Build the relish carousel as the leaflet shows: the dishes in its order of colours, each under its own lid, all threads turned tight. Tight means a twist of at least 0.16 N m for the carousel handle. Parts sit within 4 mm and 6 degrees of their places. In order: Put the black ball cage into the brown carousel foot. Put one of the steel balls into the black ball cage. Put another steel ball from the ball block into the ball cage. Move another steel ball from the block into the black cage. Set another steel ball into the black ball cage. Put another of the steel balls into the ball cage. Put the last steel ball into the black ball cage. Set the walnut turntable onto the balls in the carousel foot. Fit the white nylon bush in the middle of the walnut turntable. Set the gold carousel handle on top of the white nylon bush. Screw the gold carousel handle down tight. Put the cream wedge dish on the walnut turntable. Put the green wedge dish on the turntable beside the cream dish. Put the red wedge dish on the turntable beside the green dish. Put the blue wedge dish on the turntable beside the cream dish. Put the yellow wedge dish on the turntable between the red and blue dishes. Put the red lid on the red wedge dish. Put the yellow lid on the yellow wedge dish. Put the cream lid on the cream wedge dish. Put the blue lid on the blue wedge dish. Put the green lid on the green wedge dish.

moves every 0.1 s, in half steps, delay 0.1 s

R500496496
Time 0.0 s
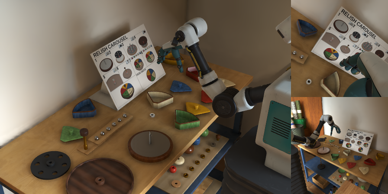C533 R529712629500600500426500567096t515488623i521606624m504606625r487607622l472604602e580718568

Rm500498500
Ri498500500m500481499r500489501l500498501
Ri496500500m500456485r500458494l502476507
Ri495500500m502444462r502436467l506446496
Rm502457456r503448447l507438468
Ri498500500m502481468r502475456l504461454
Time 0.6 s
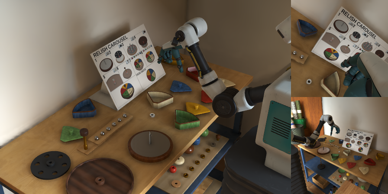C533 R528712629500600500426500567076t515488623i517605624m505553601r488551604l476564606e580718568

Rl502488462
Rm500499494
Rt500501500i499499500m500500495r500501495l501500494
R504512504500504502500t500511501i499489501
R511536515498510504500t500512501
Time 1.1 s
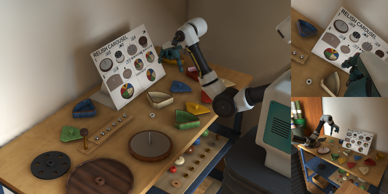C533 R528712629500600500426500567070t515489623i515604624m506544575r490540569l479539560e580718568

R519564527496518504500t500514499i500485496
R524582535494522506500t500512494i500487489
R522580533496522506500t500513486i501486483
R519564525498518506500t500511485i501489487
R511538513498512504500t501509488i501497493
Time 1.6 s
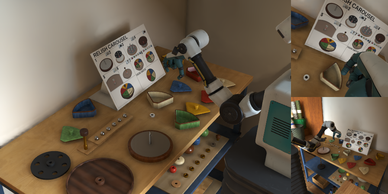C533 R533729636495600496436500577035t515511615i515580611m506544574r490540567l479539560e588727569

R506516502i501497498
R502500498500502500500t501507497i501495498m500500499r500500498l500500499
Rt500501499i500498500m501500500r500500499l500501500
Rl500500501
Rl500500501
Ri500501500
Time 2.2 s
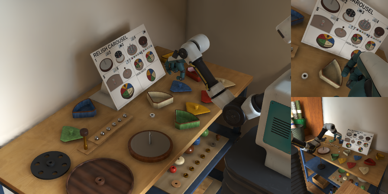C533 R534733637494600496439500580025t516519606i516575608m507544574r490540566l479539560e591729569

R500494496m499500500
hold
R500494494
hold
R500496496
hold
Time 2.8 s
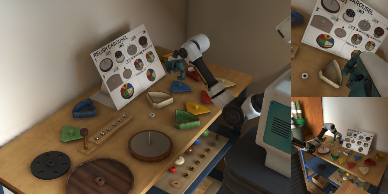C533 R534732637494600496439500580026t516518606i516575607m506544574r490540566l478539560e591729569

hold
B502501505
B505503516
B510506529
B514509542
B517511553
B520514563
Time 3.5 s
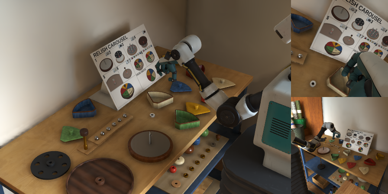C533 R521732632494600495434500575026t516518606i516575607m506544574r490540566l478539560e582729567

B523515570
B525517576
B525517580
B526518582
B526518580
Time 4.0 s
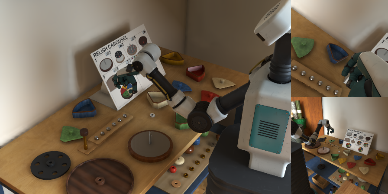C533 R476732606496600494417500556026t516518606i516575607m506544574r490540566l478539560e552729559

B525518578
B523516573
B521514567
B519512557
B515510546
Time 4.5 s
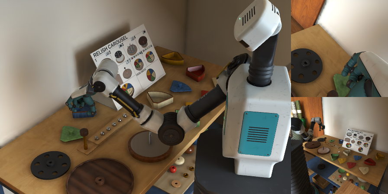C533 R441732570498600493406500534026t516518606i516575607m506544574r490540566l478539560e524729542

B511507534
B507504522
hold
hold
hold
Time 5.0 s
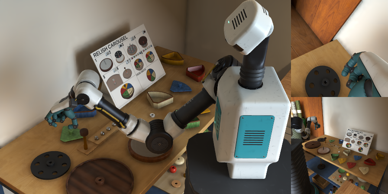C533 R426732548499600493402500521026t516518606i516575607m506544574r490540566l478539560e514729533

hold
hold
hold
hold
hold
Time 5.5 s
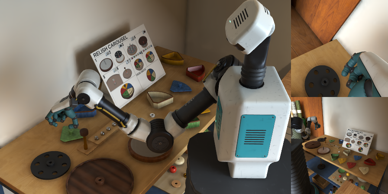C533 R427732549499600493402500522026t516518606i516575607m506544574r490540566l478539560e514729533

hold
R500500498
R488522503500504500500
R474548509498506500500
R461576514496510502500
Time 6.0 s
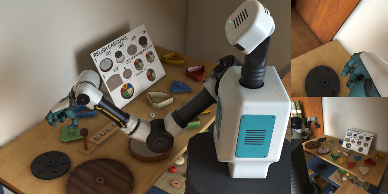C533 R426734549498600493403500522026t516518606i516575607m506544574r490540566l478539560e514729533

R453590518496512502500
R449598519496512504500
R447598519496512504500
R449598519496512504500
R451594517496512504500
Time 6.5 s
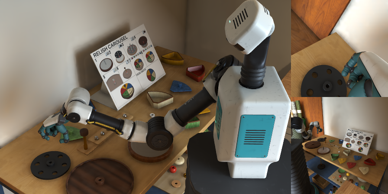C533 R414755554497599490405501531026t516518606i516575607m506544574r490540566l478539560e514730538

R459578516496512504500
R469556510
R482528505
R494508500500502502500
hold
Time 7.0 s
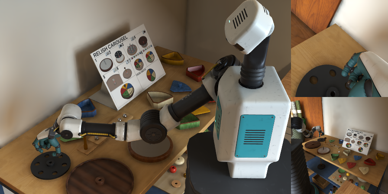C533 R405773557496599487407501537026t516518606i516575607m506544574r490540566l478539560e509724541

hold
hold
R506512508502502500500
R507530516
R507552516502502500500
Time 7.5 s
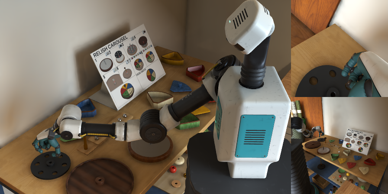C533 R405773557495599487408500538026t516518606i516575607m506544574r490540566l478539560e509724541

R504560508500502502500
R504556500
R502542498t500504500i500495500
R502522498
R502508498i501495500
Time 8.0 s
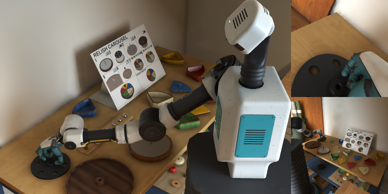C533 R406787560494599487408500540025t516519606i516575607m506544574r490540566l478539560e508723542

Rt501502500i501495500
R502498498i501495500
Rt500501500i500495500
Rt500504500i499500500
Rt499500500i500499500
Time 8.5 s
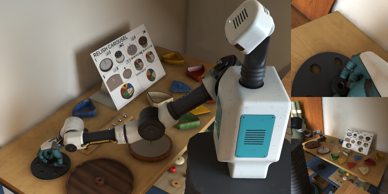C533 R405788560494599487408499540018t517523606i517567608m506544574r490540566l478539560e508723542

Rt500503499i500496498m500500499r500500499l501500499
Rt500506498i501492497m500500497r500500497l501500497
Rt501508498i502491496
Rm500500497r500500497l501500497
R504482498t501508498i502490497m500500497r500500497l501500497
R502454498500498500500m500500497
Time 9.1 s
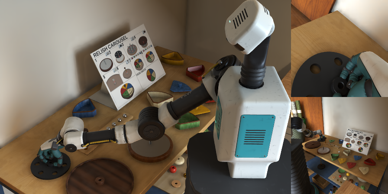C533 R406788560494599487408500540015t517525606i518567608m506544571r490540563l479539557e508723542

R502422496500488500500i501490496m500500497r500500497l500500498
R506396494500474500500m500500497r500501497l500500498
R518390497502464500500
R526388503500460500500m501500497r500501498l500501498
R541400518500460500500
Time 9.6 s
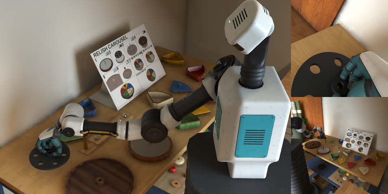C533 R407772559496599487404499527015t517525607i517566608m506544567r490541559l479539553e511726544

R556408535500460500500t500508496m500500497r500501498
R571426552500462500500
R581444564500462498500m500501498l500501499
R588464575500462498500r499501499
R590478577498462498500
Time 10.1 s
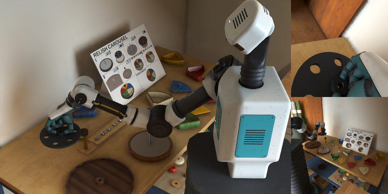C533 R420753568500599487400499496015t517525607i517567608m506544563r490542557l478540552e518731558

R592490579498464498500
R592498577498462498500
R594506575500460500500
R594510573500460500500
R594516571498460500500
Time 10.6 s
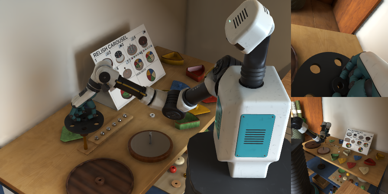C533 R442752587504599488406500465016t517525607i517567608m507545562r490542556l478541551e535730585

R595518569498460498500
R595522567498458498500
R595524563500458500500
R587524557500462500500
R572520544500472500500
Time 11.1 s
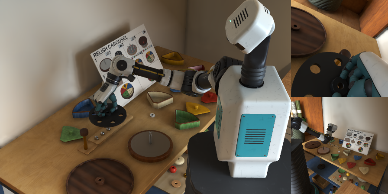C533 R464757603508599490424500436016t517525607i517567608m507545562r490542556l478541551e553719606

R547512528498482500500
R521504513
R506498502500496498500
hold
hold
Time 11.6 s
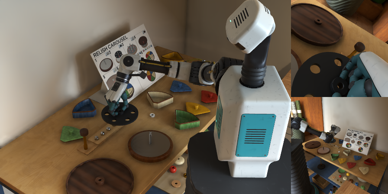C533 R474761610509599491433499425016t517525607i517567608m507545562r490542556l478541551e560713612

B500500499
R502496498 B495502489
B488506472
B481511454
B478514445
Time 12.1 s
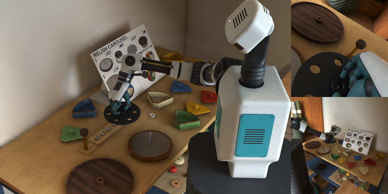C533 R479762613510599491431500427016t517525607i517567608m507545562r490542556l478541551e565713611

B478513445
B482510456
B489506474
hold
hold
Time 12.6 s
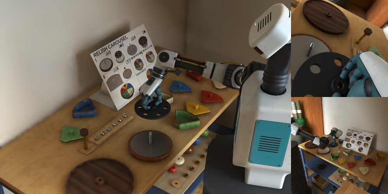C533 R511760619508599490421500439016t517525607i517567608m507545562r490542556l478541551e593713604

hold
hold
hold
hold
Rt499508496r500501500l500501500
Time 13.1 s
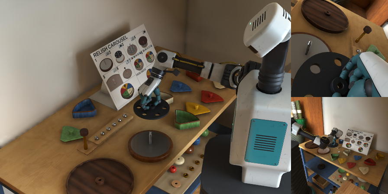C533 R509761620508599489421500439016t517525607i517567608m507545562r490542556l478541551e593713605

hold
hold
R493496486500516500500
R489496473500532500500
R490496463500542500500
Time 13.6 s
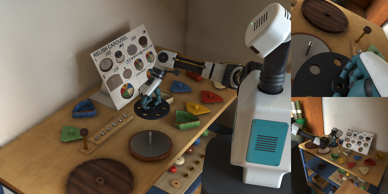C533 R509761619508599489419500442016t517525607i517567608m507545562r490543556l478542551e594713605

R490494463500544500500
R490494461500544500500
R490496461500542500500
R492498462500542502500
R492498460500542502500
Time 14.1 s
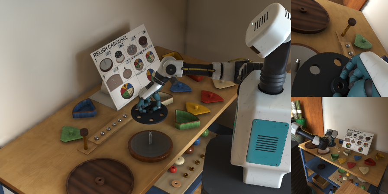C533 R506761612505599487405501470016t517525607i517567608m507545562r490543556l478542551e604709606

R496496454500542500500
R497496448500544500500
R501496444500544500500
R503496444500544500500
R505496444500542500500
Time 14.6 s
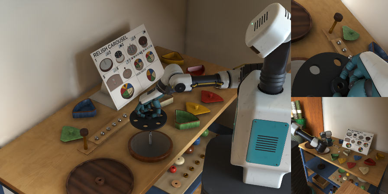C533 R505761600499599486400500509016t517525607i517567608m507545562r490543556l478542551e610714602

R507498444500542500500
R507498446502540500500
R507498452502536500500
R504506468500524500500
R501514484
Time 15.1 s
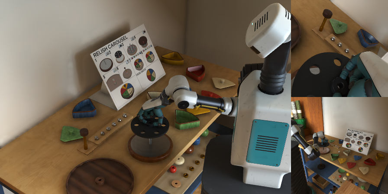C533 R507761588494599488409499541016t517525607i517567608m507545562r490543556l478542551e609738580

R500520496
R500522500
R500522500
R498524498
R498524496
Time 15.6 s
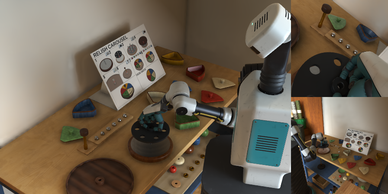C533 R507766587493599488411500545016t517525607i517567608m507545562r490543556l478542551e608743572

R498524496
R498514498
R498506498
hold
hold
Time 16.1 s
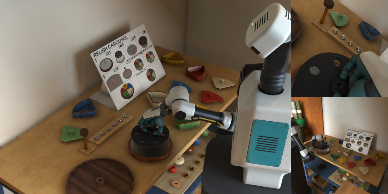C533 R507771586493599488411500545016t516525607i517567608m507545562r490543556l478542551e608744569

hold
hold
hold
R496496498
hold
hold
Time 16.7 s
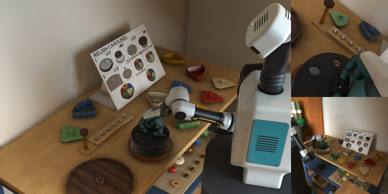C533 R507771586493599488411500545016t516525607i517567608m507545562r490543556l478542551e608744568

hold
R496516498
R498534498
R498550496
R496548496
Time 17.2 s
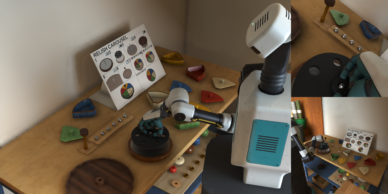C533 R507774586493599487411500545016t516525607i517567608m507545562r490543556l478542551e608745567

R496540496
R498528498t501505498i501492497
R498514498t501502499i501497499
Rt500499500i500501500
Rt500496500i500503500
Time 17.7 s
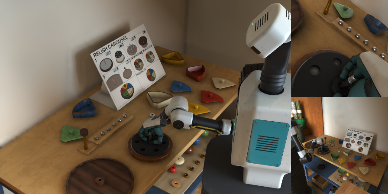C533 R507782586493599487411500545016t516525607i517567609m507545562r490543556l478542551e609747562

Rt499494501i499505500
Rt499493500i499508499m500499505r500498503l501498503
Rt500497499i499505499m500498507r500499503l500499503
Rt502499499m499499510r500498507l500499504
Rm499500508r500500504
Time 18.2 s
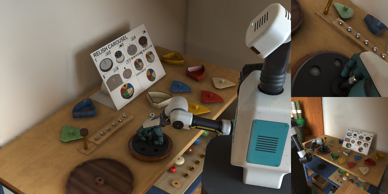C533 R507782586493599488411500545026t515518607i516575608m507543566r490542558l478541553e609747562

Rt501501500m499501508r500500504l501498504
Rm500501504r500500502
R500500498m500500501r500500502l501499503
Rm501500498r500500502
Rr500500502
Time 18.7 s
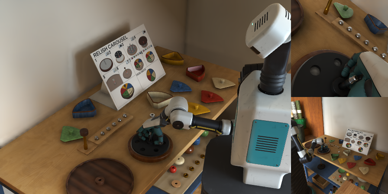C533 R507783586493599488411500545025t516519606i516575608m506544576r490541564l478539558e609747562

Rm500500499r500499501l500500501
Rr500499501
R498486498t501504500i501495500
R498464498
R498446498i501495500
R498438498t500502500i500497500
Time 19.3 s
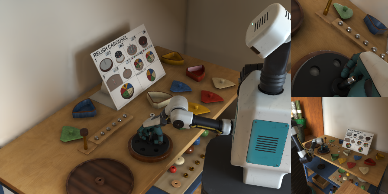C533 R507780586493599488411500545021t517522606i517571608m506544574r490540566l478539560e609747563

R498436498
R498432498t499502499i500496499
R494430502t501511496i502488495m500500497r500500497l501500498
R484428507t500502499i500497499m501500500r500500499l501500500
R463442518502502498500t500499501i499504501m500500501r500500501
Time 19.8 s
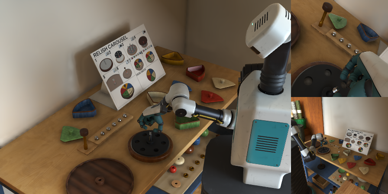C533 R507765586493599488411499545013t517526605i518565606m506543574r490540566l478539559e608743572

R434464535504502498500r500500502l500500501
R409488549504502496500r500500501
R395496559504502496500
R393498560506504496500
R393498560508506496500
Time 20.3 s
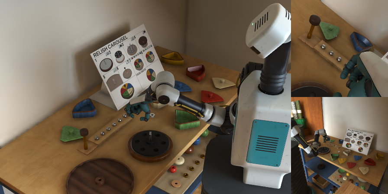C533 R491758596495599490411500547015t517526606i517569607m506543574r490540566l479539560e586744572

R397500559508506496500
R401500555510506497500
R415520546510506497500
R436550535510506497500
R461572522510504497500
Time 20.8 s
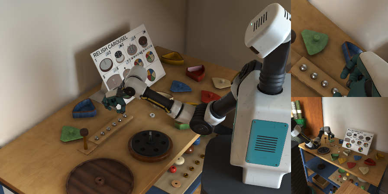C533 R467759610498600495414501550015t517526606i517569607m506543574r490540566l479539560e557737568

R477572513508504498500
R488552505
R496528502504502500500
hold
hold
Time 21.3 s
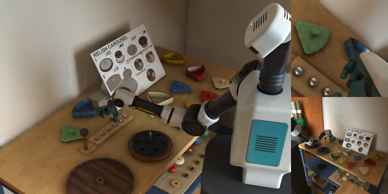C533 R460773614501600500415501553015t517526606i517569607m506543574r490540566l479539560e551736564

hold
hold
hold
R502494498
hold
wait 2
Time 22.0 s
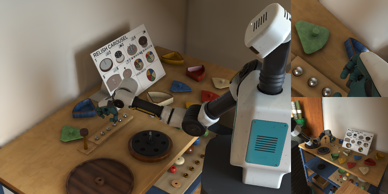C533 R460773614501600500415500553015t517526606i517569607m506543574r490540566l479539560e551736564

R504516502
R506538504500498502500
R506554502
R504554500
R502544496
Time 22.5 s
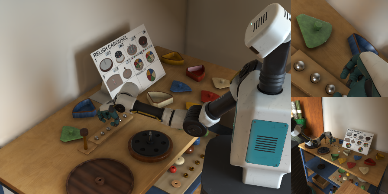C533 R461781615500600500415500552015t517526606i517569607m506543574r490540566l479539560e552737564

R502532496t501505500i501495500
R500516496
R500506498
Rt500502500i500495500
R502498498i500495500
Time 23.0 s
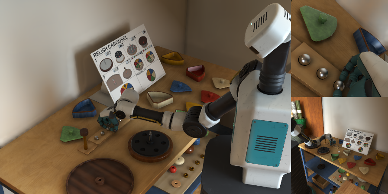C533 R461787615500600500415500552009t518530606i518564607m506543574r490540566l479539560e552737562

Rt500501500
Rt500499500i500499500
Rt500502498i500498498m500500499r500500498l500500499
Rt500505497i501495497m500500497r500500497l501500497
Rt500506497
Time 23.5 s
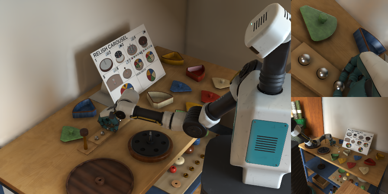C533 R461787615500600500415500552007t518531606i518561607m506543574r490540565l479539559e552737562

Rt500506498i501493498m500500497r500500497l501501497
Rm500500497r500500497l501500497
R502484498m500500497
R502460498t501506497m500500497r500500497l500500498
R506436494500502500500
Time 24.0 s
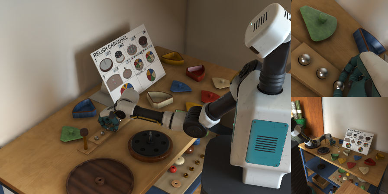C533 R461786615500600500415500552006t517531606i518561608m506543569r490540561l479539555e552737562

R515424487i502493496m500500497r500501497l500500498
R536432470500506500500
R561450449500510500500m500500497r500501498l500501498
R580466434500514500500
R590474425500516500500
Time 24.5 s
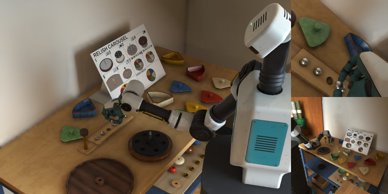C533 R467773610499600501417499555006t518532606i519561608m506543565r490541558l479540552e558741562

R590474425498516498500m500501498r500501499l500501499
R592476423498516498500
R582478432498514498500
R567482443500512500500m500501500r499501499l500501500
R542486464500508498500
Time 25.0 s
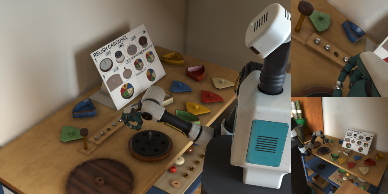C533 R490767592499600500425499566006t518532606i519561608m506544563r490542557l478541551e576750550

R521492481
hold
hold
R498498498
R498502498
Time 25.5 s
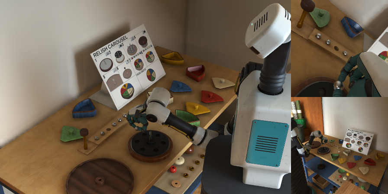C533 R494766589500600500427500568007t518532606i519561608m506545563r490542556l478542551e579752546

R498522496
R496546494
R498564494
R498564496
R500554498
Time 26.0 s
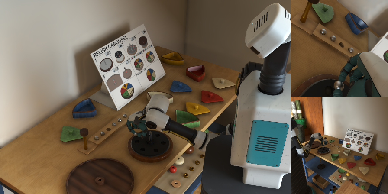C533 R493775588500600500427500568007t518532606i519561608m506545563r490542556l478542551e581753544

R500538498t500504498i500494497
R500518498t500501499i500498499
R500504498t500499500i500501500
Rt500496500i501503500
Rt500494500i500505500
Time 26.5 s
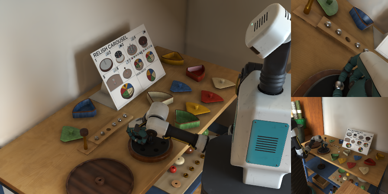C533 R493782588500600500427500568008t518531606i519562608m506545563r490542556l478542551e583753543

Rt499494501i499507500m500499505r500500503l501498503
Rt499497500m500500506r500499504l500499503
Ri499502500m500500506r500498507l500499504
R500496498m500500506r500500504l500499502
Rm500499505r500500504l501498504
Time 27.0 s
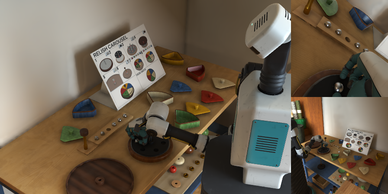C533 R493782588500600500427500568017t517525607i518569608m506545569r490541561l478541555e583753543

Rm500499504r500500502
Rr500500502l501499503
Rr500500502
Rl500500502
Rr500499501
hold
R498498498
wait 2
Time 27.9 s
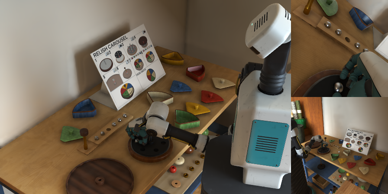C533 R493782588500600500427500568016t517525606i518568608m506544574r490540566l478539560e583753543

hold
R500474498
R500448498
R492428502500500502500
R482432507
R453456522
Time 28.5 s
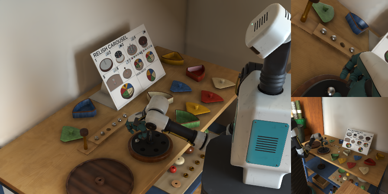C533 R492773588499600500427500568016t517525606i518568608m506544574r490540566l478539560e581753544

R424484536
R401504547500498498500
R391508552500498500500
R389510552
R393508550500498502500
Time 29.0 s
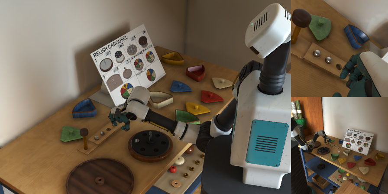C533 R472771598500600499426501567016t517525606i518568608m506544574r490540566l478539560e563746551

R412506541
R432502532502498502500
R465500516
R488498505
hold
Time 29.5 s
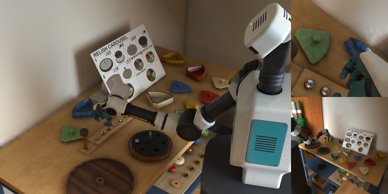C533 R455773607500600499425501566016t517525606i518568608m506544574r490540566l478539560e545735556

hold
hold
R500518496
R500540494
R502556494
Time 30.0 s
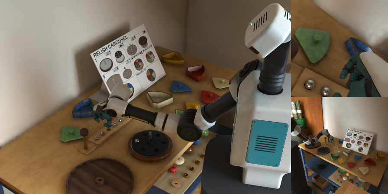C533 R455775607500600500425500566016t517525606i518568608m506544574r490540566l478539560e545735556

R502552496
R502544498
R502532498t500505500i500495500
R502518498
R502508496i500494500
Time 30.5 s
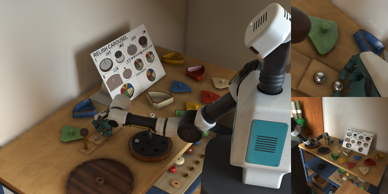C533 R455786606500600500425500566013t517527607i518566608m506544574r490540566l478539560e546736555

Rt500502500i500494500
Rt500502500i501495500
hold
R502498498t500499499i500498499
Rt501502498i501496497m500500498r500500498l501501498
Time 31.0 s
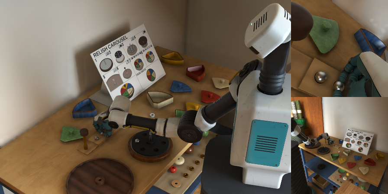C533 R455787606499600500425500566007t517530607i518561608m506544574r490540566l478539560e546736554

Rt501505497i501494496m500500497r500500497
Rm500500497l501501497
Rt500506497i501492497m500500497r500500497l501500497
Rm500500497r500500497
Rm500500497l500500498
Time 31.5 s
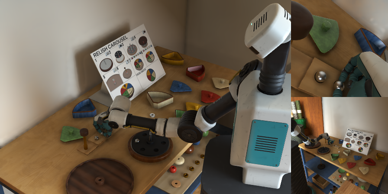C533 R455787606500600500425500566006t518531606i518561608m506544570r490540562l479540556e546736554

R500494498t500505497m500500497r500500497l500500498
R500472498
R502446496500498500500m500500497r500501497l500501498
R513426491502494500500
R527428479502488500500m500500497r500501498l500501498
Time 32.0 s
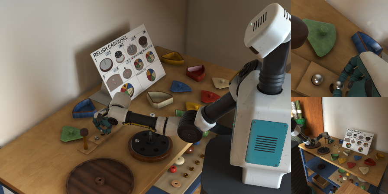C533 R455783606500600500425500566006t518531606i518561608m506544566r490540559l479540554e546736555

R554444461500478500500
R575462446500468500500
R594476435500460498500t499505497m500501499r500501499l500501499
R596478431500458498500
R596478429498458498500
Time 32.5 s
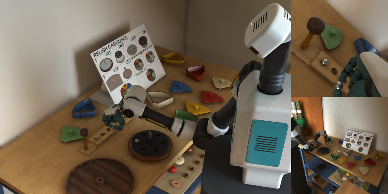C533 R471771596499600501412499547006t518531607i518561608m506544563r490541557l478541551e560745554

R594480429498458500500r500502499
R596480431498456500500
R592482433498458500500
R579482442498464498500
R560486455498472498500
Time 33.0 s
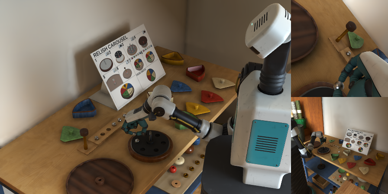C533 R491767581499600501402499518006t518531607i518561608m506545563r490543556l478542551e584751555

R534492472
hold
R498498496500498500500
hold
hold
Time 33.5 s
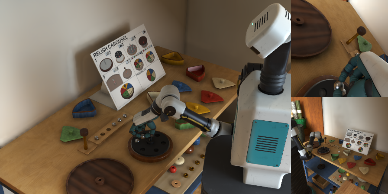C533 R499766575500600500400500505006t518531607i518561608m506545563r490543556l478542551e592751556

hold
R500522498498500498500
R502546498
R502566498
R500564498
R500552498
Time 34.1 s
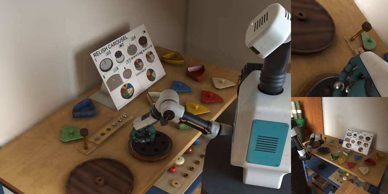C533 R499773575501600499400501505006t518531607i518561608m506545563r490543556l478542551e594751554

R500540498t500504498i501493497
R500520498t500501499i501498499
Rt500499500i500501500
Rt500496500i500503500
Rt500494500i499505500
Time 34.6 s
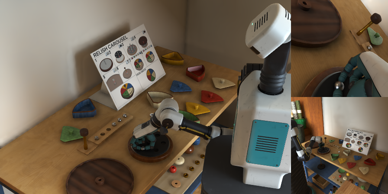C533 R499782575501600499400501505007t518531607i518561609m506545563r490543556l478542551e596752552

Ri499507499m500499505r500498504l501498502
Rt499497500m500498507l501497503
Rm500498508r500498507l500499504
Rm500500506r500500504l500499503
Rm500501504r500500502l500500502
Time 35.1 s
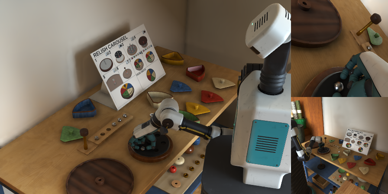C533 R499782575500600499400500505016t517525607i517569608m506543569r490541560l479539554e596752552

Rm500501503r500500502l500500502
hold
Rl500500502
Rr500500502
R498484498l501500502
R498460498
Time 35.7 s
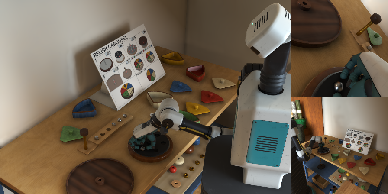C533 R499782575500600499400500505016t517525607i517569608m506544574r490541564l478539558e596752552

R494438500r500499501
R488428503l500500501
R463442514
R432468529
R406494541
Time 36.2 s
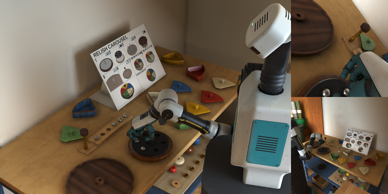C533 R496770576500600500400500505016t517525607i517569608m506544574r490540566l479539559e591751556

R391504548502498500500
R387506550
R385506552502498502500
R387508550
R389508550502498502500
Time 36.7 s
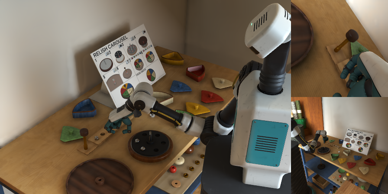C533 R472771588501600500400501504016t517525607i517569608m506544574r490540566l479539560e565745559

R400506545
R416502536
R447500521
R476498509
hold
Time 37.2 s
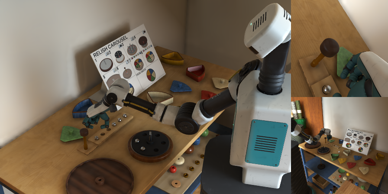C533 R449772598501600500400501503016t517525607i517569608m506544574r490540566l479539560e543731562

hold
hold
hold
hold
R502518496500498500500
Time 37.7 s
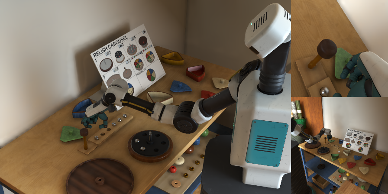C533 R449773599500600500400500503016t517525607i517569608m506544574r490540566l479539560e542731562

R504540494
R504558494
R502556496
R502546498
R502532498t501505500i501495500
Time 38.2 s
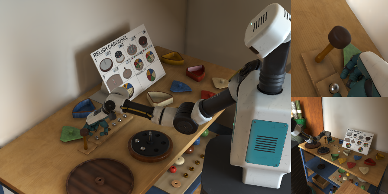C533 R449784598500600500400500502016t517525607i517569608m506544574r490540566l479539560e542731561

R502516498
R500506496
Ri500495500
Rt500501500i500495501
R502498498t500502500
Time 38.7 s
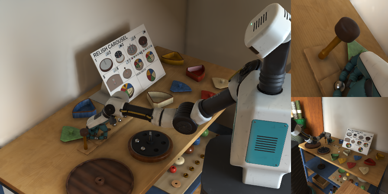C533 R449787598500600500400500502008t518530607i518563608m506544574r490540566l479539560e542731560

Ri500501500
Rt500501498i500498498
Rt500503497i501495497m500500497r500500497l500500498
Rt500505497i501493497l501500497
Rm500500497
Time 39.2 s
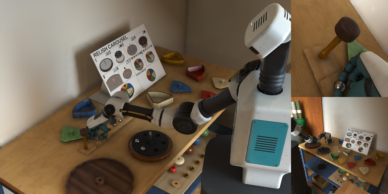C533 R449787598500600500400500502007t518531606i518561607m506544573r490540565l479539559e542731560

Rt500506498i501492498m500500497r500500497l501501497
R502484498i501492497m500500497
R502462498m500500497r500500497l500500498
R508436496500498500500m500500497r500500497l500500498
R520420491500492500500
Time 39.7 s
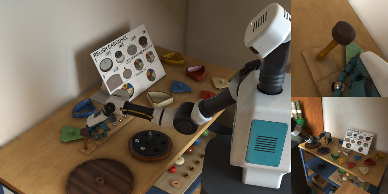C533 R449784598500600500400500502006t518531607i518561608m506544568r491540561l479540555e542731561

R543420482500482500500m500500497r499501497l500501498
R568434471500472500500
R588448465498464500500
R596456463498460500500m500501498r500501499l500501498
R600460461498458500500
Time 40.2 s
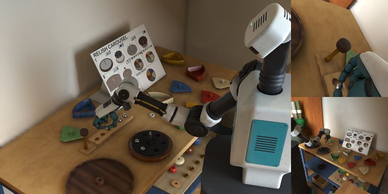C533 R462768593499600500401500483006t518531607i518561608m507544565r490541557l478541552e554737564

R598466459498458498500
R598474459498458498500r500501499
R598482461498458498500
R596494461498458500500
R596500461498458500500
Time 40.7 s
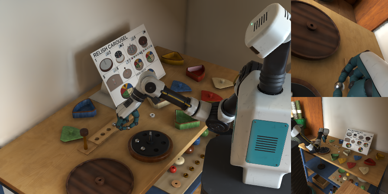C533 R483763585500600501411500454007t518531607i518561608m507545563r490542556l478542551e575740575

R596508461498458498500
R598512461498458498500
R588514465498462500500
R574510470498468500500
R549506479498478500500
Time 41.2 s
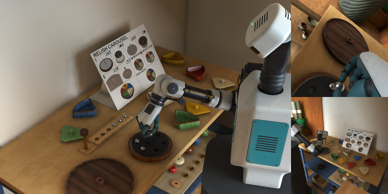C533 R508765576499600500433500425007t518531607i518561608m507545563r490542556l478542551e598733588

R523502487
hold
hold
R498498498500500498500
hold
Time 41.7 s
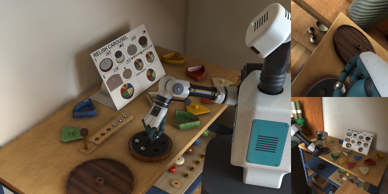C533 R513766574499600500439499421007t518531607i518561608m507545563r490542556l478542551e604729592

hold
R498522498
R498546496
R498566494
R498564496
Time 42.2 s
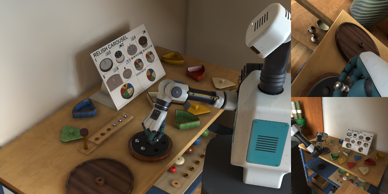C533 R513772574500600500439500421007t518531607i518561608m507545563r490542556l478542551e603732588

R500554498
R500538500502500500500t500504498i501494497r500501500
Rt500501499i500498499
Rt500499500i500501500r500499500
Rt500496501i500503500r500499500
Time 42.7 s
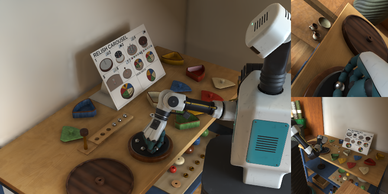C533 R513782574500600500439500421007t518531607i518561608m506545563r490543556l478542551e602739580

Rt499494501i499505500
Rt499495500i499507500m500499505r500499504l500498504
Rm500498507l500499503
Rm500499509r500499508l501498506
Rt500500499l500500503
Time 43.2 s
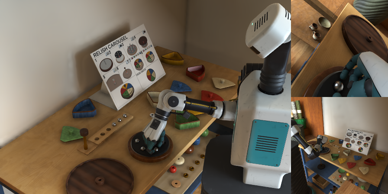C533 R513782574500600500439500421016t517525607i517568608m507543567r490541559l478540553e603739580

Rm500501504l500500503
Rr500500502l500500502
hold
Rr500500501
Rl500500501
R500486498
R500464496
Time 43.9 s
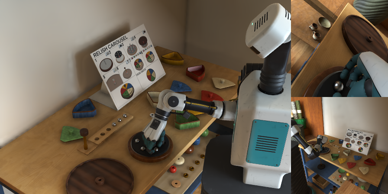C533 R513782574500600500439500421016t517525606i517569608m506544574r490540566l478540558e603739580

R496438502500502500500
R487416509500506500500l501499501
R473412525500512500500
R454420546500520500500
R437438563500528500500
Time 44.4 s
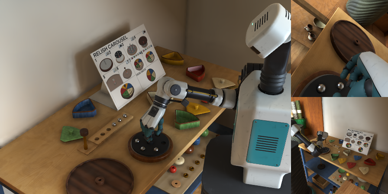C533 R510766577500600500435500424016t517525606i517569608m506544574r490540566l479539560e602731589

R426456574500534500500
R424472576500536500500
R420486580500538500500
R420494582502538500500
R419498584502540500500
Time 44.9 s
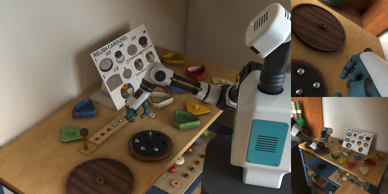C533 R492758595500600499416500446016t517525606i517569608m506544574r490540566l479539560e587730591

R422504582502538500500
R426516578502536502500
R432536571502534502500
R436556567502532502500
R447562555502526500500
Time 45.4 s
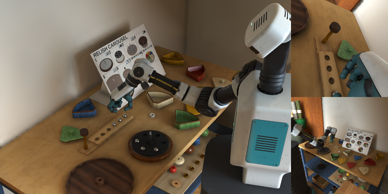C533 R474763615500600499404500473016t517525606i517569608m506544574r490540566l479539560e566730585

R460554542504520500500
R475536527504512500500
R489518511504506502500
hold
hold
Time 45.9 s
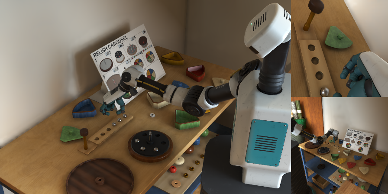C533 R466773623500600499401500485016t517525606i517569608m506544574r490540566l479539560e553726581

hold
hold
hold
R500518494
R500538494
R502554492
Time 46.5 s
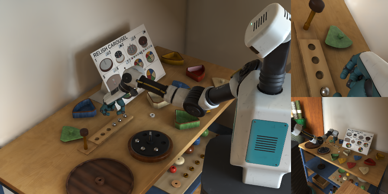C533 R466774623500600500401500485016t517525606i517569608m506544574r490540566l479539560e554726581

R502552496
R502544496
R502532498t501505500i501494499
R502516498
R502506498
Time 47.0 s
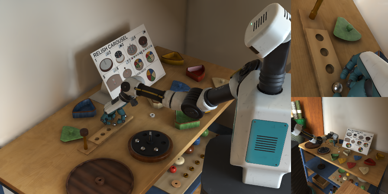C533 R466785622500600500401500485016t517525606i517569608m506544574r490540566l479539560e551727579

Ri500495500
R502498496t500501500i500495500
Rt500502500
Rt500499500i500499500
Rt500502498i500498498m500500499r500500499l500500499
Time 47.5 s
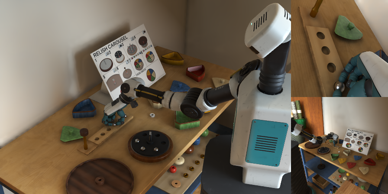C533 R466787622500600500401500485007t518530607i518561608m507544574r490540566l479539560e551726579

Rt500505497i501495497m500500497r500500497l500500497
Rt500506497l501500497
Rt500506498i501493498m500500497r500500497
Rm500500497r500500497l501501497
R500482498i501492497m500500497
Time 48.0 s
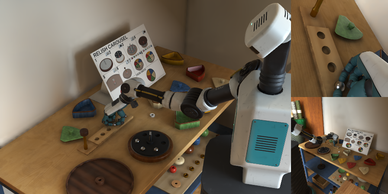C533 R466787622500600500401500485007t518531606i518561608m507544571r491540563l479539557e551726579

R500460498m500500497r500500497
R506436494t500505497i501494497m500500497r499500497l500500498
R521424489502502500500t500503498i501496498m500500497l500500498
R543434478500508500500t500502498r499501498l500501498
R568454466500516500500l500501499
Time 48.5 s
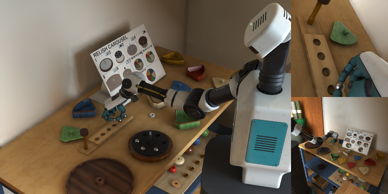C533 R467778622500600500401500486006t518531607i518561608m507544566r490540559l479540553e555728580

R588474455500520498500t500503498i501494497m500501499
R601480449500522500500t500504498m500501498r500501499l500501499
R607480446498522500500t500505497i501493496
R609480444498524500500t500506497i501492496r500501499
R609478444498524500500r500501499
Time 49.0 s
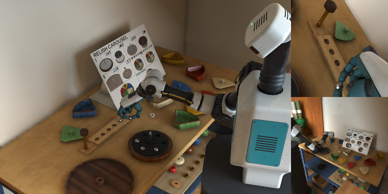C533 R487771612500600501400500501007t518531607i518561608m507545563r490541557l478541552e585736584

R607478444498524500500
R599480449498522498500r500501499
R580484458500518498500
R556490469500512500500
R527494481498506500500
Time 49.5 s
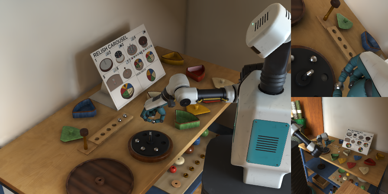C533 R512766600500600501402500520007t518531607i518561608m507545563r490543556l478542551e616721595

hold
R498498498t500504497i501494497
Rt500501498i501496498
Rm500500501r500500501l500500501
Rm500500502r500500502
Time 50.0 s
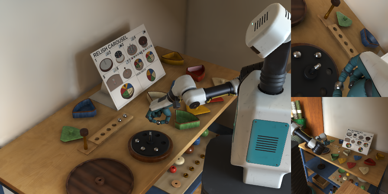C533 R516766598500600500403500523007t518531607i518561608m507545563r490543556l478542551e620712600

Rl501499501
R496498498
hold
R496500498
hold
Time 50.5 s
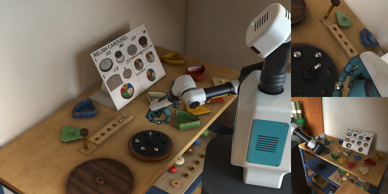C533 R516766598500600500403500523007t518531606i518561608m507545565r490543558l479541552e620713599

hold
hold
R496522500
R494546500
R494566498500500500500
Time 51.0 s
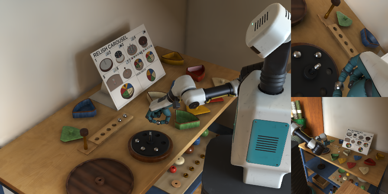C533 R515767598500600500403500522007t518531606i518561608m507545565r490543558l479541552e620716598

R496564496
R500554498
R500538498t499501500i500497499m500499501l500500501
R498520500t500501500i500499500m500500501l500500501
R498506498t500499500i500501500m500501500l500500499
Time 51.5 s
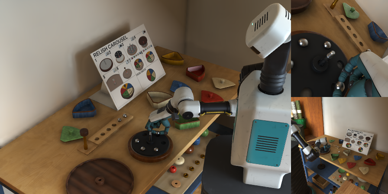C533 R515781598500600500403500522007t518531606i518561608m507545565r490543558l479541553e618732583

Rt500496501i500503500m500501499l500500499
Rt500494501i500505500
Rt499495500i499507500m500499504r500498503l500499503
Rt499498499m500499505r500498504
Rm500500506r500500504
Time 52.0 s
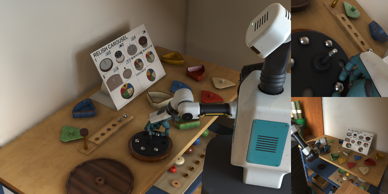C533 R515782598500600500403500522015t518526607i518566608m507545566r490542559l478540553e618733581

Rm500499505r500500504l500500502
Rm500499504r500500502
Rr500500502l500500502
Rr500500502
Rl500500502
Rr500499501
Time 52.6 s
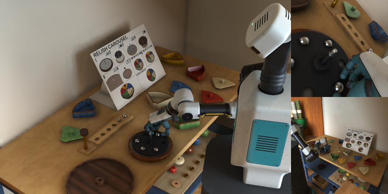C533 R515782598500600500403500522016t517525606i517569608m507543574r490541565l478540557e618733581

R498484498r500499501
R498462498l501500501
R494440502
R488430505
R469440520l500499501
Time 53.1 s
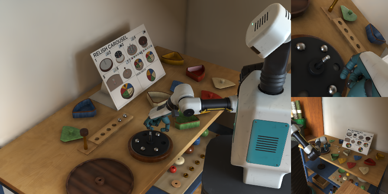C533 R515775599500600500403500522016t517525606i517569608m507543574r490540566l479540559e619729586

R444468539
R421492558500498500500
R406506567
R402508571
R400508571502498500500
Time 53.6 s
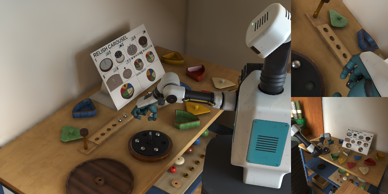C533 R499770611500600500402500521016t517525606i517569608m507543574r490540566l478539560e603732588

R400506571502498500500
R402506573
R414506566
R429504552502498500500
R454502532
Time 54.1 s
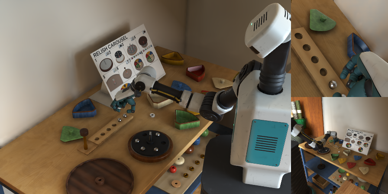C533 R476772628500600499402501520016t517525606i517569608m507543574r490540566l478539560e570734583

R479498515
hold
hold
hold
hold
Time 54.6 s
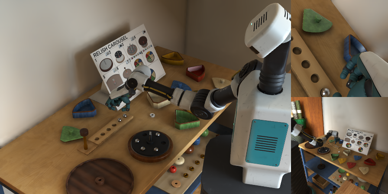C533 R472773631500600500402500519016t517525606i517569608m507543574r490540566l478539560e561730582

hold
R502496498
hold
R504494496
hold
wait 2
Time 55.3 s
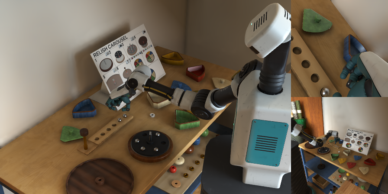C533 R472773631500600500402500519016t517525606i517569608m507543574r490540566l478539560e561730582

R504518498
R506540498500502502500
R506558498
R502556498
R500546496
R500532496t501505500i501494499
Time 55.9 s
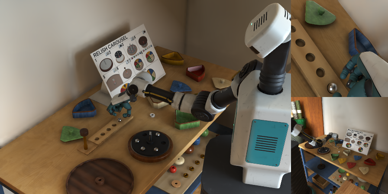C533 R473782631500600500402500520016t517525606i517569608m507543574r490540566l478539560e561732580

R502516498
R502506498t500504500
Rt500502500i501495500
Ri500496500
Rt500502500i500496500
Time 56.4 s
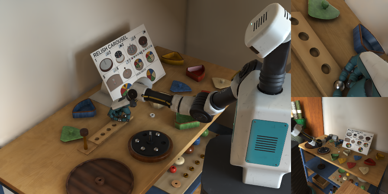C533 R473787631500600500402500520008t518530606i518563607m507543574r490540566l478539560e560732579

Rt500499499i500499499
Rt500502498i501497498m500500499r500500498l501501498
Rt500505497i501495497m500500497r500500497
Rl501500497
Rt501506498i501493497m500500497r500500497l501500497
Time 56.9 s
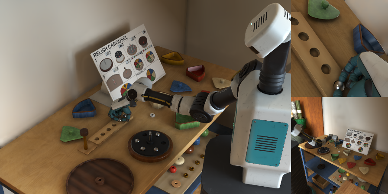C533 R472787631500600500402500520007t518531606i518561607m507543573r490540565l479539558e560732579

Ri501492497m500500497r500500497
R502484498m500500497r500500497l500500498
R502460498m500500497r500500497l500500498
R506436492
R515424483500502500500t499506497m500500497r500500497l500501498
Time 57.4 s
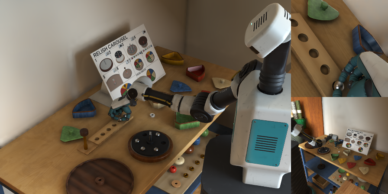C533 R473786631500600500402500520006t518531607i518561608m507544568r490540561l479539555e561732579

R532432464500508500500
R553450441500516500500
R572466422500520500500m500501498r499501499l500501498
R581474412498522500500
R581474408498522500500
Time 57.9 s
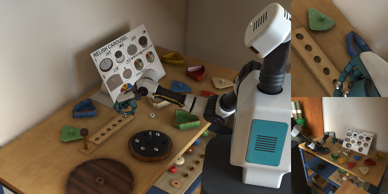C533 R481772621499600501404499529006t517531607i518561608m507544565r490540558l479541552e576737580

R581476410498524498500m500501499r500501499l500501499
R570478420498522498500
R557482435498518498500
R536486456r500502499
R517492479500504500500
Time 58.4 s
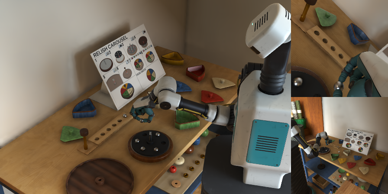C533 R499766602499600500411499545007t517531607i518561608m507545563r490541556l478542551e596743574

hold
R498500498
hold
R500498498500500498500
R500496498
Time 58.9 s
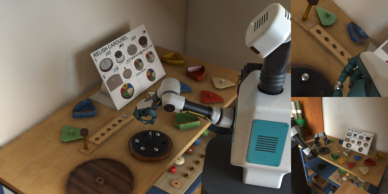C533 R502766599499600500412499547007t517531607i518561608m507545563r490543556l478542551e598744573

hold
R498502498
R496522498
R496546498
R498562496
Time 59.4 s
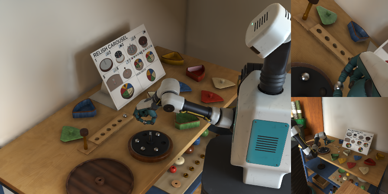C533 R501767600500600500412500547007t517531607i518561608m507545563r490543556l478542551e598744572

R498564498
R500554498500500500500
R500540498t500504498i501494497
R500518498t500501499i500498499
Rt500499500i500501500
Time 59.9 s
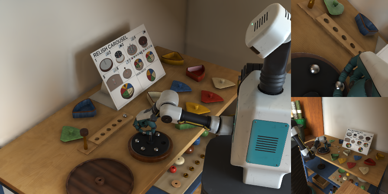C533 R501781599500600500412500547007t517531607i518561608m507545563r490543556l478542551e598747566

Rt500496501i500503500
Rt499494501i499505500
Rt500495500i499507500m500499505r500498504l500498504
R500496498m500498507r500499504l500499503
Rm500498507r500498507l501498506
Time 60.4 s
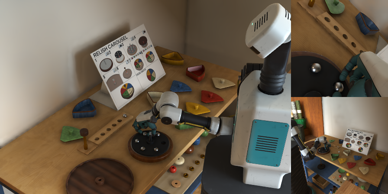C533 R501782599500600500412500547015t517526607i517566608m507545564r490542556l478542551e598747565

Rm499500506l500499503
Rm499500505r500500504l500500503
Rr500500502l500500502
Rm500500502r500500502
hold
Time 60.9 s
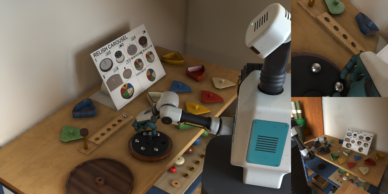C533 R501782599500600500412500547016t517525607i517569608m506543573r490541564l478540557e598747565

Rr500500502l501500501
R500486498
R500466498l500500501
R498446500l500499501
R494432504
R487440519
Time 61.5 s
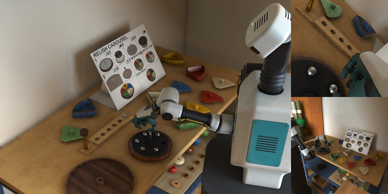C533 R501775600500600500412500547016t517525607i517569608m506543574r490541566l478539559e598746568

R474462541500502500500
R461486564
R450502581500504500500
R445506591500504500500
R445508593500506500500
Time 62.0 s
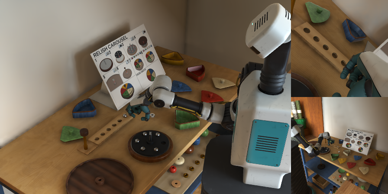C533 R493770613500600500413500549016t517525607i517569608m506543574r490541566l479539560e590741577

R445508593
R447508591502504500500
R452506582
R463504564502504502500
R476502541
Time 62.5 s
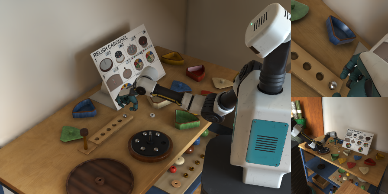C533 R481772635501600499414501551016t517525607i517569608m506543574r490541566l479539560e571735582

R489500517
hold
R502496496502500500500
hold
R500500496
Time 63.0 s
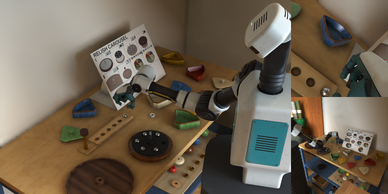C533 R478773639500600500415500552016t517525607i517569608m506543574r490541566l479539560e566732582

R502518496502500500500
R504538496
R504552496
R504552498
R502544498
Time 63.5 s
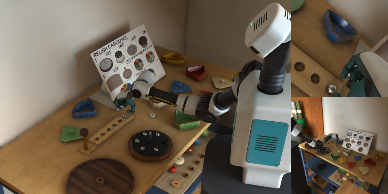C533 R479781639500600500415500552016t517525607i517569608m506543574r490541566l479539560e565733580

R502532498t500505500i501495500
R500516498
R502506498i501495500
Ri500495500
Ri500495500
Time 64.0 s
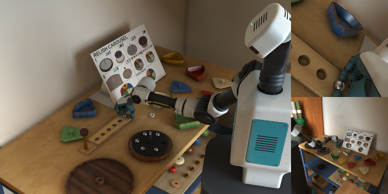C533 R478787639500600500415500552010t518529607i518565608m506543574r490541566l479539560e564734579

Rt500502500i500495500
Rt500503499i500500499
Rt500501499i500498499
Rt500503497i501495497m500500498r500500498l500501498
Rt501505497i502492497m500500497r500500497l501500497
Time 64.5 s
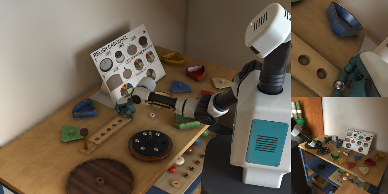C533 R479787639500600500415500552007t517531607i518562608m506543574r490541566l479539560e564734579

Rm500500497l501501497
Rt500506498i501492497m500500497r500500497l501501497
R500484496t500506497m500500497r500500497
R500460496m500500497l500500498
R504436492m500500497r500500497l500500498
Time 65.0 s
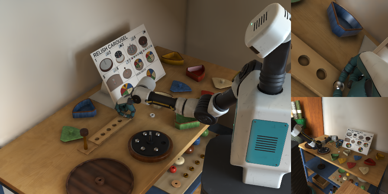C533 R478786639500600500415500552006t518531607i518561608m506544569r490541562l479540555e564734579

R513424483
R528434461i502492496m500500497r500500497l500501498
R545454436
R559472415500502500500m500500497r500501498l500501498
R567478401
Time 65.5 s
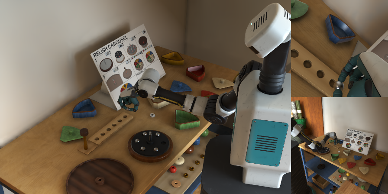C533 R483773633500600501415499552006t518531607i519561608m506544566r490540558l479541553e574736581

R569478399
R571478400498502498500m500501499r499501499l500501499
R569480401
R569482399
R561484409r500501499
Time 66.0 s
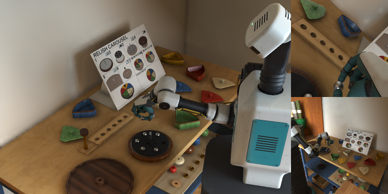C533 R501768607500600501416499554006t518531607i519561608m506544563r490542557l478542551e595741577

R550486427498502500500
R531490452
R513494477
hold
hold
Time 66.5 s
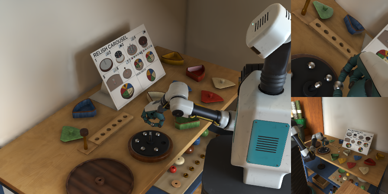C533 R510766595499600500416499555006t518531607i519561608m506545563r490543556l478542551e605744570

hold
hold
R498498496
hold
hold
R498498498
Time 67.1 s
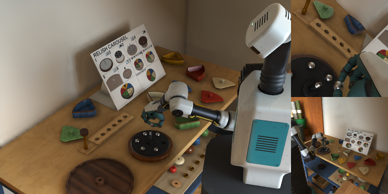C533 R510766595500600500416500555006t518531607i519561608m506545563r490543556l478542551e605745569

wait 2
B496502500
B485507500
B472513500
R507492490502500500500 B465517500
B469515500
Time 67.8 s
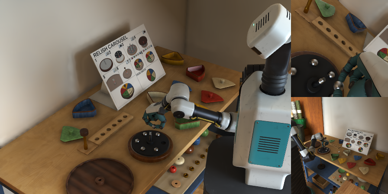C533 R513767592500600500416500555006t518531607i519561608m506545563r490543556l478542551e610745565

Rt501505497i501491495 B483508500
R490504507
hold
hold
hold
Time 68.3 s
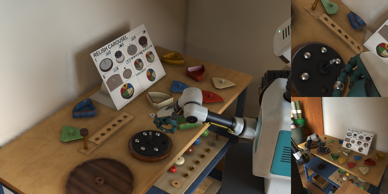C533 R521766585500600501416500555006t519531607i518561608m506545563r490543556l478542551e615745559

hold
hold
hold
hold
hold
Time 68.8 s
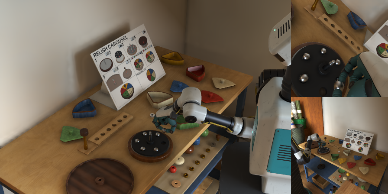C533 R522766585500600501416500555006t519531607i518561608m506545563r490543556l478542551e616745559

hold
R496522500
R496546498
R498564498498500500500
R500562498
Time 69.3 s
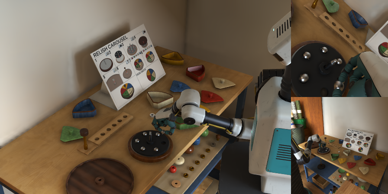C533 R521770586500600500416500555006t519531607i518561608m506545563r490543556l478542551e616746557

R500552500
R498538498t500504498i501493497
R498518498t500501499i500498499
Rt500499500i500501500
Rt500496500i500503500
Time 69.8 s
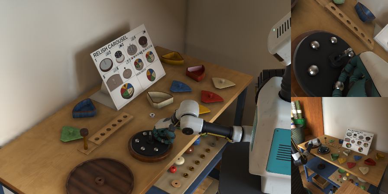C533 R521782586500600500416501555006t519531607i518561608m506545563r490543556l478542551e617748552

Rt500494500i500505500
Rt499494501i499507500m500499505r500500503l500498503
Rt499497500m500500506r500499504l500499503
Ri499503499m500500506r500498507l501498506
Rt499501499m500500506r500499504l500499503
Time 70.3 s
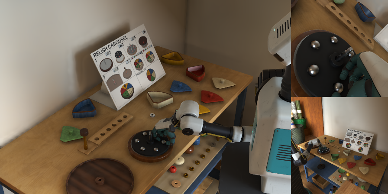C533 R521782586500600500416500555015t518525607i518567608m506544565r490542557l478541552e618748552

Rm500499505r500501504l501498504
Rr500500502l501499503
Rm500500502r500500502
Rl500500502
Rr500499501
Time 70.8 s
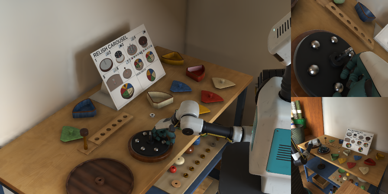C533 R521782586500600500416500555016t517525606i517569607m506543574r490541564l479539559e618748552

R498484498t498491501i499508500r500499501
R500464498
R498436504500494502500t499493500r500500501
R495416514498484504500
R483412511494474504500
R466420498492466502500
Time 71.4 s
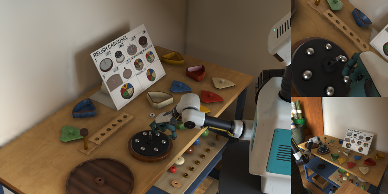C533 R521772587499600499414499551028t516517607i516577607m506544574r490540566l479539560e619744560

R445438475492462502500
R426456452494460502500
R417472434494460502500
R412486423494460502500
R414498421494460502500
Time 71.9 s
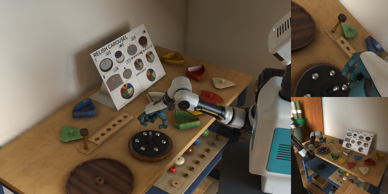C533 R508759580499600493403500523028t516517607i516577607m506544574r490541566l479539560e604742566

R416508421496460500500
R422514424496460500500
R424516424498460500500
R426520426498460502500
R426522426498460502500
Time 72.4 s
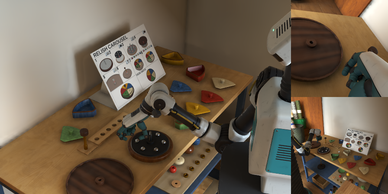C533 R488761562502599489401501489028t516517607i516577607m506544574r490541566l479539560e578747546

R426524428498460500500
R424524428498458500500
R424526428498460500500
R424526426498460500500
R432524430498464500500
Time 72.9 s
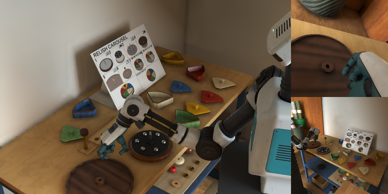C533 R470768545506599489410500457028t516517607i516577607m506544574r490541566l479539560e558739535

R443518443500470502500
R464510464500482502500
R483502481
R498498496500498500500
hold
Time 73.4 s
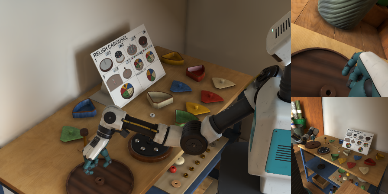C533 R457772533508599489421500438028t516517607i516577607m506544574r490541566l479539560e545729530

hold
R502518498
R504540498500502502500
R504558498
R502556498
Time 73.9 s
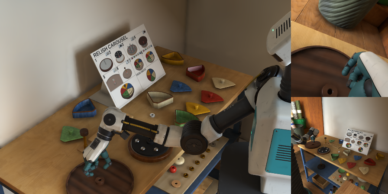C533 R458774534509599489421500438028t516517607i516577607m506544574r490541566l479539560e546730530

R502546496
R502532498t501505500i501495500
R502518498
R502508498i501495500
Rt500502500i500495500
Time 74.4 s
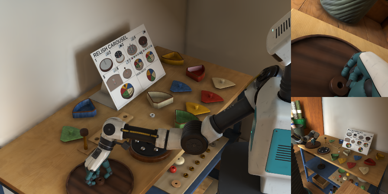C533 R458787534508599489421499439023t517520607i517573608m506544574r490541566l479539560e546730531

Rt500501500i500495500
Rt500501500i499500500
R502498498t500500499i501498499
Rt500506498i501492497m500500498r500500498l500501498
Rt501511496i503487494m500500497r500500497l501500497
Rt501512496i502486494m500500497l501501497
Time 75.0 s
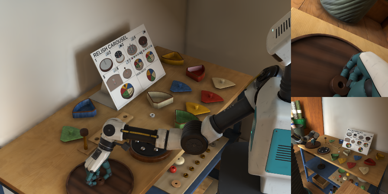C533 R458787533508599489421499439018t517523606i517569607m506544573r490541565l478539559e546730531

Rt501514496i502485494m500500497r500500497l501501497
Ri502485494m500500497r500500497
Rm500500497l500500498
Rm500500497r500500497l500500498
R504496498
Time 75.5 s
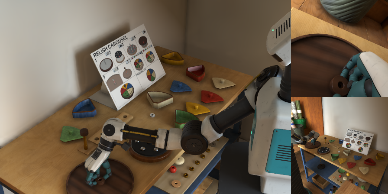C533 R458787533508599489421499439018t516523606i517569608m506544568r490540561l479540555e546730531

Rm500500497r500501497l500501498
hold
Rm500500497r500501498l500501498
hold
Rm500501498r499501498
R504482498
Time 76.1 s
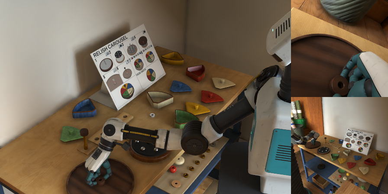C533 R458787534508599489421499439018t516524607i517569608m506544564r490542557l478541551e546730531

R504458498
R506432504
R515414515
R534418534
R555428555
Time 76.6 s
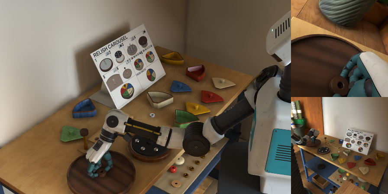C533 R460775536508599489421499439018t516523607i517569608m506545563r490542556l478541551e548732531

R566442570
R572446576
R572450576
R572454576500502498500
R574462576
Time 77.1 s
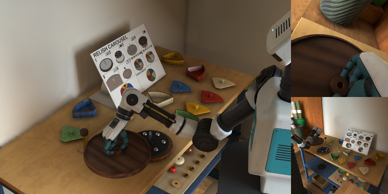C533 R476763553507599489421499439018t516523607i517569608m506545563r490542556l478541551e559737544

R576470576
R578478580
R578486582
R578492582
R576498580
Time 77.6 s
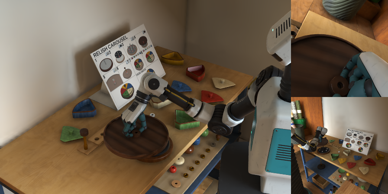C533 R492759570508599489420500439018t516523607i517569608m506545563r490542556l478541551e576737566

R568498572
R555498557
R536496534
R517496515
hold
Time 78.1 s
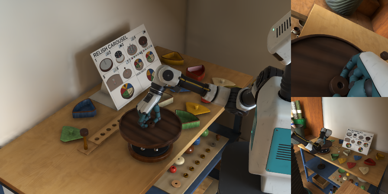C533 R507759586508599489420500440018t517523607i517569608m506545563r490542556l478541551e594728583

hold
hold
R502494498
R502494498
R498494500498500498500
R496500500498500496500t502514494i503485493r500501500
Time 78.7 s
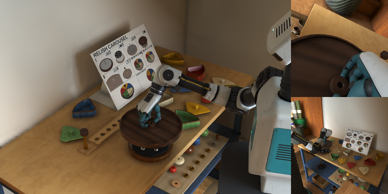C533 R507759587508599489420500440018t516523607i517569608m506545563r490542556l478541551e595728584

R498506498
R500514498
R502516496
R502518498
R502518498
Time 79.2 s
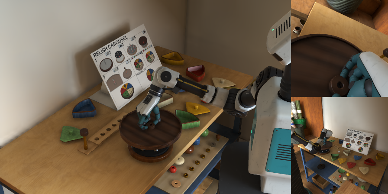C533 R507762587510599488420501440018t517523607i517569608m506545563r490543556l478541551e593729582

R502522498
R500522496
R500518496
hold
hold
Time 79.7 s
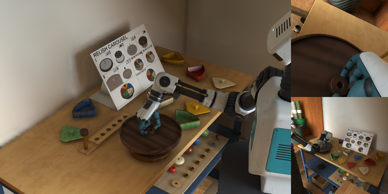C533 R507769587510599488420501439018t517523607i517569608m506545563r490543556l478541551e593731579

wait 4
R500492498
hold
hold
hold
R502512496
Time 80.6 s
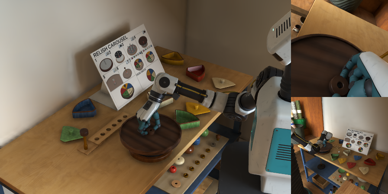C533 R507769587510599488420501440018t517523607i517569608m506545563r490543556l478541551e592732579

R502530496
R502536496
R500526498t501511496i502488495
R500510498t500504499i500496499
Rt500499500i500501500
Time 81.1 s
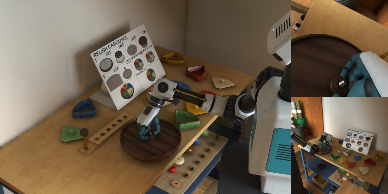C533 R507776587510599488420501440018t517523607i518569608m506545563r490543556l478541551e592734577

Rt500496500i500503500
Rt499495500i500505500
Rt498493500i499507499m500499505r500499502l500499501
Rt499497499i499505499m500498507r500498506l500498505
Rt500500499i499502499m500498508r500499504l500499504
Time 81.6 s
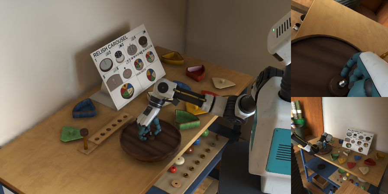C533 R507776587510599488420501440028t516517607i517575608m506544565r490542557l478541552e592734577

Rm500500506r500499503l500499503
R502494498t500505500i500495500m500501505r500499505l501499505
R502476498t500505500r500499505
R502454498t500502500i500499500
R500438498t501505498i501495498m500500499r500500501l500501500
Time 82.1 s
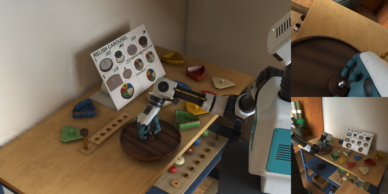C533 R507774587510599488420501440022t516521607i517572607m506544574r490540565l479539559e592733577

R500434498t500501500i500499500m500499500r500500501l500501500
R500430504500502500500t500504499i501493498m500500499r500500499l500500499
R501432514500504500500t500498501i500501501m500500501r500500501l501500500
R504460538502516502500t501499501
R507494564504526504500t500498501r500500501
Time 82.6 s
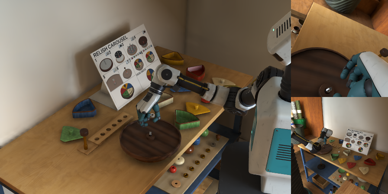C533 R507760588510599488420501441016t516524606i517568606m506543574r490540565l479539559e593728583

R509522589506536504500
R509530601508540504500
R509536605508542502500
R507536604510542505500
R507536604510542503500
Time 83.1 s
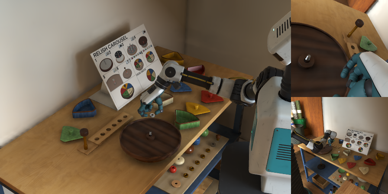C533 R508765611504600491405500468020t517523607i517571607m506543574r490540566l479539559e600722589

R509538605510542503500
R509538605510540501500
R507536600510540501500
R506528584510534501500
R505522564508526502500
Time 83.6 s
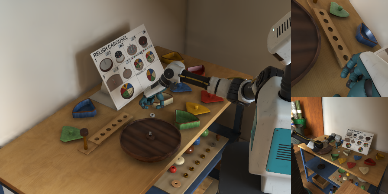C533 R510774637500600497400500501020t517523607i517571607m506543574r490540566l479539559e597721589

R502512534506514502500
hold
R500496498502502500500
hold
hold
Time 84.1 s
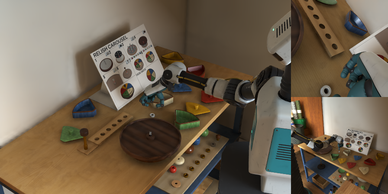C533 R510777644499600500401499511020t517523607i517571607m506543574r490540566l479539559e593722589

hold
R500516496
R500536496500498498500
R500550496
R500550496
R500542496
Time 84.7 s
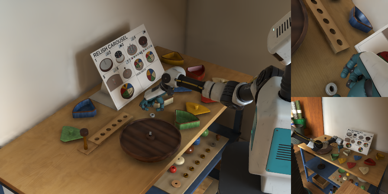C533 R510784644500600500400500510020t517523607i517571607m506543574r490540566l479539559e590723587

R502530496t501505500i500495501
R500516498
hold
R502500498t500502500i501494500
Rt500501500
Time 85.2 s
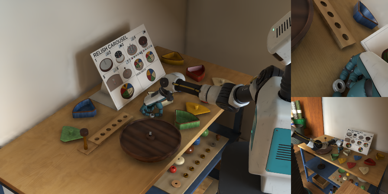C533 R510790644500600500400500510013t517527607i517566608m506543574r490540566l479539559e586724585

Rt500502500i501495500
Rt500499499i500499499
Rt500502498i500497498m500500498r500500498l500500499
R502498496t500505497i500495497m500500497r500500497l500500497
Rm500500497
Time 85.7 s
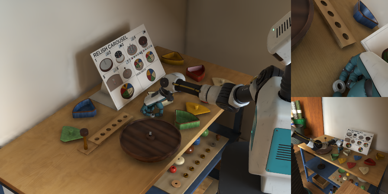C533 R510790644500600500400500510011t517527606i518563607m506543574r490540565l479539559e586724585

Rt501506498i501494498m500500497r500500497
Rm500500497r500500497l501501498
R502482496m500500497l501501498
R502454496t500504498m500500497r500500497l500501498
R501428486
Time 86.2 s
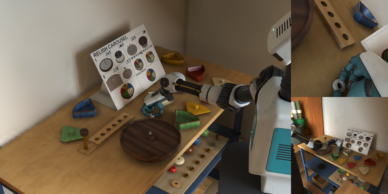C533 R510789643500600500400500510009t518529606i518563608m506543569r490540561l479540555e586724585

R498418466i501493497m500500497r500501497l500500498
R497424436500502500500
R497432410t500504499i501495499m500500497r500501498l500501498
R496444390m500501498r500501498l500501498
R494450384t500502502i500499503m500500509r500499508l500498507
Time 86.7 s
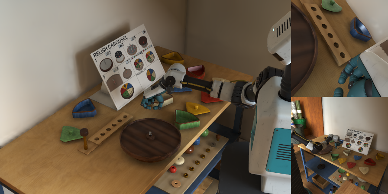C533 R510774634500600501401500511002t518533604i519556605m506543565r490541558l479541553e600724588

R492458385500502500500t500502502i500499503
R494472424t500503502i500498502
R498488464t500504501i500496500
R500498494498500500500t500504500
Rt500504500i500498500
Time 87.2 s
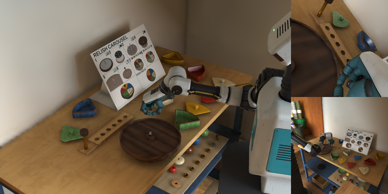C533 R509766613500600501401500512000t518538606i519552608m506543574r490540566l478539559e608726586

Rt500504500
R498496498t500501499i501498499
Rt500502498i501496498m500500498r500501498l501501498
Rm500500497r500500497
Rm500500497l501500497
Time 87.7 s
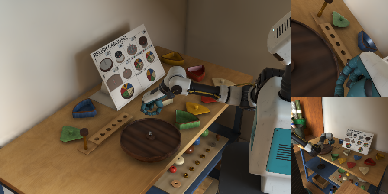C533 R508766613500600500401500512000t518540606i520551608m506543573r490540565l479539559e608726586

R502494506t500502499i500498499m500500498r500500498l500500498
R508482530t500496501i499505500m500499500r499500500l500499500
R517468559t500489500i498514501m500500502r500500502l500500502
R524456583t499484501i497519500r500500502
R527452598t499487500i498515500m500500502r500500502l500500502
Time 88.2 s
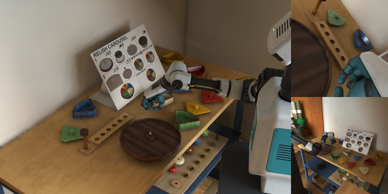C533 R510762620500600500401500512003t518534607i518560608m506543572r490540564l479539558e609721590

R527448602t499492500m500500502r500500502
R527448598
R522456579
R517468555
R509482526
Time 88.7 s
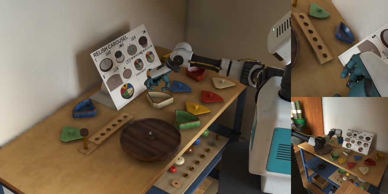C533 R516752643500600500401500512019t516523607i517571608m506543574r490540566l479539559e609706599

hold
hold
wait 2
R500498498
hold
R500498498
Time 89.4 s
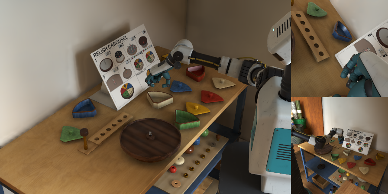C533 R517751645500600500401500512019t516523607i517571608m506543574r490540566l479539559e608705599

hold
hold
hold
R514502499500486500500
R528508499500472500500
R540512502500464500500
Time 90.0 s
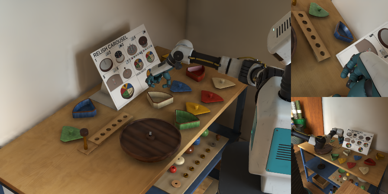C533 R518752645500600500400500507019t516523607i517571608m506543574r490540566l479539559e608705599

R542512500500462500500
R540510500500462500500
R540510500500462500500
R540510500500462500500
R540512500500462500500
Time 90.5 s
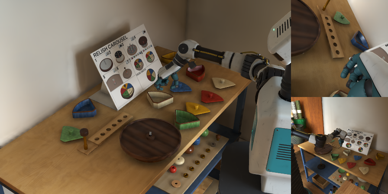C533 R527755646500600501402500479019t516523607i517571608m506543574r490540566l479539559e610700601

R538512500500462500500
R538512500500462500500
R540512500500462498500
R540510500500462498500
R540512498500462498500
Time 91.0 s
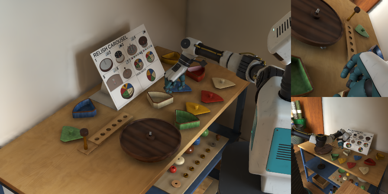C533 R537759648500600501415500447019t516523607i517571608m506543574r490540566l479539559e606701601

R540512498500462500500
R538512498500462500500
R534508498500466500500
R522504495500478498500
hold
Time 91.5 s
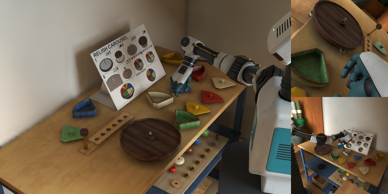C533 R545763648499600500435499424019t516523607i517571608m506543574r490540566l479539559e597703600

hold
hold
R502494494
hold
R493494482t499494500i499506500
R476494457500498498500
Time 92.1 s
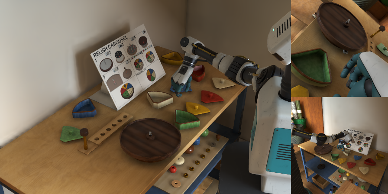C533 R546763648500600500436500423019t516523607i517571608m506543574r490540566l479539559e596703600

R458494428498496498500t500495500
R445494405496496496500
R437494395494496496500
R436494392494494496500
R433496394496494496500
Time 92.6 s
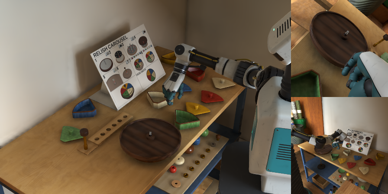C533 R534762629503600498439500421028t516517607i516577608m506543574r490540566l479539559e603707599

R433496394496494496500
R433496394494494496500
R433494394494494494500
R433494394496494494500
R433494396496496494500
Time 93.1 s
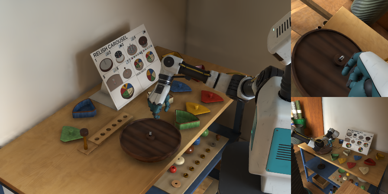C533 R518762605508600495443500418028t516517607i516577608m506543574r490540566l479539559e596718591

R441496405496496496500
R452496421496496496500
R469496448
hold
R498496494
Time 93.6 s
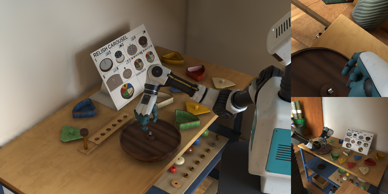C533 R507761586512599493445500416028t516517607i516577608m506543574r490540566l479539559e582728579

R502496498
hold
R502500496
R502520496500498500500
R504540496
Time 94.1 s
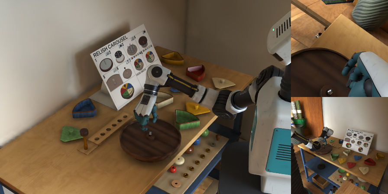C533 R507762586511599493446500416028t516517607i516577608m506543574r490540566l479539559e582729579

R504556496
R504558498
R502550498
R500536498t501505500i501495500
R500518498
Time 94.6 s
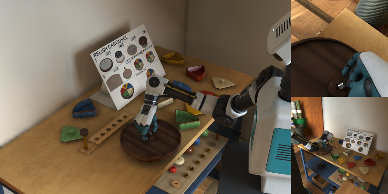C533 R507775586512599492446500416028t516517607i516577608m506543574r490540566l479539559e581732575

R500508498i501495500
Rt500503500i500495500
Ri501495500
Rt499498500i500497500
Rt500502499i501495498m500500499r500500499l500500499
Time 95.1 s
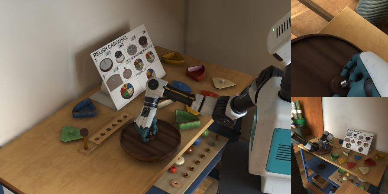C533 R507777586512599493446500416019t517522607i517570608m506543574r490540566l479539559e581733574

Rt500509497i501491495m500500497r500500497l500500498
Rt501515496i502487494l501500497
Rt501513496m500500497r500500497
Rt502515495i503485494m500500497r500500497l501501497
Rm500500497r500500497
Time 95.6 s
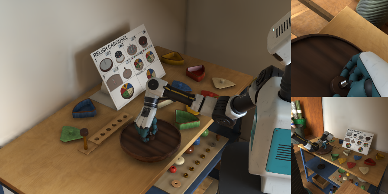C533 R507777586512599493446500416018t517523606i517568607m506543571r490540563l479539556e581733574

Rt501515495m500500497r500500497l500500498
R500496494t501519493i503482491m500500497r500500497l500500498
R497496484t501520492i503480490m500500497l500500498
R493496474t501521491i503479489m500500497r500501498l500501498
R490498463m500500497r500501498
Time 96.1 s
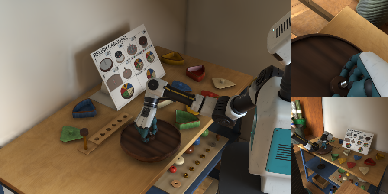C533 R507777586512599493446501416018t517522607i518568608m507543566r491540559l479540553e581733574

R488498455i504481490m500501498l500501499
R485498447
R483498443i503482489m500501499r499501499l500501499
R486498455
R490498465
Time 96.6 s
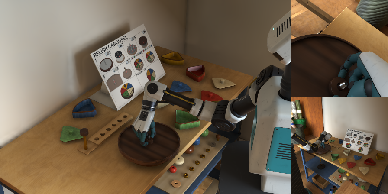C533 R504776579512599493446501416019t517521608i519566608m506544563r490541557l478541551e580736570

R493498478i503481489r500502499
hold
hold
hold
hold
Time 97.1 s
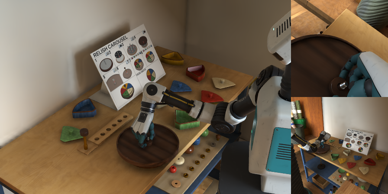C533 R504776577512599493446501416019t517521608i519566608m506545563r490543556l478541551e579737568

Rt501514495i501489494
Rt500501500i500499500
Rt500498500i500502500
Rt499496500i500504500
Rt498494500i499511499m500499502r500499502l500499501
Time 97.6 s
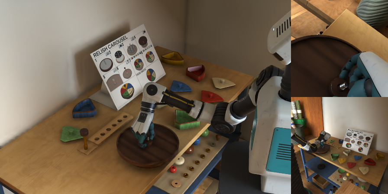C533 R504776576512599493446500416022t517518608i518567608m506545563r490543556l478541551e579737568

Rt498495500m500499506r500498504l500499503
Ri499506499m500499508r500499503l500499503
R500488496t499502501i499494499m500500509r500498508l501498507
R502468496t500512499i501485496m500500504r500499505l501499504
R502448498t502523496i503478492m500500499r500500501l501500501
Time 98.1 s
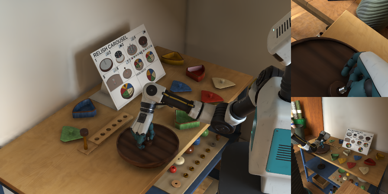C533 R503775575512599493446500416030t515513609i517573607m507543572r490540562l479539556e579737568

R500436496t503528493i504479490r500500497l501501497
R500432500t503521491i502487495m500500497r500500497
R500426500t501494499i497516507m500500502r500499503l500500502
R503434512500508500500m500499503r500499503
R505454522502522502500
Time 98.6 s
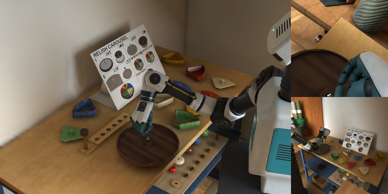C533 R503760576511599493446500416003t517533604i519560604m507543571r490540563l479540556e579733572

R506476534502534502500m500501503r500500502l500500502
R508490540502538504500
R508496544502540504500
R508498544504540504500r500501501
R506498544506542502500
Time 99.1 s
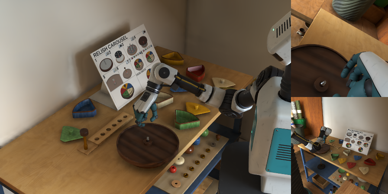C533 R504756584507599492427500432020t517523606i517571607m507544574r490540565l479540559e588729581

R506496544506540502500
R506498544504540502500
R506496544504540504500
R506500542504540502500
R506504542506540502500
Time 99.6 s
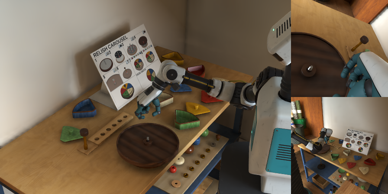C533 R505756595503600493408500460020t517523606i517571607m507544575r490540566l479540559e599724587

R506518540506540502500
R506540542506538500500
R506562544506538500500
R504576544506540500500
R504574540506538500500
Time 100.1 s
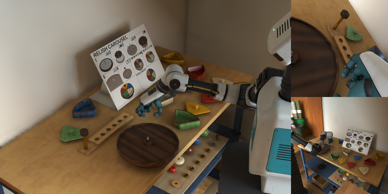C533 R507765608500600497400500495020t517523606i517571607m507544575r490540566l479540559e605725587

R504564532504532500500
R503542522504522500500
R501520510
hold
hold
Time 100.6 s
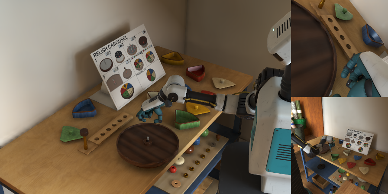C533 R507777614500600499401500514020t517523606i517571607m507544575r490540566l479540559e605732580

hold
R500516498496500500500
R498536498490500501500
R498550498
R498550498
R500542498
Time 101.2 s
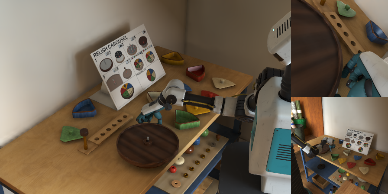C533 R507784614499600495401500514020t517523606i517571607m507544575r490540566l479540559e603733578

R500530496t500504500i500495500
R500516498
Rt500504500
R500500498t500503500i500495500
hold
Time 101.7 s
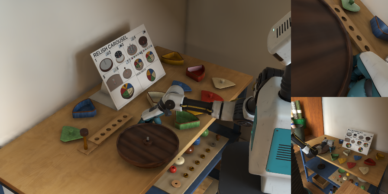C533 R507790614499600495401500514014t517526606i517567607m507544575r490540566l479540559e601736575

Rt500502500i500495500
Rt500499500i500499500
Rt500501499i500498499m500500498r500500499l500500499
Rt501504498i501496498m500500497r500500497l500500497
Rt501505498m500500497
Rt501506499i501494498m500500497r500500497
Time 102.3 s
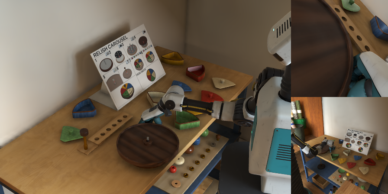C533 R507791614499600495401500514011t517528606i518563607m507544573r490540565l479540558e601736575

Rm500500497r500500497l501501498
R500490500i501493498m500500497l501501498
R500476502t500505498m500500497r500500497l501501498
R500460508m500500497r500500497l500500498
R501446512
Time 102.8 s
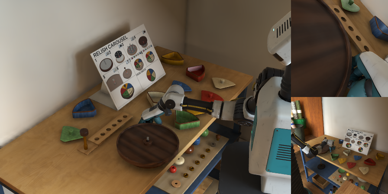C533 R507789614499600495401500514010t518529607i518563608m507544568r491540561l479541554e601735576

R501430512i501493497m500500497r499501497l500500498
R502412504
R500404494
R499408480m500501498r500501499l500501499
R498432458
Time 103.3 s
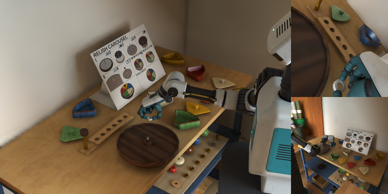C533 R507772616499600496401500514009t518529607i518563608m507544565r490541557l479541552e605728584

R496458430
R493480409r500501499
R491490397
R492492393
R493492396
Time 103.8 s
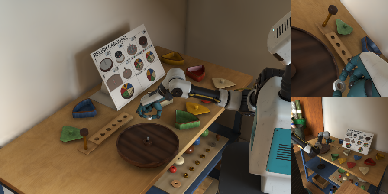C533 R506763600499600495401500514010t518529607i518563608m507545563r490542556l478542551e607731581

R493492404500498498500
R494492416
R495494440
R498498468
hold
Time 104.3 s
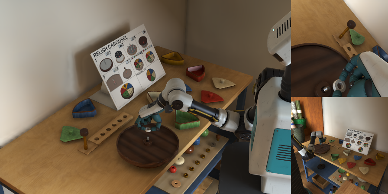C533 R505761579499600495401500514010t518529607i518563608m507545563r490542556l478542551e601744563

R500498500
hold
hold
hold
R498516494498500502500
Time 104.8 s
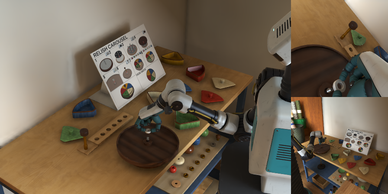C533 R505762578500600495401500514010t518529607i518563608m507545563r490542556l478542551e600745562

R498534494
R500542496
R500530498
R498522498
R500522498
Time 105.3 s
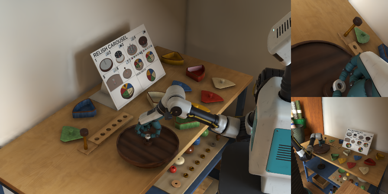C533 R504768578499600494401500514010t518529607i518563608m507545563r490542556l478542551e602746559

R500522498
R500520498
R500512496
R500506496
hold
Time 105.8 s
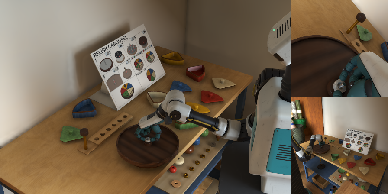C533 R504773578499600494401500514010t517529606i518563608m507545563r490542556l478542551e602747557

hold
Rt499503498i501495497
R498496498t500501499i500498499
Rt500499500i500501500
R498496498t500496500i500503500
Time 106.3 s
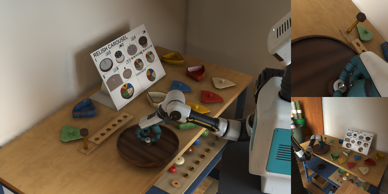C533 R504774578499600494401500514010t517529606i518564608m507545563r490542556l478542551e602747557

Rt500494501i500505500
Rt500493500i499507499m500499505r500500503l500499501
Rt500497500i499505500m500500506r500499504l500498505
Rm500500506r500498507l500499504
R500488498i500499500m500500506l500499503
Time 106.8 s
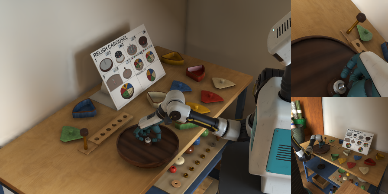C533 R504773578499600494401500514021t517522607i517571608m507544568r490542559l478540554e602747557

R500474498i500499500r500500504l501498503
R500464498m499499504r500500502l501499503
R500462498r500500502
R500470496r500500502l500500502
hold
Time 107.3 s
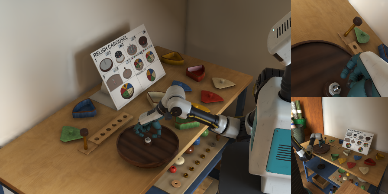C533 R504768578499600494401500514019t517523607i517570608m506544574r490540565l479539558e602746559

Rr500500501l500500501
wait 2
Rt500500501i500501502m500500501
Rt501495508i500508510m500501512
Rt502482516i501522517m499514535
Rt499471516i504530514m499537547
Rt500471509i506525506m501558538
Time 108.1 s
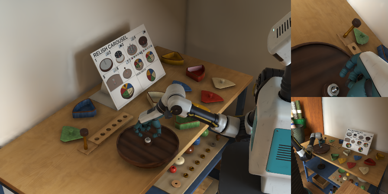C533 R504766578499600494401500514024t518520611i516575615m506543581r490540566l479539559e601746560

R500496498t497481501i506512500m501543519
Rt498492498i504504499m502528502
Rm501512499
hold
hold
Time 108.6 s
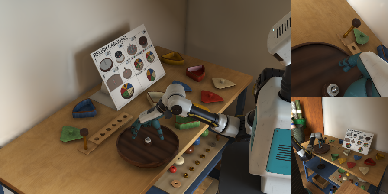C533 R504766578499600494401500514096t516488623i523605625m506601626r490540566l479539559e601746560

hold
R478476501500502500500t500512502i500493501m500493500
R454454504502504500500t500517502i500488501m500488500
R428434504502506500500i500487501
R414434503502508500500t500510500i500489500m500489500
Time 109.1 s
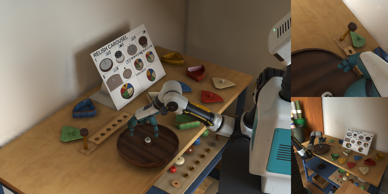C533 R499761578499600495401499515081t516501625i524596626m507597626r490540566l479539559e596746559

R400444507502510500500t499509500i500489500m500488500
R393462508504512498500t499510500i500490500m500488500
R387480508504512498500t500504500i500491500m500489500
R383490508504512500500t500501500i500496500m500495500
R381496508504512500500t500501500i500497500m500496500
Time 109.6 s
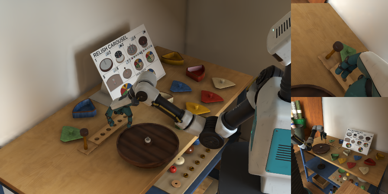C533 R474752581500600496403501524053t515512625i524581626m507581626r490540566l479539559e565740550

R381496510504514500500
R387496508506512500500t500503500
R397498509506512500500t500502499i500498499m500498499
R411498507504510502500t501510498i500494499m500494498r500500498l500501498
R426496506504508502500t500501500i500500499m500501500r500499500l501500500
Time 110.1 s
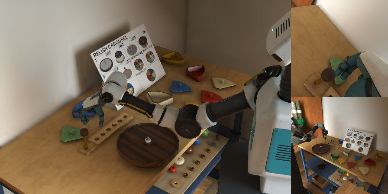C533 R447752583501600499406501533048t515515625i524578625m507577625r490540566l479539559e542722544

R452496503502506502500t500499500i500502500l500500501
R478496501r500500501
R498500500m500501500
hold
hold
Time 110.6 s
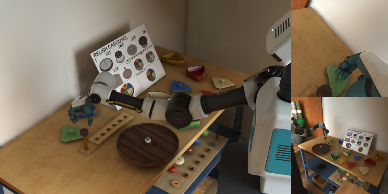C533 R438752584500600500407500536048t515515624i524579625m507579625r490540566l478539560e533709544

hold
R502500498
R502514496502500500500
R502532494
R504544492
R502544494
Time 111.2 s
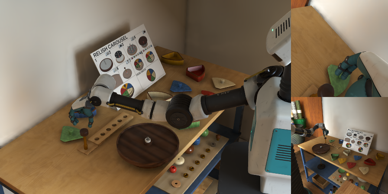C533 R438755584500600500407500536048t515515624i524579625m507578625r490540566l478539560e534710543

R502536496
R502526498t500505500i500495500m500495500
R502514498
R502506498t500505500m500495500
Rt500504500i500496500m500495500
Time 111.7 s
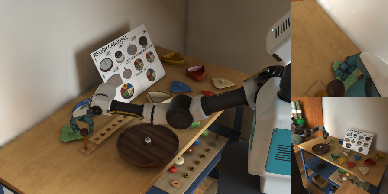C533 R438764584500600500407500536041t515519624i524575625m507575625r490540566l478539560e534710543

Rt500504500i500496500m500495500
Ri500496500m500495500
Rt500504500i500496500m500495500
Rt500499500i500496500m500499500
Ri500496500
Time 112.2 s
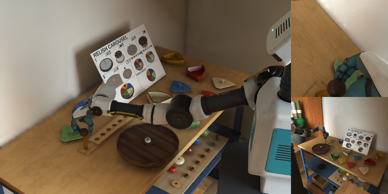C533 R438764584500600500407500536032t515522624i524570625m507569625r490540566l478539560e534710543

Rt500504499i499500500m500498499
Rt501515497i499497499m500493498r500500498l501500498
Rt502520495i499495498m499491497r500500497
Rt501517496l501500497
Ri499493498r500500497l501500497
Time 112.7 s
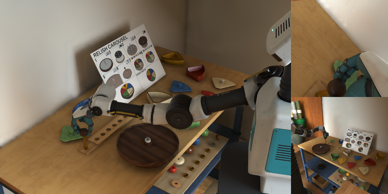C533 R438764584500600500407500536029t515524624i523568625m506568625r490540564l479539558e534710543

Rm500491497r500500497
Rt501516496i499492499m500490497r500500497l501500498
R504494496t501517496r500500497l500500498
Rl500500498
Rt501518496i499492498r500500497l500500498
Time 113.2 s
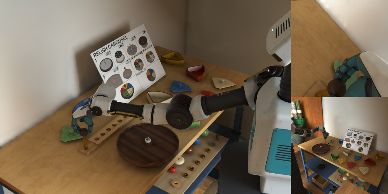C533 R438764584500600500407500536028t515524624i523568625m506567625r491540560l480539555e534711543

Rt501519495m500490496l500501498
Rr499501498
Rl500501499
R504484498t501520494i499491497m500489496l500501499
R504462498r500501499
R504438498t501521494l500501499
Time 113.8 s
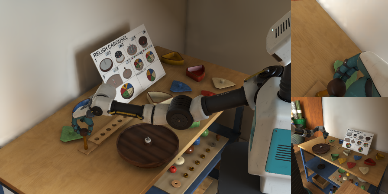C533 R438764584500600500407500536028t515524624i523568625m506567625r490541557l479540552e534711543

R504420496r500502499l500501499
R512422495500494500500t501522494m499488496
R524438493500484500500
R540462492500470500500
R548476493500462500500
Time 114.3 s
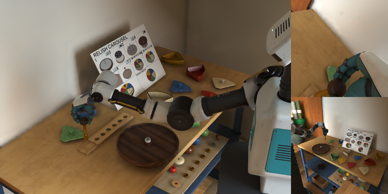C533 R440750583500600501406499534028t515525624i523568625m506567625r490542556l478542551e535713543

R555482491500458500500
R557486491500456498500
R557486489500456498500
R557486489498456498500
R557486489498458500500
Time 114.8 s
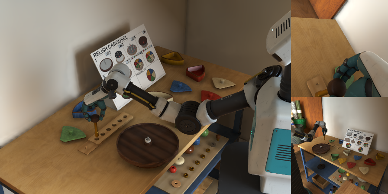C533 R453745582500600501400500499028t515525624i523568625m506567625r490543556l478542551e544722549

R557486491498456500500
R557486491500456500500
R557486491500456498500
R555486489500458498500
R555486489498458498500
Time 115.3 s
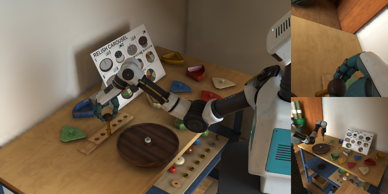C533 R466742580499600501407500464028t515525624i523568625m506567626r490543556l478542551e552726558

R555484489498458500500
R557484491498456500500
R557486491498456498500
R557486491498456498500
R555486491498458498500
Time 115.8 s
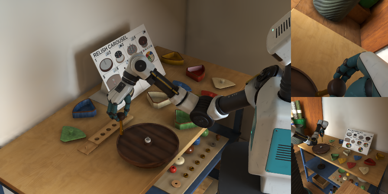C533 R479740578500600501425500434028t515525624i523568625m506567626r490543556l478542551e559727566

R553488491500462500500
R540488492500470500500
hold
R506494496498494498500
Rt500521494i499490498m500488495
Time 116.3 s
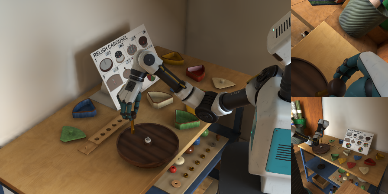C533 R489738577499600501446501416028t515525624i523568625m506567626r490543556l478542551e564726571

hold
R502496498
hold
B499499501
B494494506
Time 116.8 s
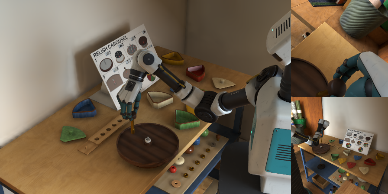C533 R489738577500600500446500416028t514525624i524567625m506567625r490543556l478542551e564726571

B488488512
B481481519
B476476524
B472472528
B470469530
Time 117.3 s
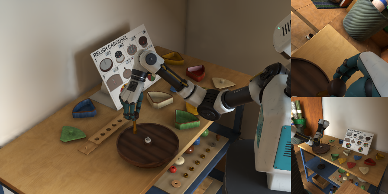C533 R492738576500600500450500413028t514525624i524567625m506567625r490543556l478542551e568726576

B469468531
B470468531
B472471529
B476475525
B480480521
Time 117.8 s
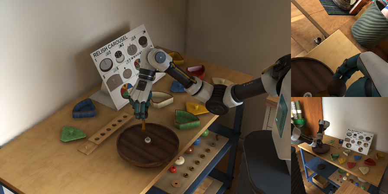C533 R501738578500600500460500409028t514525624i524567625m506567625r490543556l478542551e575726584

B485485515
B491492508
hold
hold
hold
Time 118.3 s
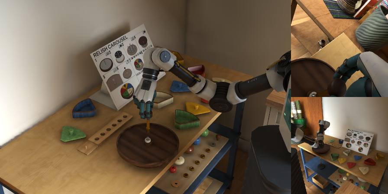C533 R505738578500600500464500407028t514525624i524567625m506567625r490543556l478542551e578726587

hold
hold
hold
hold
hold
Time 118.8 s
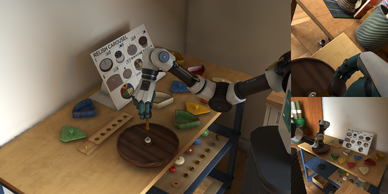C533 R504738578500600500464500407028t514525624i524567625m506567625r490543556l478542551e579726588

Rt502521494i499490497
hold
hold
R504510498498500500500
R504524496496500500500
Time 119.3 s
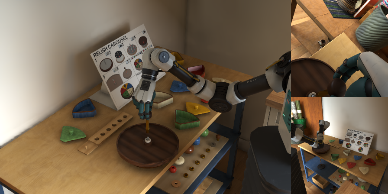C533 R504738577500600500464500407027t514525624i524567625m506567625r490543556l478542551e578726587

R504530496496500500500
R502524496
R502520498
R502518498
hold
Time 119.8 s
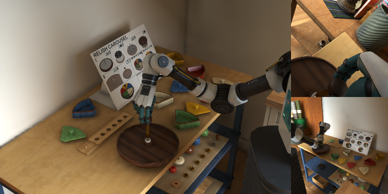C533 R504744577500600498464498407027t514525624i524567625m506567625r490543556l478542551e581728587

R502502496
hold
hold
R502498496502500500500
R502498496504502500500
R502498496504516500500
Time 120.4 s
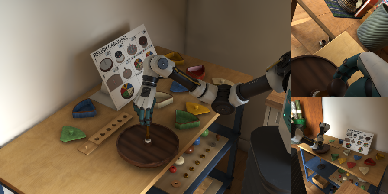C533 R505746577500600499464499407027t514524624i524566625m506566625r490543556l478542551e581728587

R502498496502536500500t503523494
R502498498500568500500
R502498496500592500500
R502498496500608502500
R502498496500614502500
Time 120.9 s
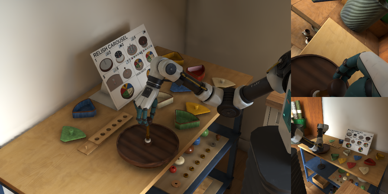C533 R504746577501600500432500427027t514524624i524566625m506566625r490543556l478542551e588733587

R502498496500616502500
R502498496500616500500
R502498496502614500500
R502498496502614498500
R504498496502614498500
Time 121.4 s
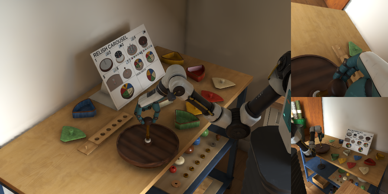C533 R504746578499600499401499512027t514524624i524566625m506567625r490543556l478542551e592744565

R504498496500618498500
R504498496502612500500
R502498494502600500500
R502498494502574498500t502511498i499495499m500493498
R502498496500540498500t499500500i500499500m500499500
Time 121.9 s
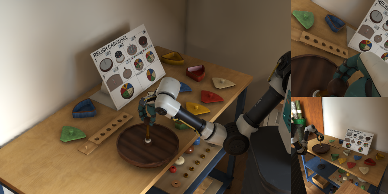C533 R504746578499600500448500586027t514525624i524567625m506568625r490543556l478542551e583741542

R504498496t500497500i500502500m500502500
R504498496500504500500t500496500i500504500m500504500
Rt501494500i500506500m500505500r500499502l500499501
Rt501496500i499505500m500505500r500497503l501497503
Rt501498500m500503500r500498506l501498505
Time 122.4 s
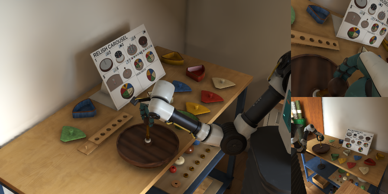C533 R505746577500600500465500594036t514521624i524572625m506572625r490542556l478542551e580739540

Ri500501500m500501500r500499504
Rr500500503l500500502
Ri500499500r500500502l500500503
R500496498r500500502
Rr500500502l500500503
Rr500500502
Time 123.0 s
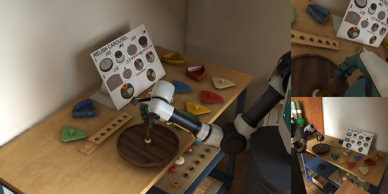C533 R505746577500600500465500594041t515519624i524574625m506575625r490540563l478539557e580739540

Rr500500502
Rr500500502l501500501
hold
R502494500
R502492502500496500500
R500492502500482500500
R502494500500462500500
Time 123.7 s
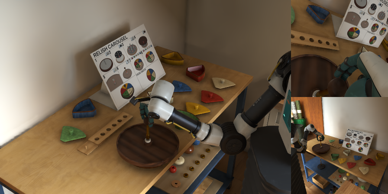C533 R504745578500600500464500593041t515519624i524574625m506575625r490540566l479539560e580739540

R502496498500434500500
R504496498500408500500
R502496498500392500500
R502496498500386500500
R502496498500384500500
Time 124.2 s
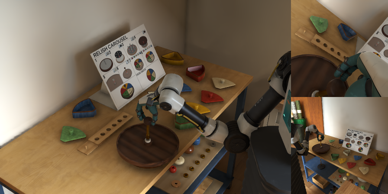C533 R504745578500600500420500560041t515519624i524574625m506575625r490540566l479539560e586743549

R502496498500388502500
R502496496498388502500
R502498496498388500500
R502496496498386498500
R502496498498382498500
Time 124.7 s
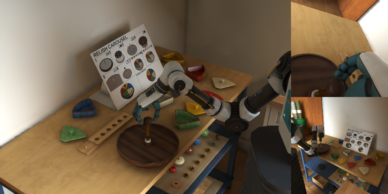C533 R504745578500600501404500471041t515519624i524574625m506575625r490540566l479539560e592740578

R500494498496388500500t500505500i500495500m501495500
R500496498496402500500
R500496498498428500500t500505500m500495500
R502496498498460500500t500505500i500495500m500495500
R502496498500494500500t500499500i500499500m500495500
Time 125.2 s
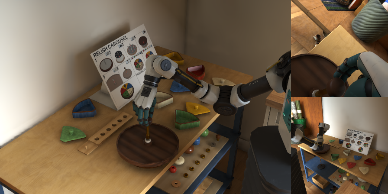C533 R504745578500600500458500409032t515523624i524570625m507570625r490540566l479539560e582729587

R504496498500524500500t500499500i500501500m500495500
R504496498500552500500t500504499i500498499m500498499
R502496498500582500500t501510498i499495499m500497498r500500498l500500498
R502498498500602500500t501510498m500496498r500500497
R502498498500612502500m499495498l501500497
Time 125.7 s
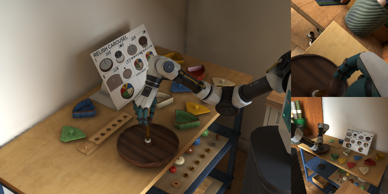C533 R504745578500600500444500417031t515523624i524569625m507568626r490540566l479539560e587732588

R502496496500614502500r500500497
R500496496500614500500r500500497l501500497
R500496496502612500500i500495499
R500496496502612498500r500500497l500500498
R500496496502612498500r500500497l500500498
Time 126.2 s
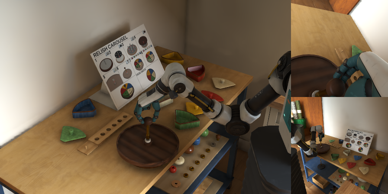C533 R504745578500600499400500503029t514524624i524568625m506567625r490540561l479539555e592743569

R500498498502616498500
R500496496502616500500t502509498r500501498l500501498
R500496496502606500500
R500496496502588498500t502507499i499497499m500497499
R500496498502554498500t501502500i500499500m500499500r500499500l500499500
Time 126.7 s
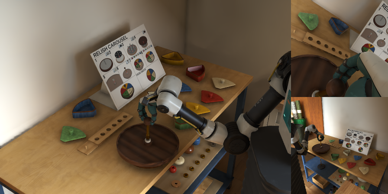C533 R505745578499600499443500582028t514524624i524568625m506567625r491540558l479540552e584741543

R498496496500522498500t500499500i500501500m500501500r500499501l500499501
R500496498500488500500t501497500i500503500m500503500
R500496496500462500500t501496500i500505500m500505500
R502498498500432500500t501496500
R502498498500408498500t500498500i500504500m500504500r500500501l500500501
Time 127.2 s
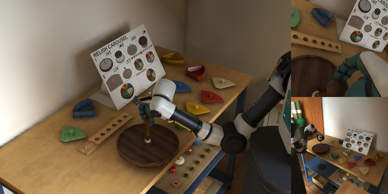C533 R504745578499600500455500589034t514521624i524570625m506570625r491540559l479539553e581740542

R502496498500394500500t501500500r500500503l500500503
R502496498500386500500r500500503l500500503
R502496498500386500500m501501500l500500503
R502496498500386500500r500500502l501500504
R502496496498386500500r500500502l501499502
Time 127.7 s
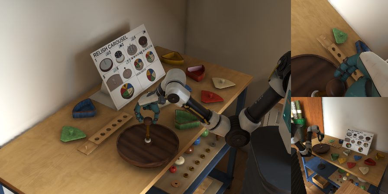C533 R504745578500600500406500535040t515519624i524574625m506574625r491540561l478539556e590744560

R502496496498388500500l500500502
R502496496498386500500r500500502l500500501
R502496498498384500500
R502496498498388500500t500505500i500495500m500495500r499501502
R500494498496400500500
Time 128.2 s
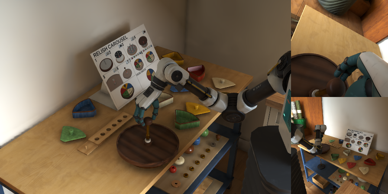C533 R504745578500600502422501437040t515519624i524574625m507574625r491539564l479539559e590735586

R500496496496428500500t500505500m500495500
R502496498498460500500t500504500i500495500m500495500
R504496498500496500500t500499500m500495500
R504496498500524500500i499500500m500495500
R502496498500552500500t500505499i499499499m500499499
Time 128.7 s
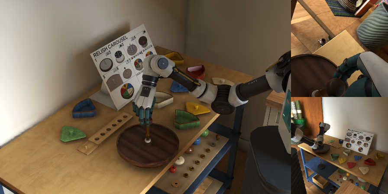C533 R504745578500600500463500407030t515523625i524569626m507568626r490540566l479539559e581728587

R502498500500580500500t501511498i499497499m500498498r500500498l500500498
R502498500500600500500m499497498r500500497l501500497
R502496496500612500500i499496499
R502496496500616500500i499495499m500496499r500500497l501501497
R500496496502614500500m500496499r500500497
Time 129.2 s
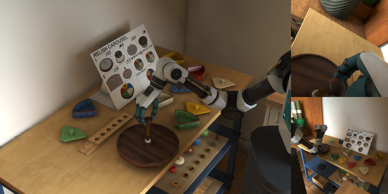C533 R504745578500600500414500449029t514525624i524569625m506568625r490540563l479539557e592737585

R500496496502612500500l500500498
R500496496502610500500t502508498r500501497l500500498
R500496496502612500500
R500496496502616498500t503509498r500501497l500501498
R500496496502616498500
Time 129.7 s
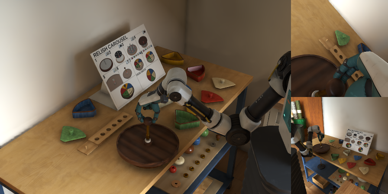C533 R504745578499600499408500539029t514524624i524568625m506567625r490541559l479540554e589744556

R500496496502606498500
R498496496502588500500t502507499i500497499m500498499r500501499l500500499
R498496496502556500500t501502500i500499500m500499500r500501500l501500500
Rt500499500i500501500m500501500r500500501l500500501
R500496498500506498500t501497500i500504500m500503500l500500501
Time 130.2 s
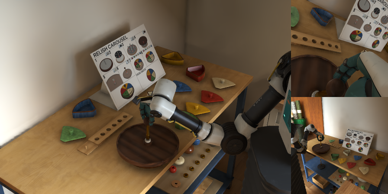C533 R505745578499600500462499593029t513523624i524568625m506567625r490542557l478540552e581739541

Rt501496500i500505500m500505500
hold
Rm500504500
Rt501500500i500501500r500500503l501499502
R502496496t501500500i500501500r500500504l501498503
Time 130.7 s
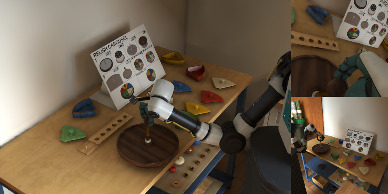C533 R504745578500600500465500594039t514519624i524573625m506573625r490541558l478540553e580738541

Rm500501500r500499503l501498503
R502496494r500500502l501499503
Rr500500502l500500502
Rr500500503
Rl500500501
Rr500500502l500500502
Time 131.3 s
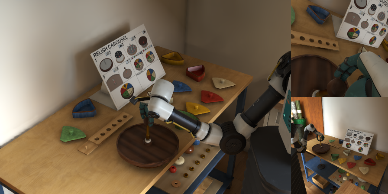C533 R504745578500600500465500594040t514519624i524574625m506574625r490541564l479539558e580738540

hold
R502498498500490500500r500500501
R502498498500474500500
R502498498500448500500
R502496498500420500500
R502496498500398500500
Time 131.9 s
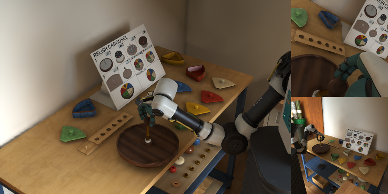C533 R504745578501600500445500583040t514519624i524574625m506574625r490541566l479538560e582740542

R502494500500388502500
R502494498500386502500
R502496498500386502500
R502496496500386500500
R502496496498388500500
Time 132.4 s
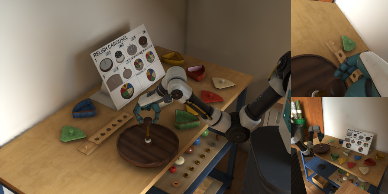C533 R504745578500600501400500506040t514519624i524574625m506574625r490541566l479538560e591744563

R502496496498390500500
R502496498498384500500
R502496498498384498500t501505500i500496500m500495500
R500494498496394500500
R500494498496414500500i500496500
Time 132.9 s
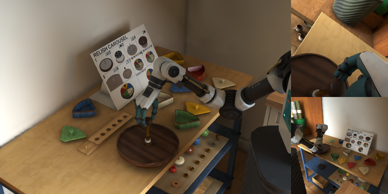C533 R505745578500600501436501423036t515521624i524572625m506572625r490541566l479538560e589734586

R500494498498444500500t500499500i500496500m500495500
R502496496500476500500i500496500m500495500
R502496496500510500500i500496500
R504498498500538500500i500496500
R502498500500568500500i500498500m500501500
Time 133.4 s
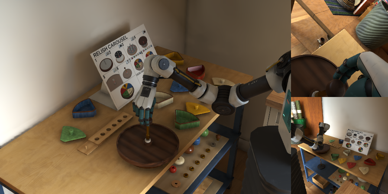C533 R504745577500600500458500409031t515521624i524567625m506566625r490541566l479538560e582729587

R502498500500592500500t500505499m500498499
R502498500500608500500t501510498i499497499m500495498r500500497l501501498
R502496498500614500500
R502496496500616500500t501508499i499495499m500493498l501501497
R502496496502614500500r500500497l501500497
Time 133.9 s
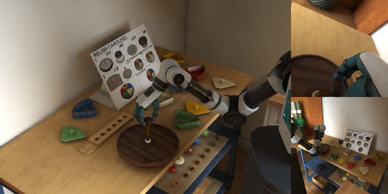C533 R504745578500600499406500467029t515523624i524567625m506567625r490541563l479539558e592738582

R502496496502610500500
R502496496502610500500r500500497l500500498
R502498498502614498500i499496499r500500497l500500498
R502498496502618498500
R502496496502612498500r500501497l500501498
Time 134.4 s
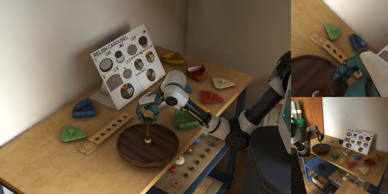C533 R504745578499600499412500548029t515523624i524566626m507567626r491540560l479539554e588744553

R502496494502598498500
R502496496502570498500t501504499i500498499m500497499r500500499l500500499
R502496496500538498500t500499500i500499500m500499500r500499501l500499501
R502496496500506500500t500498500i500502500m500502500
R502496494500478500500t500496500i500504500m500504500
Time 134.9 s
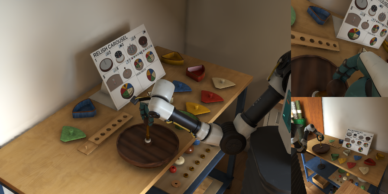C533 R504745578500600500464500593030t514522624i524567626m507568626r491540558l479539553e580739541

R502498496500448500500t501494500i500508500m500507499r500500502l500500502
R502498498500418498500t501498500i499508499m500507499
R502498500500398500500i499504500m500504499r499501504
R502496498500388500500m500501500r499500504l500500502
R502496498500384500500i500499500m500499500r500500504
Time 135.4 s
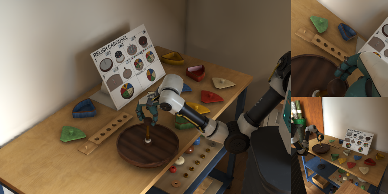C533 R504745578500600500420500559042t515519624i523576625m507576625r490540561l478539555e586743547

R502494498500386500500r500499503
R502496498500388500500r500500502l501500502
R502496496498388500500r500500502
R502496496498388500500
R502496496496384500500l500500502
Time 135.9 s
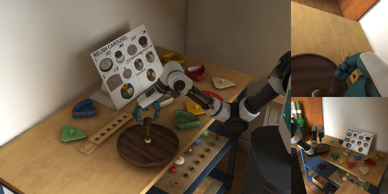C533 R504745578500600501405501470041t515519624i523575625m507575625r490540566l479539558e592741575

R500496498496384500500t500504500i500496500m500495500
R500496498498394500500
R500494498498412500500t500504500i500496500m500495500
R502494496498446500500t500504500i500496500m500495500
Rt500499500i500496500m500495500
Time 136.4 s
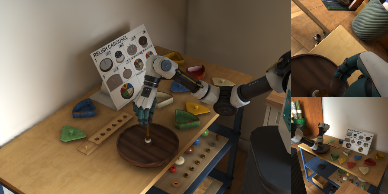C533 R504745578500600501454501411033t515522624i523571625m507570625r490540566l479539560e583730587

R502496498500512500500i500496500m500495500
R502496498500536500500i500496500m499500500
R502498500500568500500t499501500i500501500m500499500
R502498500500592500500t500506500i500499500m500497499r500500499l500500499
R502498498500608500500t500507499i500498499r500500497l500500497
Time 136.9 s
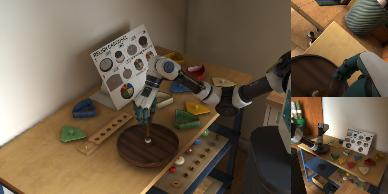C533 R504745578500600500438500422031t515521624i524568625m506567626r490540566l479539560e585731588

R502496496500614500500t501508498m500495498l501500497
R502496496500614502500i499496499r500500497
R502496496502614500500t502507499m499494498r500500497l501501498
R502496496502612500500r500500497l500500498
R502496496502612498500r500500497l500500498
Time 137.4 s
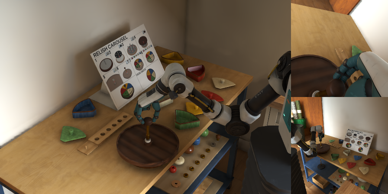C533 R504745578500600499400500503029t514523624i524567625m506567625r490540562l479540556e592743572

R502496496502612498500r500500497l500500498
R502496496502616498500
R502496496502614500500r500501497l500501498
R502496494502600500500
R502496494502572498500t501504499i500498499m500497499r500500499
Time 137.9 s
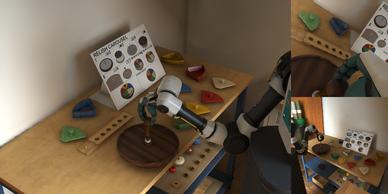C533 R504745578499600500443500582029t515523624i523567625m506567626r490540558l479540553e585742544

R502496496500538498500t500499500i500499500m500499500r500499501l500499501
R500496496500514498500t500497500i500502500m500502500
Rt500495500i500504500m500504500r500500501
Ri500505500m500505500
R502496496t500498500
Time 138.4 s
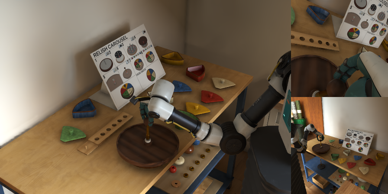C533 R504745578500600500465500594034t514521624i524569625m506570626r491540559l478539553e580738540

Ri500503500m500503500r500500502l500500502
R502498498500498500500r500499503l500500503
R502498498500484500500r499501504l500500503
R502496498500462500500r499501504l500500503
R502496498500432500500r500501503
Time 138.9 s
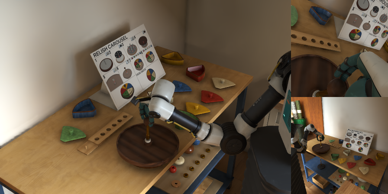C533 R504745577500600500459500591040t514519624i524574625m506574626r490540562l478539556e580739541

R504496498500408500500t501501500r500500502
R504496498500394500500r500500502l501500502
R502496498500386502500
R500496498500386500500
R500496498500388500500
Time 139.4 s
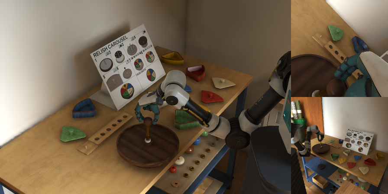C533 R504745578500600500410500543040t515519624i524574625m506574626r490540566l479539559e588744554

R502496498498390500500
R504496496498388500500
R504496496498386500500
R500496496498382500500
R500496498496390500500t500505500i500495500m500494499
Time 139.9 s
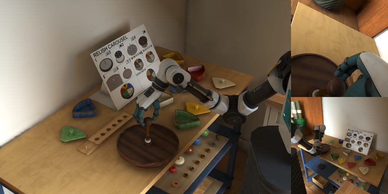C533 R505745578500600502417501444040t515519624i524574625m506574626r490540566l479539560e592738582

R500494498496402500500
R500494498498428500500
R500496498498462500500t500499500i500495500m500495500
R502496498500496500500
R504496498500524500500i500495500m500496500
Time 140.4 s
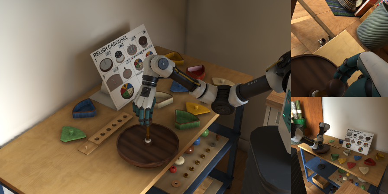C533 R504745578500600500463500407031t516521625i524568625m506567625r490540566l479539560e581728587

R504498498500552500500t499503500i500499500m501500500
R502498500500582500500t500508499i499498499m500498499r500500498l500500499
R502498500500602500500t501510498i499497499m500496498r500500497l500500497
R502496498500612500500l501500497
R502496496500614500500i499494499m500493498r500500497
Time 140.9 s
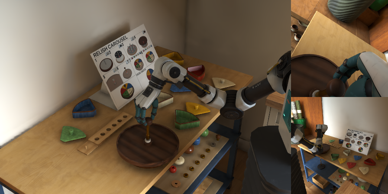C533 R504745578500600500419500441029t515524624i524567625m506567625r490540564l479539558e590734587

R500496496500614500500r500500497l501501498
R500496496502612500500l500500498
R502496496502612500500r500500497l500500498
R504496496502612498500t502509499i500496499l500500498
R504496496502616498500
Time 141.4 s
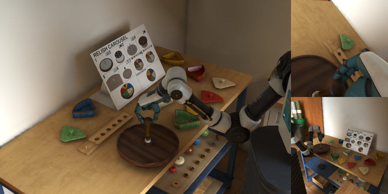C533 R504745578499600499405499530029t515523624i523566625m506566625r490540560l479540555e591744562

R502496496502616498500r500501497l500501498
R502496494502606498500
R502496494502588498500t501506499i499496499m500496499r500500499
R502496494500556498500t500502500i500499500m500498500r500499501l500500501
Rt500499500i500501500m500501500
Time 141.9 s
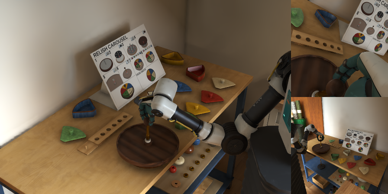C533 R504745578499600500459500591029t515523624i524567626m507567626r490541557l478541552e582740542

R500496494500488500500t500496500i500503500m500503500r500500501
R502496496500462500500t501495500i500505500m500505499r500500501
R502498496500432500500i500507500m500507499r500500503l500500502
R502498498500408498500t500499500i500505500r500500504l500500503
R500498498500392500500m500502500r500499503
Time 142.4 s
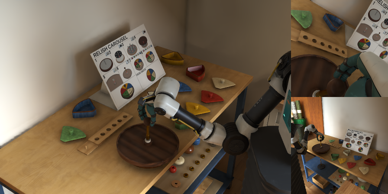C533 R504745577500600500438500579040t515518625i524573626m507574625r490540560l478540554e583741542

R502496500500386500500t500501500r500500502
R502496498500386500500r500500502l500500502
R502494498500386500500r500500502
R502496496498388500500r500500502
R502496496498388500500r500501502l501499502
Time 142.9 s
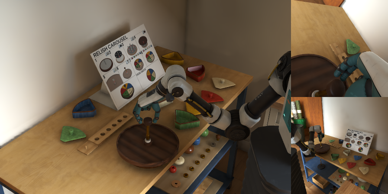C533 R504745578500600501400500498041t515519625i524575626m507575625r490540564l478540558e591744566

R502496496498386500500
R500496498498382500500
R500496498498388500500t500505500i499494500m500495500
R500494498496400500500
R502494498496428500500t500505500i500494500m500495500
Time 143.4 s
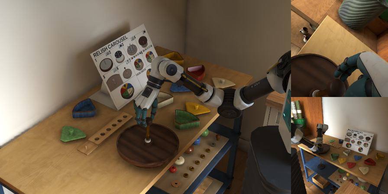C533 R504745578500600501435501424039t515520625i524574626m507574625r490540566l479539559e587733587

R502494498498460500500t500499500i500494500m500495500
R502496498500496500500t500499500i500494500m500495500
R502496498500524500500i500498500m500495500
R504498500500554500500m500494500
R502498500500580500500t500505499i500496499m500498499
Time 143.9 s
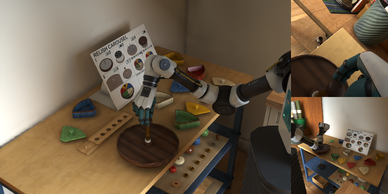C533 R504745577500600500454500411031t515521625i524566626m507566626r490540566l479539559e582729587

R502498500500600500500t500509498i499493498m499496498r500500498l500500498
R502498498500612500500t501511498i499493498m499495497r500500497
R502498498502614500500t501509498l501500497
R502496498502614500500m500494498r500500497
R502496498502614500500r500500497l501500498
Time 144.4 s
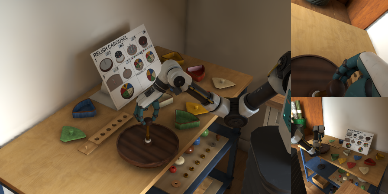C533 R504745578500600500403500475028t514523624i524565626m506566625r491540563l479539557e592739580

R502496496502612500500l500500498
R504496496502610500500r499500497l500500498
R504496496502614498500
R504496496502616498500t503509499r500500497l500501498
R502496494502608498500
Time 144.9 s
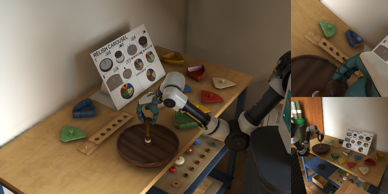C533 R504745578500600499423500564028t514523624i524566626m506567626r490540559l479540554e587744550

R502496494502588500500t502506499i499495499m500496499
R502496494500554500500t500502500i500498500m500498500r500500501l500499501
R502496494500524498500t500499500i500501500m500501500
R502496496500506498500t500496500i500503500m500503500
Rt500495499i500505499m500505499
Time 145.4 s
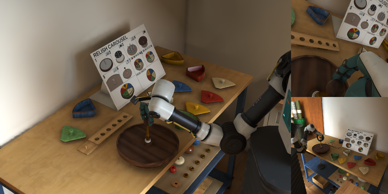C533 R504745578499600500465499594031t514522624i525567626m507569626r491540559l478539554e580739540

Rt500495500i499508499m500507499r500500502l500500502
Rt501499500m500505499l500500503
Ri499503500m500502500r499501504l500500503
Rr500500504l500501503
Rt500501500r500501503l500500502
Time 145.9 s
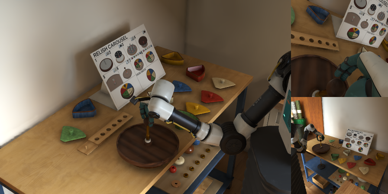C533 R504745578500600500465500594042t515518624i524575625m507575625r490540562l478539556e580738540

R502498498r500500502
Rr500500502l501500501
Rl501500501
hold
hold
R500496498500482500500
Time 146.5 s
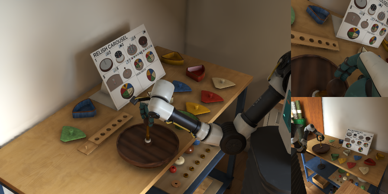C533 R504745578500600500465500594040t515519624i523575625m507575625r490540566l479540559e580739540

R500496498500462500500
R502496500500432500500
R504498500500410500500
R504496498500392500500
R502496498500386500500
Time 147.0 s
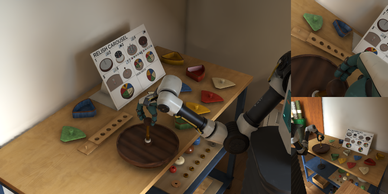C533 R504745578500600500432500573040t515519624i523575625m507575625r490540566l479540559e585742545

R500496498500384500500
R500496498498386502500
R502496496498388500500
R504496496498390500500
R502496496498388500500
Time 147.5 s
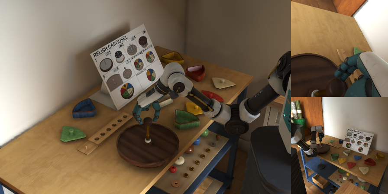C533 R504746578501600501402501480040t515519624i523575625m507575625r490540566l479540559e592742573

R502496496498382500500
R500494498498386500500t500505500i500495500m500495500
R500494498496400500500
R500494498496428500500m500495500
R502496496498462500500t500504500i500495500m500495500
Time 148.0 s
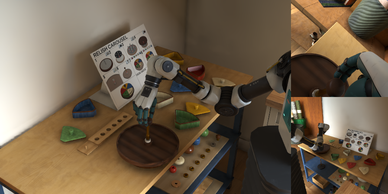C533 R504745578500600500454500411032t515523624i523570625m507570625r490540566l479540559e584730587

R502496496500496500500t500499500m500495500
R502496498500524500500i500498500m500494500
R502496500500552500500t500504499m500499499
R504498500500582500500t501510498i500498499m500498498r500500498l500500498
R504498498500600500500t501511498i500497499m499497498r500500497
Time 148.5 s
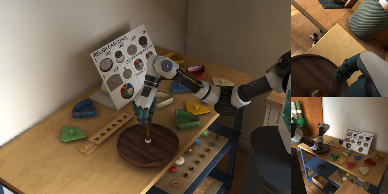C533 R504745578500600500444500417030t514523624i524568626m507567626r490540566l479540559e584730588

R502498496500612500500t502508499l501500497
R500496496500614500500i499495499m500495499r500500497
R500496496502614500500r500500497l501500498
R500496496502614500500t503508499m500496499l500500498
R502496496502612500500r500500497l500500498
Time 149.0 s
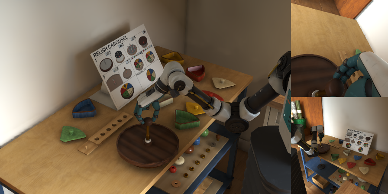C533 R504745578500600499400500494028t514524624i524568625m507567625r490540562l479540556e592741575

R502496496502612500500
R500498496502616500500t503509498r500500497l500501498
R500496494502618498500
R500496494502606498500
R498496496502588498500t502506499i500497499m500498499r500501499l500500499
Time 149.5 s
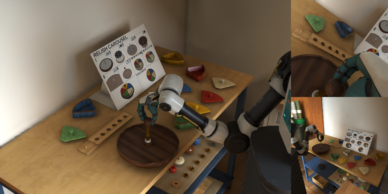C533 R505745578500600499436500577028t514524624i524568625m506567625r491540558l479541553e585742546

R498496496502556500500t501502500i500499500m500499500r500501500l500499500
R498496496502524500500t500499500i500501500m500501500r500500501l500500501
R500496496500488500500t501497500i500504500m500503500
R500496496500462498500t501495500i500506500m500505500
R502498498500432498500t501495500m500507500r500500502l501499502
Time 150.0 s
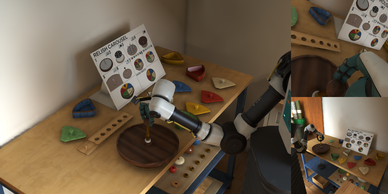C533 R504745578500600500458500591033t514521624i524570625m506569625r491540559l478540553e581739541

R502498498500410500500t501498500r500498503l501498503
R502496498500392500500t501500500m500503500r499500505
R502494498500386500500l500500502
R502496498500384500500t500501500r500501503l500500502
R502496496498388502500m500499500r500500502
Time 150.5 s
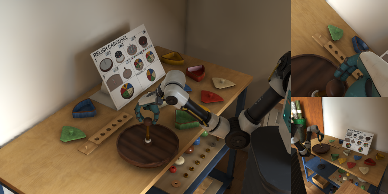C533 R504745578501600501406500534041t515519624i524574625m506575626r490540564l479539557e588744554

R502496496498388500500r500500502l500500502
R502496496498388500500
R502496496498386500500
R502496498498382500500l500500501
R502494498498386500500t500505500i500495500m500494500
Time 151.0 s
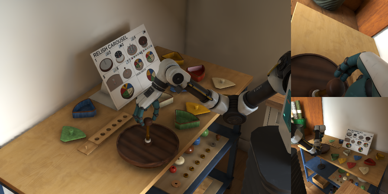C533 R504745578500600501417501445040t515519624i524574625m506574626r490540566l479539559e592738583

R500494498498400500500
R500496498498428500500t500505500i500495500m500494500
R500496498498462500500t500504500i500495500m500494500
R502496498498496500500t500499500i500495500m500494500
R504496498500524500500t500502499i500499499m500499499
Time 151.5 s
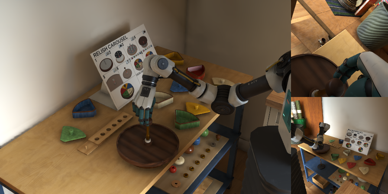C533 R504745578500600500464500407030t515523625i524569626m506567626r490540566l478539560e581728587

R504498498500552500500t500508498i499498499m500498498r500500498l500501498
R504498500500582500500t501511498r500500497l501500497
R502496498500602500500t502509499i499497500m500496499l501501497
R502496496500612500500m500495499r500500497l501501497
R500496494500614500500i499495499r500500497
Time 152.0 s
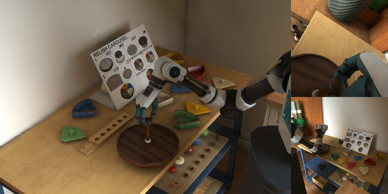C533 R504745578500600500419500441028t515525624i524569626m506568626r490540563l479539557e590734587

R500496496502614500500m500495498l500500498
R500496496502614500500i500496499r500500497l500500498
R502496496502612500500
R500496496502612500500r500501497l500501498
R500498496502616498500
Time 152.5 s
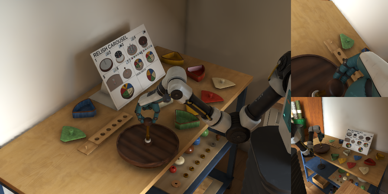C533 R504745578500600499405500530028t514524624i524568625m506567625r490540559l479540553e591744562

R500496496502618498500
R500496496502606500500r500501498l500501498
R500496496502588500500t502507498i499498499m500497499r500501499l500501499
R500496496502556500500t501502500i500499500m500499500l501500500
Rt500499500i500501500m500501500r500499501l500499501
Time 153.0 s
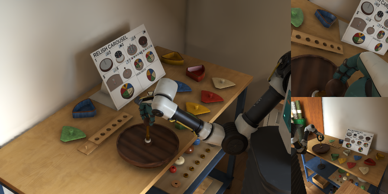C533 R505745578499600500459500591029t514524624i524568625m506567625r490542557l478542551e582740542

R498496496500506498500t501497500i500503500m500503500
Rt501495500i500506500m500505500
Rt501495500m500507500r500500503l500500503
Rt501498500m500505500r500499504l500499503
hold
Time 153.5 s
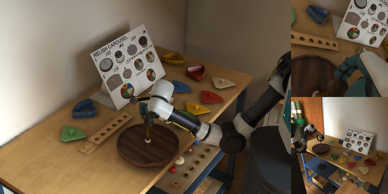C533 R504745578500600500465500594040t514518624i524574625m506573626r490540559l478541553e580738541

R504496498500490500500r500500505l501498503
R504496498500474500500t500501500l501499503
R502498498500448500500l501499503
R502496498500420500500r500500502
R502498498500398500500l500500502
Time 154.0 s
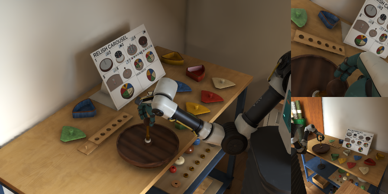C533 R504745578500600500451500587040t515519624i524574625m506575626r490540565l479539558e582740542

R502496500500388502500
R502496500500386502500
R502494498500386502500
R502496496500386500500
R502496496500386500500
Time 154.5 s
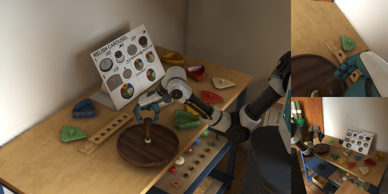C533 R504745578500600501400500507040t515519624i524574625m506575626r491540566l479539560e591744563

R502496496498388500500
R502496498498386500500
R502496498498384498500t500505500i500495500m500495500
R500496498498394500500
R500494498496410500500t500505500i500495500m500495500
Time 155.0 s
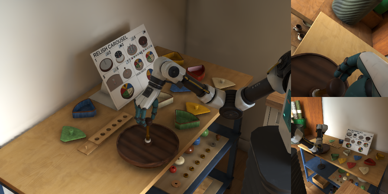C533 R504746578500600501435501424036t515521624i524572625m506572626r491540566l479539560e589734587

R500494498498444500500t500504500i500495500m500494500
Rt500499500i500495500m500495500
R502496496500512500500i499500500m500494500
R504496498500536500500t500505499i499498499m500499499
R504498500500568500500t500511498i499497499m500498499r500501498l500501498
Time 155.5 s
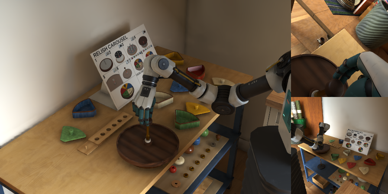C533 R504745578500600500458500409030t515522625i524568626m506566626r491540566l479539560e581729587

R504498500500592500500t501511498i500496499r500500497l501500497
R502498498500608500500t501507499
R502498496500614500500t502507499m500496498r500500497l501501497
R500496496500614502500t502508499i499495499r500500497l500500498
R500496496500614500500i499495499l500500498
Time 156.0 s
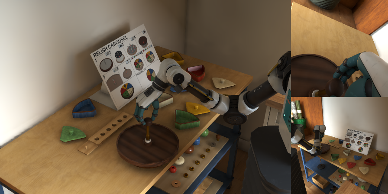C533 R504745578500600500406500466028t514524624i524568625m506567626r491540562l479540556e592738583

R500496496502612500500t503509498r499500497l500500498
R500496496502610498500l500501498
R500498496502614500500
R500498496502618498500r500501498l500501498
R500496494502612498500
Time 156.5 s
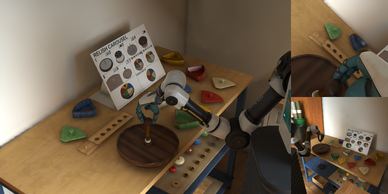C533 R505745578499600499417500556028t514524624i524567625m506567625r490540559l478540553e588744554

R498496494502598498500
R498496496502570500500t502504499i499498499m500498499
R498496496502540500500t501500500i500499500m500499500r500499501l500500501
R500496496500506498500t501498500i500502500m500502500
R500496496500476498500t501496500i500505500m500504500
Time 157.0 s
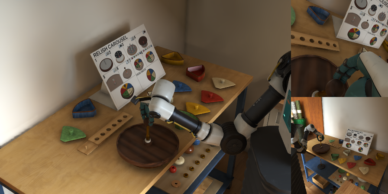C533 R505745578499600500464500593029t513523624i524568625m506567625r490541557l478541552e581739541

R500496498500446498500t501495500i500507500m500507500r500500502l500500502
R502498498500420500500t501497500i500505500m500507500l501498503
R502496498500400500500m500504500r500501504l501498503
R502496498500388500500m500501500r500500504l500500502
R502496498500386500500r500499503l500500502
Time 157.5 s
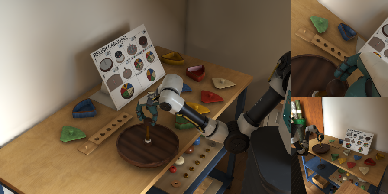C533 R504745578500600500425500567041t515519624i524574625m506575625r490540561l479539555e586743547

R502496498500384500500t500501500r500500502
R502496496500386500500r500500502l500500502
R502496496498388500500
R502498496498388500500r500500502l500500502
R502496498498384500500
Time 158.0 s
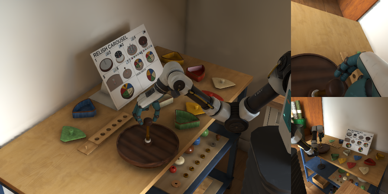C533 R504745578500600501404501471040t515519624i524574625m506575625r490540565l478540558e592741575

R502494498498384500500t500505500i500495500m500495500
R502494498496394500500l501500501
R500496498496410500500i500495500m500495500
R500496498498444500500t500504500i500495500m500495500
Rt500499500i500495500m500495500
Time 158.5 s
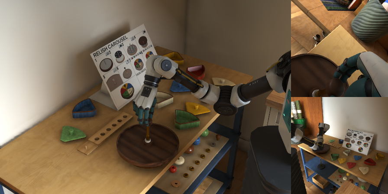C533 R504745578500600500459500409031t515523624i524570625m506570625r490540566l479539560e584730587

R504496496500512500500i500499500m500495500
R504496498500536500500t499503499i499499499m500500499
R504496500500568500500t500510498i499497499m500499499r500501498l500500498
R502498500500592500500t501511498i499496499m500498499r500500497
R502498498500608500500t502508499m500497499l501500497
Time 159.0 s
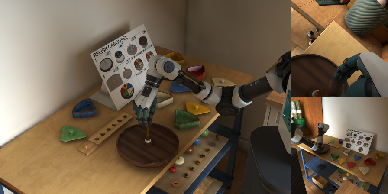C533 R504745578500600500438500422029t514524624i524568625m506568625r490540565l479539559e586731588

R500496496500614500500t502508499i499494499m500496499r500500497l501500497
R500496496500614500500r500500497
R500498496500614500500r500500497l500500498
R500498496502612500500t503509498r500500497l500500498
R500498496502612500500
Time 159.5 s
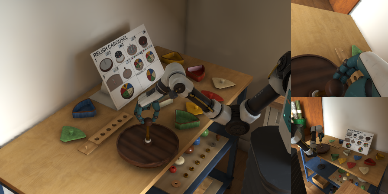C533 R504745578500600499400500503028t514524624i524568625m506567625r491540561l479539555e592742572

R500498496502612498500i500496499r500501497l500501498
R500498496502616498500
R500496496502612498500
R500496496502598498500i499496499r499501498l500501498
R498496496502572498500t501504499i499498499m500499499r500500499l500500499
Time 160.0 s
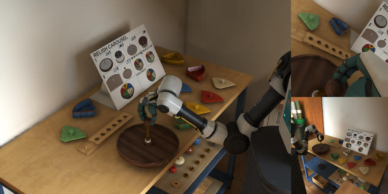C533 R505745578499600500442500582028t514524624i524568625m506567625r491541558l479540553e585742545

R498496496502540500500t500499500i500499500m500499500r500500501l500500501
R500496496500516500500t500498500i500502500m500502500
R500496496t501496500i500505500m500504500r500500501
Rt501495500i500507500m500507500r500500502l500500501
Rt501497500i500505500r500500503l500500503
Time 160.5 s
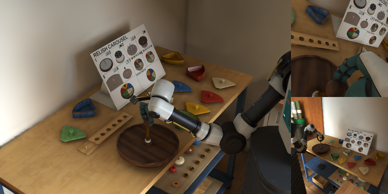C533 R504745578499600500465500594035t514521624i524571625m506570625r491541558l478541553e580739541

Rt501499500r500499503
R502496498500496500500l500500503
R502496498500482500500r500500502
R502498498500462500500r500500502l500500502
R502498498500432500500
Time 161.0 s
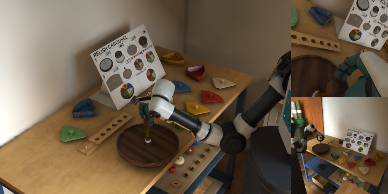C533 R504745578500600500459500591041t515519624i524574625m506575625r491540562l478541557e580739541

R504498498500408500500r500500502
R504496498500392500500r500500502l500499501
R502496498500386500500r499500503l501499502
R500496498500386502500
R500496498500388502500
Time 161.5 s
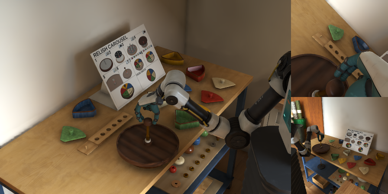C533 R504745578501600500406500534041t515519624i524574625m506575625r490540566l479540559e588744554

R502496496500388500500
R504496496498388500500
R502496496498386500500
R502496498498384500500
R500494498498388500500t500505500i500495500m500495500
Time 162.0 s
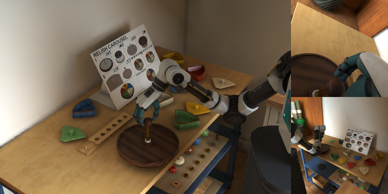C533 R504746578500600501417501444041t515519624i524574625m506575625r490540566l479540560e592738583

R500494498496402500500
R500494498498428500500i500495500m500495500
R502496498498460500500t500504500i500495500m500495500
R502496498500496500500t500501500i500495500m500495500
R504496498500524500500t500499500i500495500m500495500
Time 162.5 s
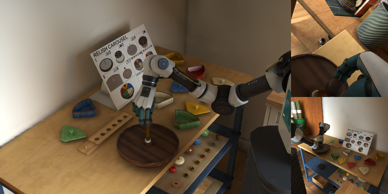C533 R504745578500600500464500407030t515523624i524568626m506568625r490540566l479540560e581728587

R504496498500552500500t500502500i500499500m500499500
R502498500500580500500t501508499i499498499m500498499r500501498l500500498
R502498500500602500500t501511498i499497499m500497498r500500497
R502498498500612500500m500496498l501500497
R500496496500614500500i499494499m499494498r500500497
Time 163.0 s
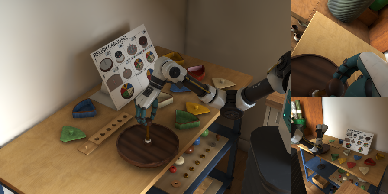C533 R504745578500600500425500434028t515524624i524568626m507568626r490540565l479540559e590734587

R500496496500614500500r500500497l501501497
R500496496502612500500
R502498496502612500500t502509498r500500497l500500498
R500496496502612500500r500501497l500500498
R502496498502616498500
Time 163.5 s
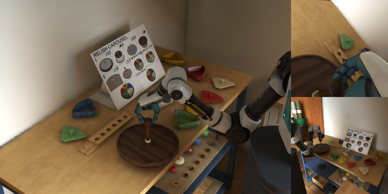C533 R504745578499600499405499530028t514524624i524567626m506567625r490540560l479540555e591744562

R502496496502616498500r500501497l500501498
R500496496502606498500t505510499l500501498
R500496494502588498500t505507499i499496499m500497499
R500498496500556498500t502502500i500499500m500499500r500500501l500499500
R500498496500526500500t501499500i500501500m500501500l500499501
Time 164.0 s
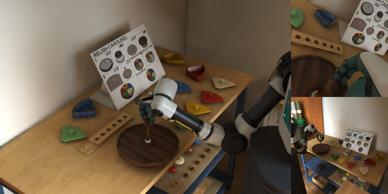C533 R505745578499600500459500591027t511524624i524567626m506566625r490541557l478541552e582740542

Rt501497500i500504500m500503500
Rt501495500i500506500m500505500
Rt502494500i500508500m500508500r500500503l501499503
Rt502498500i500505500m500506500r500500504l501499504
Rt502500500m500503500l500499503
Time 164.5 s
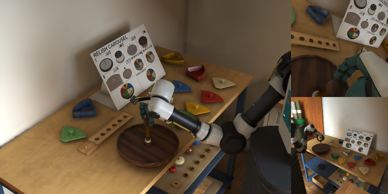C533 R504745578499600500465500594040t513518624i524574626m506573625r490541560l478540554e580739541

R502496498500492500500t502501500r500500502l500500502
R502496498500478500500i499499500r500500502l500500502
R502496498500454500500r500500502
R502496498500430500500r500500502l501500502
R502498498500410500500r500500502
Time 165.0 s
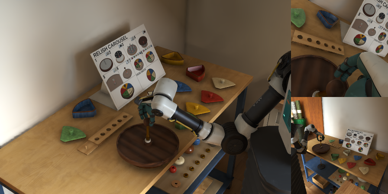C533 R504745578500600500447500585041t515519624i523574626m506575625r490541564l478539558e582740542

R502496498500400500500
R502496498500396500500l500500501
R502496498500394500500m501500500
R502496498500400502500
R502496496500414502500
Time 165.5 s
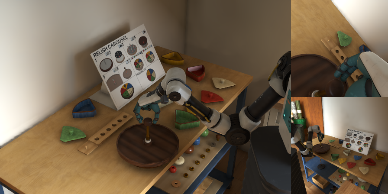C533 R504745578501600501402500518040t515519624i523574626m506575625r490541566l479539560e590744560

R502496496498438500500
R502496496498468500500
hold
hold
Rt500505500i500494500m500495500
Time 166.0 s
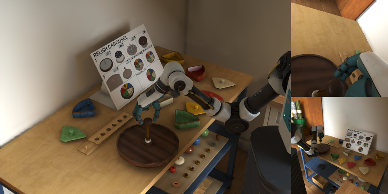C533 R504745578500600500402500482040t515519624i523574626m507575625r490541566l479539560e592741575

hold
Ri500494500m500495500
Rt500504500i500494500m500495500
Rt500499500i500496500m500495500
Ri500499499m500495500
Rt501508498i500494498m499496498
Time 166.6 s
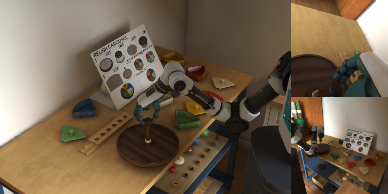C533 R504745578500600500402500483030t515522624i524567626m507567626r490541566l479539560e593741575

Rt502526493i499486496m499490496r500500498l500500498
Rt504540484i497479493m499483492r500500497l501500497
Rt503532489i497483495m500487494
R502496498500510500500i497482494m499486494r500500497l501501497
R502496498500532500500m499486494r500500497
R500496498500552500500l500500498
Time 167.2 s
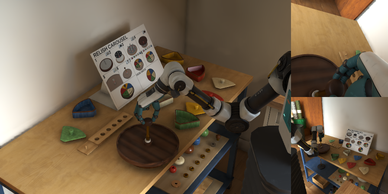C533 R504745578500600500401500483026t515525624i524566626m506566625r490541563l479539557e593742575

R500496498502564500500t506535486i497480493m500484493r500500497l500500498
R502496498502554500500t509539483i496479492m500482491l500500498
R502496500502530500500t511542480i496478491m499480490r500501497l500501498
Rt513542480m499479490l500501498
Rt515542480
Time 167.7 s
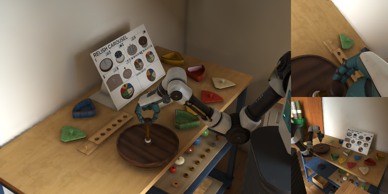C533 R504745577500600500403500523024t508526623i524564625m506567625r490541558l479540553e591744561

Rr499501498l500501498
R502496500500506500500
R502496498500528500500
R502496498500552500500t515542480i495478491r500501500
R502496498500564498500
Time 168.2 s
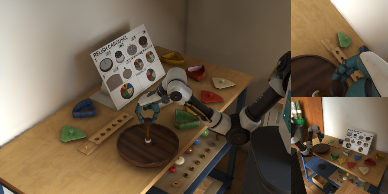C533 R504745578499600500404500529024t509526623i526564625m508567625r490542556l478542551e590744559

R502496498502560498500t517542480m497478490r500501500
R502496500502540500500
Rt522542479m498477489
hold
Rt524542479i494478491m500478490
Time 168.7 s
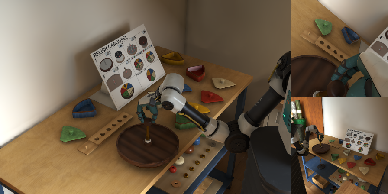C533 R504745577499600500421499562022t505527623i526562625m505566625r490543556l478542551e587743548

hold
Rt513523493i496488496m498489496
Rt499500500i499500500m503501500
Rt498498500i499502500m503504501
R500496496t499496499i499504499m501506500
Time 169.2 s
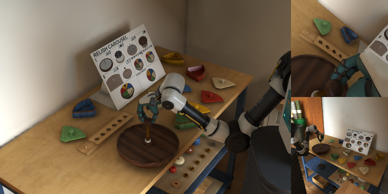C533 R505745578499600500421499562023t508527623i528564625m505565625r490543556l478542551e587743548

Rt502491500i499510500m501511500r500499502l500499501
Rt507488501i498514500m500513500r500500504l501498505
Rt507492501i497510500m499506500r500499504l500499504
R502496498t506498501i497504500r500498506l501498504
Rr500498505l500499504
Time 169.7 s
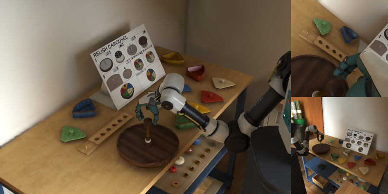C533 R504745578500600500422500563049t511514624i526578625m508579625r490542559l479540554e586743548

Rr500499504l501499504
Rt501501500i500499500
Rr500500502
Rl500500501
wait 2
R502478498
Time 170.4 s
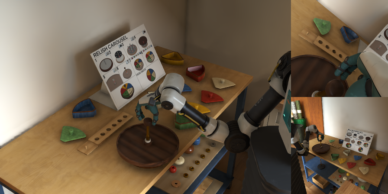C533 R504745578500600500422500563046t515516624i524577625m507578625r490540566l479539559e586743548

R502460498
R502462498
hold
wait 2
Ri500502500
Rt500494501i499508502m500504501r500499505l501500501
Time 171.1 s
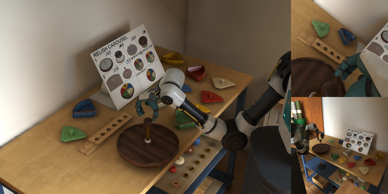C533 R504740578500600500422500563046t515516624i524577625m507578625r490540566l479539559e584741548

Rt500483501i498515501m499514501r499501525l501498514
Rt500476500i498523500m498523501r497527550l499510538
Rt501478498i498520497m498524499r497554550l493541547
Rm498516499r498564529l491562530
Rr500538508l494552507
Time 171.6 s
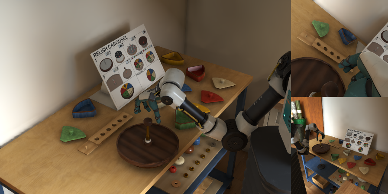C533 R504740578500600500422500563096t515491624i522603625m505602626r487575621l476560606e584741548

Ri500502500r501517498l498527495
Rt500499500i500501500r500507499l501510496
R505500510t500511501i500483501m500488499r500491499l501478504
R512508537504502504500i500484501l501492504
R519518567506502506500t500514501i500487500m500489500l501493503
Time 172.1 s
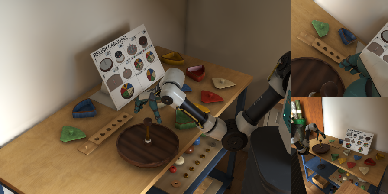C533 R505741579500600500422500563091t515492624i521596626m504600625r488598622l472589609e584742549

R525526589507504510500i500489500m500487501r500489500l500493500
R529530602509504511500i500487500m500487500r500489500l500487500
R533532606509504511500t499503498i500487500m500488500r500489500
R531532604509502511500t499509500i500488500m500488500r500488500l500492499
R529532602509502513500t500511500i500495500m500488500r500488500
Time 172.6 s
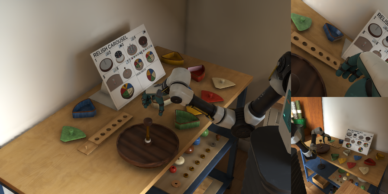C533 R510748602492599507424489564059t515505624i521577625m504581625r488581622l472577609e598745571

R529532602509504513500t500511500i500495500m500489500r500495500
R529532604509504511500t500510500i500497500m500495500r500495500
R529532604509504511500i500499500m500499500
R529534606509502511500t501510498i500493499m500496499
R529534604509502511500t500504500i500499500m500499500
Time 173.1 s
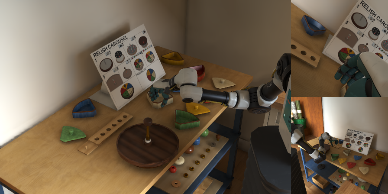C533 R517757628484598515427478565036t515520625i521570625m504570625r488570622l472572609e619737598

R529532604511504511500t501512498i500494499m500496499
R529532604511504513500t502523494i499489497m500495498
R527532602509504511500t500499500i500502500m500501500
R525530593509502511500
R520524573508502508500
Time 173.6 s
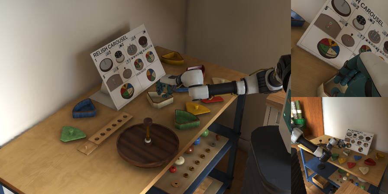C533 R523765654476594523431467565015t516534622i521563624m504566624r488570622l472572609e631724613

R514514547i500503501
R505504520
R502498504502502500500
hold
hold
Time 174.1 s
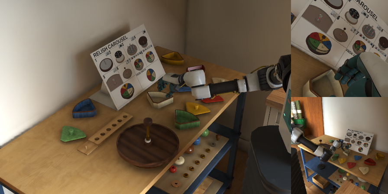C533 R525768663473593526433463564030t515524624i521569625m504569625r488570622l472572609e632721615

hold
hold
R498498498
hold
R498496498
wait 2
R504516498
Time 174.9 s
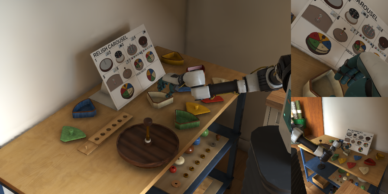C533 R525768663473593526433463564030t515524624i521569625m504569625r488570622l472572609e632722614

R508536498
R508552498500500502500
R504552498
R502544496
R500532496t500504500i500495500m500496500r500494500l500495500
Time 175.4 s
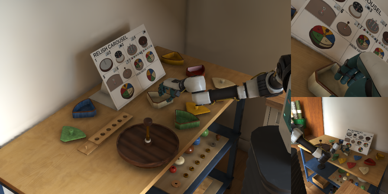C533 R526777663473593526433462564030t515524624i521569625m504569625r488570622l472572609e631727610

R500518498
R500508498i500494500m500496500r500494500l500495500
Rt500503500i500494500m500496500r500494500l500495500
Rt500503500i500494500m500496500r500494500l500495500
Ri500494499m500496500r500494500l500496500
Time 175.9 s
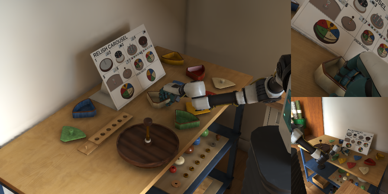C533 R526782662472593526433462564020t515528624i521563626m504564625r488563622l472566609e630731607

Rt500503500i500494499m500495500r500494499l500496500
Rt500503500i500495500m500496500r500494499l500496500
Rt499504500i500501500m500495500r500494500l500496500
Rt499504500i500501500m500495500l501495500
Rt500504500m500495500l501496500
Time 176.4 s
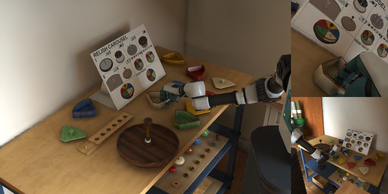C533 R526782663472593526433462564010t516532624i521557626m504558625r488554621l472560609e630731607

Rt500504500m500495500l500495500
Rt500504500m500496500
Rt500504500m500500499
Rt500502499i500498499m500498499r500498499l500498500
Rt501507497i500495498m500497498
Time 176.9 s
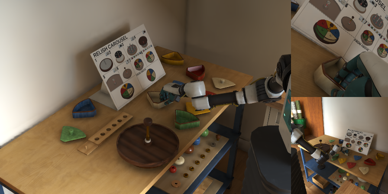C533 R526782662473593526433462564004t515537625i521558625m504554626r488552622l472553609e630731607

R498484496t501511496i500493498m500495498r500497499
R498458494500498500500t501512496
R489436477502492500500
R479426451502482500500i499494498m501496498
R466432422502472502500i499493497r501498499
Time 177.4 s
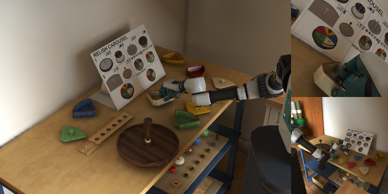C533 R525775660472593525431462562002t516538624i521557626m503553625r487551622l472552609e632727610

R459438406502464502500
R453450399504460502500
R451458401502458502500
R451464403502456502500
R455466410502456504500
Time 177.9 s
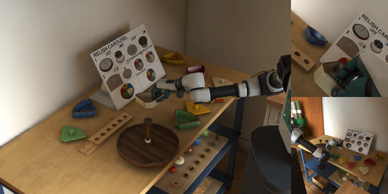C533 R514763638464592517416460538002t516538624i521557625m504553625r488550622l472552609e632725611

R458474414502456504500
R460480418500456504500
R464484424500456502500
R468488426500456502500
R471492432502456504500t499510497
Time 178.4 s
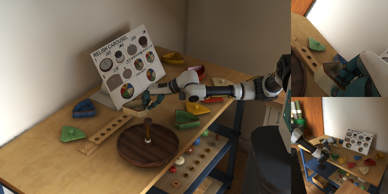C533 R504758618458591503409458506002t516538624i521557625m504553625r488550622l472552609e627730608

R475496437500456504500
R479496445500456502500
R483494449500456502500
R484494453500458502500
R484492457500458502500
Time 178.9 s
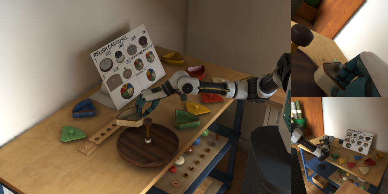C533 R498758603458590488414456473002t516538624i521557625m504553625r488550622l472552609e619730607

R484492459500456502500
R484488463498456502500
R486488467498456500500
R485486471500456500500
R485486473500456502500
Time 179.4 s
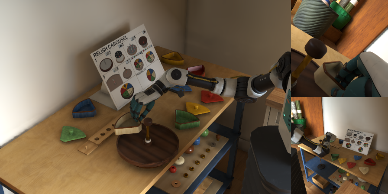C533 R494757594464590474429456445002t516538624i521557625m504553625r488550622l472552609e607729605

R485486475500458502500
R489488479498468502500
R495490488500482500500
R502494494500494500500
R504494498
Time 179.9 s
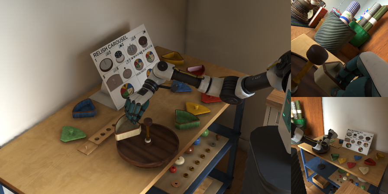C533 R492755590471589465446455429002t516538624i521557625m504553625r488550622l472552609e592726600

Rt498510496
R502496500498500502500
R504502500496492508500
R506510502493484516500
R506518502495486514500
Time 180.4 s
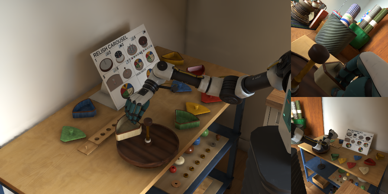C533 R492756590470588463450452428002t515538624i521557625m504553625r488551622l472552609e591725600

R506524500
R506526496498498504500
R508524496500500504500
R510522497502500506500
R510520497502500506500
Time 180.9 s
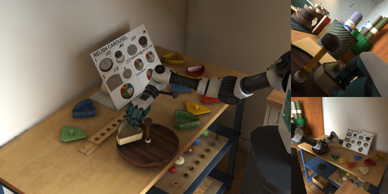C533 R493762590467585459456448427002t515538624i521557625m504553625r488551622l472552609e590725599

R510516497
R510510495
R508504496500500500500
R504504496500500498500
R500504498498500496500
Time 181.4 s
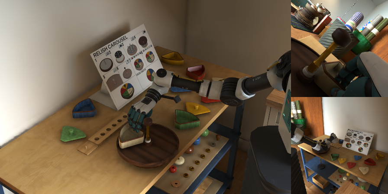C533 R494766590465585460457448426002t515538624i521557625m504553625r488551622l472552609e592727599

R498502498498500494500
R498502498
R500502498
R502502498
hold
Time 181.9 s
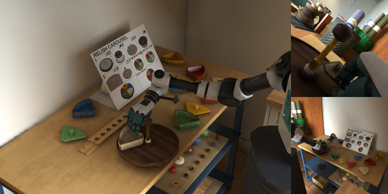C533 R494768590468586459456449427002t515538624i521557625m504553625r488551622l472552609e589726597

hold
hold
hold
hold
R502494498t499505499i500496499m500498499r500499500
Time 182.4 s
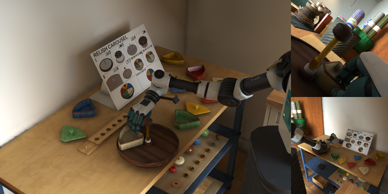C533 R494768590468586459456449427002t515538623i521557625m504553625r488551622l472552609e589726597

R502492498t500499500i500499500m500499500r500499500
R502490498t500498500i500502500m500502500r500502500l500502500
Rt500496500i500504500m500504500r500505500l500505500
Rt499490500i500511500m500513500r499517500l500515500
Rt499489500i500510500m500513500r500515500
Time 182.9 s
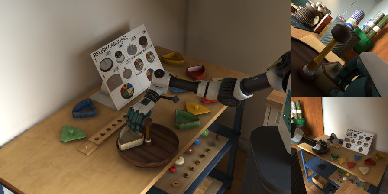C533 R494768590468585459456448427007t516535624i521559625m504555626r488552622l472554609e589726597

Rt500493501i500505500
Rl501506500
hold
R504496496
Rl500501500
hold
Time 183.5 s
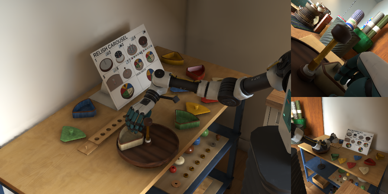C533 R494768590468585459456448427026t515526625i521567625m504568626r488567622l473569609e589726598

hold
R504474498t500498500i500502500m500502500r500502500l500502500
R504452498500502500500
R504436500502508498500
R506438500502516498500
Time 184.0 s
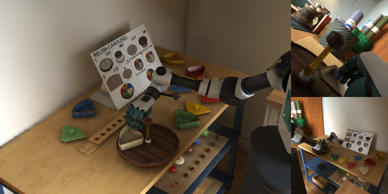C533 R494763590467586460455448427029t515525625i521569625m504569626r488569622l473571609e591726599

R510448501502526498500
R514462503502536498500
R516474501500542496500
R516478501500542498500
R514482501500542498500
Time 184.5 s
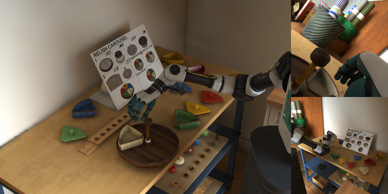C533 R496753591461587471436451441030t515524625i521569625m504570626r488569622l473572609e605727606

R514484503502542498500
R514486501500544498500
R514486501500542498500
R514488501500542498500
R514488501500544498500
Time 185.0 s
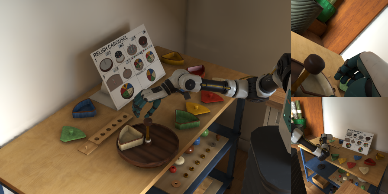C533 R499750593455588486419453466030t515524625i521569625m504570626r488569622l473572609e618730607

R514490501500544498500
R514492503500544498500
R518494505500544496500
R520496507500544496500
R524498507500544496500
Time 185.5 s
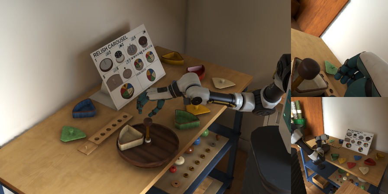C533 R503748595454589501411454497030t515524625i521569625m504570626r488569622l473572609e623739597

R526502509500544496500
R533506512498544494500
R539510514498542494500
R547514518498542496500
R553518523498542496500
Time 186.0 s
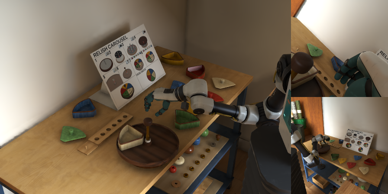C533 R511749598460590515414457529030t515524625i521569625m504570626r488569622l473572609e625746584

R559522527498544496500
R563524529498544496500
R566528532498544496500
R570532532498544496500
R572536534498544496500
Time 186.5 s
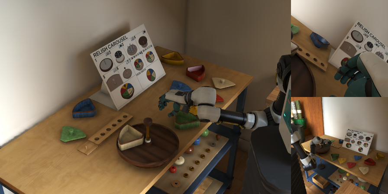C533 R526755606469591526429460558030t515524625i521569625m504570626r488569622l473572609e633748579

R574538536498544498500
R578540540498542498500
R578542540498542498500
R568538534498536498500
R553528525500530498500
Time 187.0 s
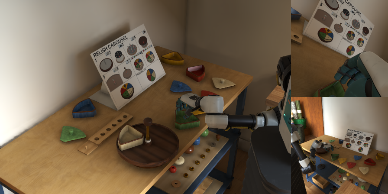C533 R545765616481592533454462580030t515524625i521569625m504570626r488569622l473572609e643746580

R531516514500518498500
hold
hold
hold
hold
hold
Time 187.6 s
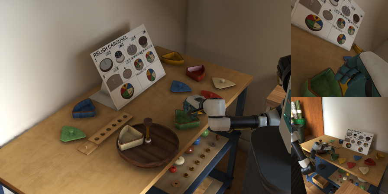C533 R550768618485593534462462584030t515524625i521569625m504570626r488569622l473572609e647745581

R496498498
R494498498
hold
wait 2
R502518496500498500500
R504538494
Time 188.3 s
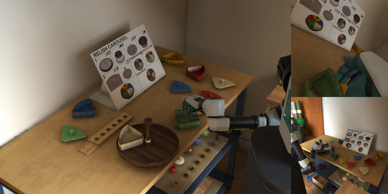C533 R550768618485593534462462584030t515524625i521569625m504570626r488569622l473572609e646746581

R506554494500498500500
R502552496
R500546498
R498532498t500507500i500495500m500494500r500494500l500495500
R498518498
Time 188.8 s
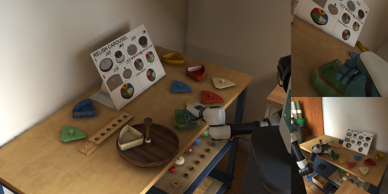C533 R551779618484593534461462584030t515524625i521569625m504570626r488569622l473572609e648747576

R498508498t500507500i500495500m500494500r500494500l500495500
Rt500506500i500495500m500494500r500494499l500495500
Rt500506500i500495500m500494500r500494500l500495500
Rt500506500i500495500m500494500r500494500l500495500
Rt500506500i500494500m500494500r500495500l500495500
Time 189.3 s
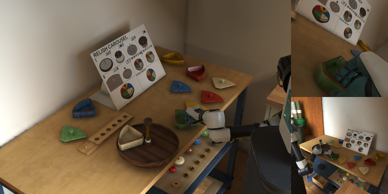C533 R551782618484593534461462584012t515534625i521562626m504560626r488560622l472564609e648747575

Rt500506500i500494500m500494500r500494500l500495500
Rt500506499m500494499r500494500l500495500
Rt500506498i500497499m500499499l500494500
Rt500511496i500495498m500498498r500498499
Rt501515494i500493497m500497498r500497499
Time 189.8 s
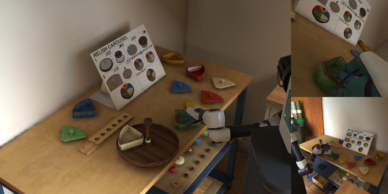C533 R551782618484593534461462584002t515539625i521557626m504555626r487553623l472556609e648747576

hold
Rt501515495i499491497m500495498l500498500
Rr501496498
Rl501499500
R498486498
R498464498
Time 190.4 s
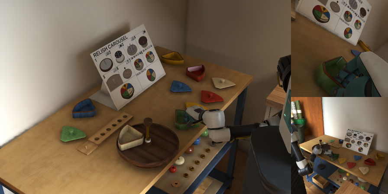C533 R551782618484593534461462584001t516540625i521557626m503554626r487552622l472552609e648747575

R494438496500498500500
R488420491500494500500m501497498r500498499
R473420481502484502500
R456434470504472502500
R442448461506464502500
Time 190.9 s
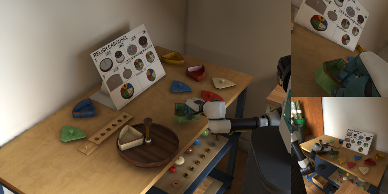C533 R549769617482593533457463582001t516540625i521558626m504554625r487551622l473552609e647746580

R434454458506462502500
R434460456504460502500
R434464458504460502500
R436470459504460502500
R436476459504460504500
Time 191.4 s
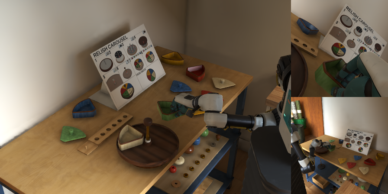C533 R535760608473591530437460566001t516540625i521558626m504554625r487552622l473552609e640748578

R438482459504462504500t499515494i500490496
R438488461504462504500
R440488463502462504500
R448490467502466504500
R461492476502476504500
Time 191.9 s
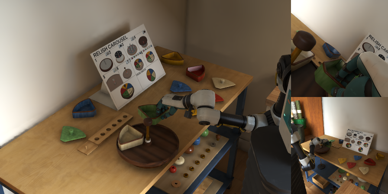C533 R518756598461590521419456539001t516540625i521558626m504554625r487552622l473552609e632750575

R481496485
hold
hold
hold
hold
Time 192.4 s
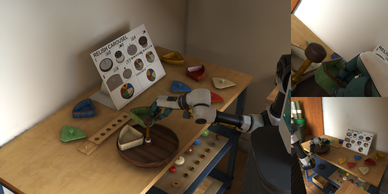C533 R513755595458589517416455530001t516540625i521558626m504554625r487552622l473552609e629750575

hold
hold
R502496498
hold
hold
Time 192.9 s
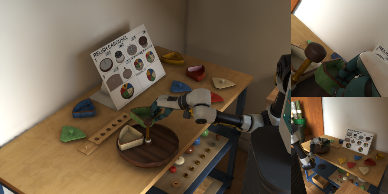C533 R513755595458589517416455530001t516540625i521558626m504554625r487552622l473552609e629750575

R500494498
hold
R500498498500498500500t498514495m500497499l500499500
R500510498500492498500
R500524500502486496500
R498532496502488498500
R500534492504494500500
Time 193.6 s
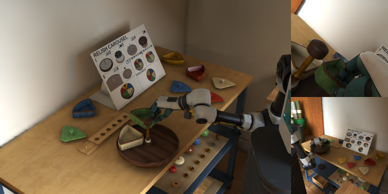C533 R513758595459590515414456526001t516540625i521558626m504554626r487552622l473552609e630749578

R501532484504498502500
R501528480506500500500
R501518480
R501510484
R500506492500500502500
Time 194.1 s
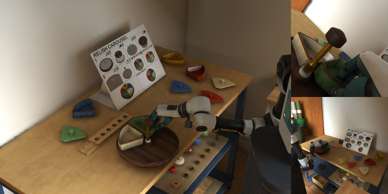C533 R513765592459589517413456523001t516540625i521558626m504554626r487552622l473552609e631751571

R500506498498500502500
R500506502496500500500l501499499
R498504504494500500500
R498504502
R498504500
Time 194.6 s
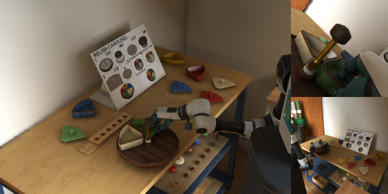C533 R513768592459590515413456524001t516540625i521558626m504554626r487552622l473552609e632751571

hold
hold
hold
hold
hold
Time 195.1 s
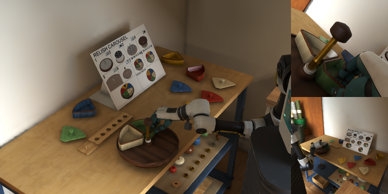C533 R513769592458590514413456524001t516540625i521558626m504554626r487552622l473552609e632751572

Ri499490496r501497499l500501500
Rt499509497i499493498m500498499r501498499
R500496498t500502500i500498500m500499500r500499500l500499500
R500494498t500498500i500502500m500502500r500502500l500501500
R500494498t500496500i500503500m500504500r500504500l500503500
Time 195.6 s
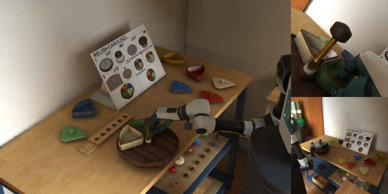C533 R513769592458590514413456524002t516540625i521558626m504555626r488552622l473553609e632751572

R500494498500500500500t499493499i500506499m500507499r499512501l500508500
Rt499486499i500513499m500512500r500512500l499512500
Rt499490500i500508500m500509500r500509499
Rt500494500i500503500r501506499l500509500
Rm500502500r500504500l500507500
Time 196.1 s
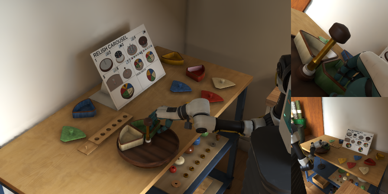C533 R513768592458590514413456524025t515527624i521569625m504566626r487564622l473563609e632751572

R500482498t500498500i500500499m500502500r500504500l500507500
R500462498i500501500r500503500
R500438498
R500424500
R511432513500508500500
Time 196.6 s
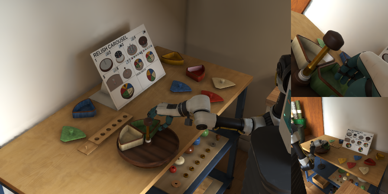C533 R513762592458590514413456524030t515524625i521569625m504569626r488570622l472572609e631750574

R524454529500520498500
R539482550500530498500
R547496563500538500500
R552508569500542500500
R554510569500542500500
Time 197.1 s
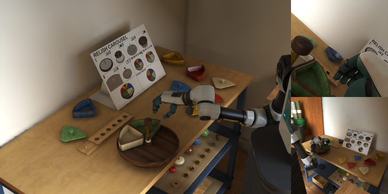C533 R519753601462590520419457539030t515524625i521569626m504569626r488570622l472572609e633747583

R552510569498542498500
R552510571498542498500
R552508571500544498500
R552510571500542498500
R552508569500542498500
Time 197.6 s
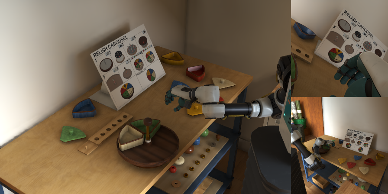C533 R533756619471591531437458565030t515524625i521569626m504569626r488570622l472572609e641739595

R552510571500542498500
R552510571500544498500
R550510571500542498500
R550508571500542498500
R552508571500542500500
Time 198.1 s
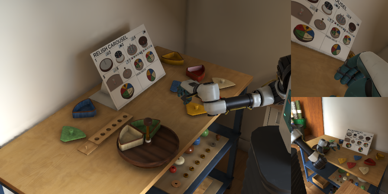C533 R546759637484591538463459583030t515524625i521569626m504569626r488570622l472572609e643730606

R552508571500542500500
R552510571498542500500
R552508573498542500500
R552508573500544500500
R552508573500542500500
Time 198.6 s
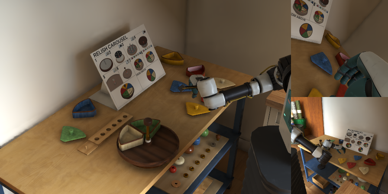C533 R559762654497592540493460592030t515524625i521569626m504569626r488570622l472572609e643718616

R552508571498542500500
R552506571498542498500
R552508573500542500500
R550508573500542500500
R552506573500542500500
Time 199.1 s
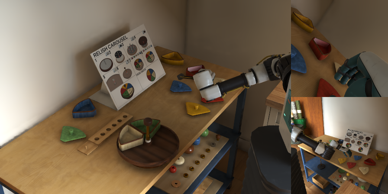C533 R571764670510592537523461589030t515524625i521569626m504569626r488570622l472572609e639711621

R552506571498542500500
R552508571500542500500
R549506565500538500500
R541506554500532500500
R528502536500520500500
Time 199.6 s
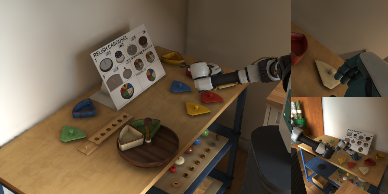C533 R585767690522593531555462575030t515524625i521569626m504569626r488570622l472572609e632714620

hold
hold
hold
hold
hold
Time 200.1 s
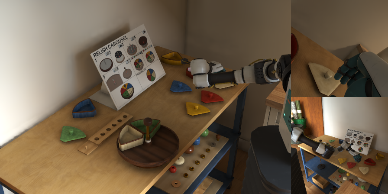C533 R589768695525593528561463570030t515524625i521569626m504569626r488570622l472572609e628716619

R500494496
hold
hold
hold
B501499500
B507492500
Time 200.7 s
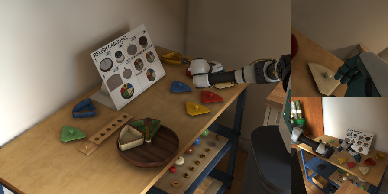C533 R589768694525593528561462570030t515524625i521569626m504569626r488570622l472572609e629716619

B516480500
B525468499
B532459499
B537454499
B538454500
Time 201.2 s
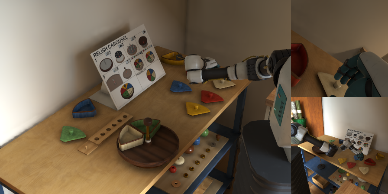C533 R583767703524593529561462570030t515524625i521569626m504569626r488570622l472572609e619717630

B535457500
B528465500
B520475499
B510488500
hold
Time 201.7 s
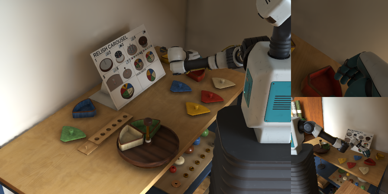C533 R564769727525593528561462570030t515524625i521569626m504569626r488570622l472572609e605715651

hold
hold
hold
hold
hold
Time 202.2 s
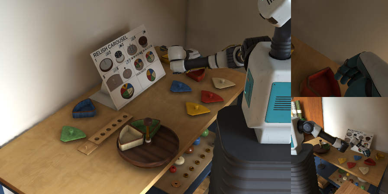C533 R565767727525593529561462570030t515524625i521569626m504569626r488570622l472572609e604716651

hold
hold
hold
hold
R502516502500502500500
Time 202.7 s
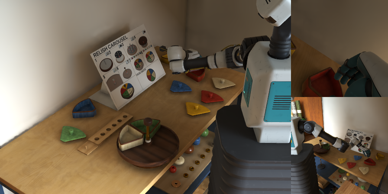C533 R564768727525593528561462570030t515524625i521569626m504569626r488570622l472572609e604716652

R500536504500506500500
R500554500
R498552498
R500544496
R500530496t500506500i500494500m500494500r500495500l500495500
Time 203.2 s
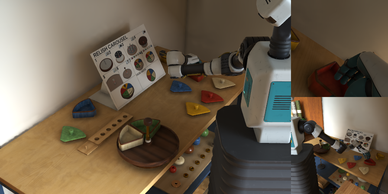C533 R564777728526593527563463568030t515524625i521569626m504569626r488570622l472572609e597723646

R500516496
R502506498t500506500i500494500m500494500r500495500l500495500
Rt500505500i500494500m500494500r500495500l500495500
Rt500504500i500494500m500494500r500495500l500495500
R500496496t500505500i500494500m500494500r500495500l500496500
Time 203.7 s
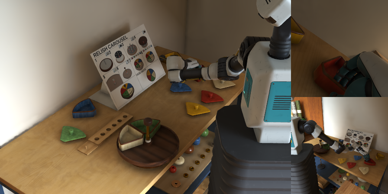C533 R564782728526593527563462568018t515530625i521563626m504563626r488565622l472567609e594726643

Rt500505500i500494500m500494500r500495500l500496500
Rt500505500i500494500m500494500r500495500l500496500
Rt500505499i500498499m500494499r500495500l500496500
Rt500503500r500495500l500496500
Rt500505498i499494498m500499499r500491500l500490500
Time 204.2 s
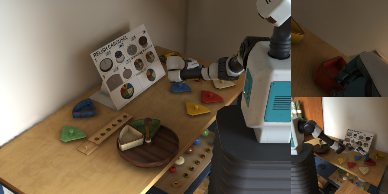C533 R564782728525593528563462568003t515537625i522556627m504553626r488556622l472559609e594726643

Rt501510497i499491498m500498499
Rt501514495i499490497m500496498
Rr501497498
Rt501514495i499491497r501496498l501500500
Rr501497498
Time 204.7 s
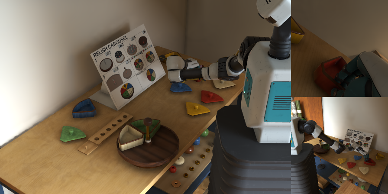C533 R564782728525593527563463568001t515538624i521555626m503552626r487550622l472550609e594726643

R500484498r500498499
R500460498
R498436494
R493424484500498500500
R478436461500494498500
R461458434502490498500
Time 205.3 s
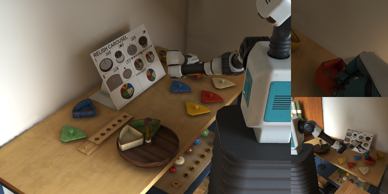C533 R564773727525593528563463568001t515538624i520555626m503552626r487550622l473550609e600721648

R446480413502486498500
R439488403502484498500
R435492398502484496500
R435492396502484496500
R435492396502484498500
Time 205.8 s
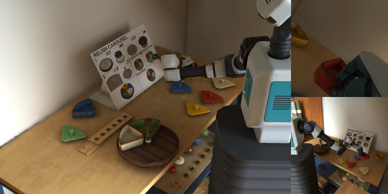C533 R552768708523592532554461574001t515538624i520555626m503552626r487550622l473550609e602725644

R437492399502482498500
R443492409502484498500
R454494425502488498500t499513495i500490496r501497499
R468494452502492498500
R485496475
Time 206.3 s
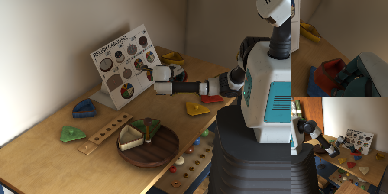C533 R537767686520591536543459580001t515538624i521555626m503552626r487550622l473550609e595739629

hold
hold
hold
hold
R500496498500500500500 B499502501
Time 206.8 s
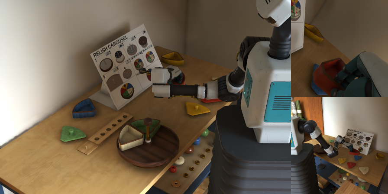C533 R535767683520591537542458581001t515537624i521555626m503552625r487550622l473550609e593740626

B494508505
B487516511
B480525517
B475533521
B470539525
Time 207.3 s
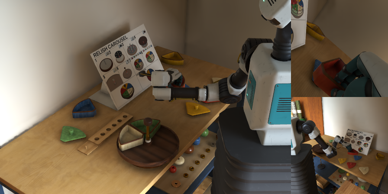C533 R535767676519591537539459582001t515537624i521555626m503552625r487550622l473550609e595740620

B467543527
B465545529
B465544529
B466543528
B469539525
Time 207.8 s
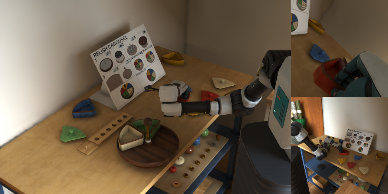C533 R539767646515591538531459585001t515537624i521555626m503552625r487550622l473550609e604740597

B474533522
B479526517
B486519512
B492510506
hold
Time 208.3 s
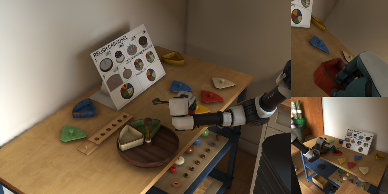C533 R545767626512591539525459587001t515537624i521555626m503552625r487550622l473550609e612740581

Rt498514496i499492497m501498499r500496498
hold
hold
hold
hold
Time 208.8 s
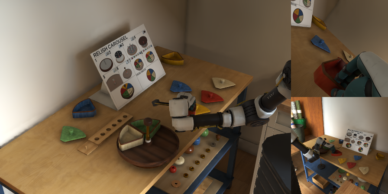C533 R544767626512591539525459588001t515537625i521555626m504552626r487549622l473550609e612740580

hold
hold
hold
hold
R502486470502490500500
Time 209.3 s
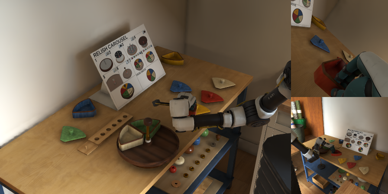C533 R544767625512591539525459588001t515538625i521555626m504552626r487549622l473550609e612740580

R503476442502478500500
R501468412502468500500
R495462402502464498500
R477458397504468498500
R461456402504474498500
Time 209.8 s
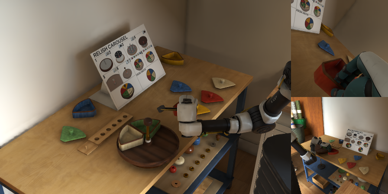C533 R544763614506591541512458590001t515538625i521555626m504552626r487549622l473550609e617745574

R447462401504484500500
R443472401504492500500
R439484401504498500500i500491497r502496498
R439492405502504500500
R446496421502506500500
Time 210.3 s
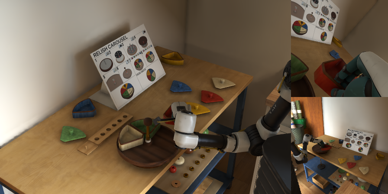C533 R532755588500589545497455589001t515538625i521555626m504552626r487549622l473550609e607750548

R459498442502506500500
R478498469
R495496488500502500500
R502494498
hold
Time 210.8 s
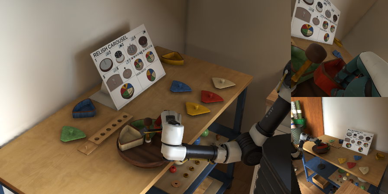C533 R523755576502589546500454589001t515537625i522555626m504552626r488549622l473550609e598747536

R502496498
R504504498498496504500
R506518498494492506500
R506530498494490506500
R500532498
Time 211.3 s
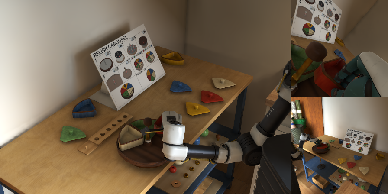C533 R523757576500590544499456590001t515537625i522555626m504552626r488549622l473550609e600748536

R494532496500498498500
R486528491502500494500
R484522491
R486512491
R492508494
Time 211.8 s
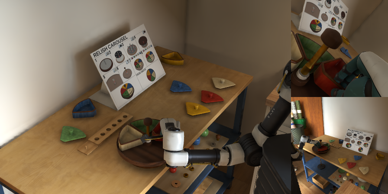C533 R522764575500590543496457590001t515537625i522555626m504552626r488549622l473550609e601748536

R500506496500500502500
R504506500500500504500
R506504502500500506500
R506502502
R506502500
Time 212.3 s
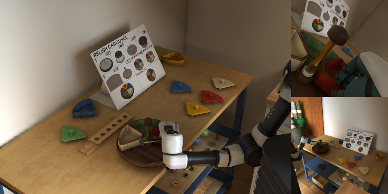C533 R520768575498591542497458591001t515537625i522555626m504552626r488549622l473550609e601749536

R504502498t499514495m500499500
hold
hold
hold
hold
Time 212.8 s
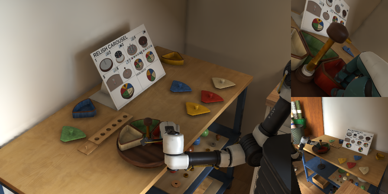C533 R521768575497591542497458591001t515538625i522556626m504553626r488549622l473550609e602749536

hold
hold
R500502498
R500504498500498500500
R502504500500494500500
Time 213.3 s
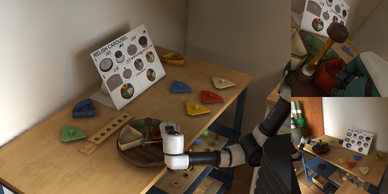C533 R521768575497591542497458591001t515538625i522556626m504553626r488549622l473550609e602749536

R504502504500488500500
R503502510500482500500m500498498r500497498
R503502514500476500500
R503504520500468500500
R503504522502462500500
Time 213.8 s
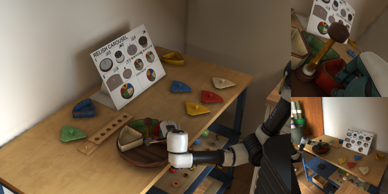C533 R521769576493591541488458590001t515538624i522556626m504553625r487549621l473550609e606750538

R501504524502458500500
R501502524502458500500
R497502524500458500500
R495504524500458500500
R493504524502456500500
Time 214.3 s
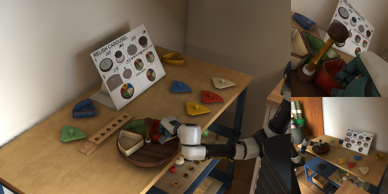C533 R520769582479591537460458581001t515538624i522556626m504553625r487549621l473550609e618753549

R493504522502456500500
R491504522502458500500
R489502521500458498500
R485502519500458498500
R485504519502458500500
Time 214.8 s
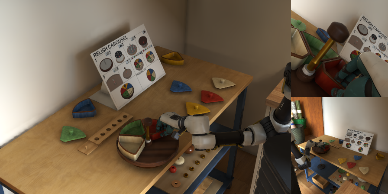C533 R518769587468590528435457563001t515538624i522556627m504553625r487549621l473550609e628749567

R483504517502458500500
R483502515500458500500
R483502513500462500500
R485502511500468500500
R488502507500476500500
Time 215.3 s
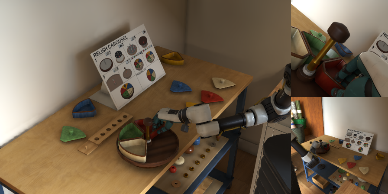C533 R514769591461591516418458538001t515538624i522556627m504553625r487549621l473550609e632738587

R490502503500484500500
R494502502502490500500
Ri499489496m500498500
hold
R498502498500500500500
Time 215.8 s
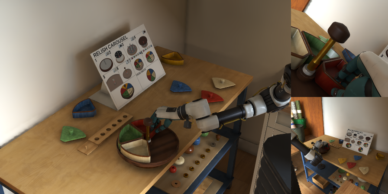C533 R512769592459590511413457526001t515538624i522556627m504553625r487549621l473550609e632733594

hold
hold
R498498498t499506498i500495499m500499500r500499499
R498494498t500501500i500499500m500499500r500499500
R498494498t500498500i500502500m500502500r500502500l500502500
Rt500496500i500504500m500505500r500504500l500505500
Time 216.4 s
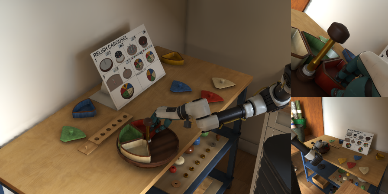C533 R512768592459591511413458526002t515538625i522557627m504553626r487549621l473550609e632732594

Rt500490499i500511499m500513499r499515500l499514500
Rt499486499i499512498m500514499r500517501l500517500
Rt500491500i499507499r501512500
Rt500497500m500504500r501506500l500507500
Ri500499500
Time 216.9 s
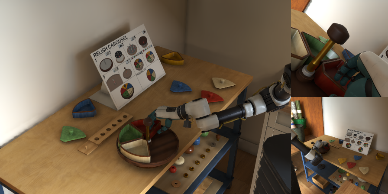C533 R512768592459590511413457526028t515525624i521568625m504567625r487566622l473567609e632732594

Rt500502500l500501500
R498498498
hold
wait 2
R500476498t500498500i500502500m500502500r500502500l500502500
R500454498
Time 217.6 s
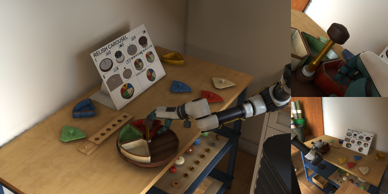C533 R512768592459590511413457526026t515526624i521567625m504568625r487568622l473570609e632732594

R500430498r500502500
R498422500
R480418507
R463426514
R453440518
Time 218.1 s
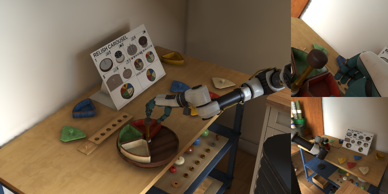C533 R510752593459590511413457526030t515524624i521569625m504569625r487570622l473571609e629719606

R455454516
R472472509
R488488503
hold
hold
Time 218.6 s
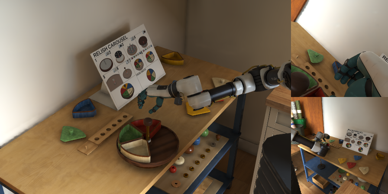C533 R503745596459591511413458526030t515524624i521569625m504569625r487570622l473571609e622716607

hold
B501498503
B504493512
R498498498 B508485526
B512477541
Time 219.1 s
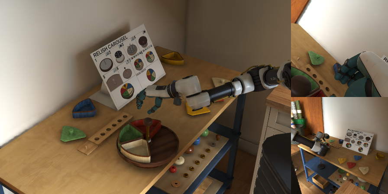C533 R500744594458590510413457524030t515524624i521569625m504569625r487570622l473571609e620717608

B516470553
B520464563
B523460571
B525457576
B526456579
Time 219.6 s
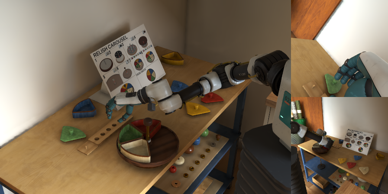C533 R468745578457590501410457506030t515524624i521569625m504569625r487570622l473571609e586717615

B526456578
B525458576
B523461570
B520466562
B517471551
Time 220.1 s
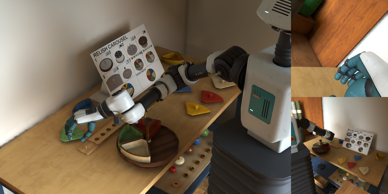C533 R435745547459591490411458481030t515524624i521569625m504569625r487570622l473571609e538717614

B512479538
B507487524
hold
hold
hold
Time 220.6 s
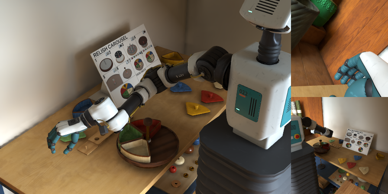C533 R425745533460591486414458473030t515524624i521569625m504569625r487570622l473571609e517717609

hold
hold
hold
hold
hold
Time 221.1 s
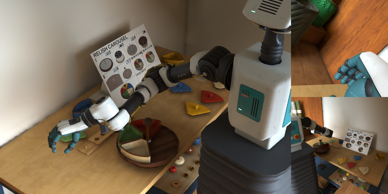C533 R425745533460591486414457473030t515524624i521569625m504569625r487570622l473571609e517717609

hold
R497502524502512500500
R491510554504524498500
R486516581506534496500
R483518591506538496500
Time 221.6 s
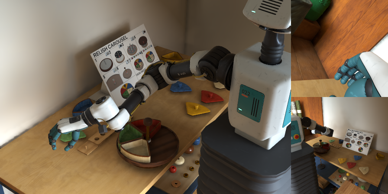C533 R424746540459591491411458481030t515524624i521569625m504569625r487570622l473571609e517714611

R481518595506542496500
R483518595506542496500
R483518595506542496500
R483518595508542496500
R487518595506542496500
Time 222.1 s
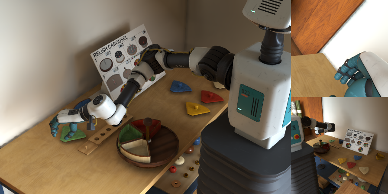C533 R420751564462592509408461510030t515524624i521569625m504569625r487570622l473571609e513698617

R491518594506542496500
R495516594508540496500
R499520594506542496500
R503518594506542496500
R509518591504542494500
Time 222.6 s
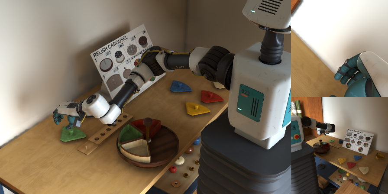C533 R418757588471592525416463539030t515524624i521569625m504569625r487570622l473571609e514700617

R513516589504540494500
R515516589502542494500
R519516589502542494500
R523518587502542492500
R525518589504540492500
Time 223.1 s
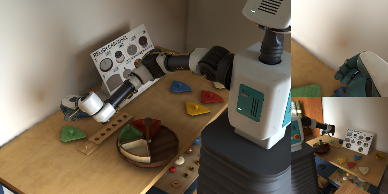C533 R421761607484593533430466562030t515524624i521569625m504569625r487570622l473571609e514703616

R525518589504540492500
R525516591504542494500
R525516587502540494500
R522512575502536494500
R519510559502528496500
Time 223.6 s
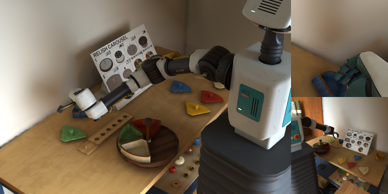C533 R428767631504593537455468583030t515524624i521569625m504569625r487570622l473571609e514708613

R512504535502518498500
hold
R504494500
hold
hold
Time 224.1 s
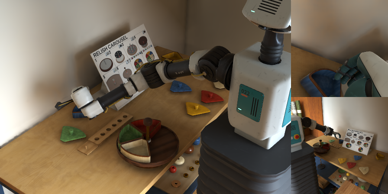C533 R429768638509592538464468587030t515524624i521569625m504569625r487570622l473571609e513711610

R506510506
R509526515
R509546513
R506552504502500500500
R504548498
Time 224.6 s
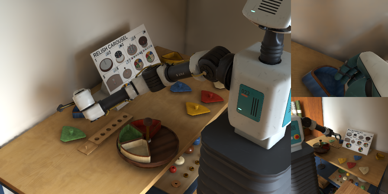C533 R430773640509592538464468587030t515524624i521569625m504570625r487570622l473571609e514714608

R502534496t500505500i500495500m500495500r500495500l500495500
R502518498
R504508498500500500500t500505500i500495500m500495500r500495500l500495500
R504500498t500504500i500495500m500495500r500494500l500495500
R502496498t500504500i500495500m500495500r500495500l500495500
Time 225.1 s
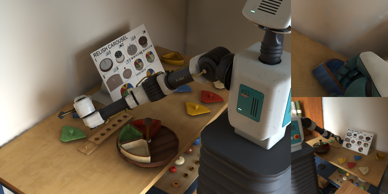C533 R431782640510592538464468587020t515529624i521564625m504564625r487565622l473566609e514722601

Ri500495500m500495500r500494500l500495500
Rt500504500i500495500m500495500r500494500l500495500
Rt500504500i500495500m500495500r500494500l500495500
Rt500504500i500495500m500494500r500494500l500495500
Rt500504500i500499500m500494500r500495500l500495500
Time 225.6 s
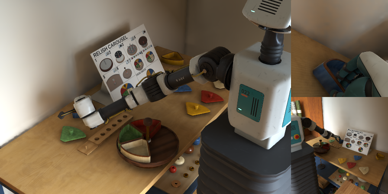C533 R430782640510592538464468587007t515535624i521558626m504557626r487555622l472558609e514722600

Rt500504500m500495499l500495500
Rt500501500i500497499m500499499r500496500l500495500
Rt500505498i500494498m500499498l500496500
Rt500509496i500491497m500497498
Rt501513495i499491497r501497499
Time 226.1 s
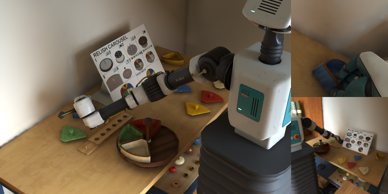C533 R430782640510592538464468587002t515537624i521556626m504553625r487550622l472551609e514722600

Rt501512496
Rr501497498
Rm501497499
R504492496
Rr500498499
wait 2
R502468496
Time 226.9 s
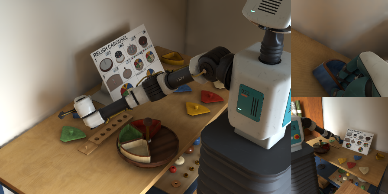C533 R431782640510592538464468587001t516538624i521555626m504552625r487550622l472551609e514722601

R503444488
R500422464502496500500
R499420434502492500500
R501424408504486500500
R506432394504480500500
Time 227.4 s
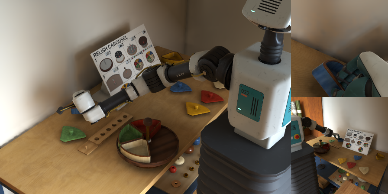C533 R430771634508592539462467586001t516538624i521556626m504553625r487550622l472551609e514714609

R510444386502474500500
R514450385502468500500
R520458387502464498500
R524464391502460498500
R525472397500460500500
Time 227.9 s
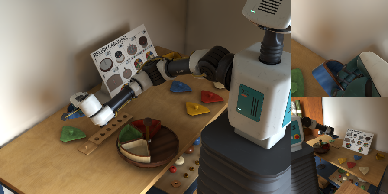C533 R432758608499591542443465575001t516538624i521556626m504553625r487550622l472551609e515709613

R527474399500458500500
R527478405500458500500
R529482409500458500500
R528486415500458500500
R530488417500458500500
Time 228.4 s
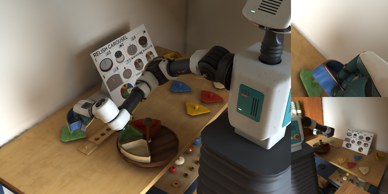C533 R437753587486591540423465554001t516538624i521556626m504553625r487550622l472551609e518711614

R532490422502458502500
R532492424500458502500
R532494428500458500500
R532494430500458500500
R534496430500458500500t499511496i500492497r501497498
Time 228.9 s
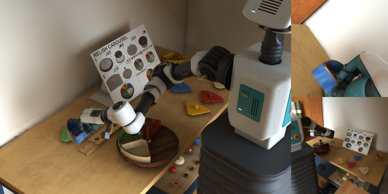C533 R444751567472591532409464521001t516538624i521556626m504553625r487550622l472551609e524716614

R534496432500458502500
R534498434500458502500
R535500436500458502500
R535500436500458500500
R535500438500458500500
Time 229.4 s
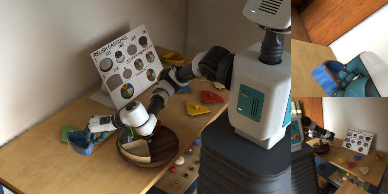C533 R452751551462590521407464488002t516537624i521555626m504553625r488550622l472551609e531721615

R537500438500458500500
R537502440498458502500
R537504440498456502500
R537504440500456500500
R539504442500458500500
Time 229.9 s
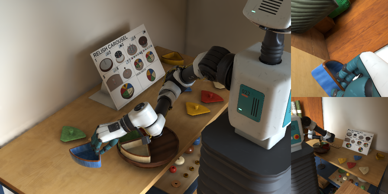C533 R460752537457590506417463458002t515537624i521555626m504553625r488550622l472551609e537723617

R539502442498458500500
R539504444498458500500
R539504444500456500500
R541506444500458500500
R541504444498458500500
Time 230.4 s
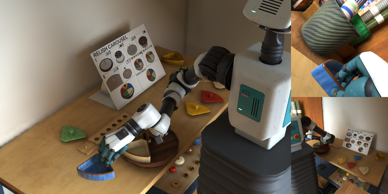C533 R469754524457590491437464431002t515537624i521555626m504553625r488550622l472551609e541725616

R543506444498458500500
R541506446498458500500
R543506446498458500500
R543504446498458500500
R545504446498456500500
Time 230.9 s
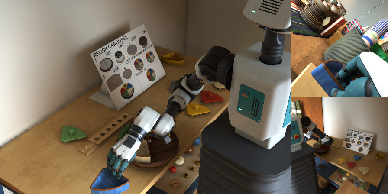C533 R479755512463590477464463414002t515537624i521555626m504553625r488550622l472551609e546732611

R545506448500458500500
R547506448500458498500
R547504446498458498500t501512497m500498499r500498499
R549502444498456498500
R549502442498456500500
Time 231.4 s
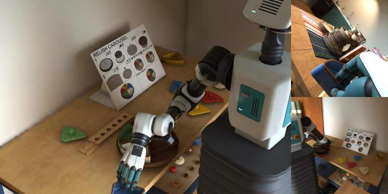C533 R489757501471590466492462408002t515537624i521555626m504553625r488550622l472551609e546738603

R551500443500458498500
R551498441500458498500
R553496437500456498500
R554494433498456498500
R556490429498456498500
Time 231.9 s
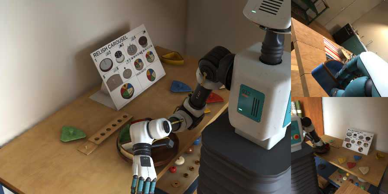C533 R502758486486589457527462412002t516538624i521556626m504553626r487551622l472551609e548748585

R556486429498458498500
R549484435498464498500
R539484446500472500500
R524488467500482500500
hold
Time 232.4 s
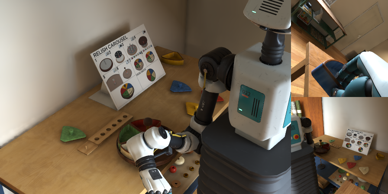C533 R515756470501589454553461425001t516538624i521556626m504553626r487551622l472551609e553753556

hold
hold
hold
R502498498
R502500498
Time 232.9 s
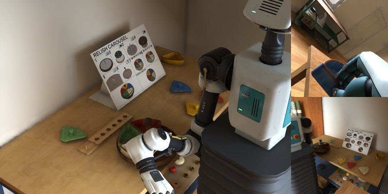C533 R516755469503589454556461427001t516538624i521556626m504553626r487551622l472551609e553753553

hold
hold
Rt500511495r501496498
hold
hold
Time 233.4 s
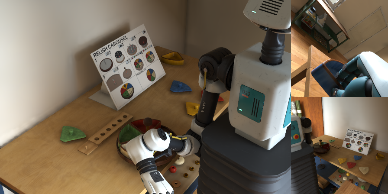C533 R516756469503589454556461427001t516538624i521556626m504553626r487551622l472551609e553753553

B497499496
B488496483
R504496500498500500500 B475492465
B464488448
R509492513 B456486438
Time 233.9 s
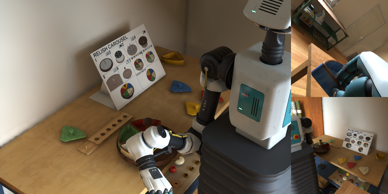C533 R515756475501589455552461424002t516537624i521556626m504553625r488551622l472551609e557753560

B453485433
B455486436
B463489447
B473492461
B487496480
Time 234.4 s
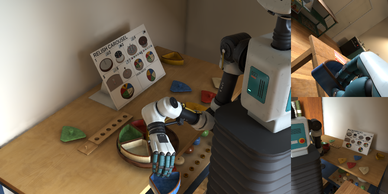C533 R519755516491588454535460415002t516537624i521556626m504553625r488551622l472551609e577753587

B493496488
B490492483
B481486469
B472481456
B466477446
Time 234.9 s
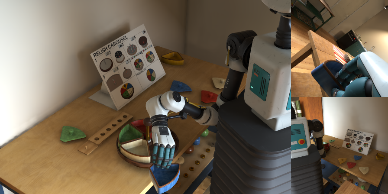C533 R519756528488589456528461412002t516537624i521555626m504553625r488551622l472551609e584753597

B464475442
B465476443
B468479449
B475483459
B484489473
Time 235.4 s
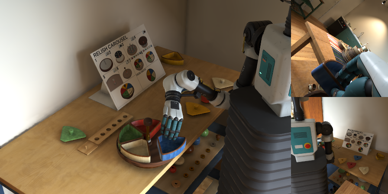C533 R529755567479588458511460409002t516537624i521555626m504553625r488551622l472551609e604753619

B493495487
hold
hold
hold
hold
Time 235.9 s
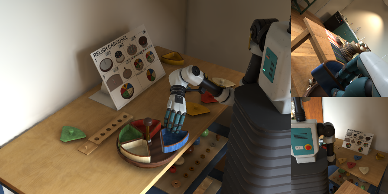C533 R532756574477589460506460408002t516537624i521555626m504553625r488551622l472551609e610753623

hold
hold
hold
hold
hold
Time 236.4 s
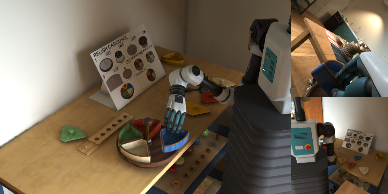C533 R532756575477589460506460408002t516537624i521555626m504553625r488551622l472551609e610753624

hold
R482496493
R465494488500502500500
R455494486
R461494488500502502500
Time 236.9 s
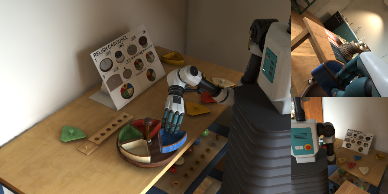C533 R529755574477589460506460408002t516537624i521555626m504553625r488551622l472551609e607753623

R474494493
R490494495
hold
hold
hold
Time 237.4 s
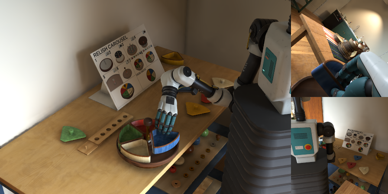C533 R523755572476589460505460408002t516537624i521555626m504553625r488551622l472551609e602752621

hold
R500512496494500498500
R498528494490498497500
R496538498490498497500
R494534502494500498500
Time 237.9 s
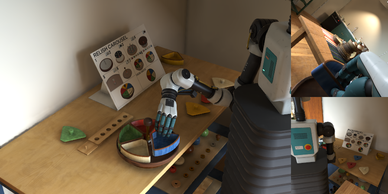C533 R523758572477588458505458410002t516537624i521555626m504553625r488551622l472551609e603752622

R492530508494500498500
R491526510494500498500
R491518510496500498500
R494510508
R496506502502500502500
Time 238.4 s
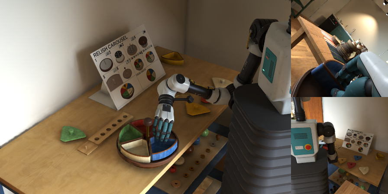C533 R521766573480586453504453412002t516537624i521555626m504553625r488550622l472551609e603752627

R500508500
R502506494504500504500t501511497i499493498m500497498
R504504494504500504500
R504502494
R504504496
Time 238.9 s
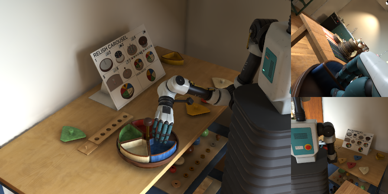C533 R520768573477587456505456410002t516537624i521556626m504552625r488550621l472551609e603752626

hold
R502502498
hold
hold
hold
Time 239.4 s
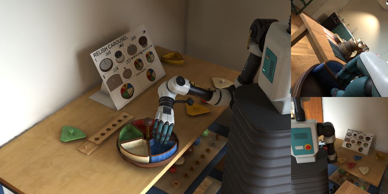C533 R521768573477587456506456410002t516538624i521556626m504553625r488550621l472551609e604752626

R500504498
hold
R502504502500496500500t500510497i500491497m500497499r500498499
R502504504500492500500
R502504508500484500500
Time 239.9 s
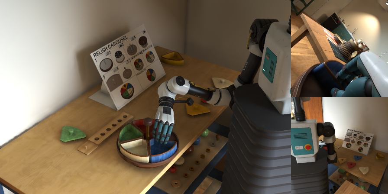C533 R521769573478587455507456411002t516538624i521556626m504553625r487550621l472551609e604752626

R501504510500480500500
R501504514500474498500
R501504516502470498500
R499504520502466500500
R499504520500466500500
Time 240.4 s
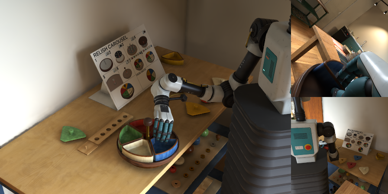C533 R521769576487587452523456413001t516538624i521557626m504553625r487550621l472551609e597750630

R499504518500470500500
R497504514500474500500
R497504510500480500500
R500504508500484498500
hold
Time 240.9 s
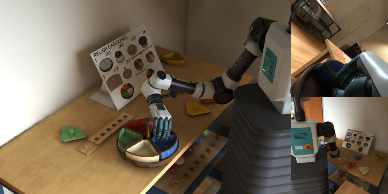C533 R521769580496587450542456420001t516538624i521557626m504553625r487550621l472551609e587746632

hold
hold
R502500500t499507498i499492497m500498499
R500496498t500502499i500497499m500499500r500499500
R500496498t500499500i500501500m500501500r500501500l500501500
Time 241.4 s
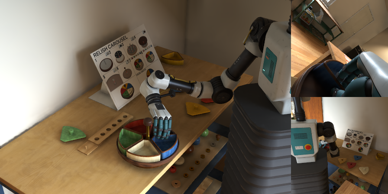C533 R521768581498587450543456421002t516538624i521557626m504553625r487550621l472551609e585746632

Rt500497500i500503500m500503500r500503500l500504500
Rt500495500i500505500m500505500r500504499l499505500
R502496498t499487500i500513499m500514499r500514500l499516500
Rt499489500i500510499m500512500r501510500l500513500
Rt499494500i500505499r501510500l500510500
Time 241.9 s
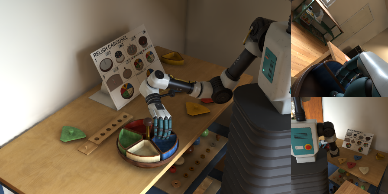C533 R521768580499587450543456421014t516532624i521563626m504559625r487556621l472557609e585746632

Rr500506500l501506500
Rt500508500i500495500m500495500r500496500l501494500
R504498498t500507500m500495500r500496500l501494500
Rt500505500i500496500m500495500
Rt500504500i500495500m500495500r500496500l500494500
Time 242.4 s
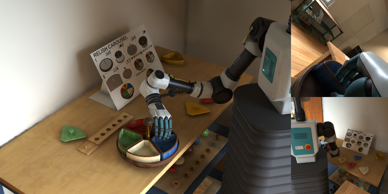C533 R521768580499587450543456421017t515531624i521565625m504563625r488561621l473562609e585746632

R502498498i500495500m500495500r500496500l500495500
Rt500503500i500495500m500495500r500496500l500494500
Rt500504500i500495500m500495500r500496500l500495500
Ri500495500m500495500r500496500
Rt500504500i500495500m500495500r500496500
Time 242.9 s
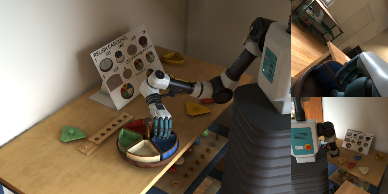C533 R521768580499587450543456421007t515535624i521558626m504556625r488556621l473554610e586746632

Rt500502499i500498499m500500499r500496500
Rt500507498i499496498m500500499
Rt501512496i499494497m500499498
Rt501512496i499493498
Rt501512496i500492498m500497499r500498500l500499500
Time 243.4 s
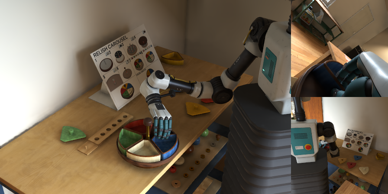C533 R521769580499587450543456421003t515537624i521557625m504554625r488552622l473553610e586746632

Ri500492497
hold
Ri499492497m501497499r500498499
hold
R502496500
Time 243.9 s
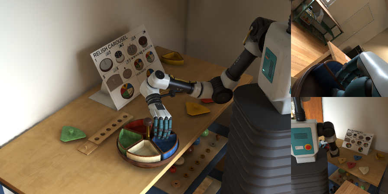C533 R521769580498587450543456421002t516538624i521557625m504553625r487551622l473552610e586746632

hold
hold
hold
R502492498
R502488498
R504490496500502500500
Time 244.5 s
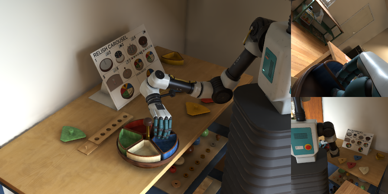C533 R521768581499587450543456421002t516538624i521556625m504553625r487551622l473552610e586746632

R504492494500506500500
R504496492500510500500
R502496492500510502500
hold
hold
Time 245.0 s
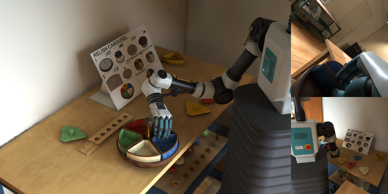C533 R521768580496587451539456419002t516538624i521557625m504553625r487551622l473552610e588747632

R502500498t500511496r501497499l500499500
R502502498
hold
hold
hold
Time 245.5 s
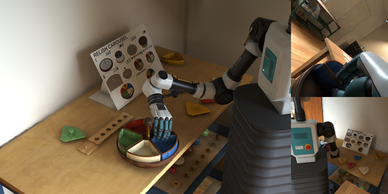C533 R521768579495587451539456419002t515537624i521556625m504553625r488551622l473551610e588747632

hold
Rt500506498i500497499m500499499r500499499
Rt499500500i500499500m500499500r500500501
Rt500498500i500502500m500502500r500502500l500502500
Rt500496500i500504500m500504500r500504500l500505500
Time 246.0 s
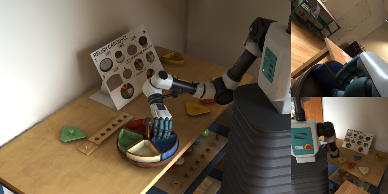C533 R521768579495587451539456419003t515537624i521557626m504553625r488551622l473551610e588747632

Rt500490500i500511500m500511500r500516500l500514500
Rt500489500i500510500m500513500l500517500
Rt500494500i500506500m500510500r500511499l500513500
Rr500505499
hold
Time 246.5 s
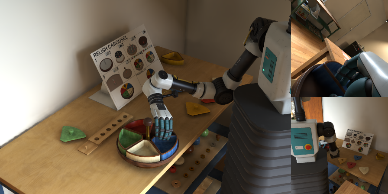C533 R521768579495587451539456419026t515526624i521567625m504566625r488566622l473568610e588747632

R502486498t500498500i500502500m500502500r500503500l500503500
R502464498
R504446502502504498500
R506440506502512496500
R509446511502522494500
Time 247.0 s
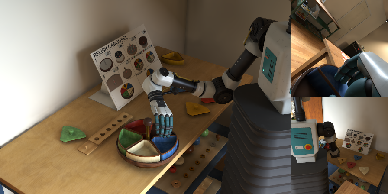C533 R521763580495587451538456418030t515524624i521569625m504569625r488570621l473572610e588746633

R515458517502532494500
R517472521504538494500
R517480523502542496500
R515482523502542496500
R513486525500542496500
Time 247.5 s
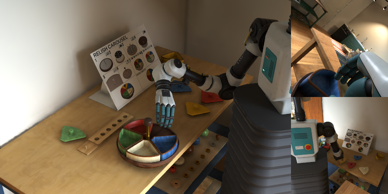C533 R524754584487589456514457411030t515524624i521569625m504569625r488570621l473572610e596748643

R511486527500542496500
R509490526500542496500
R509490528502542496500
R507490528502542496500
R504490530500542498500
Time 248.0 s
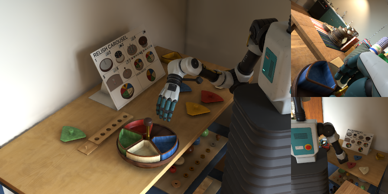C533 R525752591477590462484458411030t515524624i521569625m504569625r488570621l473572610e610747653

R504492532500542498500
R502494534500542496500
R500494534500542496500
R498496536498542496500
R498496538498542498500
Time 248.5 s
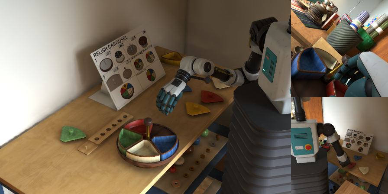C533 R526750600468590472453459422030t515524624i521569625m504569625r488570621l473572610e621747656

R496498540500542498500
R494498542500542498500
R492500544500542496500
R492500546498542496500
R491500550498542496500
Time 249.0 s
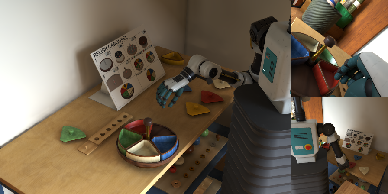C533 R525750611462591484426460446030t515524624i521569625m504569625r488570621l473572610e630748653

R489500552498542498500
R489502554498542498500
R489504556498542498500
R489506559498542498500
R487506561498542498500
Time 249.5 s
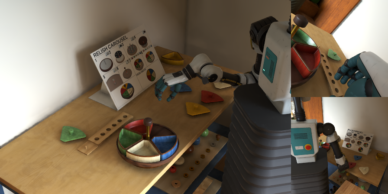C533 R523750625461592494411460476030t515524624i521569625m504569625r488570621l473572610e633747652

R487508565498542498500
R486506567498542498500
R488508569498542500500
R490508572498544500500
R492510576496544500500
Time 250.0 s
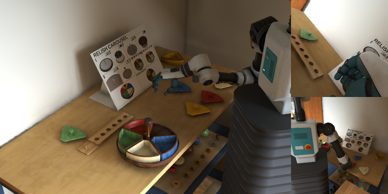C533 R520752642462592505408461509030t515524624i521569625m504569625r488570621l473572610e633744659

R492510578496542500500
R494512582498542500500
R496512580498542500500
R500512582498542500500
R502512584498542502500
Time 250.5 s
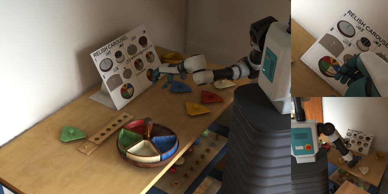C533 R519755661465593515417462541030t515524624i521569625m504569625r488570621l473572610e630737671

R503510588498542502500
R505512592498544502500
R507512594498544502500
R509514595498544502500
R513512597498542502500
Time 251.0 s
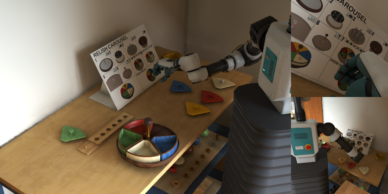C533 R520759684471593524437463568030t515524624i521569625m504569625r488570621l473572610e626727683

R515512599498542502500
R519510601498542502500
R521512605498542502500
R524510607500542502500
R526510610500542502500
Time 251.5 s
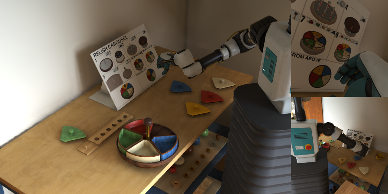C533 R524762706477593529462464585030t515524624i521569625m504569625r488570621l473572610e621714693

R530510610500542502500
R532508612500540502500
R534506612500538504500
R536506610500536504500
R538506610500534502500
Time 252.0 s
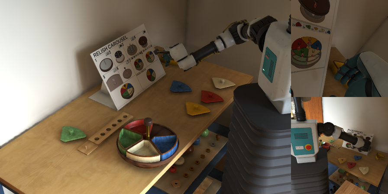C533 R531766736487593535497464593030t515524624i521569625m504569625r488570621l473572610e616706697

R540504610502532502500
R537502598502528502500
R530502578502522502500
R519500551500514502500
R511498521
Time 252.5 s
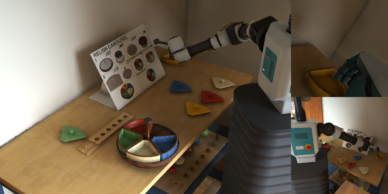C533 R540768761494593537521465591030t515524624i521569625m504569625r488570621l473572610e612708696

R504496502502502500500
hold
hold
R500516498500496500500
R498536500500492500500
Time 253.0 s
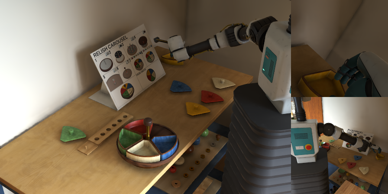C533 R542768764495592538524464590030t515524624i521569625m504569625r488570621l473572610e611709695

R500552500
R500550498
R500544496
R500530496t500505500i500495500m500496500r500495500l500495500
R500516498
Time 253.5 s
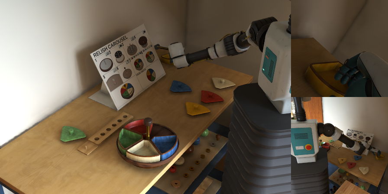C533 R541779765494593537521465591030t515524624i521569625m504569625r488570621l473572610e609720688

R502506498i500494500m500496500r500495500
Rt500504500i500494500m500496500r500495500l500494500
Ri500494500m500496500r500495500l500494500
Rt500503500i500494500m500496500r500495500l500494500
R500496496t500503500i500494499m500496500r500495500l500499499
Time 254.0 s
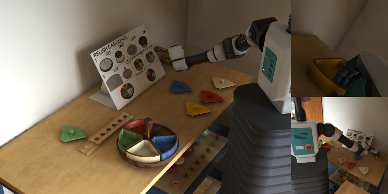C533 R541782765494592538521464591016t515530624i521561626m504563625r488562622l473565610e608722686

Rt500504500i500494499m500496500r500495500
Ri500495500m500496500r500495500
Rt499504500i500501500m500496500r500495500l500501500
Rt499504500i500501500m500496500r500495500
Rt500502500m500496500r500499500
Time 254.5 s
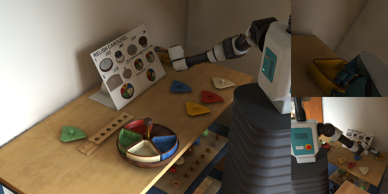C533 R541782765494592538521464591007t516535624i521555626m504558625r488555622l473563609e608722686

Rt500499500m500495500
Rt500502500i500499500m499500500r500498499
Rt500507498i500496499m500500499
Rt501512497i500494498m500500499
Rt501514495i499493497m500498498r501497499
Rm500498499
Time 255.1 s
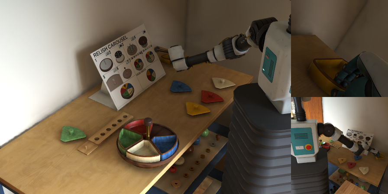C533 R541782765494592537521464591002t515537624i521555625m504554625r487555622l473564609e608722686

Rm500497499r501496498
Ri500493498
hold
Rr500498499
hold
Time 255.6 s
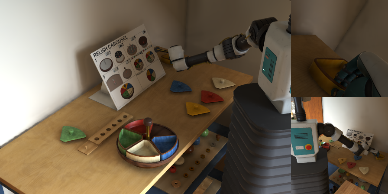C533 R541782765494593537521465591001t515538624i521555626m504553625r487554622l473564609e608722686

hold
R502470494
R503446486502502500500
R508432462502508500500
R514440431502516498500t500512496i499491496
R515448403502516498500
R512458386502512498500
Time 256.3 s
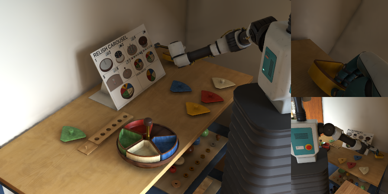C533 R543773759495592539525464590002t516538624i521556626m504553625r487554622l473564609e613714693

R506464378502502498500
R500468376502494498500
R493470375502486498500
R488472377500478498500
R480472379500472500500
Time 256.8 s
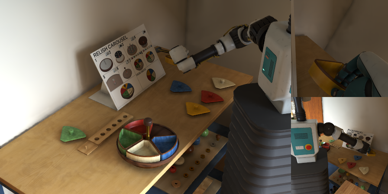C533 R544765731496591541525461589002t516538624i521556625m504553625r487554622l473564609e618712694

R476474383502466500500
R472476386502462500500
R469478396502460500500
R467478402502458500500
R467478406502456500500
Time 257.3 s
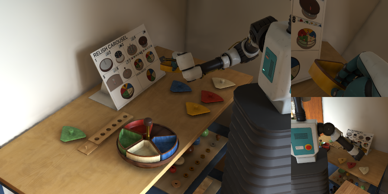C533 R539760707487591539503461592002t516538624i520556625m504553625r487554622l473564609e623727683

R470480414502456500500
R470482418500458500500t499511496m500497498
R470482422500458500500
R468482424500458502500
R470484426502456502500
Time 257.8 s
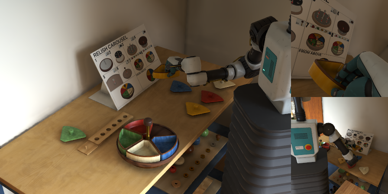C533 R530756684473591532468460586002t515538624i520556625m504553624r487554622l473564609e626739670

R472484428502456502500
R474484431500458500500
R474484431500458500500
R473486433500458502500
R475488435500458502500
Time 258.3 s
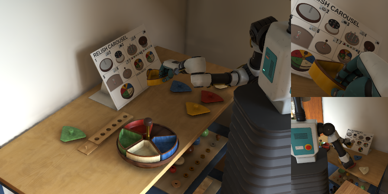C533 R523753667464591521440460569002t515538624i520556625m504553624r487554622l473564609e629744661

R479488435500458502500
R481488435500456500500
R483488437500456502500
R483490437500458502500
R485492437500458502500
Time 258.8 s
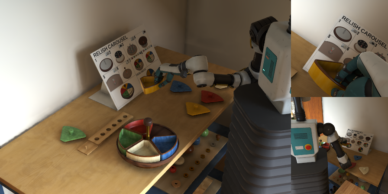C533 R518751653458590509422459547002t515538624i520556625m504553624r487554622l473564609e630745658

R489492437500458500500
R493492440500456500500
R495494442498458500500
R499496442498458502500t498511497r500499500
R501498442500458502500
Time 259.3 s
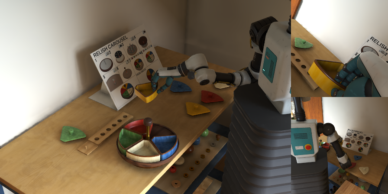C533 R515749637457590493410459514002t515538624i520556625m504553624r487554622l473564609e629745658

R505500442500458502500
R509500444498458500500
R513502445498456500500
R515504447500456500500
R519506449500458500500
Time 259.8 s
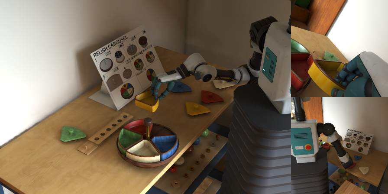C533 R517750623462590478411458482002t515538624i520556625m503554624r487555622l473564609e628743662

R521506449498458500500
R525508449498458500500
R529508451498456500500
R530510454498456500500
R532512456498458500500
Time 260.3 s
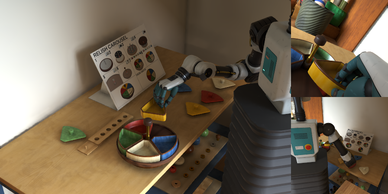C533 R522752611471589466423457453002t515538624i520556625m503554624r487555622l473564609e626740668

R532512458500460500500
R528510461500464498500
R519506475500476498500
hold
hold
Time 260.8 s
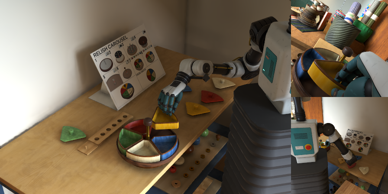C533 R529755602482589459440457432002t515538624i520556625m503554624r487555622l473564609e623739670

hold
hold
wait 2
R498498496
hold
hold
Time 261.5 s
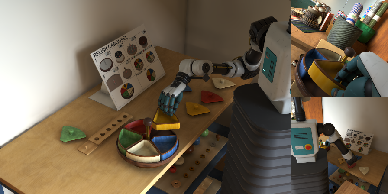C533 R530755602483589459440457432002t515538624i520556625m503554624r487555622l473564609e623739670

hold
R500508496496494506500
R502520498491492510500
R500530498494492508500
R498530498
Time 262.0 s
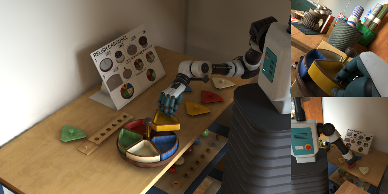C533 R530757602481588456444454431002t515538624i520556625m503554624r487555622l473564609e623738671

R492524492500500498500
R489518485502500496500
R485514483502500496500
R485512483504500498500
R487510485
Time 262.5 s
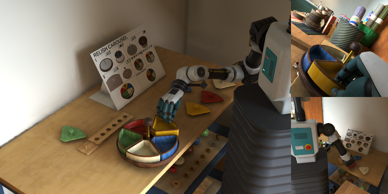C533 R528763600483588456445454431002t515538624i520556625m503554624r487555622l473564609e623743664

R491508487
R496508494498500500500
R500510498498500502500
R502510502496500504500
R504508502496500506500
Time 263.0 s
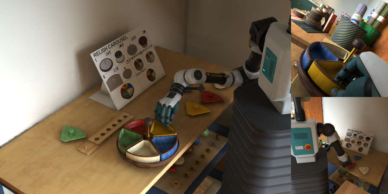C533 R526766599483588456444455430002t515538624i520556625m503554624r487555622l473564609e622746658

R504506502
R504506498
hold
hold
R500500498
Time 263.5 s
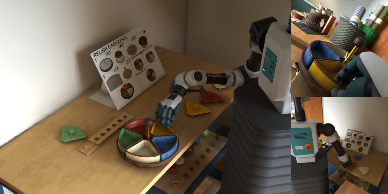C533 R526769599481587454445452431002t515538624i520556625m503554624r487555622l473564609e623745660

hold
hold
R498498498t499505498i500495498m501498499
R498496498t500499500i500499500m500499500r500499500
Rt500498500i500502500m500502500r500502500l500502500
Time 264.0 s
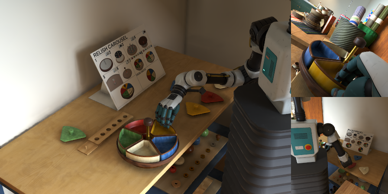C533 R526769599481587455445452431002t515538624i520556625m504554625r487555622l473564609e623745660

R500496498t500496500i500504500m499504500r500505500l500505500
Rt500490500i500510500m500510500r500513499l500511500
Rt500488499i500512499m500512500r501509499l500507500
Rt500492500i500507500r500508499l500501500
Rt500497500l500497500
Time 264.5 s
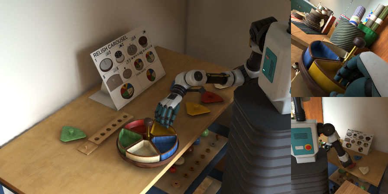C533 R526768599481587454445452431016t515531624i521563626m503561625r487563622l472572609e623745660

R500490496i500499500
R500476496
R500466498
R498466498
R500474498
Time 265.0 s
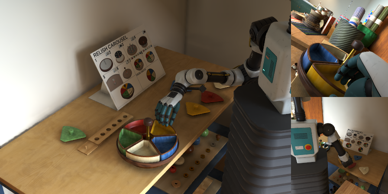C533 R526765599481587454445452431027t515526624i521567625m503568625r487568621l472570609e623744661

hold
R500494496
hold
hold
hold
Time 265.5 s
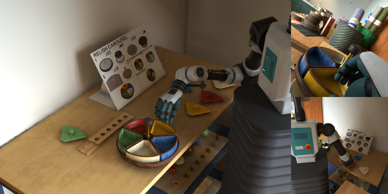C533 R526762599481587454445452431027t515526624i521567625m503568625r487568621l472570609e622743663

Rt500496501i501506502m501502501r500499500
Rt500485502i502517503m501512503r501488493l501494499
Rt500472501i502530501m501525503r502475476l504480489
Rt500467498i502530498m502533500r503473455l507470471
Rt500475497i502521497m502527498r502485455l506476460
Ri501510497r501496473l503489465
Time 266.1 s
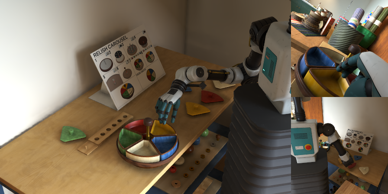C533 R526762599481587454445452431077t515501626i523596627m505591628r489543597l477549598e622743663

Rr500503490l500499479
Rr500501496
hold
Rl500500498 B499505495
Rr500500499 B499515486
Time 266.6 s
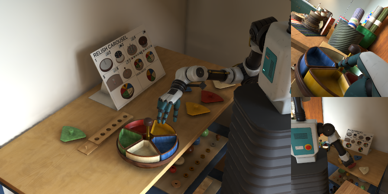C533 R526762599481587454445452431096t515488623i524603625m506606626r490541567l479539561e622743663

B498527476
B497537466
B496545458
B497552452
B497557448
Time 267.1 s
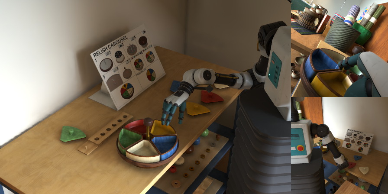C533 R532762595477587456439452437096t515488623i524603625m506606626r490540566l479539560e634744648

B497561444
B496561443
B496560445
B497556448
B497551453
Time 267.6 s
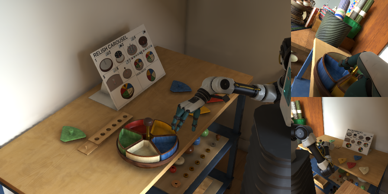C533 R544762584469587462428452449096t515488623i524603625m506606626r490540566l479539560e653744618

B497542461
B497533469
B498523479
B499512489
hold
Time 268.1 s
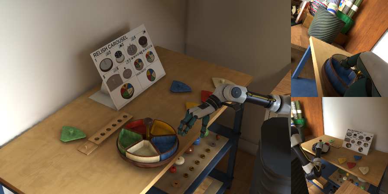C533 R550762575464587466422452459096t515488623i524603625m506606626r490540566l479539560e663743596

hold
hold
hold
hold
hold
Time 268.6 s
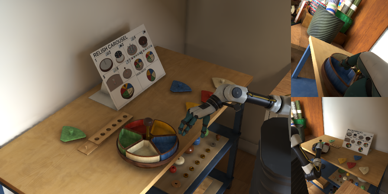C533 R550762576464587466422452460096t515488623i524603625m506606626r490540566l479539560e663743594

hold
hold
hold
R498498498
hold
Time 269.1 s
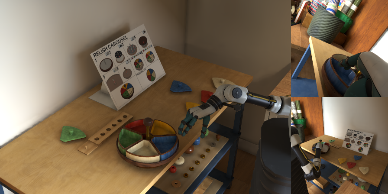C533 R550762575464587466422452460096t515488623i524603625m506606626r490540566l479539560e663743594

R500496498500502500500t500508501i500496500m500496499
R507498518500512496500t500517501i500489500m500488499
R514500543502524494500t500516501i500490500m500489500
R521502561503534490500t500513500m500487500
R523504567503540490500t500514500i500492499m500487500
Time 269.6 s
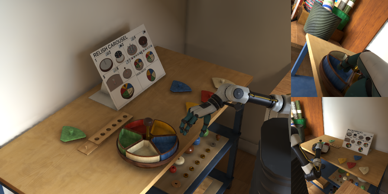C533 R551762579463588469418454465078t515502624i523593626m506596625r490540566l479539560e666741596

R523502567503542490500t500515500i500489500m500488500
R522502569505542488500t500513500i500489500m500488500
R522502569505542488500t500504500i500488500m500488500
R522502569505540490500t500502500i500490500m500495500
R522502569505542490500t500501500i500495500m500495500
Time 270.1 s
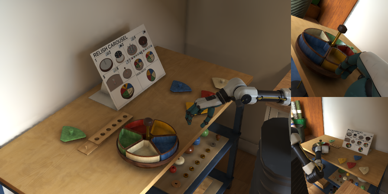C533 R557763597463592483408462494044t515519624i523580626m506578625r490540566l479539560e676733603

R520502569505542490500t500502500i500497500m500497500
R520504571503542488500t500507499i500496499m500495499r500500499l500500499
R520504571503542488500t500501500i500499500m500499500l501500500
R520504571505542488500t501509498i500495499m500496499r500500499l500500499
R520504571505542488500t500498501i500501501m500501501r500500501l501500500
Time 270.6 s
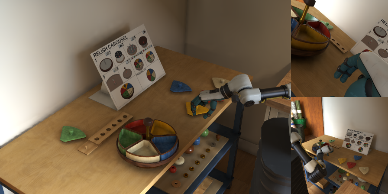C533 R562764612467594495407469521034t515523624i523571625m506572625r490540566l479539559e680725610

R520502571503542488500i500501500
R520502573499542490500l500500501
R520502573497542490500t500498500
R520504573494542492500
R520502573494542492500
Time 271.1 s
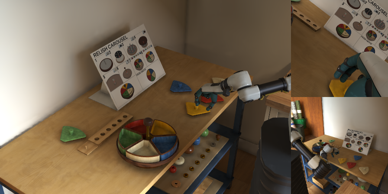C533 R568765630476597505417477551035t515522625i523572625m506572626r490540567l479539560e679716618

R522502573494542492500
R522502571495540490500
R522502573495540490500
R520502573492540492500r500500499
R520500573492542492500
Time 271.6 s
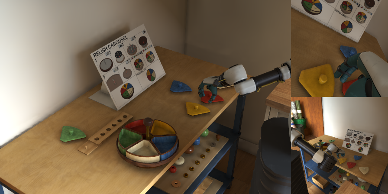C533 R574767650487599506441487579036t515521624i523572625m506572626r490540567l479539560e675707626

R522502573492542492500
R522502573494542492500
R522502573495540490500
R522502573495540490500
R519500565494536492500
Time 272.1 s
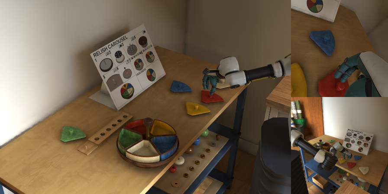C533 R580768668495600503471495596036t515521624i523572625m506572626r490540566l479539560e669710627

R517500555494532494500
R510498535496520496500
R505498514
hold
R500496496502500500500
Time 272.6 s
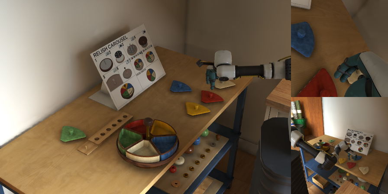C533 R583769680500600499492501600036t515521624i523572625m506572626r490540566l479539560e662716625

hold
hold
R498516494
R500536492502502500500
R500552492
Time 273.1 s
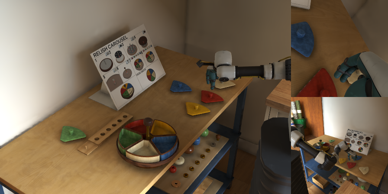C533 R584769680500600500492500600036t515521624i523572625m506572626r490540566l479539560e662717624

R500552496
R500544498
R500532498t500505500i500496500m500494500
R500516498
R500508498i500496500m500494500
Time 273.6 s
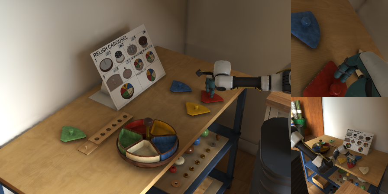C533 R584781679500600500493500600034t515522624i523572625m506571626r490540566l479539560e659727617

Rt500504500i500496500m500494500
Rt500504500i500496500m500494500
Rt500504500i500496500m500494500
Rt500504500i500495500m500494500
Rt500499500i500496500m500499499
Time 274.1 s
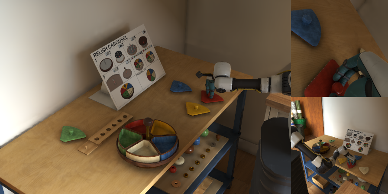C533 R584782679500600501493499600020t515528624i523565625m506562626r490540566l479539560e658728616

Ri500495500
Ri500495500
Ri500495500
Rt500506499i500499499m500498499l500500499
Rt501512497i499497498m500495498r500500498l500500497
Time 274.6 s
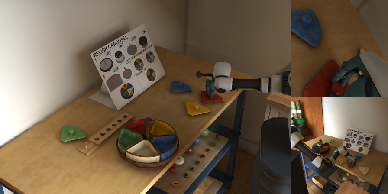C533 R584782679500600501493499600018t515527625i524559626m506561625r490540566l479539560e658728616

Rt501511498m500496499r500500497l501500497
Rt501511497i499496498m500495498
Rt501512497i499495498m500494498r500500497l501501497
Ri499494498r500500497
hold
R500494500r500500497l500500498
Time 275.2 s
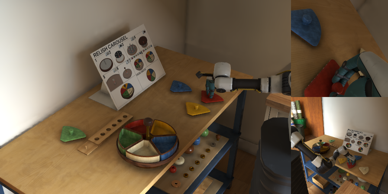C533 R584782679500600501493499600015t515530624i524559625m507560625r490540562l479540556e658728616

Rl500500498
hold
Rr500501498l500501498
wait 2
Rm499494497r499501499l500501499
hold
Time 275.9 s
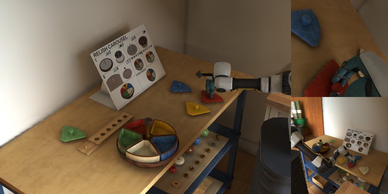C533 R584782679500600501493499600015t516530624i524559625m507560625r491541557l479541552e658728616

hold
R500470498i499495499r500501499
R498444496
R489424489500496500500t501513496r500501499
R475430475500490500500t501515495i499493497m500493497
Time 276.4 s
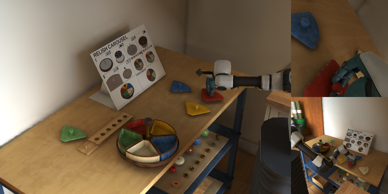C533 R584778679500600501493499600015t516530624i524559625m506560625r490542556l478542551e660725619

R450442453500482500500t501517495m500492497
R431458432500474500500t501517494i499492497
R418468420498470500500
R416472419500468498500m499491496
R416474419500468498500
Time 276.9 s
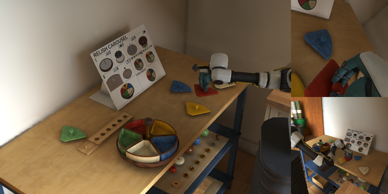C533 R574766670499600501479499598014t516531624i524559625m506560625r490543556l478542551e655728617

R414474419500466500500
R416472418500466500500
R416472419500468500500
R416476418500468500500
R416478418500468502500
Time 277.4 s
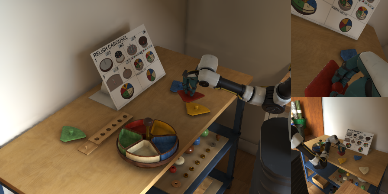C533 R552760649500600501452500588014t516531624i524559625m505560625r490543556l478542551e635741601

R416480418500466502500
R416480418500466500500
R416484419500466500500
R416486418500468500500
R416488418500468502500
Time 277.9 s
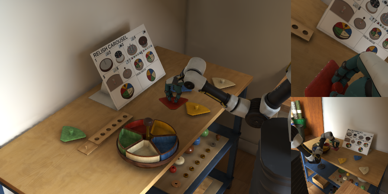C533 R531756630500600501430500571014t516531624i524559625m505560625r490543556l478542551e614744584

R416488416500466500500
R418488418500466500500
R418490418500468500500
R418490418500468502500
R420490420500468502500
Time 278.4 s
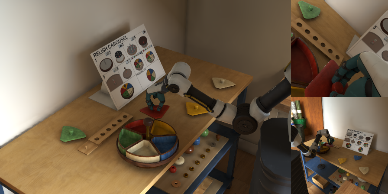C533 R511755610501600501413500549014t516531624i524559625m505560625r490543556l478542551e598739569

R433490432500472502500
R451490449500480502500t500516495m500490495
R475492473500490500500
R491494487
hold
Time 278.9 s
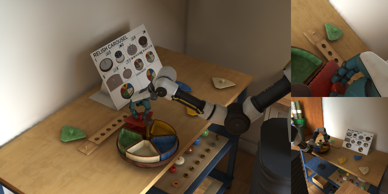C533 R496754596500600501405500531014t515531624i524559625m506560625r490543556l478542551e589732562

R502496498500500502500
hold
hold
R504510496502502502500
R506522496504506506500
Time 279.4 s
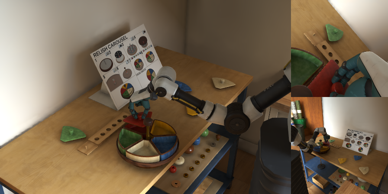C533 R496753596500600501405499531014t515531624i524559625m506560625r490543556l478542551e589732561

R506528494
R502522496
R500518496
R500518498
R502510498
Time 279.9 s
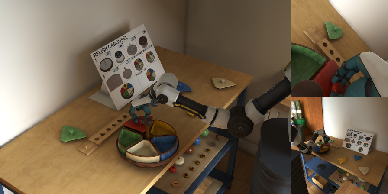C533 R496760596497600502406497533014t515531624i524559625m506560624r490543556l478542551e592735560

hold
hold
hold
hold
Rt501516495m500491496
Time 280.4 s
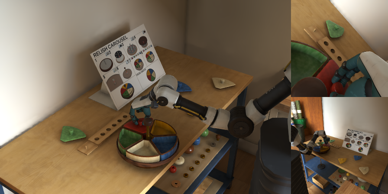C533 R496761596497600502406496533014t515531624i524559625m506560624r490543556l478542551e592735560

Rt500508498i499496499m500496498
Rt500499500i500501500m500501500
Rt500498500i500502500m500502500
Rt500496500i500504500m500504500
Rt500492500i500511500m500510500r500499502l500499502
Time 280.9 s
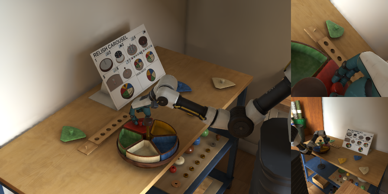C533 R496761596497600502406496533017t515529624i524561625m506561625r490543556l478542551e592735560

Rt500492500m500510500r500499504l500499503
Rt500496500m500506500r500497505l501498506
Rr500499506
Rr500500504l500500503
Rr500500504l500500502
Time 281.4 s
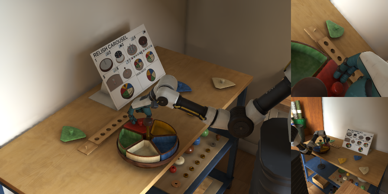C533 R496761596497600502406497533034t515522624i524571625m506571625r490540561l479540556e592735560

Rr500500502l500500502
Rr500500502l501499502
Rr500500501
hold
hold
hold
R502496496
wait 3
R502474498t500499500i499501500m500501500
R502452498
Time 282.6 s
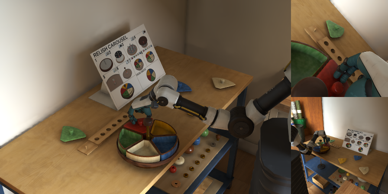C533 R496761596497600502406496533034t515522624i524571625m506571625r490540566l479539559e592735560

R504430500
R510430505500498500500
R527450519500488500500
R546480536500478498500
R569508556500468498500
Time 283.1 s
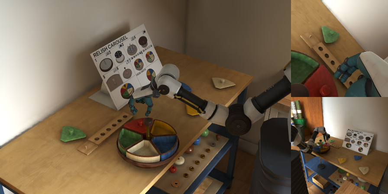C533 R498749597496600502405496531036t515521624i523572625m506572625r490540566l479539559e590733562

R579516566500464498500
R586524573500462498500
R586522573498460498500
R586524571498460498500
R584522571498460498500
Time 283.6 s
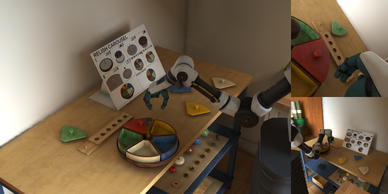C533 R516753613498600502400498502036t515521624i523572625m506572625r490540566l479539559e606740584

R584524571498462498500
R584524571498462500500
R586524571500462500500
R586524571500462498500
R584522571500462498500
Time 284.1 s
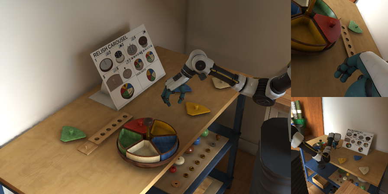C533 R534759628499600500404499473036t515521624i523572625m506572625r490540566l479539559e631733611

R582522570498462498500
R584524571498462498500
R581522568500464500500
R567518556500468500500
R552512543500476500500
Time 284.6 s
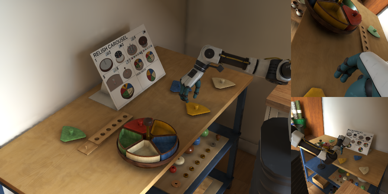C533 R556766648500600500419500442036t515521624i523572625m506572625r490540566l479539559e645718626

R529506522500486498500
hold
hold
hold
hold
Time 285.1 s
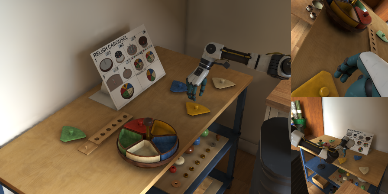C533 R563768654500600500426500433036t515521624i523572625m506572625r490540566l479539559e645715628

hold
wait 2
R498518496
R498538494498502500500
R498554494
R500552496
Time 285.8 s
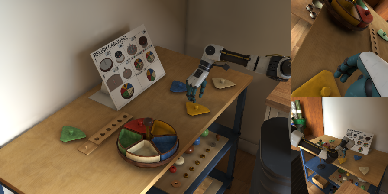C533 R563770653500600500426500433036t515521624i523572625m506572625r490540566l479539559e644717626

R500544496
R502532498t500504500i500496500m500496500
R500518498
R502508498t500504500i500496500
Rt500503500i500496500m500496500
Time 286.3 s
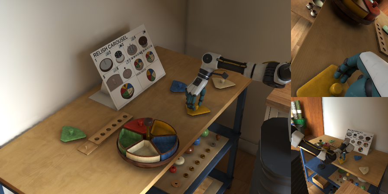C533 R563782653500600499425500434031t515524624i523570625m506569625r490540566l479539559e641722623

Rt500503500i500496500
Rt500503500i500496500m500496500
Rt500503500i500496500m500496500
Rt500503500i500496500m500496500
Rt500499500i500496500m500496500
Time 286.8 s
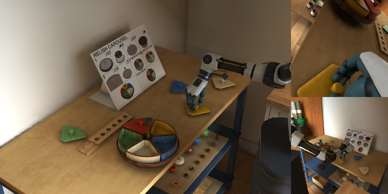C533 R563782653500600500425500434021t515528624i523564625m506564625r490540566l479539559e640722623

Ri500495500m500496500
Ri500495500m500496500
Ri500495500m500501500
Rt500502500i500499500m501500500
Rt501509499i500498499m500497499r500500499l500500499
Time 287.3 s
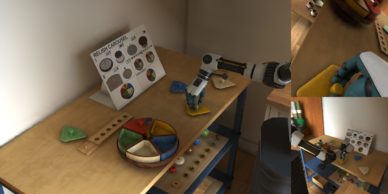C533 R563782653500600499425500434018t515526624i524558626m506560625r490540566l479539559e640722623

Rt501515496i499495497m500494497r500500497l500500497
Rt501512497i499495498m500495498
Rt501512497i499494498m500494498r500500497
Rr500500497l501501498
Rl501501498
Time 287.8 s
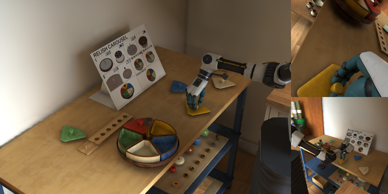C533 R563782653500600500425500434015t515529624i524558625m506560625r490540562l479539556e641722623

Rr500500497l501501498
Rr500500497l500500498
hold
Rr500501497l500500498
R500492498
R500470498
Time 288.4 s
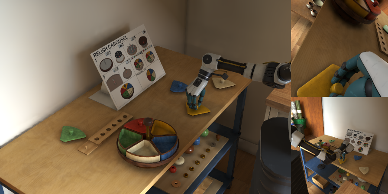C533 R563782653500600500425500434015t515529624i524558625m506559625r490540559l479540553e641722623

R498444496r499501499l500501499
R491426485t501513496m499494497
R482424467500502500500r499501499
R463434442500506500500t501514496i498493498m499493497r500502499l500501499
R446444421500508500500t501516495i498492497m500492496
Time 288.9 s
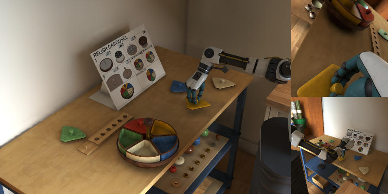C533 R561771651500600500425500434014t515529624i524558625m506559625r490542556l478541551e644718626

R435456406500508500500t501517495
R433458404500508500500t501518495i498490497m500490496
R433462404500508500500
R433464404500510502500
R433468402500510502500
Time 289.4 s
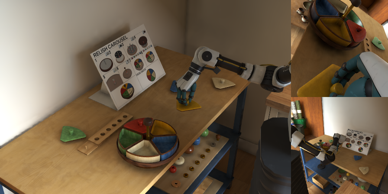C533 R547761631501600500421500439014t515529624i523557626m506559625r490543556l478542551e637726619

R433472402500510500500
R431476400500508500500
R431480400500508500500
R433484400500510500500
R437486405500510500500
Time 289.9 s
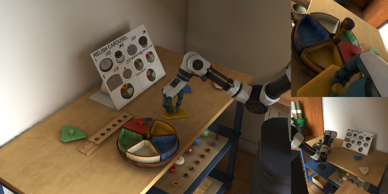C533 R530755608500600499416500445014t515529624i523557626m506559625r490543556l478542551e617738598

R446488419500508500500
R461488440
R478490465502502500500
hold
hold
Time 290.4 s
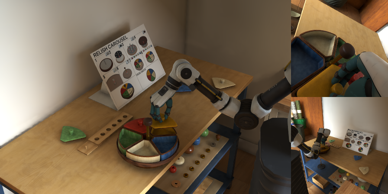C533 R519753591500600499413500450014t515529624i523557626m506559625r490543556l478542551e603740578

hold
hold
R502510496500504502500
R504524494500506502500
R506530494
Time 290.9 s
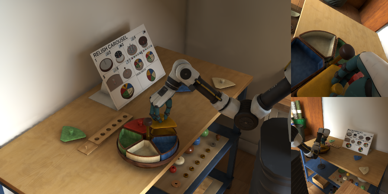C533 R518754591500600500413500451014t515529624i523557626m506559625r490543556l478542551e603740577

R504524496
R502520498
R500516498
R500510498
R500504496
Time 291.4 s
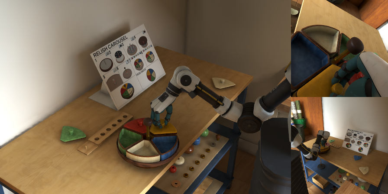C533 R519761590500600500412499452014t515529624i523557626m506559625r490543556l478542551e606742575

hold
hold
R502498498
hold
hold
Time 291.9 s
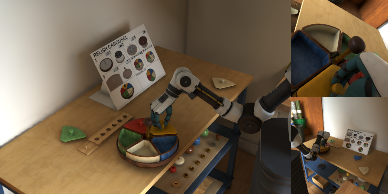C533 R519761590500600500412499453014t515529624i523557626m506559625r490543556l478542551e606742575

Rt500510497i499496498m500496498
Rt501500500i500499500m500499500
Rt500498500i500502500m500502500
Rt500496500i500504500m500504500
Rt500491500i501515500m500513500r500499502l500499501
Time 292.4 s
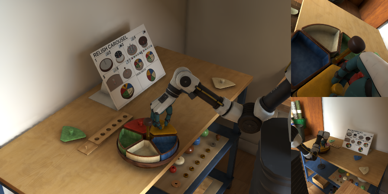C533 R519761590500600500412499453016t515528624i523558626m506559625r490543556l478542551e606742575

Rt500491500i500515500m500513500r500496504l501498505
Rt500497500i500510500m500508500r500499505l500499504
Rt500502500i500502500r500499503l501498504
Rm500499500r500501505l500499504
Rl501499504
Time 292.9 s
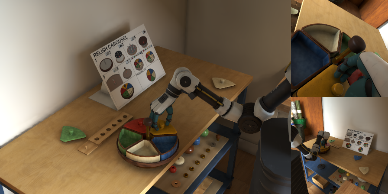C533 R519762590500600500412499453038t515519624i524572626m506572625r490541560l478540555e606742575

hold
Rr500500502
Rl500500501
hold
Rr500499501
R502492498t500499500i500501500m500501500
R502474498
R502450498
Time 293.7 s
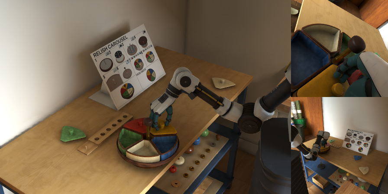C533 R519761590500600500412499453034t515522625i524571626m506572625r490540566l479539559e606742575

R504432502
R510428509500504500500
R523448527498518500500
R534476544498530500500
R545498558500540500500
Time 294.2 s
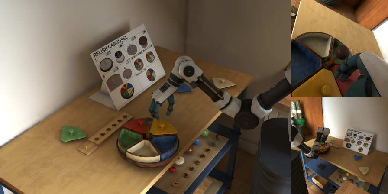C533 R520748592499600499410499456036t515521625i524572626m506572625r490540566l479539559e604740579

R549506563500542500500
R549508563500542500500
R549510563500542498500
R547510565500542498500
R549510565502542500500
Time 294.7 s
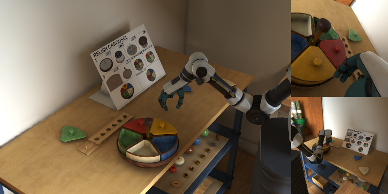C533 R531750608499600499401499488036t515521625i524572626m506572625r490540566l479539559e619743591

R547508565502542500500
R549508563500542500500
R547510565500542500500
R549510565500542500500
R549510565502542500500
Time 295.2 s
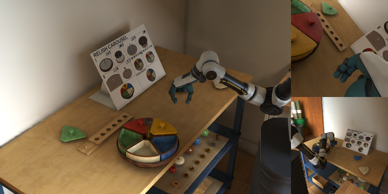C533 R543753624499600499403500524036t515521625i524572626m506572625r490540566l479539559e636740603

R549508565502542498500
R547510565500542498500
R547510565500542500500
R547510565500542500500
R547508565502542500500
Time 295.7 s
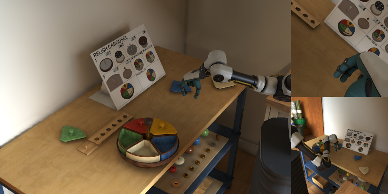C533 R554756640499600499417500556036t515521625i524572626m506572625r490540566l479539559e651731614

R547508565500540500500
R547510565500542498500
R547510565500542498500
R547510565500542500500
R547508565502542500500
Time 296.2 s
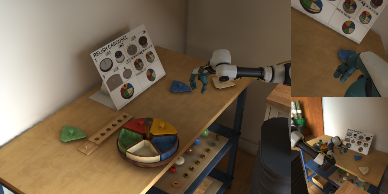C533 R566759656500600499441501581036t515521625i524572626m506572625r490540566l479539559e660720623

R547508565502542498500
R547510565500542498500
R547510565500542500500
R549508567500542500500
R549508565500542500500
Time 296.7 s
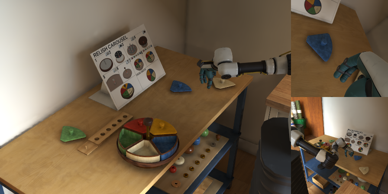C533 R577762672499600499472500596036t515521625i524572626m506572625r490540566l479539559e664710628

R549508565500542498500
R547508563500542498500
R547510563500542498500
R547510565502542500500
R547510565502542500500
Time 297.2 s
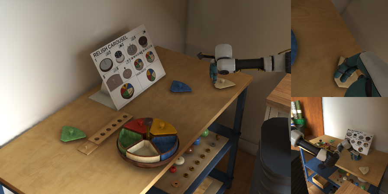C533 R589765688500600499507501600036t515521625i524572626m506572625r490540566l479539559e661710629

R547508565502542500500
R547508565500542498500
R547508563500540498500
R541506556502536498500
R536506546502530500500
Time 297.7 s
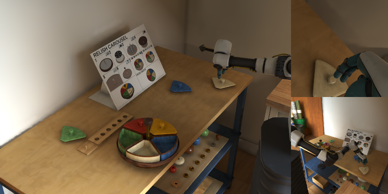C533 R600768705500600499541501591036t515521625i524572626m506572625r490540566l479539559e651716627

R521502525502520500500
hold
hold
hold
hold
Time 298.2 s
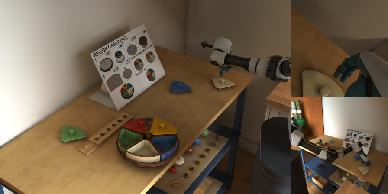C533 R605769711499600499554501584036t515521625i524572626m506572625r490540566l479539559e644717627

hold
hold
R502494496
hold
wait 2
R500516500
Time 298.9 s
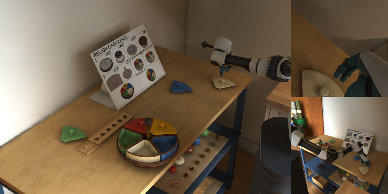C533 R605769711500600500554501584036t515521625i524572626m506572625r490540566l479539559e644717627

R498534502500500498500
R498550500
R498548498
R500540498
R500530496t500506500i500493500m500495500
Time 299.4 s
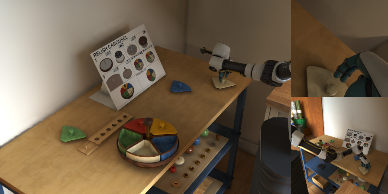C533 R604779712500600499553501584036t515521625i524572626m506572625r490540566l479539559e638720624

R502516496
R502506496i500493500m500495500
R502498498t500505500i500493500m500495500
Rt500504500i500493500m500495500
Rt500505500i500493500m500495500
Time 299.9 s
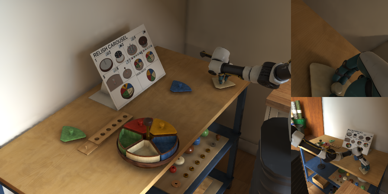C533 R604782712500600499553500584021t515528625i524563626m506566625r490540566l479539559e635722622

Rt500499500i500493500m500495500
Ri499498499m500495500
Rm500495500
Rm500494500
Rt500507499i499494499m500498499
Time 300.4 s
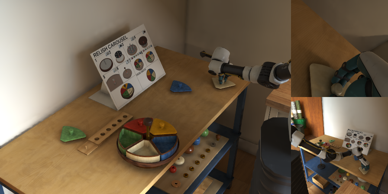C533 R604782712500600500554500584017t515527625i524559626m506559626r490540566l479539559e635722622

Rt501514496i499491498m500496497r500500498l500500498
Rt501517495i499491497m500496496r500500497l501500497
Rm500495497
Ri498491497m500494497r500500497l501501497
Rt501515496r500500497
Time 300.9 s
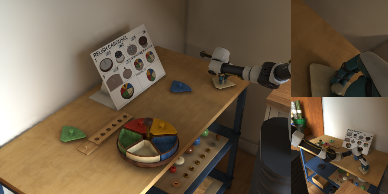C533 R604782712500600500554500584014t515529624i524557626m506559625r490540563l479539557e635722622

R500480496l501500498
R496456496500498500500m499494498r500500497l500500498
R480436491502488500500t502516496i498490497m499493498l500500498
R457430482502476500500t503517495m499493497r500501497l500500498
R438438469500464500500t503519495i498489496m500492496l500501498
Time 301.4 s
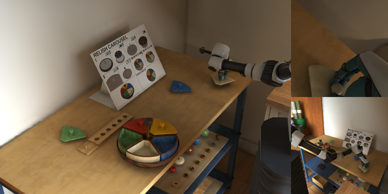C533 R603776712500600500552500586014t514529624i524557626m506559625r490540559l479540554e639721624

R430448460498460500500t503520494i498488495m500491496
R433456450498458500500r499501499
R435460445500458500500r499501499l500501499
R439464439500458500500t503521494
R443468435500458500500
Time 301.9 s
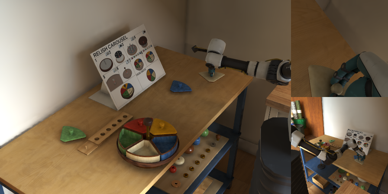C533 R586764701501600500518499598013t515529625i525556626m507558625r490542557l478541551e644720625

R446470431498456502500r500501499
R450470425498456502500
R452472421498458500500
R456474420500458500500
R456476418500458500500t504520494i496489496r500501500
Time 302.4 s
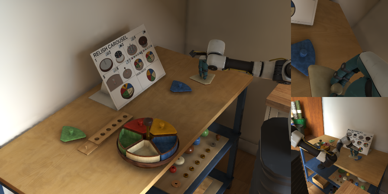C533 R573758684501600500483500599013t515529625i525556626m507558625r490542556l478542551e650719625

R460476416500458500500
R460478414498458500500
R463480410498456500500
R465480410498456500500
R467482406498456500500
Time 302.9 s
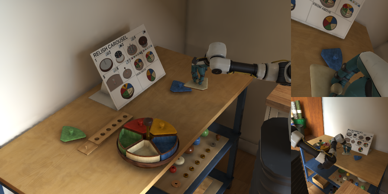C533 R564754664501600500450500586014t516529625i524557626m507558625r490543556l478542551e654721623

R467482406498458502500
R469484406500458502500
R469484406500458500500
R471486404500458500500
R471488404498458500500
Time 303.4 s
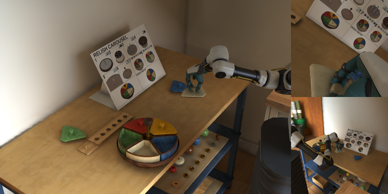C533 R557750642500600500423500564014t516529625i524557626m507558625r490543556l478542551e652728618

R473488406498458500500
R473490406498456500500
R473490406500456500500
R475492407500458500500
R473492406500458500500i498487495m499493497
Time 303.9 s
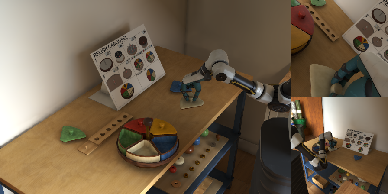C533 R550749620500600500405500533014t516529625i524557626m507558625r490543556l478542551e643739605

R475494409500458500500
R475494411500456500500
R474494415498458500500
R472496416498458500500
R472496418500458500500
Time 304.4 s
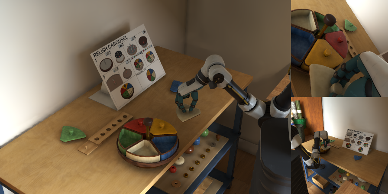C533 R545748601500600500400500501013t516529625i525556626m506558625r490543556l478542551e629748585

R472498418500456500500
R472498420500458500500
R470500426500458500500
R468500430500458500500
R468500432498458500500
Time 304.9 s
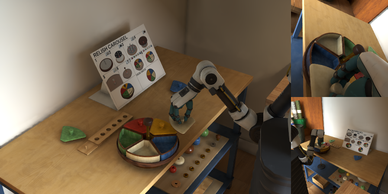C533 R537749581500600500407500463013t516529625i525556626m506558625r490543556l478542551e616748567

R465500436498458500500
R463502438500458500500i496487495
R461502444500458500500
R459502450500458500500
R454502456500458500500
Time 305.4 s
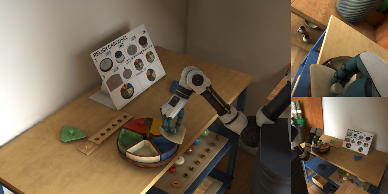C533 R528750567501600500425500433013t516529625i524557626m506558625r490543556l478542551e604743556

R450504459500456500500
R448504465500458500500
R443504471500458502500
R437504479498458502500
R431504488498458502500
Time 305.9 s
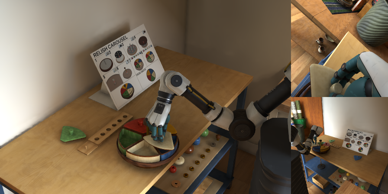C533 R515752559501600500454501411013t516529625i524557626m506558625r490543556l478542551e592735555

R430504496500462500500
R436502501500466502500
R456500500500474502500
R478496501
hold
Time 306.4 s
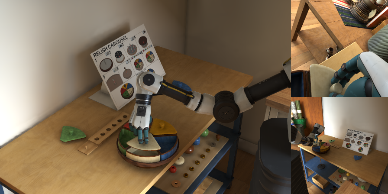C533 R501754558501600499480500402013t516529625i524557626m506558625r490543556l478542551e577718561

hold
Rt502520494i497486494
hold
hold
hold
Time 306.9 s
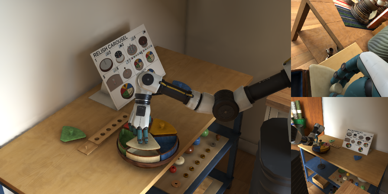C533 R500754558500600500481500402013t515529625i525556626m506558625r490543556l478542551e576717561

R502496498
hold
R502498498
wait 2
R504506498502506502500
R508518498502512504500
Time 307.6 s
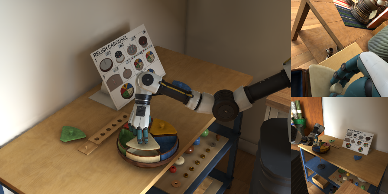C533 R500754558500600500480500402013t515529625i525555626m506558625r490543556l478542551e576717561

R508524496
R504520496500506502500
R500516498t504520494i496486494
R502516498
R502510498
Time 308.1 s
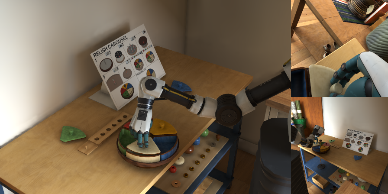C533 R501759558499600500474500403013t515529625i525555626m506558625r490543556l478542551e579721560

R502504498
hold
hold
hold
hold
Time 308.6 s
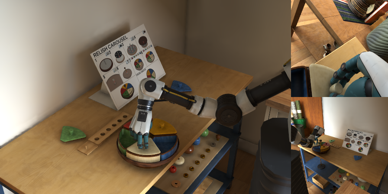C533 R501760558498600500474500403013t515529625i525555625m506558626r490543556l478542551e579721560

hold
hold
R504494498
R504488498
R500486496
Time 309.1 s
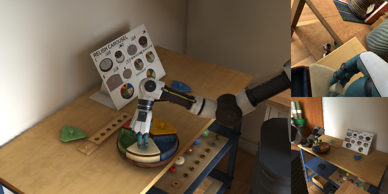C533 R501760559498600500474500403013t515529625i525555626m506558626r490543556l478542551e579721560

R498488494t505520493
R498492492
R500498494
R500502496
R502504498
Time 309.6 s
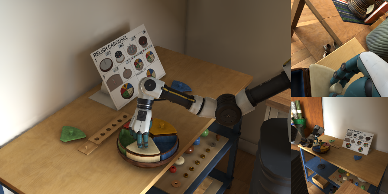C533 R501759558499600500474500403013t516529624i525555626m506558625r490543556l478542551e579721560

R502504498
R502504498
R504504500
R504502500500498500500
R504500500
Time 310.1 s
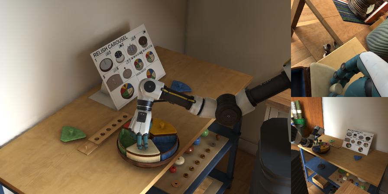C533 R500760558498600500475499403013t516529624i525555625m506558625r490543556l478542551e579721560

hold
hold
Rt502510498i497493498m500497499
Rt500499500i500499500m500499500
Rt500498500i500502500m500502500
Rt500496500i501504500m500504500
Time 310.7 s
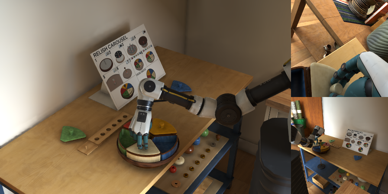C533 R501760558498600500475499403014t516528625i525556626m506558625r490543556l478542551e579721561

Rt500491500i501514500m500513500r500499502l500499501
Ri499516500m500513500r500500504l501497503
Rt500497500i498511500m500509500r500499505l500498505
Rt500502500r500499503l500499503
Rr500497504l500500502
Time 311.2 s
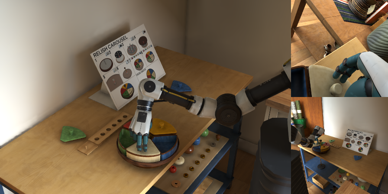C533 R501761558498600500475499403037t515519625i525571626m506572625r490543560l479539554e579721561

R502496496m500499500r500498504l500501503
hold
Rr500500502
R502496498r500500502l501500501
hold
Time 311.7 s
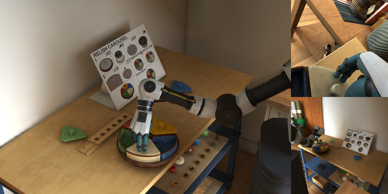C533 R501761558498600500475499403034t515522625i524572626m506571625r490540566l478540558e579721560

Rl501500501
R502484498t500499500i500501500m500501500l500499501
R502462498
R510442501500508500500
R528436507500520500500
R543444514500532500500
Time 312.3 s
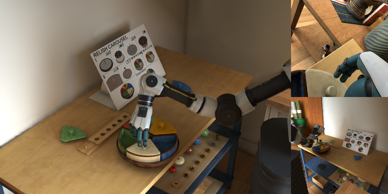C533 R502754559498600500472499404036t515521625i524572626m506572626r490540566l478539559e579721560

R551456521500540498500
R551466525500542498500
R551472527500544498500
R547474528500544500500
R546476530500542500500
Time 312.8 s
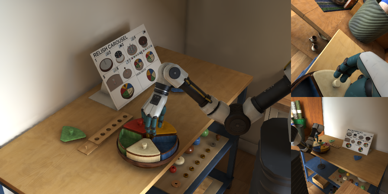C533 R513745565499600500442499418036t515521625i524572626m506572626r490540566l478539559e588732560

R544478532500542498500
R544480532500542498500
R542480534502544498500
R540482536502542500500
R538484538500542500500
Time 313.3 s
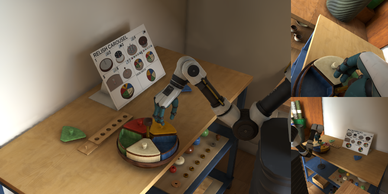C533 R524740573499600501417500444036t515521625i524572626m506572626r490540566l478539559e597739561

R538486540500542500500
R538486542500544498500
R538486542500544498500
R536488544500544500500
R534490544502542500500
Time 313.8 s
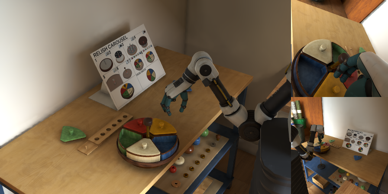C533 R532737584500600500403500477036t515521625i524572626m506572626r490540566l478539559e604743564

R534490546502542500500
R534492546500542500500
R531492550500544500500
R529496550500544498500
R529496552502544498500
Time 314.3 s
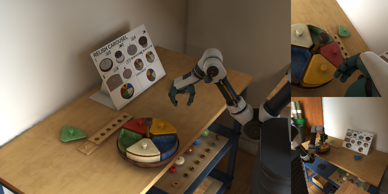C533 R540736596499600500401499513036t515521625i524572626m506572626r490540566l478539559e611746570

R529498552502542500500
R529498554502542500500
R529500554500542500500
R529500556500544500500
R527502555500544500500
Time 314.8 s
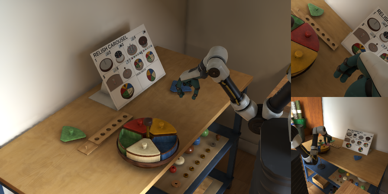C533 R547736609500600501412500547036t515521625i524572626m506572626r490540566l478539559e617746579

R527504557502544500500
R527506557500542498500
R529506558500542500500
R529506558500542500500
R529510558502544500500
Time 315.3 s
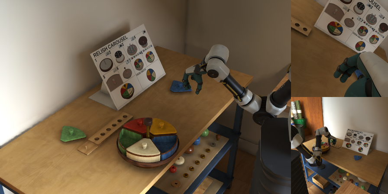C533 R553738622500600500431500572036t515521625i524572626m506572626r490540566l478539559e625745590

R529512560502544500500
R529512560502542500500
R531512562500542500500
R531514560500544498500
R533516560500544500500
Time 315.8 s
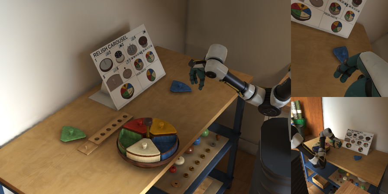C533 R561742639500600500464500593036t515521625i524572626m506572626r490540566l478539559e632741600

R533516560502544500500
R535518560502542500500
R535520558500542500500
R537520558500542500500
R539520560500544500500
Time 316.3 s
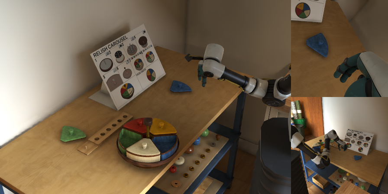C533 R569747654500600500500500600036t515521625i524572626m506572626r490540566l478539559e638736609

R539520560500544500500
R541522558500544500500
R543524556502542500500
R547526559502542498500
R547526559502542498500
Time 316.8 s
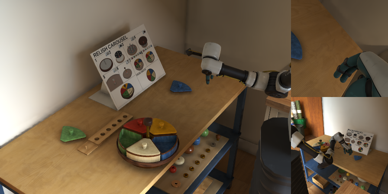C533 R579753668500600500535500594036t515521625i524572626m506572626r490540566l478539559e642730616

R551524559500544500500
R553526557500544500500
R557526557502542500500
R559528557502542500500
R561528557502544500500
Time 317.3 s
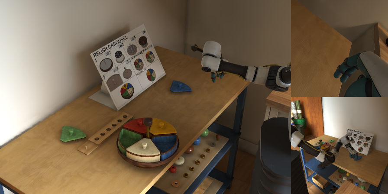C533 R592760683500600500566500575036t515521625i524572626m506572626r490540566l478539559e643725621

R563528557500544500500
R561526553500540500500
R556520547502534500500
R540514532502524500500
R521504515
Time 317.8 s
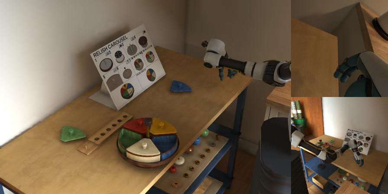C533 R605767695500600500586500552036t515521625i524572626m506572626r490540566l478539559e641721624

hold
R500496496
hold
hold
hold
B503499504
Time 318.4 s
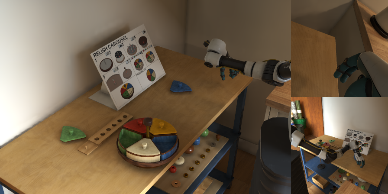C533 R607768698500600500588500547036t515521625i524572626m506572626r490540566l478539559e640720624

B511494514
B523488527
B534484539
B540481547
B541481549
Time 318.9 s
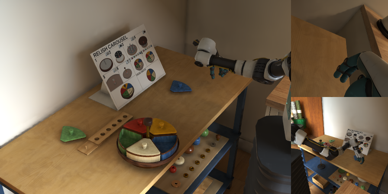C533 R589768700499600500585500553036t515521625i524572626m506572626r490540566l478539559e624720629

B537483544
B528487534
B515493519
hold
hold
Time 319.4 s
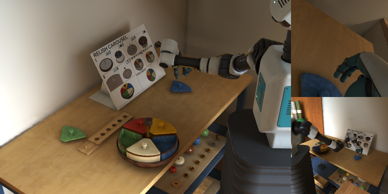C533 R547769704501600500577499564036t515521625i524572626m506572626r490540566l478539559e597720638

R508492496
hold
hold
hold
hold
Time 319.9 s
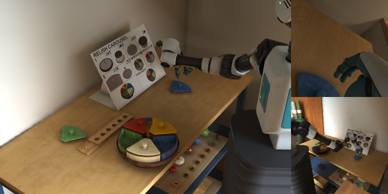C533 R550768703500600500577500564036t515521625i524572626m506572626r490540566l478539559e596720638

hold
hold
hold
R500500498
R494516498
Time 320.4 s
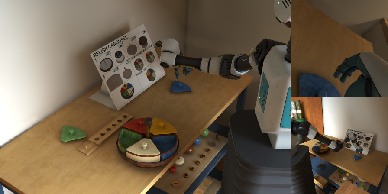C533 R549768703500600500577500564036t515521625i524572626m506572626r490540566l478539559e596720638

R490536495
R492550496
R496554496
R500544496
R502532496t500506500i500493500m500495500
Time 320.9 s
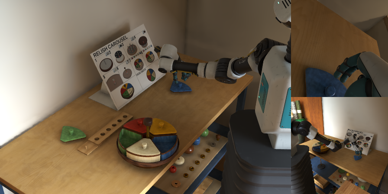C533 R548777703500600500577500564036t515521625i524572626m506572626r490540566l478539559e591723634

R502516498
R502506498t500506500i500493500m500495500
Rt500506500i500493500m500494500
Rt500505500i500493500m500495500
Rt500502500i500493500m500494500
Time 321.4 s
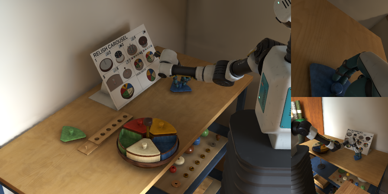C533 R548782703500600500577500564023t515527625i524564626m506566626r490540566l478539559e589724632

Rt500499499i500493499m500494499
Ri499498499m500494500
Rm500494500
Rt500505499i499497499m500500499
Rt501512498i499493499m500498498r500501498l501500499
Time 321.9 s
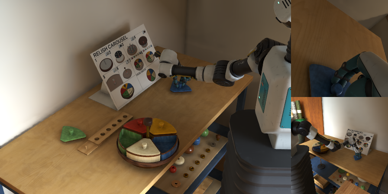C533 R548782703500600500577500564017t515526624i524559626m506558626r490540566l478539559e589725632

Rt501517496i499491498m500496497r500500497l501500497
Rt501515496
Rt501515496i498491497m500494497r500500497
Rm500493497r500500497l501501497
hold
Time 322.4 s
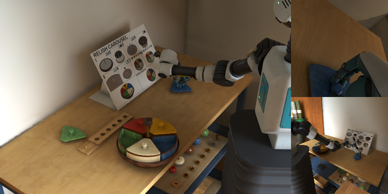C533 R548782703500600500577500564014t515529624i524558626m506559625r490540563l479539557e589725632

R500484496500498500500t501516496i498490497r500500497
R498458494500496500500i498490496r500500497l500500498
R493440488500486500500t502516495l500500498
R483438477500474500500t503518495i498490496m499493497r500501497l500500498
R476450467500464500500t503520494i498489496m499492496l500501498
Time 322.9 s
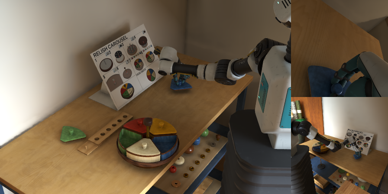C533 R547778703500600500576500565014t514529625i524557626m507559625r490540559l479540553e592724634

R472460464500460500500
R470466464498458500500r499501499
R470470464498456500500t503519494l500501500
R470474466500458500500
R470478464500458500500t504519494r500502499
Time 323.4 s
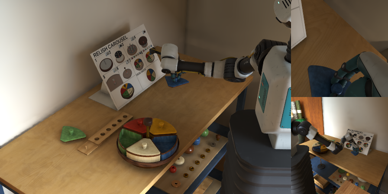C533 R540768695500600500549500587013t515529624i524557626m506558625r490541557l479541551e601723637

R470478466500458500500
R470480464500456500500
R470482466500458500500
R472484464500458502500
R472484466500458502500
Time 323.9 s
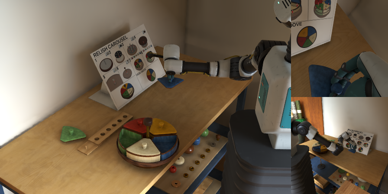C533 R533764687500600500516500599013t515529624i524557626m506558625r490543556l478542551e607723638

R472484466500458500500
R472486464498458500500
R472486464498458500500i497488495m500492497
R474486467500458500500
R474488467500458500500
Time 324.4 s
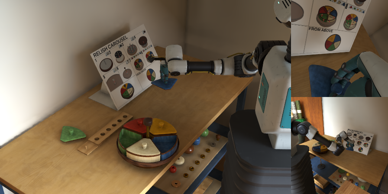C533 R526761679500600500481500598013t515529624i524557626m506558625r490543556l478542551e611720641

R474488467500458500500
R476490467500458502500
R476490465500458502500
R478490465500458500500
R478488467500458500500
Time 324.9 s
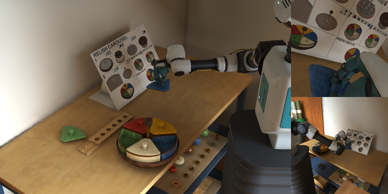C533 R520759672500600500448500586013t516529624i524557626m507558625r490543556l478542551e614716643

R478490467500458500500
R480490467500458500500
R480490467498458500500
R482490469500458500500
R484490467500458500500
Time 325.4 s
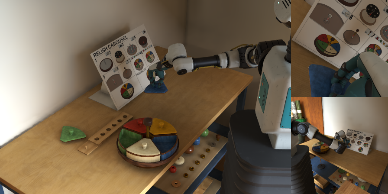C533 R515758664500600500422500563013t516529624i524557626m507558625r490543556l478542551e616712646

R486492467500458502500
R486490467498458502500
R486490467498458500500
R488490467500458500500
R490490467500458500500
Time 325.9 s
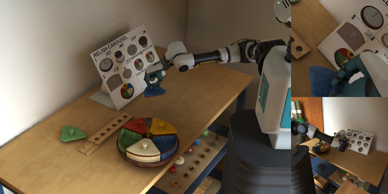C533 R511757657500600500405500532011t517530624i524554625m507559625r490543556l478542551e616706649

R492490470500458500500t500518494i498493497m499491495
R492488468500458500500
R494488468500458500500
R496488468500458500500
R496488470500458500500
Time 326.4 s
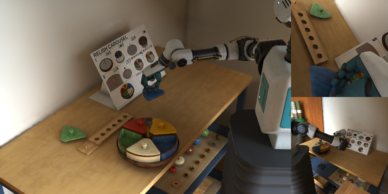C533 R509755650500600500400500500011t517531624i523554625m506559625r490543556l478542551e614704650

R498488468500458500500
R500486468498458500500
R502486466498458500500
R504486468500458500500
R506484466500458500500
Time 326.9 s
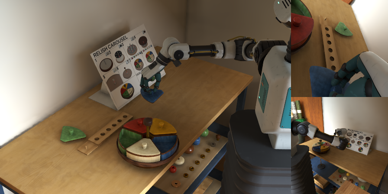C533 R509753643500600500407500463011t516531624i523554625m506559625r490543556l478542551e611705649

R508482468500458500500
R510482466500458500500t500517495
R512484467500458500500
R514482467500458500500
R516480467500458500500
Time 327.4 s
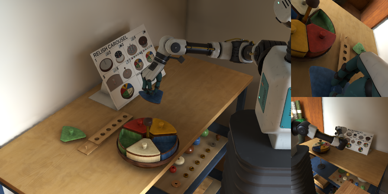C533 R511750635500600500426500433011t516531624i523554625m506559625r490543556l478542551e606707648

R518480465500458498500
R520480465500458498500
R522478463500458500500
R524476463500458500500
R528476463500458500500
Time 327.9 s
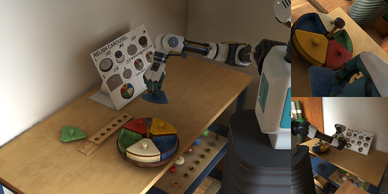C533 R515746627500600500454500411011t516531624i523554624m506559625r490543556l478542551e602710646

R530476464500458498500t499517495i499494498m500490496
R532474462500458498500
R534472460500458500500
R540470458500458500500t499517494m499487494
R544470458500458500500
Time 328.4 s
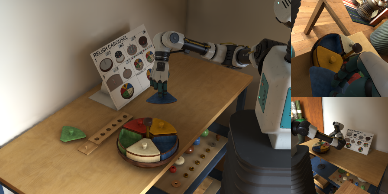C533 R521741620500600500484500401008t516532624i523551624m507560626r490543556l478542551e598711644

R548468456500458498500
R550468455500460498500
R555466453500460498500
R561464451500458500500
R563464451498460500500
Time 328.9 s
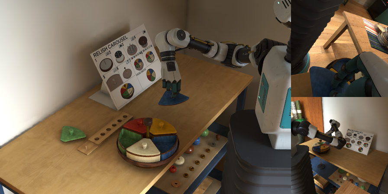C533 R533734609500600501521501402008t516533624i523551624m506560626r490543556l478542551e598710645

R556468455498466498500
R540476468500478498500t498516495i500497500m499486493
R519486483
hold
hold
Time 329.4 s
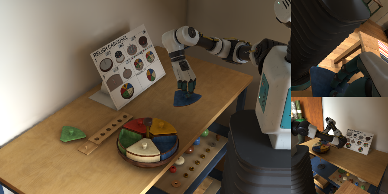C533 R544728600499600500544501410007t516533624i523551624m506560626r490543556l478542551e599707647

hold
hold
R498496496
R496498496
hold
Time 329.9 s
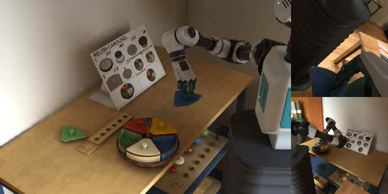C533 R545728600500600500544500410007t516533624i523550625m506560626r490543556l478542551e599707647

Rt497516494i499499499m500485492
R500496498500498500500
hold
B500500501
B500498507
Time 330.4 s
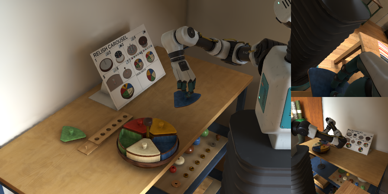C533 R544728600500600500544500410008t515532624i523550624m507560626r490543556l478542551e598708646

Rt499517494i500501500 B500496519
B500493533
B500490546
B500487557
B500485567
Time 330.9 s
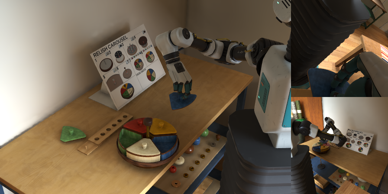C533 R539728596500600500552500414008t515532624i523551624m508560626r490543556l478542551e589708647

B500483575
B501483579
B501483580
Rt500516494 B501483578
B500483575
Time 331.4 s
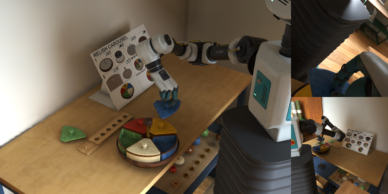C533 R523728583500600500572500431008t515532624i523551624m508560626r490543556l478542551e558708644

B500485567
Rt500517495m498484492 B500488557
B500490546
B500493534
Ri501501501 B500496520
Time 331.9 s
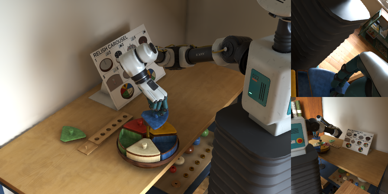C533 R513728568500600500586500449008t515532624i523551624m508560626r490543556l478542551e533708635

hold
hold
Rm497483491
hold
hold
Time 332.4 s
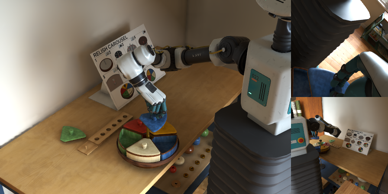C533 R512728565500600500588500452008t516532624i524552625m508559626r490543556l478542551e530708633

Rt500515495i498493497m501486493
hold
Rt497515495i498495498
hold
Ri499498499m498485492
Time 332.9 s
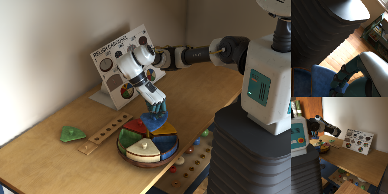C533 R512728565500600500588500452007t517532624i523549624m507559625r490543556l478542551e530708634

hold
R511504491
R531518476
R552538465
R566556461
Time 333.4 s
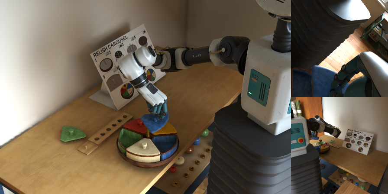C533 R514730564500600500587500452007t516532624i523549624m505558625r490543556l478542551e531710633

R559574477t497517494
R536588506500504500500
R508584532
R490564546500500500500
R486536537500496500500
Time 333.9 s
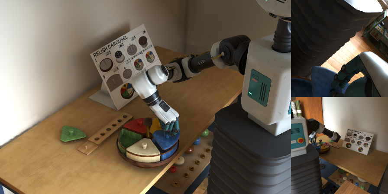C533 R524746561500600500587500450007t516532624i523549624m505559625r490543556l478542551e542720635

R489514519500496502500
hold
hold
hold
R508504506498500502500
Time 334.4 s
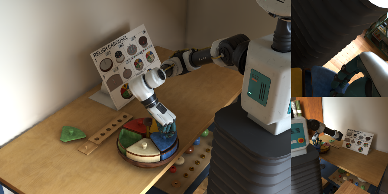C533 R522753567500600500588500452007t516532624i523549624m505559625r490543556l478542551e543715640

R511510515496502506500t496516494i500499499
R511516515
R506518506
R502518496
R500516496
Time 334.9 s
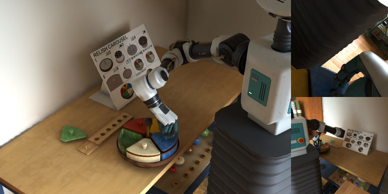C533 R523756570497600498587502451007t515532624i523549623m505559625r490543556l478542551e543706646

R500510496i500500501
R500504498
R500500498
hold
hold
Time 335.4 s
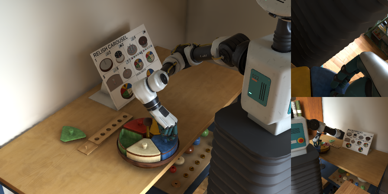C533 R523759569497600498587502451007t515532624i523549624m505558625r490543556l478542551e545710645

hold
R500498496t497513496m500489494
Rt499504499m500496498
R500496496t500499500i500501500m500501500
Rt500497500i500504500m500503500
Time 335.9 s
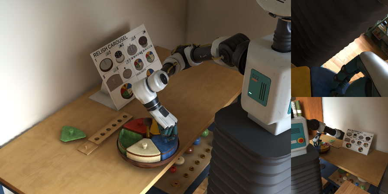C533 R523759569497600498587502451008t515531624i523549624m505559625r490543556l478542551e545711644

Rt500495500i500506500m500505500
Rt500488500i501520501m500513500r500498504l500499501
Rt500491500m501510500r500499504l501498505
Rt500496500r500498507l500499504
Rt500501500i500505500l500499503
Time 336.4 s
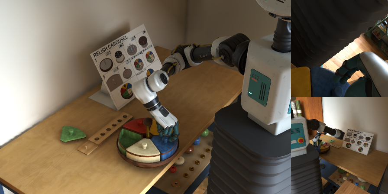C533 R523759569497600498587502451032t515521624i524566625m505570625r490541559l478541553e545711644

Ri500502500r500500503l500500502
Rr500500502
Rr500500502l500500502
hold
Rr500500502l500500502
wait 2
R500476498t500499500i500501500m500501500
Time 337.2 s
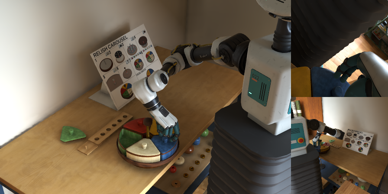C533 R523759569497600498587502451034t515522624i524571625m506572625r490541566l478540559e545711644

R498454494l501499501
R483442477502506500500
R466450454500514500500
R445466435500526500500
R432480428500534498500
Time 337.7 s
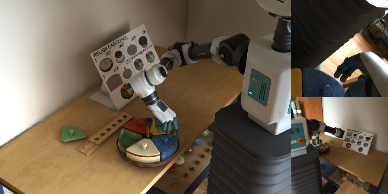C533 R520750566497600498585502448036t515521624i524572625m506573625r490541566l479539560e541710642

R425492432502540498500
R427498444502542500500
R430502460502544502500
R433504472500542502500
R437506483500542502500
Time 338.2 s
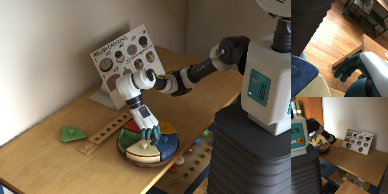C533 R503748552498600500565501424036t515521624i524572625m506573625r490541566l479539560e538730619

R439508487500542502500
R440508493500544502500
R442510499500544500500
R444510505500542500500
R445510511500542502500
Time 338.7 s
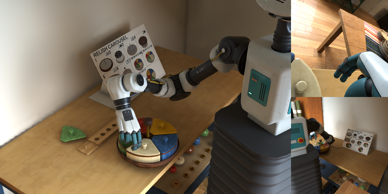C533 R488751549498600501534501406036t515521624i524572625m506573625r490541566l479539560e537731615

R447510515500542502500
R449510519500542502500
R449510521500542502500
R451510523500542502500
R450512529500542500500
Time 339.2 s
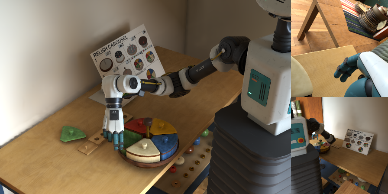C533 R475754553499600501500501400036t515521624i524572625m506573625r490541566l479539560e536729618

R452512532500542500500
R452512536500542500500
R452512538500542502500
R452510542500542502500
R452510542500542502500
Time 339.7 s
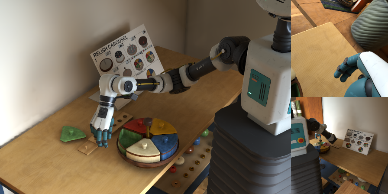C533 R463757562500600501465501406036t515521624i524572625m506573625r490541566l479539560e537727622

R454510544500542500500
R454512546502544500500
R453512548502542500500
R451512550500542502500
R451510552500542502500
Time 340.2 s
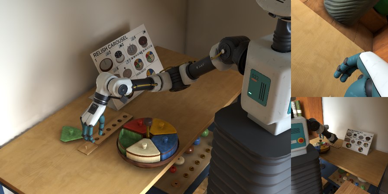C533 R451761573500600501435501424036t515521624i524572625m506573625r490541566l479539560e537726623

R451510552500542502500
R451508552500542502500
R451508552500544502500
R453508554500544500500
R453510552500542500500
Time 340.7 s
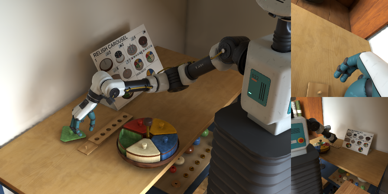C533 R438764586500600500412500452036t515521624i524572625m506573625r490541566l479539560e535726621

R453508554502542502500
R453508554502542502500
R455506556502542502500
R457508556500542500500
R459506552500540502500
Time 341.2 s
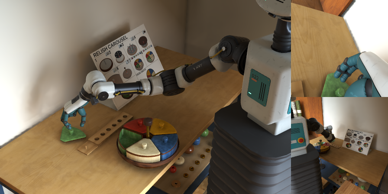C533 R428766598500600500402500482036t515521624i524572625m506573625r490541566l479539560e530725615

R466504544500532502500
R481500525502520502500
R495498510
hold
R504496500
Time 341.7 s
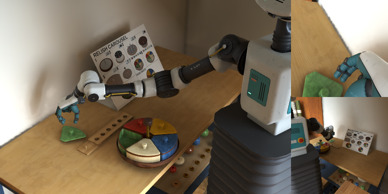C533 R419768608500600500400500507036t515521624i524572625m506573625r490541566l479539560e525723608

hold
R502506498500500500500
R504526496
R504544496
R504552496
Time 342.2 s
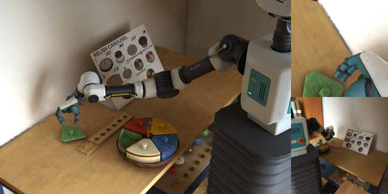C533 R419771608500600500400500507036t515521624i524572625m506573625r490541566l479539560e525723607

R502546498
R504536498
R504522498t500505500i500496500m500495500
R504510500
Rt500505500i500496500
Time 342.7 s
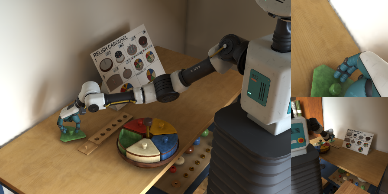C533 R420782607500600500400500507035t515522624i524571625m506572625r490541566l479539560e524725603

Rt500505500i500496500m500495500
Ri500496500m500495500
Rt499504500i500496500
Rt499504500i500496500m500495500
Rt500499500i500496500m500495500
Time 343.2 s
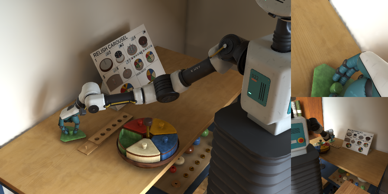C533 R420782607500600500400500507021t515529625i524565625m506564625r490541566l479539560e524725603

Ri500496500m500495500
Ri500495500m500501500
Ri500495500
Ri500495500m500502500
Rt500506499i499499499m500496499
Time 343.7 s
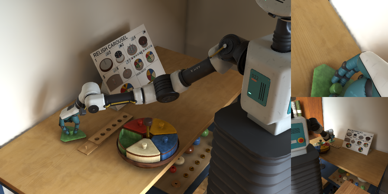C533 R419782607500600500400500507018t515527625i524559626m506562626r490541566l479539560e524725603

Rt500511497i499497498m500493498r500500497l500500498
Rl501500497
Ri499496499r500500497
Rt501511497i499495498m500495498r500500497l501501497
Rt501513497i499494498m499494498r500500497
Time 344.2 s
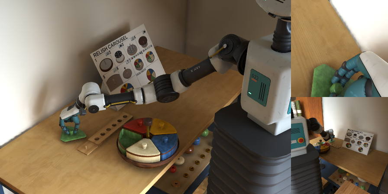C533 R420782607500600500400500507015t515529624i524559625m506560625r490541563l479539557e524725603

R504494500r500500497l500500498
Rr500500497l500500498
Rm500494497l500500498
R504494500r500501497l500501498
hold
R504490500
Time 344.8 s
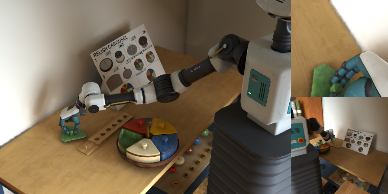C533 R420782608500600500400500507014t515530624i524558625m506559625r490541559l479540553e524725603

R504468500r499501498l500501499
R504442498
R508428496500496500500t501513496l500501499
R516432493500490500500r500501499l500501499
R525448489500476500500t501515496i498493498m500493497
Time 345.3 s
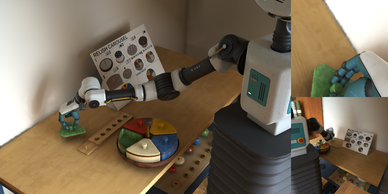C533 R420774607500600500400500507014t515530624i524558625m506559625r490542556l478541551e526724607

R531464484498466500500t501517495i498492497m500492496
R533474480498458498500t501518494m500491496
R535476480500458498500
R537478480500458500500m499491496
R539478480500458500500
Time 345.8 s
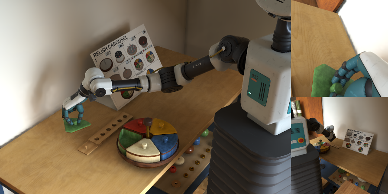C533 R426766604500600500402500480014t515530624i524558625m507559625r490543556l478542551e530723618

R537478480498456500500
R537478480498456500500
R537478480498456500500
R537478480500458500500
R537480480500458500500
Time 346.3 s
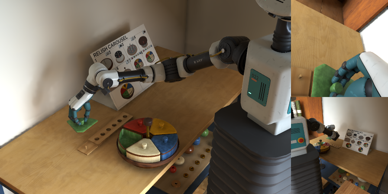C533 R435762599500600500415500447013t515531624i524559625m506559625r490543556l478542551e533717629

R537482480500458500500
R539482480498458498500
R539482480498458498500
R541482480500458498500
R541484480500458500500
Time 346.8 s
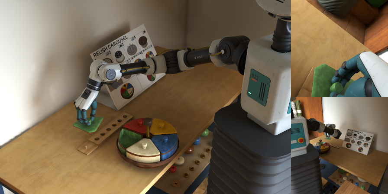C533 R443759595500600500436500423013t515531624i524559625m506559625r490543556l478542551e534711635

R545484478500458500500
R547486478500458500500
R549486477500458500500
R549486479500458498500
R551488479498458498500
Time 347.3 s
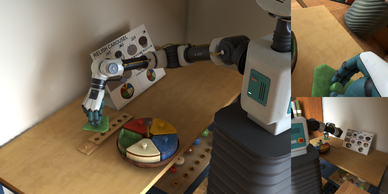C533 R454756590499600501470500405013t515531624i524559625m506559625r490543556l478542551e535707639

R551488479500458498500
R553492479500458500500
R553492477500458500500
R553492477500458500500
R553492477500458498500
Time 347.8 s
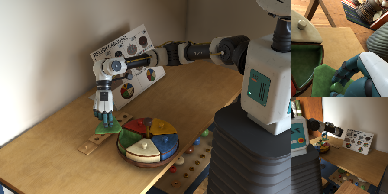C533 R466755585499600500504500400013t515531624i524559625m506559625r490543556l478542551e535705640

R553492479500458498500
R553492479500458498500
R551490479500458500500
R551492477500458500500
R549492479500460500500
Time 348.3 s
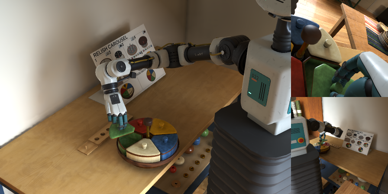C533 R478753580500600500538500408013t515531624i524559625m506559625r490543556l478542551e535707639

R543494482500464498500
R529494489500478498500
hold
hold
R500496498500500500500
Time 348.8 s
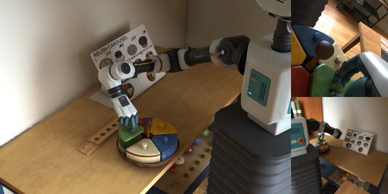C533 R486753577500600500559500419013t515531624i524559625m506559625r490543556l478542551e535711636

hold
hold
R500506496494500506500
R500518494487500511500
R500526494489500511500
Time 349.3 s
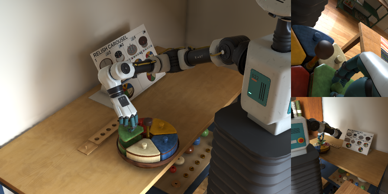C533 R486753576499600499559500419013t515531624i524559625m506559625r490543556l478542551e535711637

R500526496
R500522498
R502520498t500517495m500490495
R502512498
R502504498
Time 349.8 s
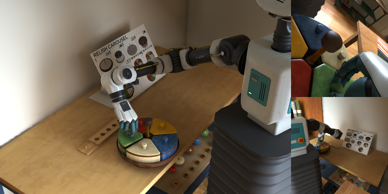C533 R485760576494600494559499419013t515530624i524559625m506559625r490543556l478542551e538712638

hold
hold
hold
hold
R500498498
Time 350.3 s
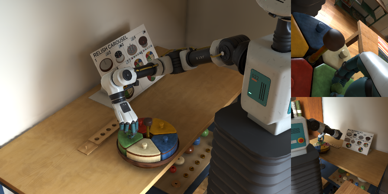C533 R485761576494600494559499419014t515530624i524558625m507559625r490543556l478542551e538713637

hold
hold
hold
Rt501509498i499497499m499495498
Rt499500500i500499500m500499500
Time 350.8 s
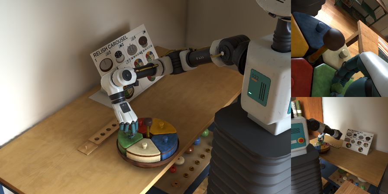C533 R485761576494600494559499419014t515530624i524558625m507559625r490543556l478542551e538713637

Rt500498500i500502500m500502500
Rt500496500i500504500m501504500
R502496498t500491500i500512500m500511500r500499502l500499501
Ri500512500m500511500r500497503l501497503
Rt501497500i500508500m500507500r500498506l500499504
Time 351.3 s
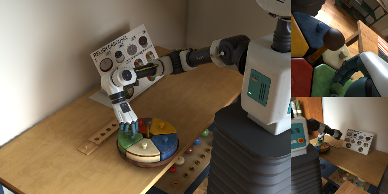C533 R485761576494600494559499419023t514525625i524563625m507564625r490542556l478542551e538713637

Rr500499504l500499503
R502486498t501492500i500510500m500510500r500500503l501499506
R502466498t500479500i500522500m500521500r500500502
R502442496t500469499i500532500m500532500r500500502
R504424496t500474498i500525499m500526500r500500502
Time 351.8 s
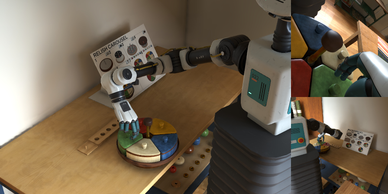C533 R485759575494600494559499419052t515514625i524580625m507580625r490540562l479539558e537711638

R512420493500492500500r500500502
R523428487502478498500i500503499r500500502
R533442480502466496500r500500502
R539450476504462496500
R543452478504460498500
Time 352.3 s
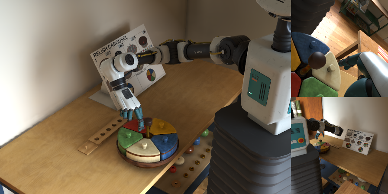C533 R489742574496600494568499427096t515488623i524605625m507606626r490540565l479539559e533704639

R549456481504462498500
R559458483504464498500
R577456484504466498500
R591456487504470498500
R603458489504470498500
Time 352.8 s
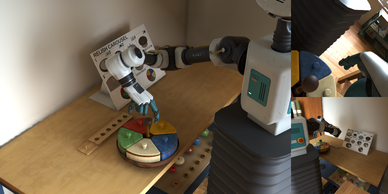C533 R502732569498600497588500452096t515488623i524606624m507606626r490540566l479539559e530707634

R609460492504470496500
R609460492502468496500
R597464491502472498500
R579470492502478498500
R550480493502486498500
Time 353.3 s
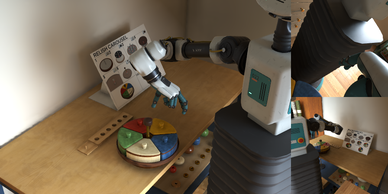C533 R526723568499600499597501475096t515488623i524606624m507606626r490540566l479539559e530699639

R524490495
R508496494500498498500
hold
R500498496
hold
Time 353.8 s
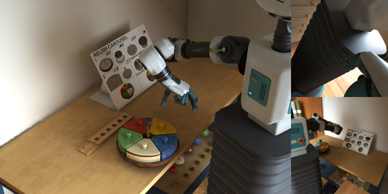C533 R533721567500600500598500482096t515488623i524606624m507606626r490540566l479539559e529700638

hold
hold
hold
hold
hold
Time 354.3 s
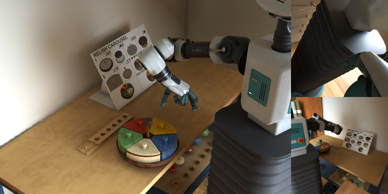C533 R533721568500600500598500482096t515488623i524606624m507606626r490540566l479539559e529700638

hold
hold
hold
hold
hold
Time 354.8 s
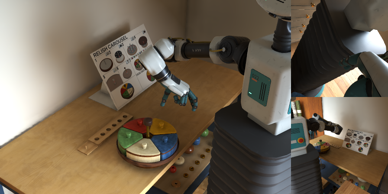C533 R533721568500600500598500481096t515488623i524606624m507606626r490540566l479539559e529700638

done
